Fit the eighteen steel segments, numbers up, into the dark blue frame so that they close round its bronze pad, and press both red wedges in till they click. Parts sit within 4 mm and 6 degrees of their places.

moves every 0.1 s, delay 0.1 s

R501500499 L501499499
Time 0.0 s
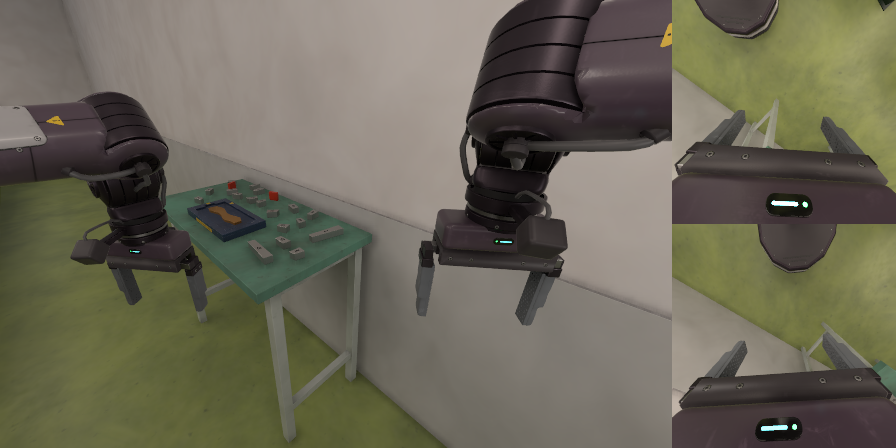C526 R543563315500600500401500512110e584495249 L431581340500600500401500512110e402510271 E507526

R501498499 L501498499
R501495499e499496502 L501495499e502496502
R500491498e500491502 L500490498e501491502
R500487498e500487502 L500486498e501486502
R501483499e499483502 L501483498e502483502
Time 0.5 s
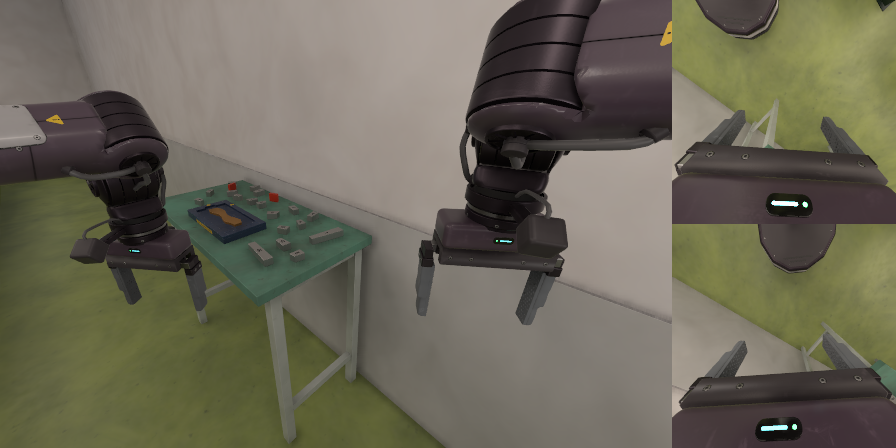C526 R543563315500600500401500512110e584495249 L431581340500600500401500512110e402510271 E507526

R501479499e498481502 L501479499e502480502
R501475499e497479501 L501475499e503479502
R501475499e496479501 L501474499e503478502
R501477498e497479501 L501476499e503479502
R501479498e499480502 L501479499e502480502
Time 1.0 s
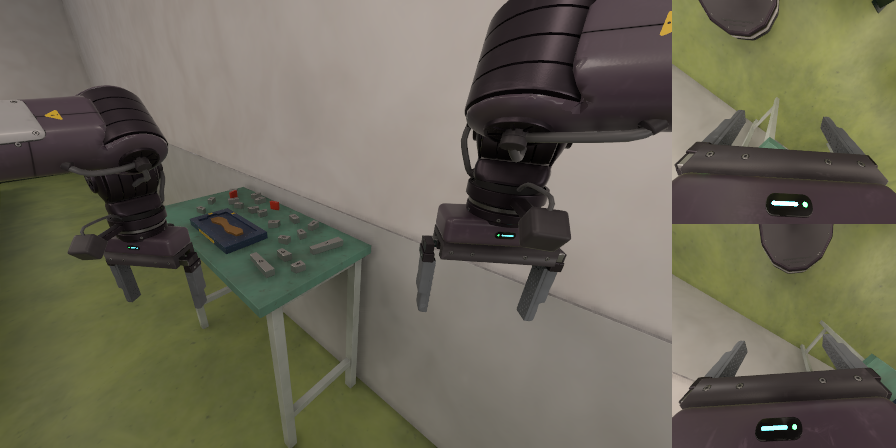C526 R543561315500600500401500512110e583495249 L431579340500600500401500512110e402510271 E507526

R501480499e499480502 L501479499e502480502
R501480499e499480502 L501479499e502480502
R501481498e499481502 L501480498e501480502
R501480498e499480502 L501479498e502480502
R501480498e499480502 L500480499e502480502
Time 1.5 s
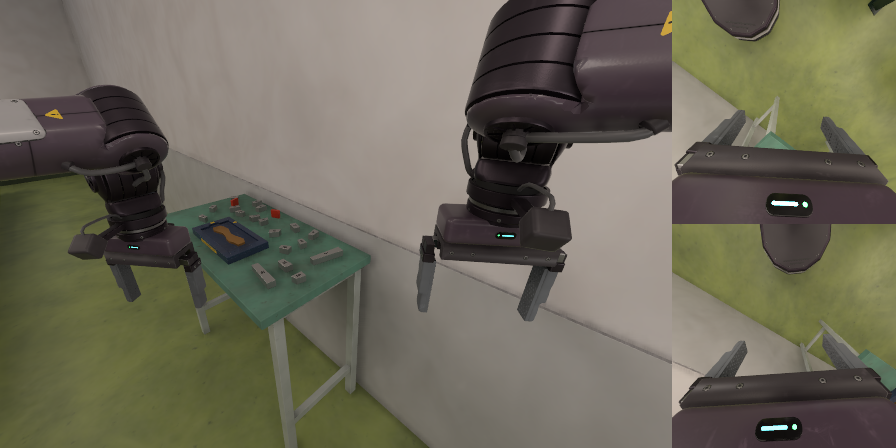C526 R543561315500600500401500512110e583495249 L431580340500600500401500512110e403510270 E507526

R500479499e498480502 L500479499e502480502
R500479499e499481503 L501479499e502480502
R501480499e500481503 L501480499e501480503
R501480499e499480502 L501479498e501480503
R501479498e498479501 L501478498e502479502
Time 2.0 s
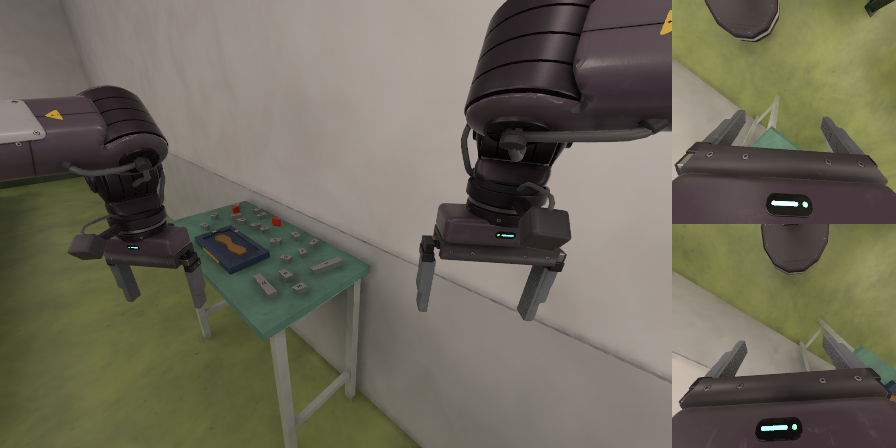C526 R543561315500600500401500512110e583495249 L431580340500600500401500512110e403510271 E507526

R501479498e499480502 L501479498e502479502
R501479498e499480502 L501479498e502480503
R501479499e499480502 L501478499e502480503
R501479499e499480502 L501479499e502479503
R501480499e499480503 L501480499e502479503
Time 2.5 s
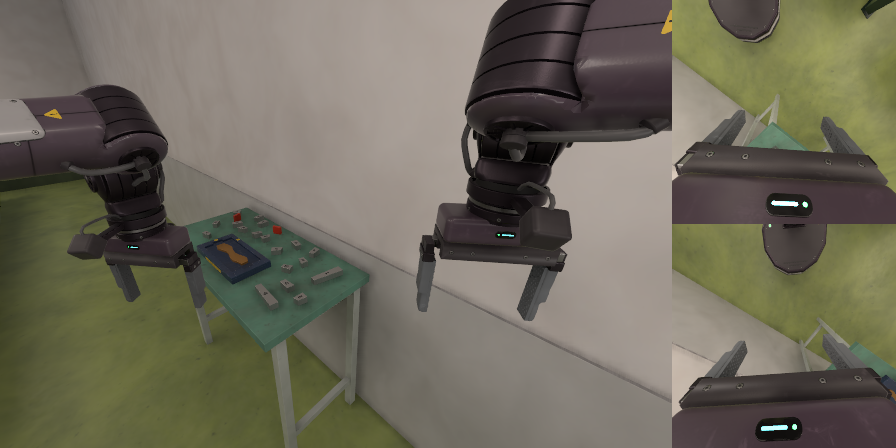C526 R543561315500600500401500512110e583495249 L431579340500600500401500512110e402510270 E507526

R501480498e499480502 L501479498e502479502
R501480498e499480502 L501478498e502480502
R501479498e499480502 L501478498e502480503
R501479498e499480502 L501479499e502480503
R501479499e499480502 L501479499e502479503
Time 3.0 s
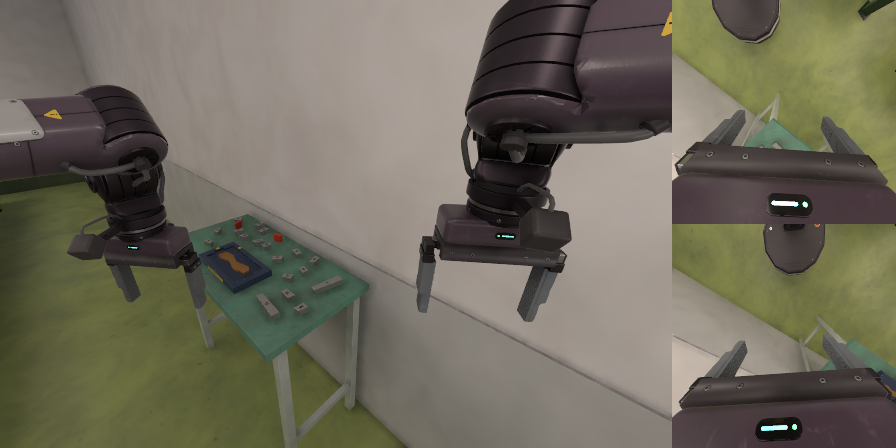C526 R543562315500600500401500512110e583494249 L431579340500600500401500512110e402509270 E507526

R501481499e500480503 L501481499e502480503
R501484498e502482504 L501484498e500481503
R501489498e502486504 L500488498e500486503
R501493499e500492503 L501492498e501492503
L501497498e503497502
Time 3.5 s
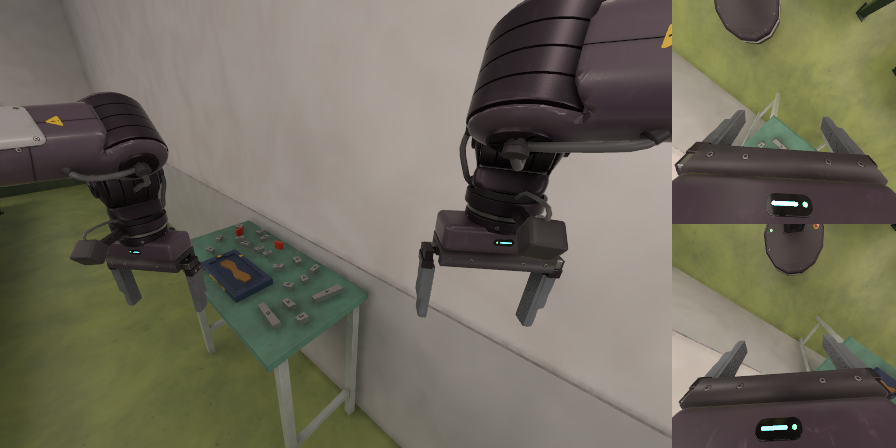C526 R543563315500600500401500512110e584495249 L431581340500600500401500512110e402510271 E507526

Le503500502
hold
L501498499
hold
R501501498500500500465 L501500498500500500465
R501506496500499500500 L500504497500501500500
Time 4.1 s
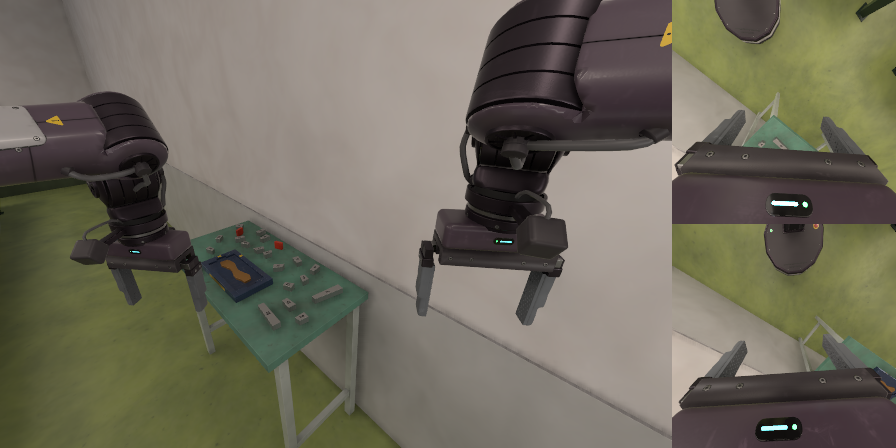C526 R543563315500600500401500512110e584495249 L431581340500600500401500512110e402510271 E507526

R501515495500498500500 L498511496
R502529492500496500500 L496523495500502500500
R503541489501495500500e522514509 L494534493500504500500
R503549487500494501500 L493542491501505500500
R503554486500493501500e525526519 L492547490501505500500
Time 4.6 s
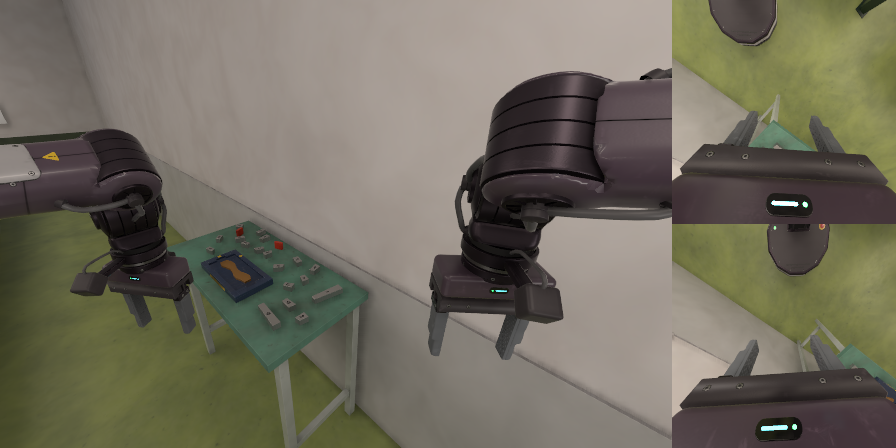C526 R544579312501600500400501505075e591499252 L428594338500600500401500517075e397515271 E507526

R503556485500492500500 L491550490500506500500
R503555486500493500500 L490550491500506500500
R502555486501493500500e514528521 L490550490500506500500
R502556485501493500500e512530522 L491550489500506500500e486534504
R503556485500493501500e511534524 L491550490501505500500e487538502
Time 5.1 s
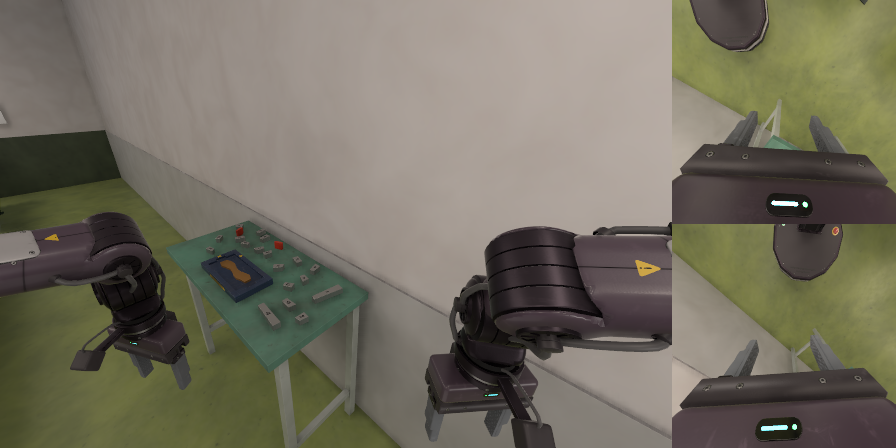C526 R545610304500600500400500491075e602513262 L423622333500600500404500528075e387530272 E507526

R504555486500493501500e510538524 L491550490501505500500e489537501
R503555486500492500500e508541523 L491549490501506501500e492533502
R503555486501493500500e504539520 L491548490500506501500e495530501
R503550487501494500500e504539516 L492543492500505500500e497525501
R503542488500494500500e505539512 L493535492500504500500e499519501
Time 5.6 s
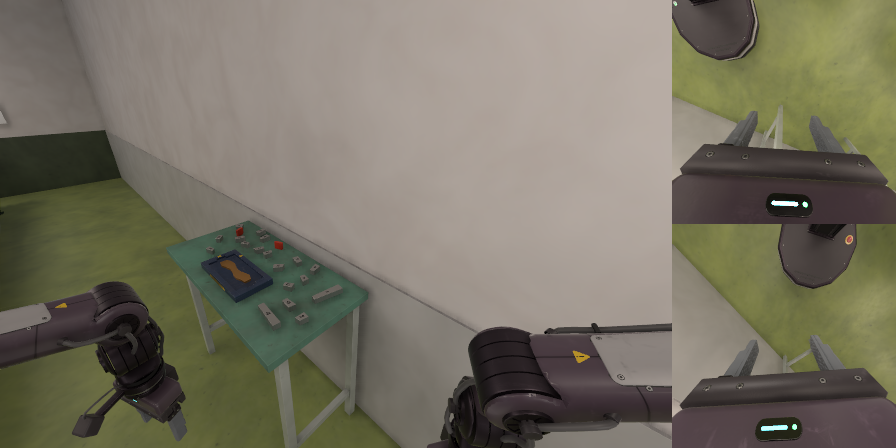C526 R546641297500600500402500478075e607534274 L417650328500600500408500538075e380550272 E507526

R502529491500496500500e505531506 L496523494e498512502
R502517495501498500500e502518503 L498513496501501500500
R502507498 L500505498
R501501498
L501499498
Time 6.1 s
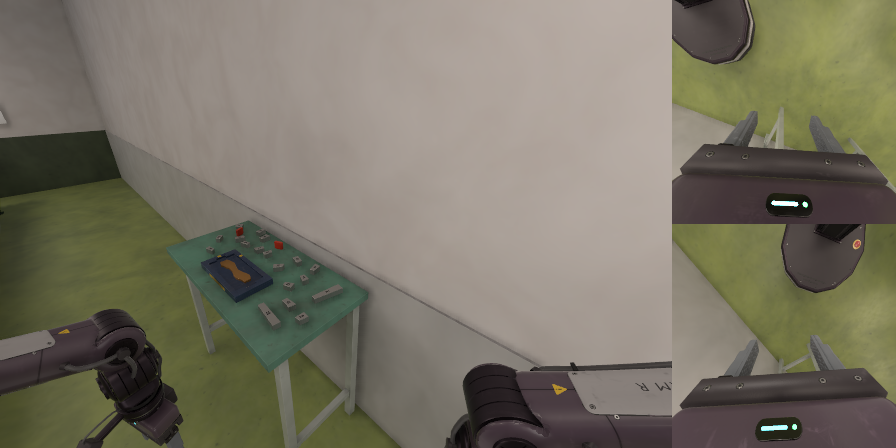C526 R546653294500600500404500473075e609547277 L415660327500600501409500541075e379556271 E507526

hold
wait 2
L501498498
R502499498 L502497498
hold
R501499499
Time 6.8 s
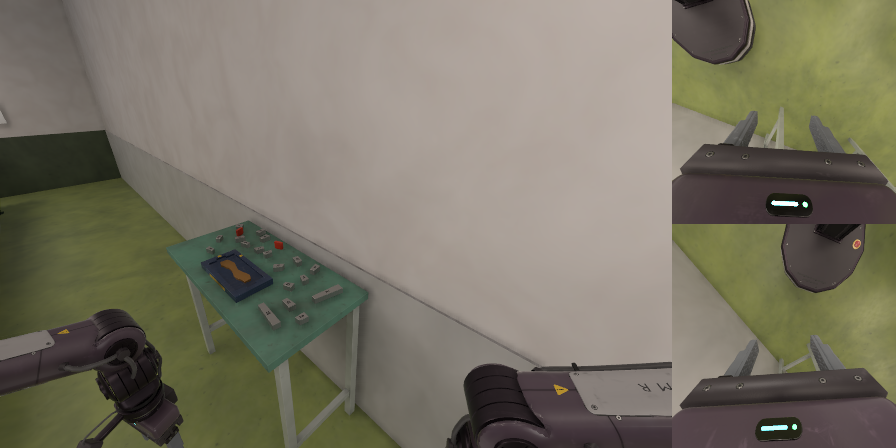C526 R546652294500600500404500473075e609547277 L416660326500600500409500541075e379556271 E507526

hold
hold
B501501500
B502504498
B504509497
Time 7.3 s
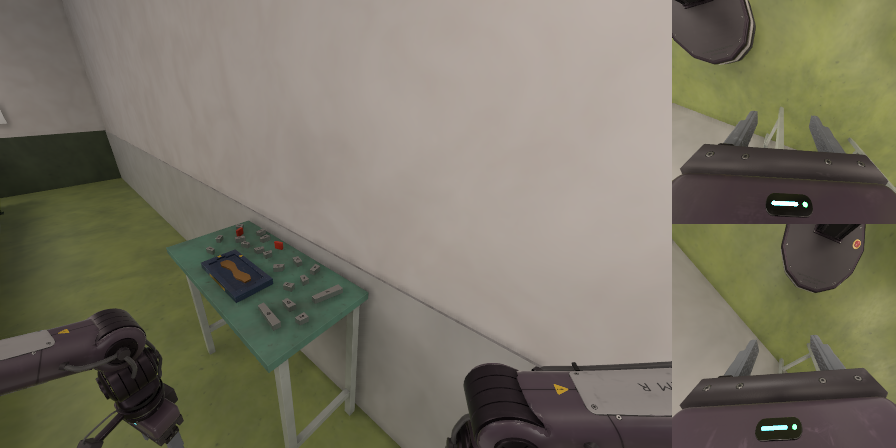C526 R546652294500600501404500473075e609547277 L416660326500600500409500541075e379556271 E507526

B506514495
B509519494
B511523492
B513527491
L499500499 B515530489
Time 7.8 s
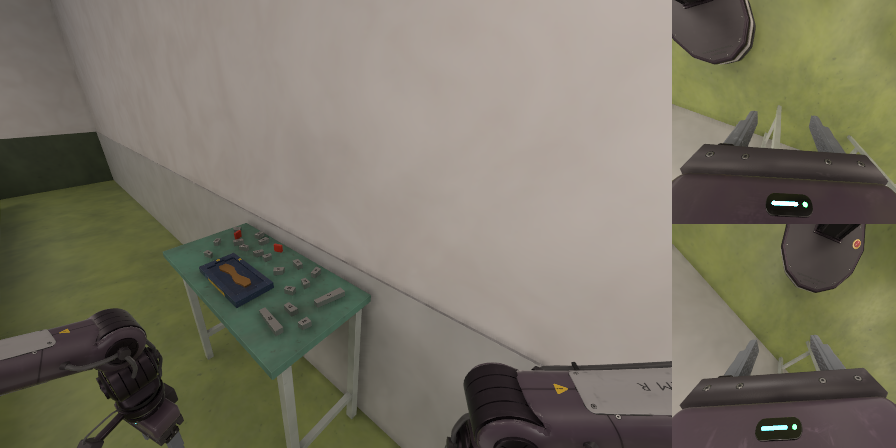C526 R546652295500600500404500473075e610547277 L416660327500600500409500541075e380556270 E507526

B517534488
B518538486
B520541485
B522544484
B523548483
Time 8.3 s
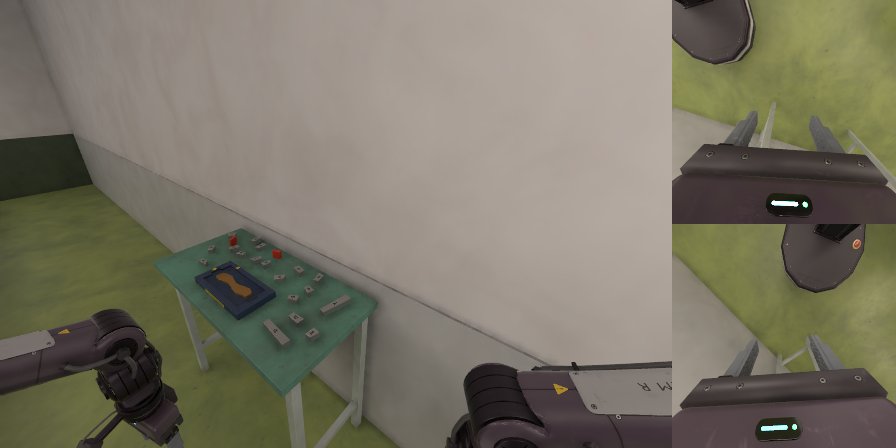C526 R546652295500600501404500473075e610547277 L416660327500600500409500541075e381556269 E507526

B524551482
B526553481
B527555481
B528557480
B529558479
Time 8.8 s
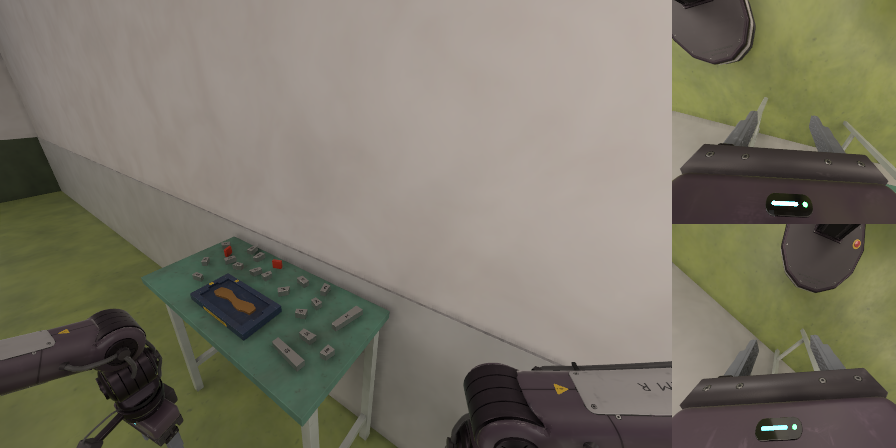C526 R546652295500600500404500473075e611547276 L416660326500600500409500541075e382556269 E507526

B530560478
B530561478
B531562478
B531562478
B531563478
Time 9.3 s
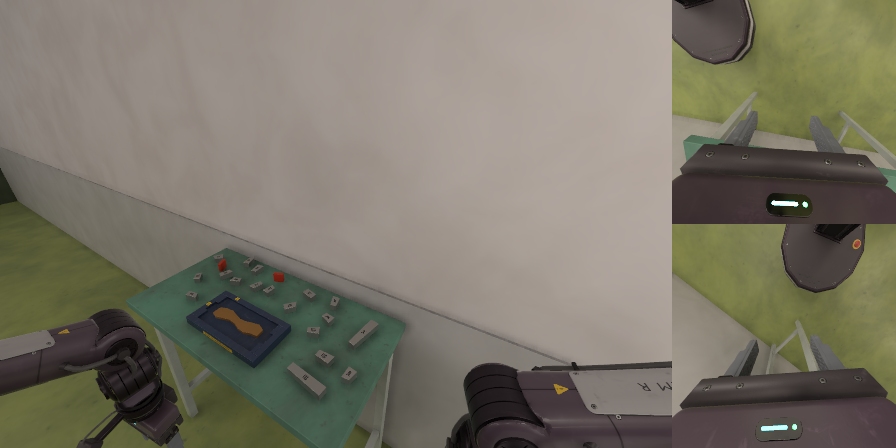C526 R546652295500600500404500473075e609547277 L416660326500600500409500541075e379556271 E507526

B531563477
B531562477
B530560478
B529559479
B528558480
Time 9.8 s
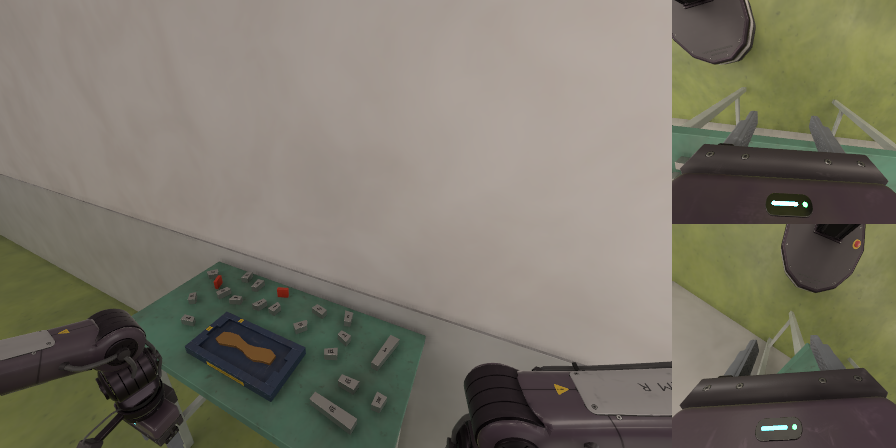C526 R547652294500600500404500473075e612547276 L416660326500600500409500541075e382556268 E507526

B528557480
B527555480
B526552481
B524550483
B523547484
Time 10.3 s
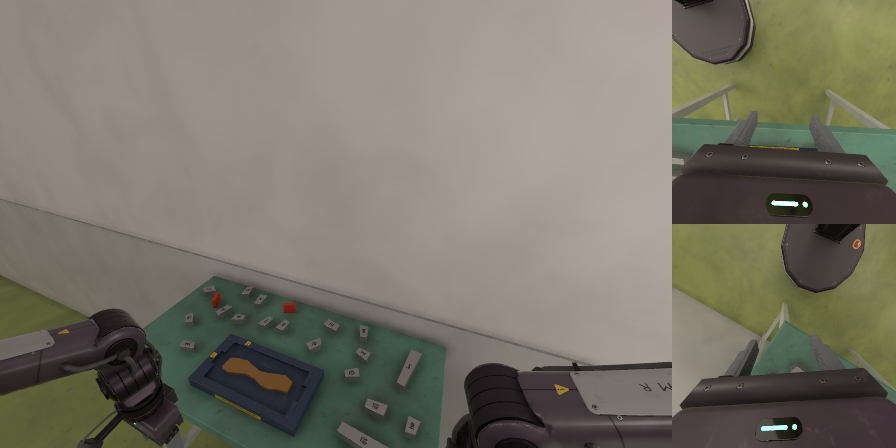C526 R547652294500600500404500473075e612547276 L416660326500600500409500541075e382556268 E507526

B521544484
B520540485
B518536487
B516533488
B514529489
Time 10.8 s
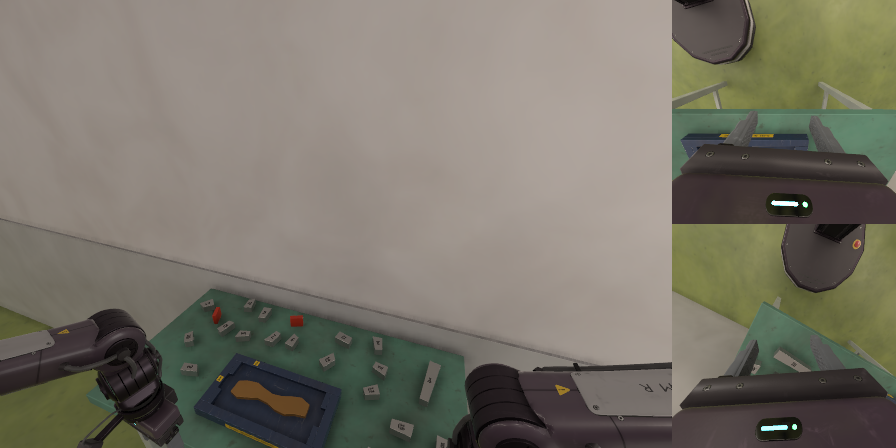C526 R547652294500600500404500473075e611547276 L416660326500600500409500541075e381556269 E507526

B512526491
B510521493
B508517494
B506512496
B504508497
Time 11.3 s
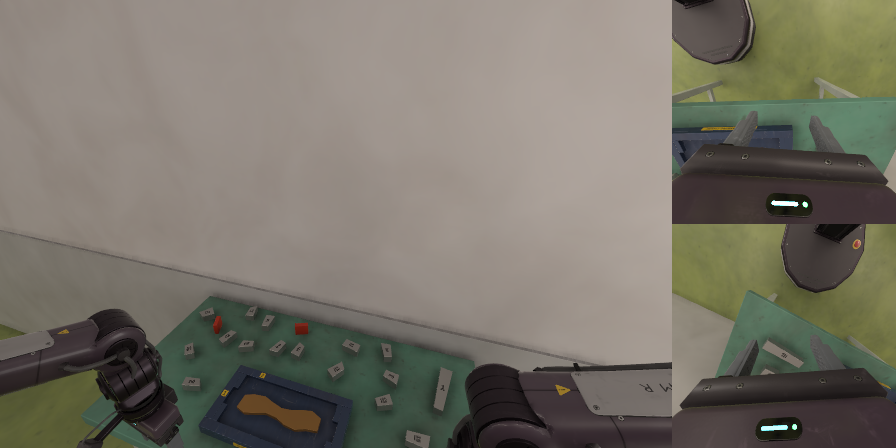C526 R547652294500600500404500473075e610547276 L416660326500600500409500541075e381556270 E507526

hold
B503504498
B508510497
B515519494
B521527491
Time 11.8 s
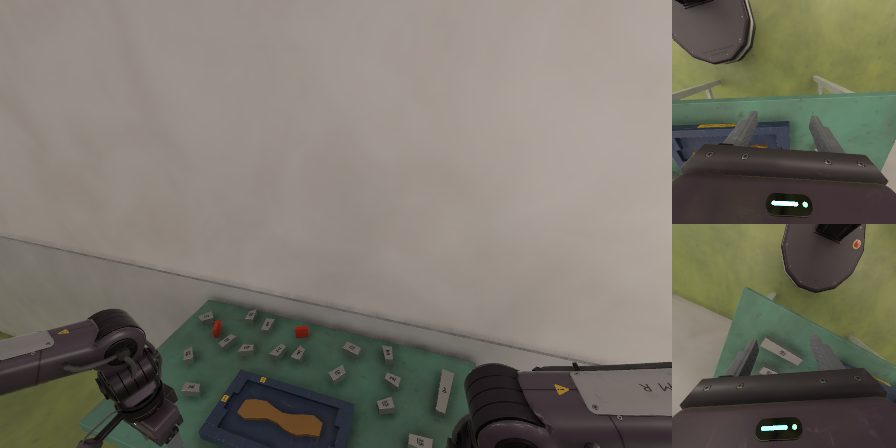C526 R546652295500600501404500473075e608547278 L415659327499600501409499541075e378556272 E507526

B527534488
B533539487
B537544485
B539547483
B541549482
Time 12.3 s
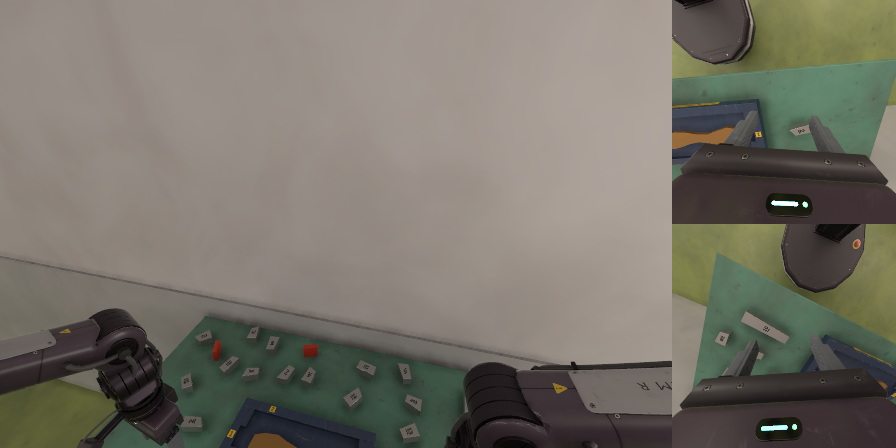C526 R546652295500600500404500473075e611547276 L416660327500600500409500541075e381556268 E507526

B542550483
B541550483
B539548483
B537545484
B534540486
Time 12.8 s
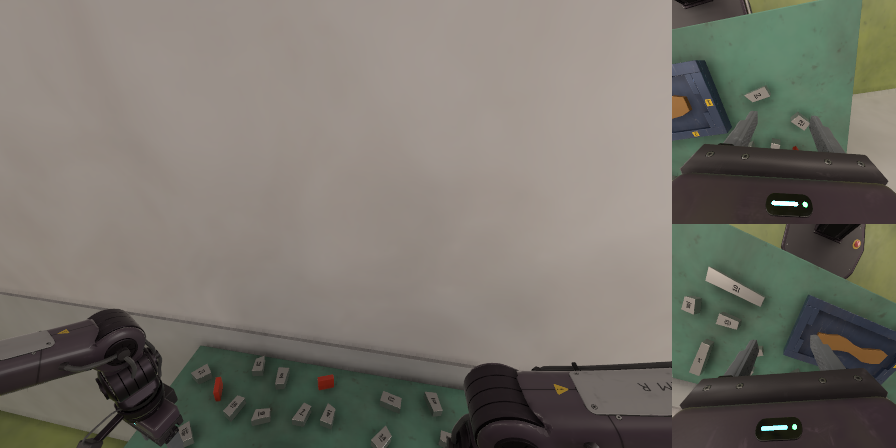C526 R547652294500600500404500473075e611547275 L416660326500600500409500541075e382556267 E507526

B529535488
B523528490
B517521493
B510513496
hold
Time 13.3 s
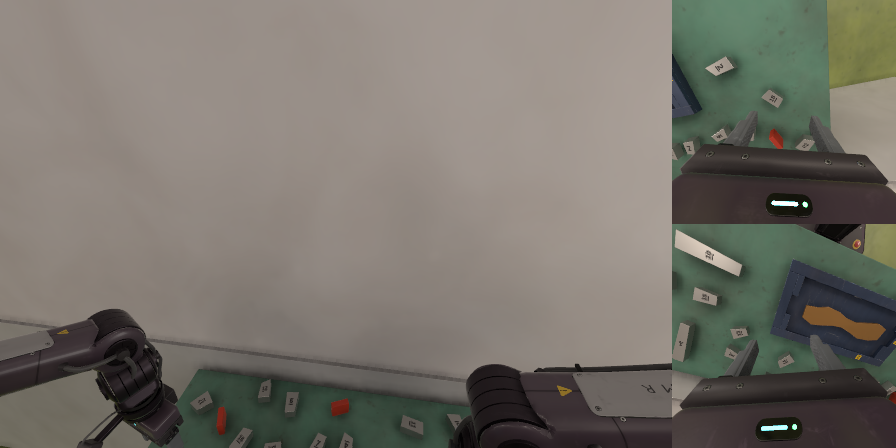C526 R547652293500600500404500473075e611547275 L416660325500600500409500541075e381556269 E507526

hold
hold
hold
hold
hold
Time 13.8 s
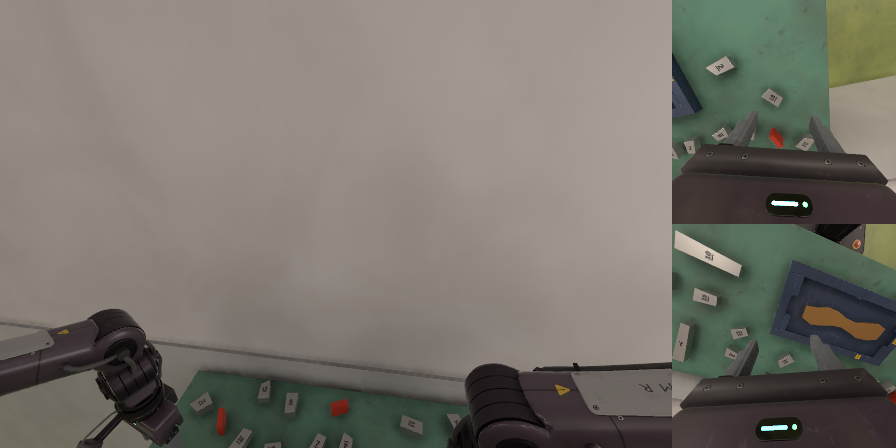C526 R546652294500600501404500473075e608547278 L416659326500600501409499541075e379556272 E507526

hold
hold
hold
hold
E499502
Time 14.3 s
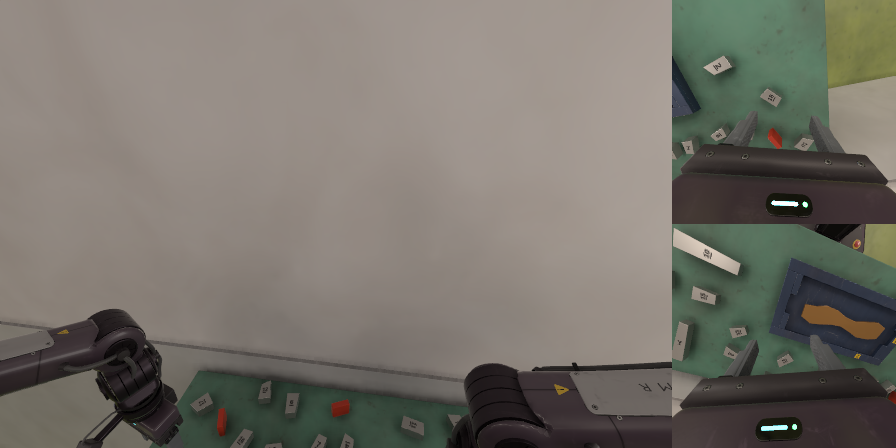C526 R546652294500600500404500473075e609547277 L416660326500600500409500541075e379556271 E507526

E494519
E486546
E478572
E475582
E478569
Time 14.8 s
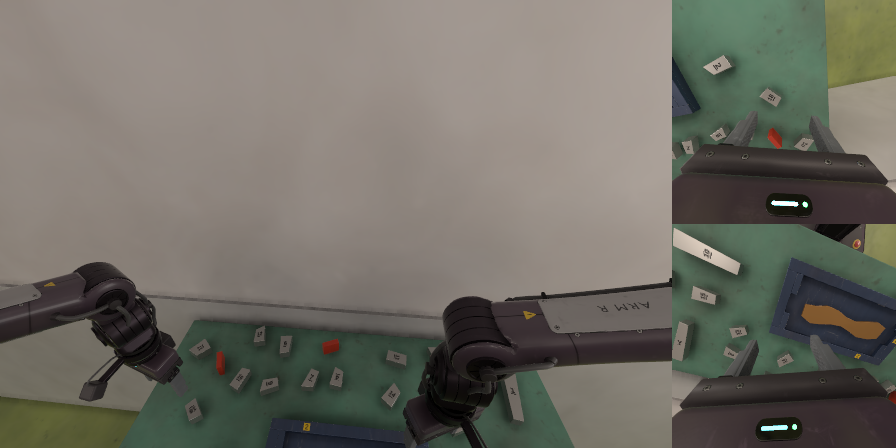C538 R542648298500600500406500467075e605542285 L410655322500600500406500535075e377552265 E504538

hold
hold
hold
hold
hold
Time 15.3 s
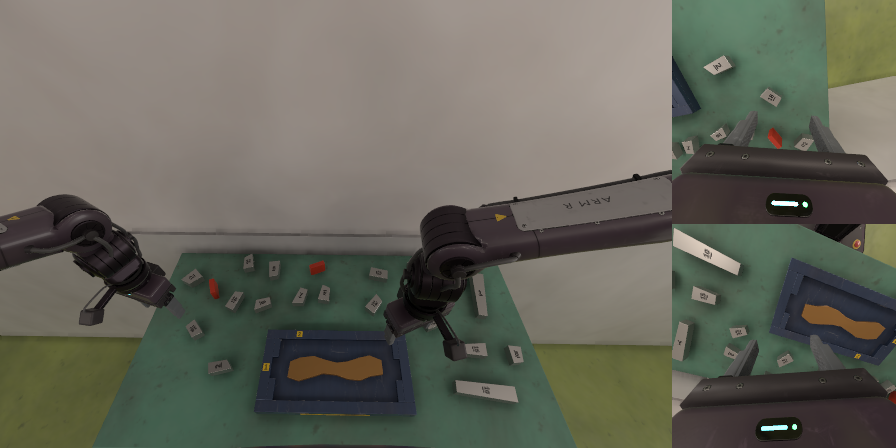C549 R538644303500600500408500461075e602538294 L404651318500600500404500529075e375548259 E500549

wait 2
R508503495500496500500
R519507491500490500466e518508488
R534514485500480500500e533520475
R547521480500472500500e544528460
R553526477500468500500e545526449
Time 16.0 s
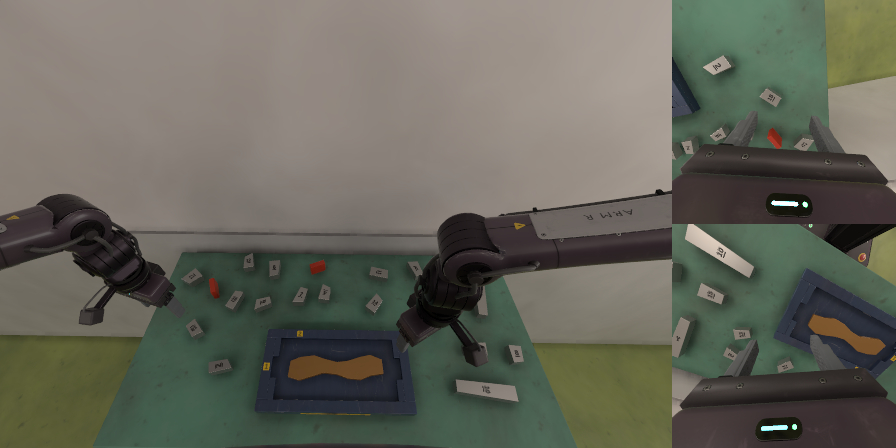C549 R546647300500600500416500446075e610543288 L404651318500600500404500529075e375548259 E500549

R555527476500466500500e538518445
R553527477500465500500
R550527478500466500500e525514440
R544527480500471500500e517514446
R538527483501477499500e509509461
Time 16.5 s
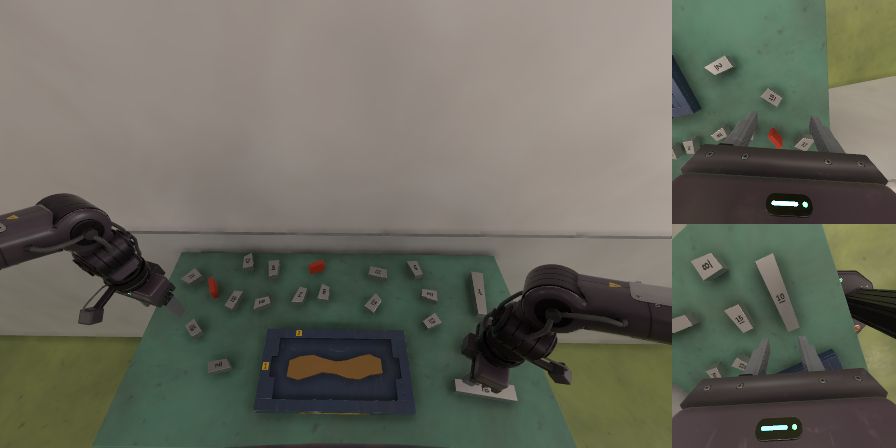C549 R574662288499600500464499407041e629553256 L404651319500600500404500529075e374548259 E500549

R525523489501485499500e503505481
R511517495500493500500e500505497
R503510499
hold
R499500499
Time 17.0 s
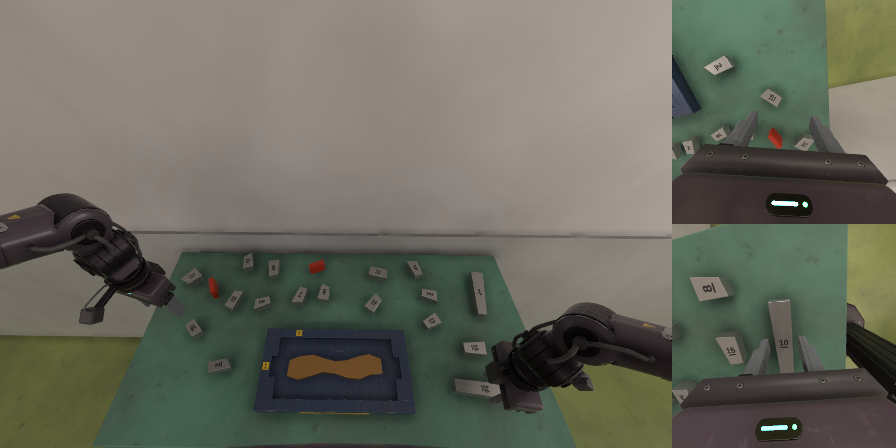C549 R586673283500600500487500401041e632557246 L404651319500600500404500529075e374548260 E500549

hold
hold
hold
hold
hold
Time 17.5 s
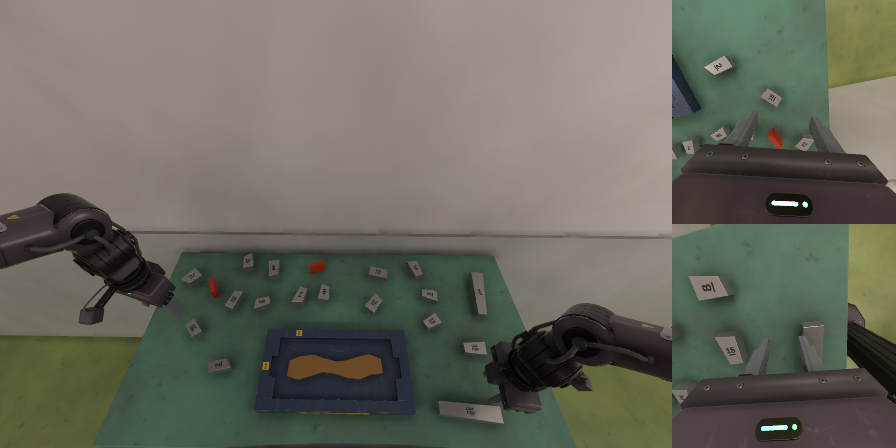C549 R586673283500600500486500401041e632557246 L404651319500600500404500529075e374548260 E500549

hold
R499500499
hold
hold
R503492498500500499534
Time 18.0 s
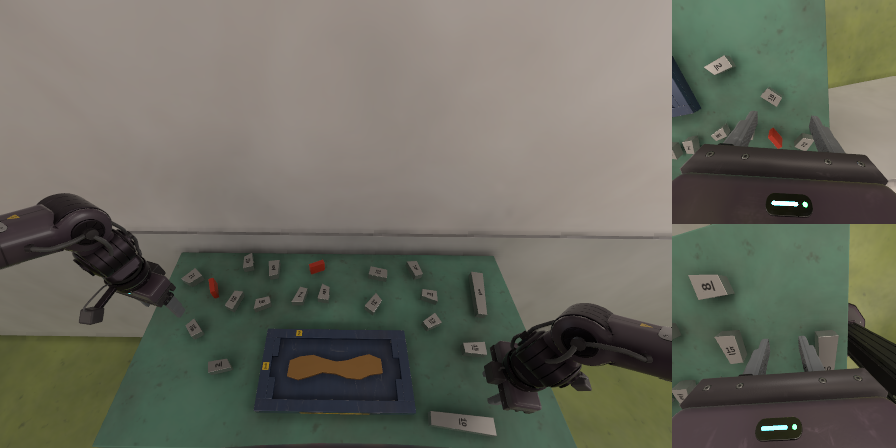C549 R585673283500600500486500401041e632557246 L404651319500600500404500529075e374548259 E500549

R506483498
R505473498
R502465499
R500461499
R500461499
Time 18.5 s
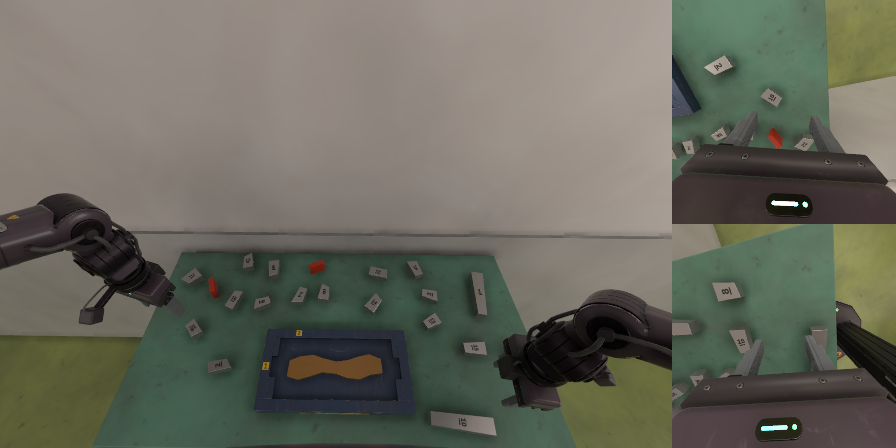C549 R587660283500600500487500401066e633555238 L404651319500600500404500529075e374548260 E500549

R500466499500500500500
R500474499
R500485500
hold
R500499499
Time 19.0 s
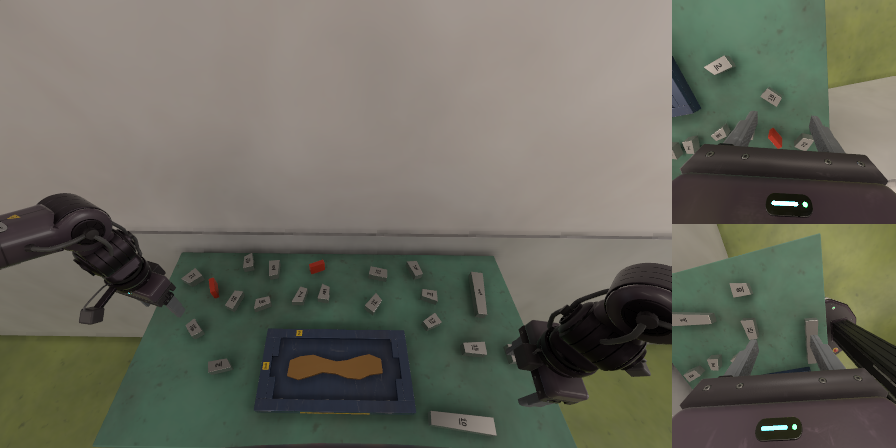C549 R587646283500600500486500401075e633553231 L404651319500600500404500529075e375548260 E500549

hold
hold
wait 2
R500490499
R500481500
R500480500
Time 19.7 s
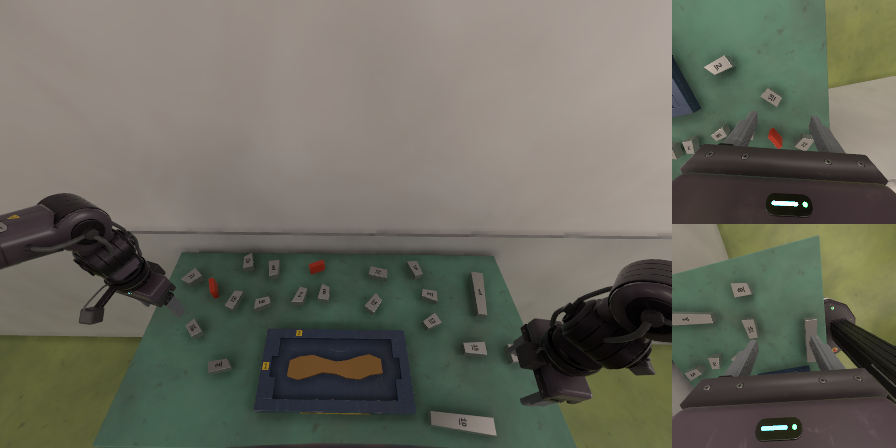C549 R587645283500600500487500401075e633553230 L404651319500600500404500529075e374548260 E500549

R500482499
R500482499
R500482499e500494499 Le502500502
R500483499e500487500 Le502500502
R500483498500500500500
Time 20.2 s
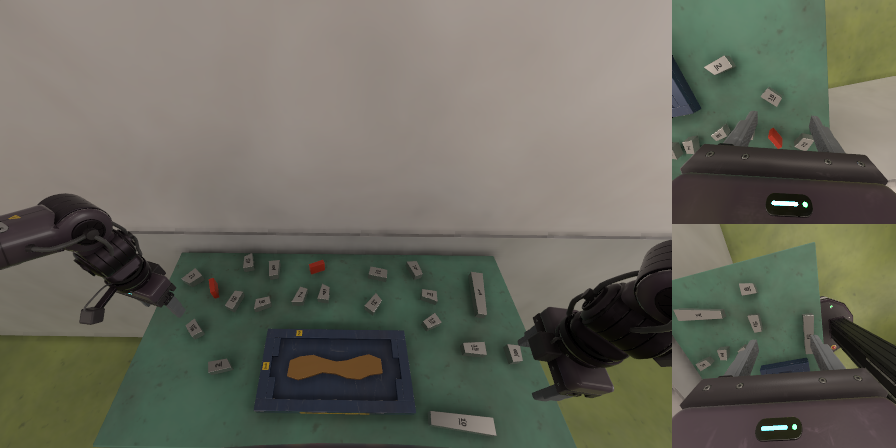C549 R587634283500600500486500401075e632553228 L404651319500600500404500529075e374548260 E500549

R500481499e499488500
R500480500e499482500
R500482499e498478501
R500486500e499485501
R500493500e499494503
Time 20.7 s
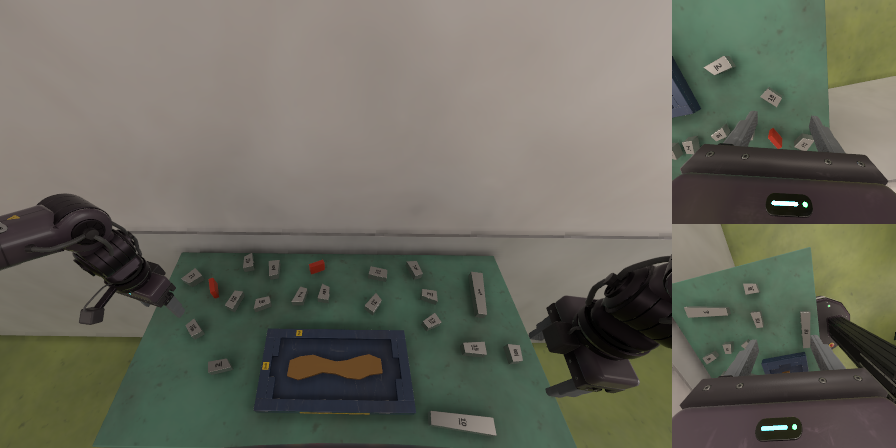C549 R587624283500600500486500401075e632543227 L404651319500600500404500529075e374548259 E500549

R501498500
hold
hold
R500499499
L500499499
L500494499
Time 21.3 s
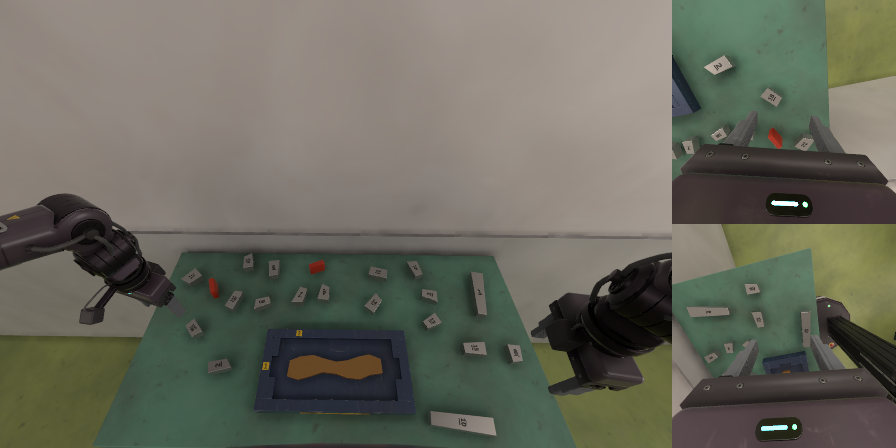C549 R587623283500600500486500401075e632541227 L404651319500600500404500529075e374548259 E500549

L500486499
L500474499
L500465499
L500461498
L500462499
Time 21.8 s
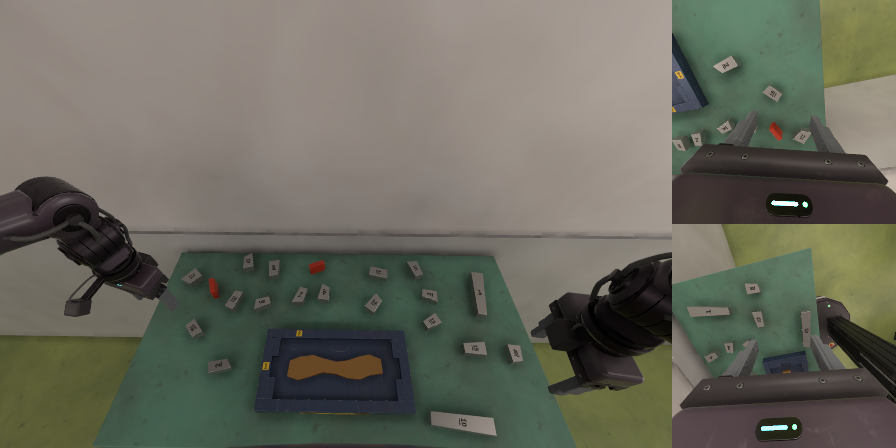C549 R587623283500600500486500401075e632541227 L404641319500600501404500529075e373547256 E500549

L501472499
L500483499
L500492499
hold
hold
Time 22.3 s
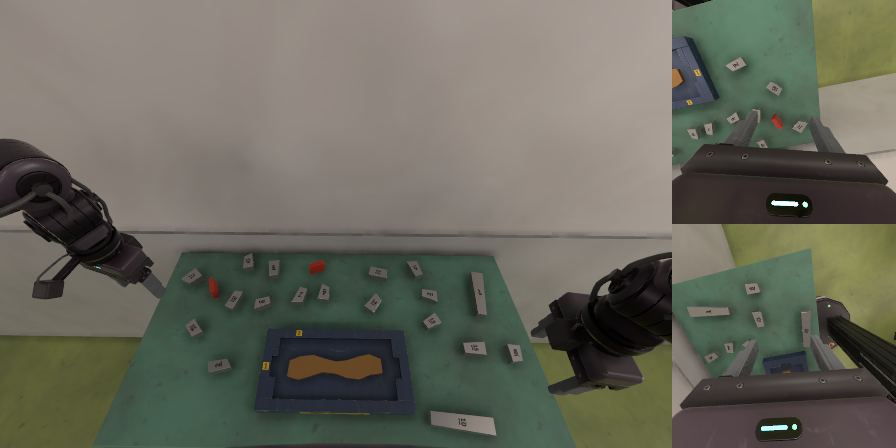C549 R587623283500600500486500401075e632541227 L404628319500600500404500529075e373546254 E500549

hold
hold
hold
L499500499
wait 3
R500500498 L500498499
Re501500502 L500496499e501493502
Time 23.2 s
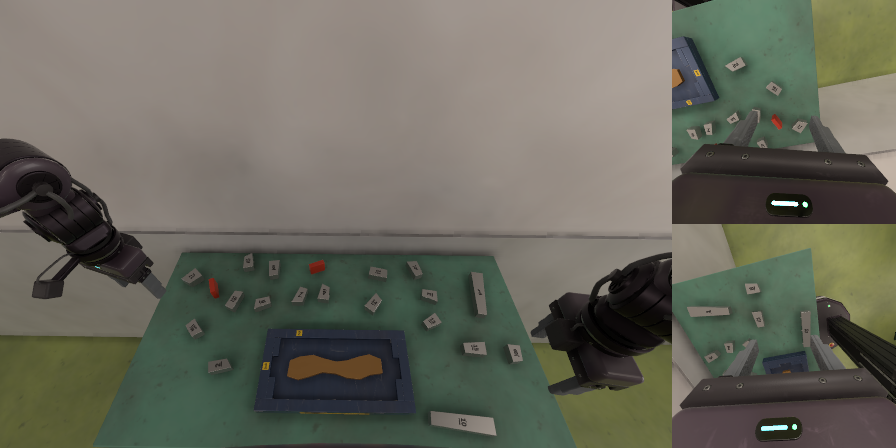C549 R587623283500600500486500401075e632541227 L403628319500600500404500529075e373546254 E500549

Re501496503 L500492499e501489502
R500500499e501492505 L501488499e501487502
R500501499e501489506 L501485499e501485502
Re501487506 L500483499e501482502
Re501487506 L500481499e501482502
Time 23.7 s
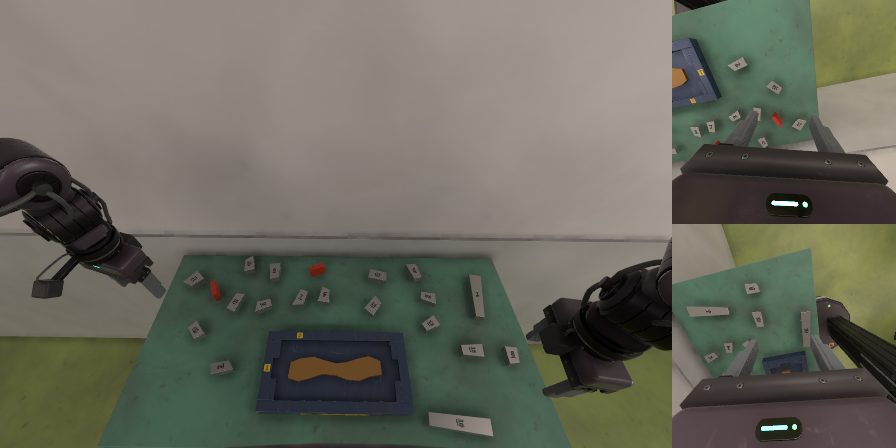C549 R587628283500600500487500401075e632542228 L404628319500600500404500529075e373545254 E500549

Re501488506 L500480499e500483502
Re501488506 L500481499e500482502
Re501488507 L500482498e501481502
Re501489507 L500483499e501482502
R500499498e501489506 L500487499e501484503
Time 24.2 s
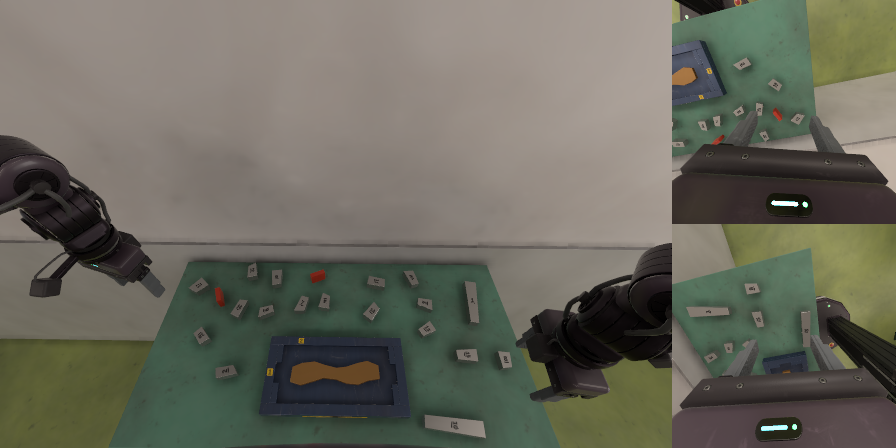C549 R587637283500600500486500401075e632544231 L403627319500600500404500529075e373545254 E500549

R500498499e501492505 L500490499e501487502
Re501497503 L500493498e500492502
hold
hold
hold
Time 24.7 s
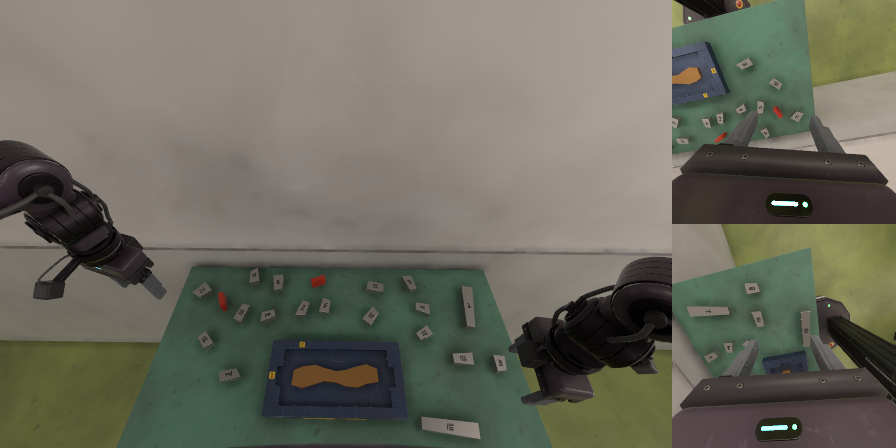C549 R587643283500600500486501401075e633547232 L403629318500600500404500529075e373546254 E500549

hold
R500501498
R494507494
R487514488500500500466
R482518485
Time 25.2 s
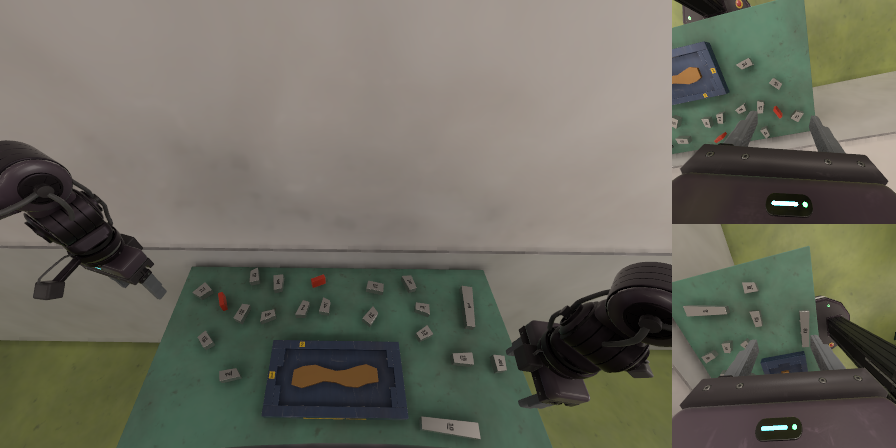C549 R585646281500600500486500401075e633547233 L403629319500600500404500529075e373546254 E500549

R480520483
R478521483
R479521483
R482521485
R486521487
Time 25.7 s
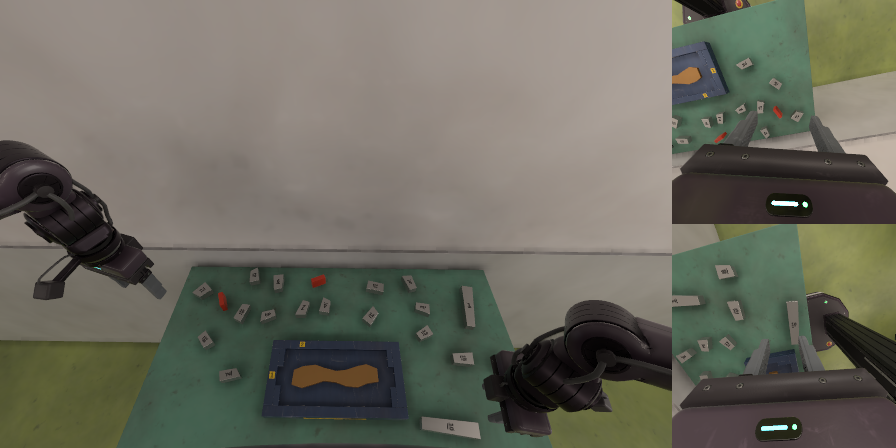C549 R574657273500600500486500401041e633555239 L403629319500600500404500529075e373546254 E500549

R487521488
R488523489
R492531493
R496540496
R499544498
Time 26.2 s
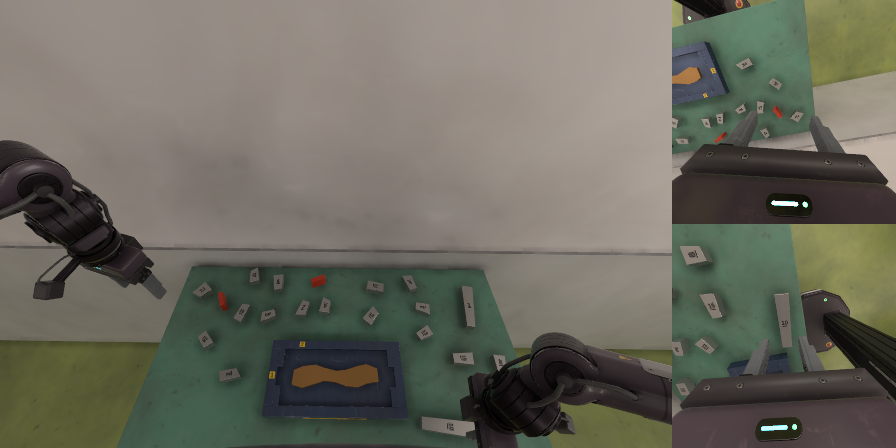C549 R568673268500600500486500401041e631566244 L403629319500600500404500529075e373546254 E500549

R501543499
R501537499
R500530499
R500518499
R500507499
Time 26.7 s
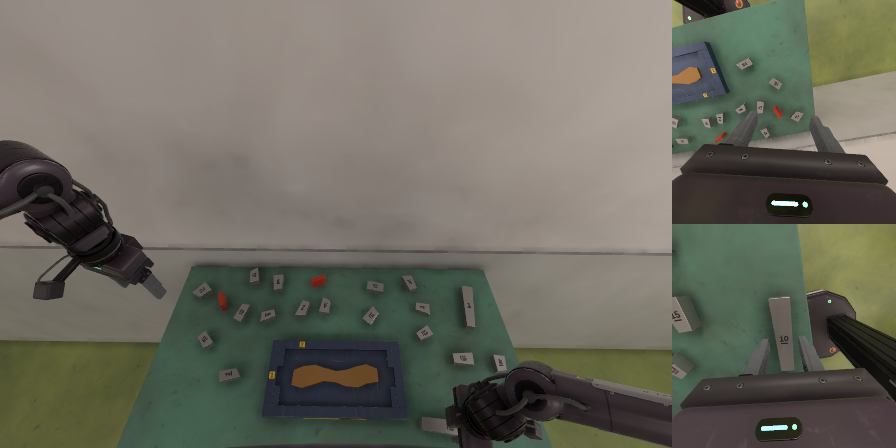C549 R568692268500600500486500401041e627578246 L403629319500600500404500529075e373546253 E500549

hold
hold
R501506499
R501512500501501500500
R500514499
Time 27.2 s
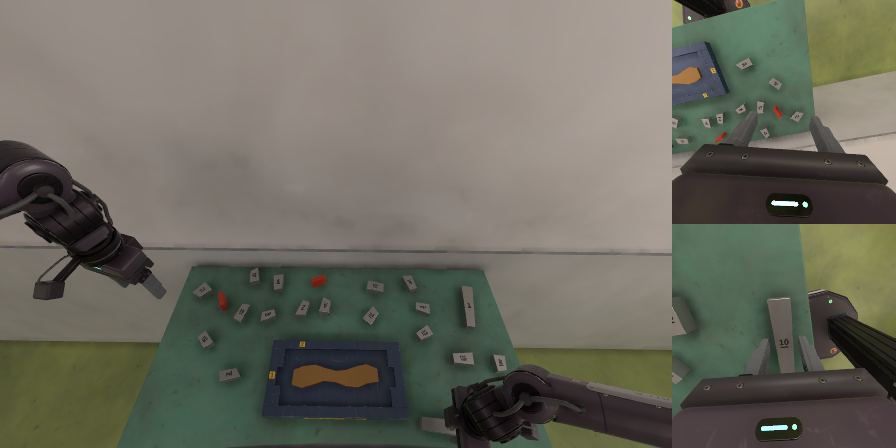C549 R568696268500600500486500401041e627579247 L403629319500600500404500529075e373546254 E500549

R500511499500500500460
R500506499
hold
hold
R501500499
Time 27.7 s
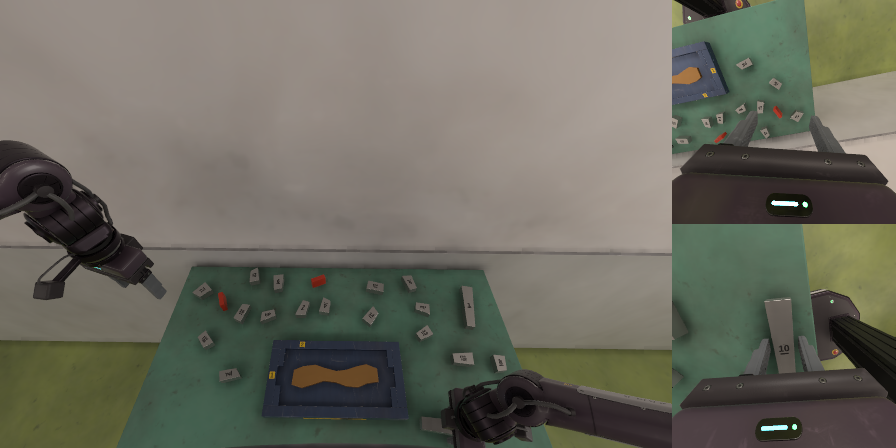C549 R568700268500600501486501401033e625582247 L403629319500600500404500529075e373546254 E500549

R501500499
R501498499
R501490499 L501499499
R500480500
R498471501500499501500
R497466501500495500500
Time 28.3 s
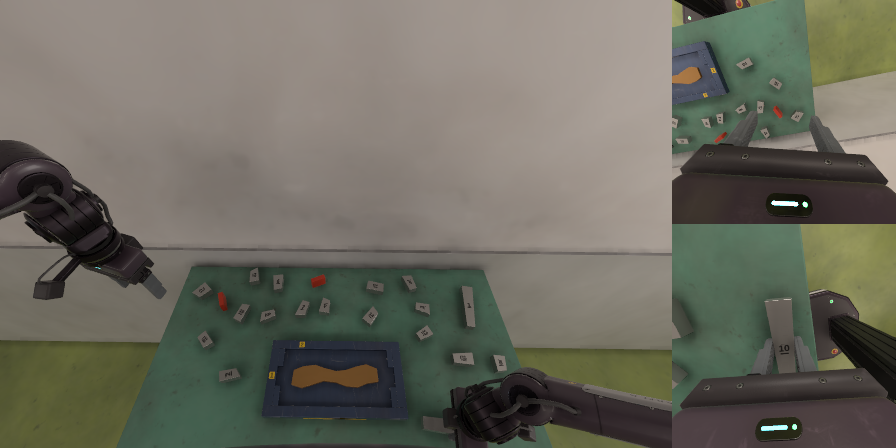C549 R568696268500600501486501401028e626580246 L403628319500600500404500529075e373546253 E500549

R490475506500485500500
R483490511500474500500
R474497517500464500500
R468498523500458500500
R463498526500456500500
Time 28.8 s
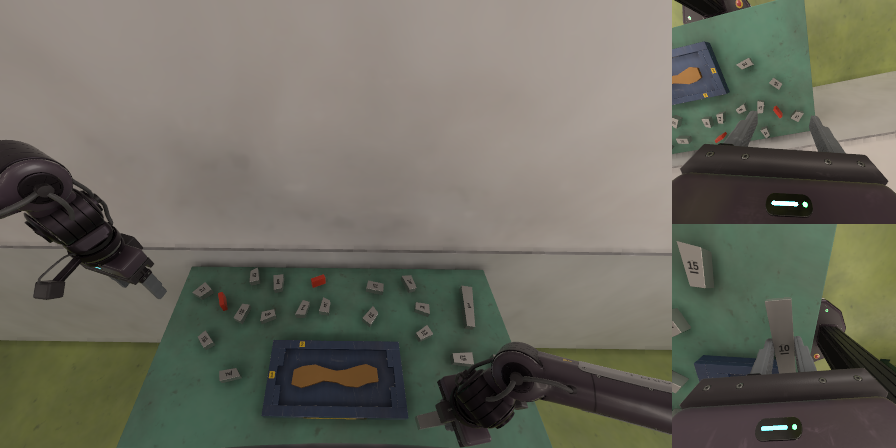C549 R561687273500600500523500403028e625581251 L403628319500600500404500529075e373546254 E500549

R462498526500456500500
R462497525500455500500
R463497524501456500500
R467497522501458500500e471509535
R474498518500461500500
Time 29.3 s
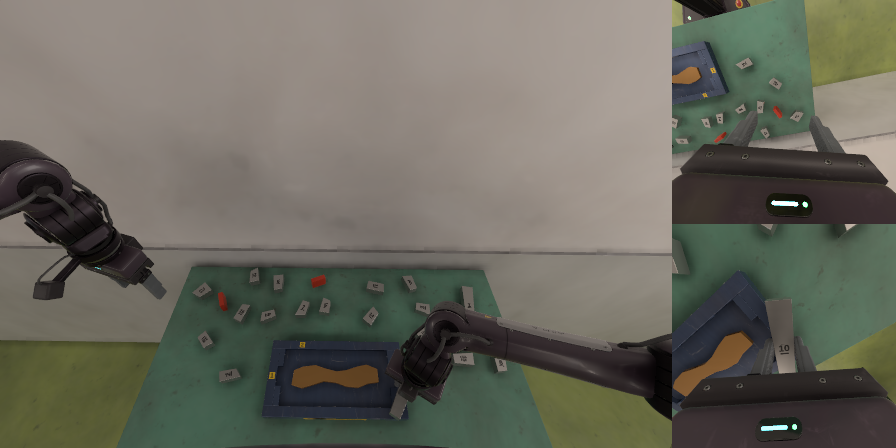C549 R540687287501600500589500455028e609594269 L404629318500600500404500529075e373546253 E500549

R483504512500472500500
R491509506500484501500
R497507502500493501500
R500502500
R501499498501500500500
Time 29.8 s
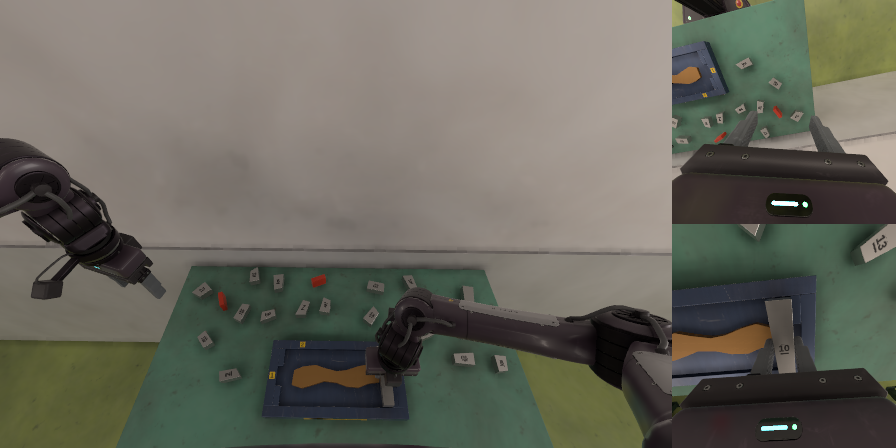C549 R531690294500600500600500499028e601596277 L404628318500600500404500529075e373546253 E500549

hold
hold
hold
hold
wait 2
R502498499
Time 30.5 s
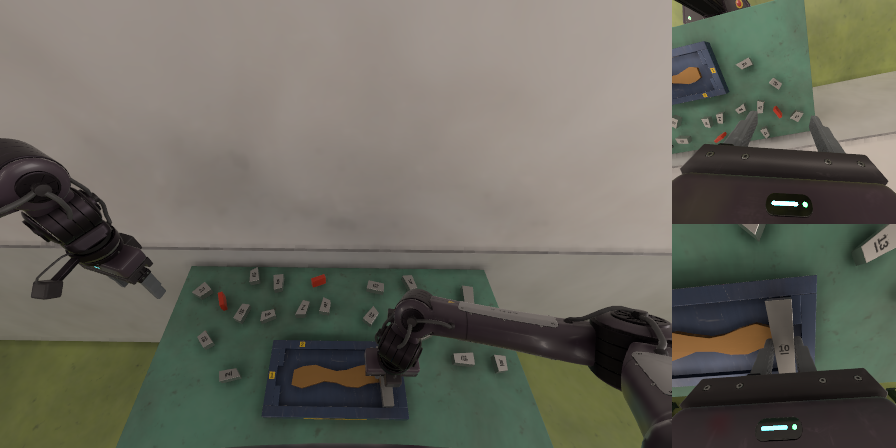C549 R531691294500600501600500499028e601596277 L404628318500600500404500529075e373546253 E500549

hold
hold
hold
R501499499
R501502499
R500505499
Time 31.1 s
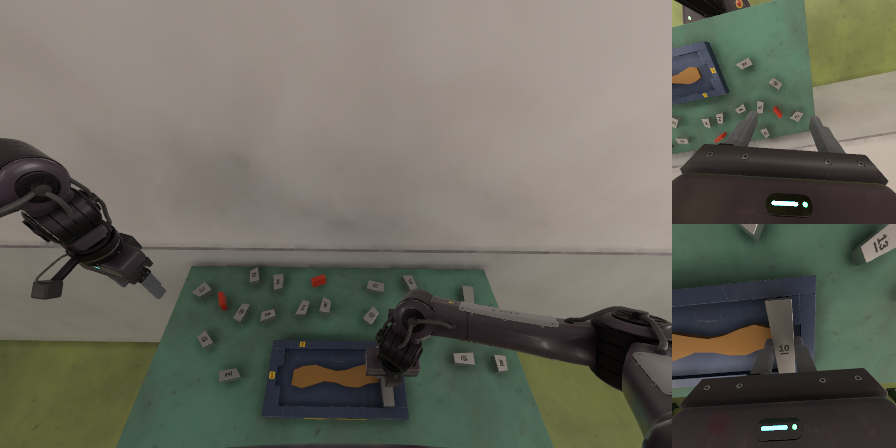C549 R532691294500600501600500499028e601596277 L404628318500600500404500529075e373546253 E500549

R501507499
R501506498
R501503498499500500500
hold
hold
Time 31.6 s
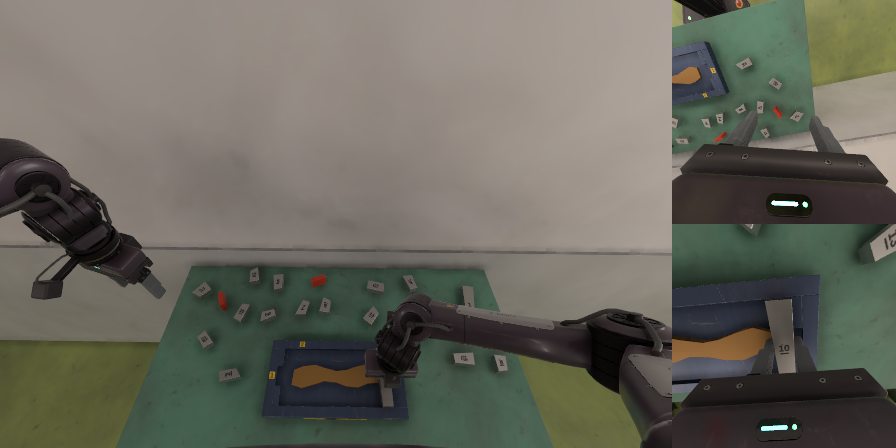C549 R532694294500600501600500499028e600597277 L404628318500600500404500529075e373546253 E500549

hold
R501502498500500500510
R501502498500500500508
hold
hold
L501499499
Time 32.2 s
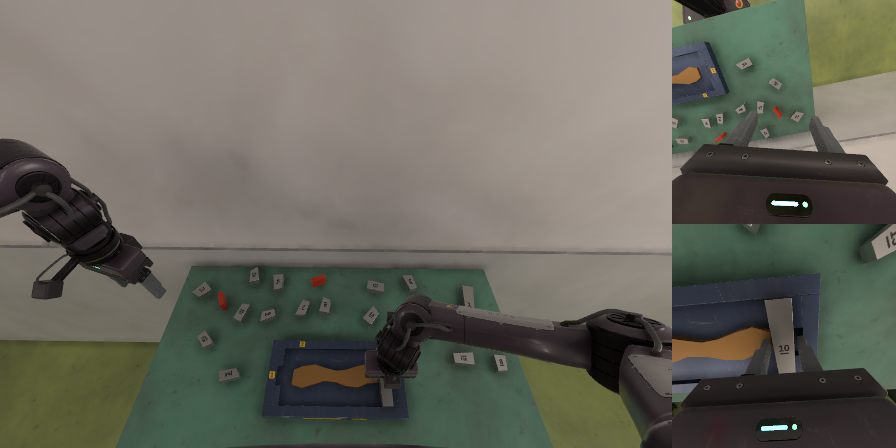C549 R532695294500600500600500499038e600597277 L404628318500600500404500529075e373546253 E500549

hold
R501494499
R501485499
R505479502500500500507
R511475507
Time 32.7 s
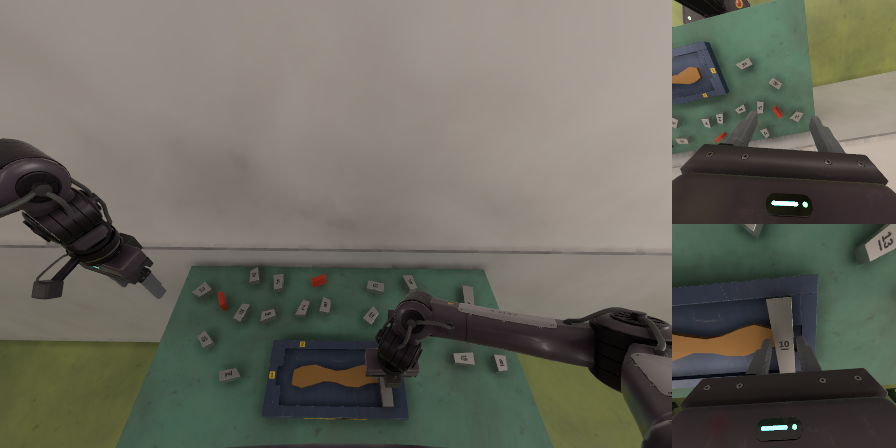C549 R532691294500600500600500499036e600596277 L404628318500600500404500529075e373546253 E500549

R522479515500501500500
R535491523500502500500
R545498529500503500500
R550500532500503500500
R550499534500503500500
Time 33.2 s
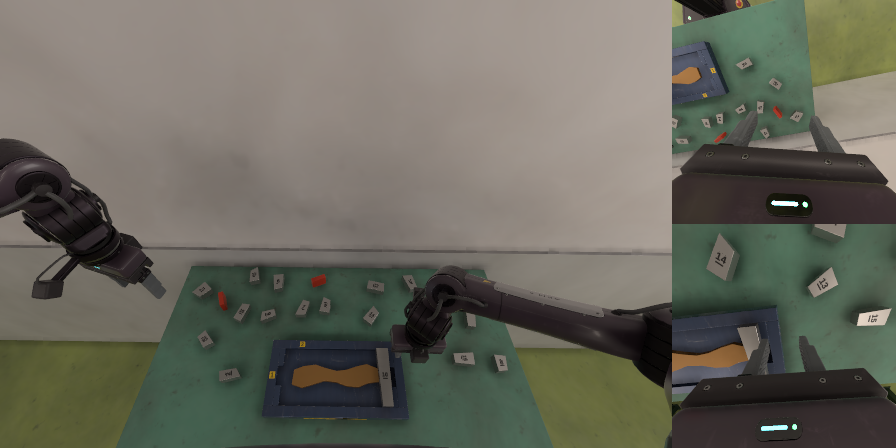C549 R546684304501600500600499497043e610588275 L404628318500600500404500529075e373546253 E500549

R550499534500504500500
R550499534500505500500
R550499533500505500500
R551500533500504500500
R550500534500503500500
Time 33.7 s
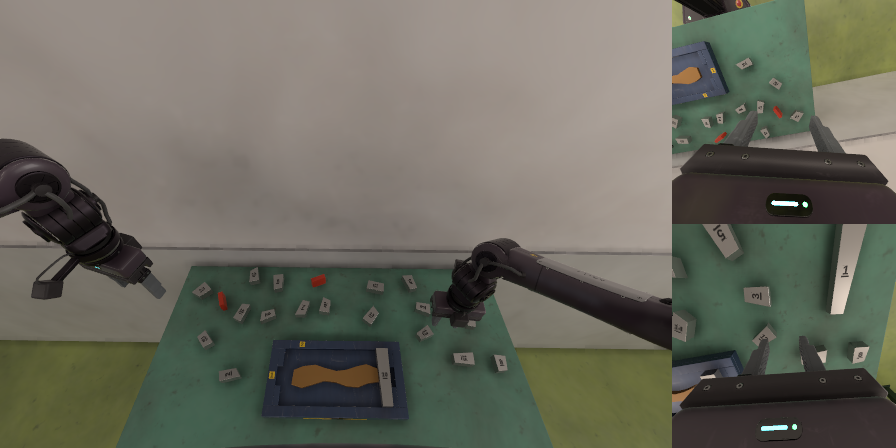C549 R576684325500600499599500488043e616581272 L404628318500600500404500529075e373546253 E500549

R548502533501503500500
R545506530501503500500
R537512524
R524521515
R512520507
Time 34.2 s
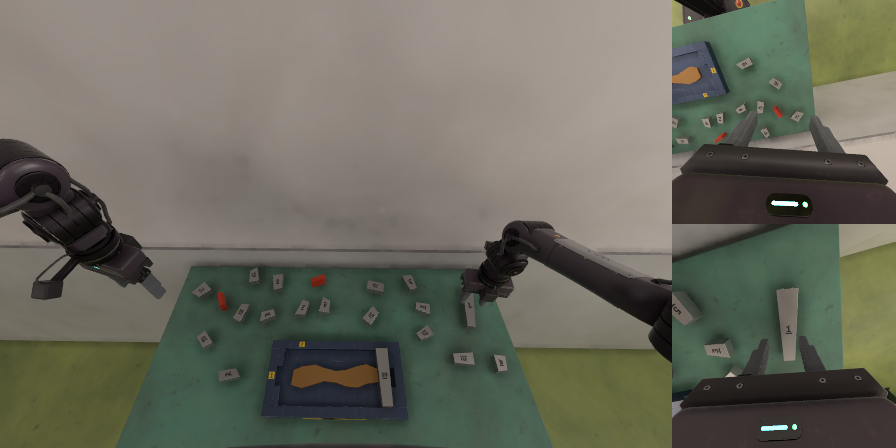C549 R600689341500600500599500484043e612581277 L403628318500600500404500529075e373546253 E500549

R504511501
R500503499
hold
hold
hold
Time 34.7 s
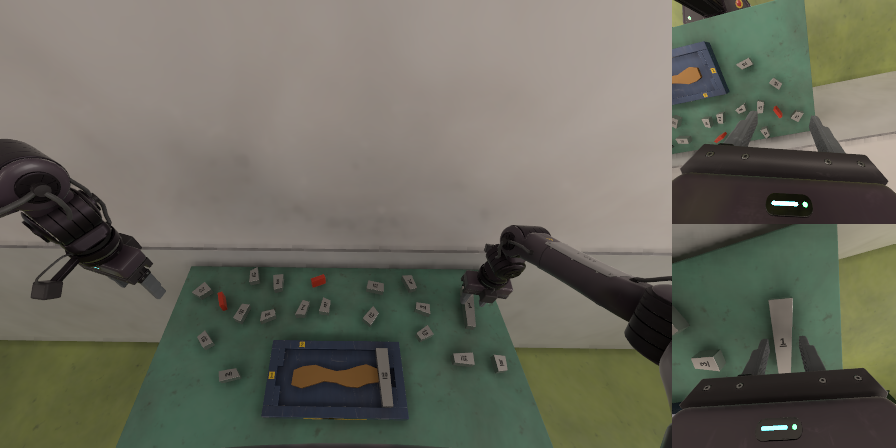C549 R601694343500600500599500484043e608584280 L404628318500600500404500529075e373546253 E500549

hold
hold
hold
R499499498
hold
hold
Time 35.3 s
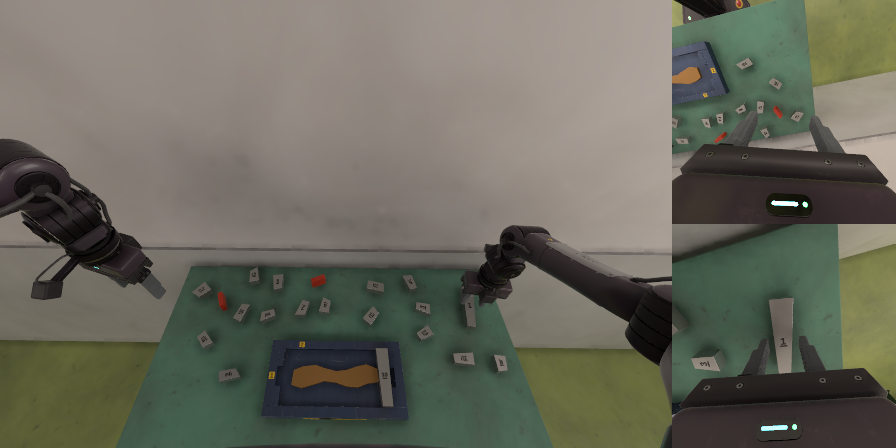C549 R601694342500600500599500484043e608584280 L404628318500600500404500529075e373546253 E500549

hold
R500506499500501500500
R500512499
R500513499
R500510499500500500460
R500506498500500500460
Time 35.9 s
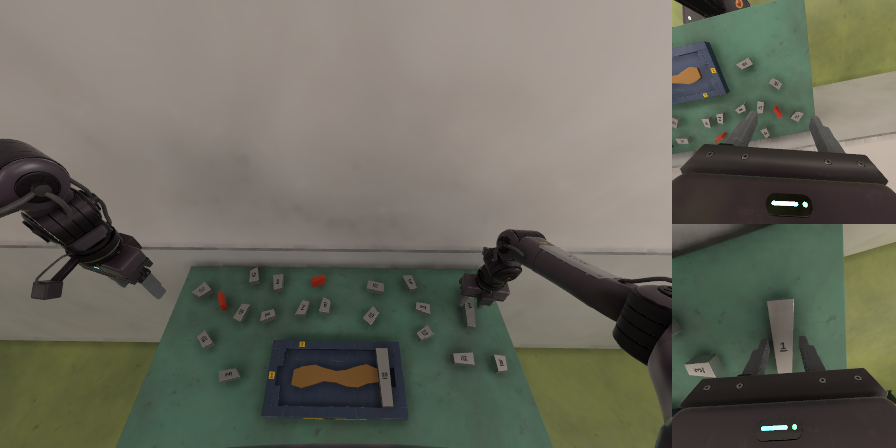C549 R601698343500600500599500483043e605586281 L404628318500600500404500529075e373546253 E500549

R500501498501500500460
R500499499
R500499499500500500500
R500499499500500500470
R500498498
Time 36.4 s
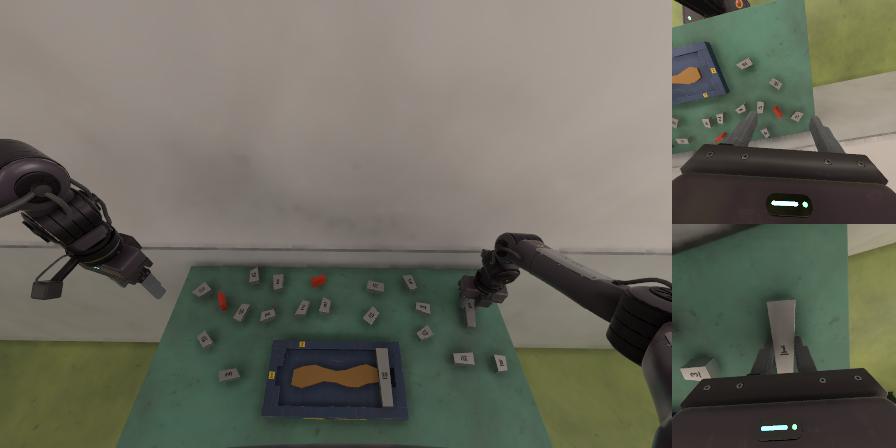C549 R601700343500600500599500483028e604587281 L404628318500600500404500529075e373546253 E500549

R500490499
R500479499
R498464499
R494455496500500500500
R482461492
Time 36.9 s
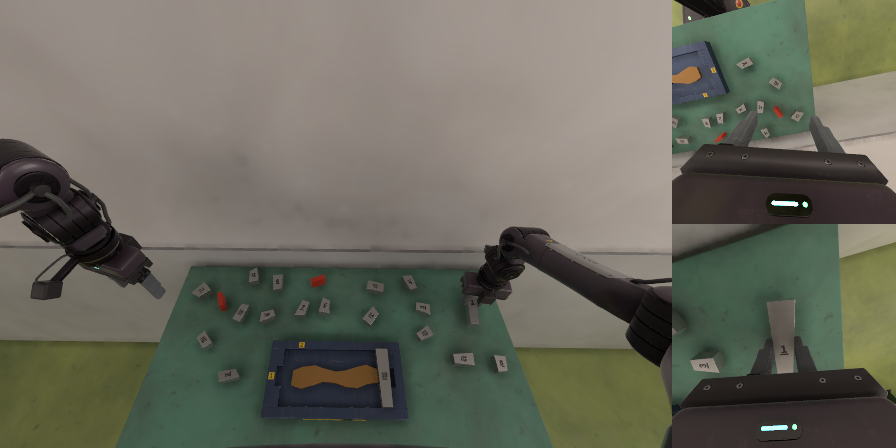C549 R601692342500600500599500483028e609583278 L403628318500600500404500529075e372546252 E500549

R468475488500499500500e506491498
R454488483e500498502
R445494481500499500500
R442497479
R442497478500498501500
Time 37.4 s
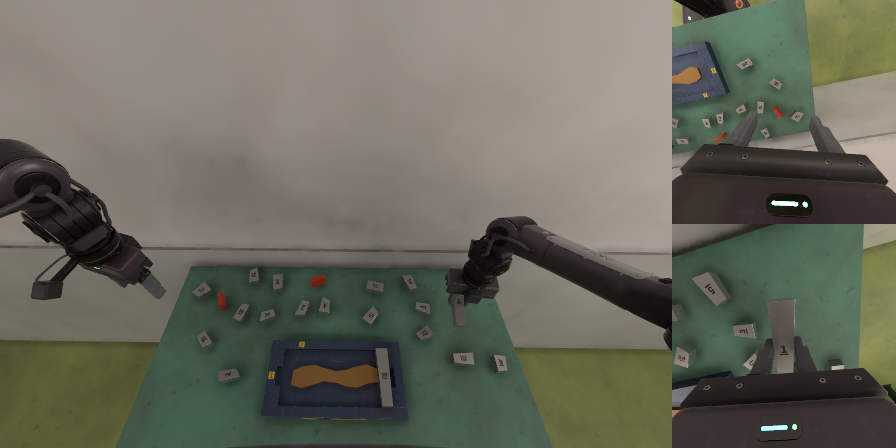C549 R582681335501600500599499484028e613579276 L403628318500600500404500529075e372546252 E500549

R443498477
R443498478500497500500
R443498478500497500500
R442497479500497501500
R443497479500497501500
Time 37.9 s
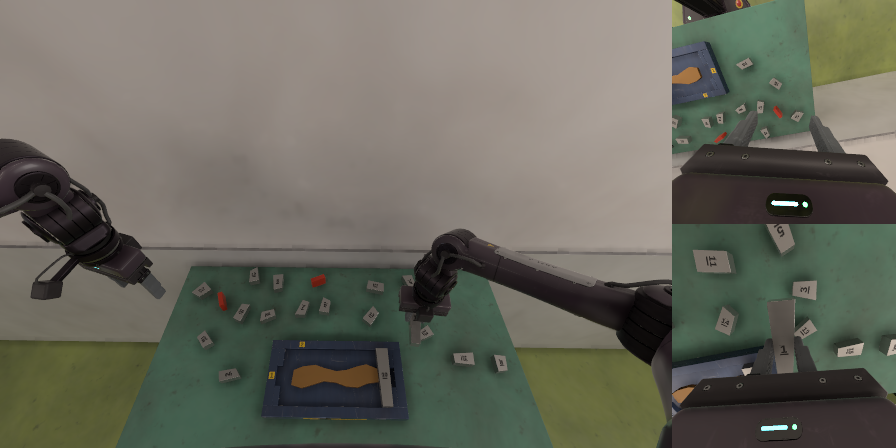C549 R550681324501600500599499488028e605586281 L404628318500600500404500529075e373546253 E500549

R443497478500497500500e465511519
R443498477500496500500e460504524
R443497479500497500500e457497527
R444497479500498500500e453492527
R444497479500497501500e450496520
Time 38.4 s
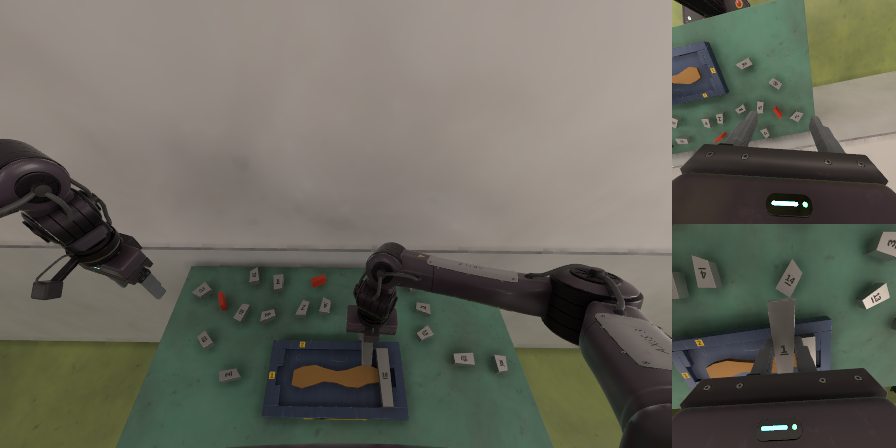C549 R518681312501600500600499494028e586590292 L404628318500600500404500529075e373546253 E500549

R445497478e447496515
R445497477500498500500e445497510
R445496479e443501503
R446497479500499501500e443497500
R455502482500499501500e451496497
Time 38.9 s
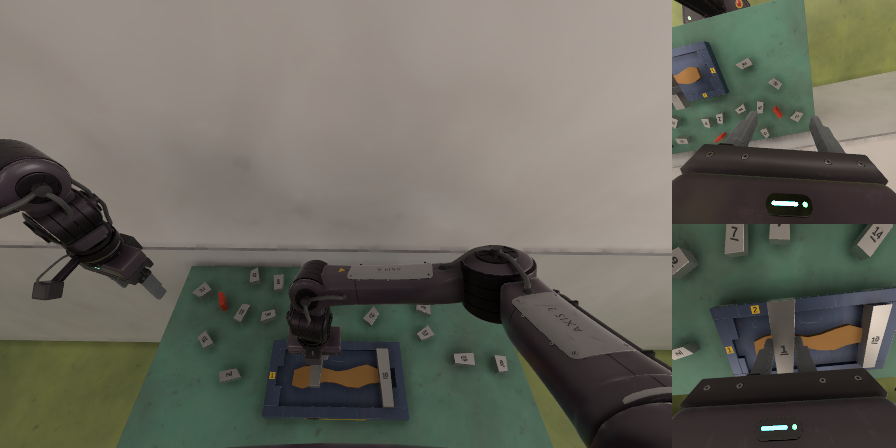C549 R487681301501600500600499497028e557589299 L404628318500600500404500529075e373546253 E500549

R466508487e461501492
R482516491
R494521496
R501515499e495511492
R502504499
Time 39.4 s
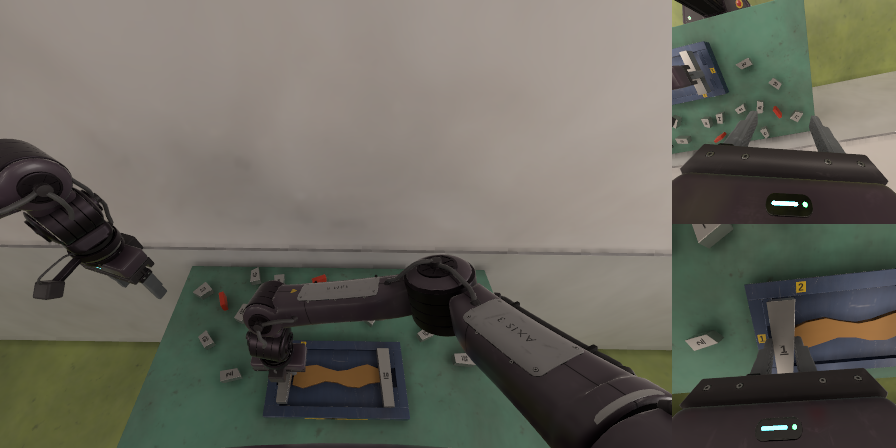C549 R471689295500600500600500498028e540591295 L405628318500600500404500529075e374545253 E500549

hold
R501497499
hold
hold
hold
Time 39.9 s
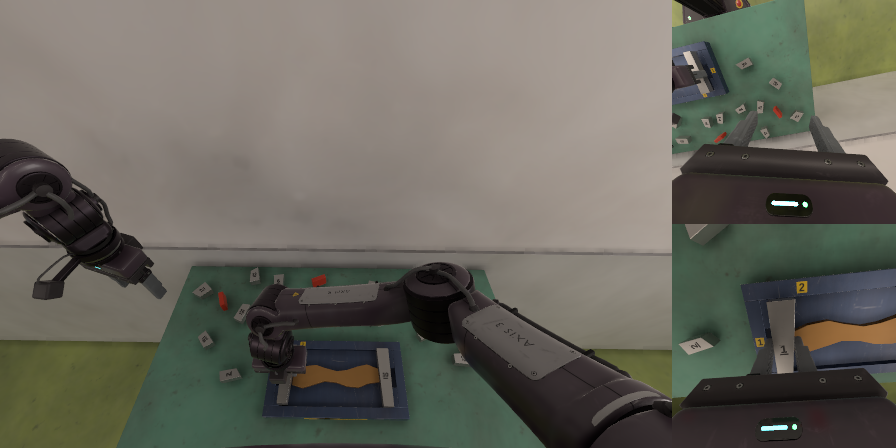C549 R471691295500600500600500498028e540593294 L404628318500600500404500529075e374545253 E500549

hold
R502497499
R502497499
hold
hold
R501499499
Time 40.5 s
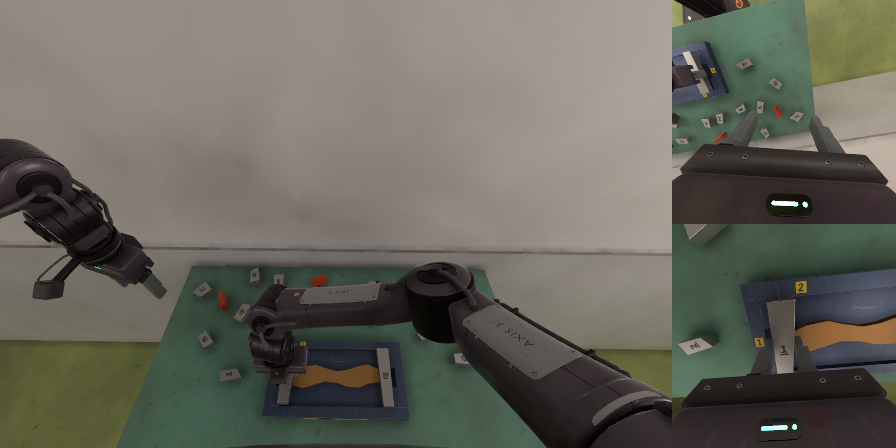C549 R472691295500600500600500498028e540593294 L404628318500600500404500529075e374545253 E500549

R500502499
R500505498
R501507498
R501505499
R501503500
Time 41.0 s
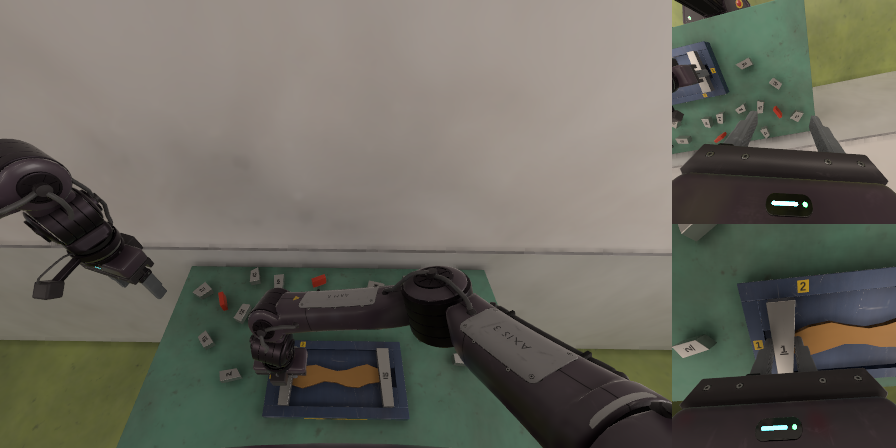C549 R471694295500600500600500498028e539594293 L404628318500600500404500529075e374545253 E500549

hold
hold
R501502499501500500510
R501502499501500500508
hold
hold
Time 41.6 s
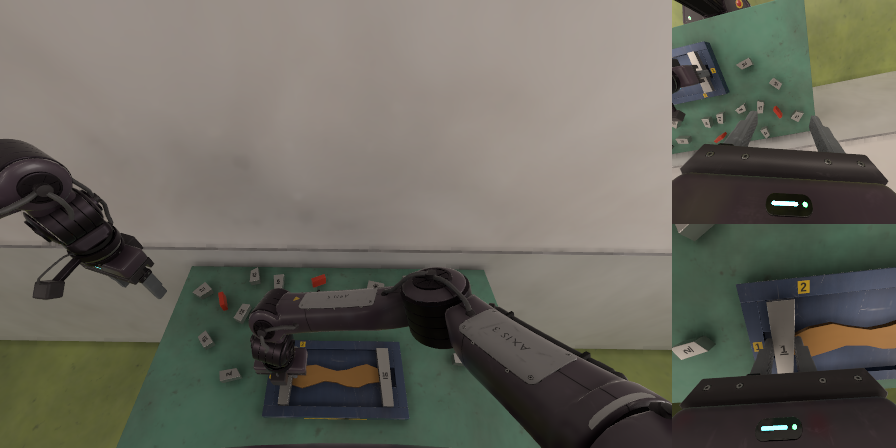C549 R471695295500600500600500498028e539594293 L404628318500600500404500529075e373546253 E500549

hold
hold
R502498499
R502490499
R502480499500500500519
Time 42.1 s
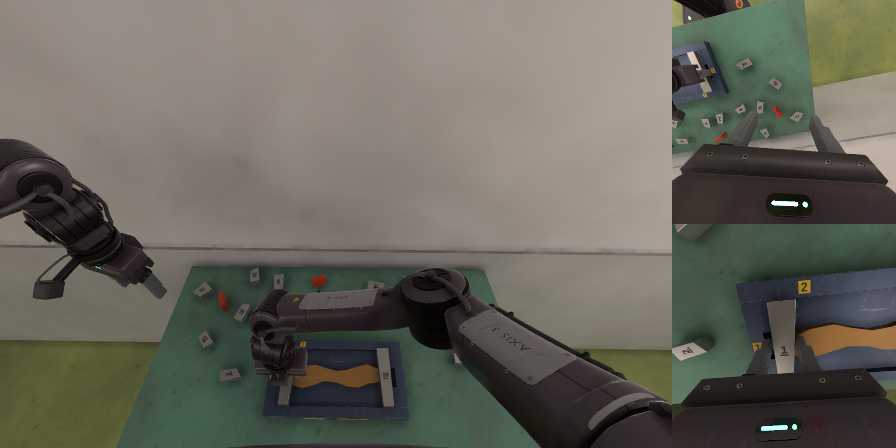C549 R471695295500600500600500498036e539594293 L404628318500600500404500529075e374545253 E500549

R509468501
R519461502
R534464505e530471522
R549473507e539464523
R558486509e549474514
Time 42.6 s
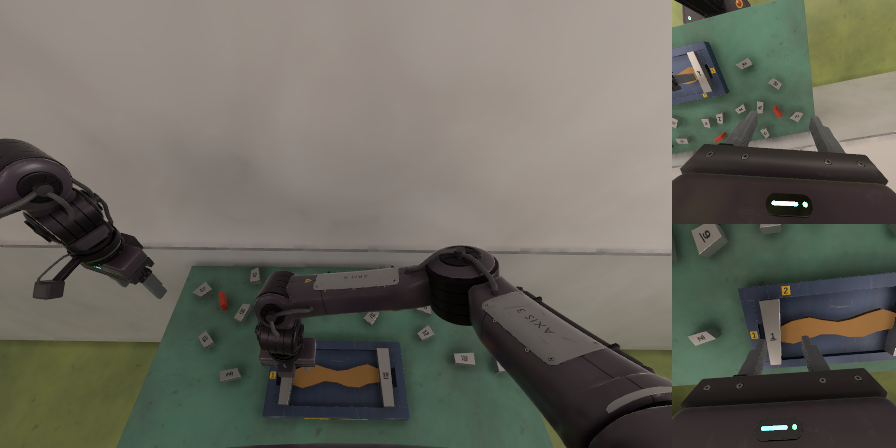C549 R479679296500600501600500498055e550586300 L404628318500600500404500529075e374545253 E500549

R561496509
R562499509
R561499509 L501500498
R560500509 L505506495500497500500
R560500509 L511514491500494500487
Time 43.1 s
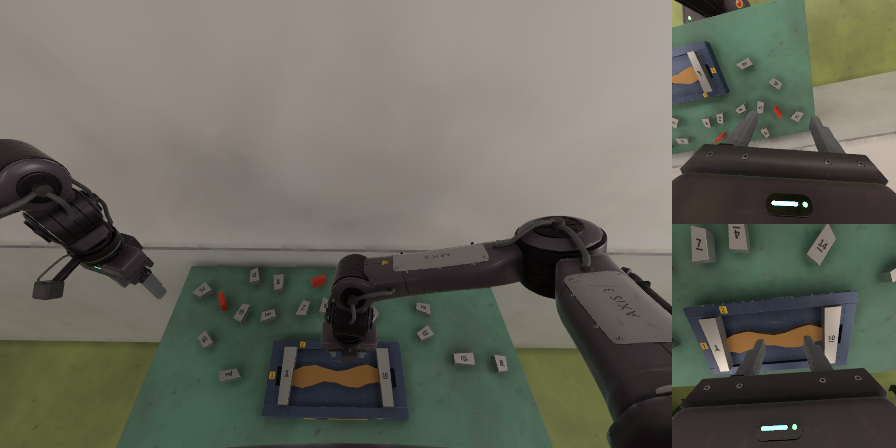C549 R511675302500600500600500498055e579576302 L404628318500600500404500529075e373546253 E500549

R561500509 L520525484500490500500
R561500509e545484477 L528534477500484500500
R560499509e540483475 L535539472500479500500e503504511
R560499509e536484473 L539540470500476500500e504507517
R560500510 L538540471500476499500e505512518
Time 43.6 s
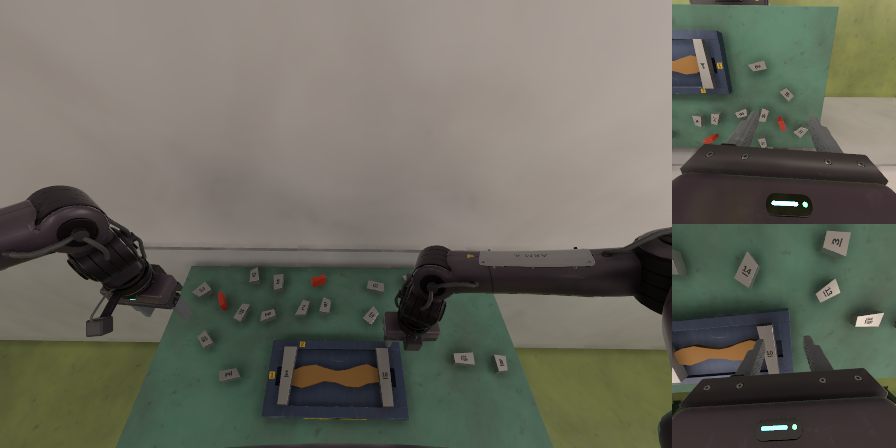C549 R544675308500600500600500498055e606568290 L416644309499600500400499505064e374548255 E500549

R560500510 L534541473500479499500e507518519
R560500509 L526541480500485499500
R560500509 L518541485500490499500
R559499510 L508540493501495500500e509522514
R557499510 L502540497
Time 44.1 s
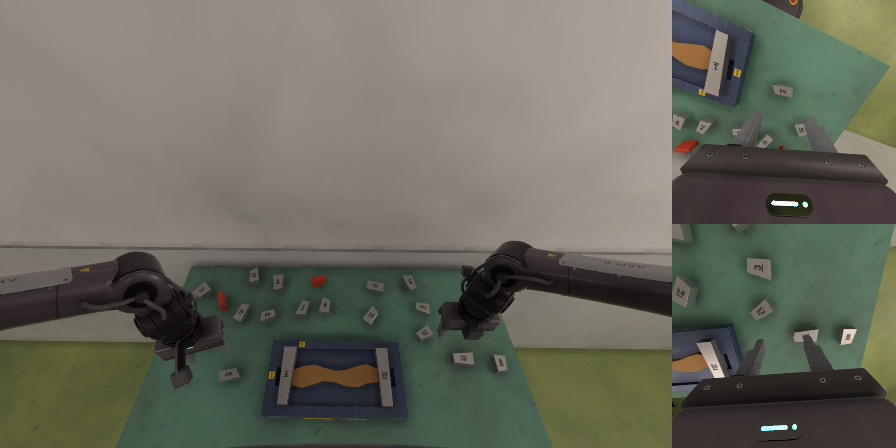C549 R577675314500600500600500498055e621561273 L432667297500600499404500471062e377557266 E500549

R548499507 L500541498
R536499505 L499540499
R520499503 L499535499
R507499501 L499528500e508518505
L499516499e504513500
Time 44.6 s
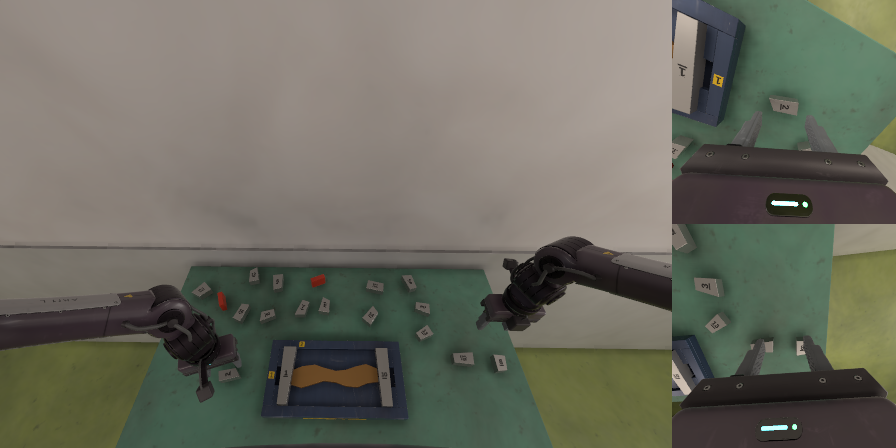C549 R600675318500600500600500498055e625559265 L432689296500600500405500470062e382568272 E500549

L499506499
L499501499
hold
R500500499
hold
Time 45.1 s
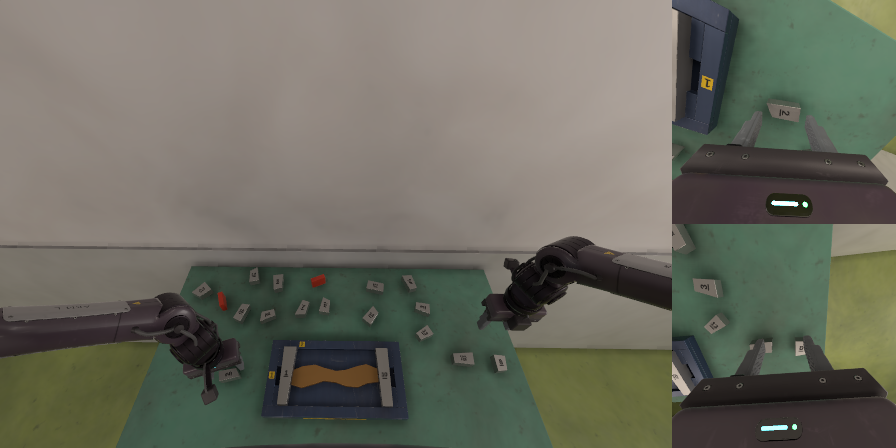C549 R600675318500600500600500498055e626559265 L432694296500600500405500470062e383572272 E500549

hold
hold
R499499499
R498499499
R498499499
hold
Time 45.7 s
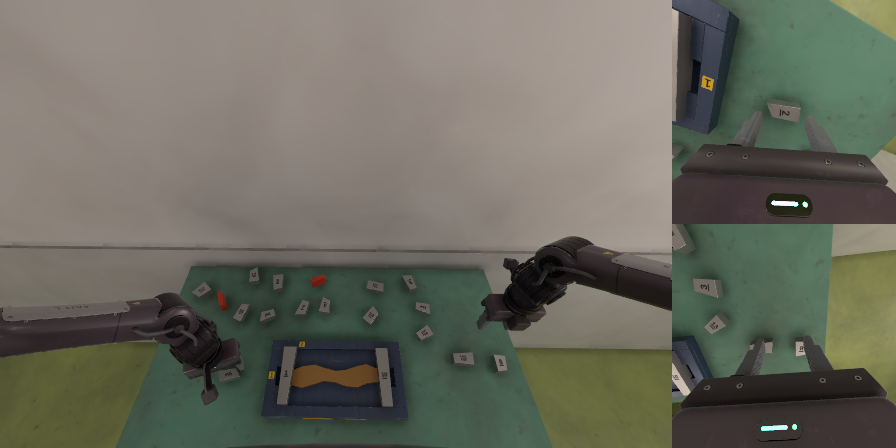C549 R600675318500600500600500498055e626559265 L432694296500600500405500470062e383572272 E500549

hold
L499506500
L500512500
L500514499
L500512499500500500460
L500506499500500500460
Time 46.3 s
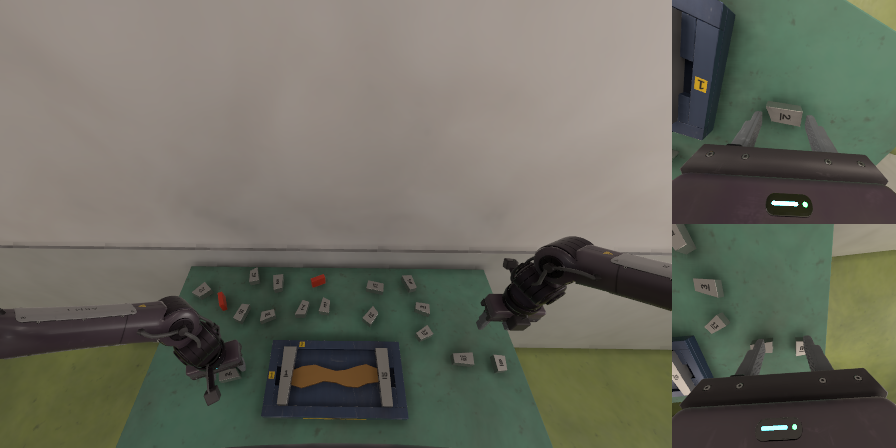C549 R600675318500600500600500498055e626559265 L432698296500600500405500470062e385574273 E500549

L499501499500500500460
hold
L499499499500500500460
L500500499500500500460
L500498499500500500490
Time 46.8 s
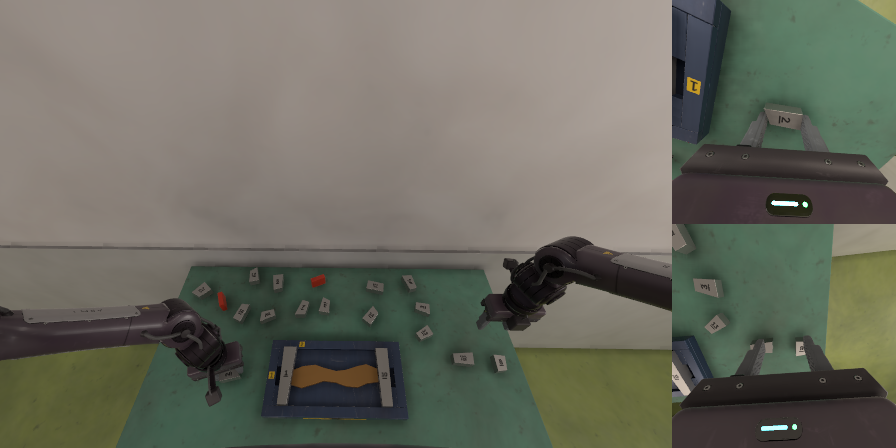C549 R600675318500600500600500498055e626559265 L432700296500600500405500470047e385575273 E500549

L500490499500500500490
L500479500500500500490
L501468500500502500500
L503462499500505500500e491481495
L510469500500515500500e498485504
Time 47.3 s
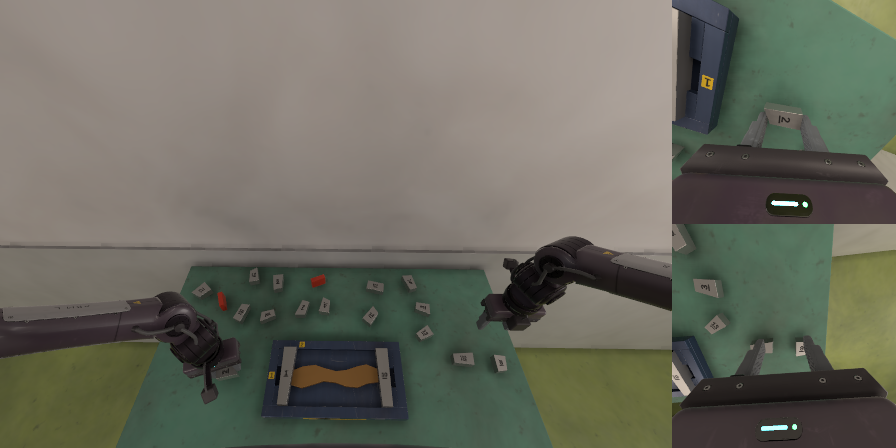C549 R600675318500600500600500498055e626559265 L432691296500600500404500471046e383571271 E500549

L519482502500526500500e507496513
L531493504500536500500e517501526
L539498506500542500500e526504534
L543499507500545500500e533505537
L544499506500545500500e536504536
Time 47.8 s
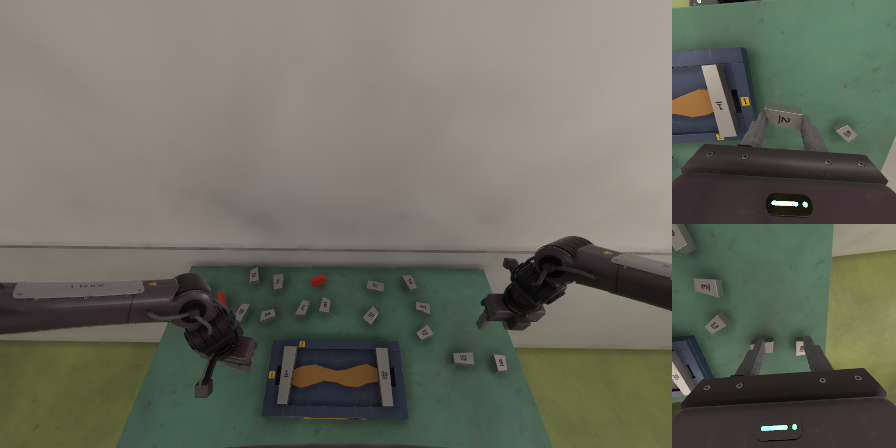C549 R600675318500600500600500498055e626559265 L445683299500600500403500525046e388568280 E500549

L544498505500545500500e539504533
L544498505500545499500e540501530
L542499506500544499500e543498528
L539499505501543500500
L530499504501537500500
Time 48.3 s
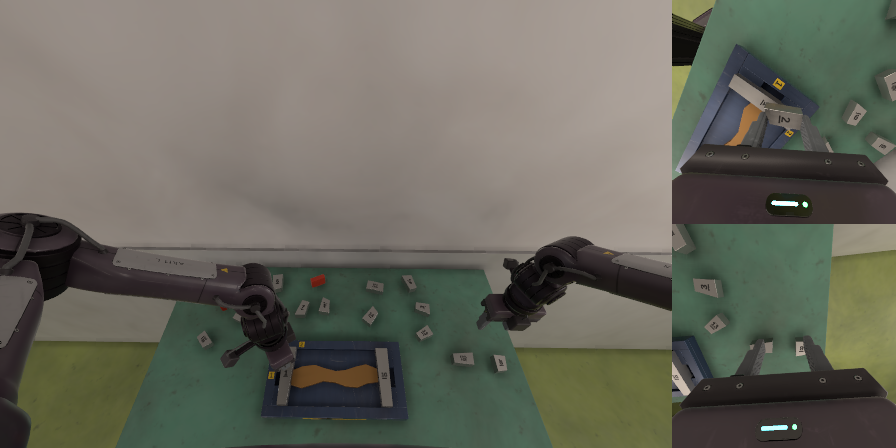C549 R600675318500600500600500498055e625559265 L470683302500600499457501590046e409569298 E500549

L520500502500529500500
L510505501500517499500
L503510500500507499500
L500509499
L499505499
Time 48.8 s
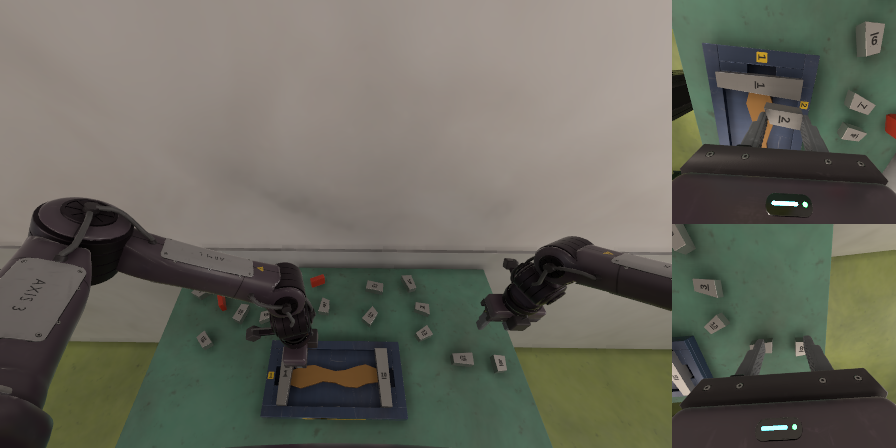C549 R600675318500600500600500498055e625559265 L480685304500600500501500600046e420570302 E500549

hold
hold
hold
hold
L499501499
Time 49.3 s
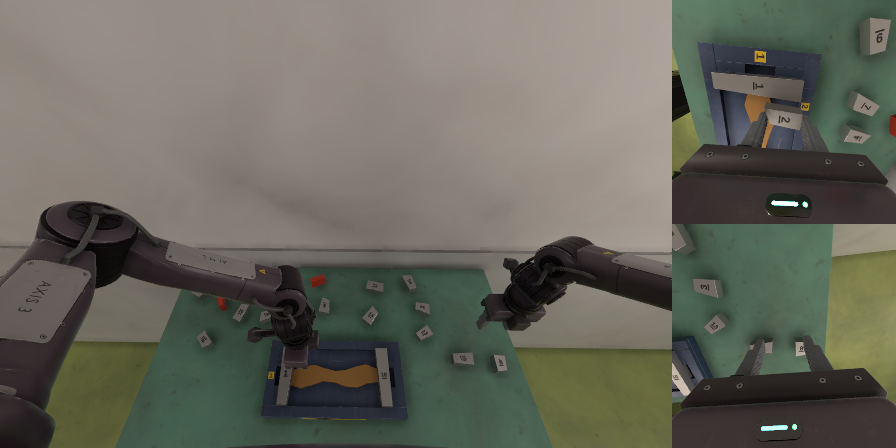C549 R600675318500600500600500498055e625559265 L480687304500600500501500600046e421571302 E500549

L498504500500499500500
L497508500
L497512499e506506500
L498513498e507506500
L499511499
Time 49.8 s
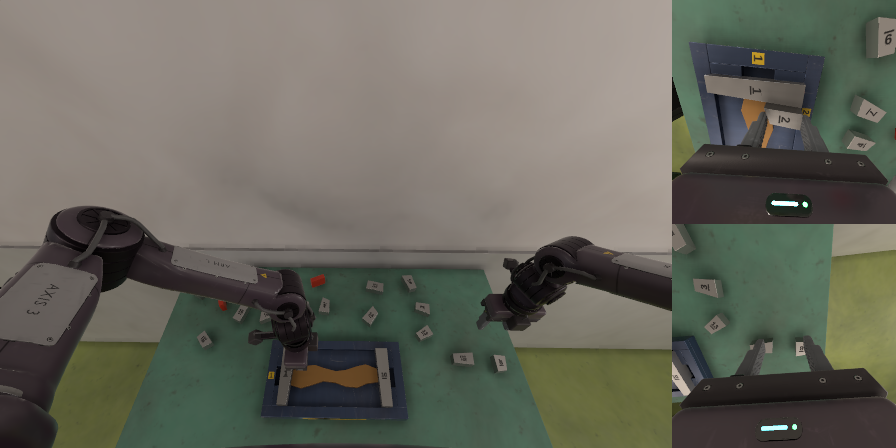C549 R600675318500600500600500498055e625559265 L479691304500600499500501600046e422573302 E500549

L499508499
L499507499
hold
L499501499
hold
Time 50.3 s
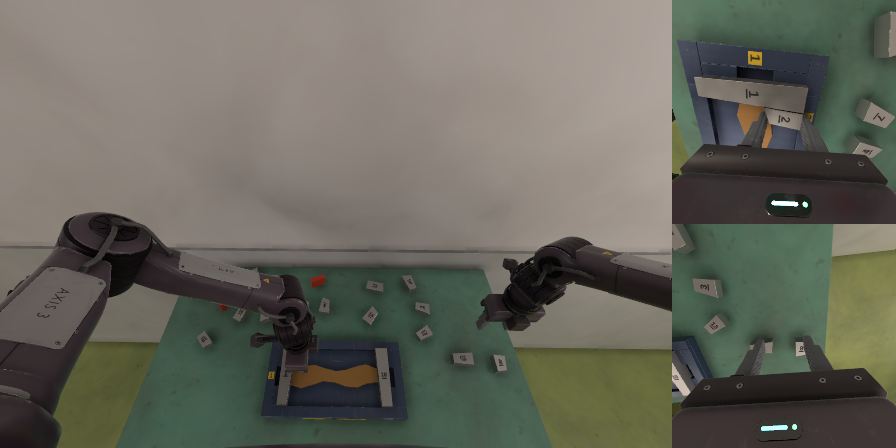C549 R600676318500600500600500498055e625559265 L479695304500600500500500600046e423575302 E500549

hold
L499499499500500500510
hold
hold
hold
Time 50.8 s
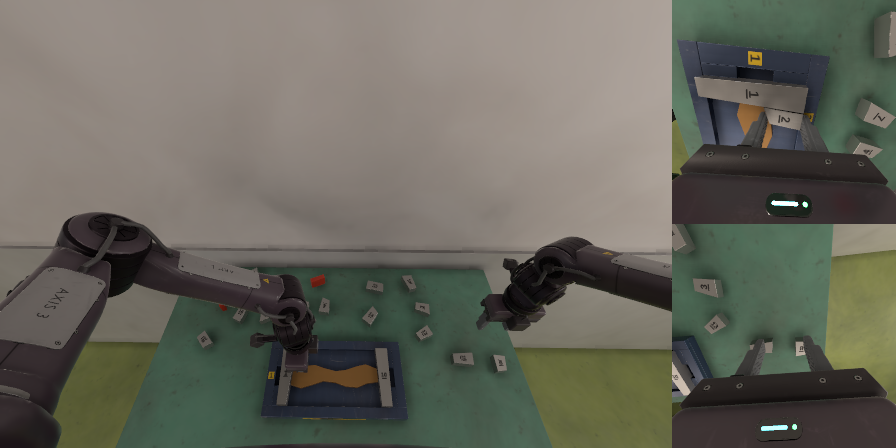C549 R600676318500600500600500498055e625559265 L479695304500600500500500600046e423575302 E500549

hold
hold
L499498499
L499490499
L498482500501501500500
L494480505501507500500
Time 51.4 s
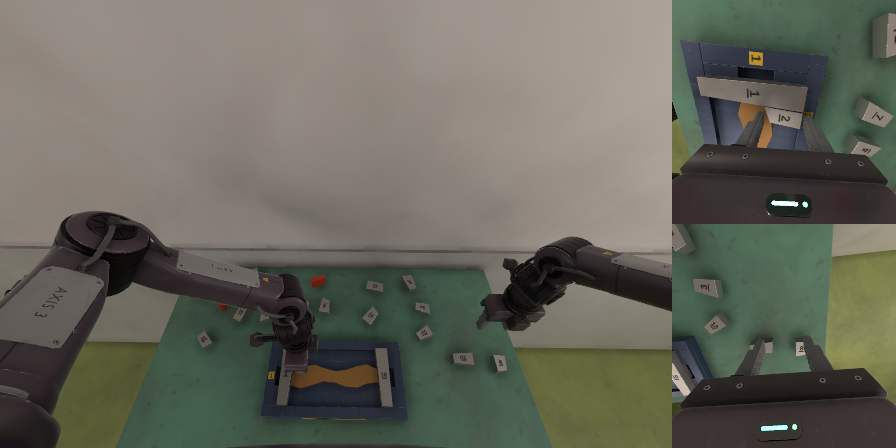C549 R600676318500600500600500498055e625559265 L479693304500600500500500600056e423574302 E500549

L487482511500515500500
L477490522500527500500e485487498
L468497532500538500500e481494494
L462500539500543500500e486492496
L460500541500545500500e494487500
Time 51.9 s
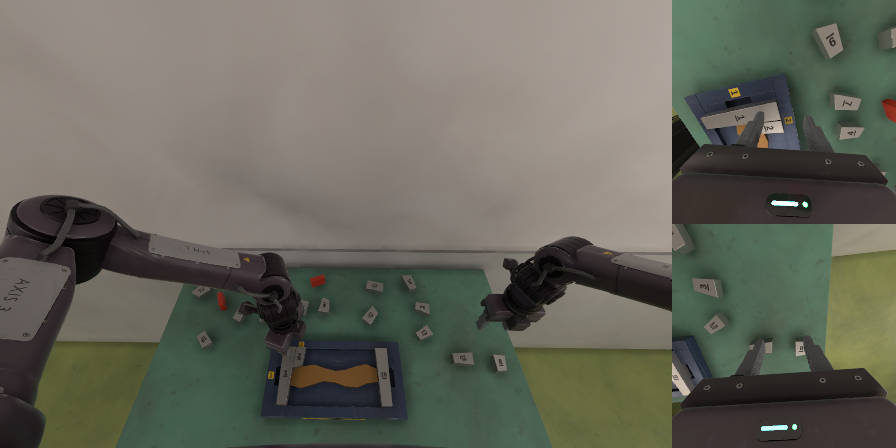C549 R600675318500600500600500498055e625559265 L472686312500600500531500595056e415567301 E500549

L463501538500545500500e492494497
L467504534500541500500e491508494
L476513523500530500500e496518494
L485519512501518500500e501522495
L493515505501508500500e504517497
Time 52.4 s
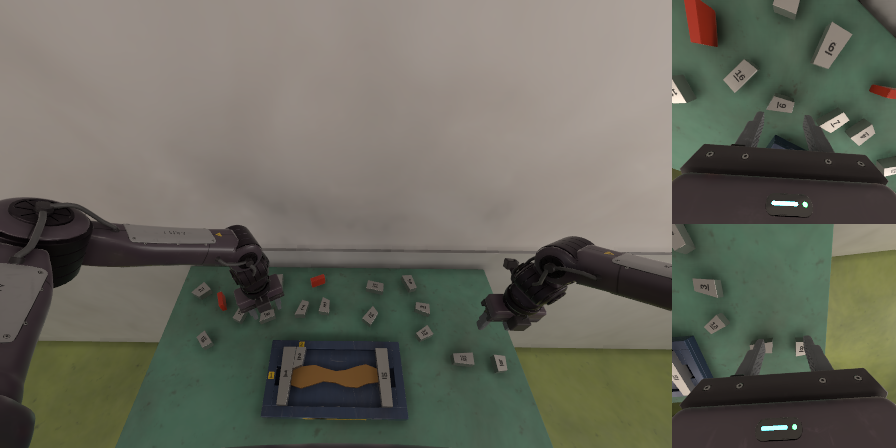C549 R600675318500600500600500498055e625559264 L452689333500600499591500541056e411567299 E500549

L497507501e504507500
hold
L500499498500500500500
hold
hold
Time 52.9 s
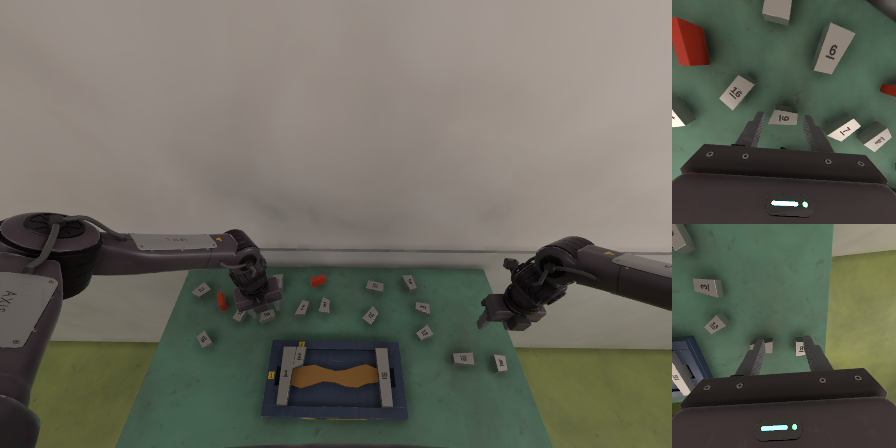C549 R600675318500600500600500498055e625559264 L450693335500600500594500534056e411571298 E500549

L499506499
L498513499
L498514499
L500511499501500500460
L500506499501500500460
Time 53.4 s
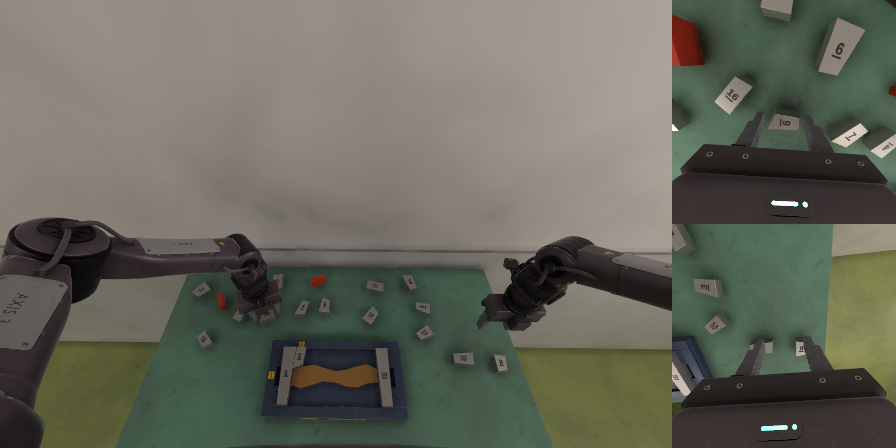C549 R600675318500600500600500498055e625559264 L450698335500600499594500534056e413574298 E500549

L499502498500500500460
hold
L499499499500500500460
L499499499500500500490
L499498499500500500490
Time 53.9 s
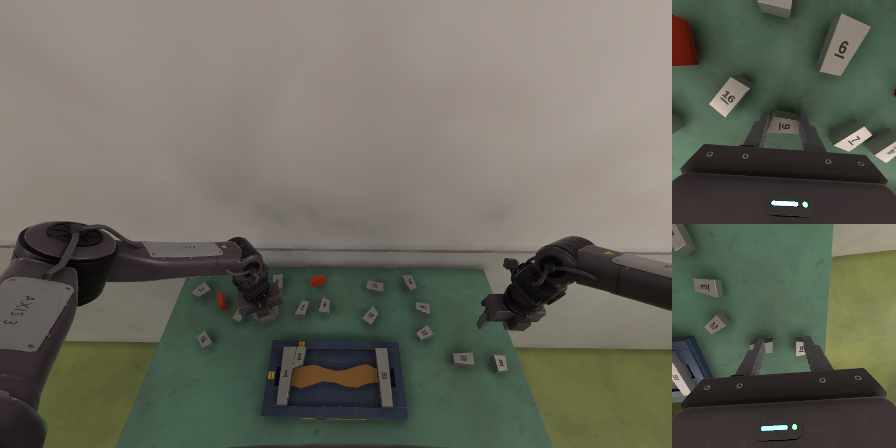C549 R600675318500600500600500498055e625559264 L450699335500600500594500534042e414575298 E500549

L499490499500500500490
L499479499
L501467498
L505460496500498500500
L516466492500493500500
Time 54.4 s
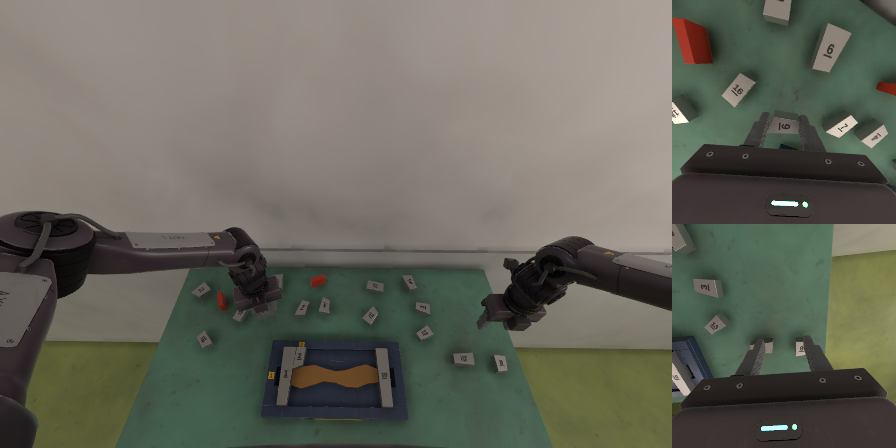C549 R600675317500600500600500498055e626559264 L451689334500600500594500534042e410570297 E500549

L530477486500488500500
L544489480500481500500e518505508
L553496477500475500500e527513510
L556499475500472500500e531518509
L555500474500471499500e533520507
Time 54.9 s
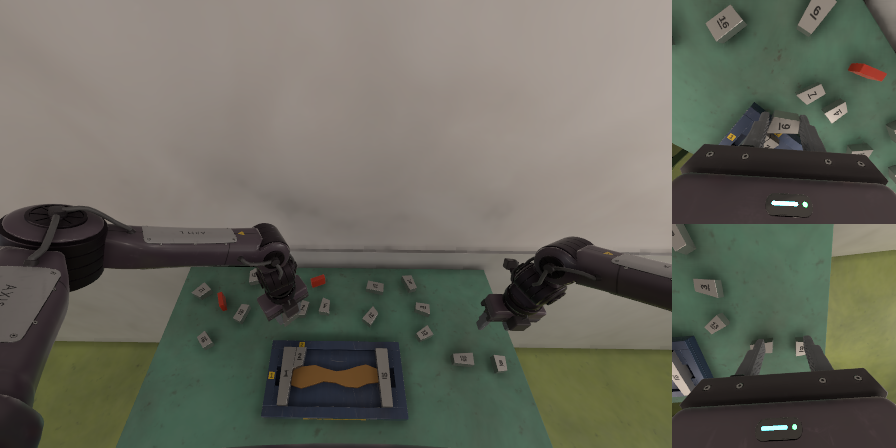C549 R600675318500600500600500498055e625559264 L473681325500600500577500564042e414569300 E500549

L555499474500470499500
L555499475500469500500
L555499475500470500500
L554499475500471499500
L551500476500474499500
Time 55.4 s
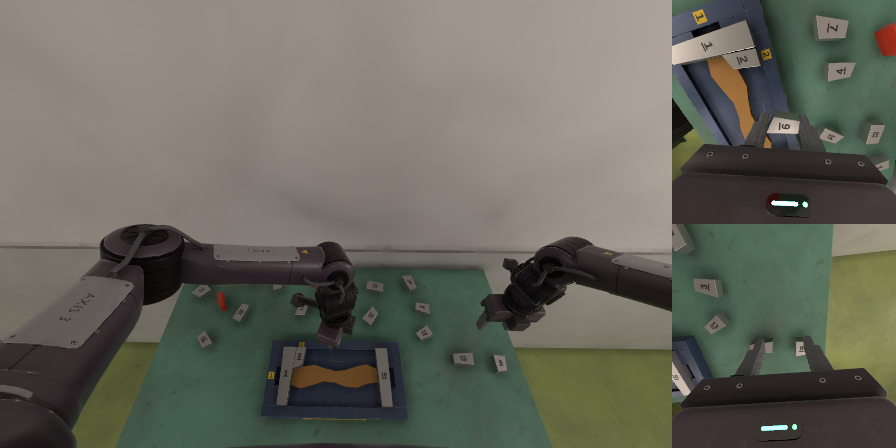C549 R600675318500600500600500498055e625559265 L504681312500600500531500595042e434581302 E500549

L546502478500479500500
L533508484500486500500
L519514491500492499500
L506512496
L499505499e506500500
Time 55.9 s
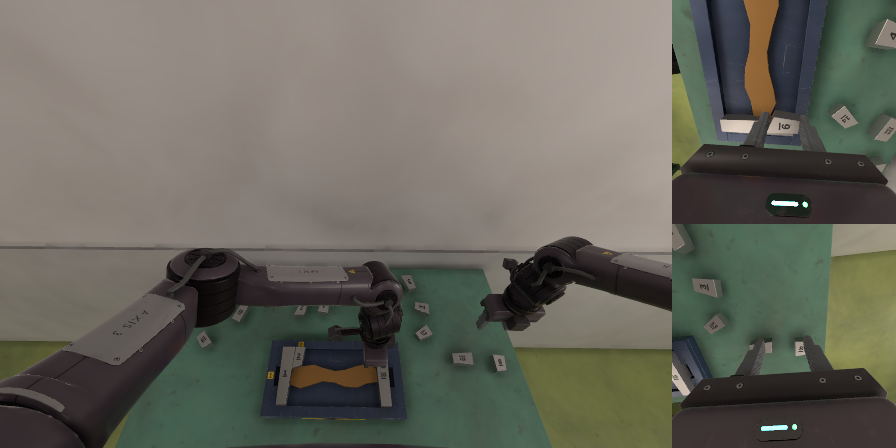C549 R599676318500600500600500498055e624559265 L522686304500600500502500600042e452590298 E500549

L498501499
L499499499500500500500
hold
hold
L499501499
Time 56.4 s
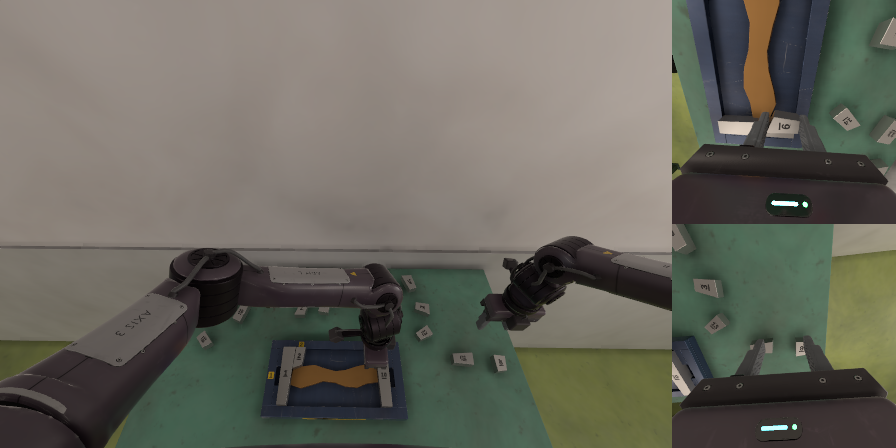C549 R599675318500600500600500498055e625559265 L522687304500600500501500600042e454589298 E500549

L499504499500501500500
L500508499
L501511499
L500512499
L499511499
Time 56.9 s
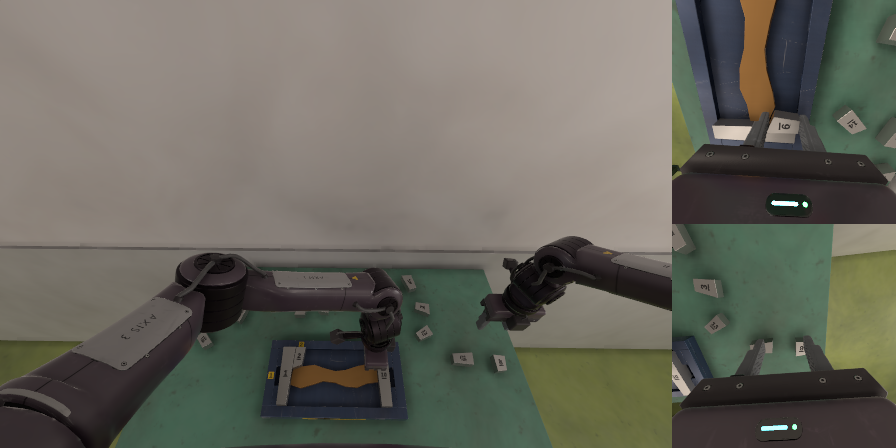C549 R599675318500600500600500498055e625559265 L523691304500600500502500600042e455591297 E500549

L499508499
L500504499
hold
hold
L500500498500500500510
L500500499500500500509
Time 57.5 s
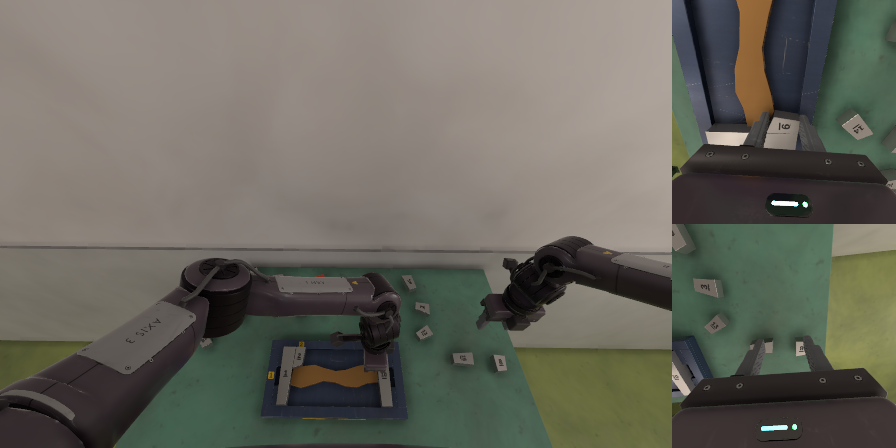C549 R600675318500600500600500498055e625559265 L523695304500600500503500600042e457593296 E500549

hold
hold
hold
hold
L497498498
L498489499
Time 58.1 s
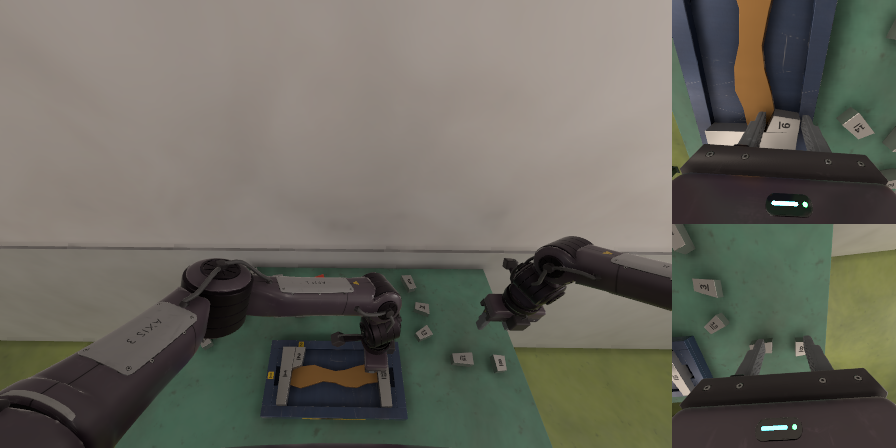C549 R599675318500600500600500498055e625559265 L523695304500600500503500600051e457593296 E500549

L497480499500501500506
L490476500500504500500
L480477501500509500500
L464485503500518500500
L449495504500527500500e458482510
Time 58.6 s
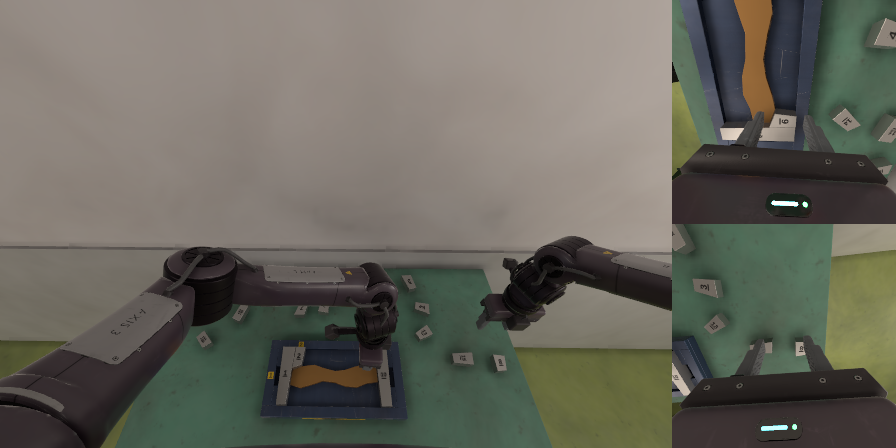C549 R599675318500600500600500498055e625559265 L518685304500600500510500600057e450588299 E500549

L441499505500532500500
L439499505500535500500
L438500505500536500500
L438500505500537500500
L439499505500537500500e458474492
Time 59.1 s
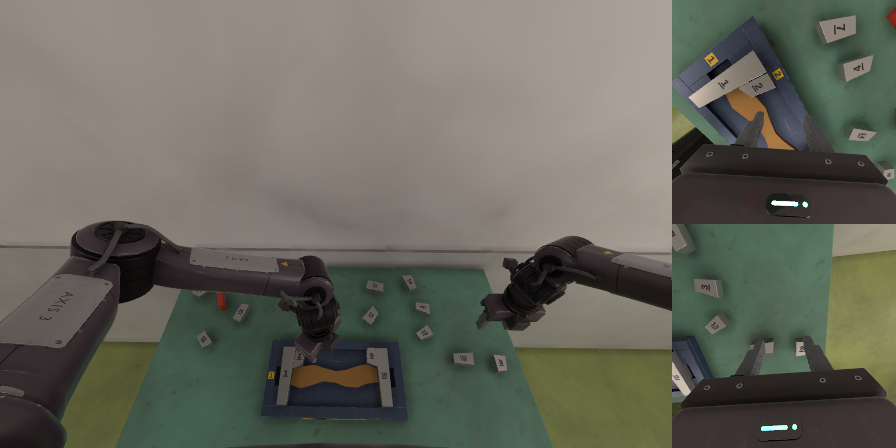C549 R600675318500600500600500498055e625559265 L488684307500600500565500576057e424578301 E500549

L438499505500537500500e462473490
L438500505500536500500
L438500505500536500500e460487477
L438499505500537500500e458495469
L438500505500537500500e463496468
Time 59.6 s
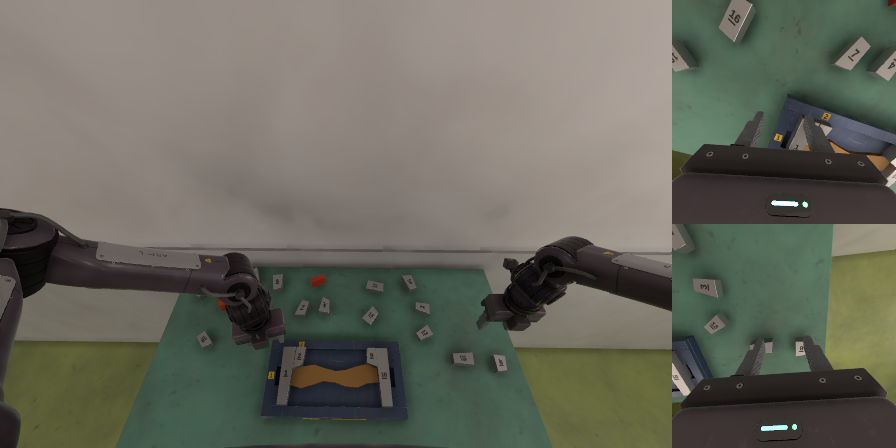C549 R600675318500600500600500498055e625559265 L454684311500600500599500517057e400565293 E500549

L438500505500537500500e469496469
L438500505500537500500e474497470
L442504505500534500500e481499475
L448509505500529500500e488502482
L462518503500520500500e498506495
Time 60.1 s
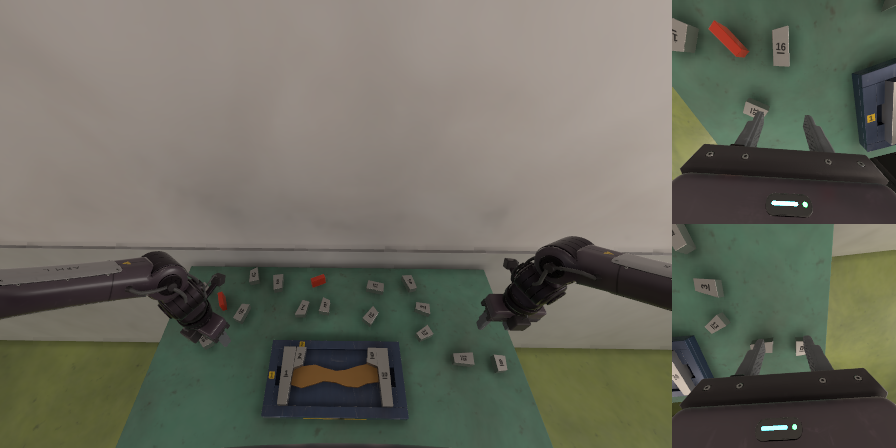C549 R600675318500600500600500498055e626559265 L424684314500600500590499456057e383563275 E500549

L478523501500511500500
L491516501501505501500
L498507500501502501500
hold
hold
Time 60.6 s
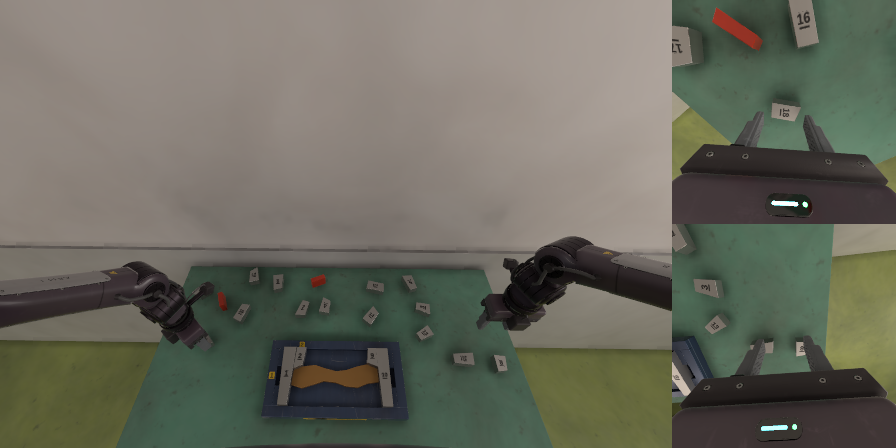C549 R600675318500600500600500498055e626559265 L409693316500600500575500434057e384566274 E500549

hold
hold
L500506499
L500512499
L501514498
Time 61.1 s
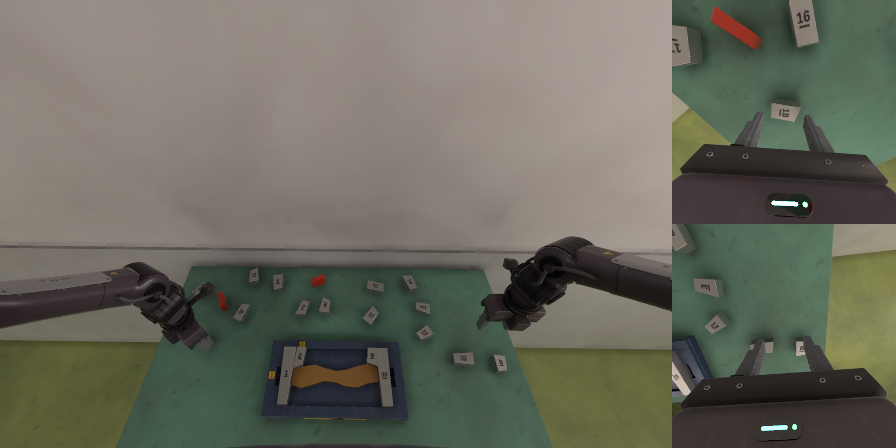C549 R600675318500600500600500498055e626559265 L409695316500600500575500434057e384567275 E500549

L500512499500500500460
L500506499500501500460
L500501499500500500460
hold
L500499498500500500460
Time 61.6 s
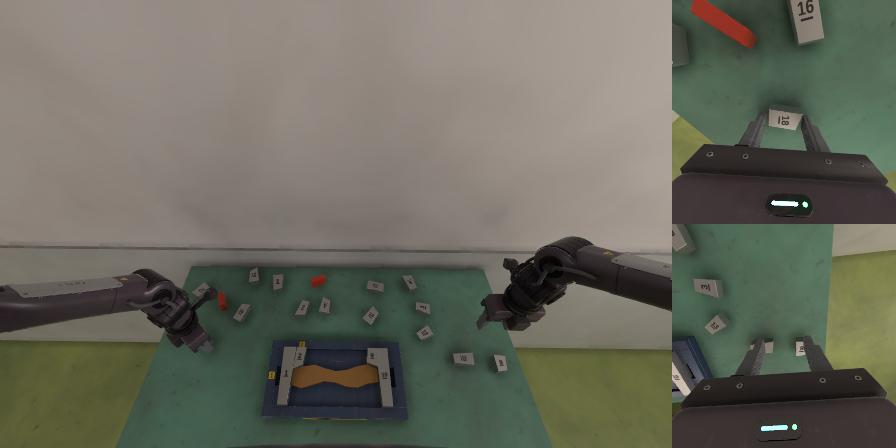C549 R600675318500600500600500498055e626559265 L409700315500600500575500433043e386570276 E500549

L500499499500500500490
L500498499500500500490
L500489499500500500490
L500478499501499500500e490495488
L506466497501493500500e486489483
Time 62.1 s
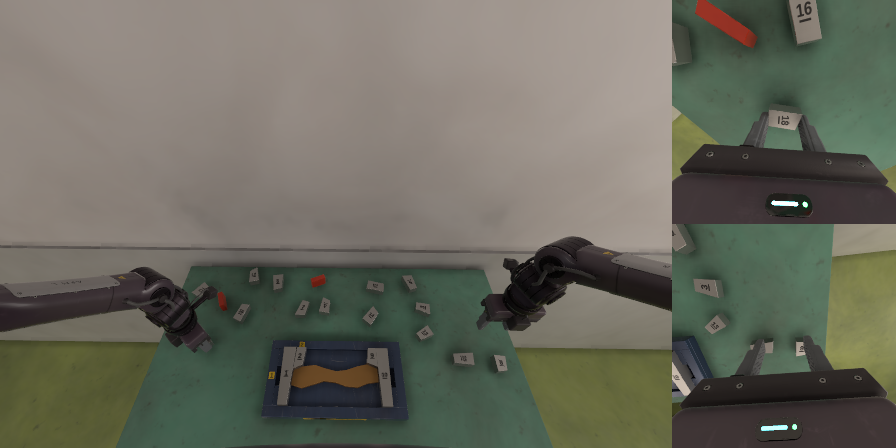C549 R600675318500600500600500498055e626559264 L410697315500600500575500434042e385569276 E500549

L513460492500485499500
L527466487500473499500
L538479481499462500500
L545491478499457501500
L549497477500455500500
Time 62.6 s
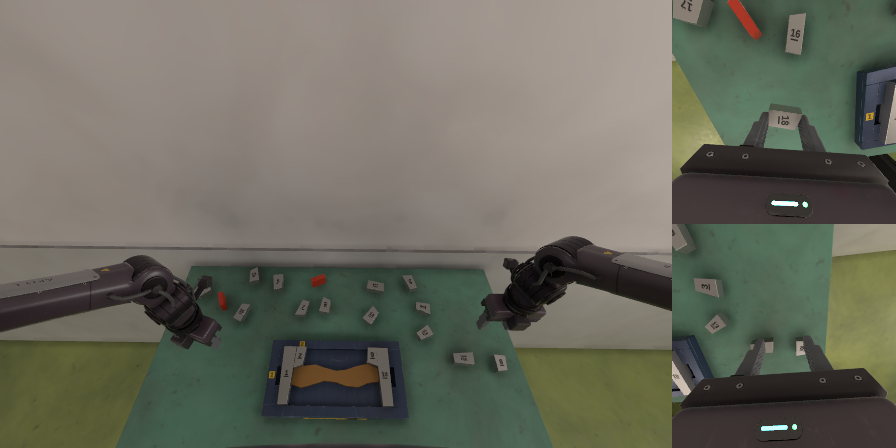C549 R600675318500600500600500498055e626559265 L423681309500600500597500476042e380565269 E500549

L550499476500454500500e512514515
L550499475500453500500e516516518
L549500475500454500500e519520518
L549500475500454499500e523523518
L549499475500454499500
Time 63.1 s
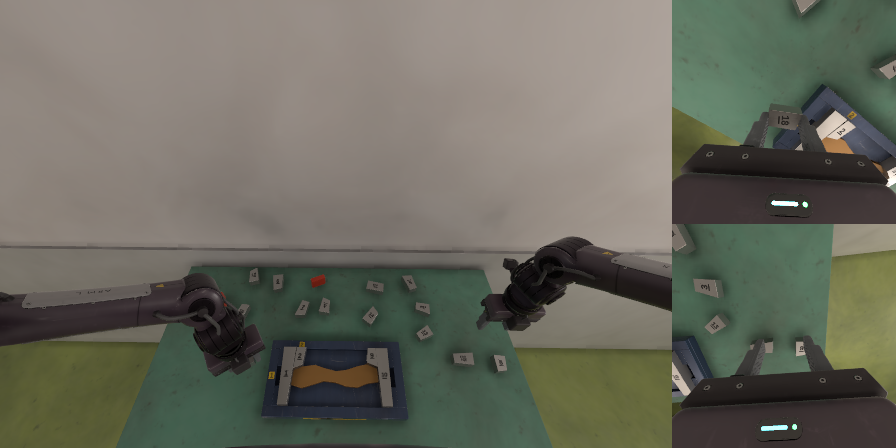C549 R600675318500600500600500498055e626559265 L450682296500600500581500559042e387574276 E500549

L549499476500454500500
L545499478500455500500e534524519
L539501480500459500500e532521515
L527509486500470500500
L515515491500482500500
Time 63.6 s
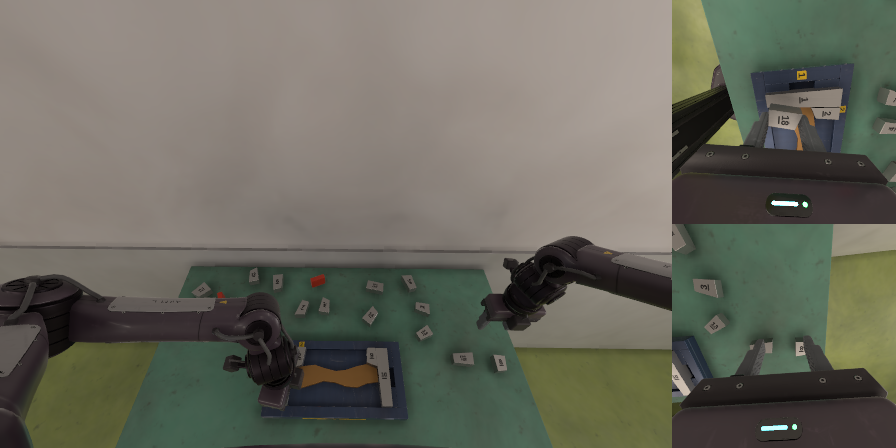C549 R600675318500600500600500498055e625559265 L475682284500600500513500599042e402587285 E500549

L505512496500491499500
L500505498
L498501499
hold
hold
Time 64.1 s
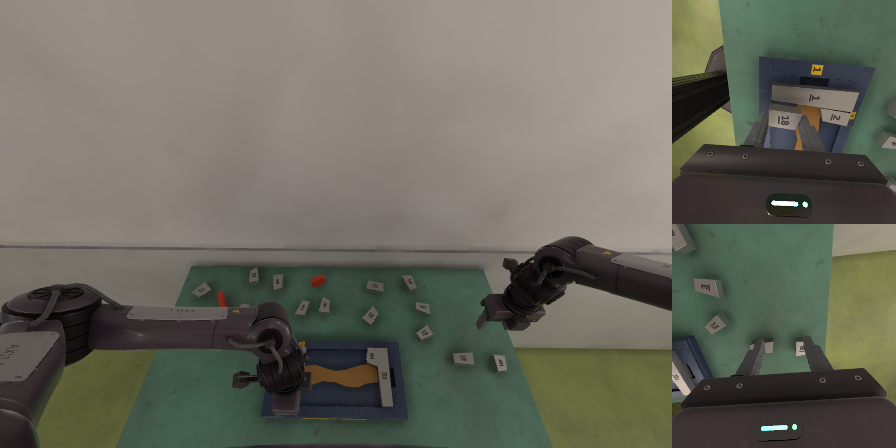C549 R600675318500600500600500498055e625559265 L477687283501600500501500600042e406592284 E500549

hold
L500501499
L500504499
L498509499
L497512499
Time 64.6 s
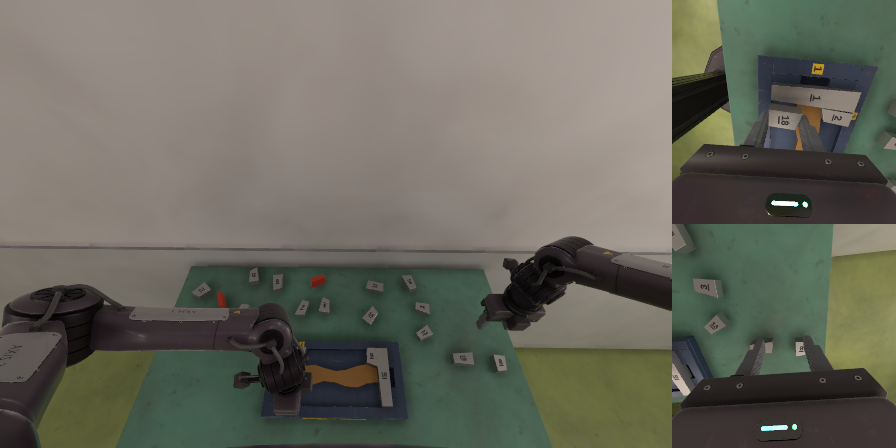C549 R600675318500600500600500498055e625559265 L478688283500600500502500600042e407593284 E500549

L498513499
L499512499
L499508499
L499504499
hold
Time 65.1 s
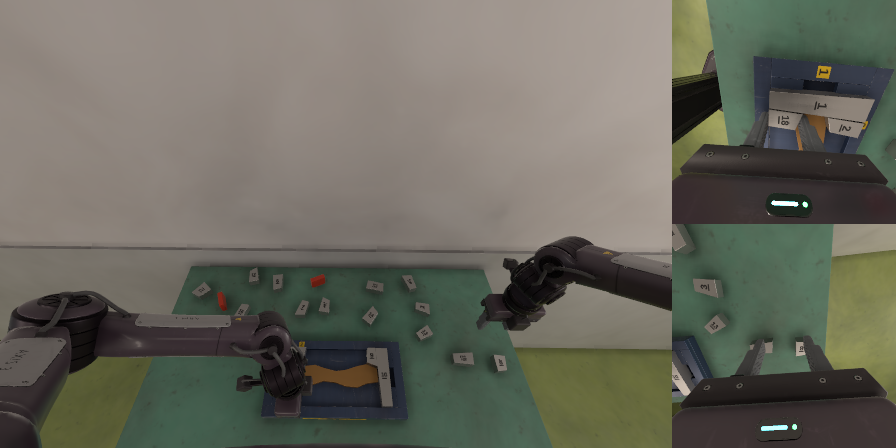C549 R600675318500600500600500498055e625559265 L477695283500600500502500600042e407595283 E500549

hold
L499501499500500500510
L499501499500500500508
hold
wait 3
L499494499
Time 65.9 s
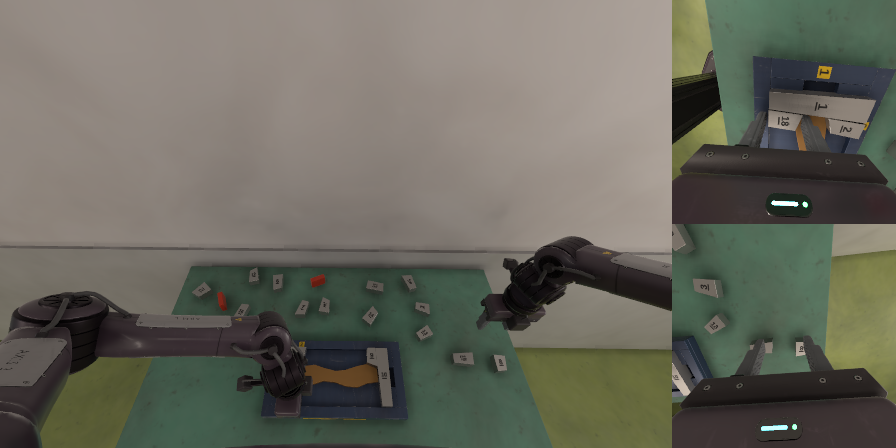C549 R600675318500600500600500498055e625559265 L477695283500600500502500600050e407595283 E500549

L499485499
L496478503500501500509
L490475508
L479480516500503500500e484481502
L466490528500505500500e478477498
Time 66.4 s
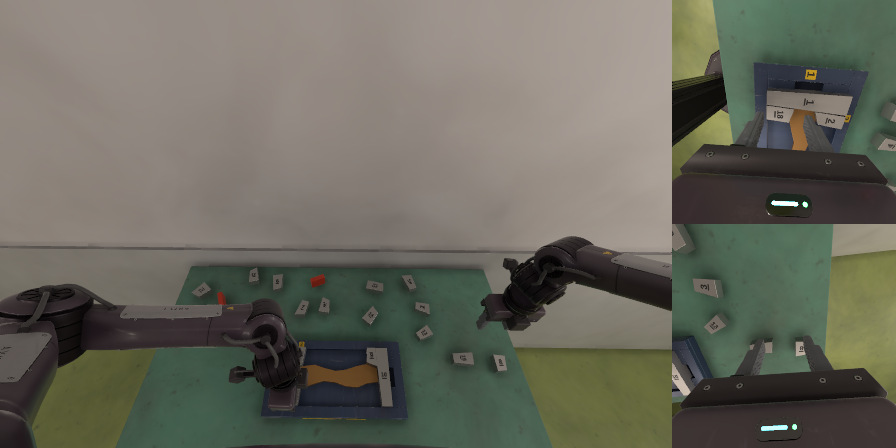C549 R600675318500600500600500498055e625559265 L474685286500600500503500600059e404591284 E500549

L457498535500507500500
L454500538500509500500
L453500539500512500500
L453499540500514500500
L453499540501515500500
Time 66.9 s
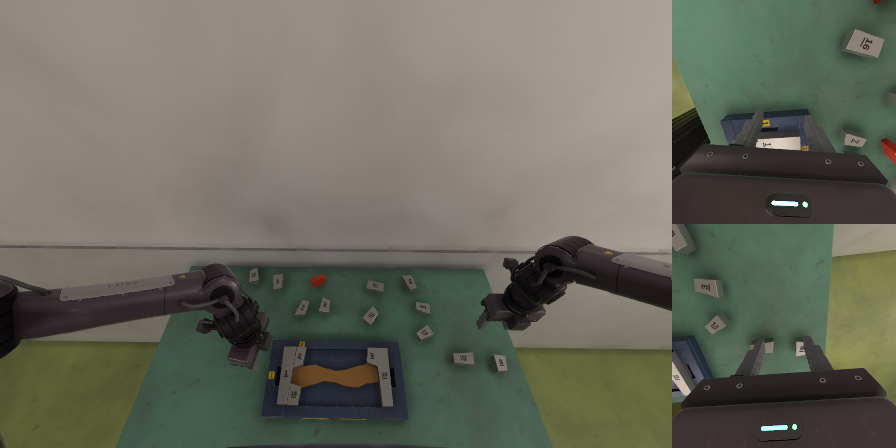C549 R600675318500600500600500498055e626559265 L451684306500600500521500598059e392579280 E500549

L453500539501516500500
L453500539500517500500e498487504
L453499540500517500500
L454499540501516500500
L454500539501515500500
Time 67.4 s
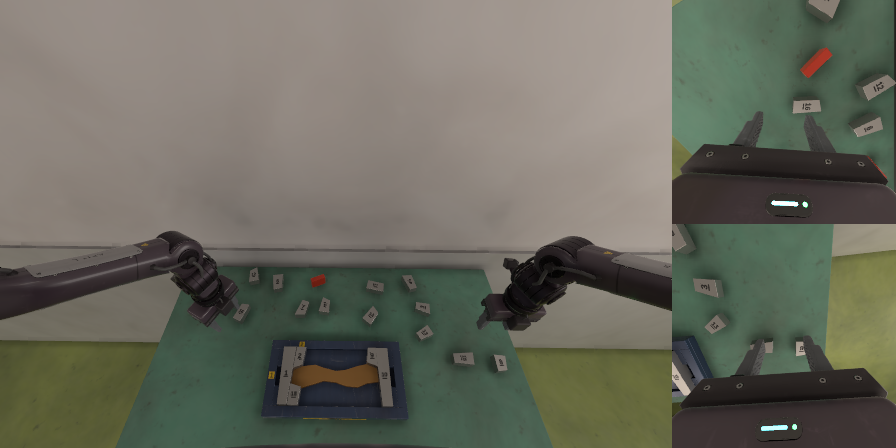C549 R600675318500600500600500498055e626559265 L425684329500600500550500587059e388572279 E500549

L454499539500512500500
L453499539500510500500
L458501535501508501500
L466506529501505501500
L477513519500503501500
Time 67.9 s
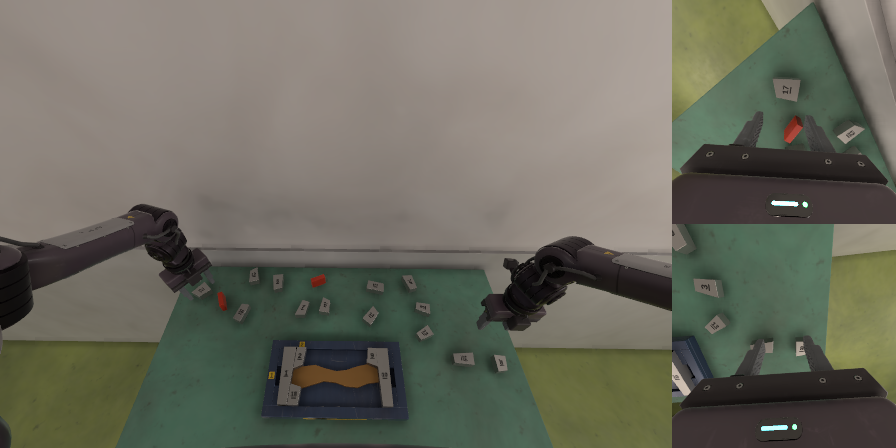C549 R600675318500600500600500498055e626559264 L401685350501600500566500575059e396572287 E500549

L489520508
L496520501
L499511498501500500500
L499503497
hold
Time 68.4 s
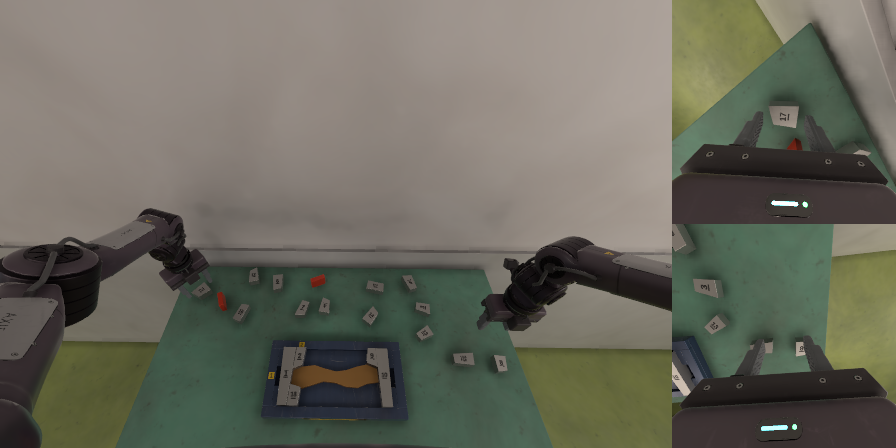C549 R600675317500600500600500498055e626559264 L396693354501600500567500574059e409581293 E500549

hold
hold
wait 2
L501498497
L501498496
hold
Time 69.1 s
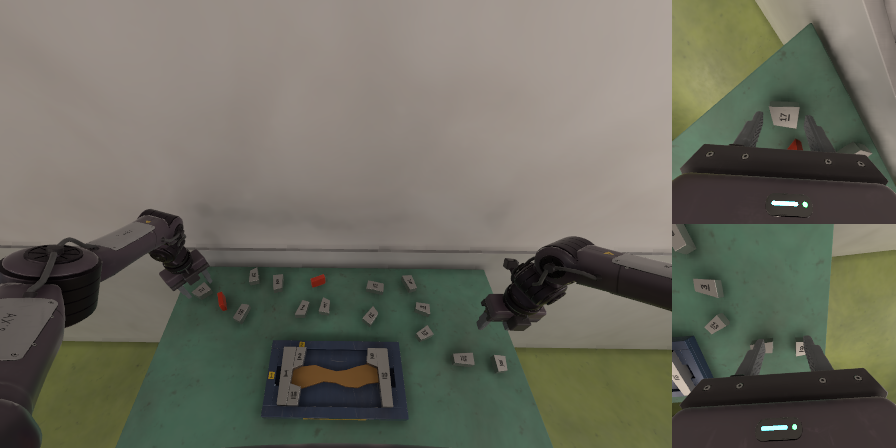C549 R600675318500600500600500498055e626559264 L396693354501600500567500574059e409581293 E500549

hold
hold
L500505498
L500512497
L501514496
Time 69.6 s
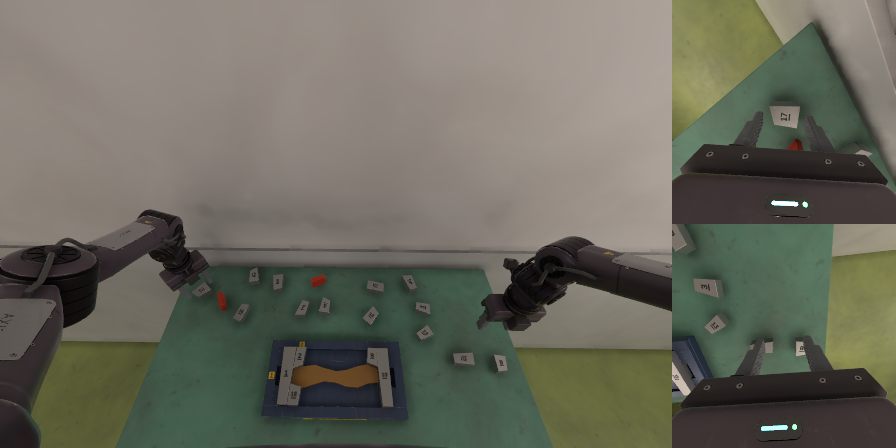C549 R600675318500600500600500498055e626559264 L396694354501600500567500574059e409581293 E500549

L501510498500500501460
L500505498501500501460
L501500497501500500460
hold
L500498497
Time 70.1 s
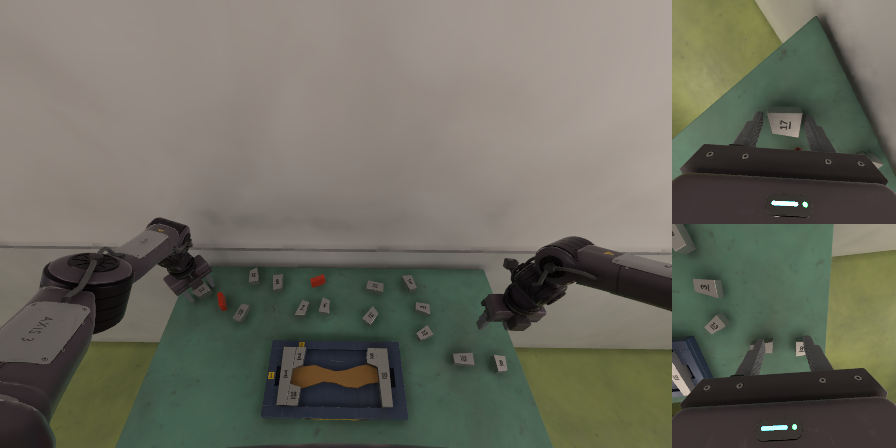C549 R600675317500600500600500498055e625559264 L396700353500600500567500574059e416586293 E500549

L500498497500500500460
L500497497500500500490
L500489497500500500490
L500478497500500500490
L501465496500501500500
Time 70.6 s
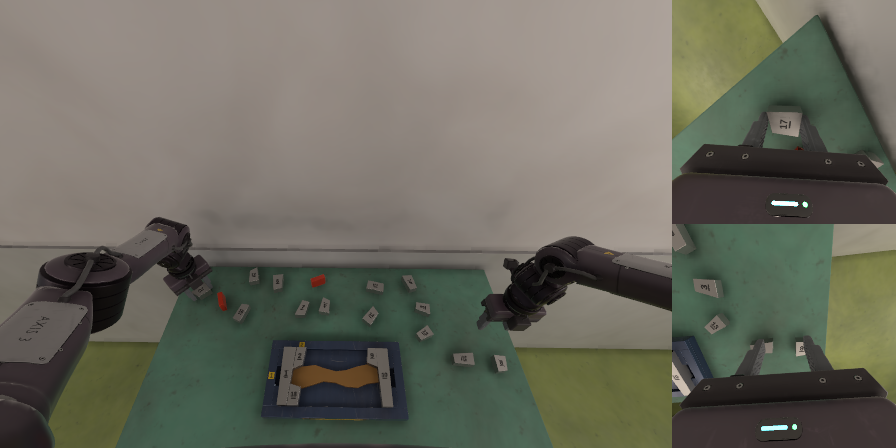C549 R600675317500600500600500498055e626559264 L396698353500600500567500574044e414585293 E500549

L505458493500503500500
L515464486500511500500
L528476477500520499500e476478488
L539488469500528499500e482483489
L546495463500535500500
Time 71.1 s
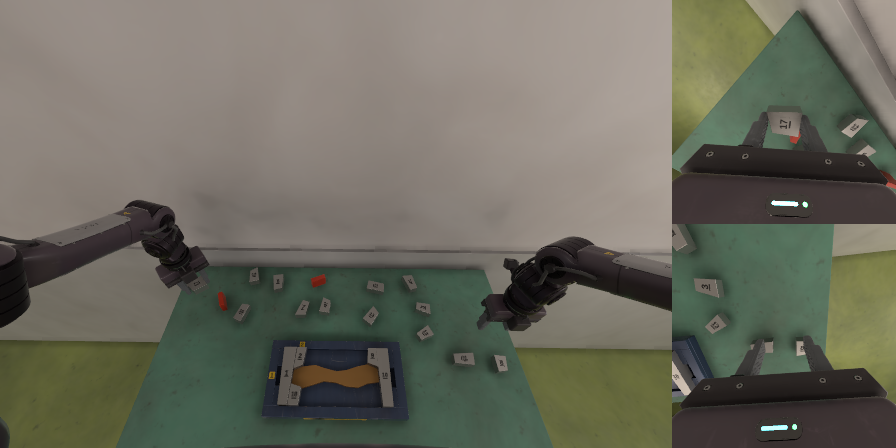C549 R600675317500600500600500498055e626559264 L403682348500600500579500562044e395570286 E500549

L549499460499538500500
L549499460499538500500
L548499461500538499500
L548499461500538499500
L547499461500538500500
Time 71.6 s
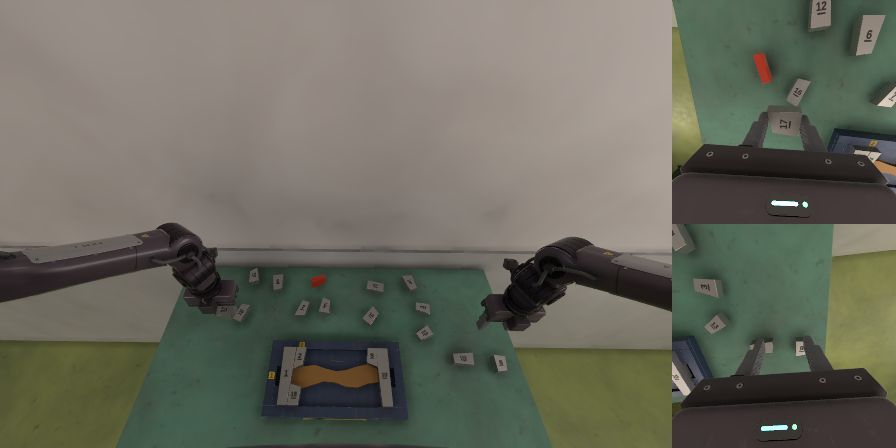C549 R600675318500600500600500498055e626559265 L428681327500600500600500496044e389566282 E500549

L547498461500538500500e514499515
L547498461499538500500
L548499461499538500500
L547499460499538499500
L546499460500538499500
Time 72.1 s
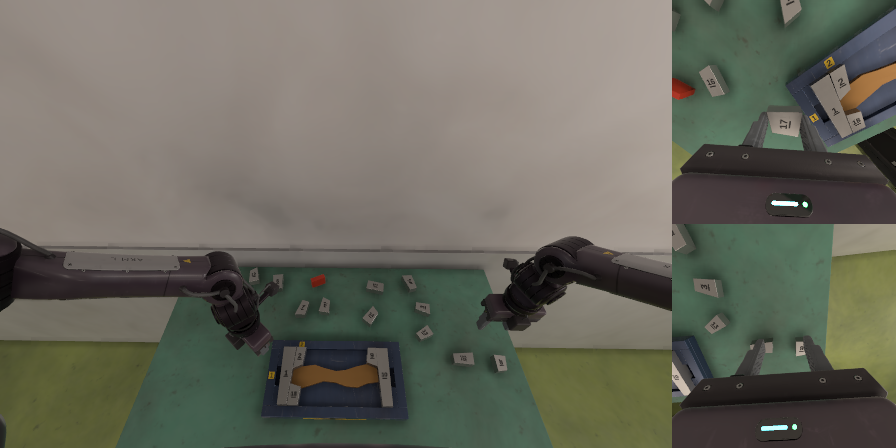C549 R600675318500600500600500498055e626559265 L452681309499600500576501435044e397567290 E500549

L546499461500538500500
L545499463500536500500
L538499468500529499500
L528501475500521499500
L516509486500512500500
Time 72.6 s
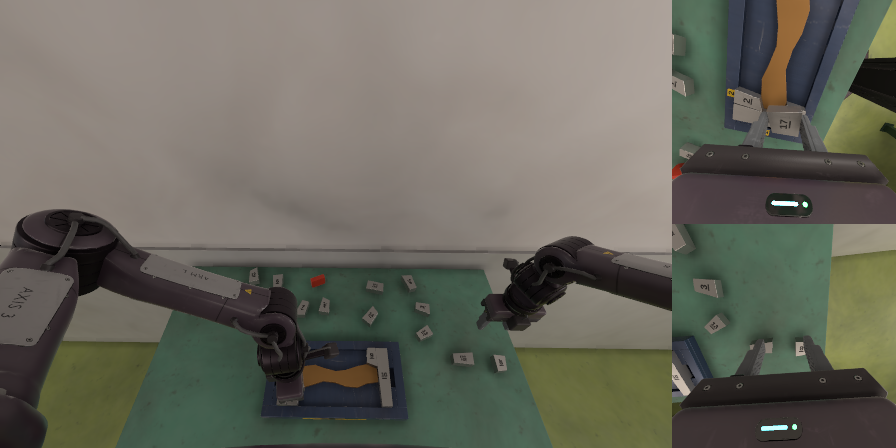C549 R600675318500600500600500498055e625559265 L478681288500600500515500401044e417572301 E500549

L505515494500505500500
L500512498
L499505499
hold
hold
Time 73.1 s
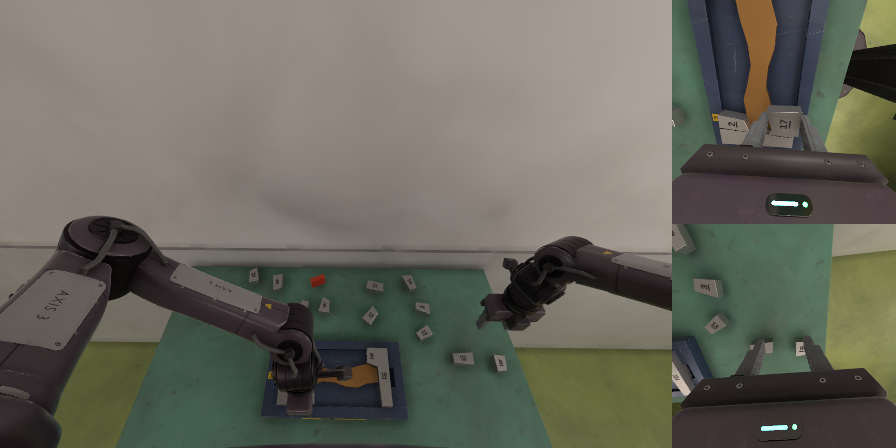C549 R600675318500600500600500498055e625559265 L484687283500600500498500400044e423577301 E500549

hold
hold
L498499500
L497499501
hold
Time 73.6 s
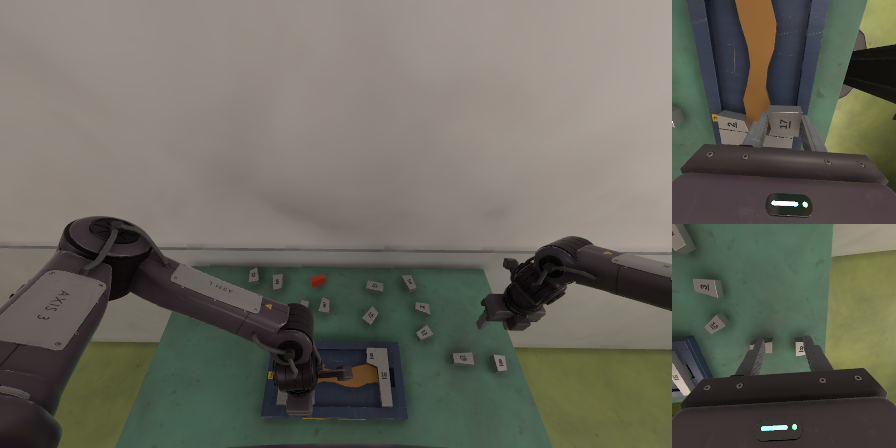C549 R600675318500600500600500498055e625559265 L484687283500600500499500400044e423577301 E500549

hold
hold
L500501499
L501504499
L499509499
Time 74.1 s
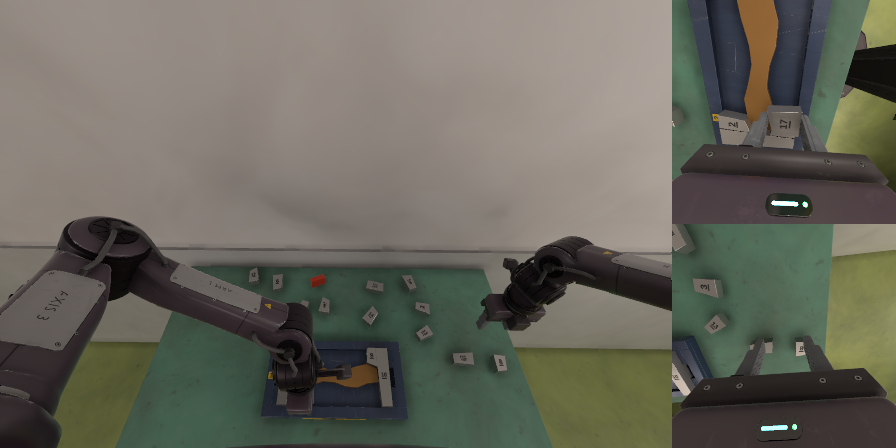C549 R600675318500600500600500498055e625559265 L484687283500600500499500400044e423577301 E500549

L498513499
L498513499500499500500
L498511498
L499508499
L499504499
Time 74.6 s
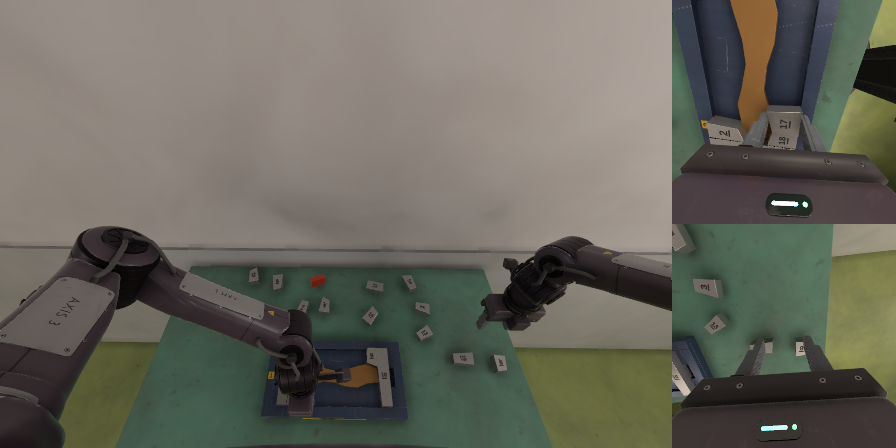C549 R600675318500600500600500498055e625559265 L483694283500600500500500400044e424580300 E500549

hold
hold
L499501499500500500510
L499501499500500500509
hold
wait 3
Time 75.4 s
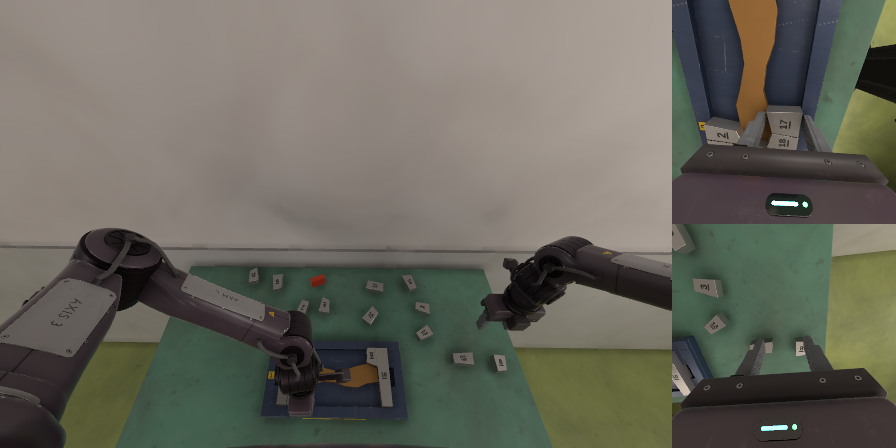C549 R600675318500600500600500498055e625559265 L483695283500600500499500400053e425581300 E500549

L499494499e502494503
L499485499
L498478501500497500515
L495475504500491500500
L488480510500481500500
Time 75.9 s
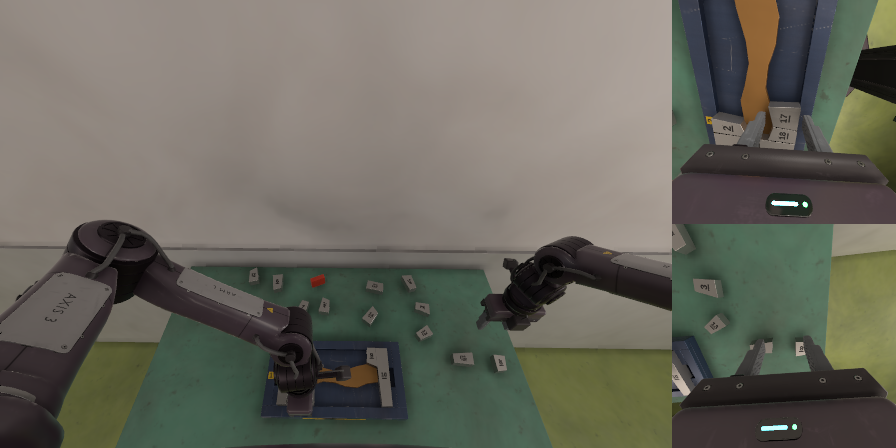C549 R600675318500600500600500498055e625559265 L483691283500600500500500400053e424578301 E500549

L481491517500468500500
L475498524500460500500
L470500529500457500500
L468500531500456500500
L468500531500455500500
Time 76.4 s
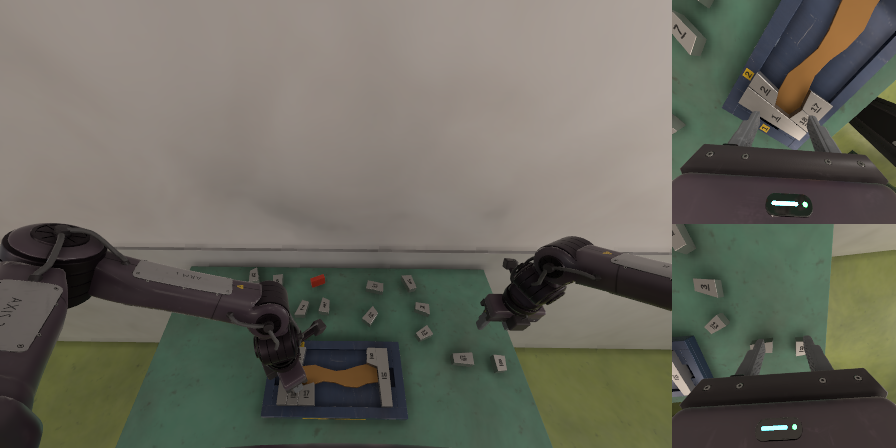C549 R600675318500600500600500498055e625559265 L473684295500600499559500419068e409575296 E500549

L468499532501455500500
L468499532501456500500
L468500532500456500500e488498491
L468500532500456500500e491498493
L468499533501455500500e492500493
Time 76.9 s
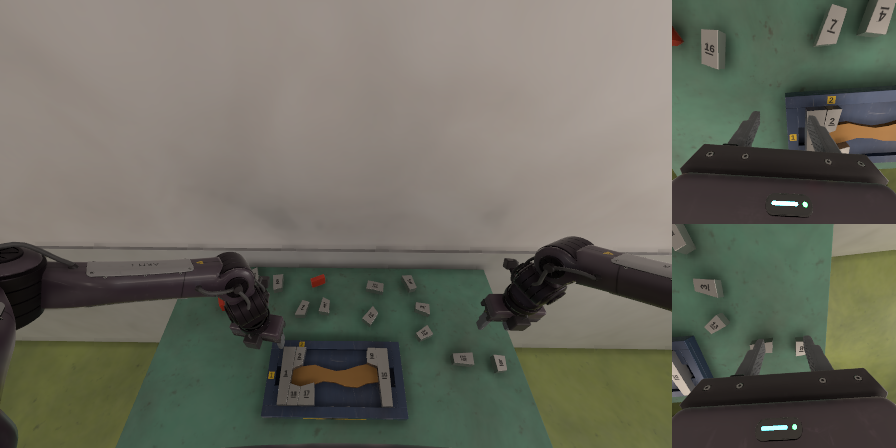C549 R600675318500600500600500498055e625559265 L457684311500600500599500483068e398574288 E500549

L468500531500455500500
L468500530500456500500
L470499529500456500500
L475501525500460500500
L481506518500467500500
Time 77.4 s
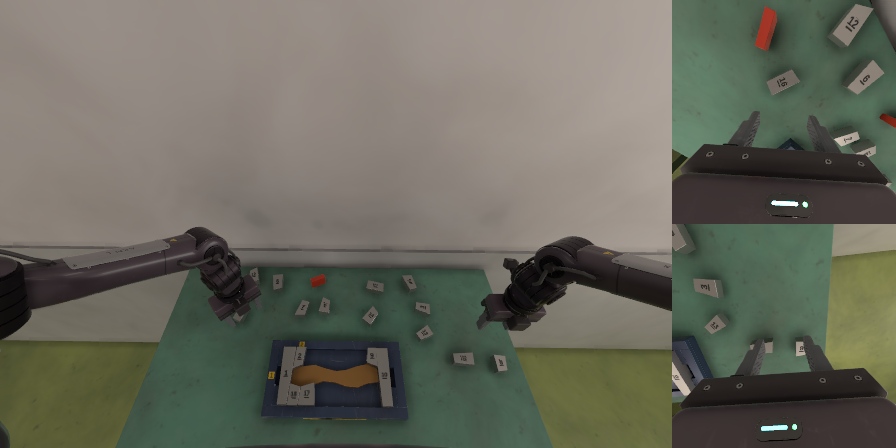C549 R600675318500600500600500498055e626559265 L438684330501600500571500570068e395575284 E500549

L488512511501477500500
L495520504501489501500
L498520501
L499512499500500500500
hold
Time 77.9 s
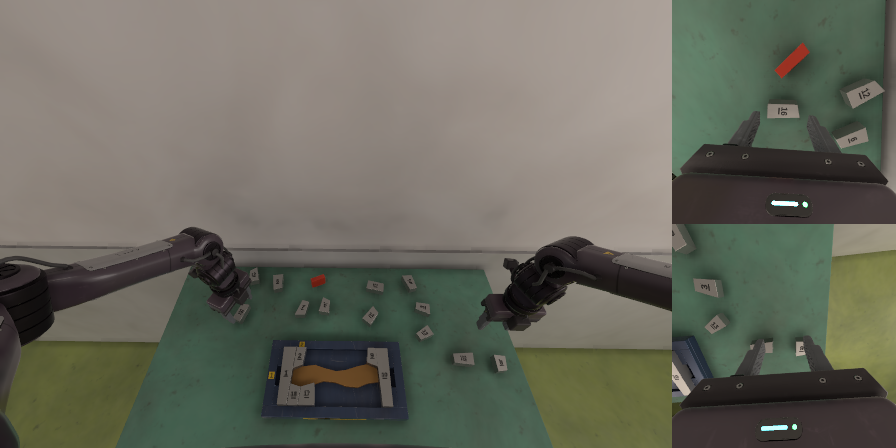C549 R600675318500600500600500498055e626559264 L432692336500600500541500591068e398580285 E500549

L500500499
hold
hold
L500506498
L500512498
L500513498
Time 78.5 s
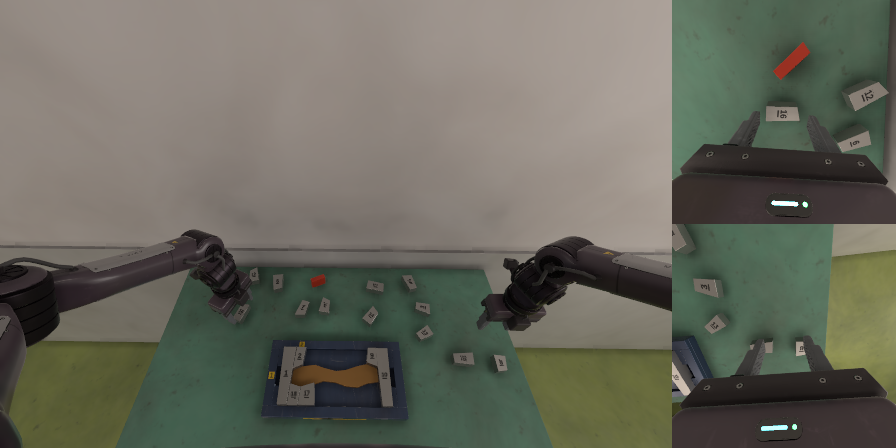C549 R600675318500600500600500498055e626559265 L432695336500600500541500591068e399581285 E500549

L499511499501500500460
L499507499501500500460
L499501499500500500460
hold
L500499499500500500460
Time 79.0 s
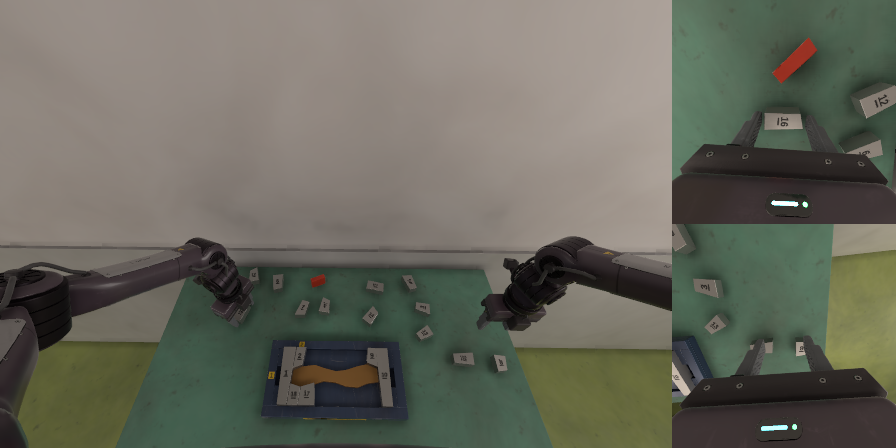C549 R600675318500600500600500498055e626559264 L432700336500600500541500591055e401584285 E500549

L500499499500500500490
L500497499500500500490
L500490499500500500490
L500479499
L501467498e489482500
L504459495500499500500
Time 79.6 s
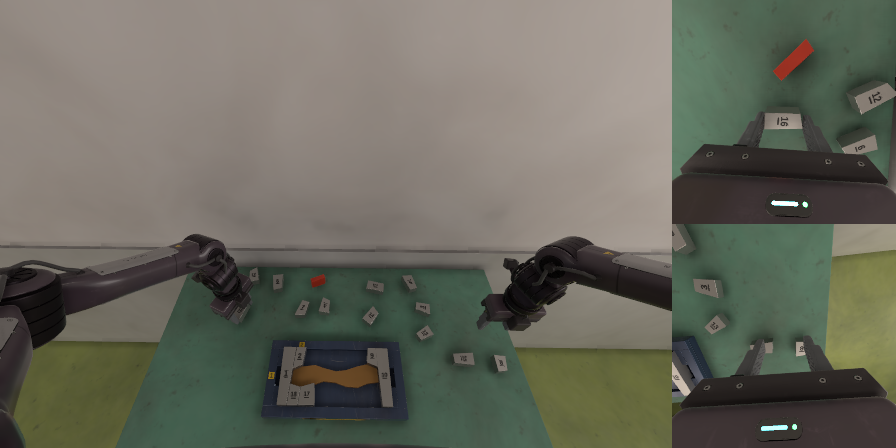C549 R600675317500600500600500498055e626559264 L432695336500600500541500591053e399582285 E500549

L514465486500498500500
L525478476500497500500
L536490467500495500500
L544496461500492500500
L547499459500490500500
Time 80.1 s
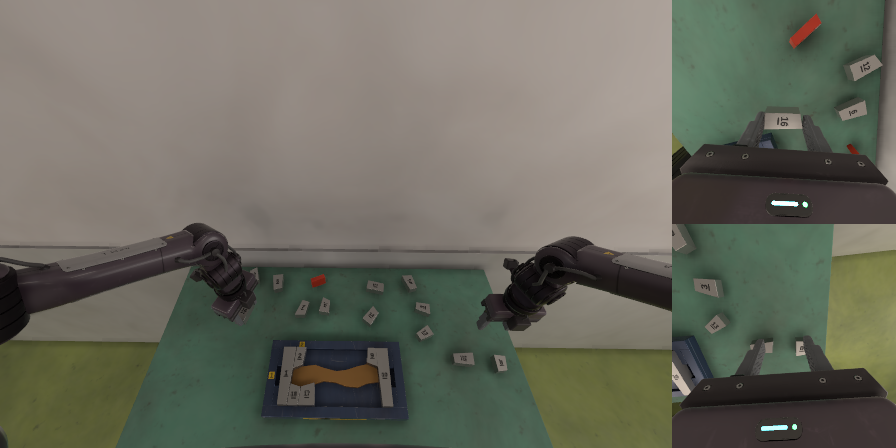C549 R600675318500600500600500498055e626559264 L443681327500600501536499593053e394577283 E500549

L546500459500489500500
L546499459499488500500e520516509
L546499459499488499500e524516511
L546499459500489499500e527518510
L545499459500490500500e532520509
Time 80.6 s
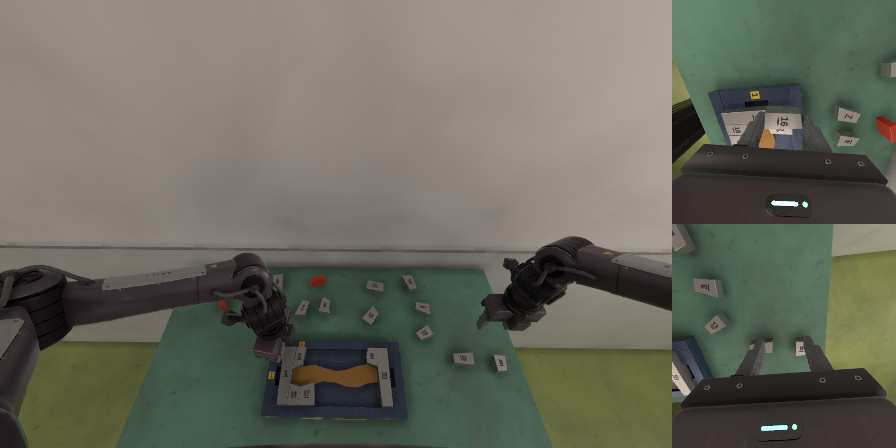C549 R600675318500600500600500498055e625559265 L467681307500600500518500598053e402585286 E500549

L543499461500492500500e537515513
L539502464500494500500e539505518
L527509475500496500500e532500515
L515515486e520503506
L505512494499499499500e508505500
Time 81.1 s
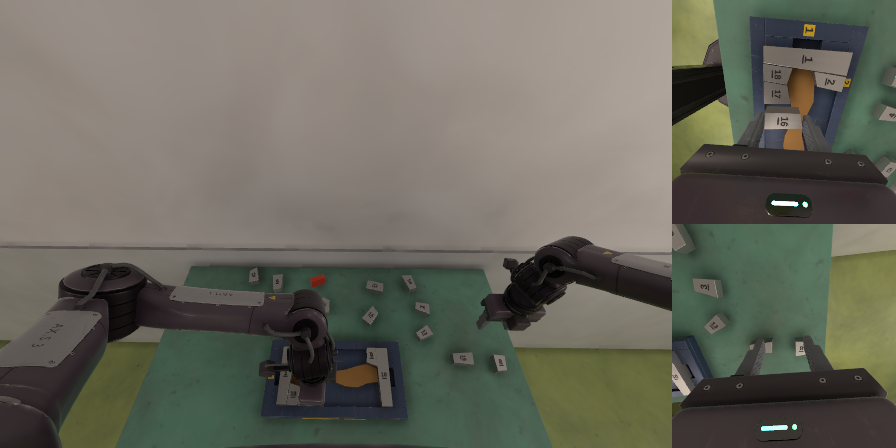C549 R600675318500600500600500498055e625559265 L491683286499600501503499600053e420591293 E500549

L500505497e502502499
L498501499
hold
hold
hold
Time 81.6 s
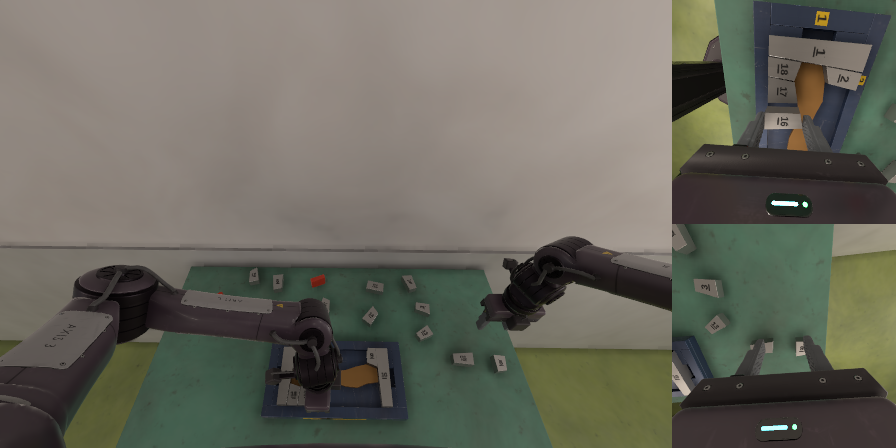C549 R600675318500600500600500498055e625559265 L493687284500600500502500600053e423593293 E500549

L499501499501499500500
L498504499
L497508499
L497512499
L498513499
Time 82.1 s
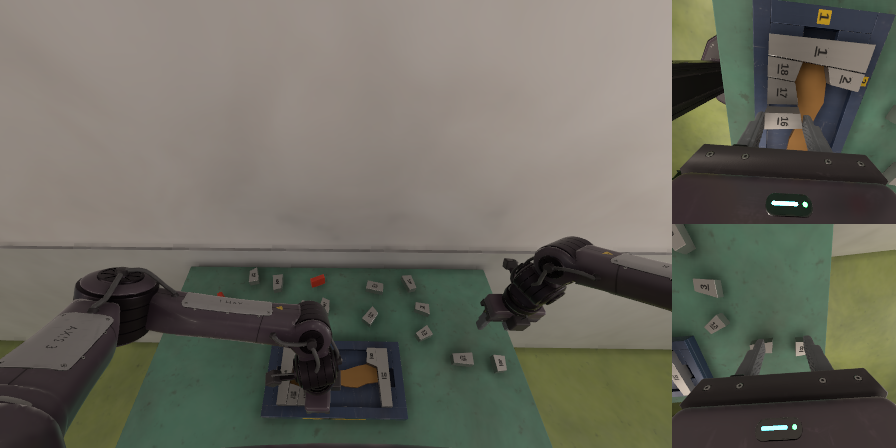C549 R600676318500600500600500498055e625559265 L492689284500600500501500600053e422594292 E500549

L499511499
L499508499500500500500
L499505499
hold
hold
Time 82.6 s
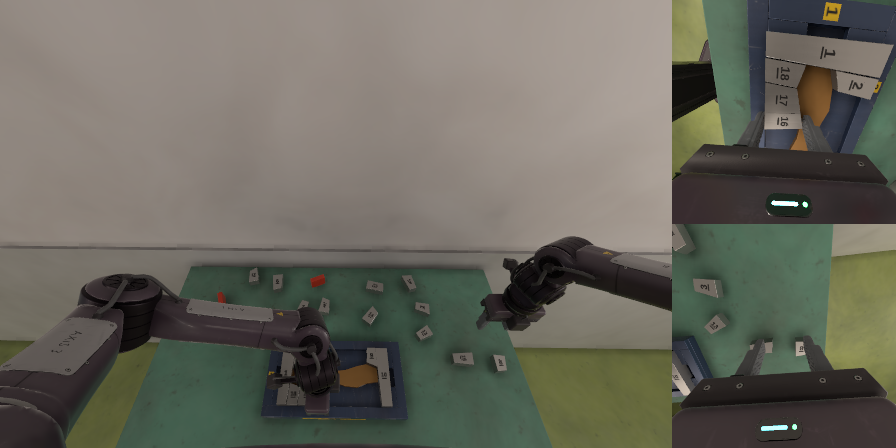C549 R600676318500600500600500498055e625559265 L492695284500600500501500600053e423596291 E500549

L500501499500500500510
L500501499500500500508
hold
hold
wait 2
L498494499
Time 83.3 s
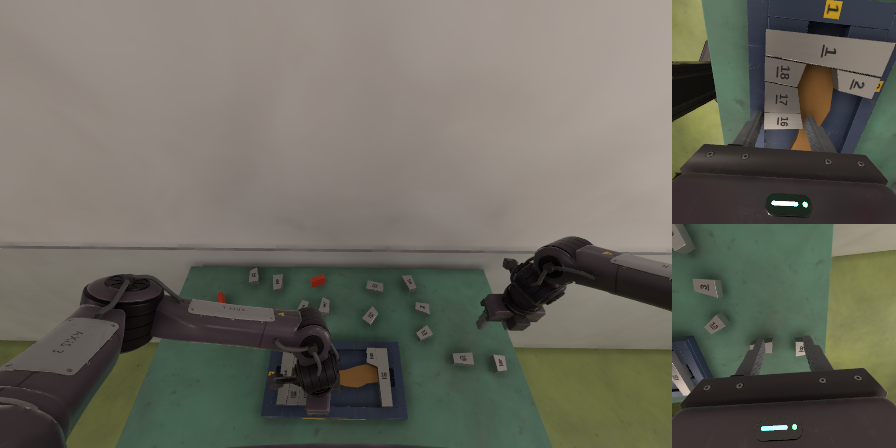C549 R600676318500600500600500498055e625559265 L492695284500600500501500600061e423596291 E500549

L498484499
L495473501
L487462503e485482507
L473462509e472476504
L457470515e458473495
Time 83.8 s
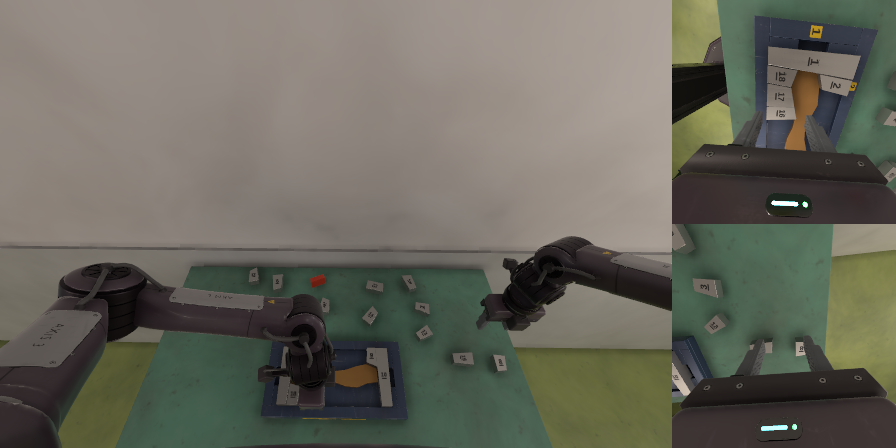C549 R600675318500600500600500498055e625559265 L488681286500600500501500600061e419591293 E500549

L446481519e450473485
L441492520e451476477
L440499520e455477473
L441500521
L442500521
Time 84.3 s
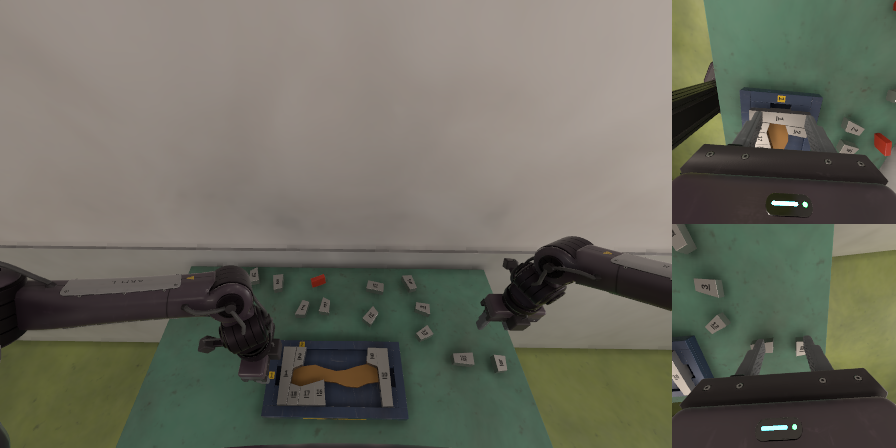C549 R600675318500600500600500498055e626559265 L458675297500600500501500600061e394577283 E500549

L441500521
R497499496500500500512 L441500521
R491499491500501500500 L441499521
R483502484500502500500 L441499521
R474508474500502500500 L441499521
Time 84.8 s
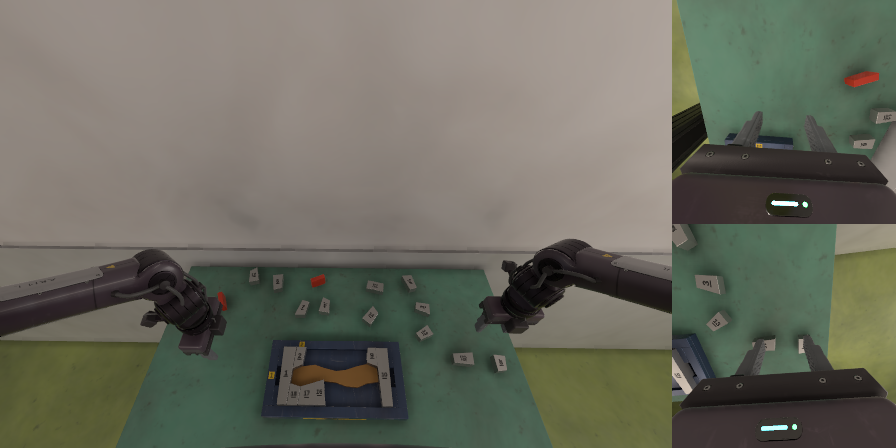C549 R597675315500600500600500497062e626559264 L426675309500600500501500600061e379568267 E500549

R472517471500502500500 L447500519e495491493
R476528475500502500500 L457500515
R484533483500502500500 L472499510
R492531491e490512516 L486499504
R498522497e492509512 L496499501
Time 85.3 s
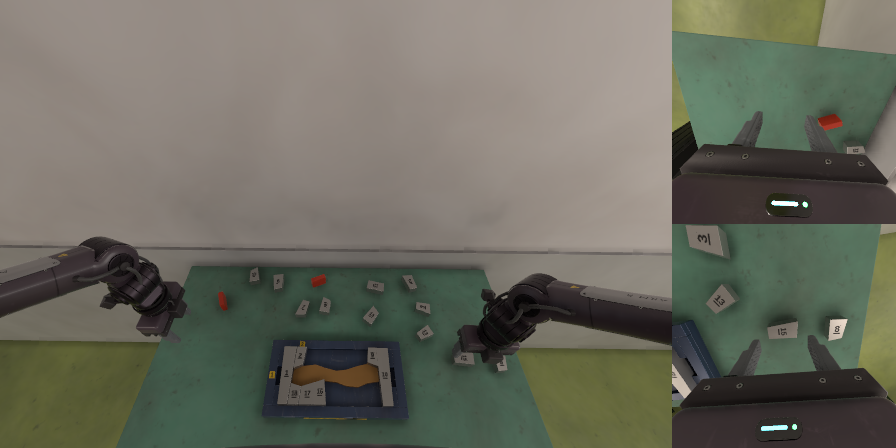C549 R586689304500600500600500494067e625565266 L403675318500600500501500600061e377563262 E500549

R500511500e495506507
hold
R501500498
hold
hold
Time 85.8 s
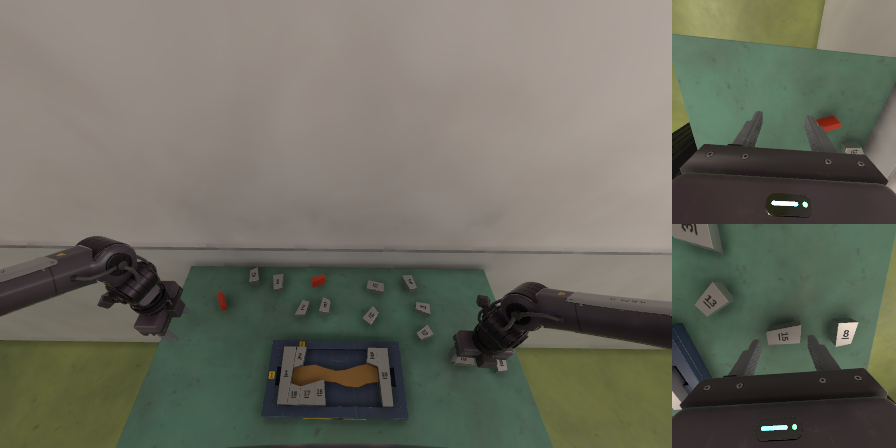C549 R585693303500600500600500494067e622567270 L403675318500600500501500600061e376563262 E500549

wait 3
L501499499
hold
R501500500
hold
R500499499
R500500499
R500506499
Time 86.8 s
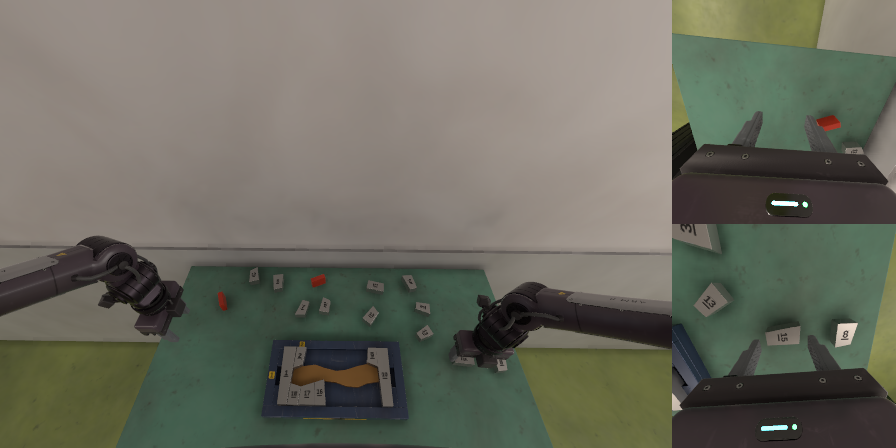C549 R586693304500600500600500494067e622567269 L403675318500600500501500600061e376563262 E500549

R500512500
R500513500
R500512499501500500460
R500507499501500500460
R500501499500500500460
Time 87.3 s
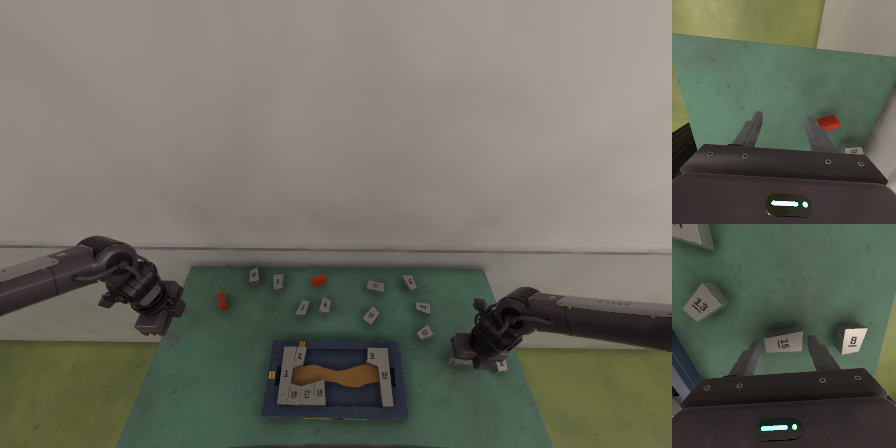C549 R586699304500600500600500493067e620570271 L403675318500600500501500600061e376563262 E500549

R500499499
hold
R500500499500500500460
R500500499500500500490 L501500499
R500500499500500500490
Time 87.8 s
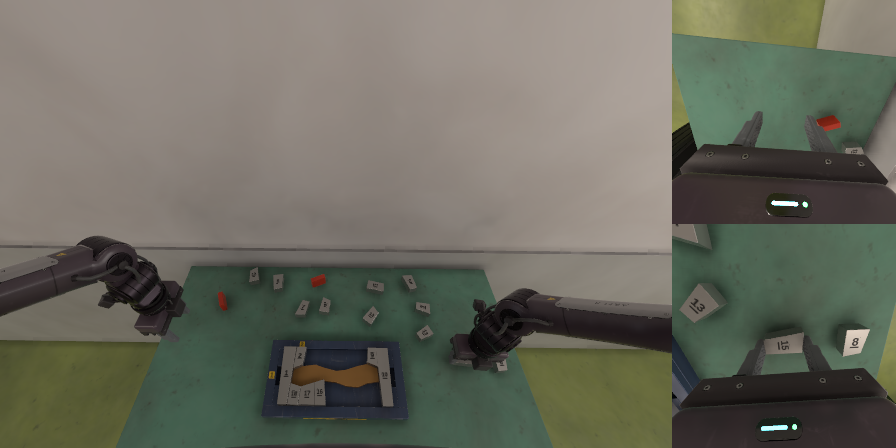C549 R586699304500600500600500493052e620571272 L403675318500600500501500600061e376563262 E500549

R500498499500500500490
R500490499
R499479499500499500500
R492466497500496500500
R481459495500491500500
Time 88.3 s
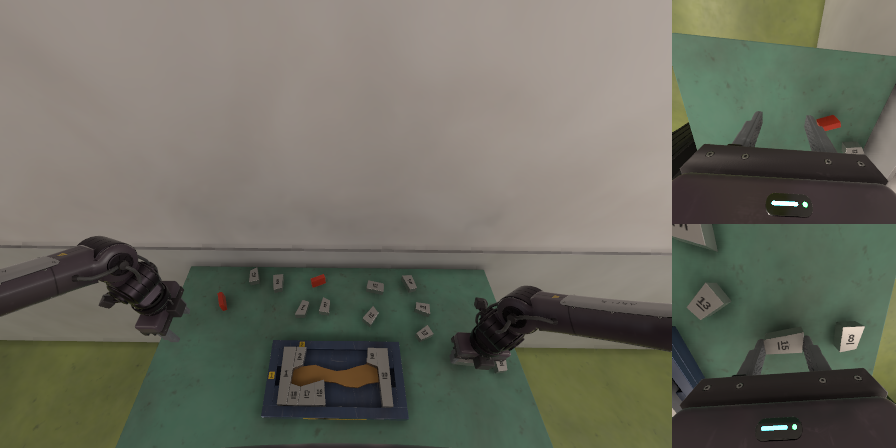C549 R585695303500600500600500494052e621568270 L403675317500600500501500600061e376563262 E500549

R465466491500483500500
R451478488500475500500e487498522
R442489487500470500500e478504534
R440496487500467500500e470510539
R440500485500465500500e463513540
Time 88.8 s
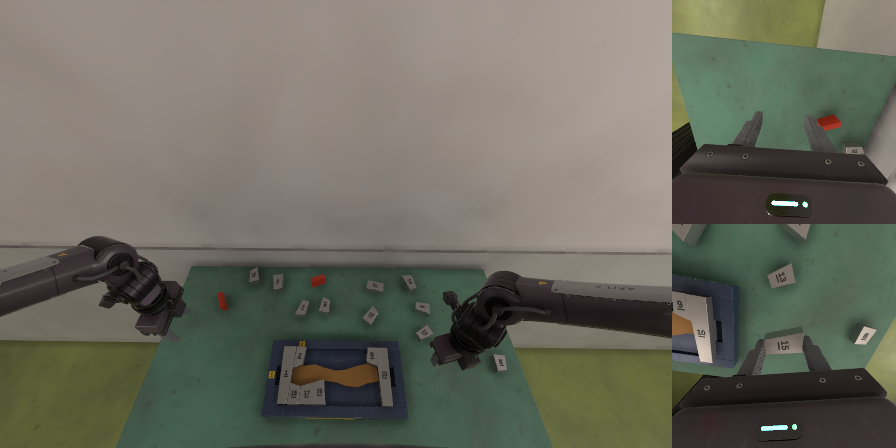C549 R564681299500600501595500531052e619565276 L403675318500600500501500600061e376564262 E500549

R440499484500465500500e456513540
R440498484500466500500e450513538
R440499485500466501500e445512534
R440499486500465501500
R441499486500466500500
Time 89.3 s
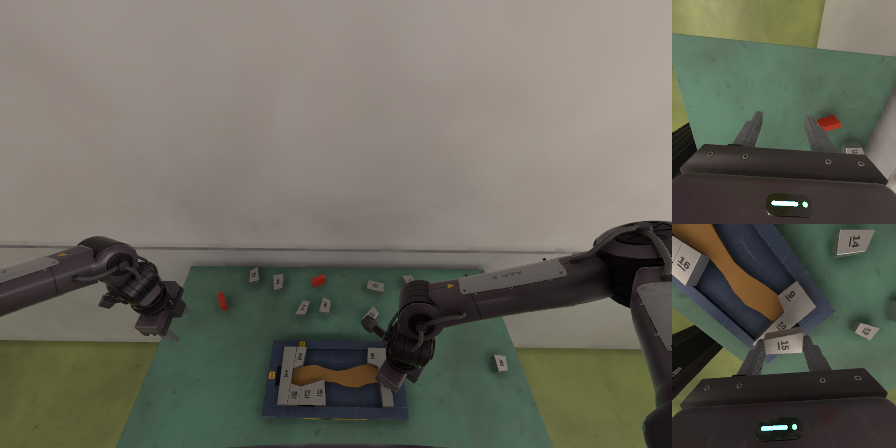C549 R531681291500600500555500583052e594572297 L403675317500600500501500600061e377563262 E500549

R443499486500469500500
R449501486500474501500
R464508490500482501500
R479515494500490501500
R492512497500496501500
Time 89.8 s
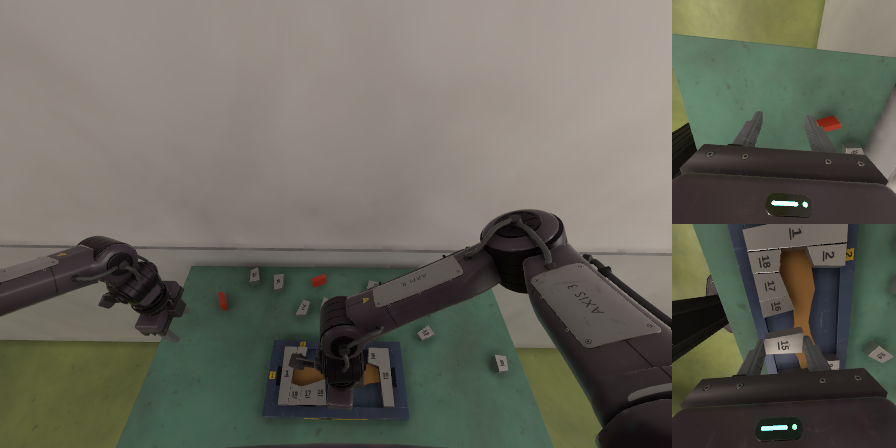C549 R503683284500600500505500600052e565577304 L404675317500600500501500600061e378563262 E500549

R500505499
hold
hold
hold
R499499499
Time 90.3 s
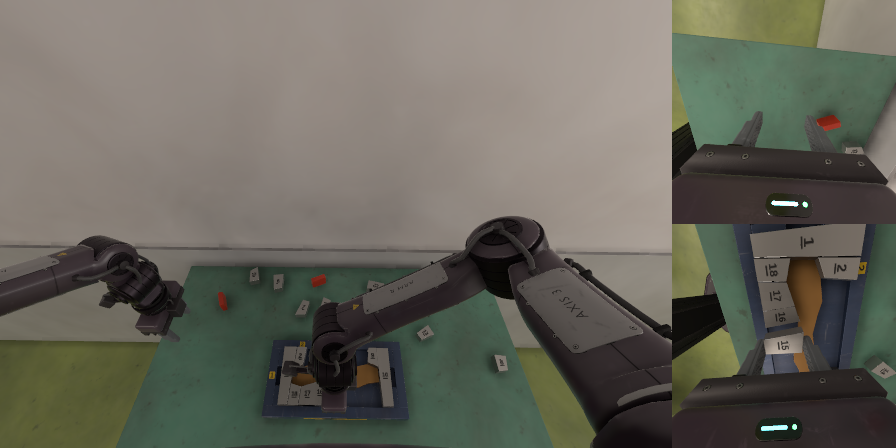C549 R500687284500600500501500600052e562579304 L404675318500600500501500600061e377563262 E500549

R498500499500500499500
R499501499
R500503499
R500507499
R500511499
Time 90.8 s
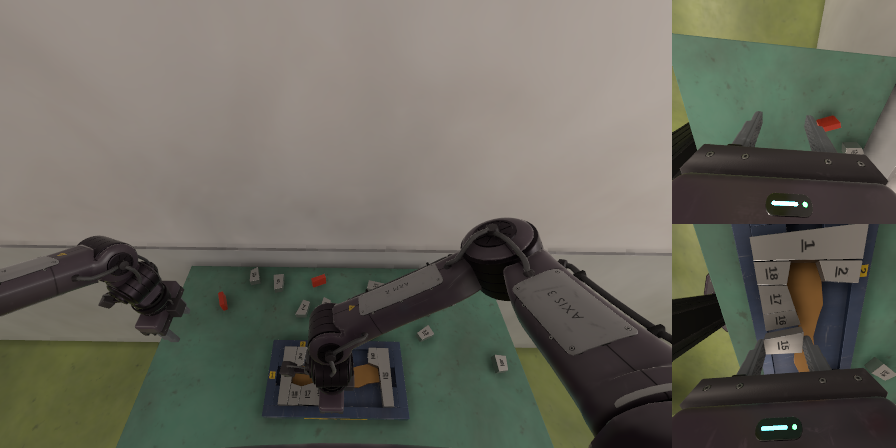C549 R500688284501600500501500600052e560580304 L404675318500600500501500600061e377563262 E500549

R500513499
R501512499
R501508499
R501503499
hold
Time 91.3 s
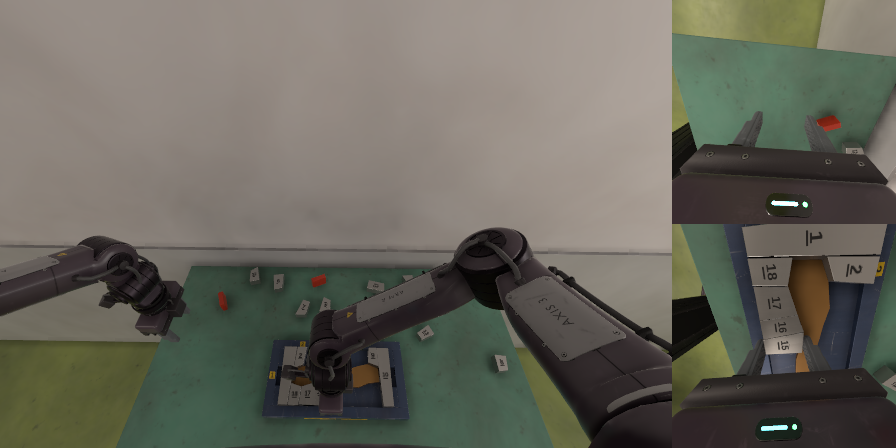C549 R499694284501600500502500600052e559584302 L404675318500600500501500600061e377563262 E500549

R501501499
hold
hold
R501501499501500500510
R501501499501500500508
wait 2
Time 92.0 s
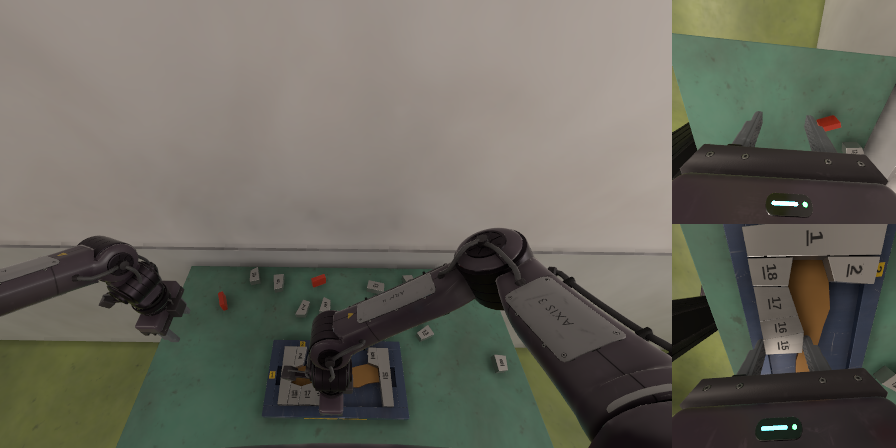C549 R499694284500600501501499600052e559584302 L403675318500600500501500600061e377563262 E500549

hold
hold
R501495499
R501486499
R503479503500501500500
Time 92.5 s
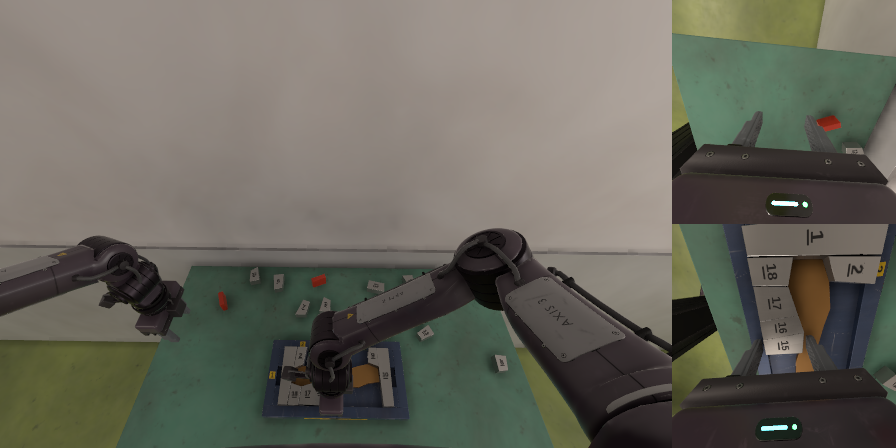C549 R499694284500600501501499600062e559583302 L404675318500600500501500600061e377563262 E500549

R507477509500504500503
R514483520500507500500
R521492535500511500500
R527498545500517500500
R530500549500522500500
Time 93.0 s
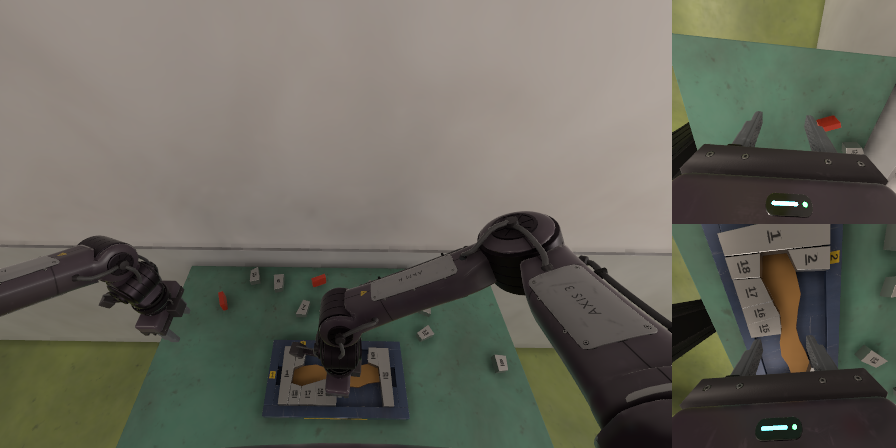C549 R505685293501600501512499599063e567577305 L404675318500600500501500600061e377563262 E500549

R531500550500524500500
R531499551500524501500
R530501549500522501500
R528504546501518500500
R523511536501513500500
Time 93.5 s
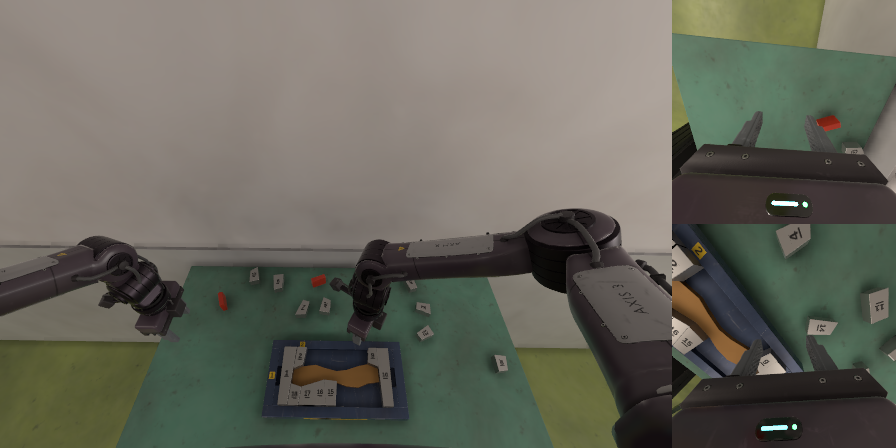C549 R521685322500600500553500585063e580574302 L403675317500600500501500600061e377563262 E500549

R515519523500508500500
R508518511500504500500
R503510503
R501503500
hold
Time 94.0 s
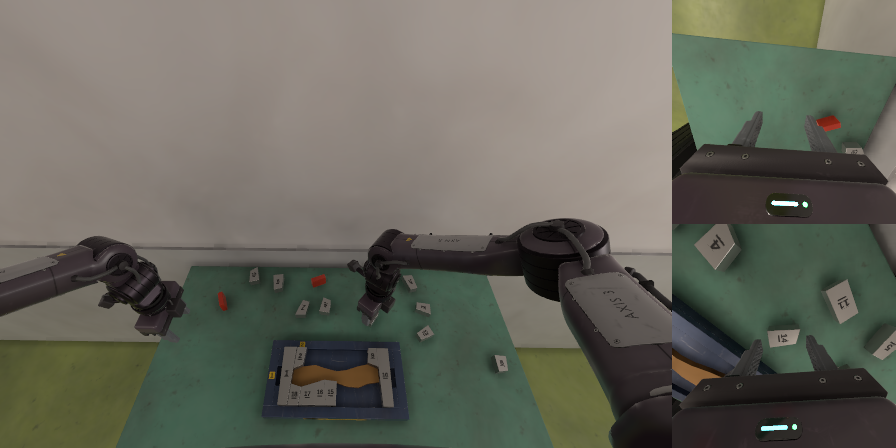C549 R528693333500600500565500576063e578578301 L403675317500600500501500600061e377563261 E500549

hold
hold
hold
R502506498
R502512498
R502514498
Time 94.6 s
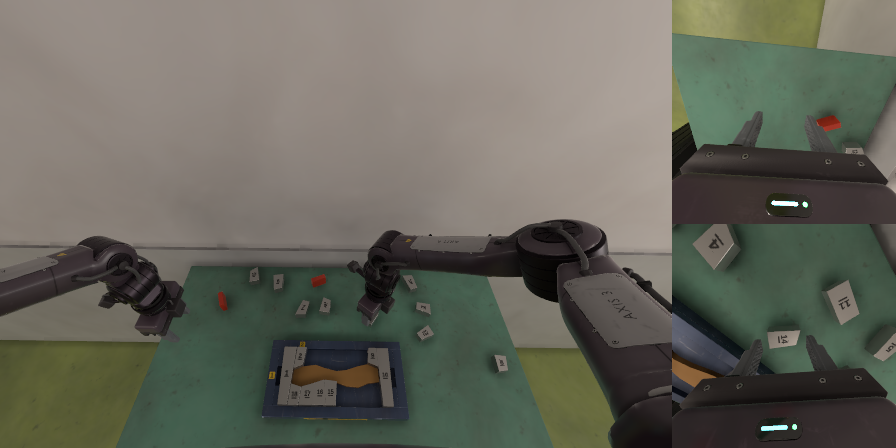C549 R528694333500600500565500576063e577578301 L403675317500600500501500600061e377563261 E500549

R501511499501500500460
R501507499500500500460
R501502500500500500460
hold
R500498499500500500460
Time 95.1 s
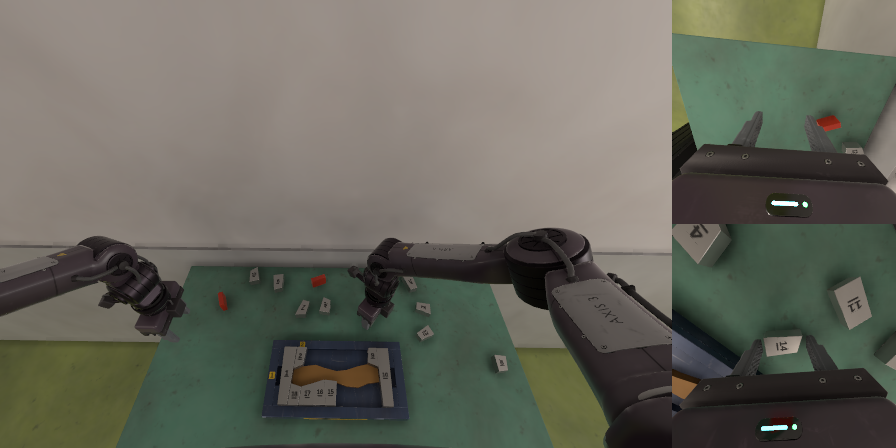C549 R528700333500600500565500576059e575581301 L403675317500600500501500600061e377563261 E500549

R501498499500500500460
R501497499501500500490
R501490499501500500490
R500480499500500501490
R500469498
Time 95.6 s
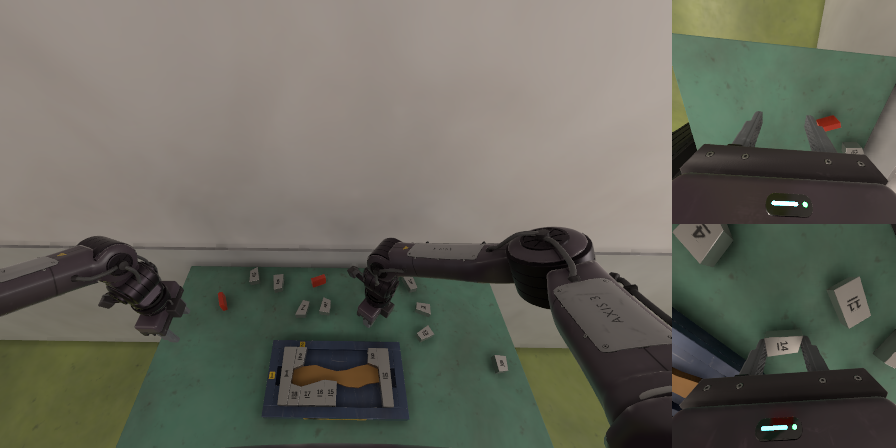C549 R528698333501600501564499576048e576581301 L403675317500600500501500600061e377563261 E500549

R499462494500498500500
R495467484500495500500e508480504
R489479471500491500500
R482490458500485500500
R478496449499481500500
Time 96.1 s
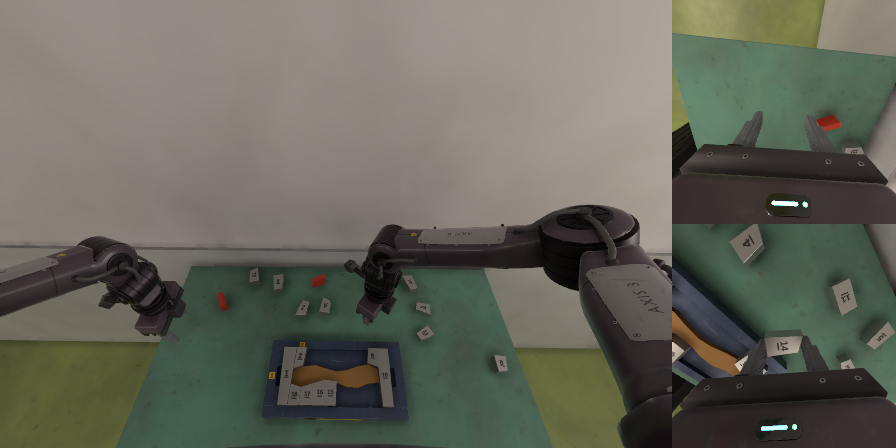C549 R525683327500600501558499581048e582571302 L403675317500600500501500600061e377563261 E500549

R477499445499477499500
R477500445500475500500
R477500446500476500500
R478499448500479500500
R481499457499485500500
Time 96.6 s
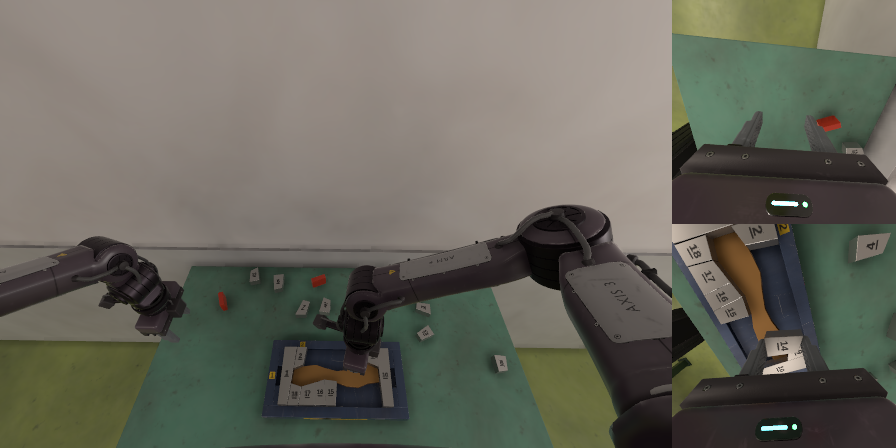C549 R512682298500600501519499598048e575574304 L403675317500600500501500600061e377563262 E500549

R486500467499490500500
R493506481500494501500
R499512492
R501510498
R501504500500500500500
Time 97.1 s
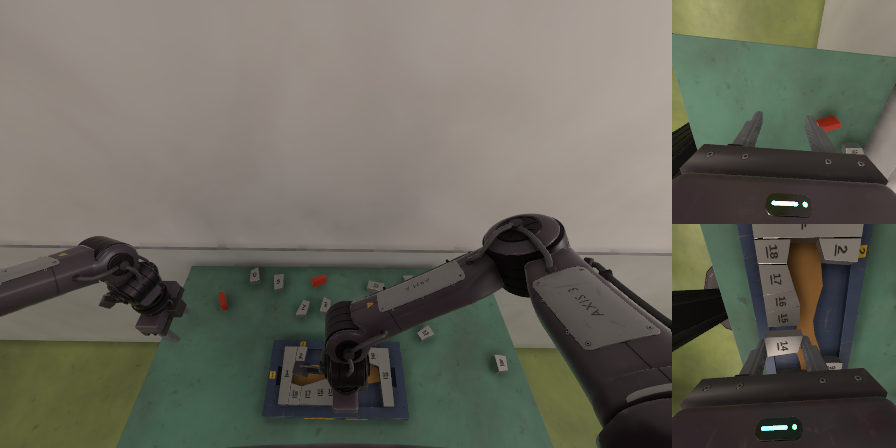C549 R506685283500600500501500600048e568578304 L404675318500600500501500600061e377563262 E500549

hold
hold
hold
hold
R501499499
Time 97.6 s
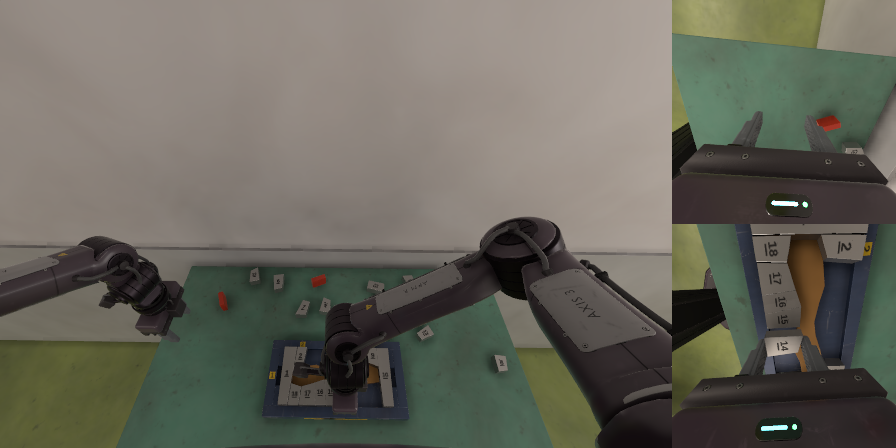C549 R506687283500600500501500600048e567579303 L403675318500600500501500600061e377563262 E500549

hold
hold
R501499499
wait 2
R502501499
R503504499
R502509499
R500513499
R499513499
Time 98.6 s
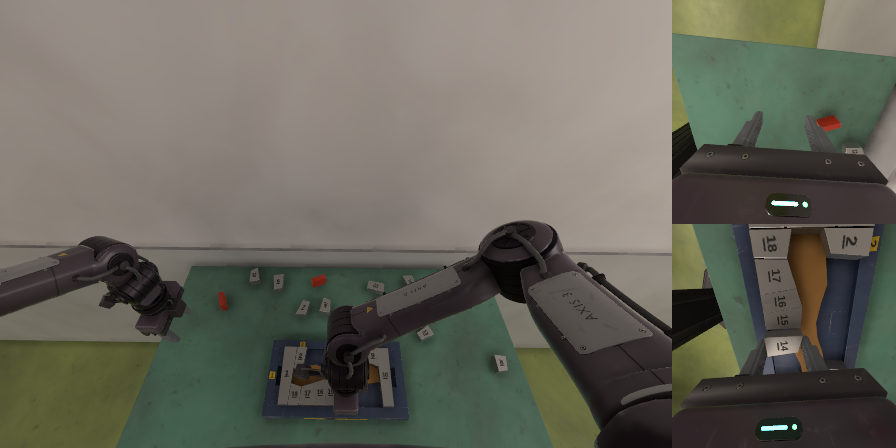C549 R506690283500600500501500600048e567580303 L403675318500600500501500600061e377563262 E500549

R500511499
R500507499
R501504499
hold
hold
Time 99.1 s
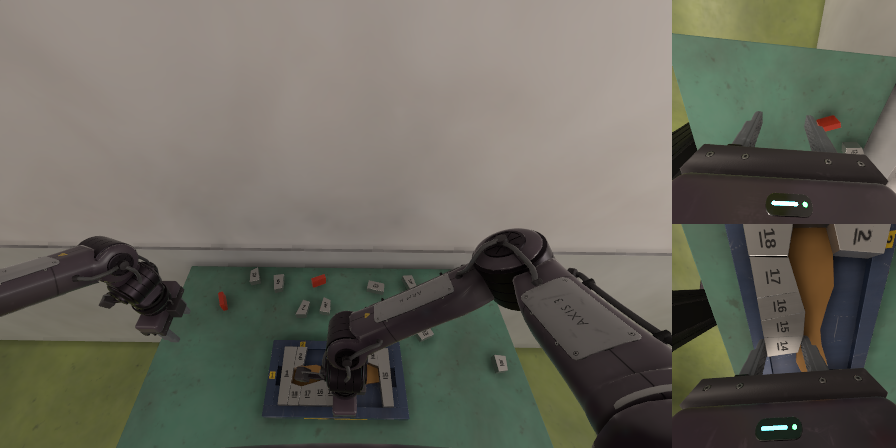C549 R506695283500600500501500600048e565583302 L403675318500600500501500600061e377563262 E500549

R501501499500500500510
R501501499500500500509
hold
hold
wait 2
R501495499
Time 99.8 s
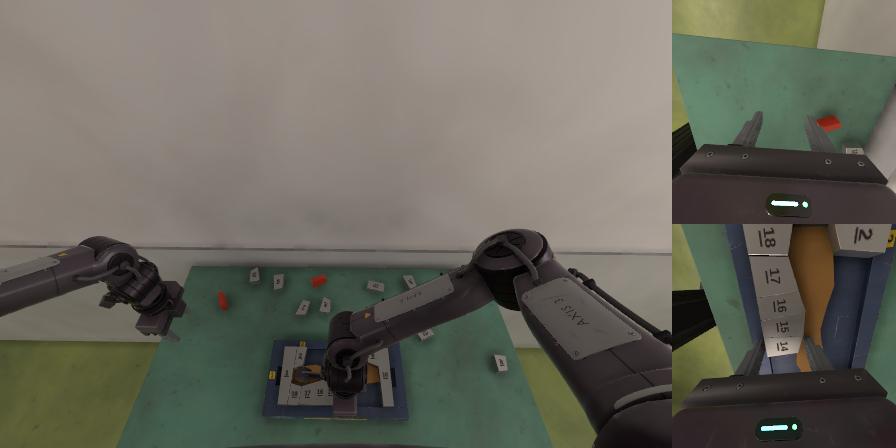C549 R506695283500600500501500600056e566584302 L403675318500600500501500600061e377564262 E500549

R501486499
R504479501501502500500
R510476505500504500500
R521480512500509500500
R535490520500515500500
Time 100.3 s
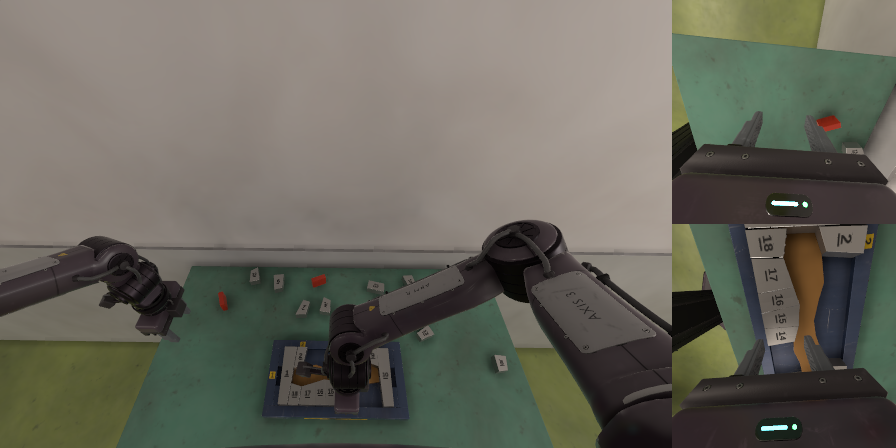C549 R507689284500600501503499600057e569579303 L404675318500600500501500600061e377563262 E500549

R545498526500520500500
R550500529500525500500e544487488
R551500530500529500500e543487485
R550500531500530500500
R550500530500529500500
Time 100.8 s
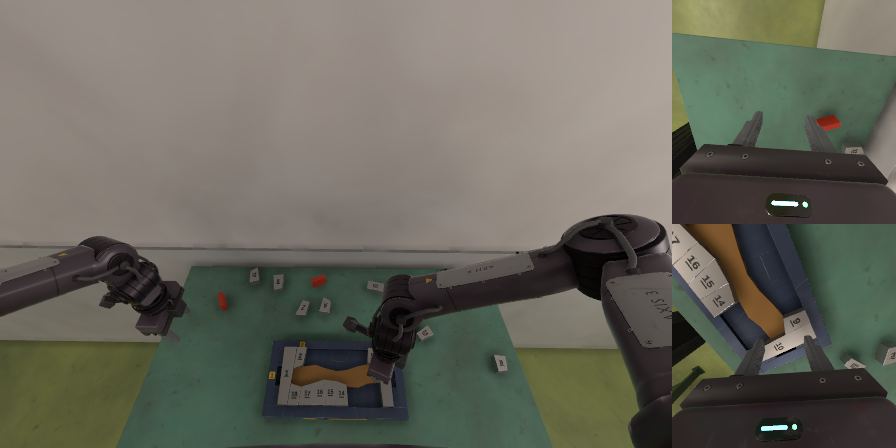C549 R528685297500600500539500592057e592572298 L403675318500600500501500600061e377564262 E500549

R550499530501529500500
R550502529501526500500
R547506527500522500500
R537512522500516500500
R523520514500510500500
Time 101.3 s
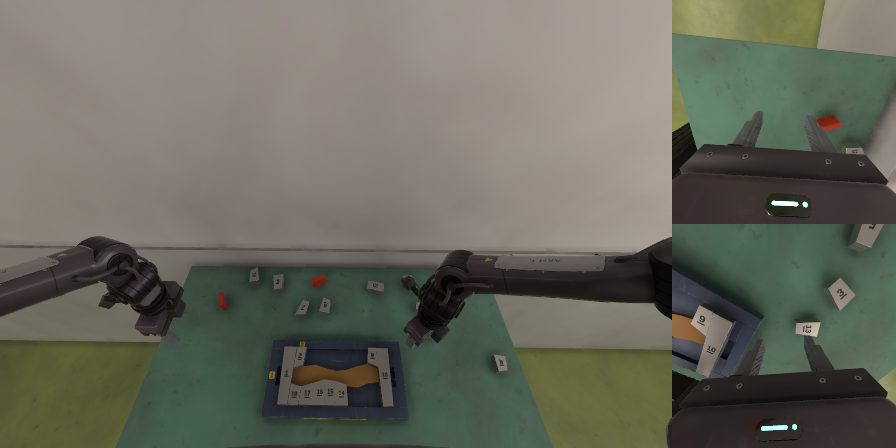C549 R555686314500600500581500559057e608569287 L403675318500600500501500600061e377563262 E500549

R512519506500505500500 L500499499
R504510501
R500503499
hold
hold
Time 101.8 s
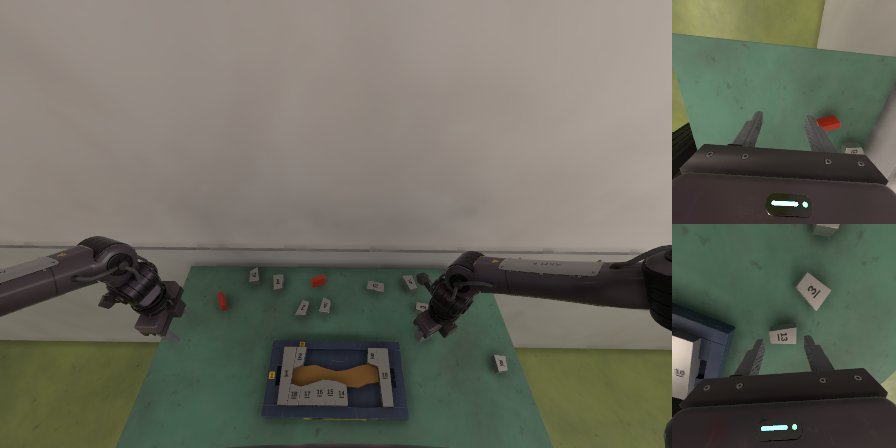C549 R564694320500600500588500547057e607572287 L403675317500600500501500600061e377563261 E500549

hold
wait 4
R500499499
hold
hold
R501506500
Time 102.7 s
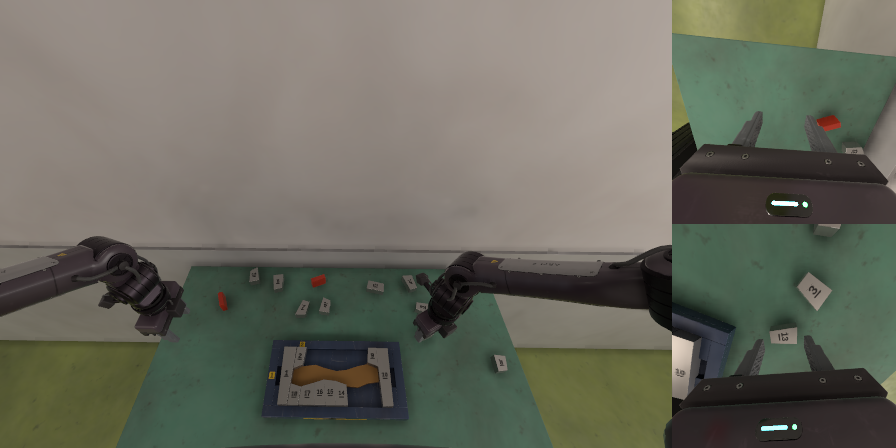C549 R564693320500600500588500548057e607572287 L403675317500600500501500600061e377563262 E500549

R501513500
R501514499
R501512499501500500460
R501506499501500500460
R500502498500500500460
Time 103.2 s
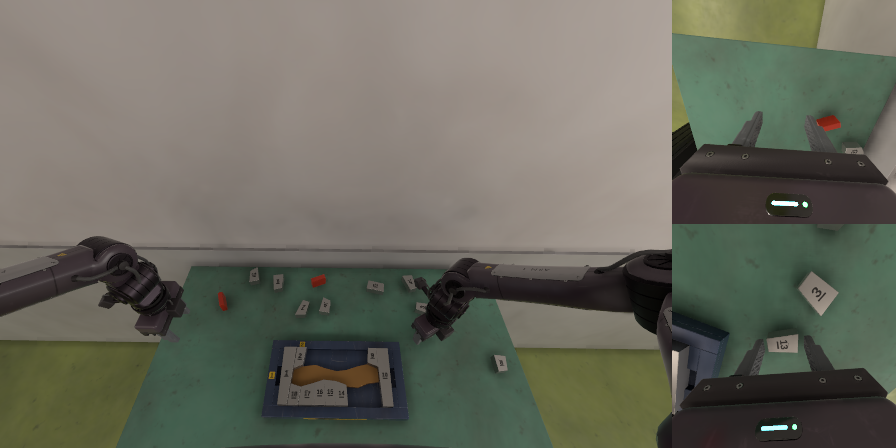C549 R564700320500600500588500548057e605575287 L403675317500600500501500600061e377563262 E500549

hold
R501499499500500500460
R501499499500500500490
R501497499500500500490
R501490499500500500490
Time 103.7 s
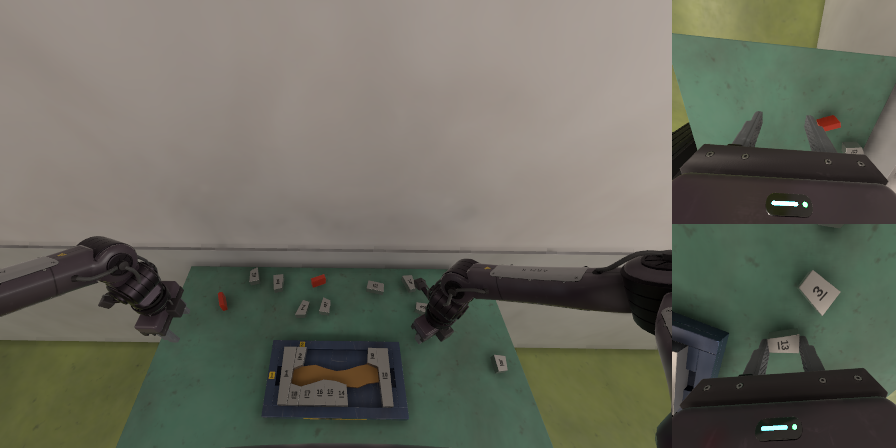C549 R564700320500600500588500548041e605576287 L403675317500600500501500600061e377563262 E500549

R500480499e505487501
R499468498
R496461496500498500500
R486467489500493500500
R474479480500486500500
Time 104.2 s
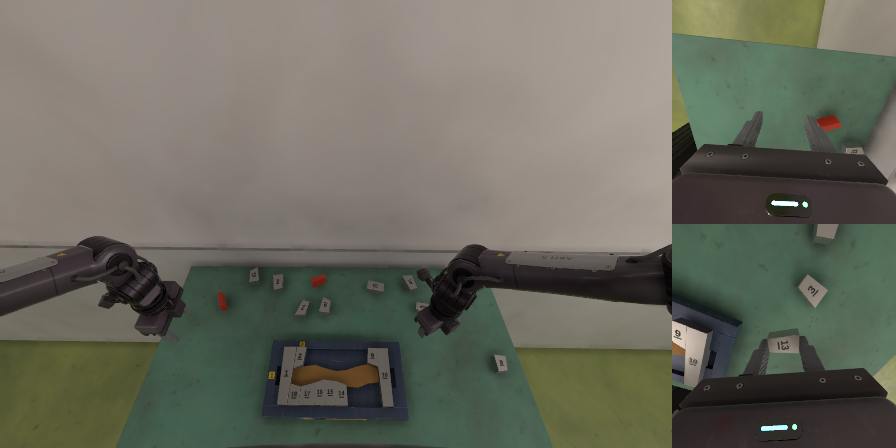C549 R562685319500600501587500550041e609568286 L403675317500600500501500600061e376563261 E500549

R463490472500479500500
R455497466500474500500
R452500463500470500500
R451499464500468500500e465506524
R452499464500468500500
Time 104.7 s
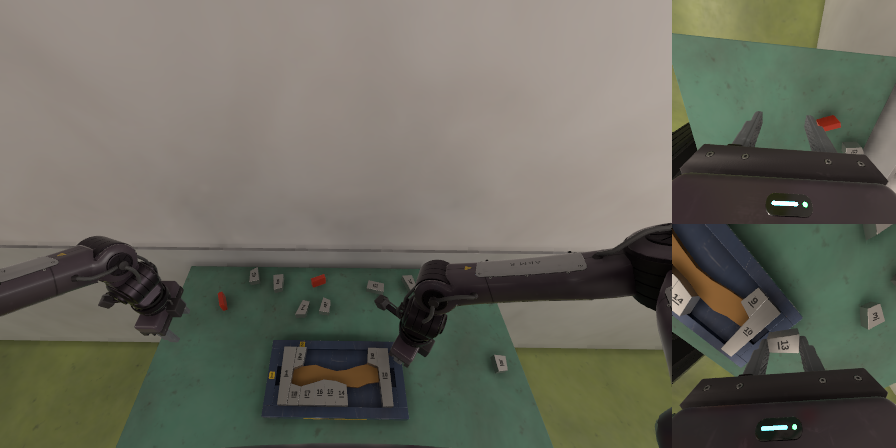C549 R540682302500600501554499584041e602568292 L403675317500600500501500600061e377563262 E500549

R453499464500469500500
R456499465499473500500
R461501469500478500500
R472508478500485501500
R485513487500492501500
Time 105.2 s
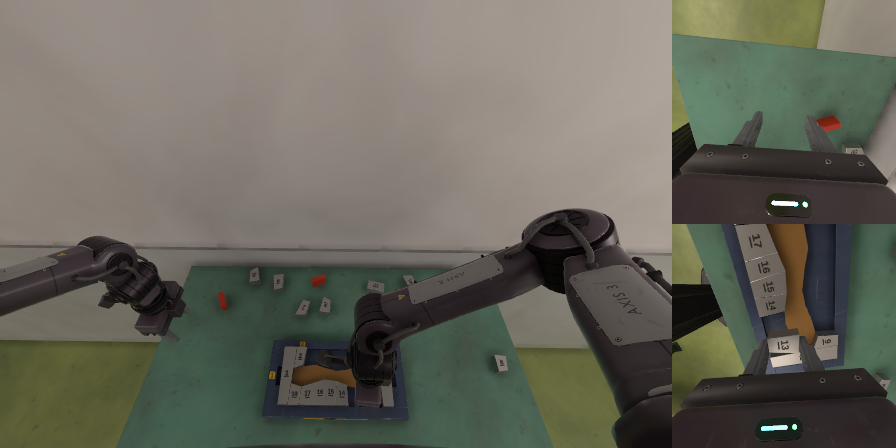C549 R516682285500600501506499600041e579574303 L403675317500600500501500600061e377563262 E500549

R495510494500497500500
R499505498
hold
hold
hold
R501501499
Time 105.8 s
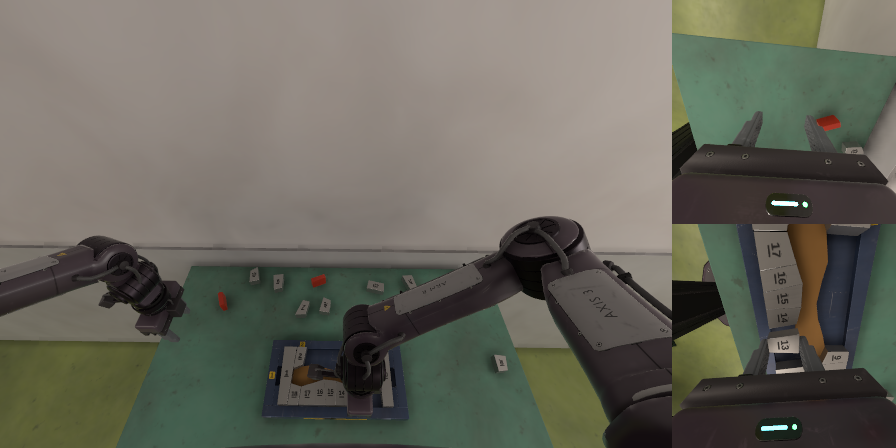C549 R513687282500600500502500600041e573578303 L403675318500600500501500600061e377563262 E500549

R500504499500499501500
R500509499
R500512499
R500513498
R500512499
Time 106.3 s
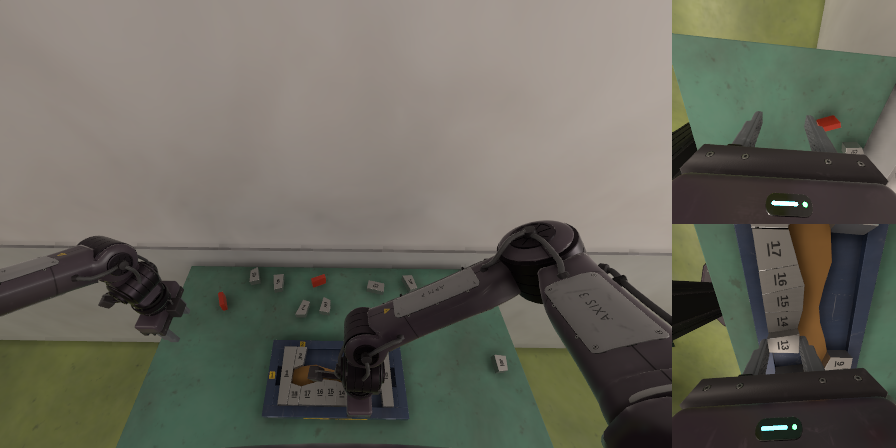C549 R513691282500600500501500600041e573580302 L403675318500600500501500600061e377563262 E500549

R500508499
R501504499
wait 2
R501501499500500500510
R501501499500500500508
hold
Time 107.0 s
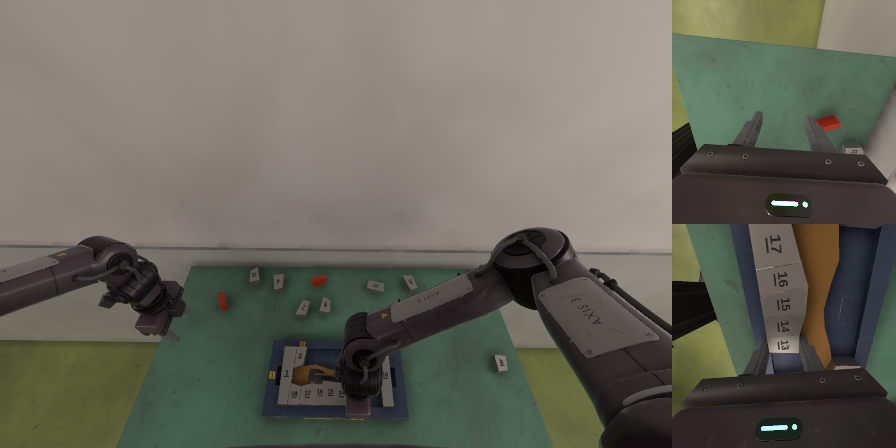C549 R512695283500600500501500600041e572582301 L403675318500600500501500600061e377563262 E500549

hold
hold
hold
R501494499
R501485499
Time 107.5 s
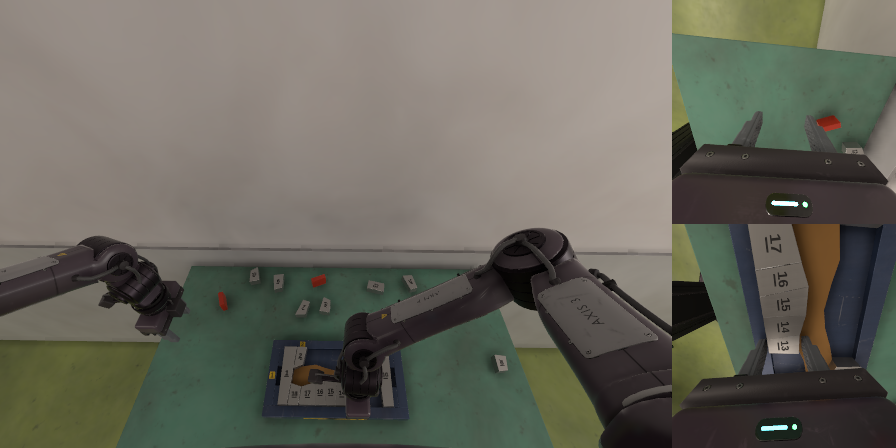C549 R512695282500600500501500600049e572583301 L403675318500600500501500600061e377563262 E500549

R504478503500503500506
R510475508500508500500
R519480518500517500500
R530490530500527500500
R539498539500535500500
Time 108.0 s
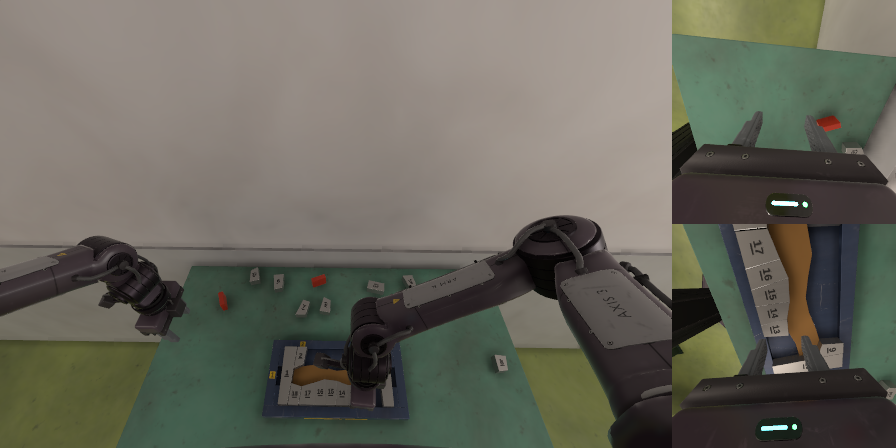C549 R517685287500600500515500599049e579576302 L403675318500600500501500600061e377563262 E500549

R542500543500539500500
R542500543500540500500
R542500543500541500500
R542500544500541500500e519495489
R542499544500540500500e513496492
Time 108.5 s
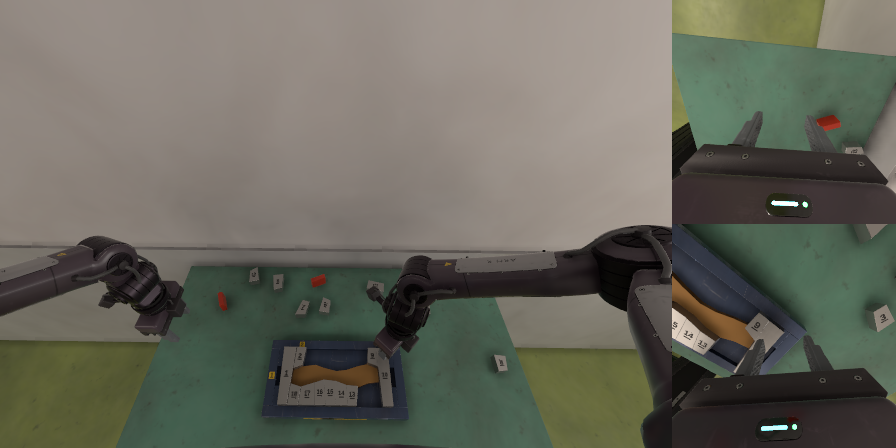C549 R538684311500600500578500563055e598573294 L403675318500600500501500600061e377563262 E500549

R542499544501540500500e509498494
R543500543501540499500e505503495
R538502539500536500500e499505499
R531506531500529500500
R521512521501519500500
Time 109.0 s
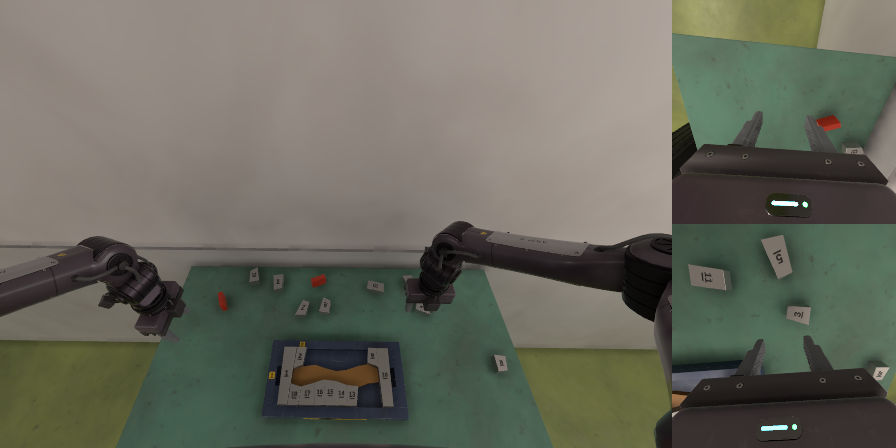C549 R561685335500600499600500492055e603572290 L403675317500600500501500600061e376563262 E500549

R510521509501509500500
R503521502
R501511499
R500503499
R500500499500500500500
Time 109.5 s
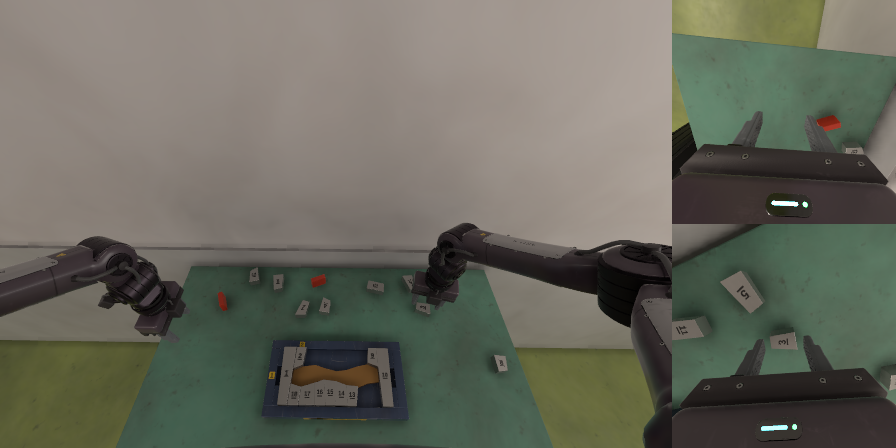C549 R567693341500600500597500474055e599577291 L403675317500600500501500600061e377563261 E500549

hold
hold
R501506499
R501512500
R500513499
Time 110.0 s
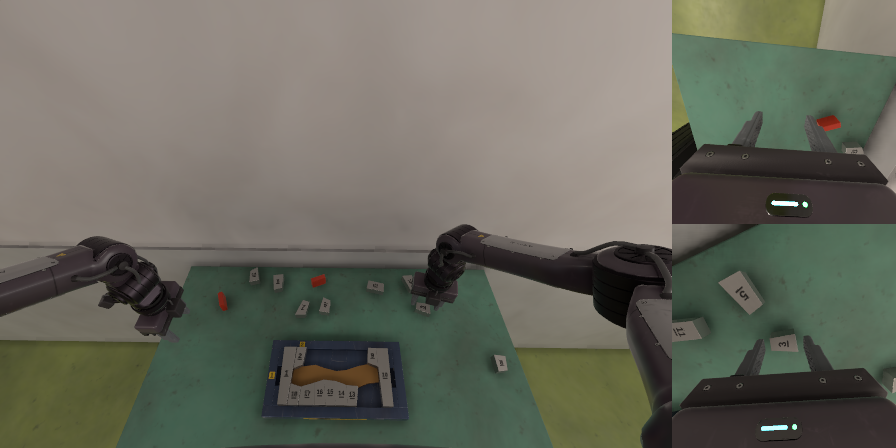C549 R566695341500600500597500474055e598578291 L403675317500600500501500600061e377563261 E500549

R500511499501500500460
R501507498501500499460
R501502498500500500460
hold
hold
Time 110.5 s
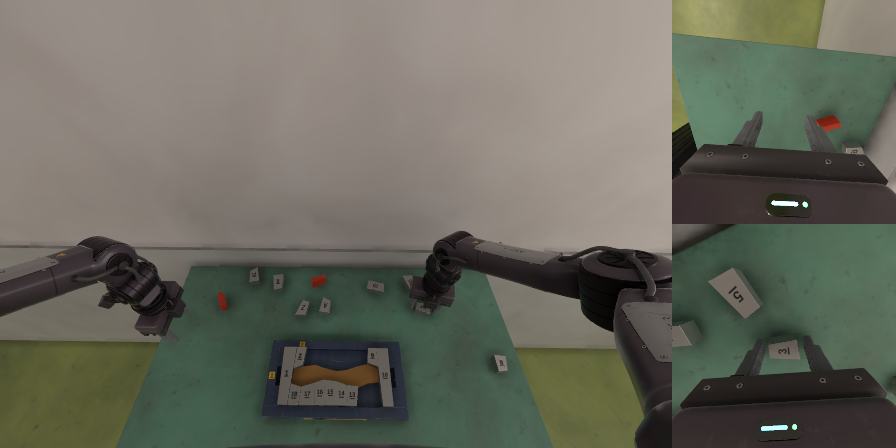C549 R566700341500600500597500474051e596581292 L403675317500600500501500600061e377563261 E500549

R501499499500500500460
R501499499500500499490
R501499499500500499490
R500497499500500500490
R501489499
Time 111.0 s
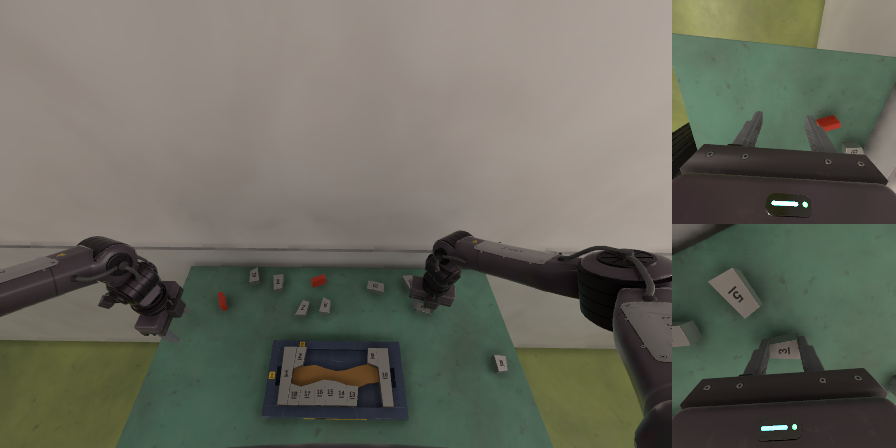C549 R566700341501600500597500474040e596581292 L403675317500600500501500600061e377563261 E500549

R499479499
R492467496500503500500
R483459491500507500500
R468466483500513500500
R453478478500519500500
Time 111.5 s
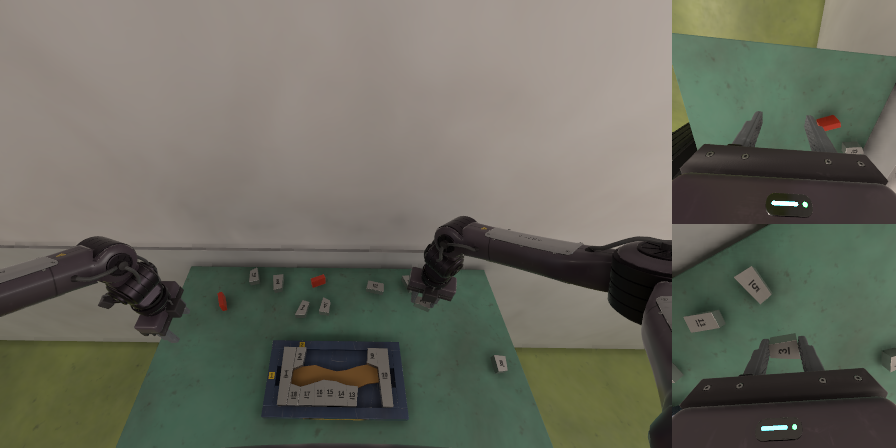C549 R561685339500600501594500467040e601575291 L403675317500600500501500600061e376563261 E500549

R445489475500524500500e483508509
R444496474500528501500e476513511
R444500473500530501500
R444500474500530500500
R444499473500530500500
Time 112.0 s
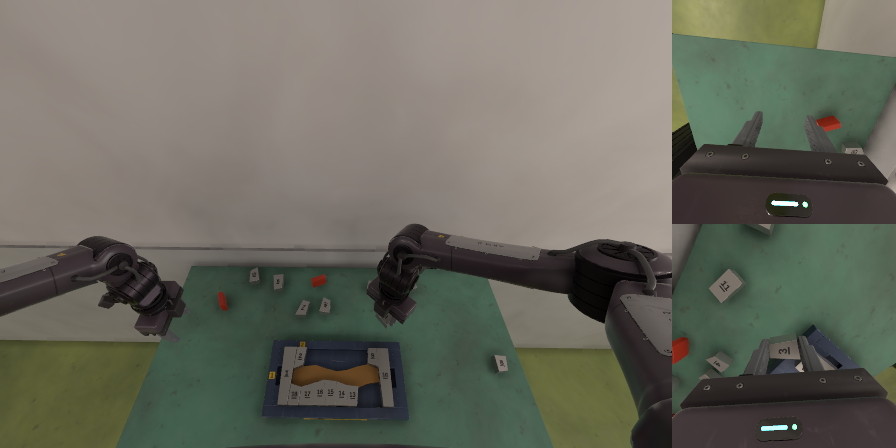C549 R531681325500600500567500426040e593580294 L403675317500600500501500600061e377563261 E500549

R444499473500530501500
R444499473500530501500
R445499474500529500500e453509508
R447499475500525500500e452503508
R452501478500521501500e454500505
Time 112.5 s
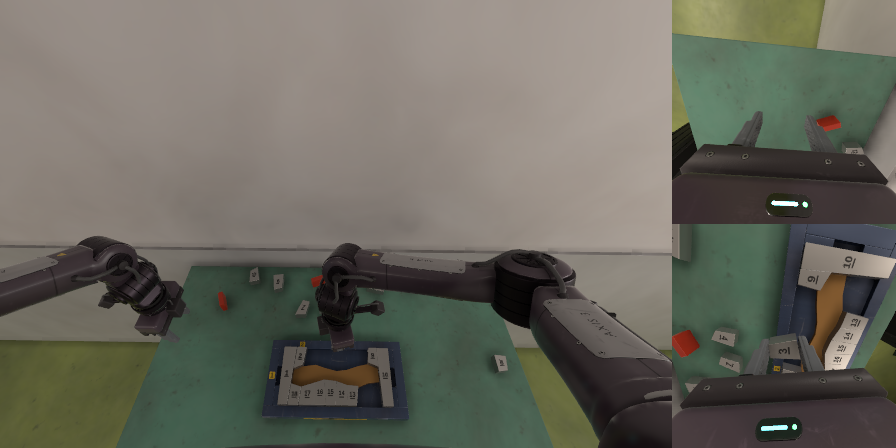C549 R499681311500600500518500402040e571590297 L403675317500600500501500600061e377563262 E500549

R467509483500514501500e465503500
R482515490500508500500e477506497
R494512495
R500504498500501501500
R501500499
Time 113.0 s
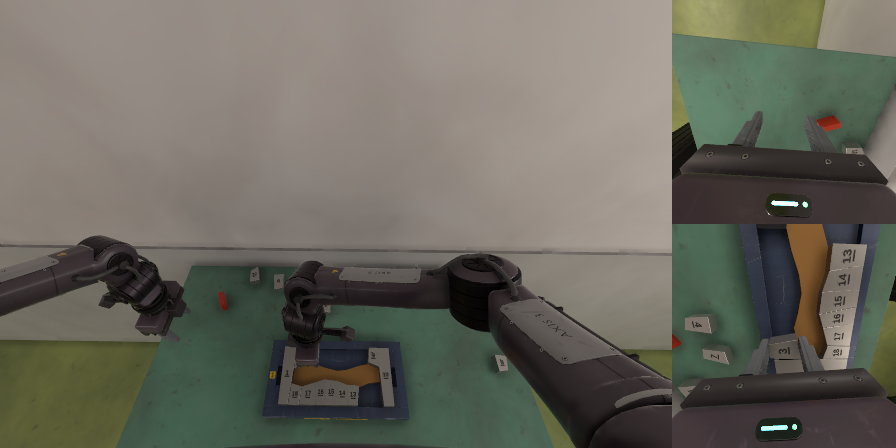C549 R487686305501600500499500400040e556592298 L404675317500600500501500600061e377563262 E500549

hold
hold
R501501499
R501504499500501500500
R501509499
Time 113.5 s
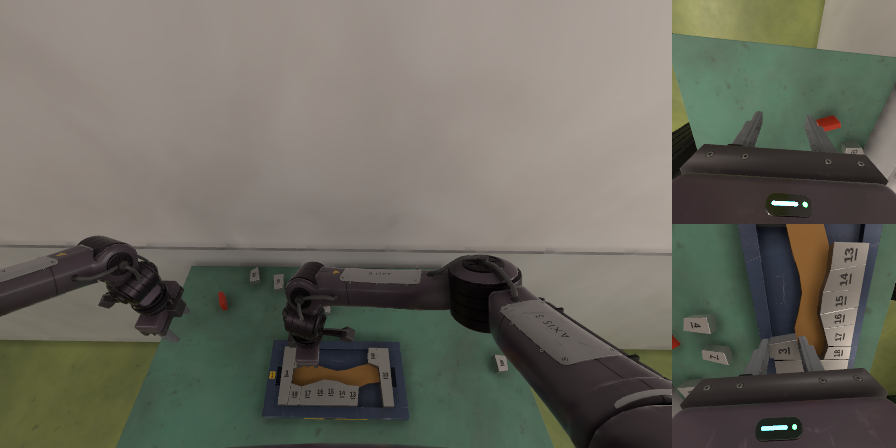C549 R486687305500600500498500400040e556592297 L404675317500600500501500600061e377563262 E500549

R500512499
R500513499
R501511499501500500500
R501507499
R501504499
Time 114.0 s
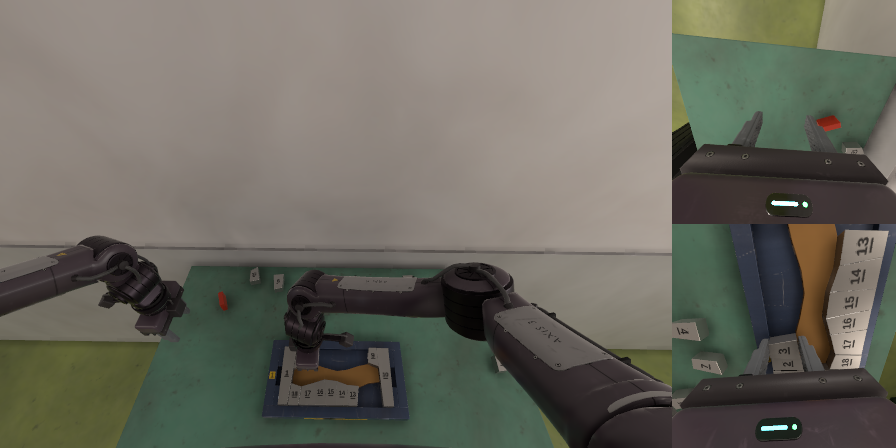C549 R486694305500600500498500400040e554595295 L404675317500600500501500600061e377563262 E500549

hold
hold
R501501499500500500510
R501501499500500500508
hold
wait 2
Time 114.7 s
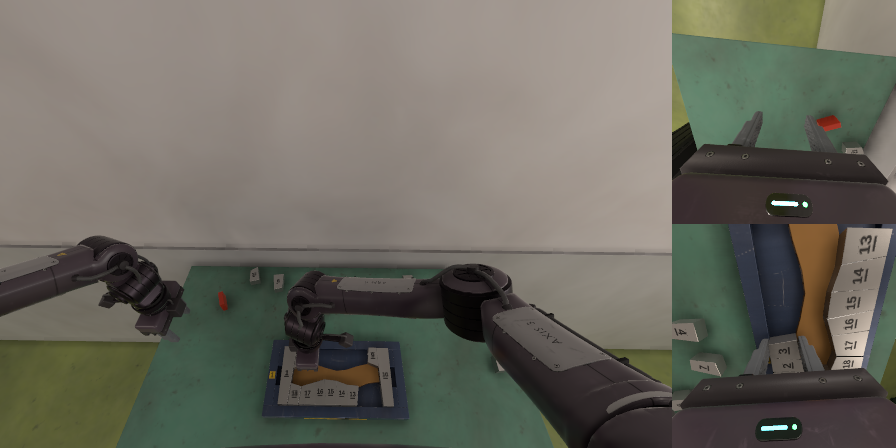C549 R486695305500600500498500400046e553595295 L403675318500600500501500600061e377563262 E500549

hold
R501494499
R501485499
R502480503500500500511
R504481510500501500500
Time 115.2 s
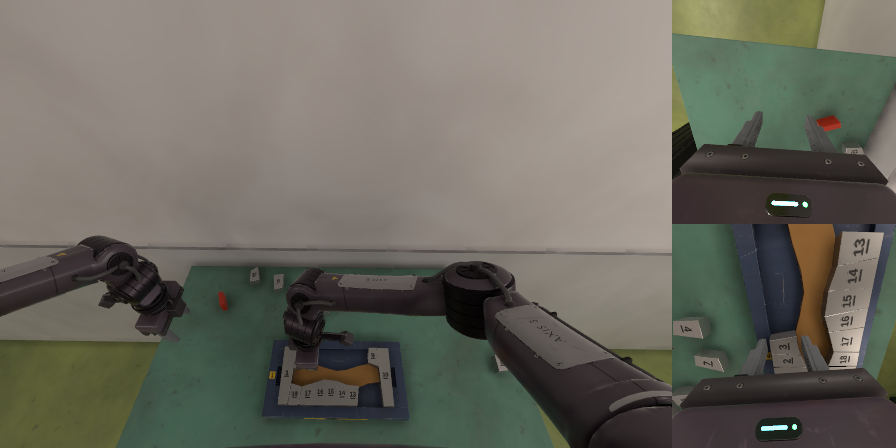C549 R486691305500600500498500400048e554594296 L404675318500600500501500600061e377563262 E500549

R506485524500503500500
R510493541500505500500
R512498551500506500500
R513499556500507500500
R511500552501507501500
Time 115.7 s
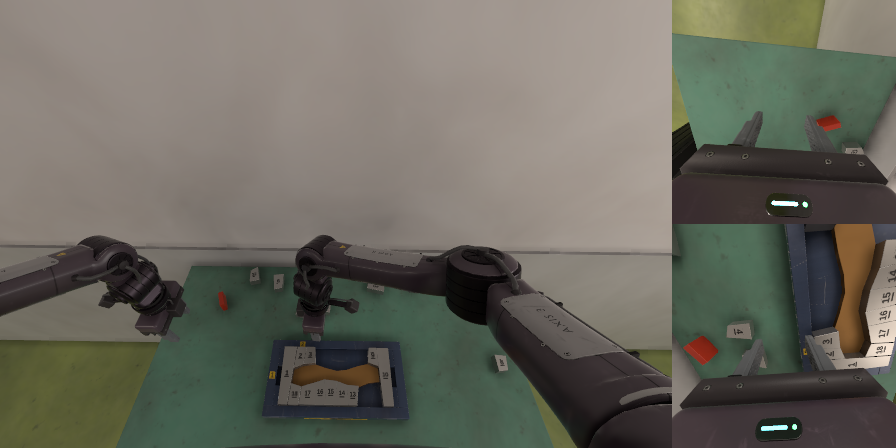C549 R490686325500600500490500401059e554589299 L403675318500600500501500600061e377563262 E500549

R510502541501505501500
R507508527500503500500
R504516513
R502517502
R502509498501500500500
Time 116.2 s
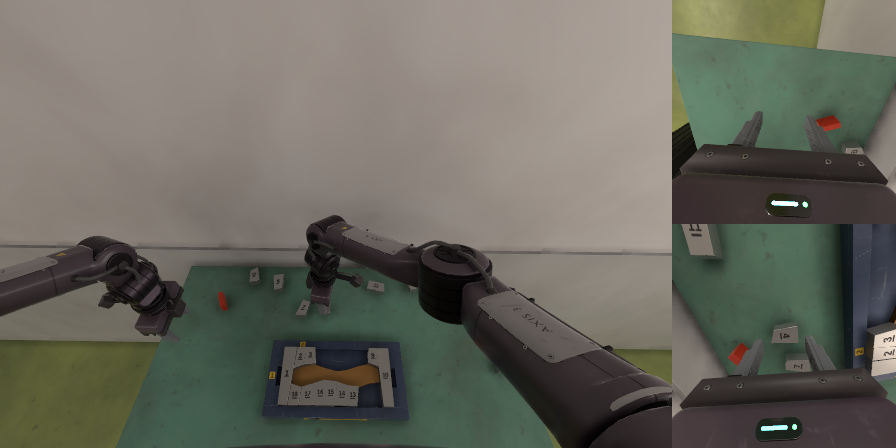C549 R494692342500600499483499401059e544587298 L404675317500600500501500600061e377563261 E500549

R502502498
R502500499
hold
hold
hold
hold
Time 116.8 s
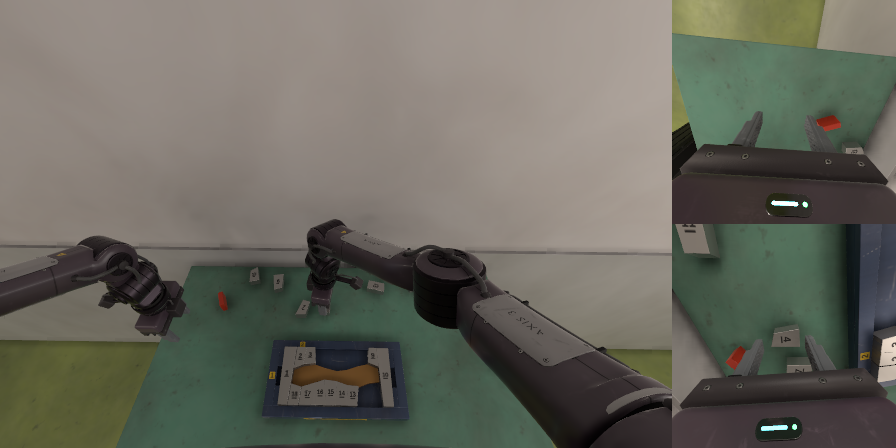C549 R493693342500600500483500401059e542588297 L404675317500600500501500600061e377563261 E500549

R502498497
hold
R502498497
hold
hold
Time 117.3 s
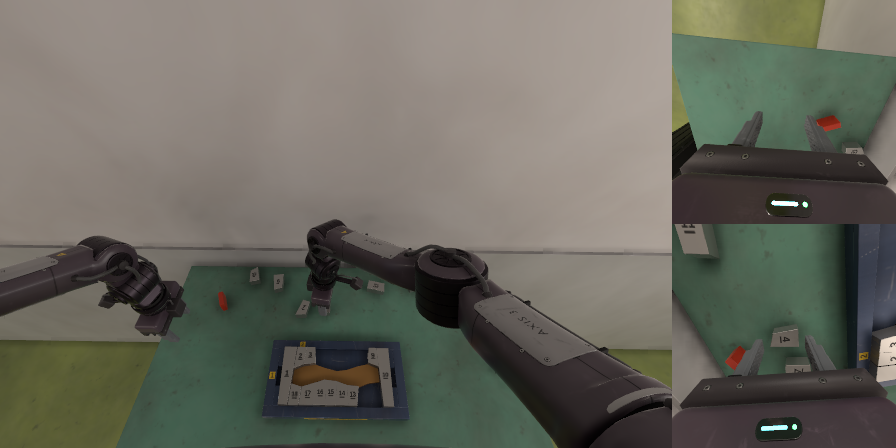C549 R494693342500600500483500401059e543588297 L404675317500600500501500600061e377563261 E500549

hold
R502505498
R502512498
R502513498
R501511498500500500460
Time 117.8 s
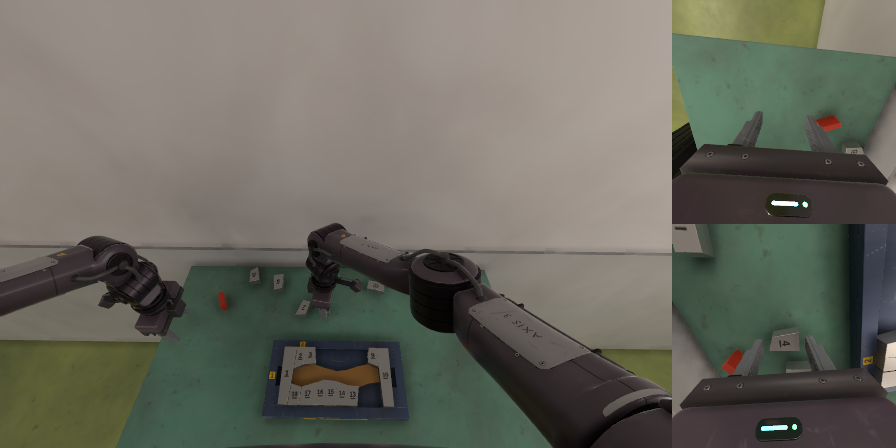C549 R494697342500600500483500401059e540590296 L404675317500600500501500600061e377563261 E500549

R501505498500500500460
R502500498501500500460
hold
hold
R501498497500500501460
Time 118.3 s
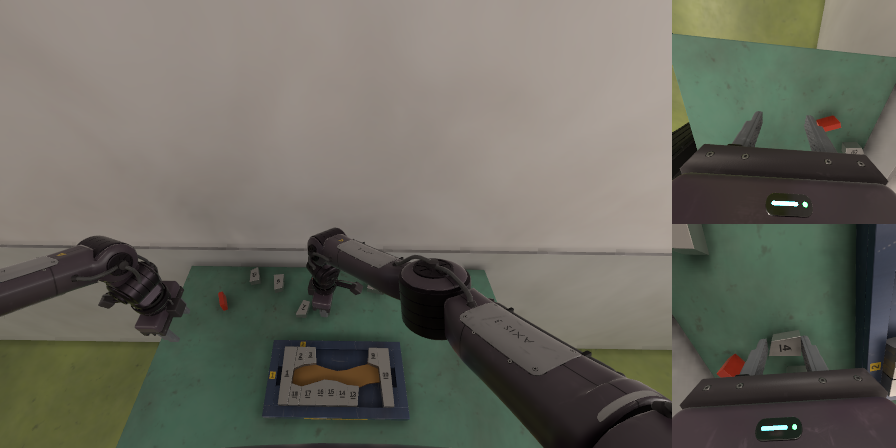C549 R494699342500600501483501401045e537591294 L404675317500600500501500600061e377563261 E500549

R501497497500500500490
R501489497500500500490
R501478497500500500490
R503467498500499500500e520484514
R502461497500495501500
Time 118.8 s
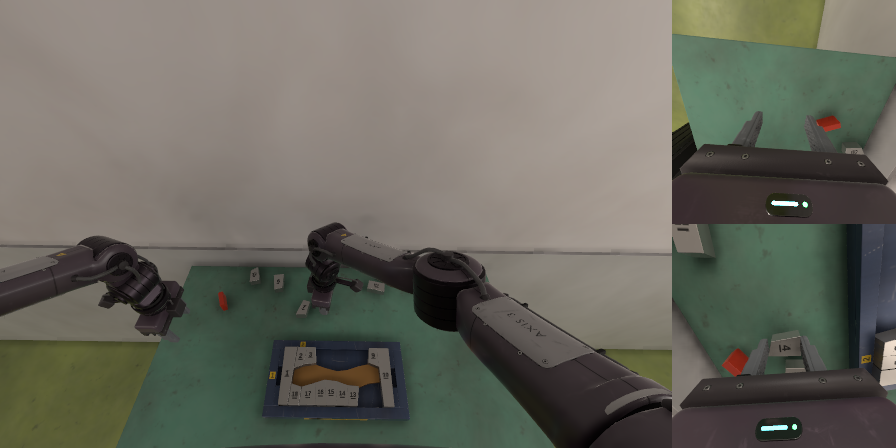C549 R494693341500600500483500401044e542589297 L404675317500600500501500600061e377563261 E500549

R502469495500484500500
R501483493499473500500
R500493490499464500500
R500497487500458500500
R500498483500455500500
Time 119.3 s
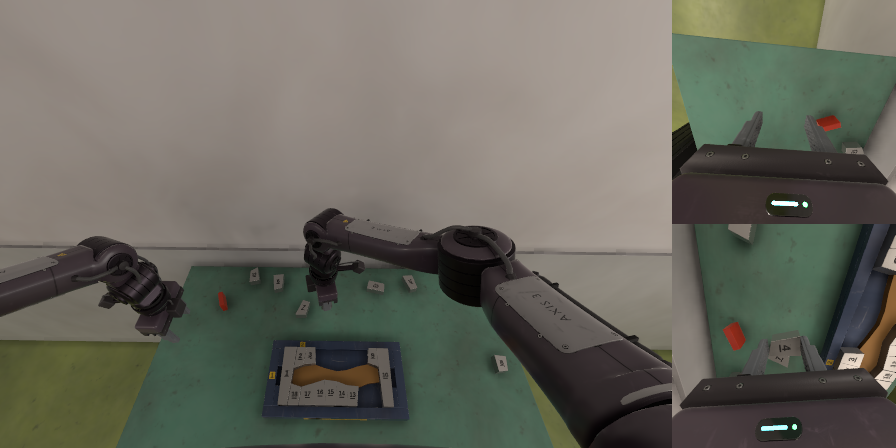C549 R494683338500600500530500405044e550582302 L403675317500600500501500600061e377563261 E500549

R500498481500455500500
R501499479500455500500
R501499476500455500500
R500498474500455500500e500486505
R499498475500455500500e496484505
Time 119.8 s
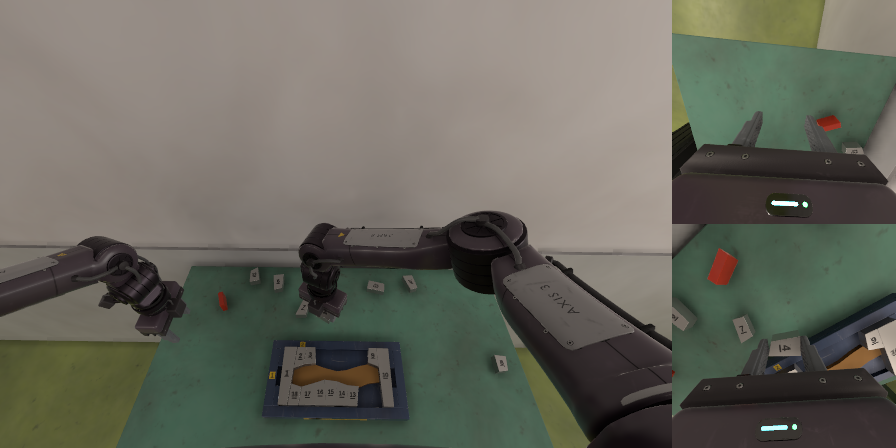C549 R493683327500600500592500461044e554577304 L403675317500600500501500600061e377563261 E500549

R499499475499455500500
R500499475500455500500
R500498475500455500500
R500498476500455500500
R500499478500455500500
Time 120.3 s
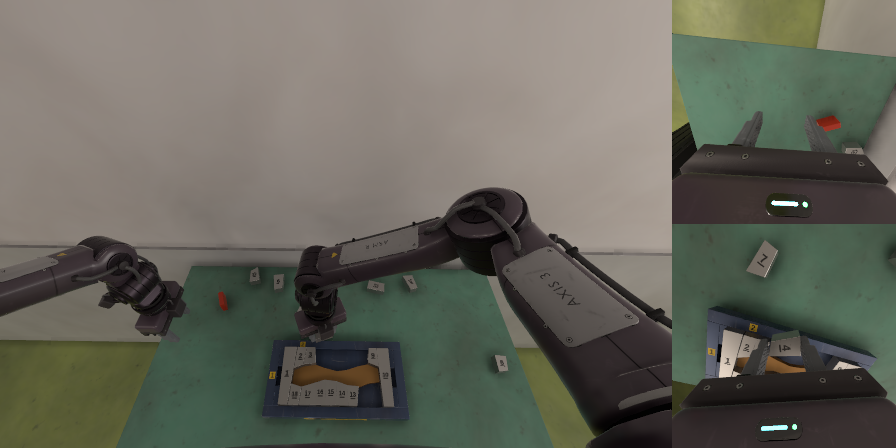C549 R493683314501600500589499546044e552569307 L404675317500600500501500600061e377563261 E500549

R500499480499455500500e495496500
R500498484499454500500e500500500
R501499487500456501500e499500500
R501499490500462501500e500501500
R501499493500471500500e498503499
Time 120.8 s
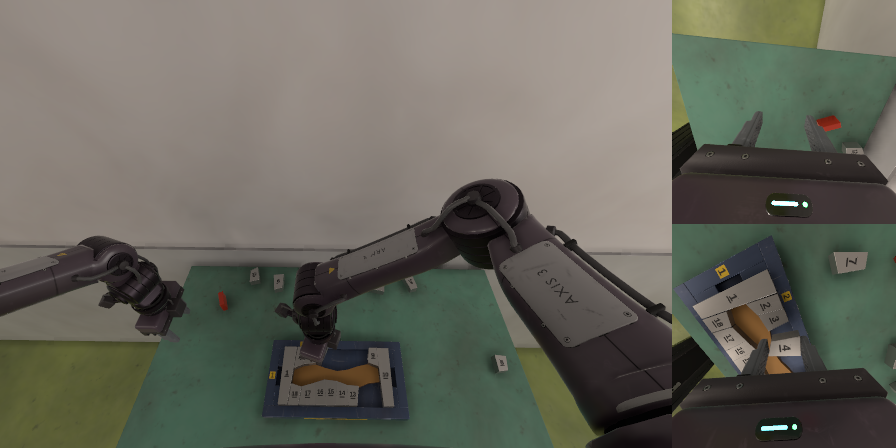C549 R492683305500600500524500597044e550566307 L404675317500600500501500600061e377564262 E500549

R501505495500483500500e497508498
R500509498500493500500e498509498
R501508499500498500500e500510498
R501503499e502509498
R501500499
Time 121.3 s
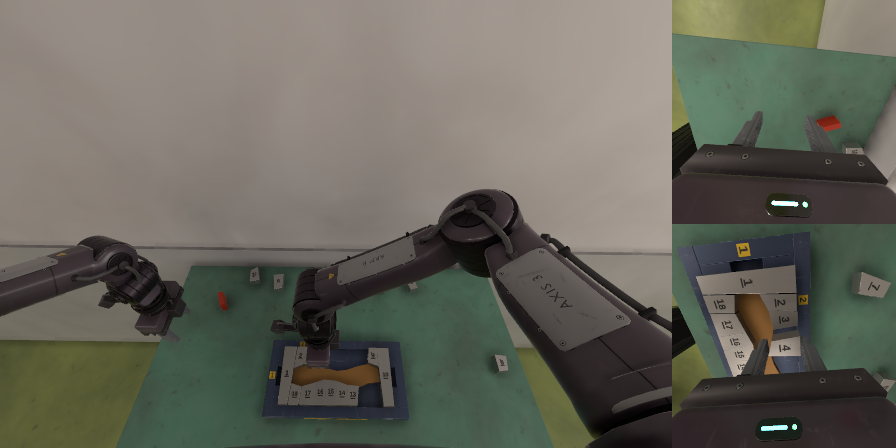C549 R492686304500600500502500600044e550570306 L404675317500600500501500600061e377563261 E500549

hold
hold
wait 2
R501499500
hold
hold
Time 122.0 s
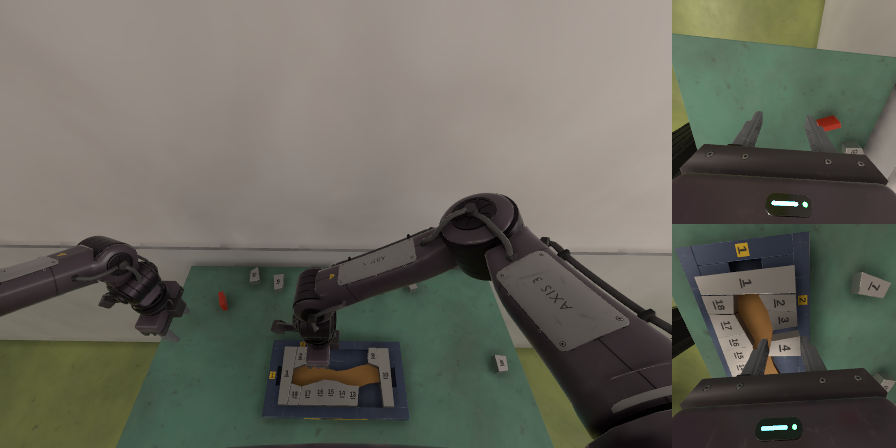C549 R492686304500600500502500600044e551571306 L404675317500600500501500600061e377563262 E500549

hold
R500501499
R500504499
R500509499501499501500
R499512500
R499513499
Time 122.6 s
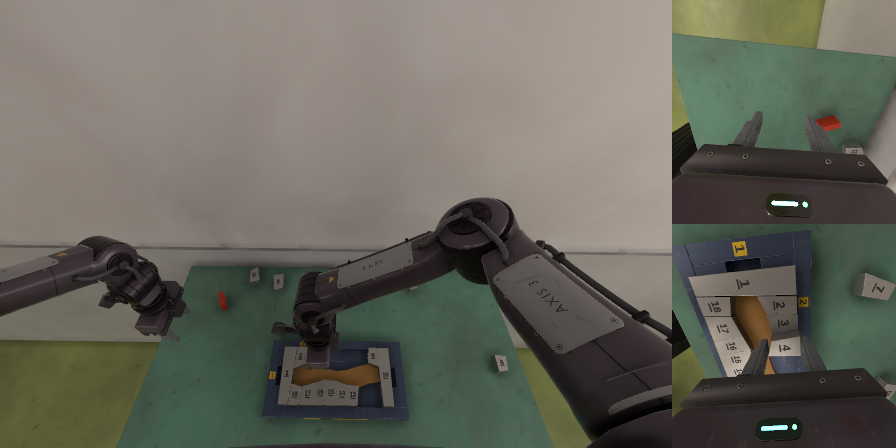C549 R492690304500600500501500600044e550573306 L404675317500600500501500600061e377563262 E500549

R500511499e498514495
R501507499e501512496
R502504499e501509497
Re500506498
hold
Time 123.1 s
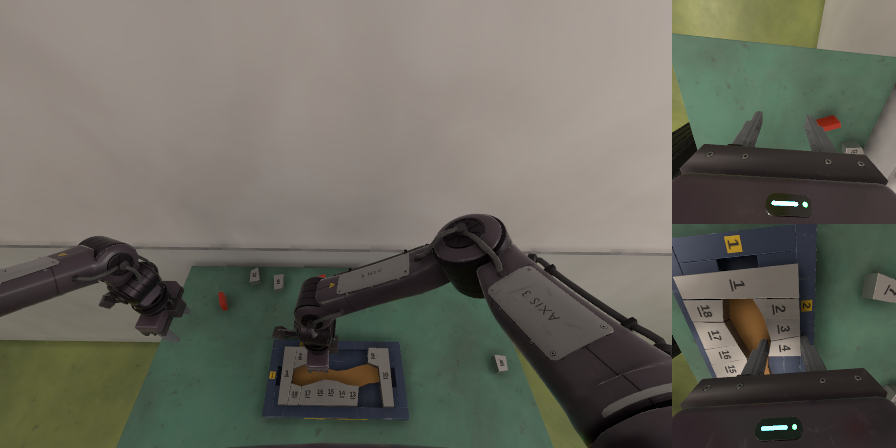C549 R491695304500600500501500600044e550578304 L404675318500600500501500600061e377563262 E500549

hold
R501501499500501500510
R501501499500500500509
hold
hold
hold
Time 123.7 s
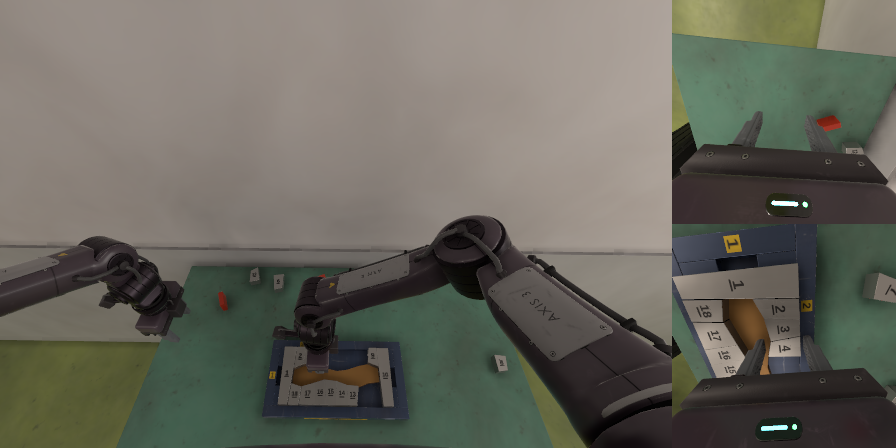C549 R491695304500600500501500600053e550579304 L403675318500600500501500600061e377563262 E500549

hold
R501494499
R501486499
R503478501500504500513
R507474505500509500500
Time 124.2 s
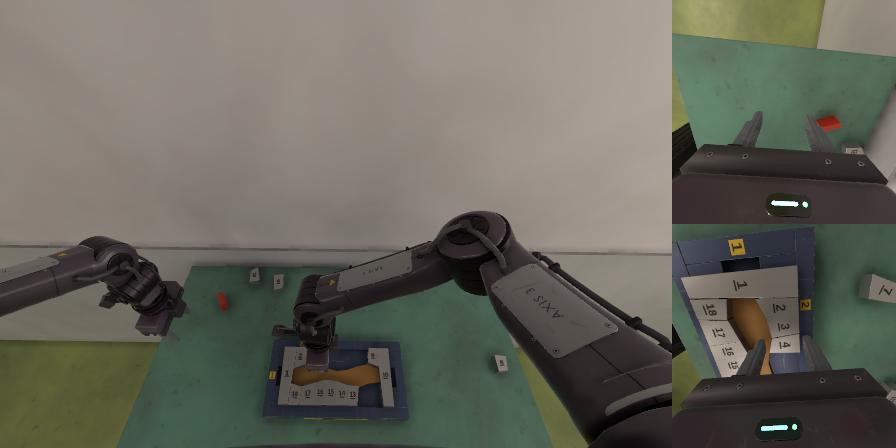C549 R492691304500600500502500600053e551577304 L404675317500600500501500600061e377563262 E500549

R515479511500519500500
R525490518500530500500
R532497524500538500500
R537500528500542500500
R539500530500544500500
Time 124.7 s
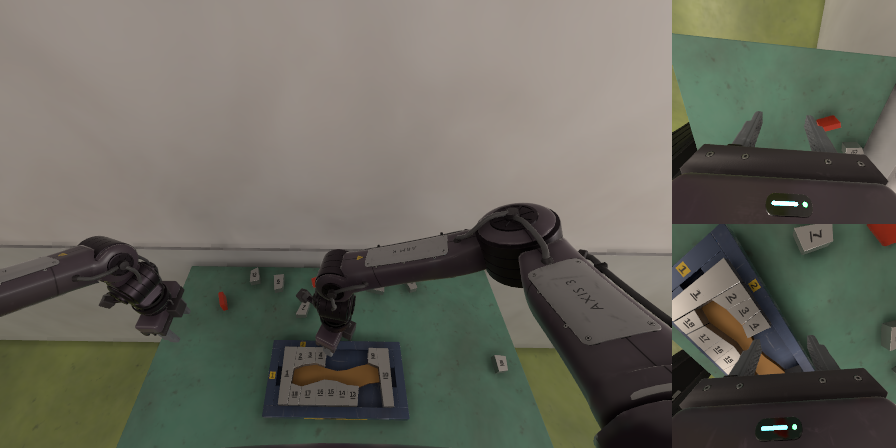C549 R503684314500600500551500586066e564574305 L404675317500600500501500600061e377563262 E500549

R540500531500544500500
R539499531500544500500
R539499530500544500500
R539499531500544500500
R540500531500544500500
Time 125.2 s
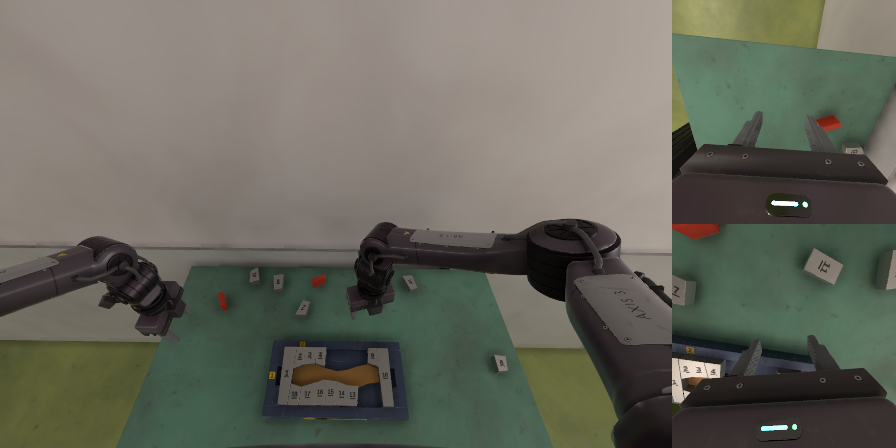C549 R524684332500600500598500518066e580577301 L403675317500600500501500600061e377563262 E500549

R540500531501543500500
R539499531501543500500
R539499530500544500500
R539499530500544500500
R537502529501542500500
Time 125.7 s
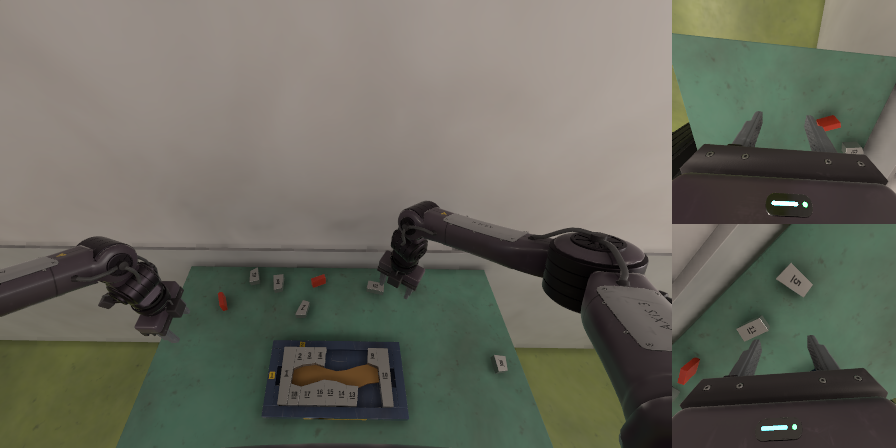C549 R546684350500600500578500438066e586580298 L403675317500600500501500600061e377563261 E500549

R533507526501540500500
R525513519500533500500
R515521511500521500500
R508519505501510500500
R504510500
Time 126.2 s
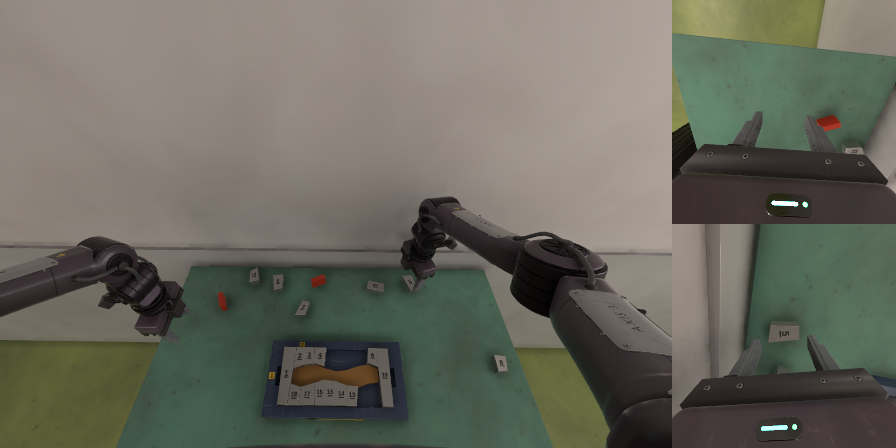C549 R559692361499600500530500405066e577585298 L403675317500600500501500600061e376563261 E500549

R501502499501501500500
hold
R501499497
hold
hold
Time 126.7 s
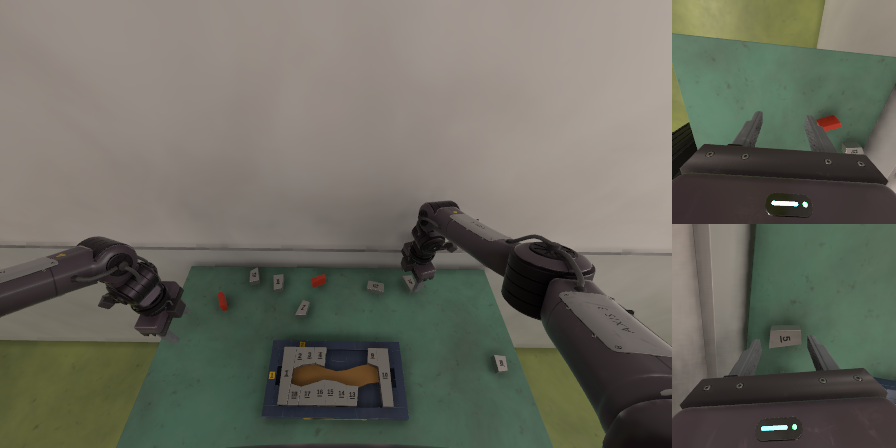C549 R560694361499600500528501404066e575586298 L403675317500600500501500600061e377563261 E500549

hold
hold
R501498497
hold
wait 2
R501505497
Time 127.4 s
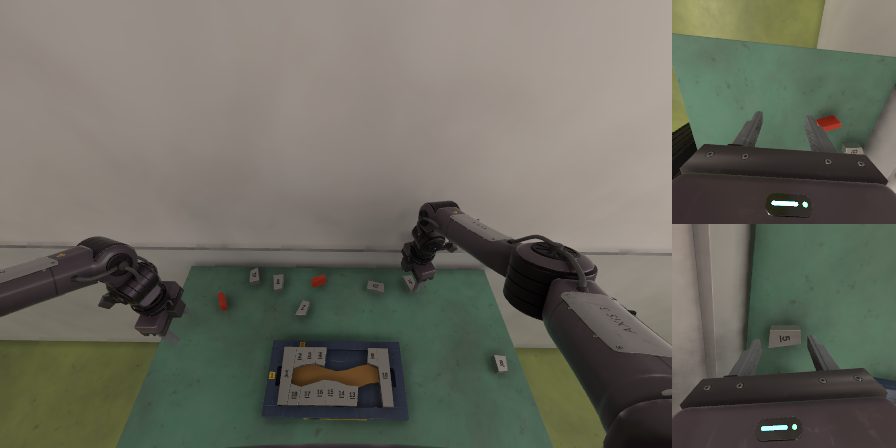C549 R560694361499600501528501404066e576586298 L403675317500600500501500600061e377563261 E500549

R501512497500500499500
R500514496499500499500
R500510497500500500460e466507503
R500504498501500500460e481503501
R501499497501500500460e492501502
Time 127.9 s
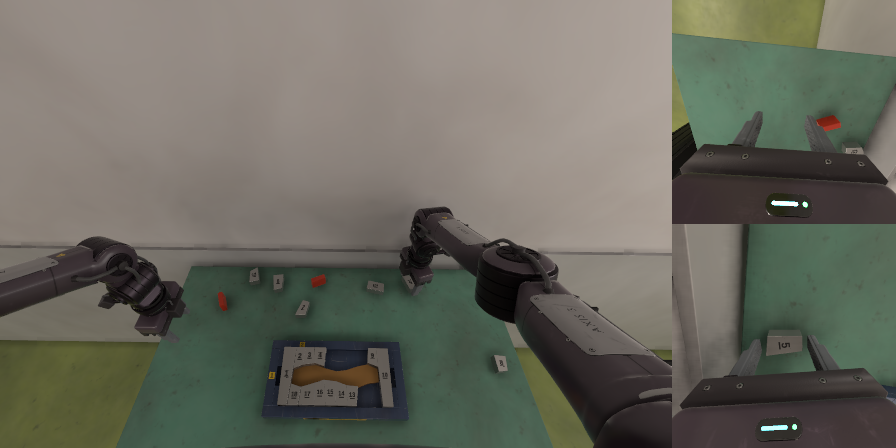C549 R559699361500600500528500404066e565589299 L403675317500600500501500600061e377563261 E500549

Re496501501
Re497501501
R502498496500500500460e497500501
R501498497500499500490e496500501
R501498497500500500490e496500500
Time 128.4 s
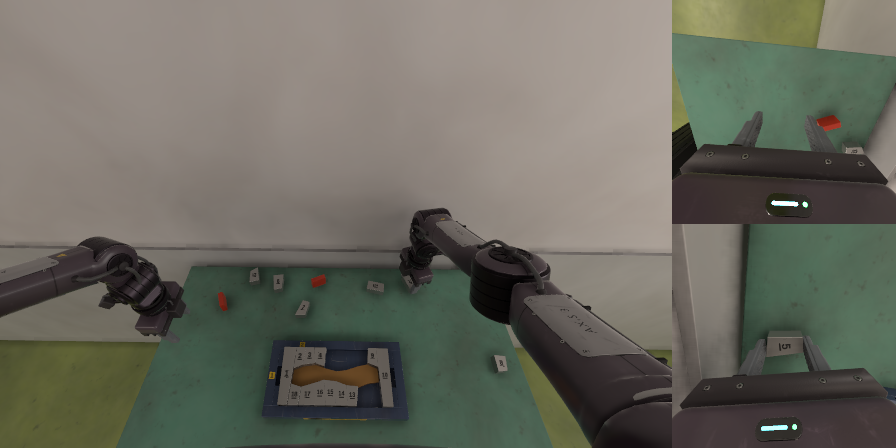C549 R560700361500600500528500404051e563589299 L403675317500600500501500600061e377563261 E500549

R501497496500500500490e500499500
R501490495e518495500
R501479496e532490500
R500465497500499500500
R498458494500496500500
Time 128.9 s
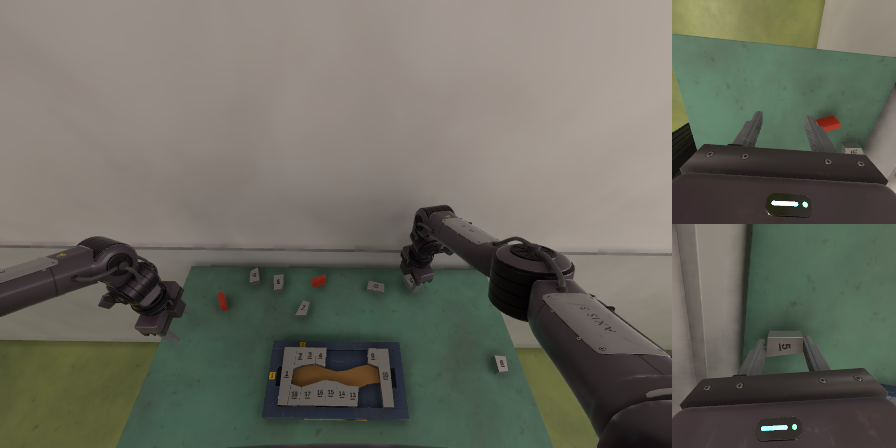C549 R560696361500600500529500404051e573587298 L403675317500600500501500600061e377563261 E500549

R491464489500486501500
R484476483500475501500
R476488476499465500500
R470495471499459500500
R467499467500457500500
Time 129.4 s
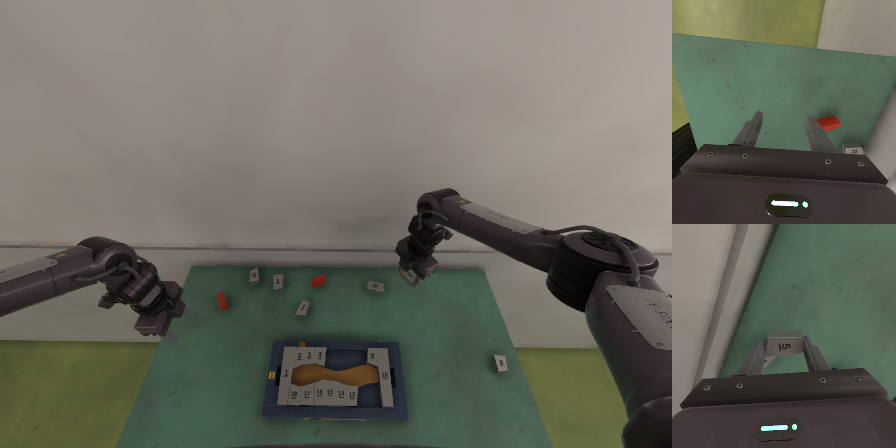C549 R553681355500600500561500420051e588579297 L403675317500600500501500600061e376563261 E500549

R467499466500456500500
R466499465500456500500
R466498466500456501500
R466499466499456501500e487494508
R466499466499457500500e482494510
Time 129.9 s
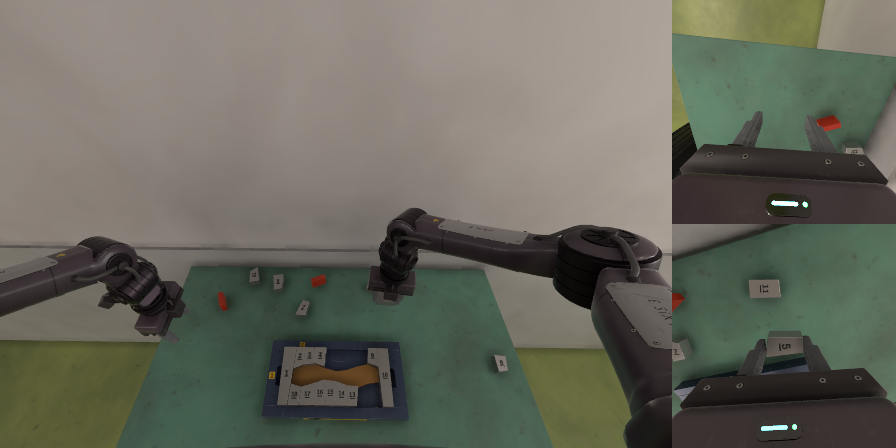C549 R534681336500600500600500493051e588577298 L403675317500600500501500600061e377563261 E500549

R466498466500457500500e481496509
R467498466500456500500e478497509
R467499466500456500500e475496509
R467499466500456501500
R467498468500456501500
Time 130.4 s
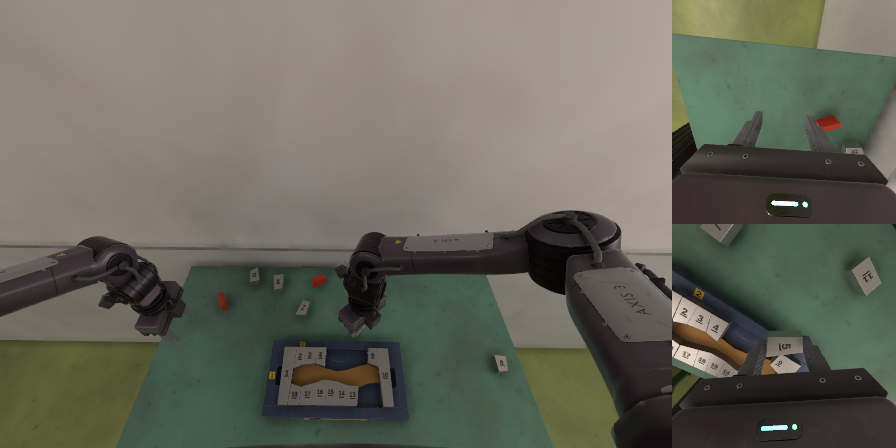C549 R515681318501600500571499570051e577574303 L403675317500600500501500600061e377563261 E500549

R470499470500458500500
R477499475500465500500
R484501482500473500500
R492509490500484500500
R498515496500494500500
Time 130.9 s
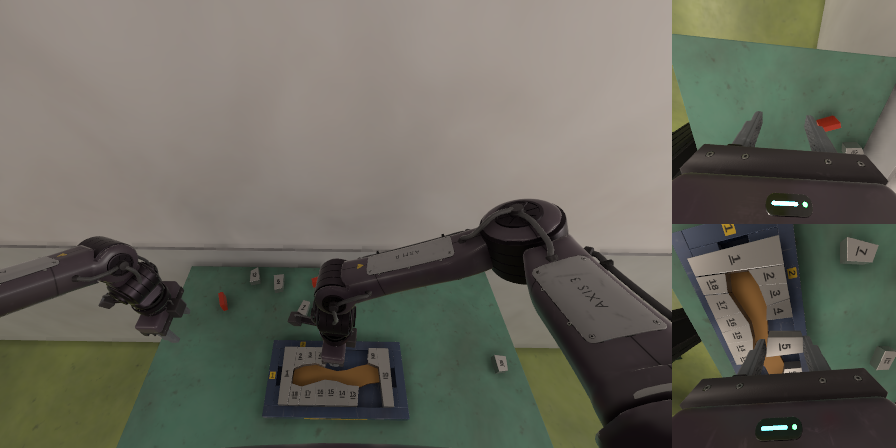C549 R501681304500600501507499600051e564573306 L404675317500600500501500600061e377563262 E500549

R501511499
R501505499500500501500
hold
R501499499500500500500
R500498499
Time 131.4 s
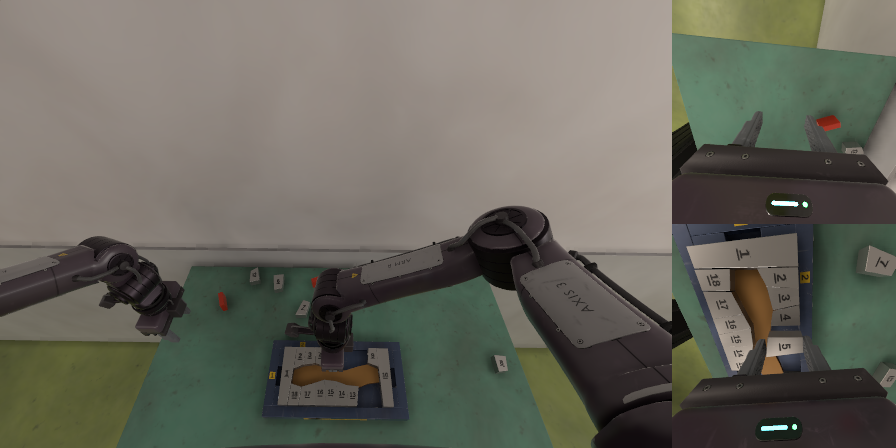C549 R500687303500600500501500600051e561576305 L403675317500600500501500600061e377563262 E500549

hold
hold
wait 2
R502499500
hold
hold
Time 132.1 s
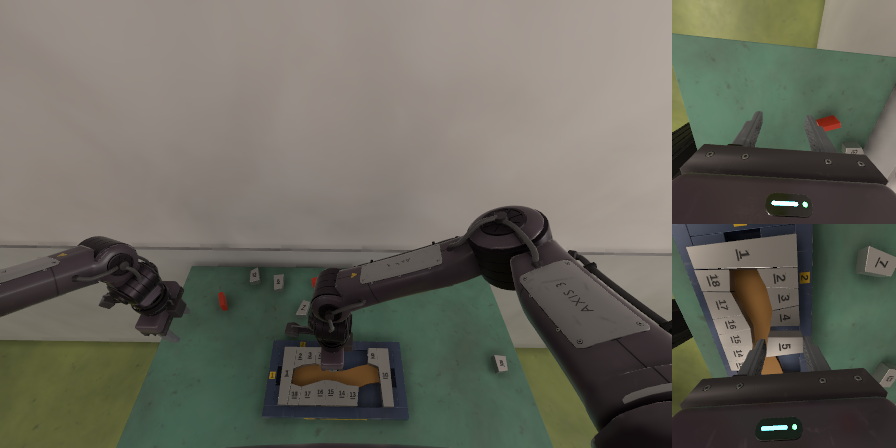C549 R500687303500600500502500600051e561576305 L403675317500600500501500600061e377563262 E500549

hold
R500501499
R499504499
R499508499
R499512499
R500513498
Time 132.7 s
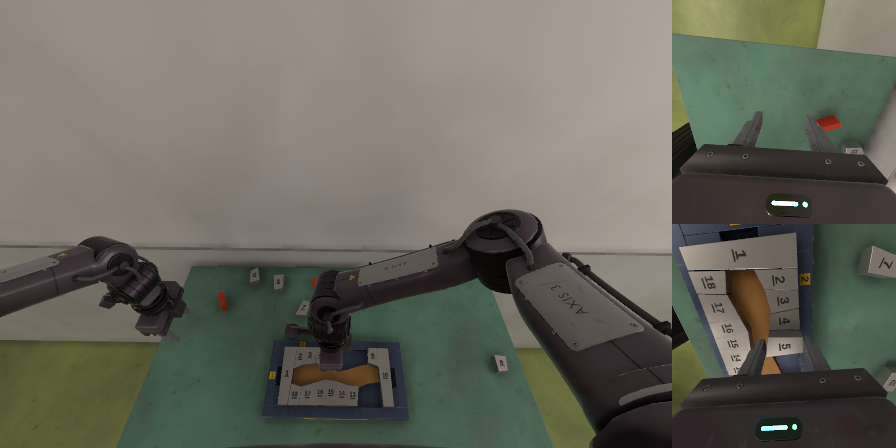C549 R499690303500600500502500600051e560577305 L403675317500600500501500600061e377563262 E500549

R501511499
R500507499
R501504499
hold
hold
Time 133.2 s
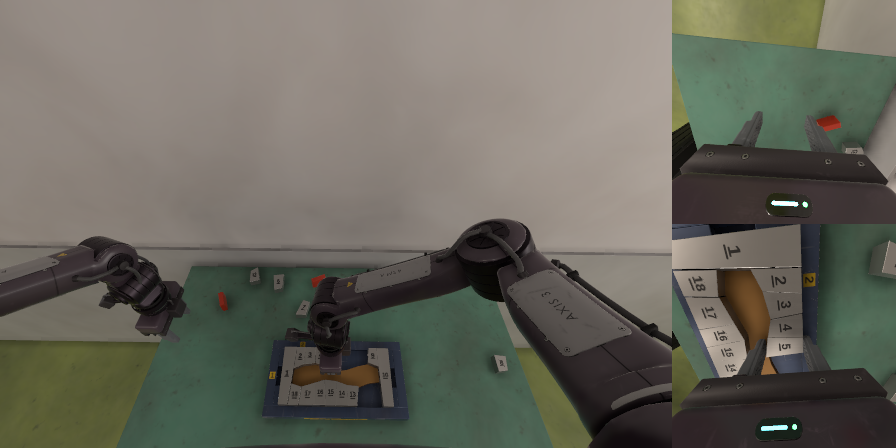C549 R499695303500600500502500600051e558580304 L403675318500600500501500600061e377563262 E500549

R501501499500500500510
R501501499500500500509
hold
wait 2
R501499499
R501494499
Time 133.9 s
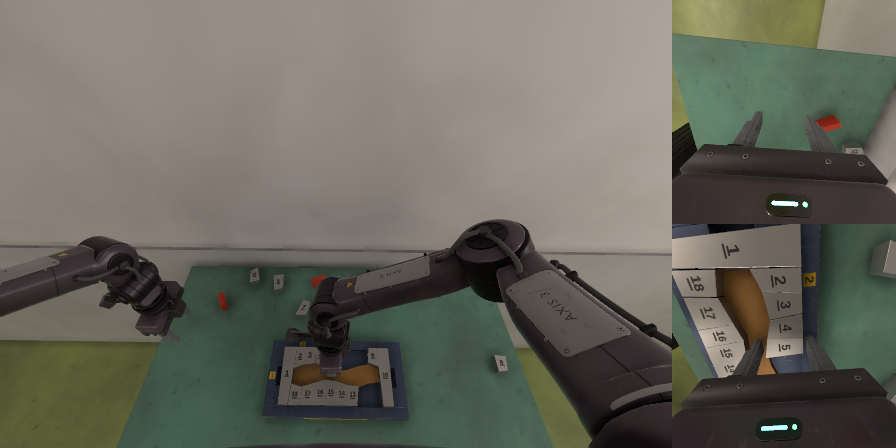C549 R499695303500600500501500600060e558581303 L403675317500600500501500600061e377563262 E500549

R501485499
R505478499500503500500
R511474499500509500500
R523479499500520500494
R536490498500532500500
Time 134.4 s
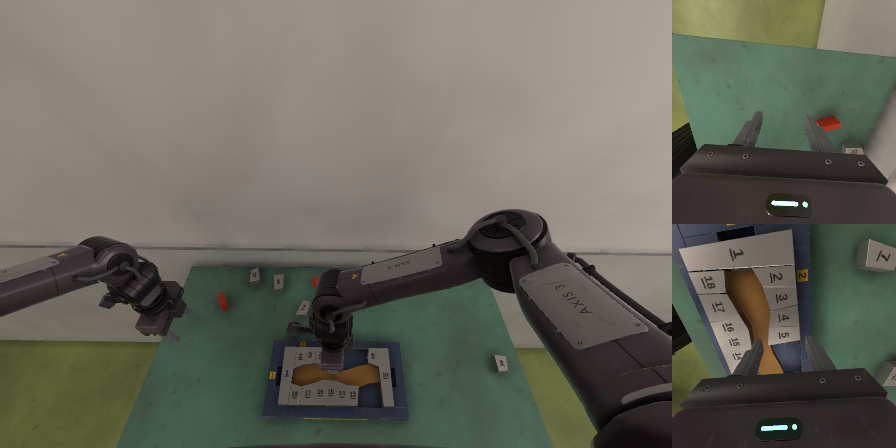C549 R501687303500600500508500600060e563576305 L404675317500600500501500600061e377563262 E500549

R547498498500540500500
R553500498500543500500
R555500498500544500500
R556500497500544500500e550496477
R555500497500545500500
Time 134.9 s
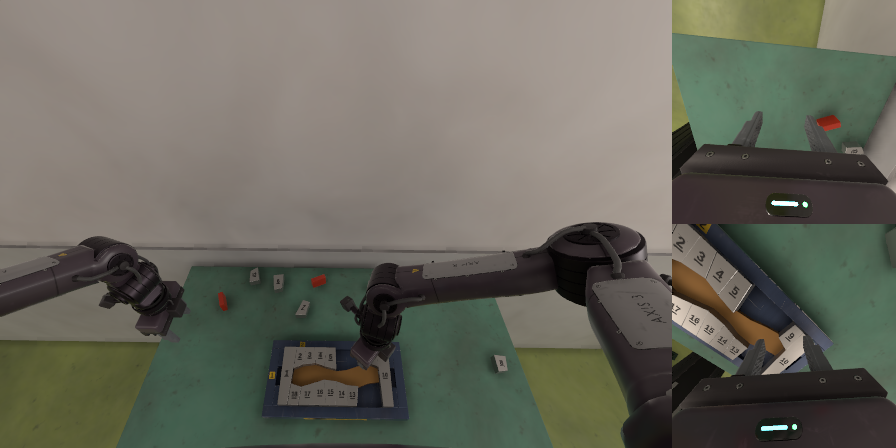C549 R525684303500600500573500568054e589576298 L403675317500600500501500600061e377563262 E500549

R554500498500545500500
R555500498500544500500
R556500498500544500500
R556500498500544500500
R555500498500544500500
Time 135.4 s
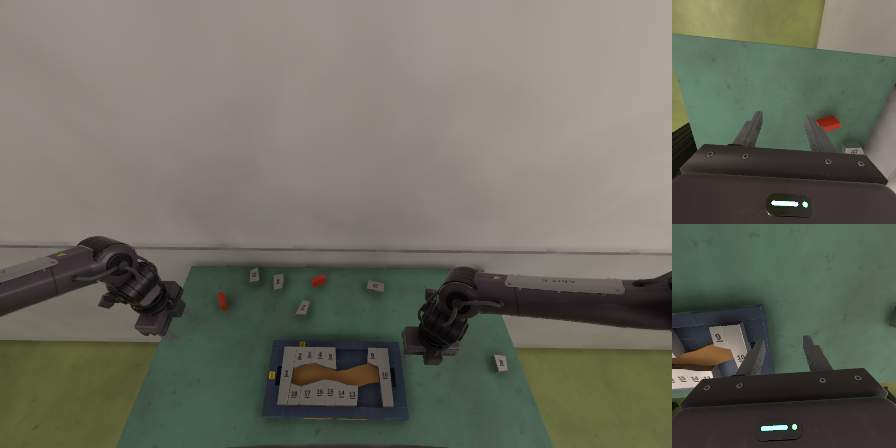C549 R556684302500600500599500489054e614573279 L403675318500600500501500600061e377563262 E500549

R555500498500545500500
R555499499500545500500
R554500498500544500500e515486474
R554500498500544500500
R552502498500543500500
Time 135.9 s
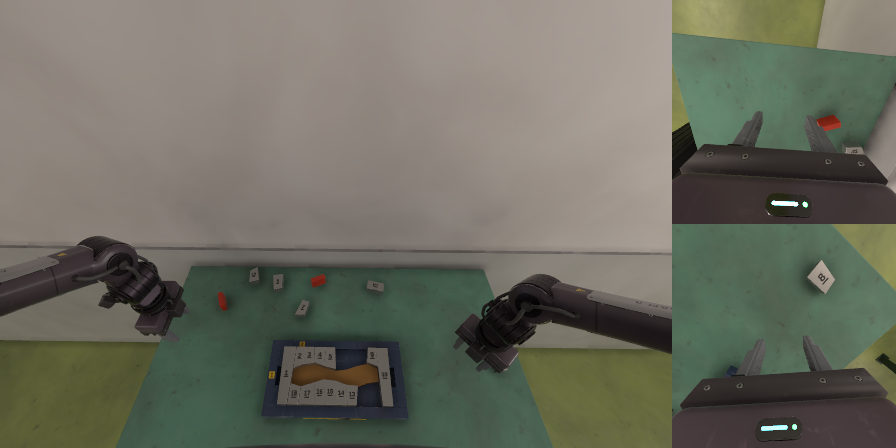C549 R586684302499600500556500417054e626566261 L403675318500600500501500600061e376563262 E500549

R548506497500541499500
R537513498500533499500
R523521499500522500500
R511520500500512500500
R503511500
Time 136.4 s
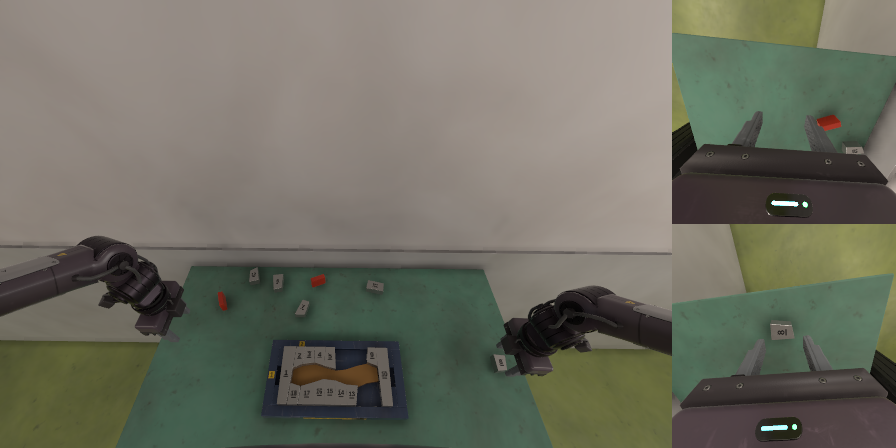C549 R608690302499600500492500400054e628566255 L403675318500600500501500600061e376563262 E500549

R500503499
hold
hold
hold
hold
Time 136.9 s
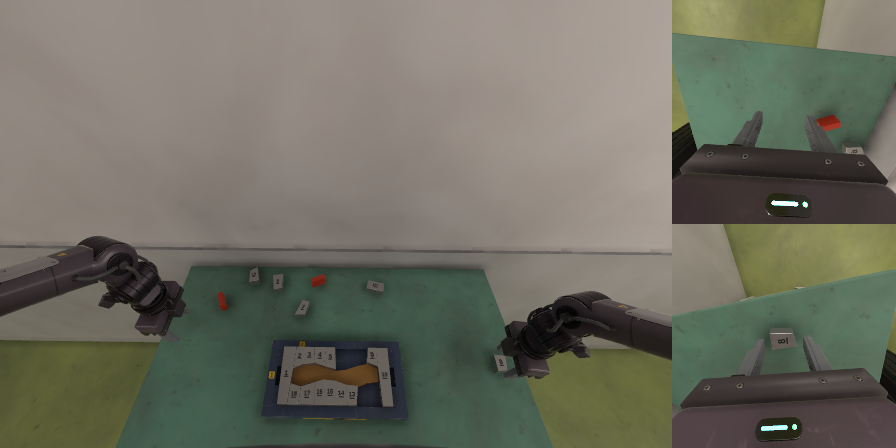C549 R609693302500600500489500401054e628567255 L403675318500600500501500600061e376563262 E500549

hold
R499500500
R498500500
hold
hold
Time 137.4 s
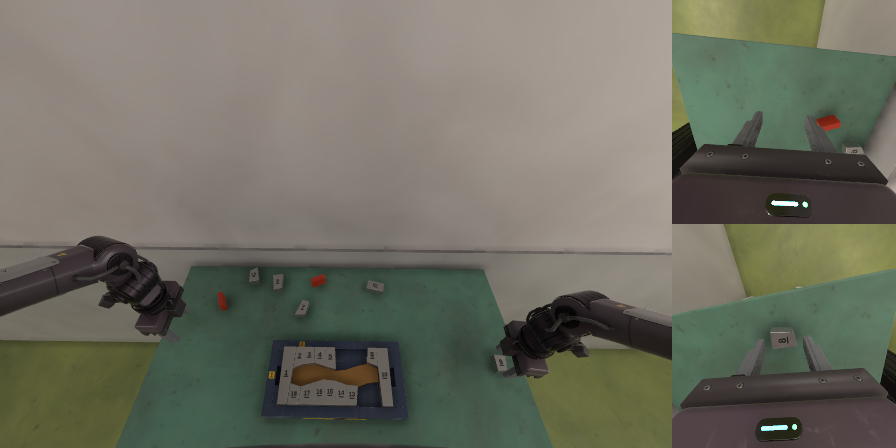C549 R609694302500600500489500401054e628567256 L403675318500600500501500600061e376563262 E500549

hold
R500506499
R500512499
R500513499
R500511499501500500460
R500506499501500500460
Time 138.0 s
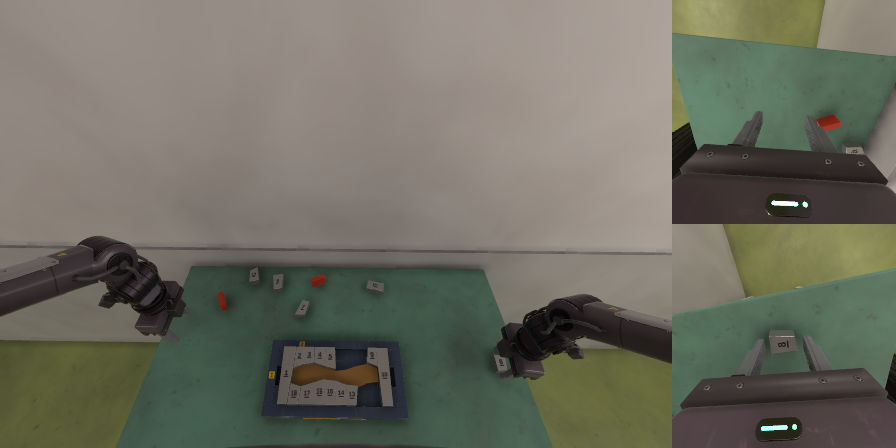C549 R609698302499600500489500401054e627570258 L403675318500600500501500600061e376563262 E500549

R499502499500500500460
hold
R500499499500500500460
R500499499500500500490
R500498499500500500490
R500490499500500500490
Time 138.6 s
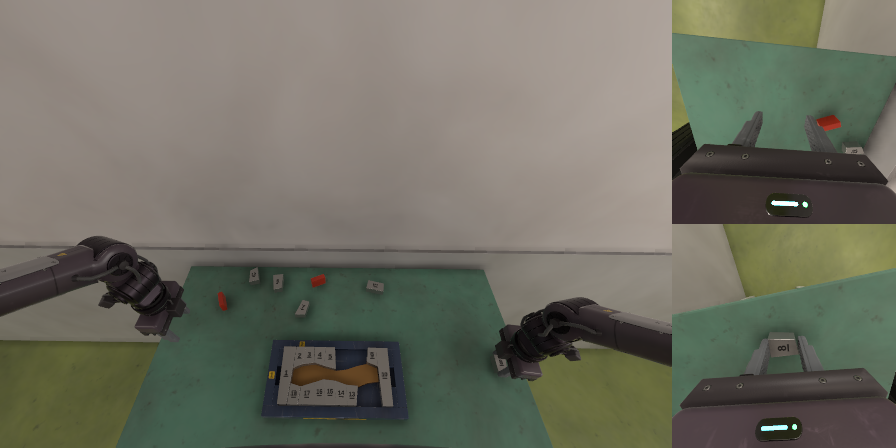C549 R609700302499600500489500401039e626571258 L403675318500600500501500600061e376563262 E500549

R500479499
R498467499
R494460500
R481466500
R466477500500499500500
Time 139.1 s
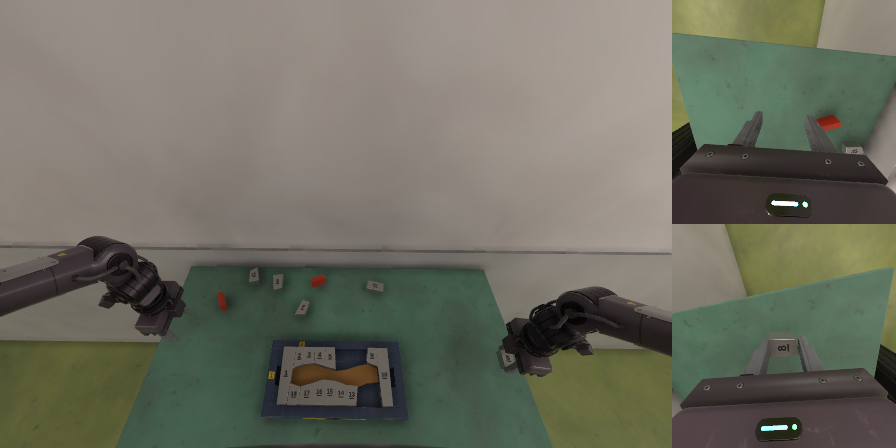C549 R608687302499600500489500401039e629564252 L403675318500600500501500600061e376563262 E500549

R452489501e495504516
R443497502500498500500e490510527
R440499502e486515531
R439499501500498500500e481519534
R439499500500497500500e478519536
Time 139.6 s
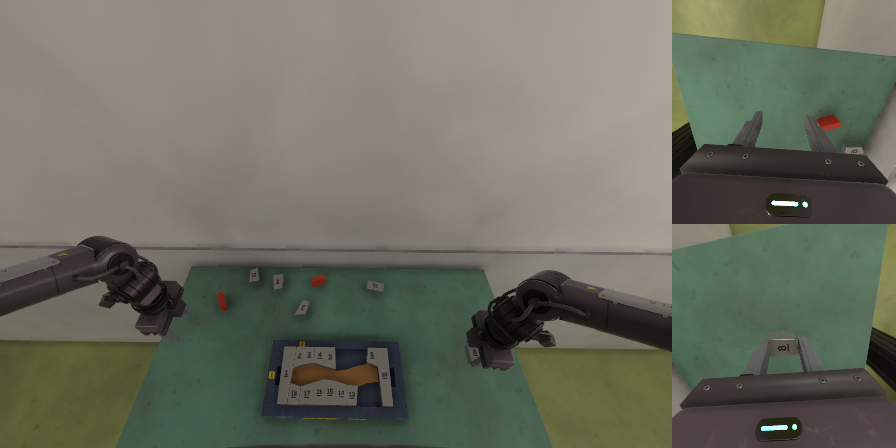C549 R582681303500600500491500400039e626567261 L403675318500600500501500600061e376564262 E500549

R440499500500497500500e473518538
R439499501500497500500
R440499502
R440499501500498501500
R441499501500498501500
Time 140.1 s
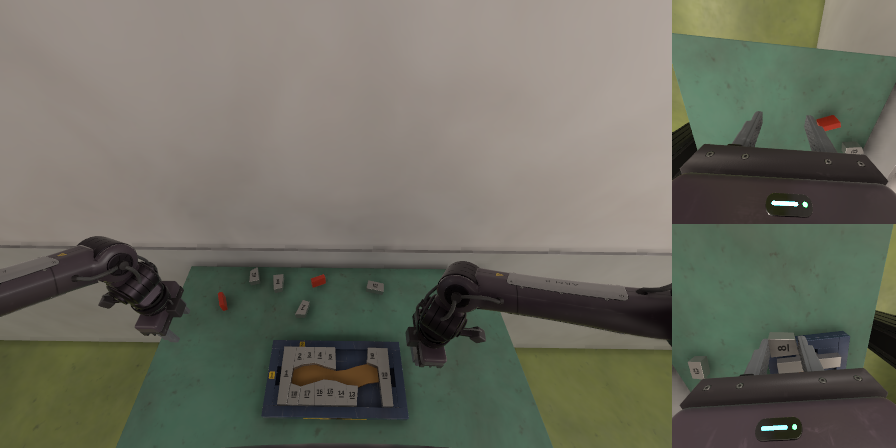C549 R548681304500600500496500400039e611578281 L403675318500600500501500600061e377563262 E500549

R444499500500498500500
R450501500e455512524
R464509500
R480515500
R493512499
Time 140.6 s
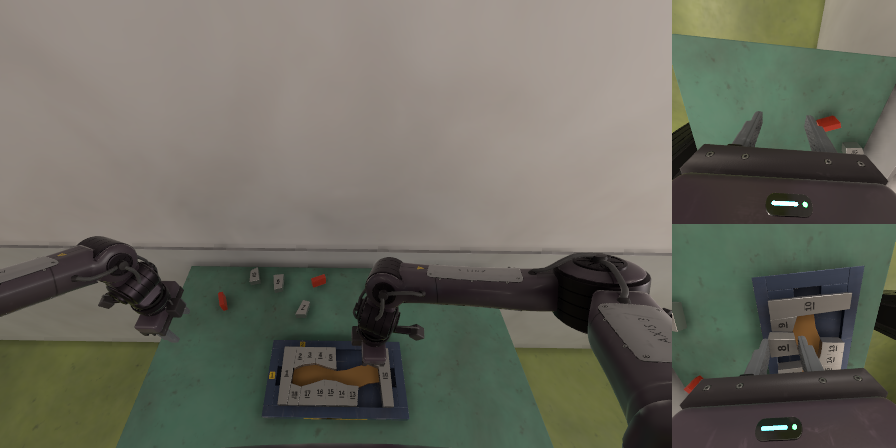C549 R520683304500600500498500400039e589586294 L403675317500600500501500600061e377563262 E500549

R500505499
hold
hold
hold
R500501499
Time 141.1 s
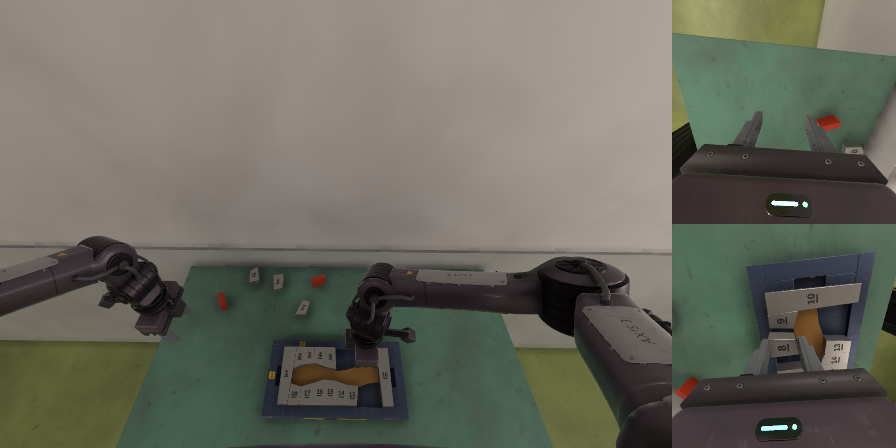C549 R518687304500600500498500400039e586588294 L403675318500600500501500600061e377563262 E500549

R501504500
R502509499
R503513499
R503513499
R501511499
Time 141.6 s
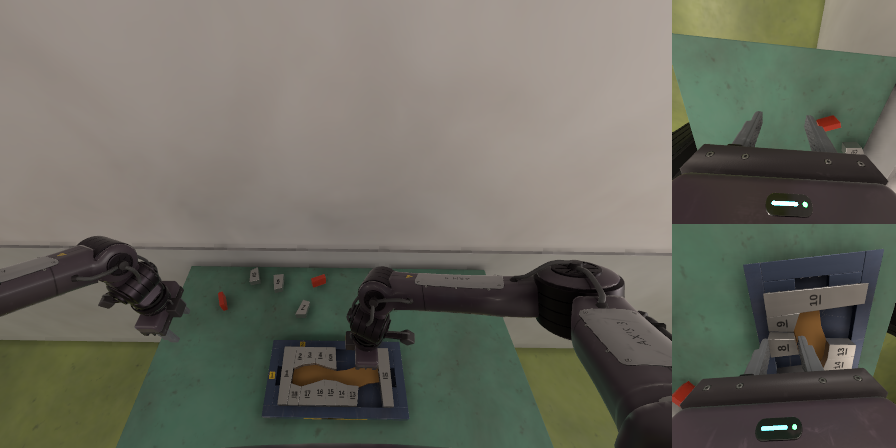C549 R518690304500600500498500400039e585590293 L403675317500600500501500600061e377563262 E500549

R501508499
R501504499
R501501499
hold
hold
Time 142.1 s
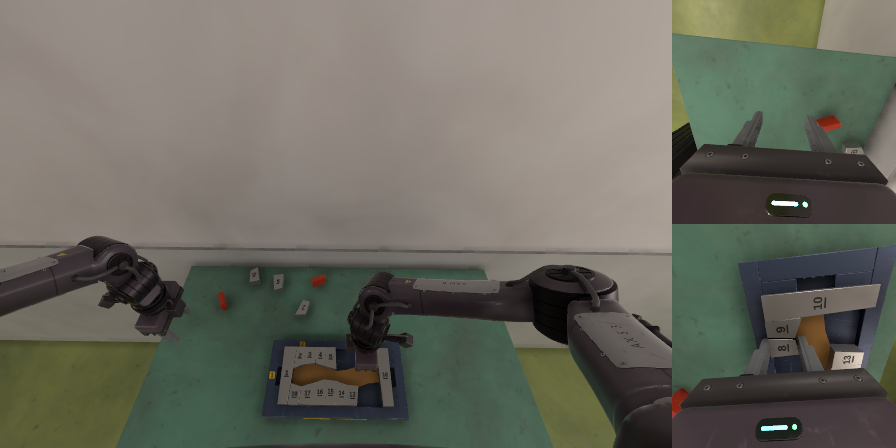C549 R518695305500600500498500400039e584591292 L403675318500600500501500600061e377563262 E500549

R501502499500500500510
R501502499500500500509
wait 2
R501500499
hold
R501495499
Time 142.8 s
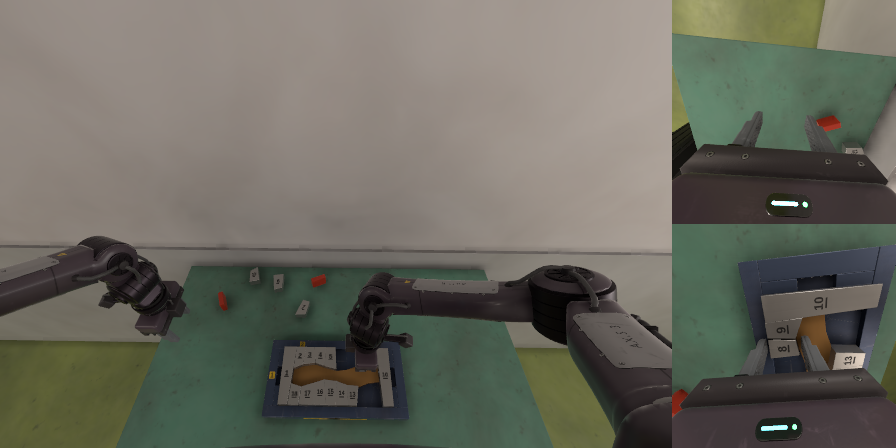C549 R518695305500600500498500400048e584592292 L403675318500600500501500600061e377563262 E500549

R501486499
R502479503500497500519
R504477509500493499500
R507483521500485499500
R511492536501475498500e493481513
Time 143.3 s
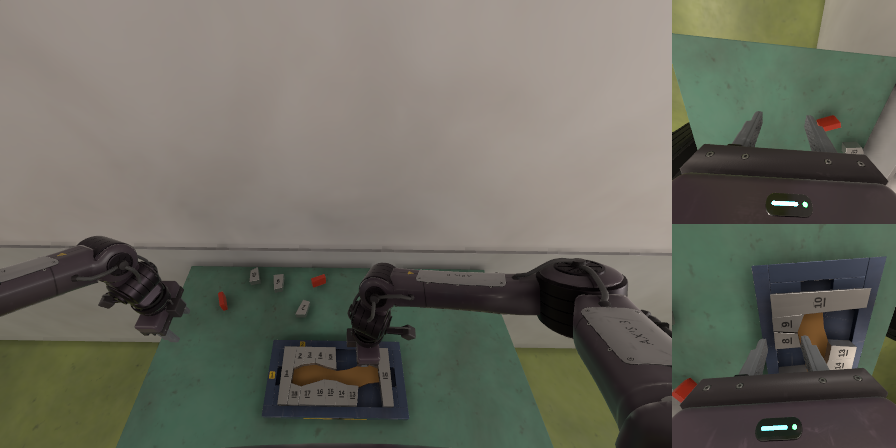C549 R519689306500600500502500400048e586588294 L403675318500600500501500600061e377563262 E500549

R514498548501466497500e487479516
R516499554501462497500
R517499556501460498500
R517498557502460498500
R516500554503461498500
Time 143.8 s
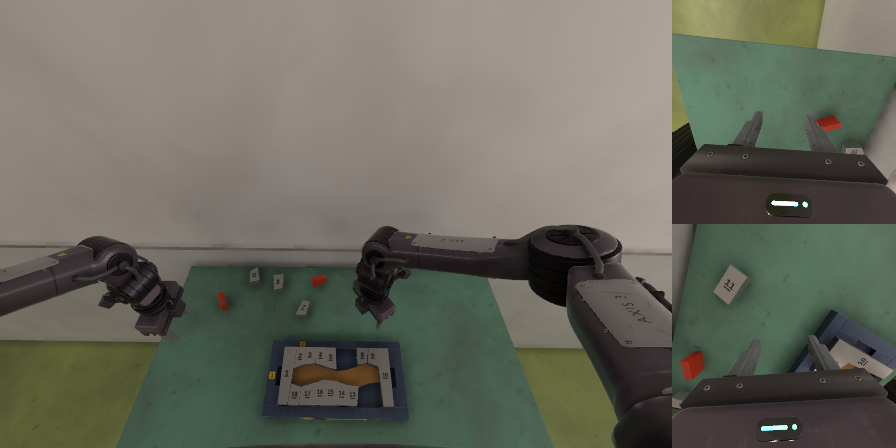C549 R526686333504600503562500421067e580578301 L403675317500600500501500600061e377563261 E500549

R514504550503464499500
R511510540503471499500
R507517526502481499500
R504517511501490500500
R502510502
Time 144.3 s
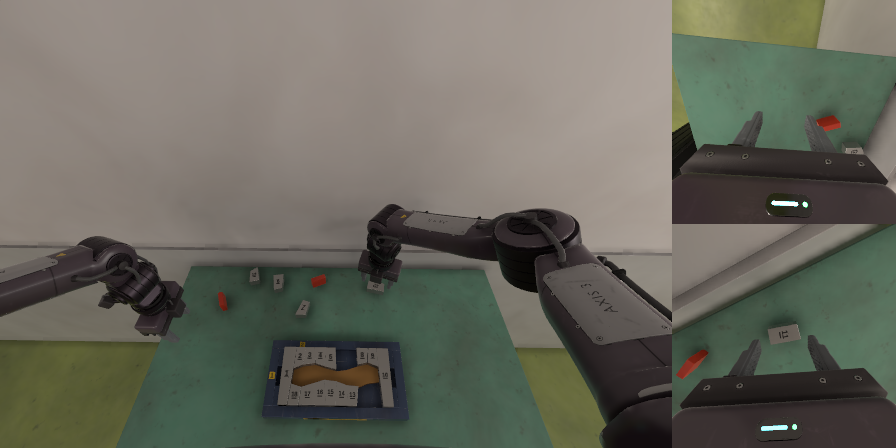C549 R532690357503600509595499469067e568577304 L403675317500600500501500600061e377563261 E500549

R502503499
R501500498
hold
hold
hold
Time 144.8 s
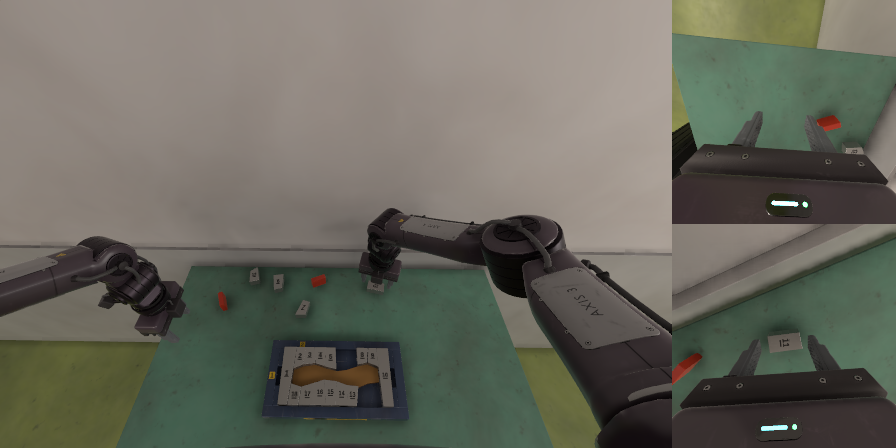C549 R533693359503600509596500472067e566578304 L403675317500600500501500600061e377563261 E500549

hold
hold
R503499497
hold
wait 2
R501505498
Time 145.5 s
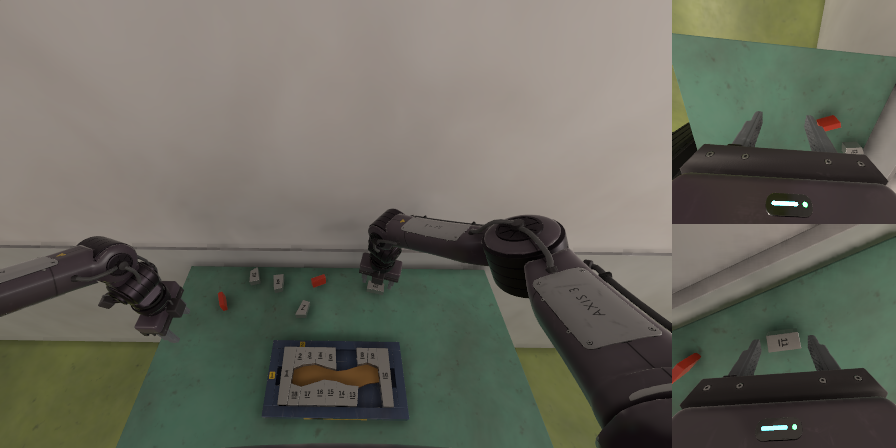C549 R533693358503600509596500471067e567578304 L403675317500600500501500600061e377563261 E500549

R502512497
R502514497501499500500
R501511498501499500460
R501505498500500500460
R501501499500500500460
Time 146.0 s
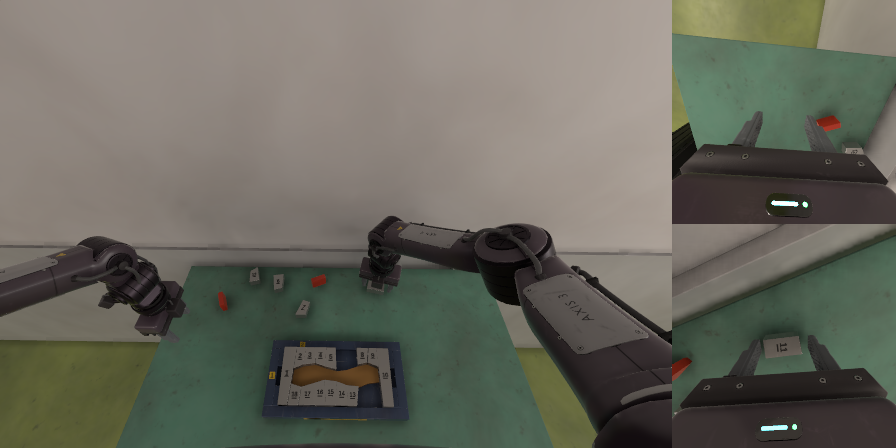C549 R533699358503599510596500472067e564582302 L403675317500600500501500600061e377563261 E500549

hold
R501499498
R502499498500500500460
R502497498500500500490
R502489498500500500490
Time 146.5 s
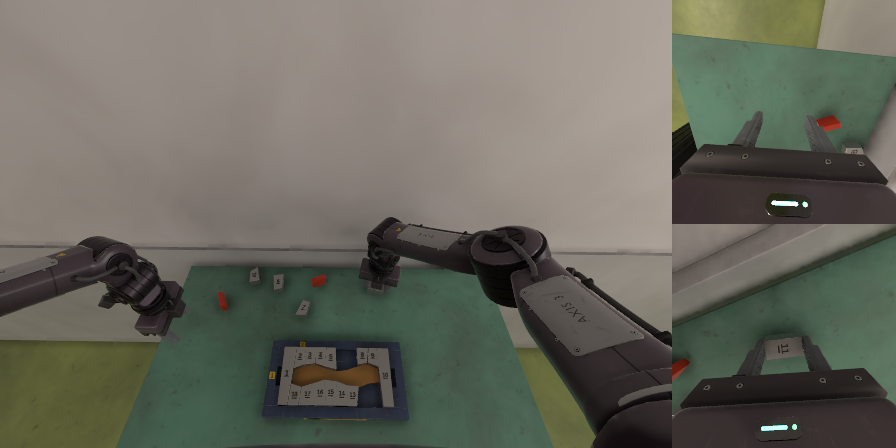C549 R533699358503599510596500472052e564582302 L403675317500600500501500600061e377563261 E500549

R501478498500499500490
R500466491500494500500e520473507
R497458479500487501500
R496466462500475500500
R495479448500464500500
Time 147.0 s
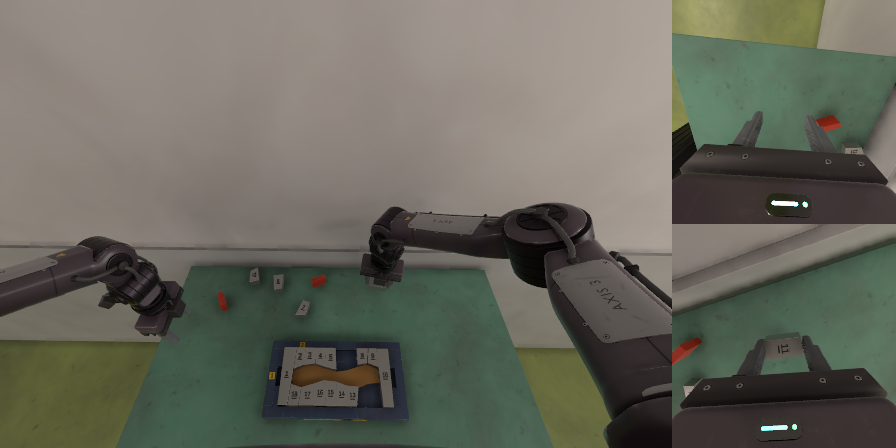C549 R533686353502599510598500482052e574571304 L403675317500600500501500600061e377563261 E500549

R493490439499458500500
R492496437499456500500e519494494
R492500437500456500500e515499494
R492500437500456500500e513504493
R492499436499456500500e512507493
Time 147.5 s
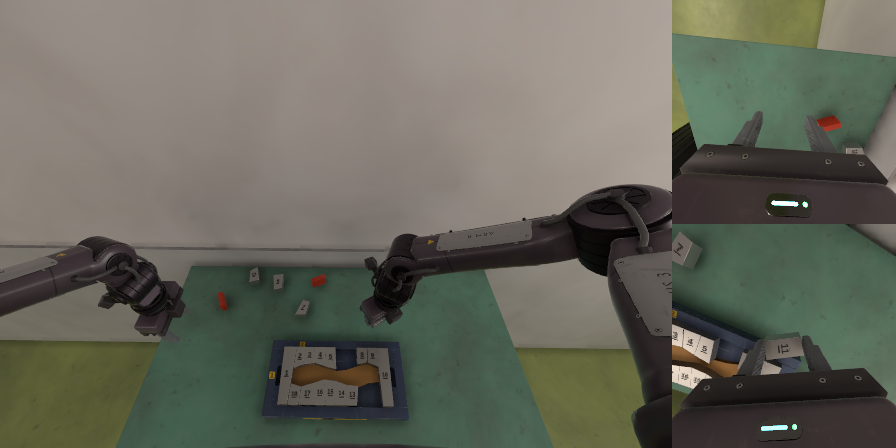C549 R529681322495599509583499556052e588563302 L403675317500600500501500600061e377563261 E500549

R493499436499456500500e508509494
R494500440500458500500e506513494
R494501446500462500500e503513496
R496508460499473500500e499516496
R498515477499484500500e499519495
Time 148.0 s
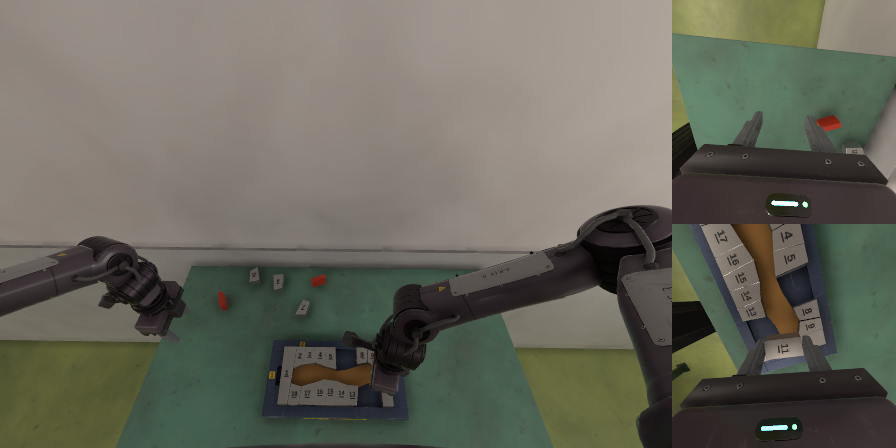C549 R524681290490600503516499599052e592569299 L403675317500600500501500600061e377563262 E500549

R499512490500492500500
R501505497
R501500499
hold
hold
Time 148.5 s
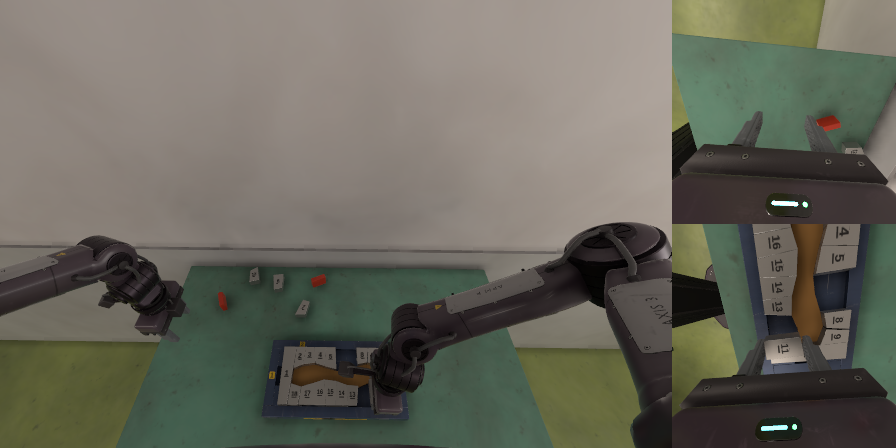C549 R524686283490600501501500600052e592575297 L403675318500600500501500600061e377563262 E500549

R501499499
hold
hold
R501499500
hold
R501499500
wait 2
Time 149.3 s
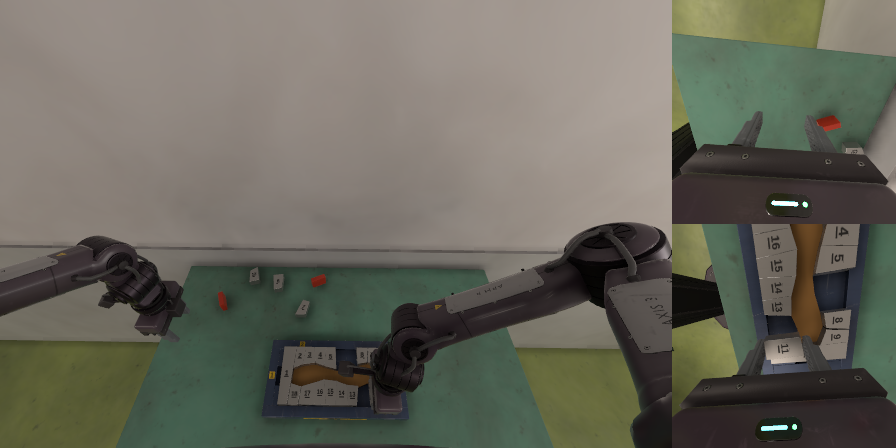C549 R524686284490600501501500600052e592575297 L403675318500600500501500600061e377563262 E500549

R501501499500500501500
R501504499
R503509499
R503512498e501510495
R502513498e502514492
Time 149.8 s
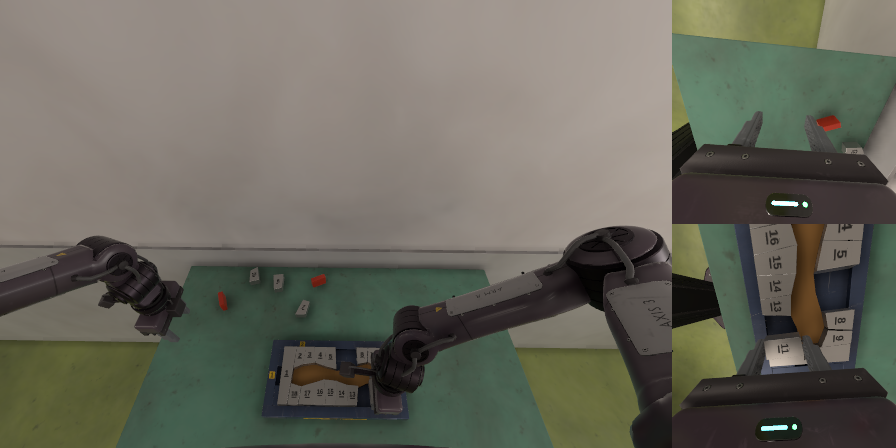C549 R524690284490599500501500600052e592576297 L403675318500600500501500600061e377563262 E500549

R502512499e502512493
R501508499e500508496
R501503499
R501501499
hold
hold
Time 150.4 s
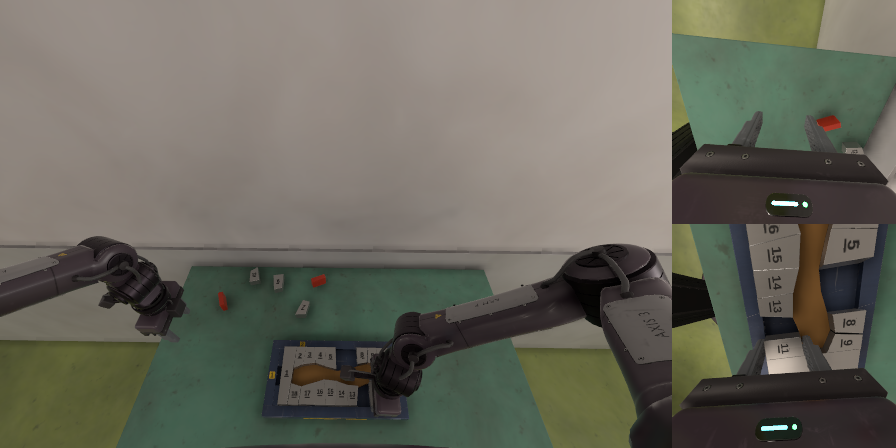C549 R524695284490599500501500600052e593581294 L403675318500600500501500600061e377563262 E500549

R501502499500500500510
R501502499500500500508
hold
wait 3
R500495499
R500486499
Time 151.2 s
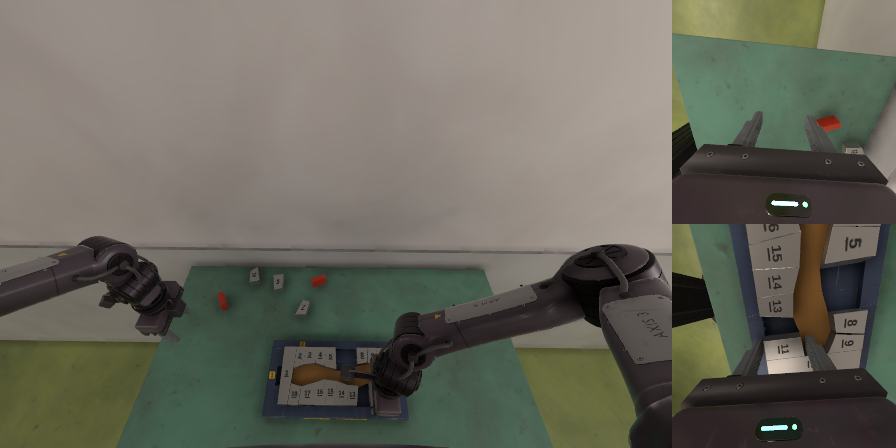C549 R524695284490599500501500600060e593581294 L403675318500600500501500600061e377563262 E500549

R505475501500501500500
R512465504500502500500
R523462509500504499500
R537468515500508499500
R549480520500512499500 L504499502500499500527
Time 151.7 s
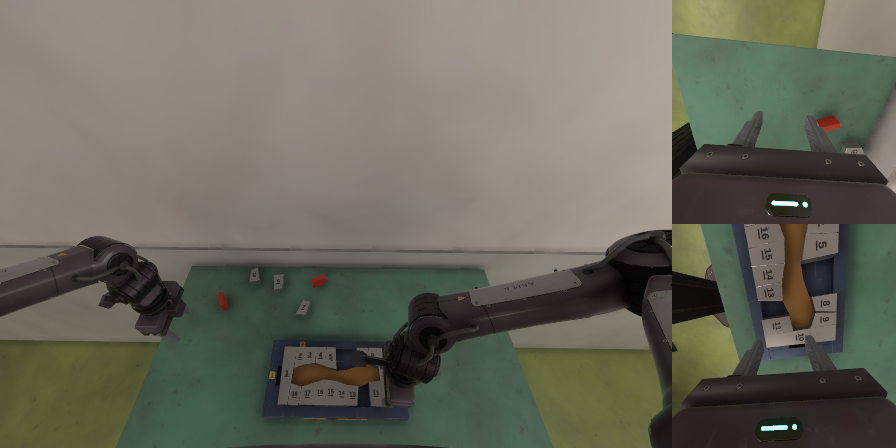C549 R531679287490600501506500600060e601572292 L403675318500600500501500600061e377563262 E500549

R555491523500515498500 L508499509
R556498524499518497500 L515499520500498500500
R556501524499520497500 L524499534500495500500
R556500524499521498500e518488476 L530499543500493500500
R556500523499521498500 L533499547500492500500
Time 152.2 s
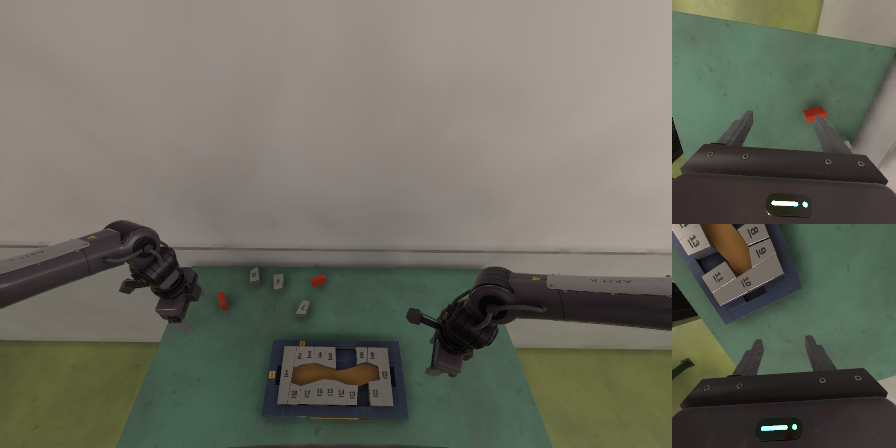C549 R561675300495600502538500592060e619562277 L411675330500600500495500600088e381566271 E500549

R555500523499520497500 L534501548500491500500
R555499523499519497500 L534506547501491500500
R551499521499516498500 L532514543501492500500
R544499517499511499500 L527523536500494500500e559514536
R536499515499508499500 L522529530500496501500e566513531
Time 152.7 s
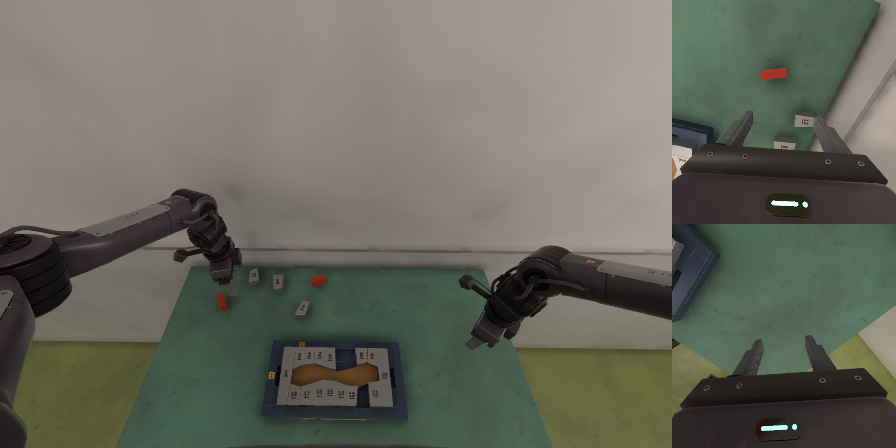C549 R590675313499600500567500574060e625558266 L429680355501600499479501598088e403574292 E500549

R526499511500505499500 L514528524501497501500e564517521
R515499506500503499500 L508527514e561523509
R507499502 L503517506e543518502
L500506501
hold
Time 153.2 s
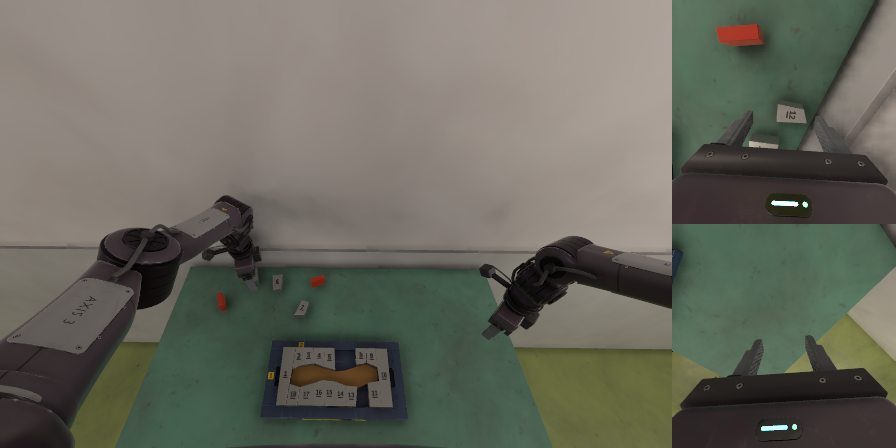C549 R600675317500600500573500569060e625558265 L435693364500600499476501597088e432582301 E500549

hold
L499499496
hold
hold
hold
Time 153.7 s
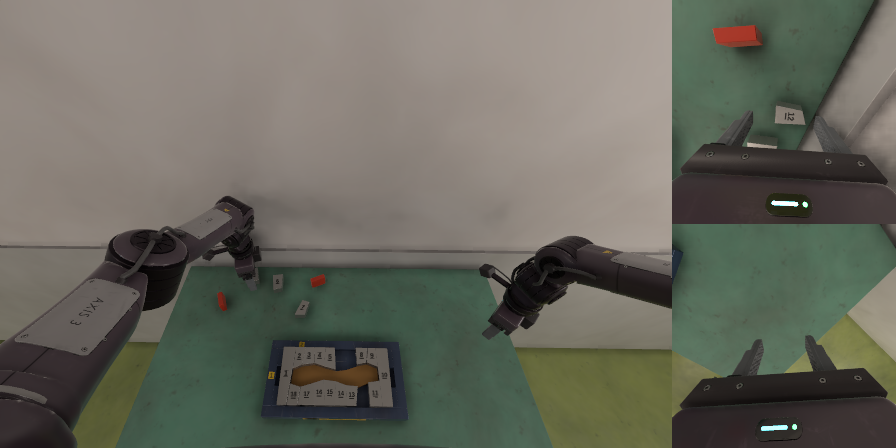C549 R600675318500600500572500569060e625558265 L435694365500600500476500597088e434583301 E500549

hold
R497498498
hold
hold
L499505495
L498511494501499500500
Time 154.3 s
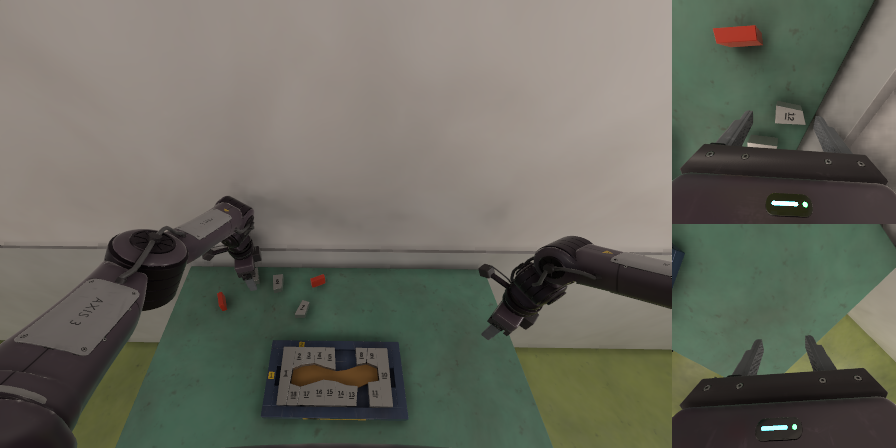C549 R600675317500600500572500569060e625558265 L435694365500600500476500597088e434583301 E500549

L499513495e519515494
L499510497501500500460e521515493
L501503498500501500460
L500499496500500500460
L499498496
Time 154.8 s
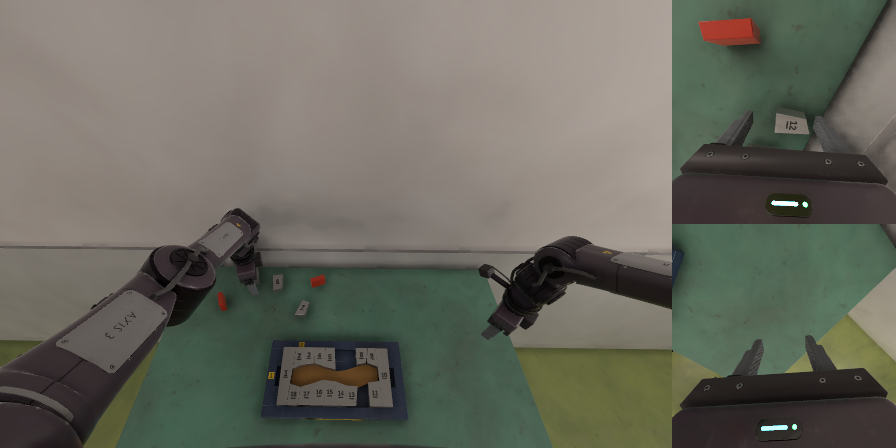C549 R600675317500600500572500569060e625558265 L435700365500600500476500597088e442590298 E500549

hold
L498498496500500500460
L499498496500500500460
L500498496500500500460
L500498496500500500460
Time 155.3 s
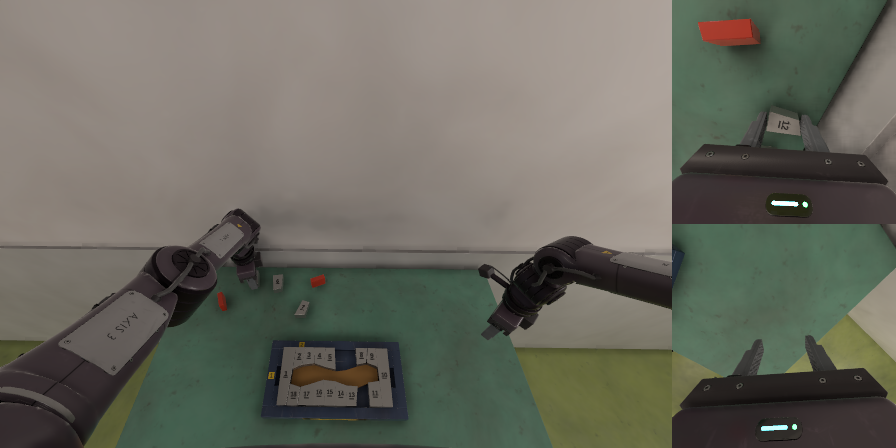C549 R600675317500600500572500569060e625558265 L434700364500600500475500597048e442590298 E500549

L499498496500500500490
L499497495500500499490
L498489495500500500490e483487507
L499479495500500500500e465474510
L504469494e456468508
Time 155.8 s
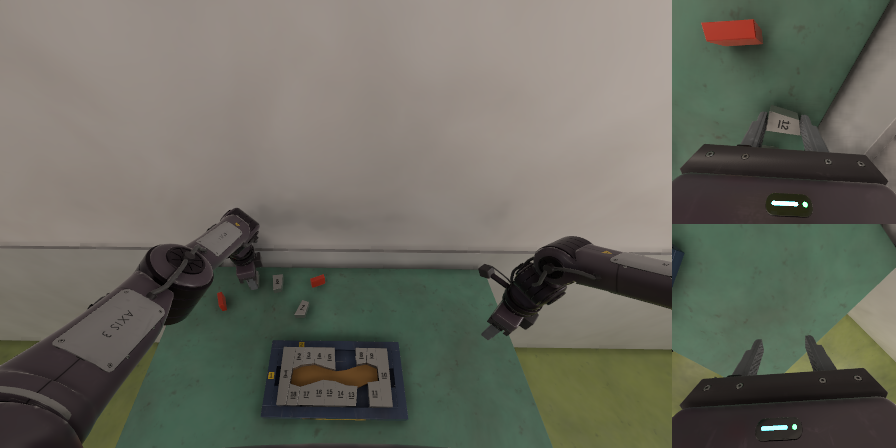C549 R600675317500600500572500569060e625558265 L434699364500600500475500597046e439587299 E500549

L508465489
L513467484500501499500
L526474473500502500500
L537482462500503500500
R500499499 L544490456499503500500
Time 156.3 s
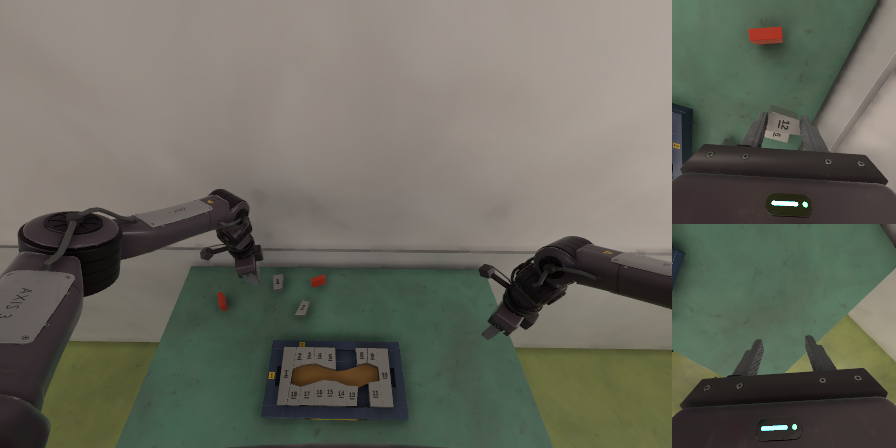C549 R600675317500600500572500569060e626558265 L441683357500600501476499597046e416572300 E500549

L545496455499504499500
L545499455500505499500e504504501
L543500455500505500500e509504503
L543500455499505500500e513507504
L544499455499506499500e517509505
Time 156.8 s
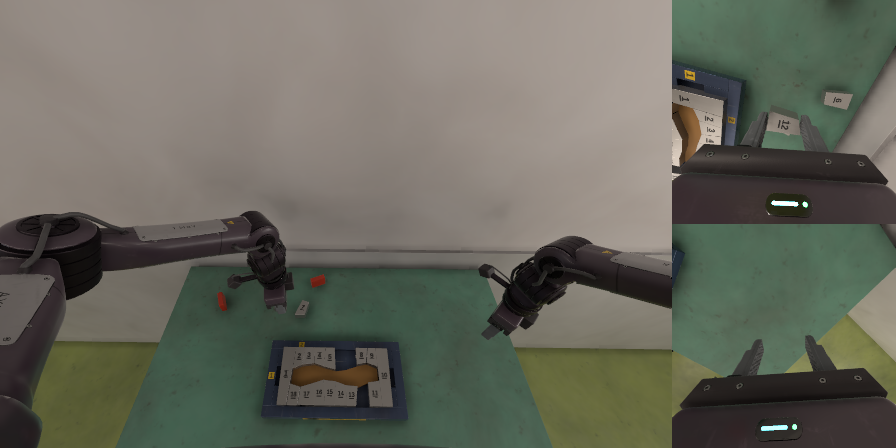C549 R600675317500600500572500569060e625558265 L465681334499600501484499599046e413572298 E500549

L544498455500506499500e521509506
L544499455500506500500
L543499455500505500500
L543499455500505500500
L543499455499504500500
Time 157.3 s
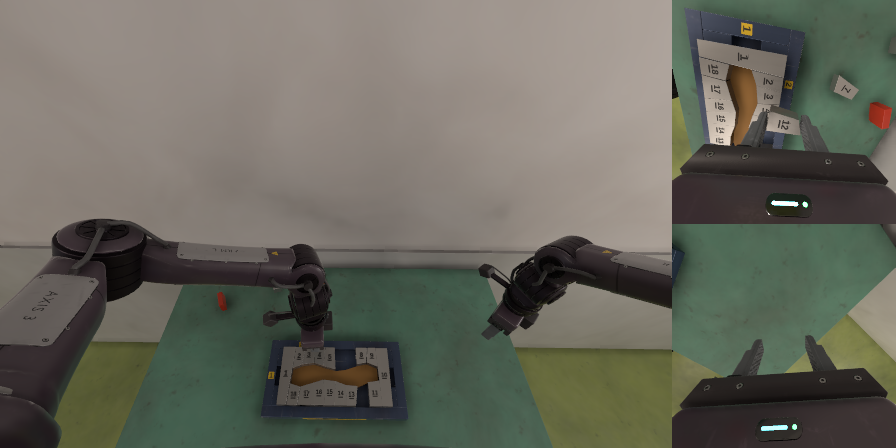C549 R600675317500600500572500569060e625558265 L488681312500600501494499600046e424578301 E500549

L543499456499503500500
L540499459500503499500e541512498
L535502463e538510496
L524509474500501500500
L513515484500501500500
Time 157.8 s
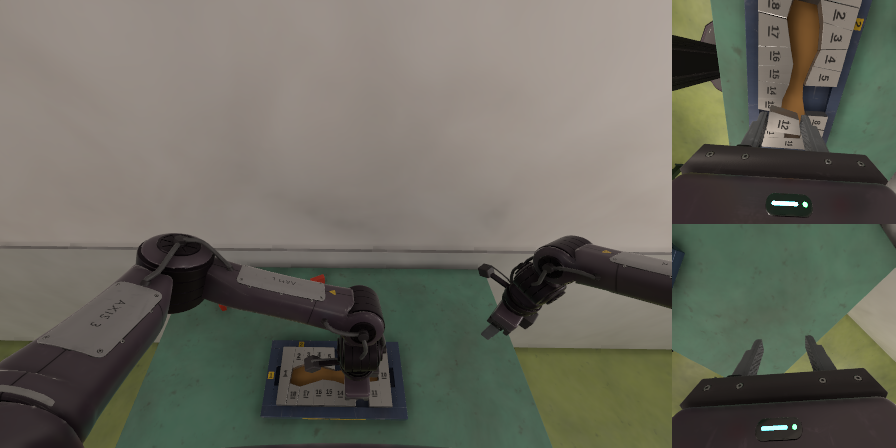C549 R599675318500600500572500569060e624558266 L513682287500600500500500600046e445586301 E500549

L505511493
L500505498
hold
hold
hold
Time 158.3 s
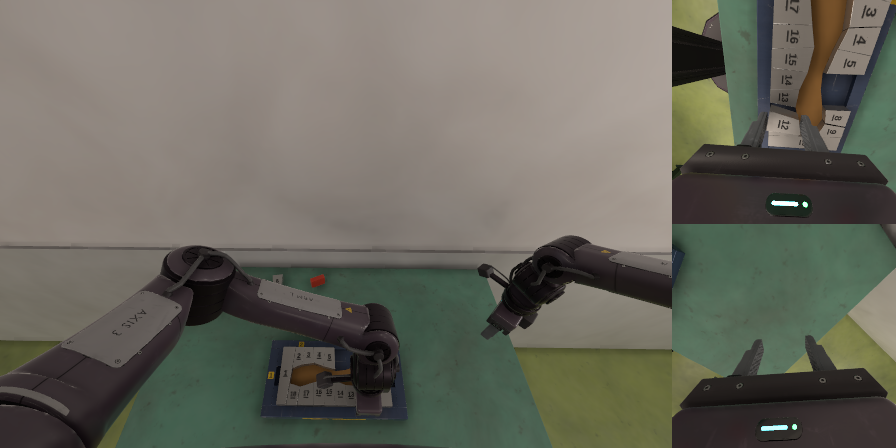C549 R599675318500600500572500569060e625558266 L517687283500600500501500600046e450589299 E500549

hold
hold
hold
L498498499
hold
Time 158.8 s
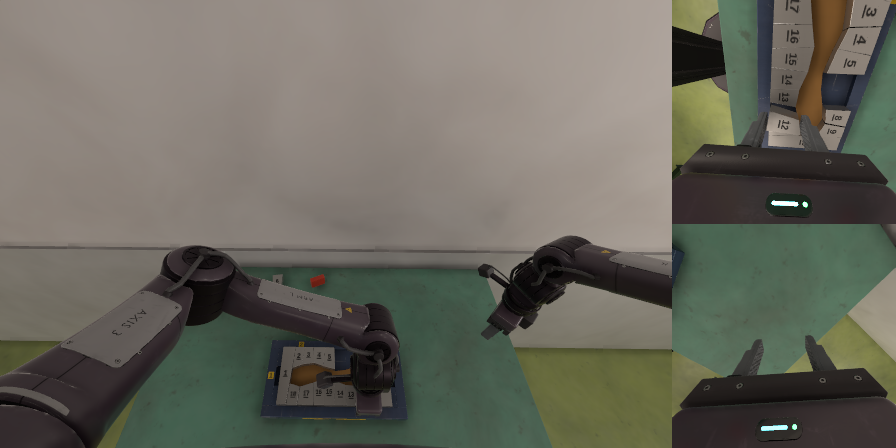C549 R599675318500600500572500569060e624558266 L517687283500600500501500600046e450589299 E500549

hold
L499499499500499500500
L499500499500493500500
L498500498500488500500
L498501498500491500500
L499502499
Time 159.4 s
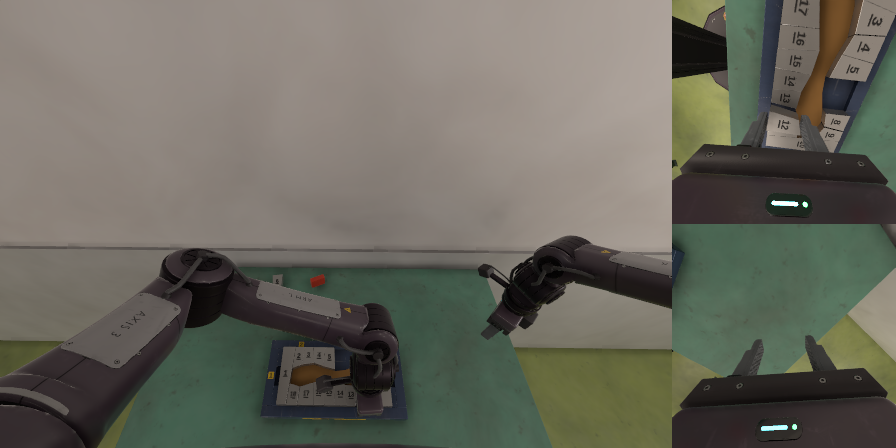C549 R599675318500600500572500569060e624558266 L516687283500600500492500600046e449590298 E500549

L500505499
L500507499
L499505499
hold
hold
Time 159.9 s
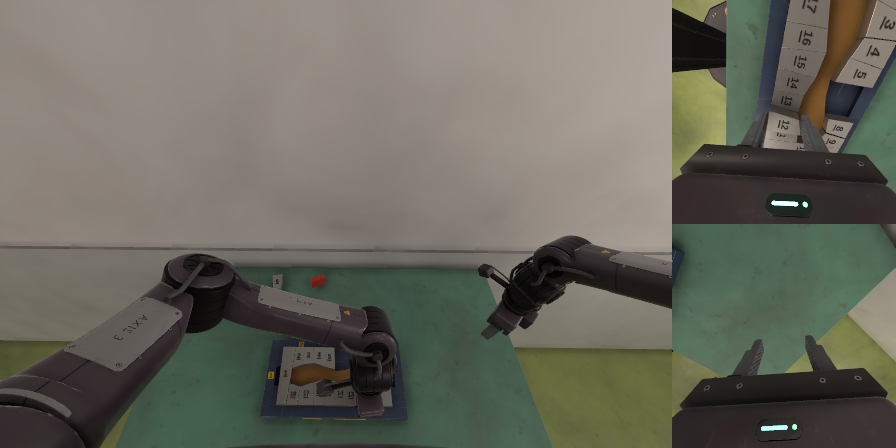C549 R599675318500600500572500569060e624558266 L516690283500600500489500599046e449592297 E500549

hold
L499501499
L499504499
L499508499
L499510499
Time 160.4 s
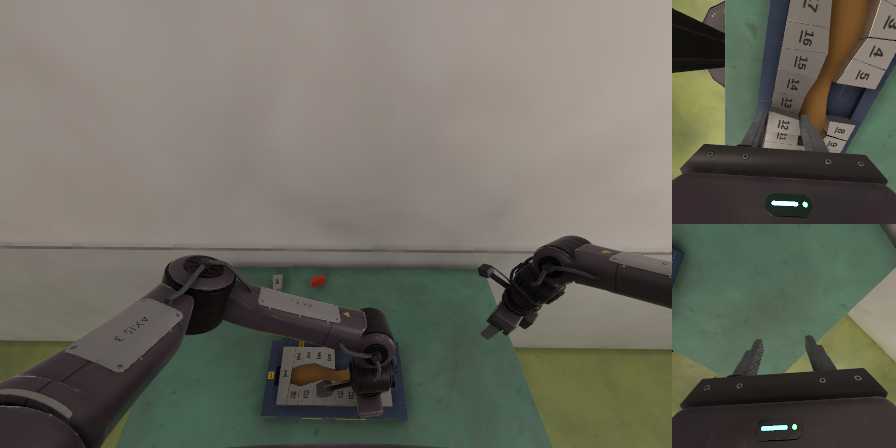C549 R599675318500600500572500569060e624558266 L516691283500600500489500599046e450592297 E500549

L499508499
L499504499
hold
L499500499
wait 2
L499501499500500500510
L499501499500500500509
hold
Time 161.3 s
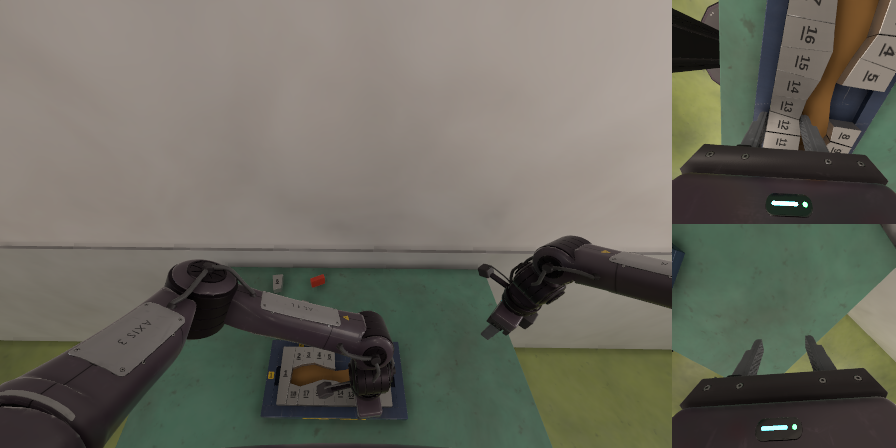C549 R599675318500600500572500569060e625558266 L516695283500600500489500599046e450594296 E500549

hold
hold
hold
L499494499
L499485499
L497479503501500500508
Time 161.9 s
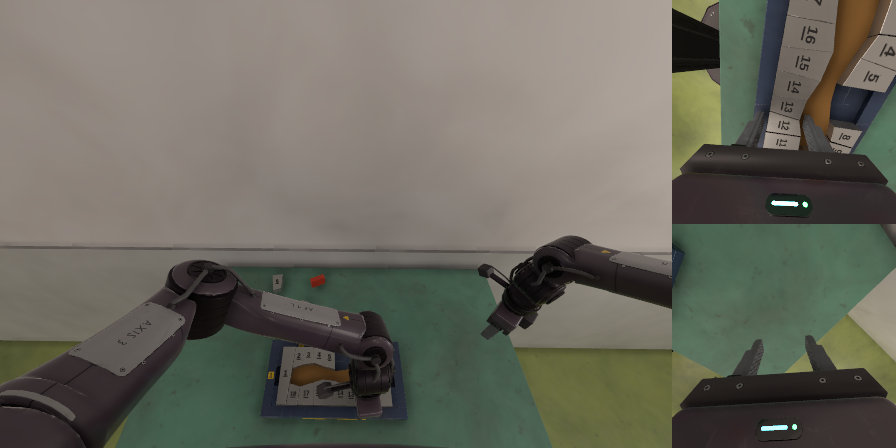C549 R599675318500600500572500569060e624558266 L516694283500600500489500599055e450594296 E500549

L492476508500501500500
L484480519500503500500e484483511
L475490532500505500500e478481511
L468497541500507500500
L465499545500509500500
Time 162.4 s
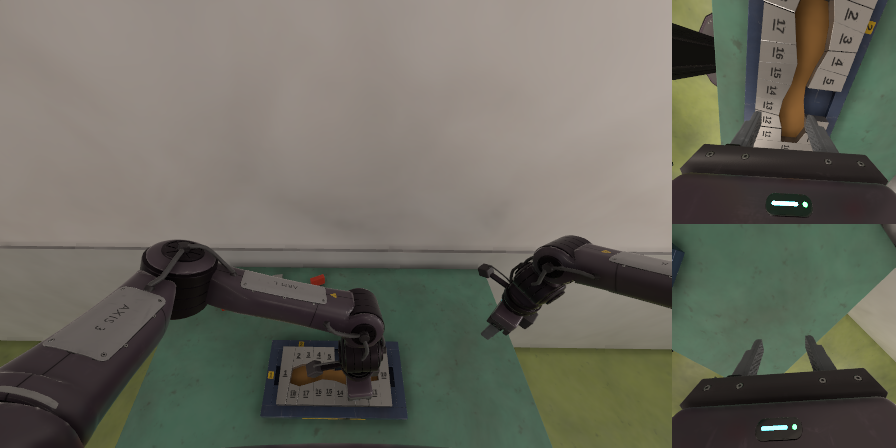C549 R599675318500600500572500569060e624558266 L510685292500600500493500600063e442586301 E500549

L464500546500512500500
L464500547500514500500
L465499547500513499500e483482504
L464499547500512500500
L465501546501510500500
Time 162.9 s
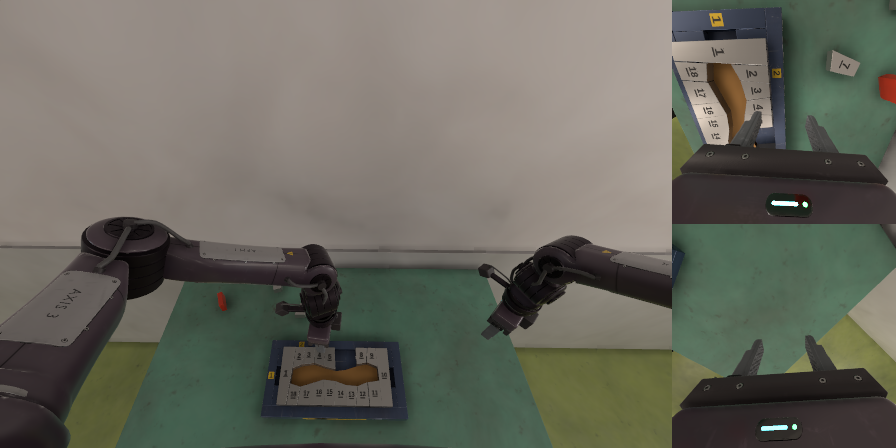C549 R600675318500600500572500569060e625558266 L491685318500600500515500599063e429577303 E500549

L467505543501508500500
L473512534500505500500
L483520521500503500500
L492520509
L497511502501501500500
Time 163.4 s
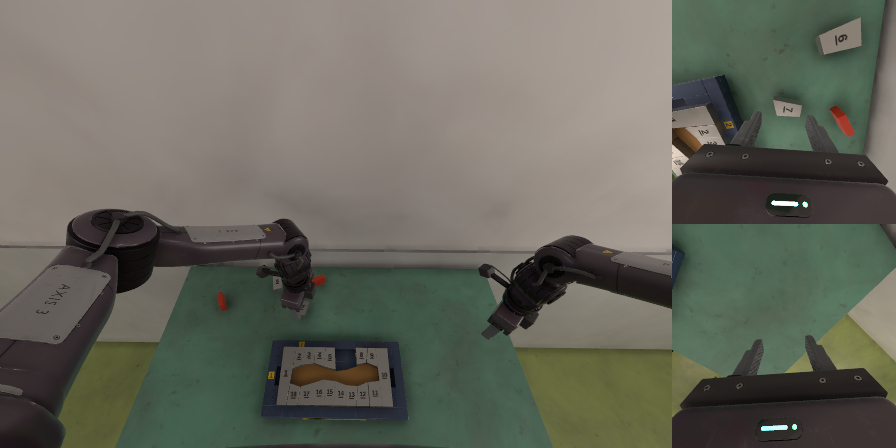C549 R600675317500600500572500569060e625558265 L476690338500600500528500596063e428576303 E500549

L499503499
hold
hold
hold
hold
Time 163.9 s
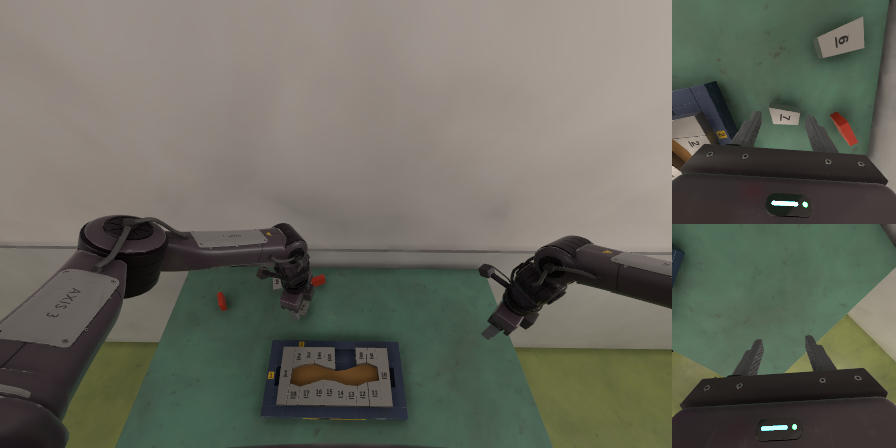C549 R600675317500600500572500569060e625558265 L475693339500600500529500596063e429577303 E500549

L499506499
L498512499
L498514498
L499511498500500500460
L499506499500500500460
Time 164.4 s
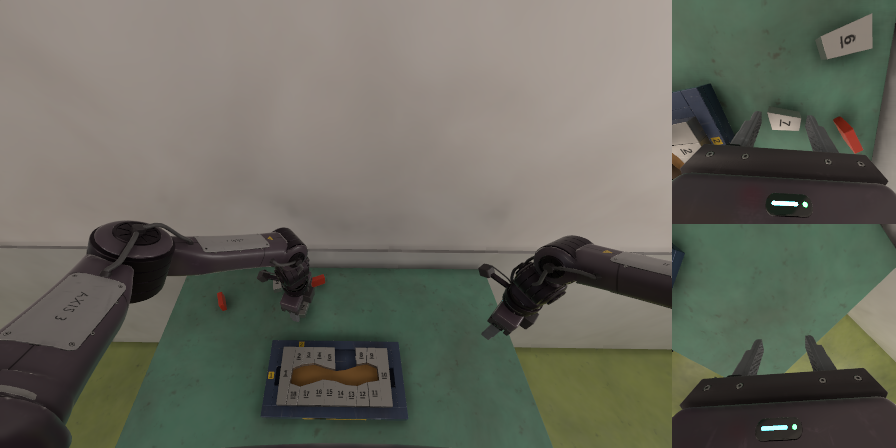C549 R600675317500600500572500569060e625558265 L475698339500600500529500596063e431580302 E500549

L499502499500500500460
L499499499500500500460
L499499499500500500460
L499499499500500500490
L499497499500500500490
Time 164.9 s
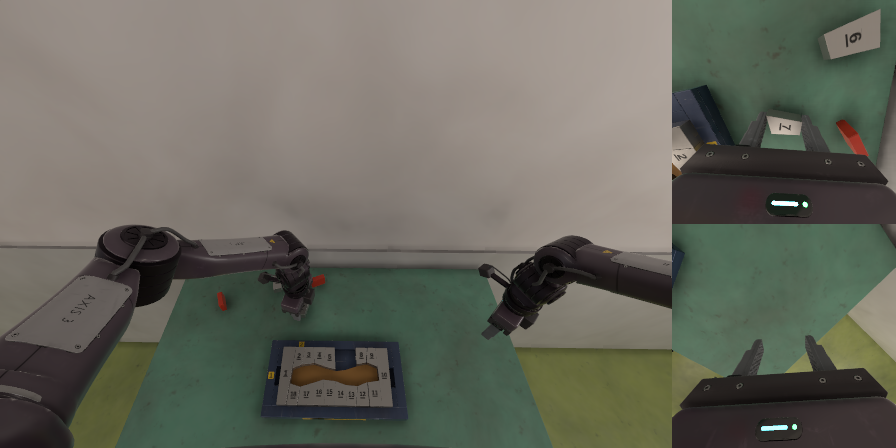C549 R600675317500600500572500569060e625558265 L475699339500600500529500596048e432581302 E500549

L499490499500500500490
L500480499e494487503
L500468497e490480505
L502461495e488477505
L511468486500498500500
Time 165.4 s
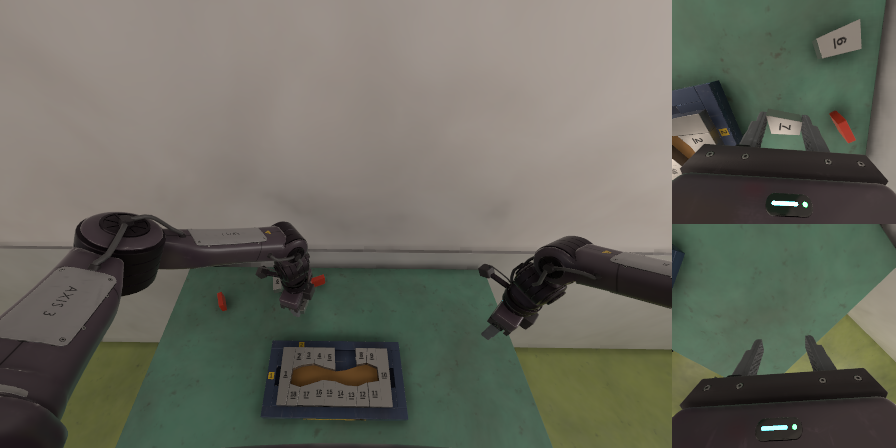C549 R600675317500600500572500569060e625558265 L475689339500600500529500596048e428576303 E500549

L522480476500495499500
L532491466500493500500
L539497459500491500500
L541499456500489500500
L540499456500489500500e525513500
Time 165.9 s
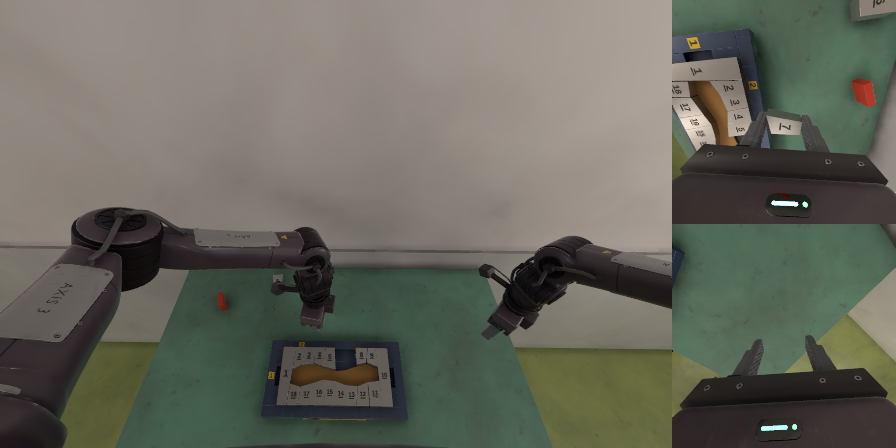C549 R600675317500600500572500569060e625558265 L491682322500600500517500599048e429574303 E500549

L538499458499490499500e528511500
L534500463499492499500e527513498
L524506473500495500500
L513511484500497500500
L505509493
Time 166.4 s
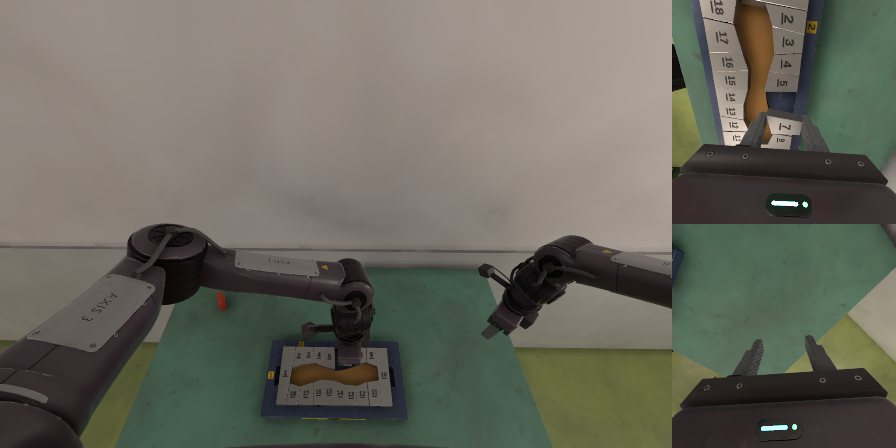C549 R599675318500600500572500569060e625558266 L508683305500600500503500600048e441582303 E500549

L499505498
hold
hold
hold
hold
L499499500501499500500
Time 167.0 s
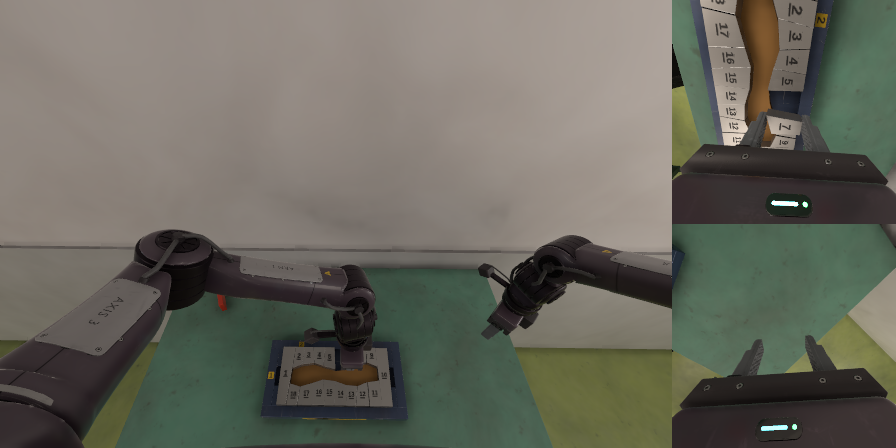C549 R599675318500600500572500569060e625558266 L510686303500600500501500600048e443584302 E500549

L498500500
L498501499500499500500
L498503499
L500507499
L501512499
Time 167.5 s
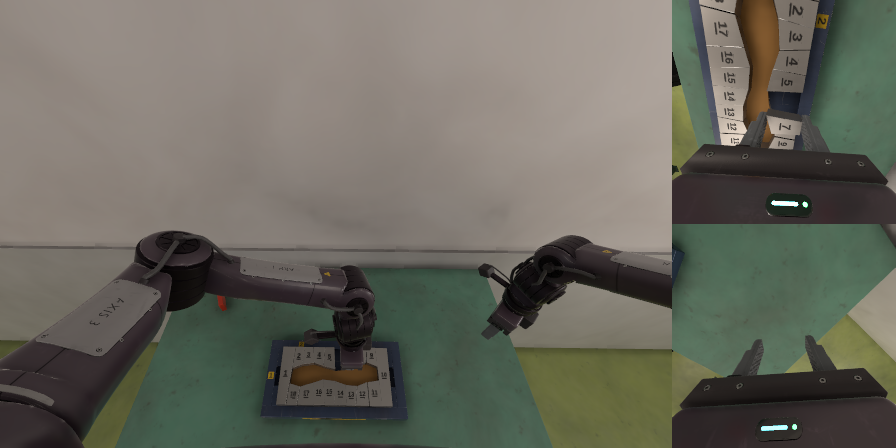C549 R599675318500600500572500569060e625558266 L509688304500600500500500600048e443584301 E500549

L501513498
L500511498
L499507499
L498504499
L499501499
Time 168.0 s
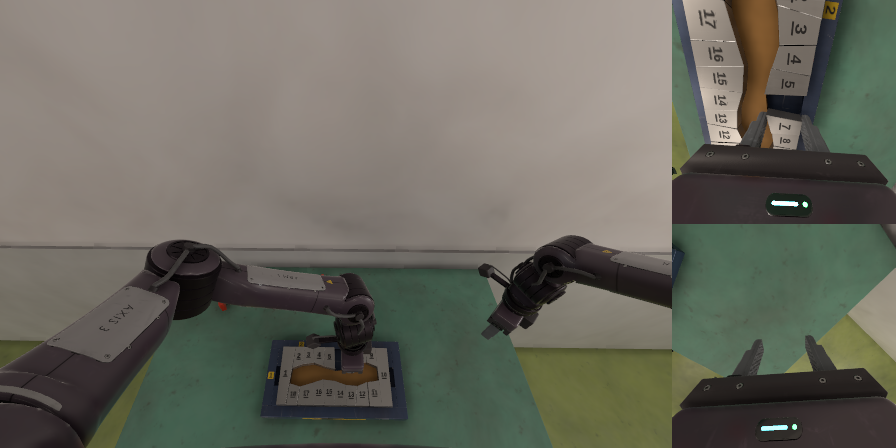C549 R599675318500600500572500569060e625558266 L510694304500600500500500600048e445587300 E500549

hold
hold
L499500499500500500510
L499500499500500500509
hold
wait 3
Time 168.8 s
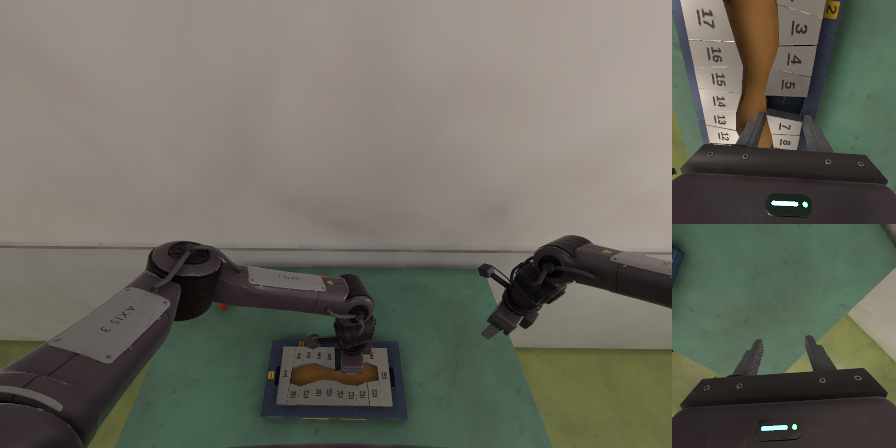C549 R599675318500600500572500569060e625558266 L510694304499600500500500600055e445588300 E500549

L499494499
L499485499
L496478503501500500509
L490475508
L480480518500499500500e483483507
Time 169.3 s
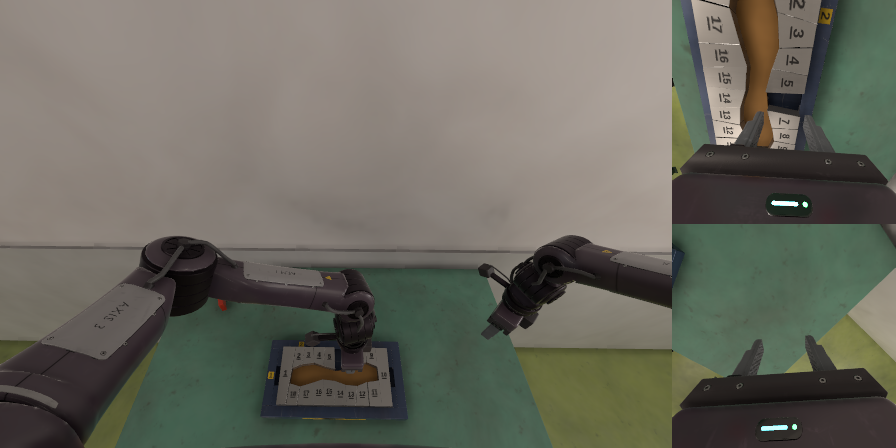C549 R599675318500600500572500569060e625558266 L509689304500600501500499600057e443585301 E500549

L469490530e478484505
L461497539500498500500e475488502
L457500542500497499500e475489500
L456500543500497500500
L457499543500497500500
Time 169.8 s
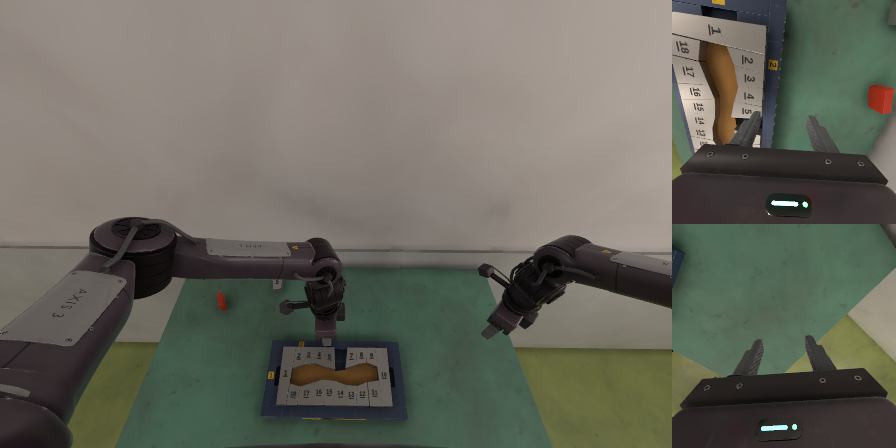C549 R599675318500600500572500569060e625558266 L492684321500600500497500600066e430578303 E500549

L457499543500496500500
L457499544500496500500
L457500543500497500500
L456499543501497500500
L460501538501498500500
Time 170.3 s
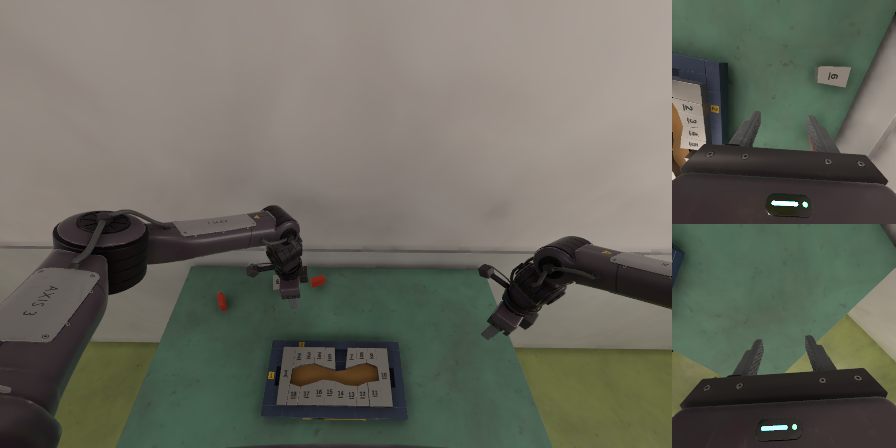C549 R600675317500600500572500569060e625558266 L469684346500600500490500600066e424575302 E500549

L468505531
L479513520500499500500
L490521509
L497520501
L499511498
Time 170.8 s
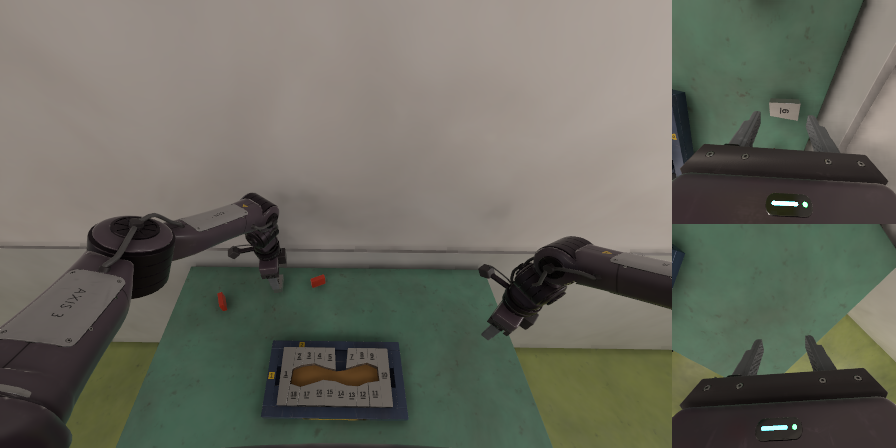C549 R600675317500600500572500569060e625558265 L454690361500600499488501599066e433579302 E500549

hold
L498500497
hold
hold
hold
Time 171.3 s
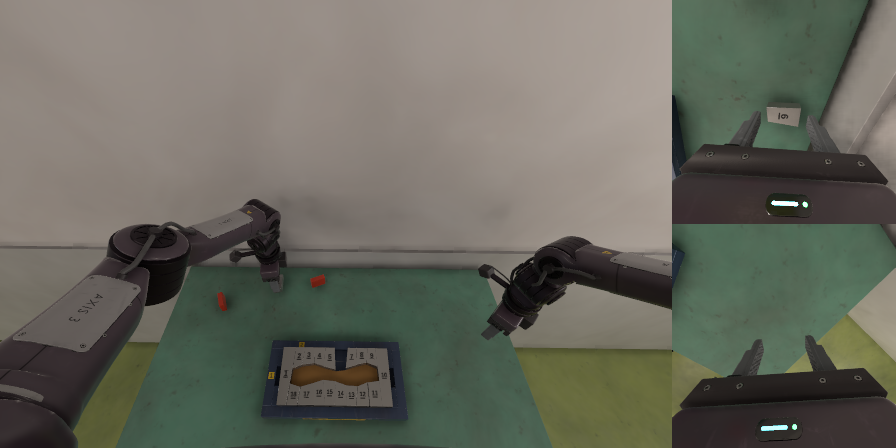C549 R600675317500600500572500569060e625558265 L454694361500600500488500599066e436581302 E500549

hold
hold
L499498497
hold
hold
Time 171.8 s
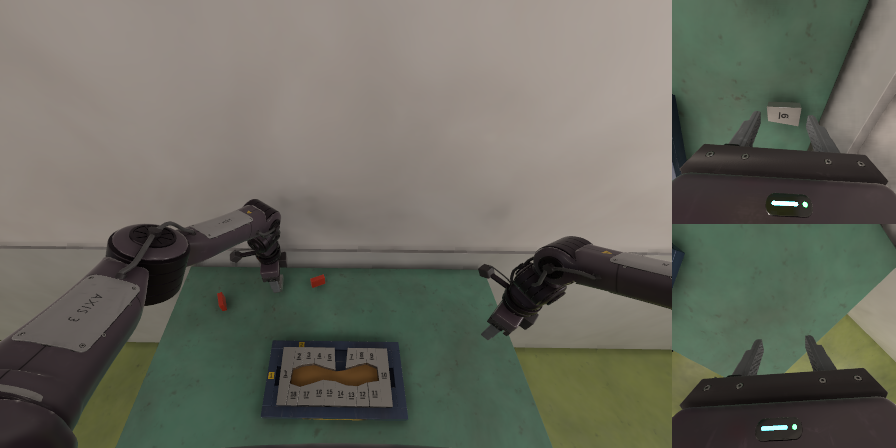C549 R600675317500600500572500569060e625558265 L454694361500600500488500599066e435581302 E500549

L499499497
hold
L499500497
L499505497
L499511497
L499513497
L499511498501500500460e518511496
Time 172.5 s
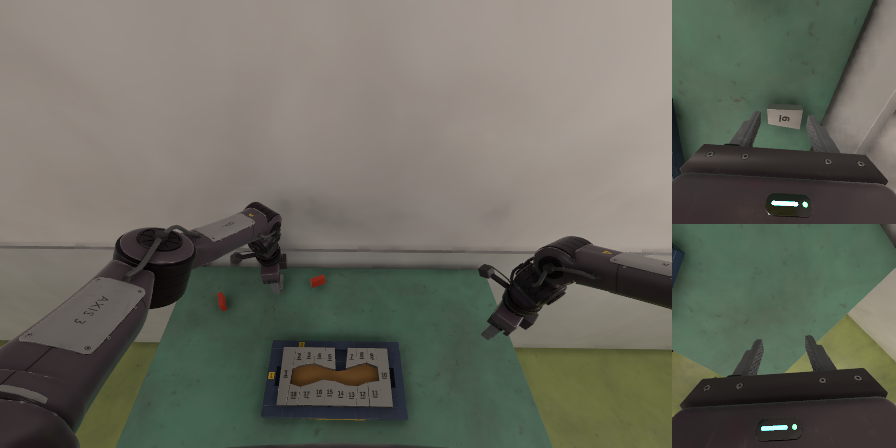C549 R600675317500600500572500569060e625558265 L454696361500600500488500599066e438583301 E500549

L499505498501500500460e511506498
L499500497500500500460e507503499
L499499497500500500460e506502499
L498498497500500500490e505501499
L498498497500500500490e505502499
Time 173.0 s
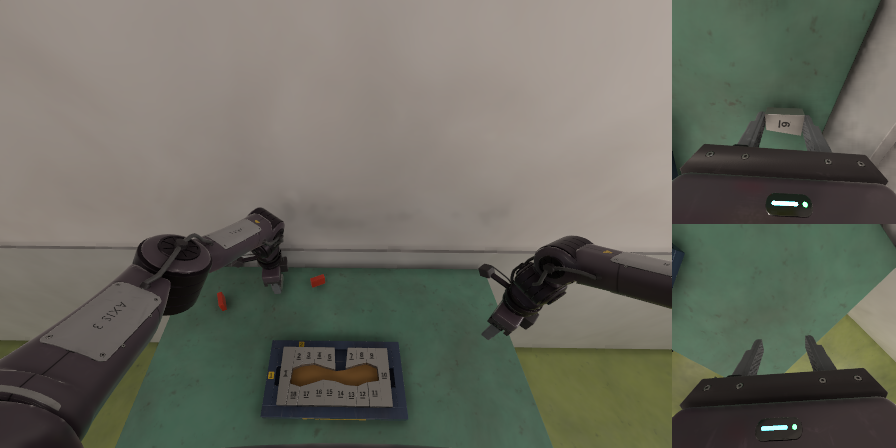C549 R600675317500600500572500569060e625558265 L454699361500600500488500599051e441586301 E500549

L499497497500500500490e503499500
L499490497e493493502
L499479497e482486504
L499466496
L502459493
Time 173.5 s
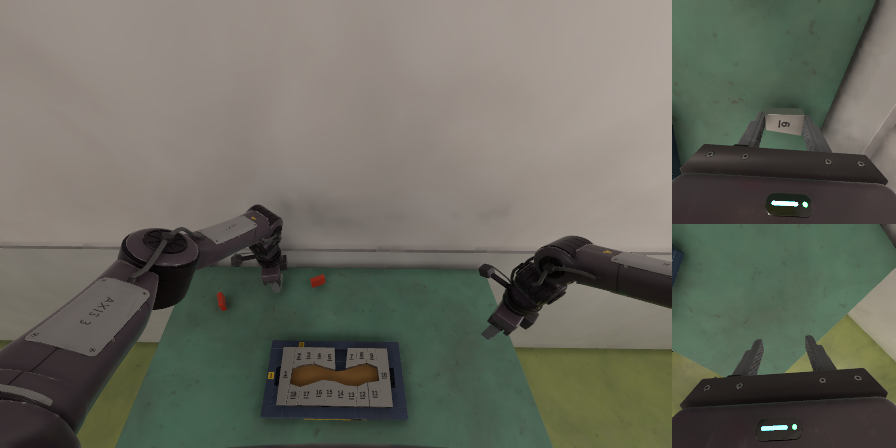C549 R600675317500600500572500569060e625558265 L454696361500600500488500599051e436582301 E500549

L511464485500501499500
L520475474500502499500
L530487463500502500500
L536496456500502500500
L539499454500503500500e503503500
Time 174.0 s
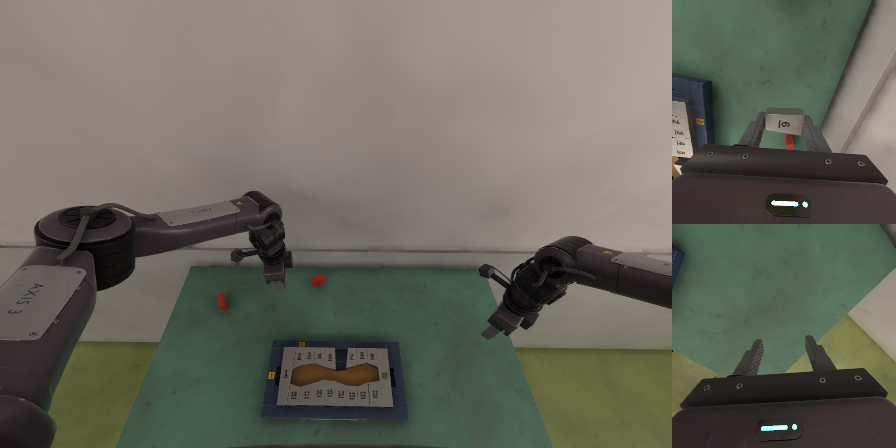C549 R600675317500600500572500569060e625558265 L463681350500600501489499599051e421572302 E500549

L538499454499504500500e508503502
L538499453499504500500e512506502
L538499453500504500500e515509502
L538498454500504499500e518509502
L537499453499503499500e522511502
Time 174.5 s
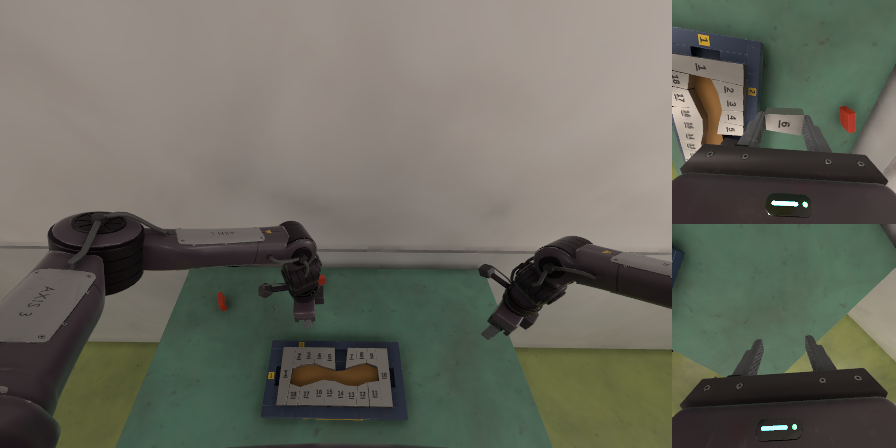C549 R600675317500600500572500569060e625558265 L485681325500600501496499600051e424575302 E500549

L535500457500502500500e525512501
L532502461500502500500e526512500
L523508472e522511499
L512514484500501500500
L504511493
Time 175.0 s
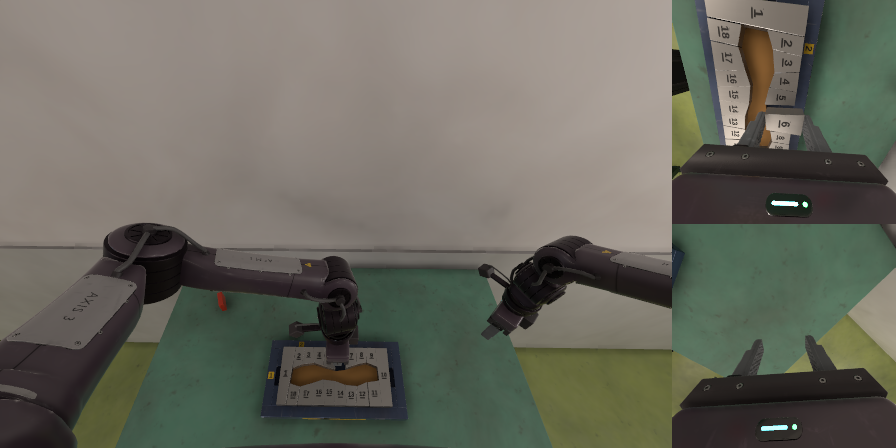C549 R599675318500600500572500569060e624558266 L502683304500600500500500600051e436581302 E500549

L500505497
hold
L499499499
hold
hold
hold
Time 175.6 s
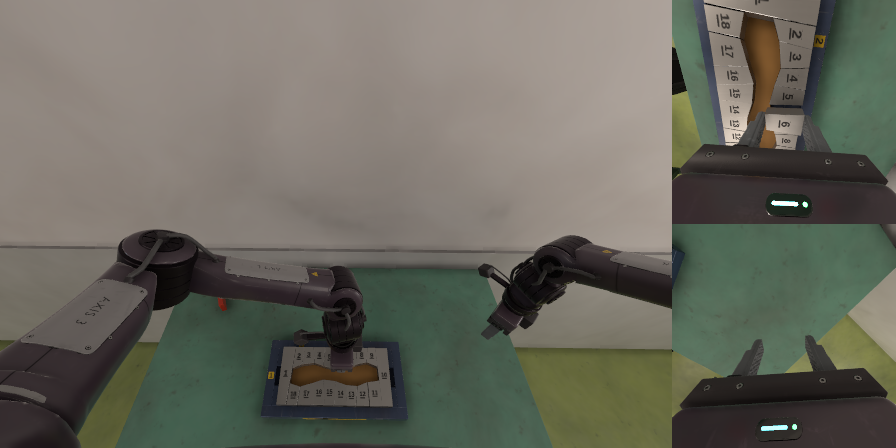C549 R599675318500600500572500569060e625558266 L504686303500600500501500600051e438583302 E500549

hold
L498499501
hold
hold
hold
L500501499
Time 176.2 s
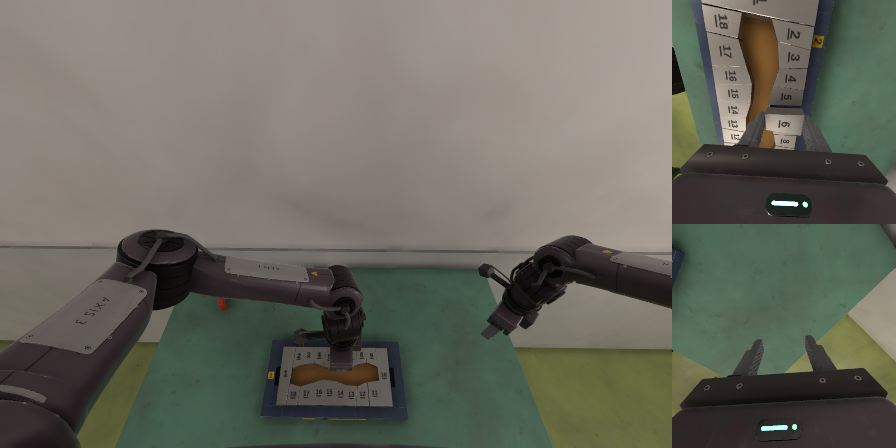C549 R600675318500600500572500569060e625558266 L504686303500600500501500600051e438583301 E500549

L500503499
L499505499
L498506499
L498504499
hold
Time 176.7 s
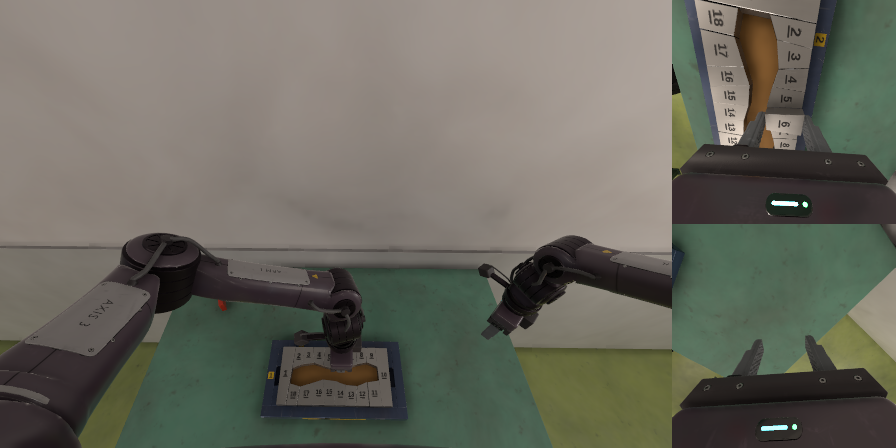C549 R599675318500600500572500569060e625558266 L504689303500600500501500600051e438585301 E500549

hold
L500501498
L500504499
L499508499
L499510499
L499507499
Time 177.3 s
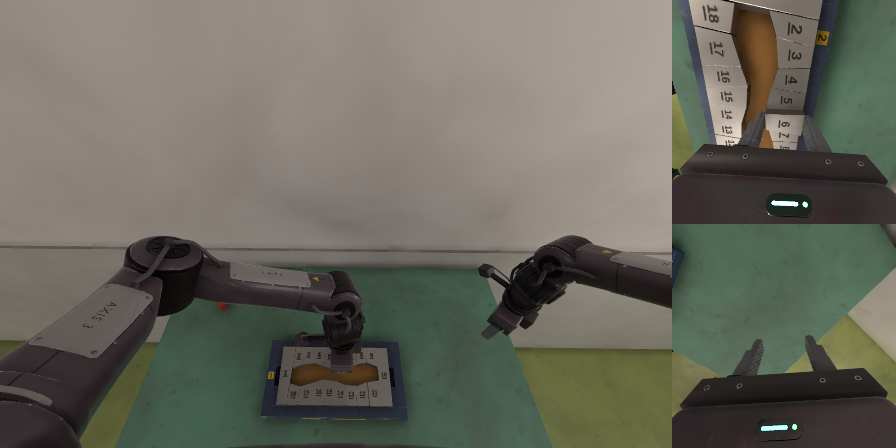C549 R599675318500600500572500569060e625558266 L504692303500600500501500600051e439586300 E500549

L499504499
hold
hold
L499501499500500499510
L499501499500500499508
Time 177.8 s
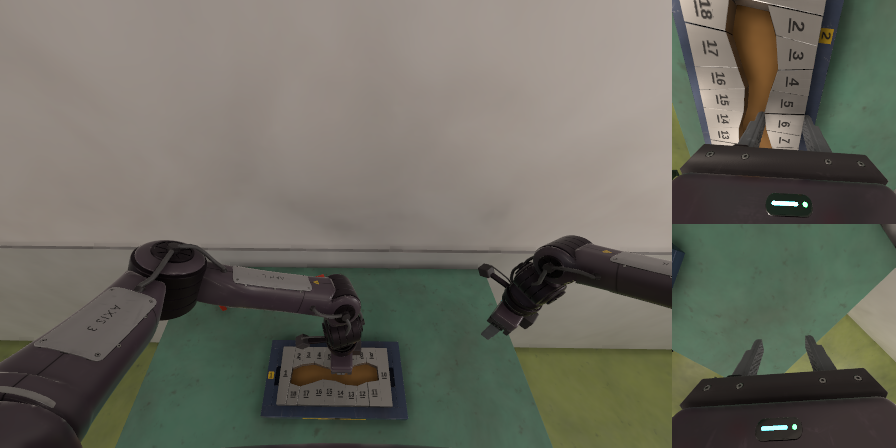C549 R600675318500600500572500569060e625558266 L504695303500600500501500600051e440587300 E500549

hold
hold
hold
L499499499
L499497499
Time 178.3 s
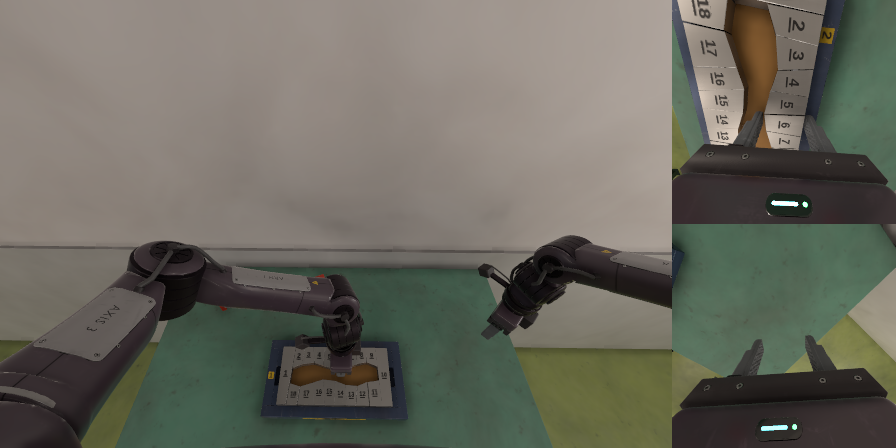C549 R599675318500600500572500569060e625558266 L504695303500600500501500600059e439588300 E500549

L499489499
L498481499
L491476502
L482476507500499500500
L468485514500497500500e474485502
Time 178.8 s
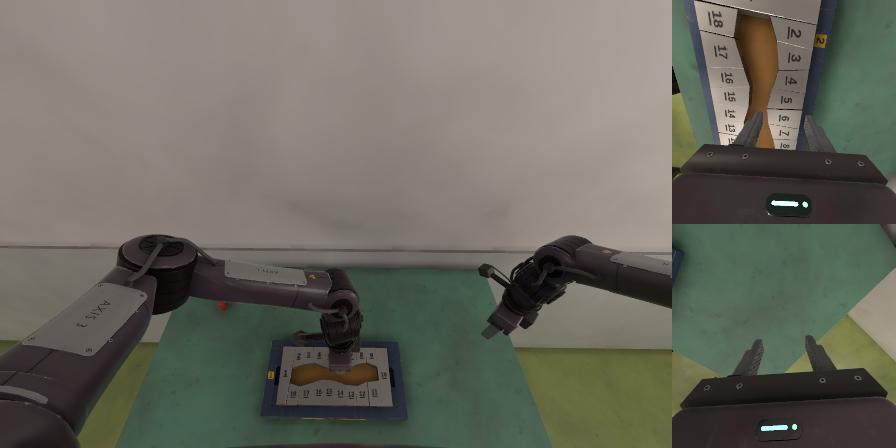C549 R599675318500600500572500569060e625558266 L502688304500600500501500600059e436584301 E500549

L455495520500496500500e466484499
L448499523500495500500
L445499524500493500500
L444499524500492500500
L445500524500491500500
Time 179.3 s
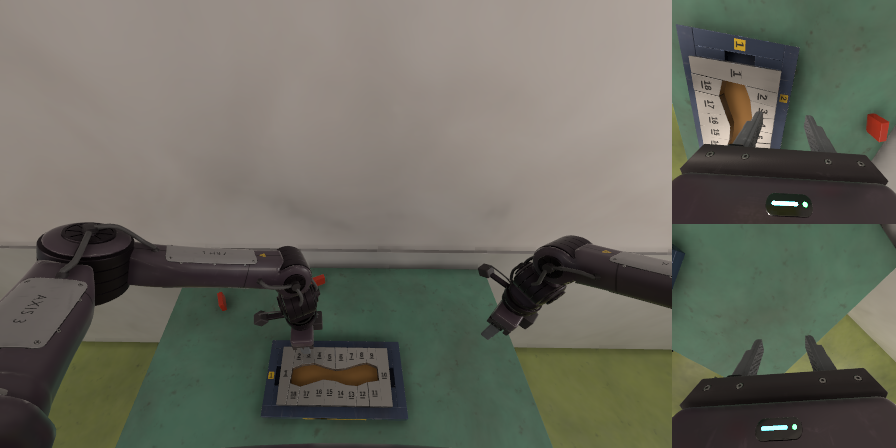C549 R600675318500600500572500569060e625558266 L479684315500600500492500600059e416577299 E500549

L444500524500490500500
L444499525500489500500e476490488
L444499525500490500500e481490490
L444500525501491500500e484492491
L444500524501492501500
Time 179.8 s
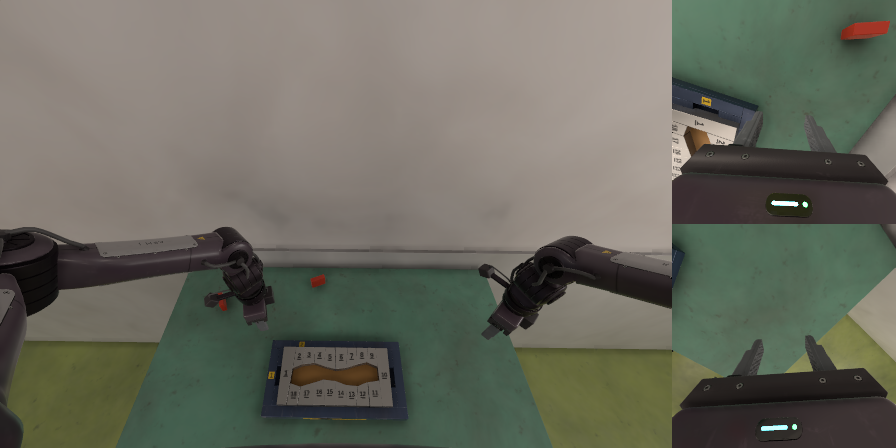C549 R600675318500600500572500569060e625558266 L449684329500600500474500596059e400571291 E500549

L445499524500493501500
L448499523500495500500
L454502520500496500500
L466509514500497500500
L481514507
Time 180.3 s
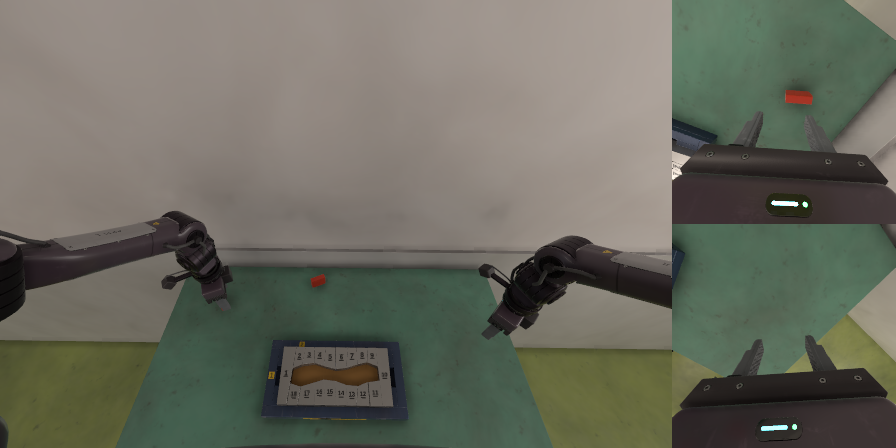C549 R600675318500600500572500569060e625558266 L420684342500600500462500593059e396569288 E500549

L492511502
L498505500
L500501499
hold
hold
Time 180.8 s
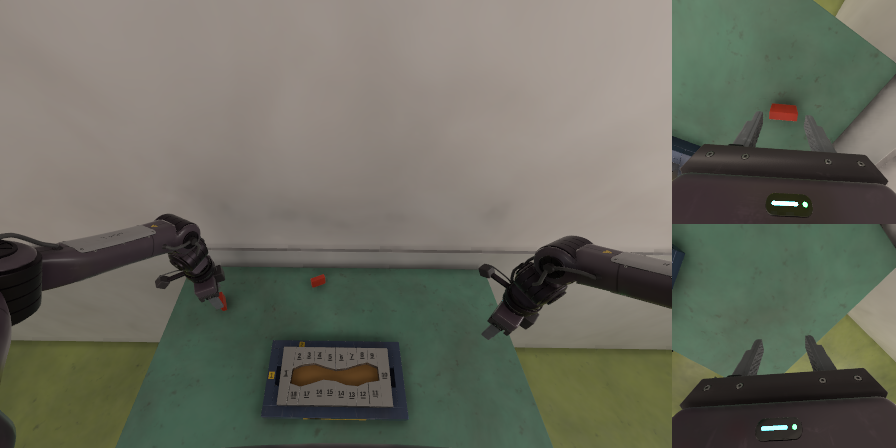C549 R600675317500600500572500569060e625558265 L414689345500600500461500592059e398572288 E500549

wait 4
L500499498
hold
hold
L500499499
L500500499
L500506499
L499512499
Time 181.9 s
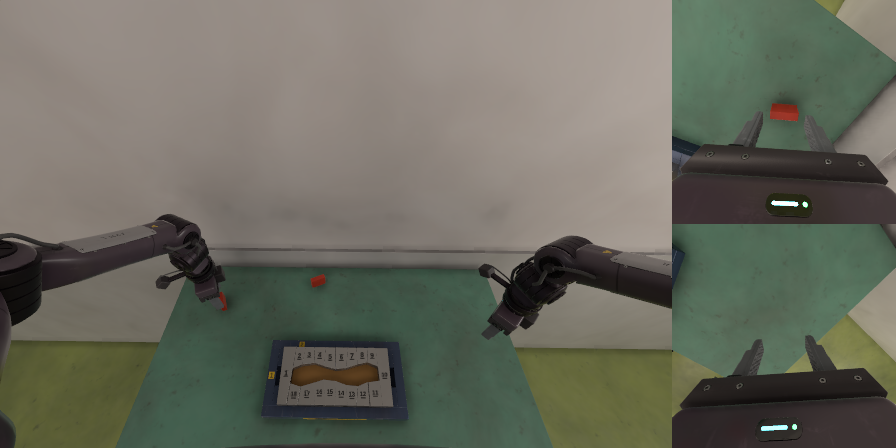C549 R600675317500600500572500569060e625558265 L415689345500600500461500592059e398572289 E500549

L499513498
L500510499501499500460
L500506499501499500460
L500502498500500500460
L500499499500500500460
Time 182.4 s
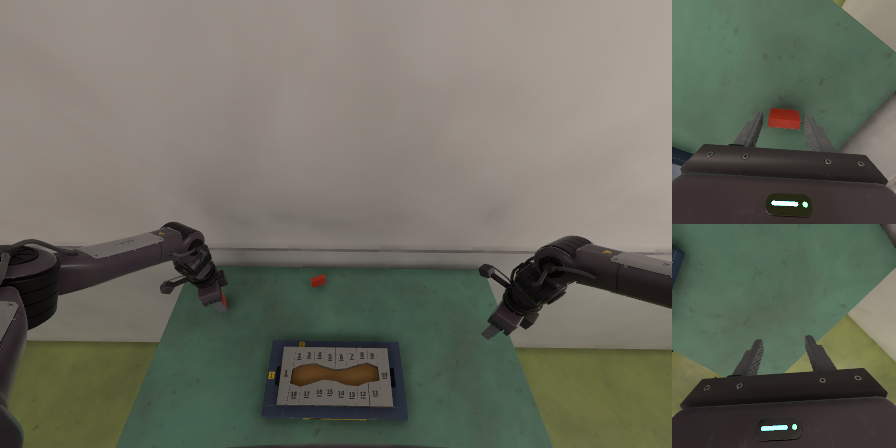C549 R600675317500600500572500569060e625558265 L415695344500600500461500592055e400576289 E500549

L500499499500500500460
L500499499500500500490
L500497499500500500490
L500489499500500500490
L500479499e494486500
L501468497
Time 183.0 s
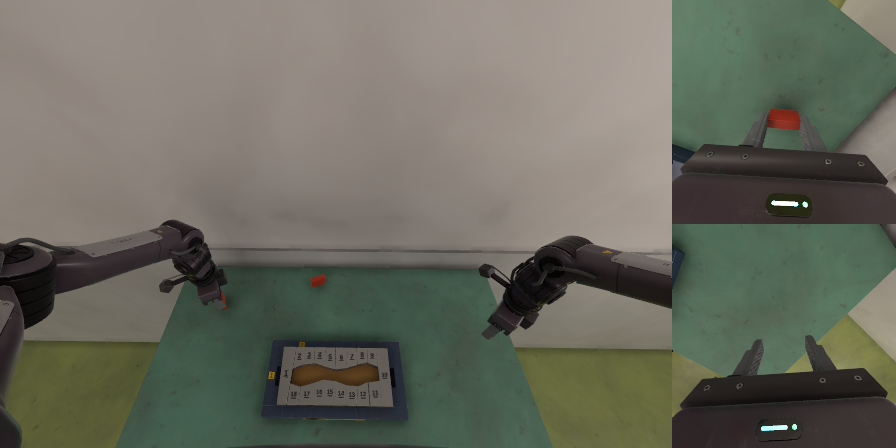C549 R600675317500600500572500569060e625558265 L415692344500600500461500592044e400575289 E500549

L503460494500501500500
L513466485500502500500
L523478475500504500500
L533490465500507500500
L540496460500509499500
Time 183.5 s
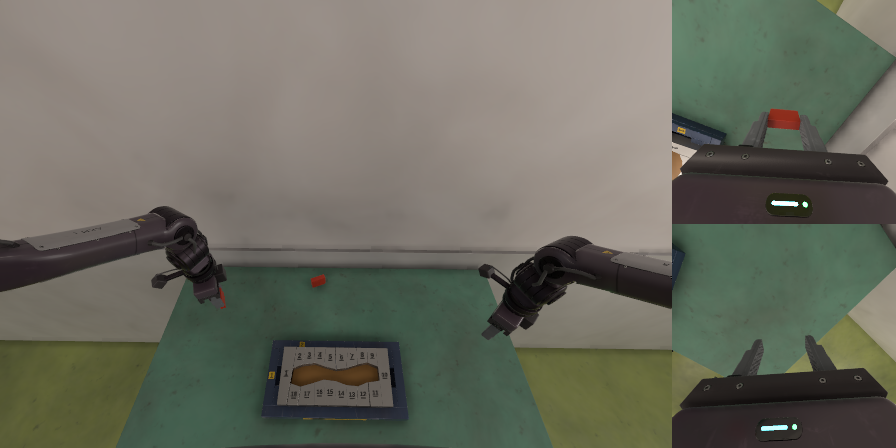C549 R600675317500600500572500569060e626558265 L422677337499600501465499594044e391566284 E500549

L542499456499511499500e500500500
L543500456499512500500
L543500456500513500500
L543499456500513500500
L542499455500511500500
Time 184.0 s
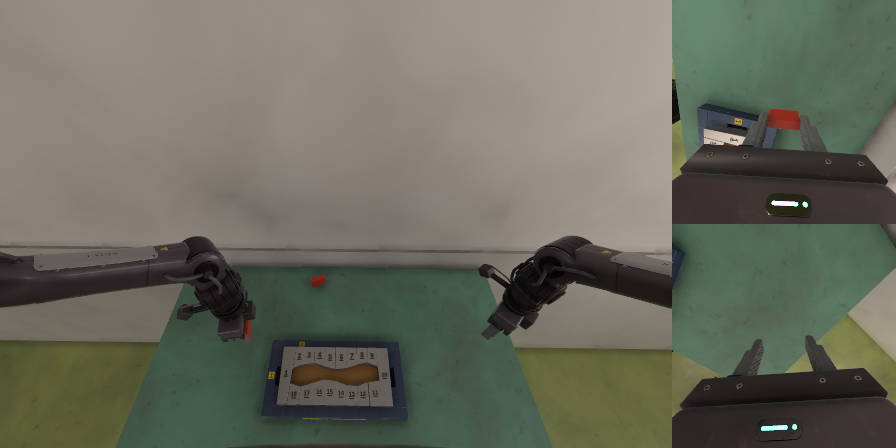C549 R600675318500600500572500569060e625558266 L446677313500600500487500599044e390566283 E500549

L540499457500509499500e517509513
L534500464499507499500
L525502473499505500500
L514509484
L505514493
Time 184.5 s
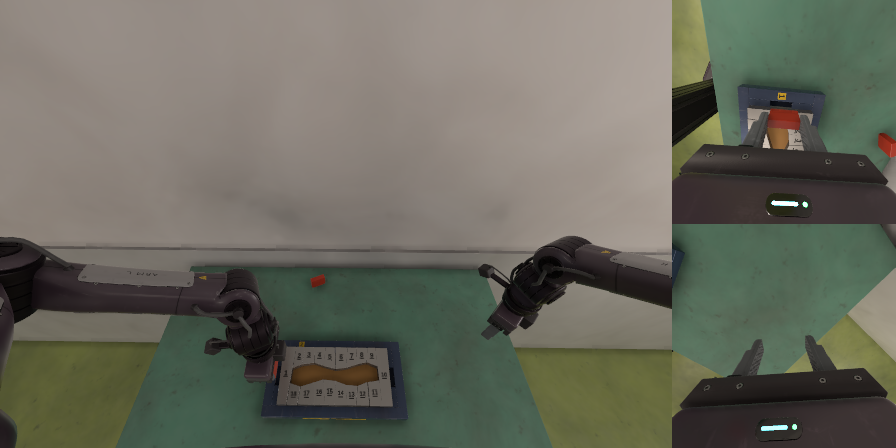C549 R600675318500600500572500569060e625558266 L463678295500600500500500600044e398572290 E500549

L500511498
L499505499
hold
hold
L499499499
hold
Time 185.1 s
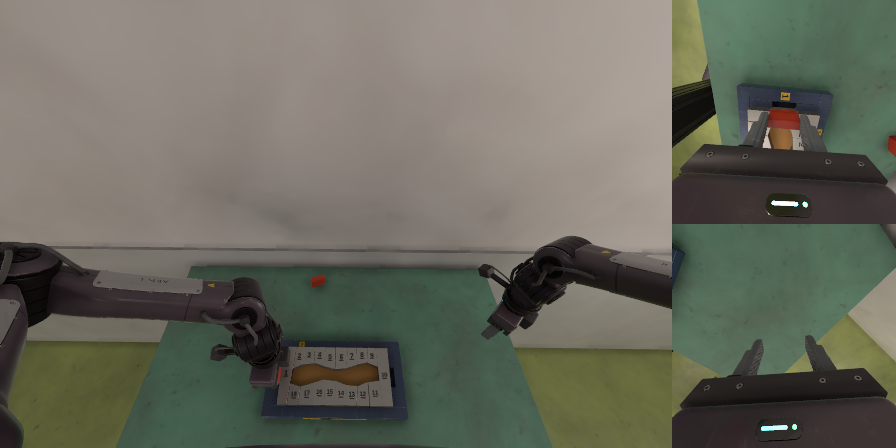C549 R600675318500600500572500569060e625558266 L465683294500600500501500600044e401575290 E500549

hold
hold
L498499499
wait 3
L498500499501501500500
L497501499
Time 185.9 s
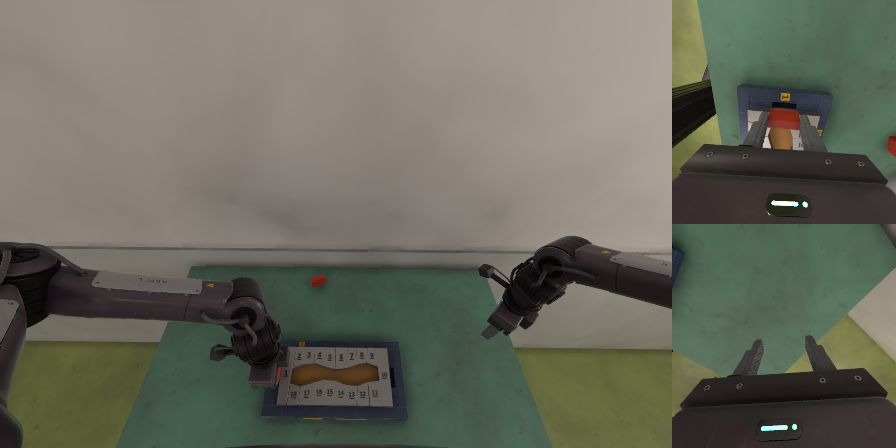C549 R600675318500600500572500569060e625558266 L465683294500600500501500600044e400575290 E500549

L498502499
L499503499
L499508499
L499513499
L500513499
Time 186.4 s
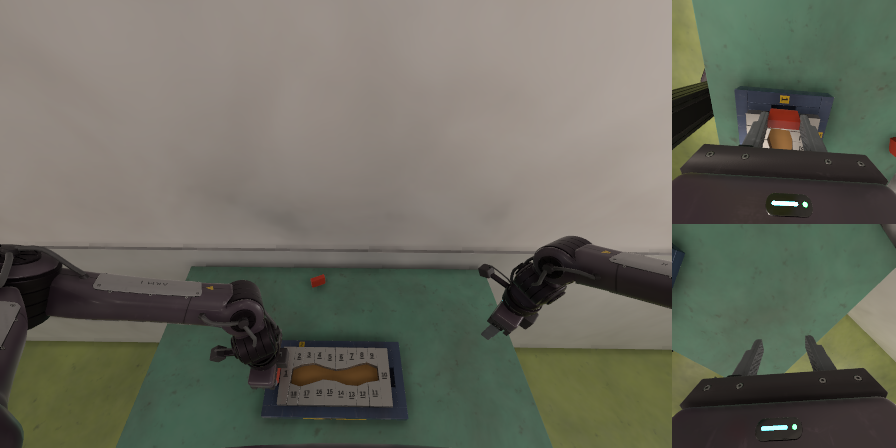C549 R600675318500600500572500569060e625558266 L464685294500600500502500600044e400576289 E500549

L500511499
L499507499
L499503499
hold
hold
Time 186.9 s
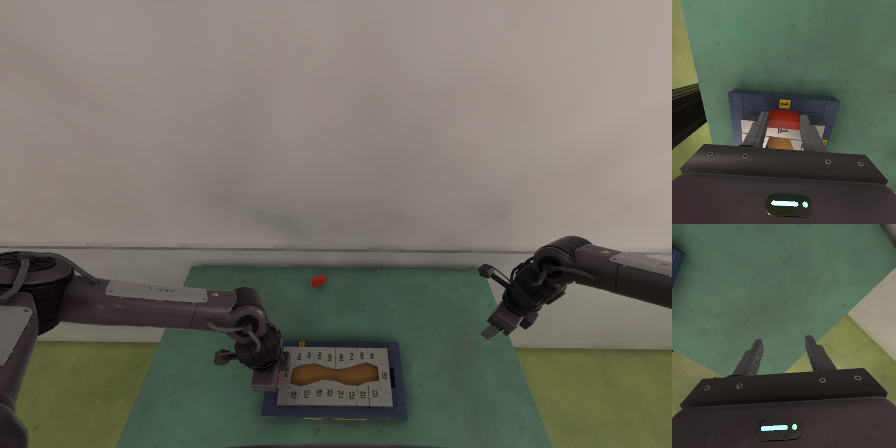C549 R600675318500600500572500569060e625558266 L464690294500600500502500600044e402579289 E500549

L499501499500500500510
L499501499500500500508
hold
hold
hold
hold
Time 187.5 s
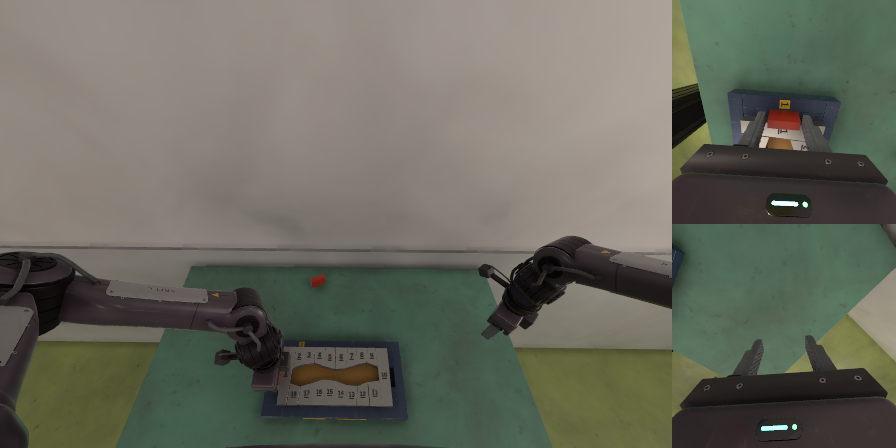C549 R600675318500600500572500569060e625558266 L464691294500600500502500600052e402579289 E500549

L499497499
L499492499
L499488499
L499487499e499492503
L499491499
L499496499
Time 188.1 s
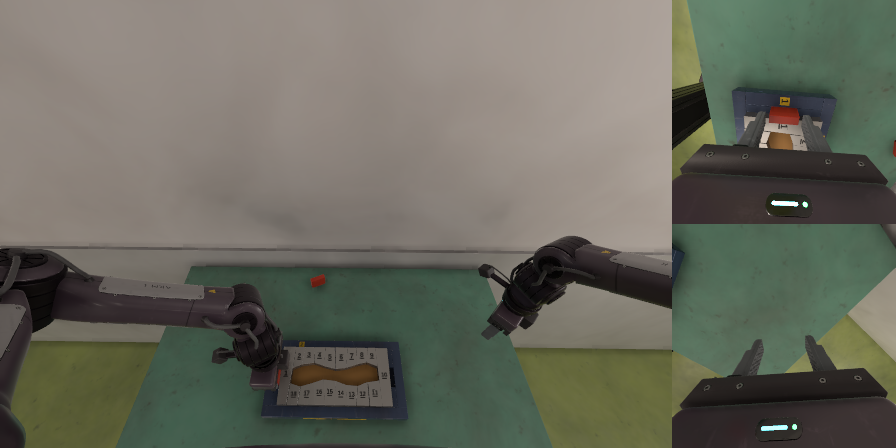C549 R600675318500600500572500569060e625558266 L464686294500600501502499600052e401577289 E500549

hold
hold
L499500499500500499460
L499500499500500499460
L499500499500500500460
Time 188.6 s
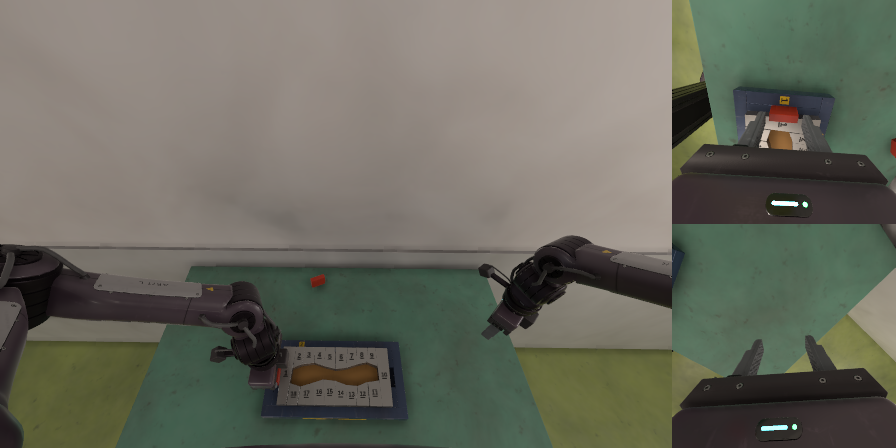C549 R600675318500600500572500569060e625558266 L464685294500600500501500600052e400576289 E500549

L500499499500501500460
L500499499500500500468
hold
hold
hold
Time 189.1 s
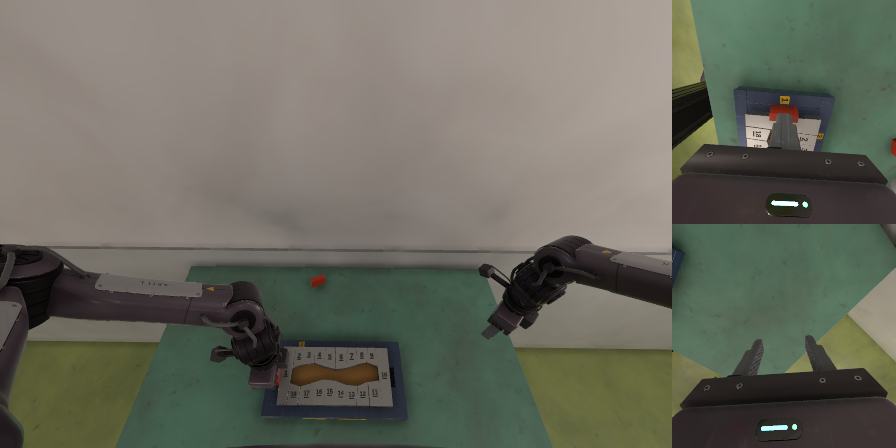C549 R600675318500600500572500569060e625558266 L464685294500600500502500600000e400576289 E500549

L499501499
L500503499
L500505499
L500504499
L499502499
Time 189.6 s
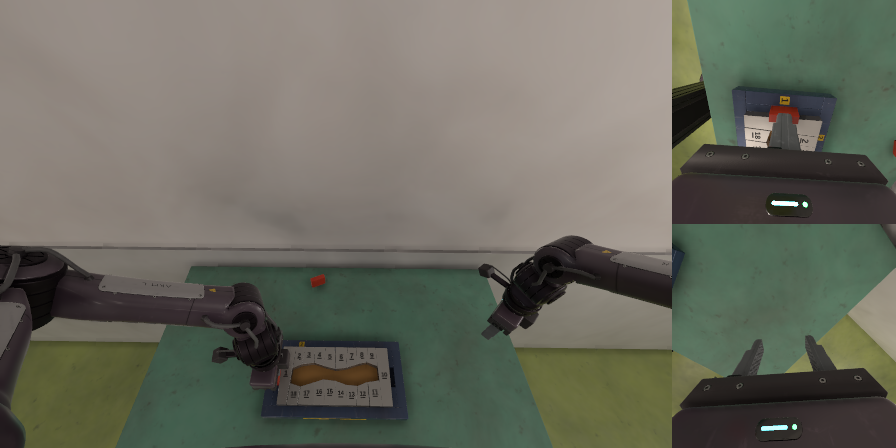C549 R600675318500600500572500569060e625558266 L465687294500600500501500600000e401577290 E500549

L499502499
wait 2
L499504499
L499506499
L499508499
L499510499
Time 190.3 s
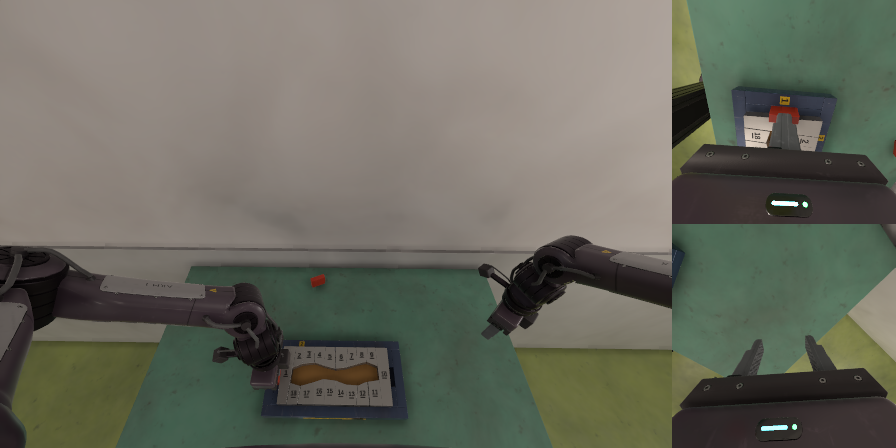C549 R600675318500600500572500569060e625558266 L464687295500600500502500600000e401577290 E500549

L499511499
hold
hold
hold
L499508499
L499504499
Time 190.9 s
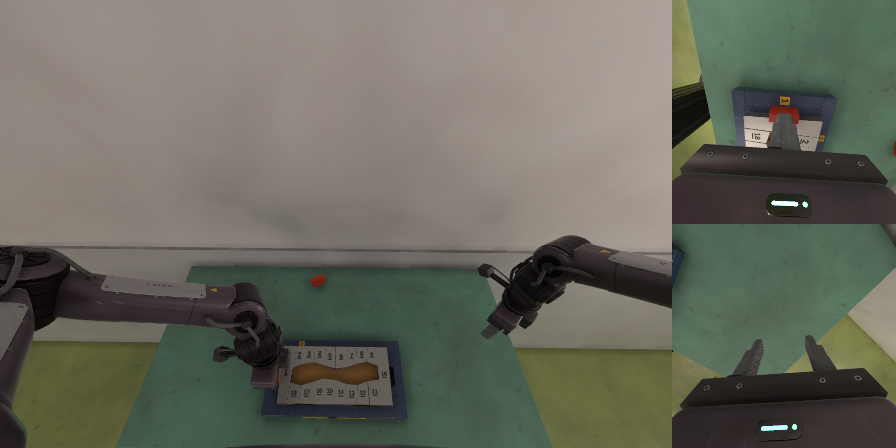C549 R600675318500600500572500569060e625558267 L464687295500600500502500600000e401577291 E500549

L499502499
hold
L499501499
hold
hold
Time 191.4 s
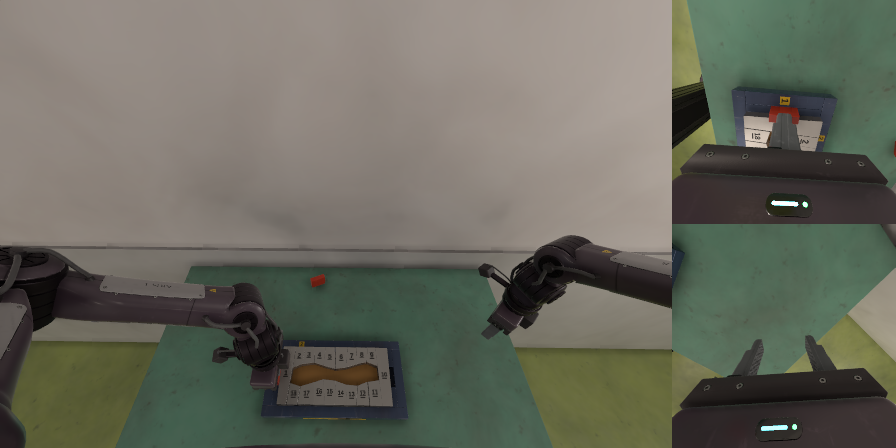C549 R600675318500600500572500569060e625558266 L464687294500600500502500600000e401577290 E500549

L500492500500499500500
L501484504500496500540
L505484515500486500540
L508488527500475500540e509497508
L512493540500466500540e516501511
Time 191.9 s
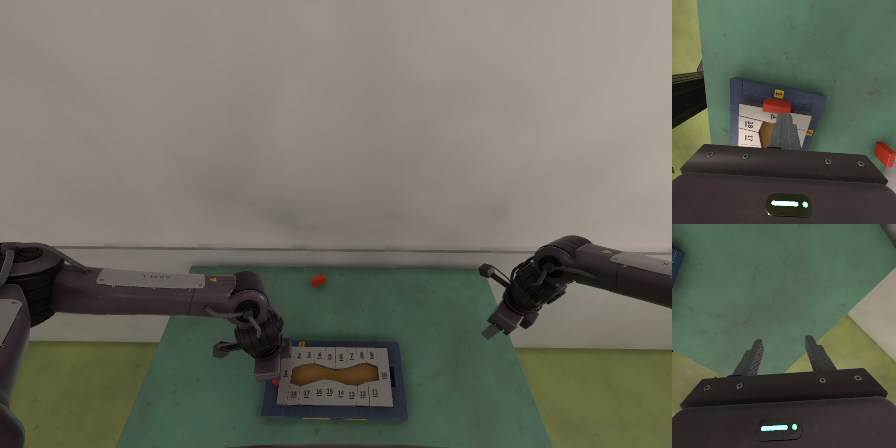C549 R600675318500600500572500569060e625558266 L466682299500600500486500599006e401576290 E500549

L515498549500460500540e523506513
L516500552500457500530e527509513
L517499553500456500500e530509513
L517499552501456500500e535509513
L516499552501457500500
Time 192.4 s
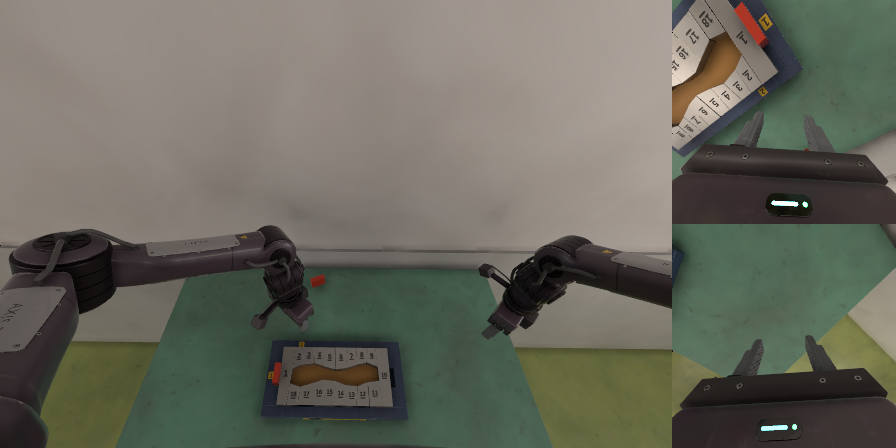C549 R600675318500600500572500569060e625558265 L475681327500600500420500560057e413578296 E500549

L515499551501458500500
L515500549501459500500
L512502541500465500500e549501508
L509505532500472500500e548495506
L507506528501476500500e552495503
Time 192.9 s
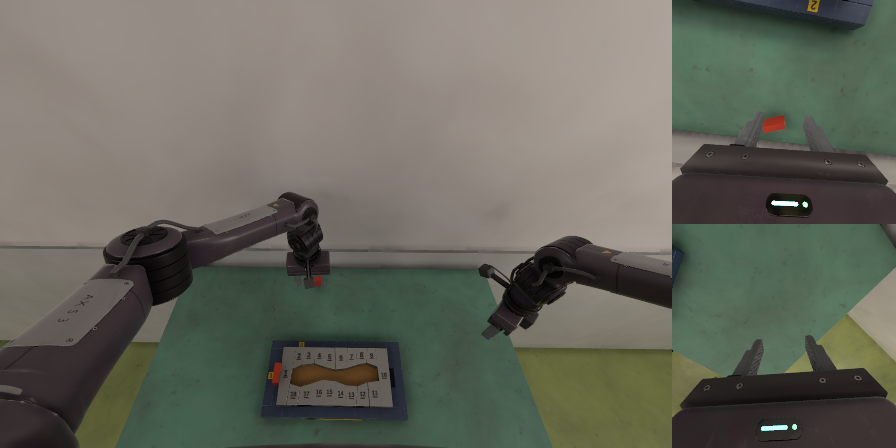C549 R600675317500600500572500569060e625558265 L483681351500600499400500495057e436582302 E500549

L504506519502483500500e544499500
L501505509502491500500e531501497
L498507503500496500500e531504493
L498508501500497500500e539507490
L501505504502497500500
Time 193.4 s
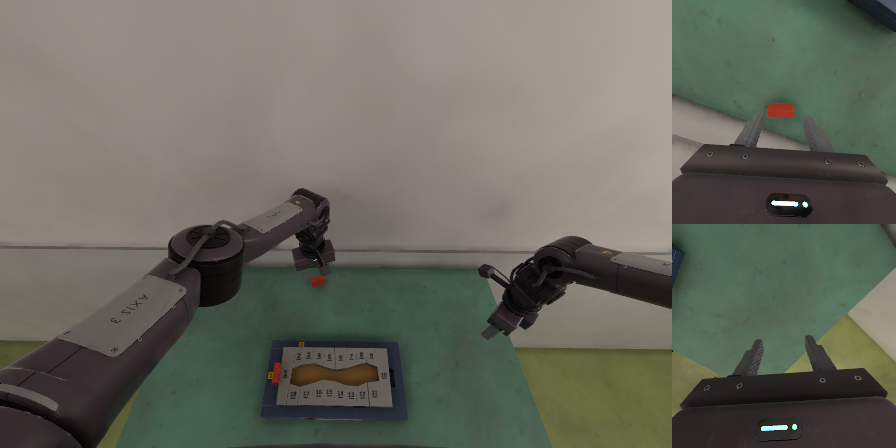C549 R600675317500600500572500569060e625558265 L485686361500600499405500468057e456581302 E500549

L503503505503496499500e521504492
L499504500500497500500e506501498
L495504495
L495503494e500501499
Le501501499
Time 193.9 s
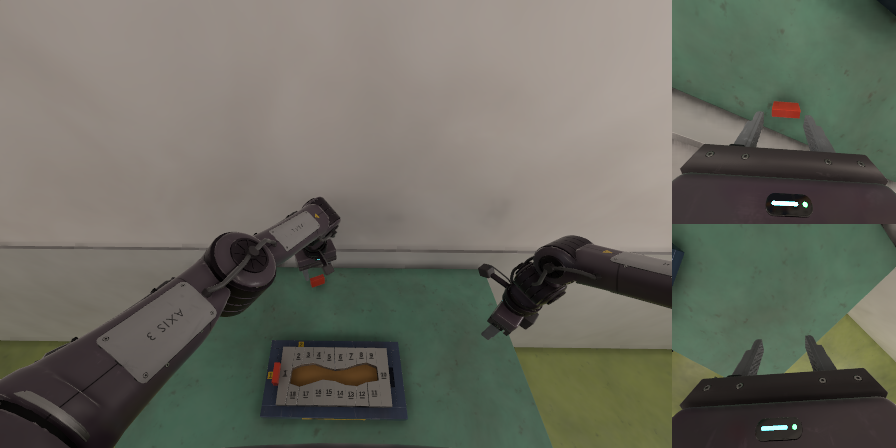C549 R599675317500600500572500569060e624558265 L486689363500600500407500463057e465583299 E500549

hold
hold
hold
hold
R499492499 L497498496
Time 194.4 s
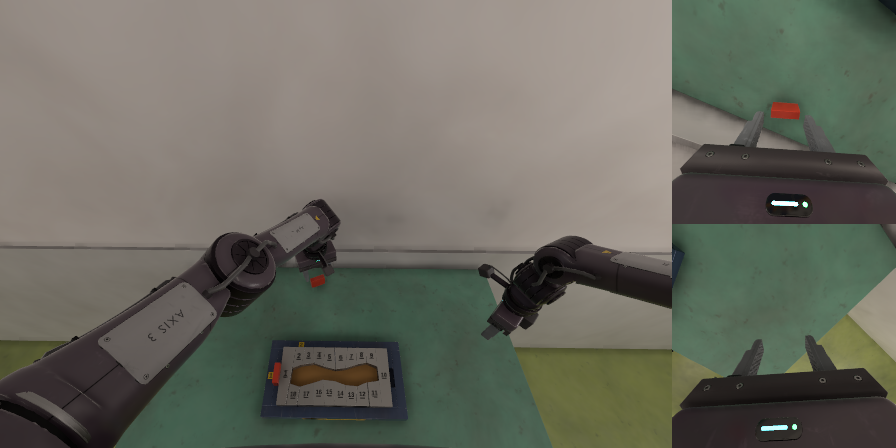C549 R599675317500600500572500569060e625558265 L486690363500600500407500463057e465583299 E500549

R499482499
R498469499
R499459498
R499455499
R499456499
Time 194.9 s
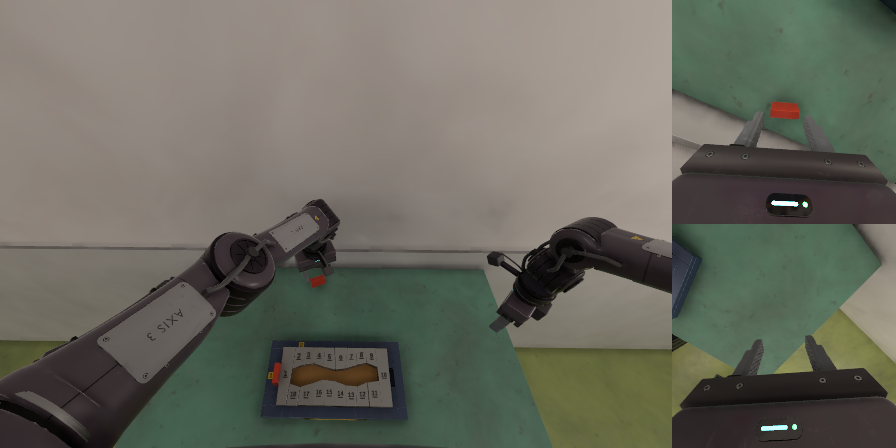C549 R599660317500600500572500569060e627554260 L486690363500600500407500463057e465583299 E500549

R499466499
R499479499
R499490499
hold
hold
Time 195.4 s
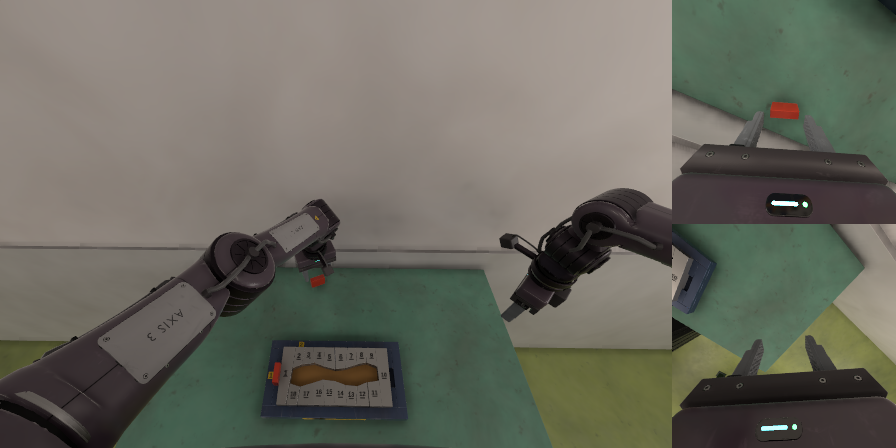C549 R600647317500600500572500569060e629552255 L486690363500600500407500463057e465583299 E500549

L498504496500499500500e505506495
L498509495e507510493
Re499497504 L499506495e505507495
hold
hold
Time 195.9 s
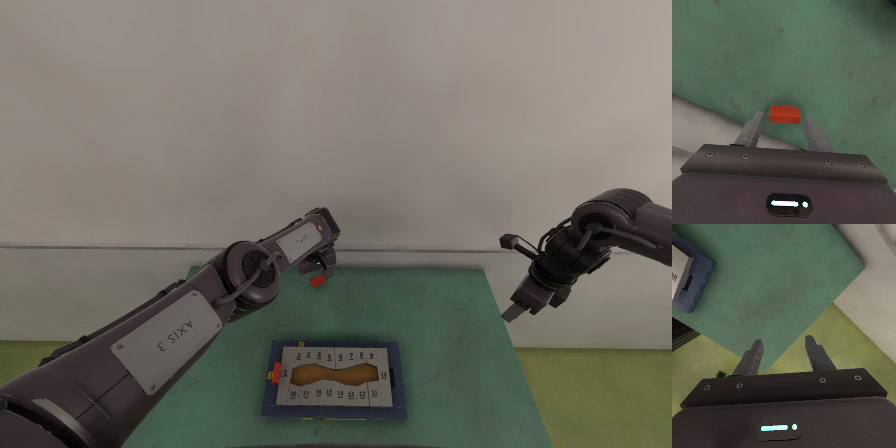C549 R599648317500600500572500569060e629551255 L486693363500600500407500463057e466585297 E500549

hold
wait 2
R499501499
R499505499e499505503 L498497496e496500504
R499509499e499510503 Le491499509
R499511499e499514502 Le486498512
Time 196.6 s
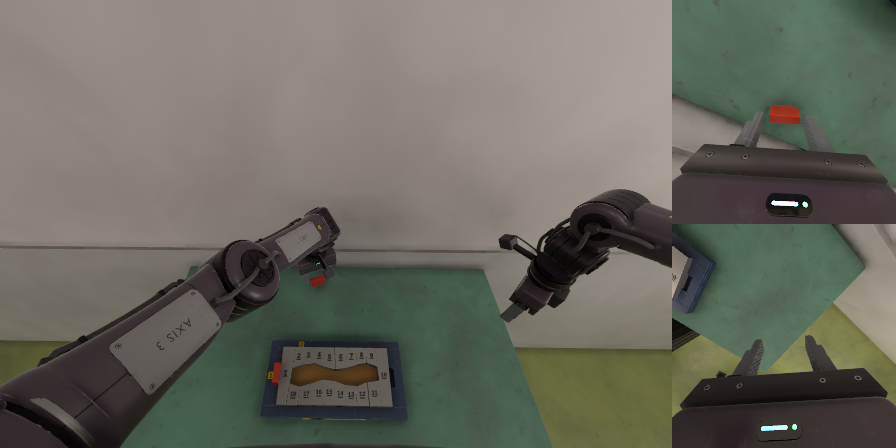C549 R599648318500600500572500569060e629551256 L486692362500600500407500462057e466584298 E500549

R499513499e499516502 Le484498512
R499516498e499518503 Le484501510
R499518498e499519503 Le487503508
R499518499e499518503 Le490505506
R499517499e499518503 Le492506505
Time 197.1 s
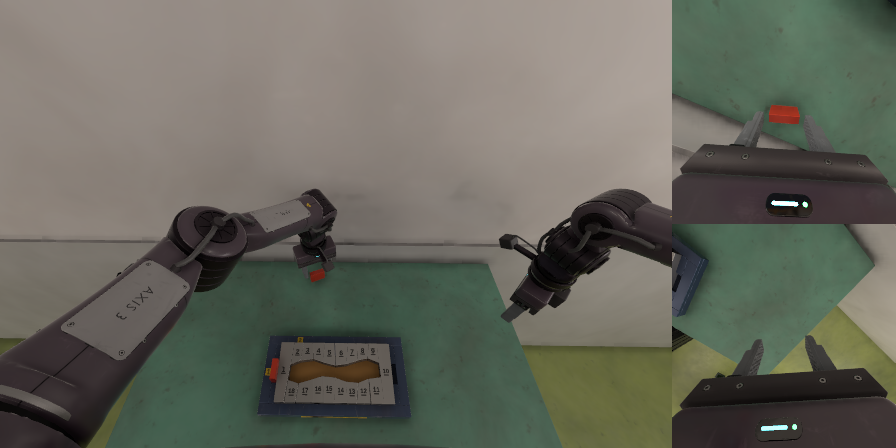C549 R600648317500600500572500569060e629551255 L486683362500600500407500463057e455574304 E500549

R499516499e499518503 Le494507504
R499513499e499515503 Le497506503
R499511499e499511503 L498500498e500506502
R499507498e499508503 Le502505501
R499503499
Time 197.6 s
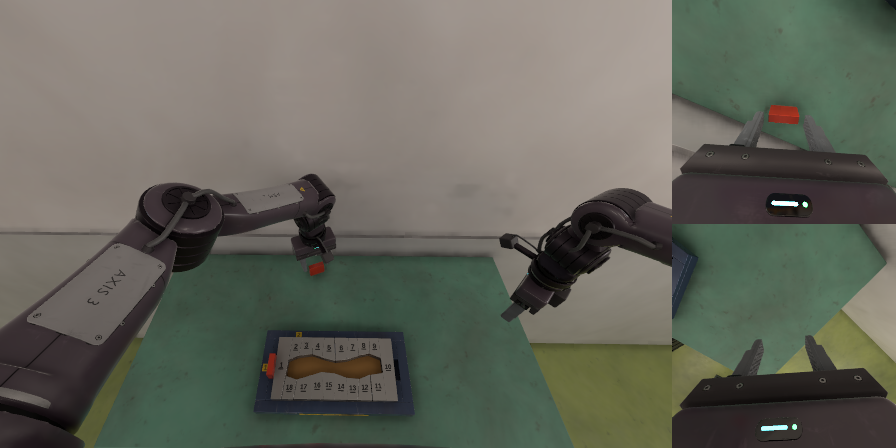C549 R600648317500600500572500569060e629551255 L486674362500600500407500463057e450567307 E500549

hold
hold
hold
L499504498
L499508498500500500460
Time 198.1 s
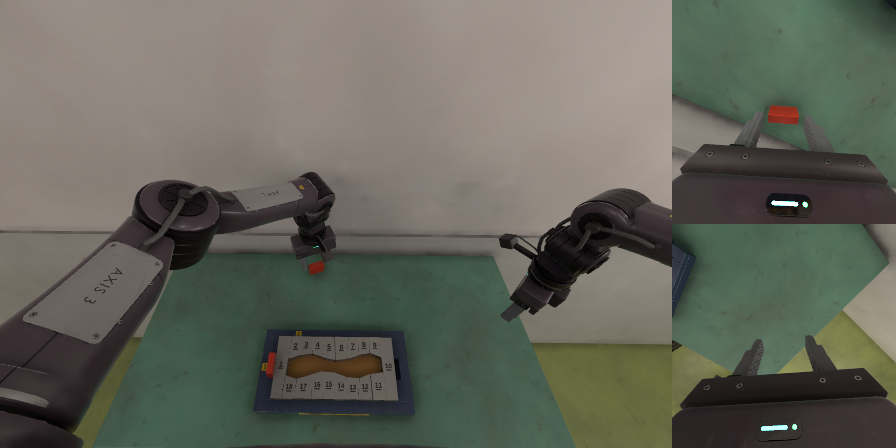C549 R600648318500600500572500569060e629551256 L486673362500600500407500463057e449567307 E500549

L499506498500500500460
L499502498500500500460
hold
hold
L498499498501500500460
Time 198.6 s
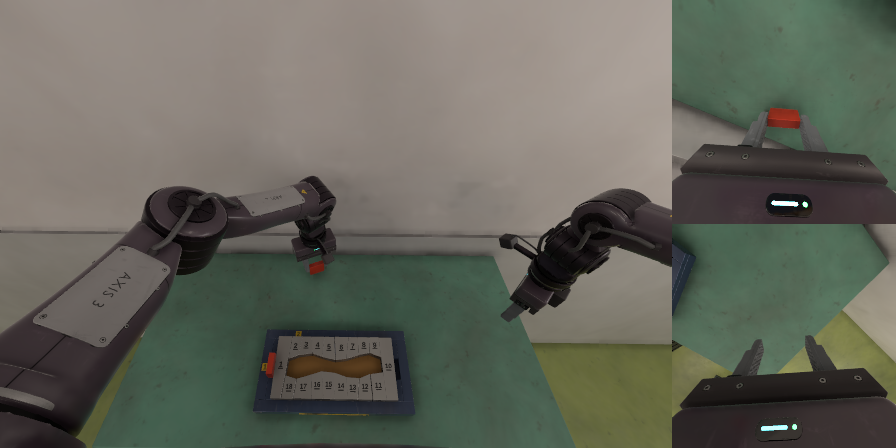C549 R600648318500600500572500569060e629551256 L486676362500600500407500462044e451569306 E500549

L498497498501500500490
L498490498500500500490e499501500
L500479497500501500490e494497502
L503468492500505500500e486485503
L508460485500510500500e486475505
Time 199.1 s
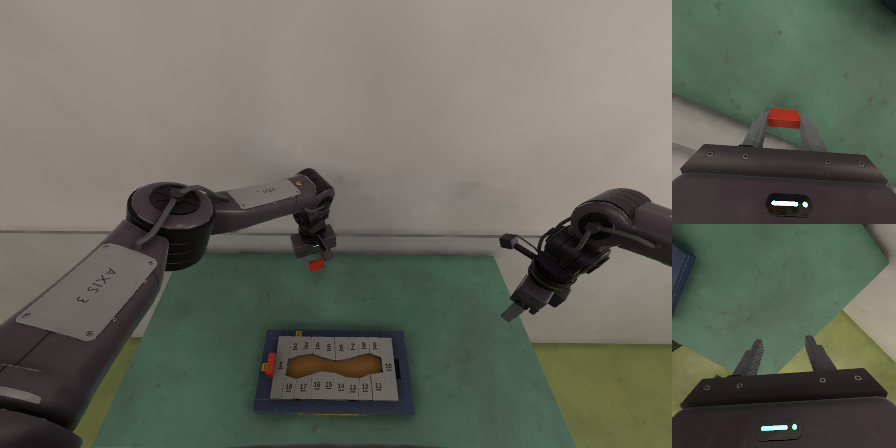C549 R600648317500600500572500569060e629551255 L486669361500600501407500464044e447567307 E500549

L512469480500514500500
R499499498 L514483477499517500500
L515490476499518500500
L515491477500518500500
L513495479500516500500
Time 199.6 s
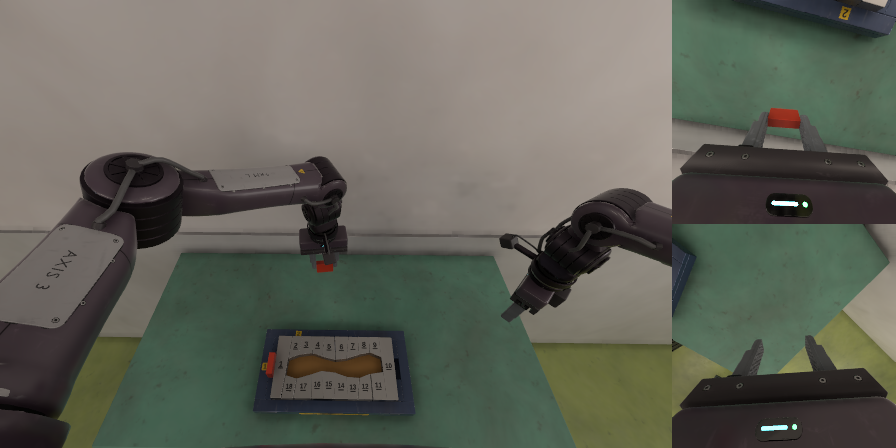C549 R600648317500600500572500569060e629551255 L494657351500600500400500493044e441557308 E500549

L511497482500514500500
L510498482500513500500
L511499482500513500500
L511499482500514500500
L511499482500514500500
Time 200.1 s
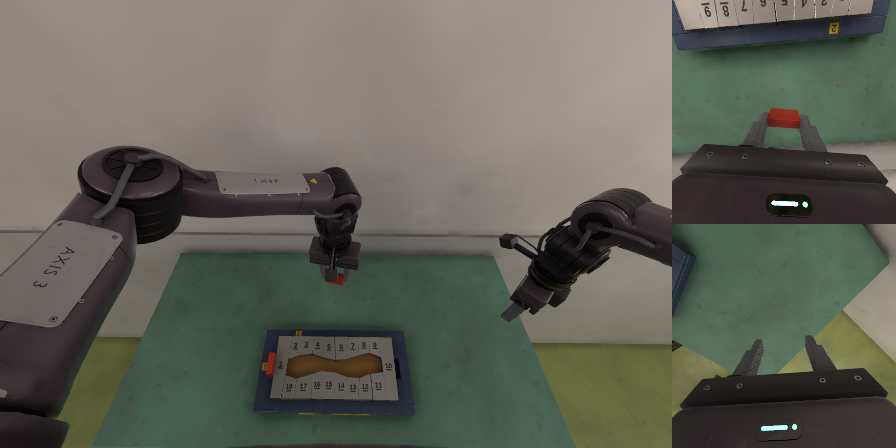C549 R600648317500600500572500569060e629551255 L501657341499600500402499520044e442555309 E500549

L511499483500513499500e508496501
L510499483500513499500
L510498483500513500500
L511499482500514500500
L511499482500514500500
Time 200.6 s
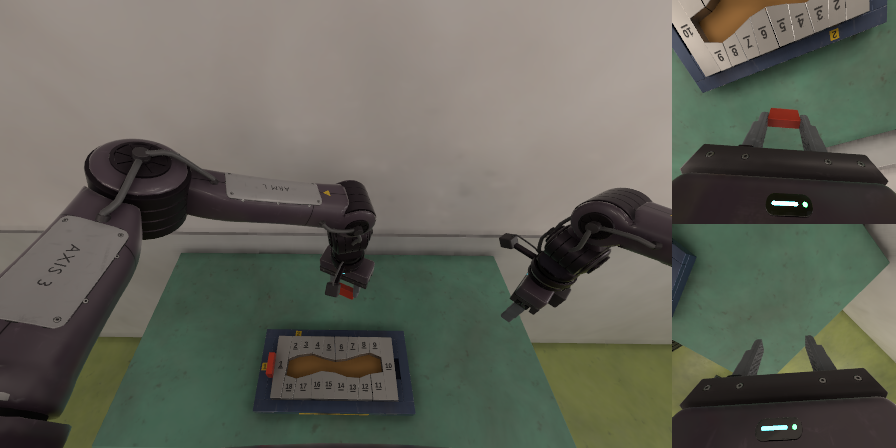C549 R599647318500600500572500569060e629551256 L508657332500600500411500545044e445553309 E500549

L511499482500513500500
L511499482500513500500
L510499483500513500500
L510498483500514500500
L511498483500514500500e514495499
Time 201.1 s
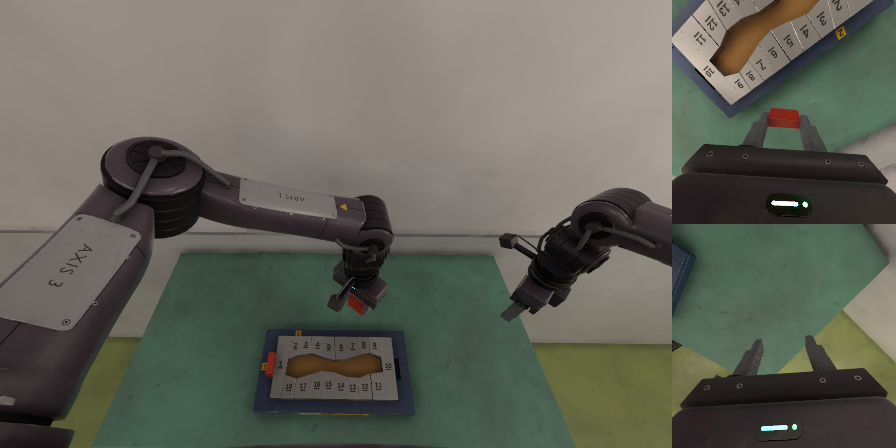C549 R599647318500600500572500569060e629551256 L514657323500600500425500567044e449552309 E500549

L511499482500513500500
L511499482500513500500
L511499482500514500500
L511498483500514500500
L510499483500513500500
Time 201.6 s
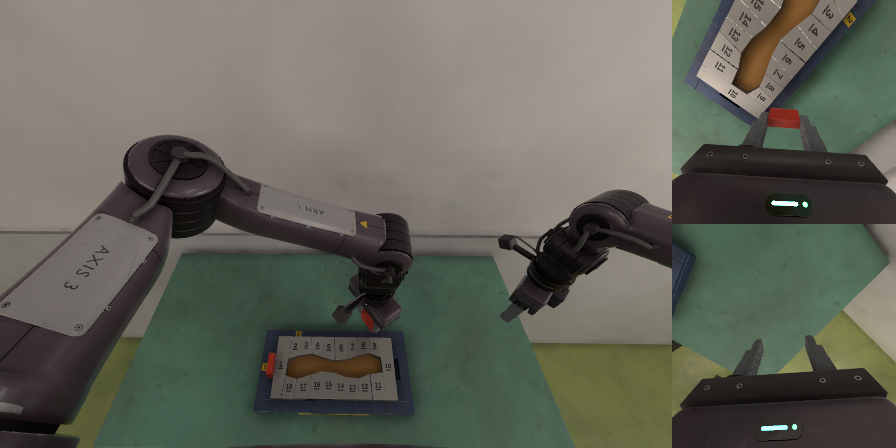C549 R599648318500600500572500569060e629551256 L521658314500600500446499584044e456552308 E500549

L510499483500513500500
L511499482500513499500
Re499500502 L511499482500514499500e515496496
L512498480500515500500
L513498479500516500500
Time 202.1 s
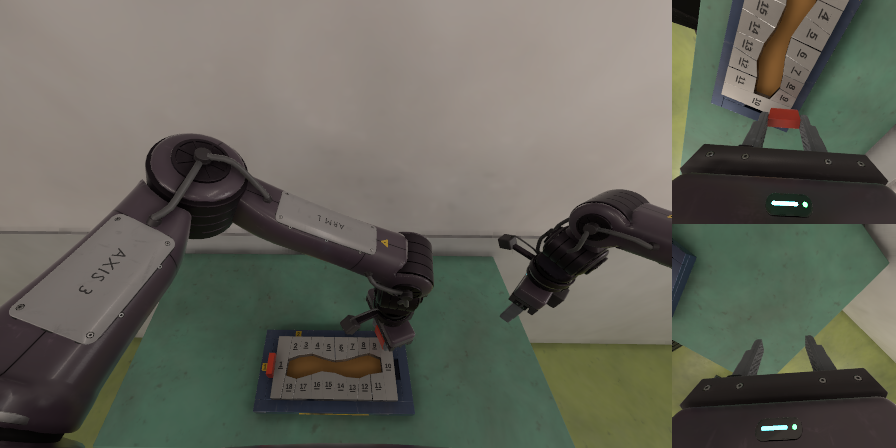C549 R599648318500600500572500569060e629551256 L527658305500600500470500595044e462550307 E500549

L514499478500517500500
L514499479500516500500e516503495
L512499482500513500500e512509497
L508501486500510500500e509511498
L504509492500506500500e505515497
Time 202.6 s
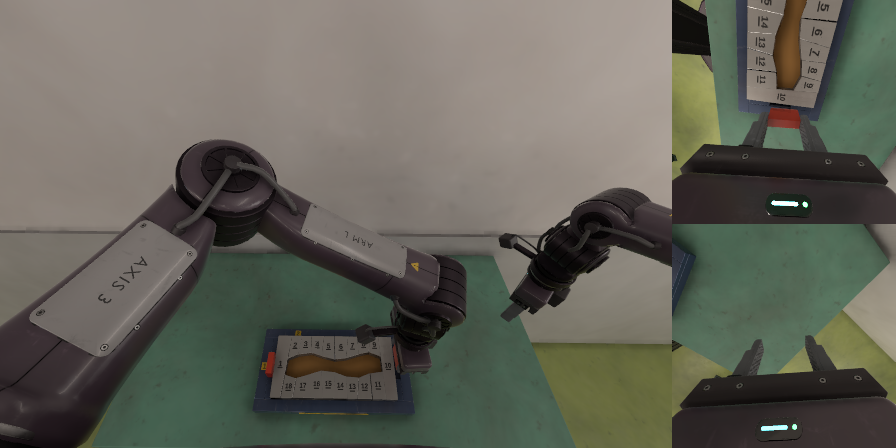C549 R599648318500600500572500569060e628551256 L535657294500600500498500600044e470551304 E500549

Re498499501 L500516497e502521498
L499512499e500518499
L499505499e498512500
hold
hold
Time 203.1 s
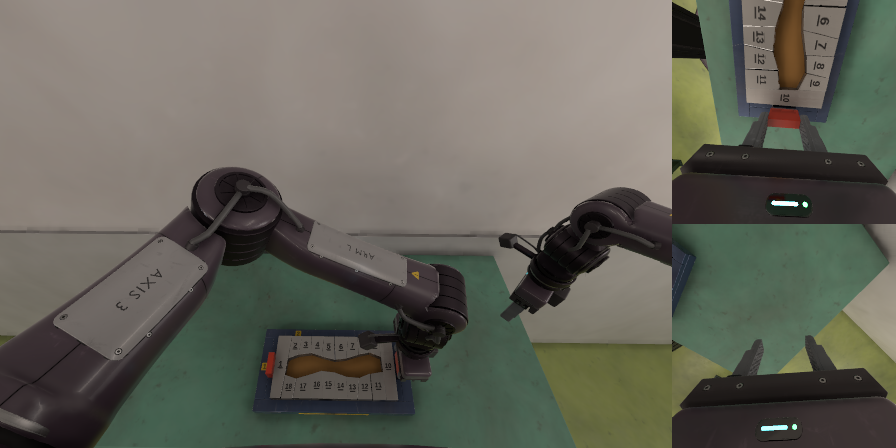C549 R599647318500600500572500569060e628551256 L536662293500600500501500600044e471559303 E500549

hold
hold
L499501499
L499504500e499510499
L498509499e496516499
L498513499500500499500e499516498
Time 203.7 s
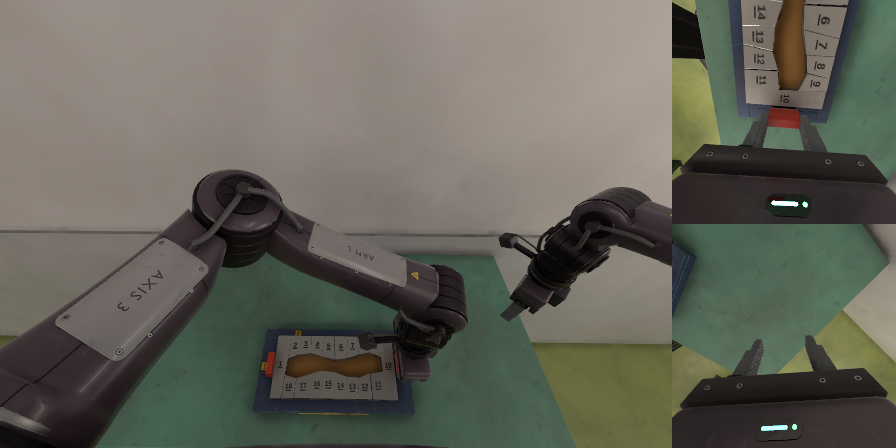C549 R599647318500600500572500569060e628551256 L536663293500600500501500600044e471561304 E500549

L499513499e501515497
L499511499e501513497
L499507499e499510498
L499503499e500509498
hold
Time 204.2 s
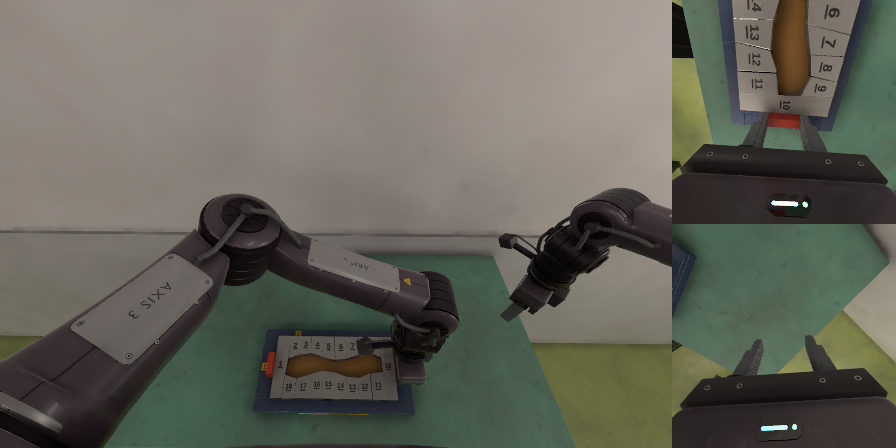C549 R599648318500600500572500569060e628551256 L535670293500600500501500600044e470568303 E500549

hold
hold
L499501499500500500510
L499501499500500500508
hold
hold
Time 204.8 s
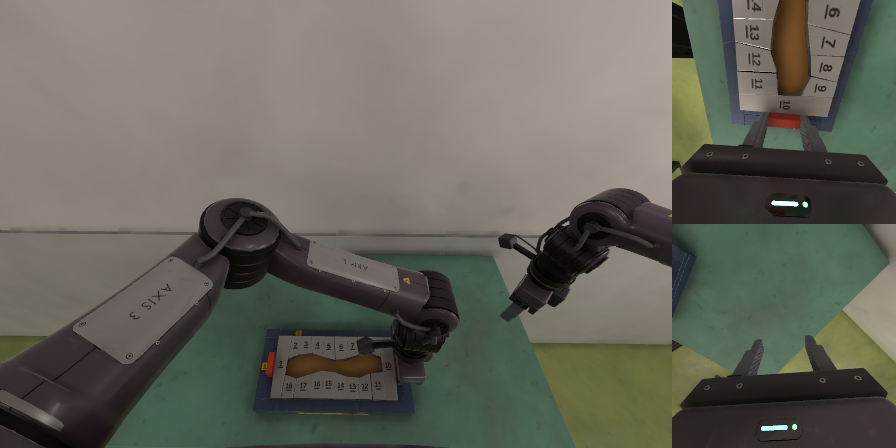C549 R599648318500600500572500569060e628551256 L536670293500600500501500600046e469570303 E500549

hold
hold
L499496499
L499492499
L499489499
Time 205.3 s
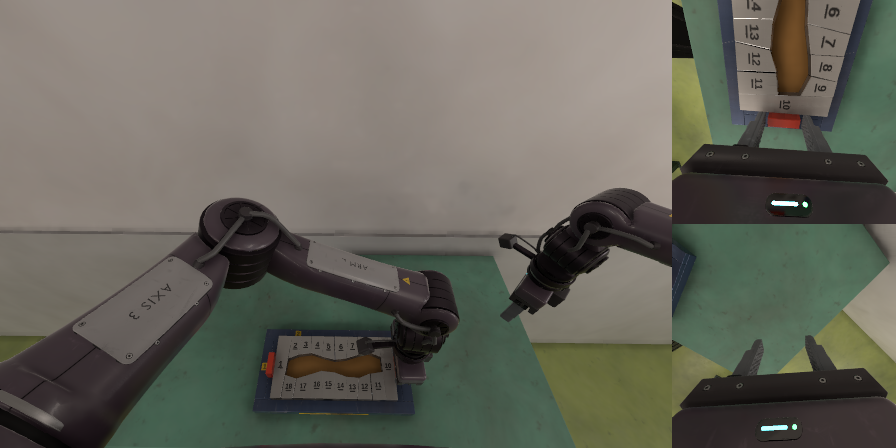C549 R599648318500600500572500569060e628551256 L536670293500600500501500600052e469570302 E500549

L499487499
L499490499
L499495499
hold
hold
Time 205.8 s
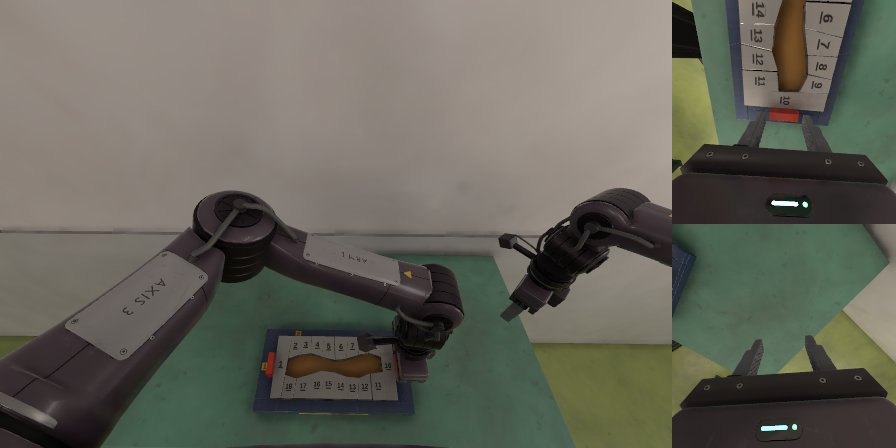C549 R599648318500600500572500569060e628551256 L536665293500600500501500600052e469567303 E500549

L499500499501500500460
L499500499501500500460
L499499499500500500460
hold
L499499499500500500463
hold
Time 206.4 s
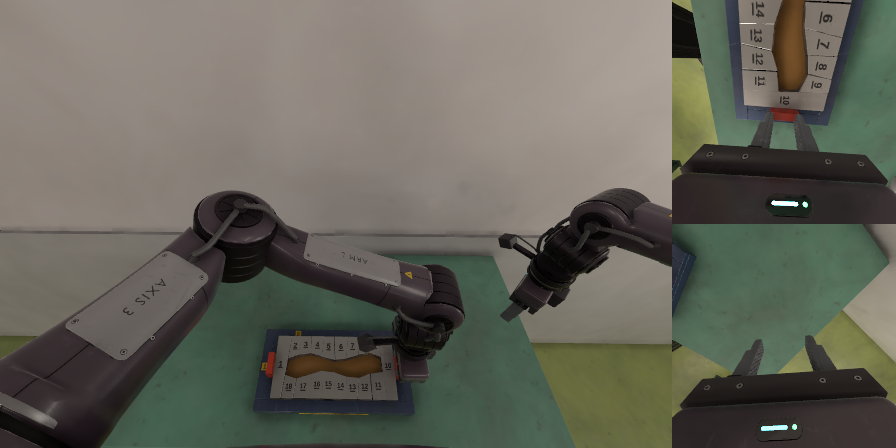C549 R599648318500600500572500569060e628551256 L536665293500600500501500600022e469567303 E500549

hold
hold
hold
hold
L499501499
L499503499
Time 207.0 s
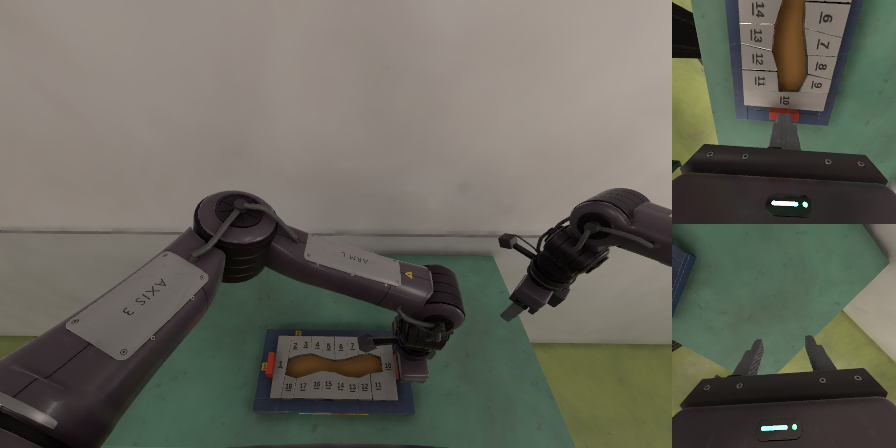C549 R599648318500600500572500569060e628551256 L536665293500600500501500600000e469567303 E500549

L498504499
L498504499
L499503499
hold
hold
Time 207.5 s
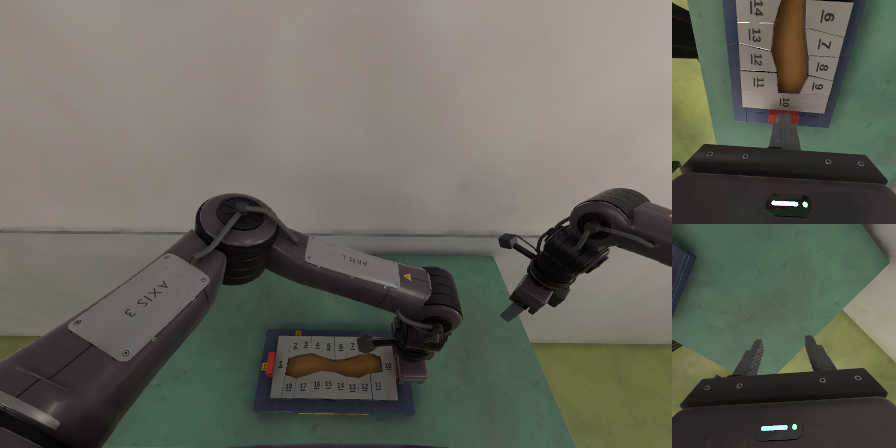C549 R599648318500600500572500569060e629551256 L536667293500600500501500600000e469568303 E500549

L499503498
L499505498
L499508498
L499510498
L500510498
L499511498
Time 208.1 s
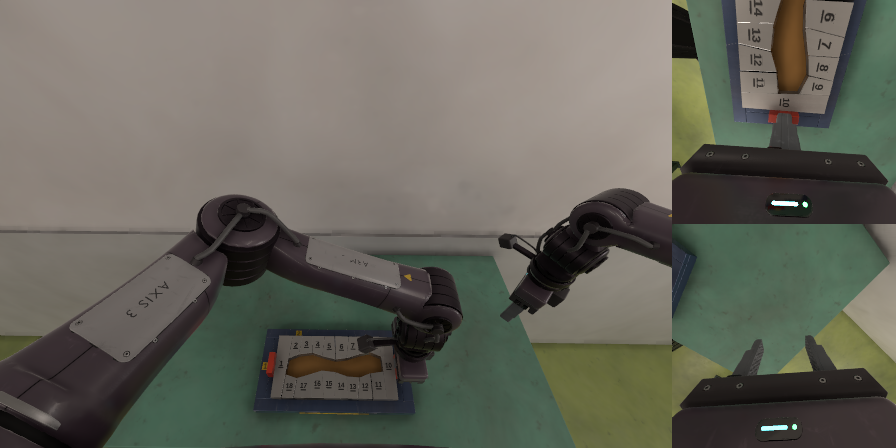C549 R599648318500600500572500569060e629551257 L536668294500600501501499600000e470569303 E500549

hold
hold
L499507498
L499504498
L499502498
L500501498
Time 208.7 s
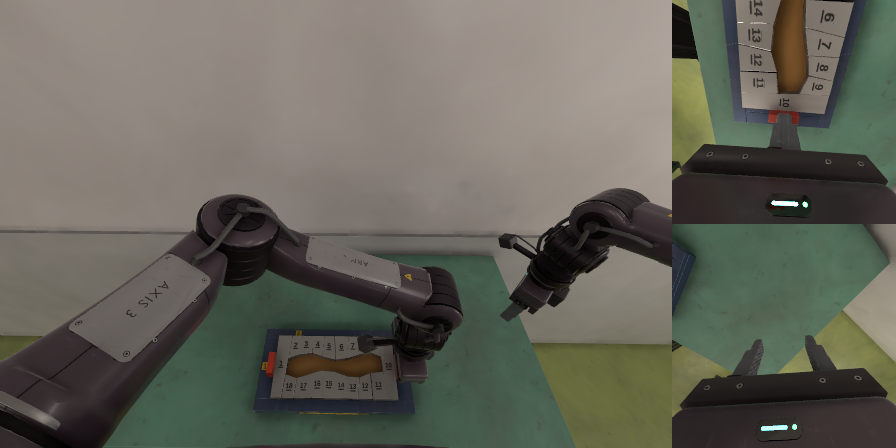C549 R599648318500600500572500569060e629551257 L536667294500600500501500600000e469568303 E500549

hold
hold
hold
hold
L500493498
L498483499
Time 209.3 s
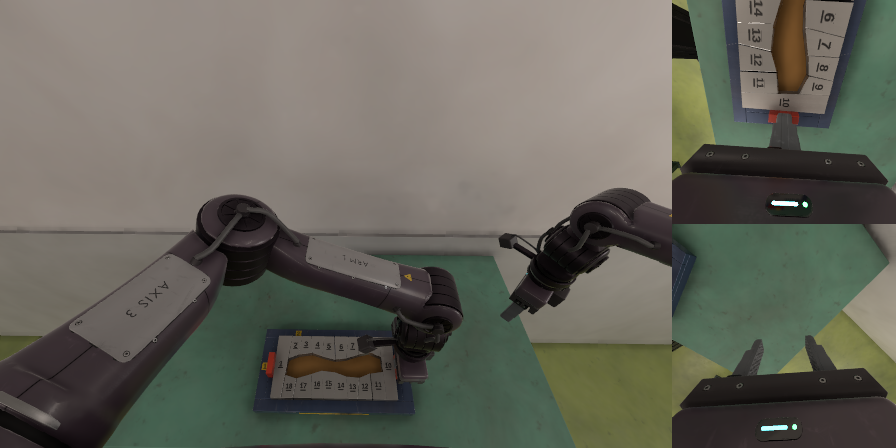C549 R599648318500600500572500569060e629551256 L536667293500600500501500600000e469568303 E500549

L491473501
L482465504500500500540e481476510
L468463509500500500540e471463512
Re498500502 L455464513500500500540e462454510
L448468514500500500540e452459507
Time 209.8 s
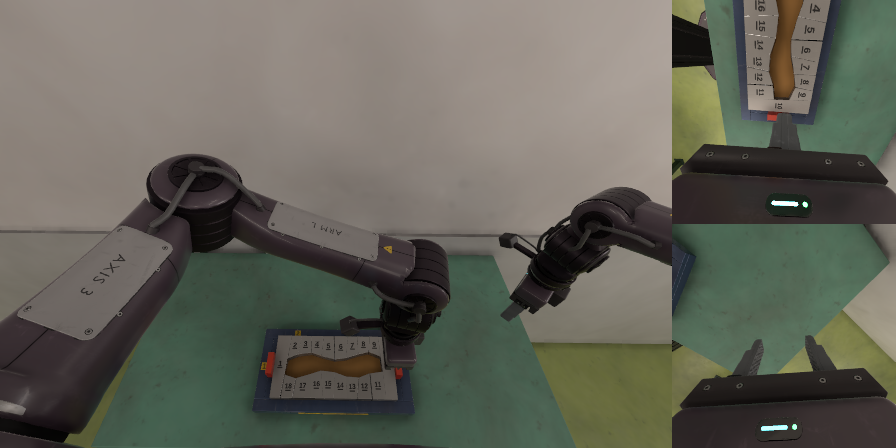C549 R599647318500600500572500569060e628551256 L525650296500600501501499600000e460557307 E500549

L448475514500500500540e453463501
L457483512499500500540e463471497
L470490508499500501540
L485495503500500501528
hold
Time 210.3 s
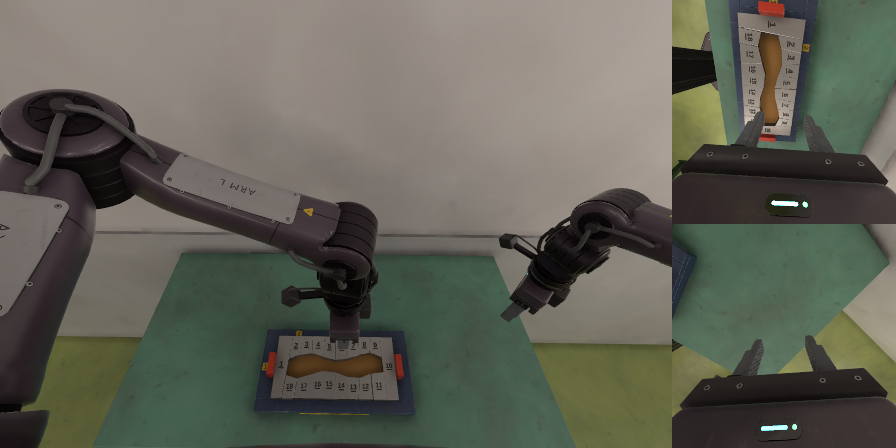C549 R600648318500600500572500569060e629551256 L504640303500600500501500600063e438539308 E500549

L499500499
hold
hold
hold
hold
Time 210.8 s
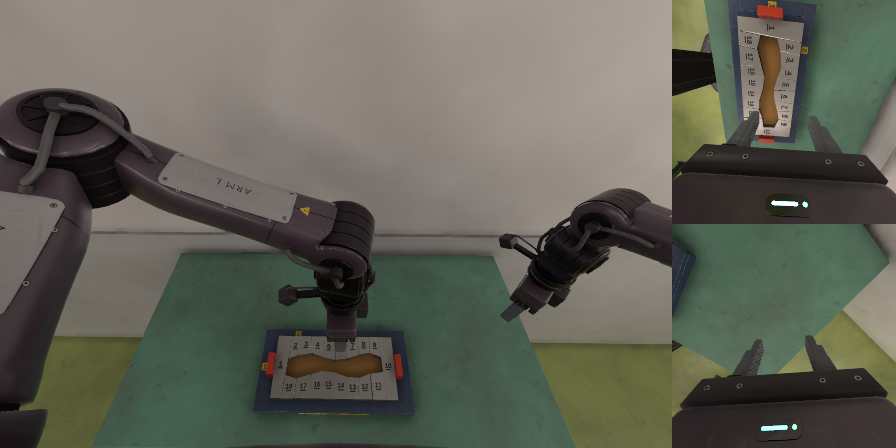C549 R599648318500600500572500569060e629551256 L503640303500600500501500600070e437539308 E500549

hold
hold
hold
hold
hold
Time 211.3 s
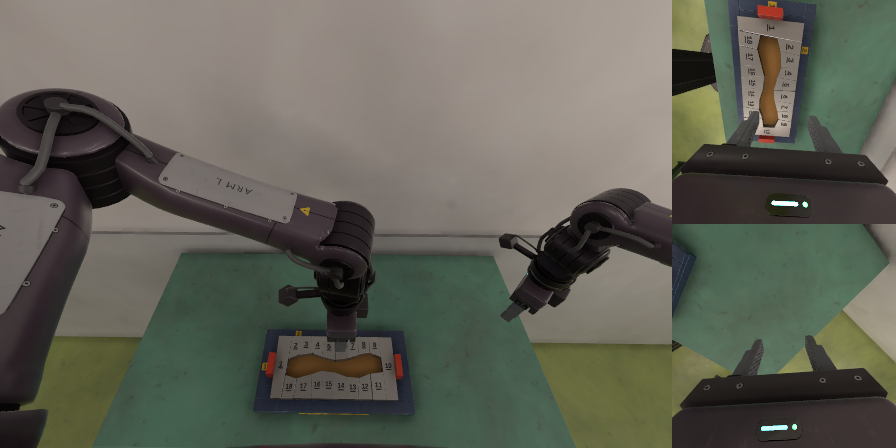C549 R599648318500600500572500569060e629551256 L503640303500600500501500600070e437539308 E500549

hold
hold
hold
hold
hold
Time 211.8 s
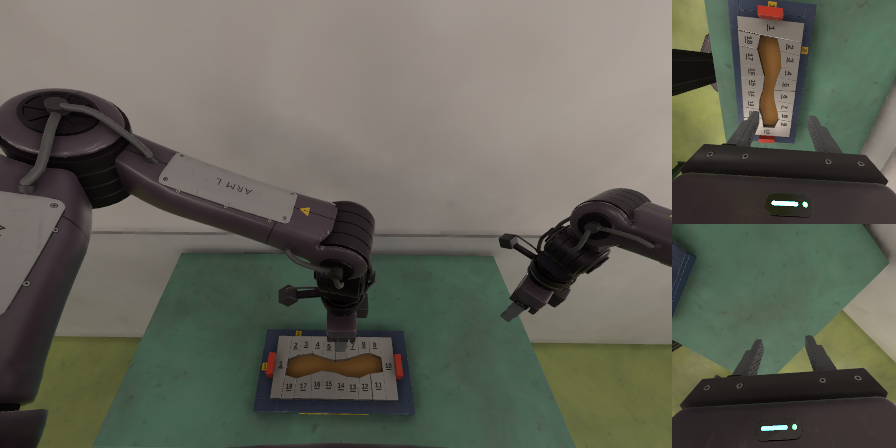C549 R599648318500600500572500569060e629551256 L503640303500600500501500600070e437539308 E500549

done
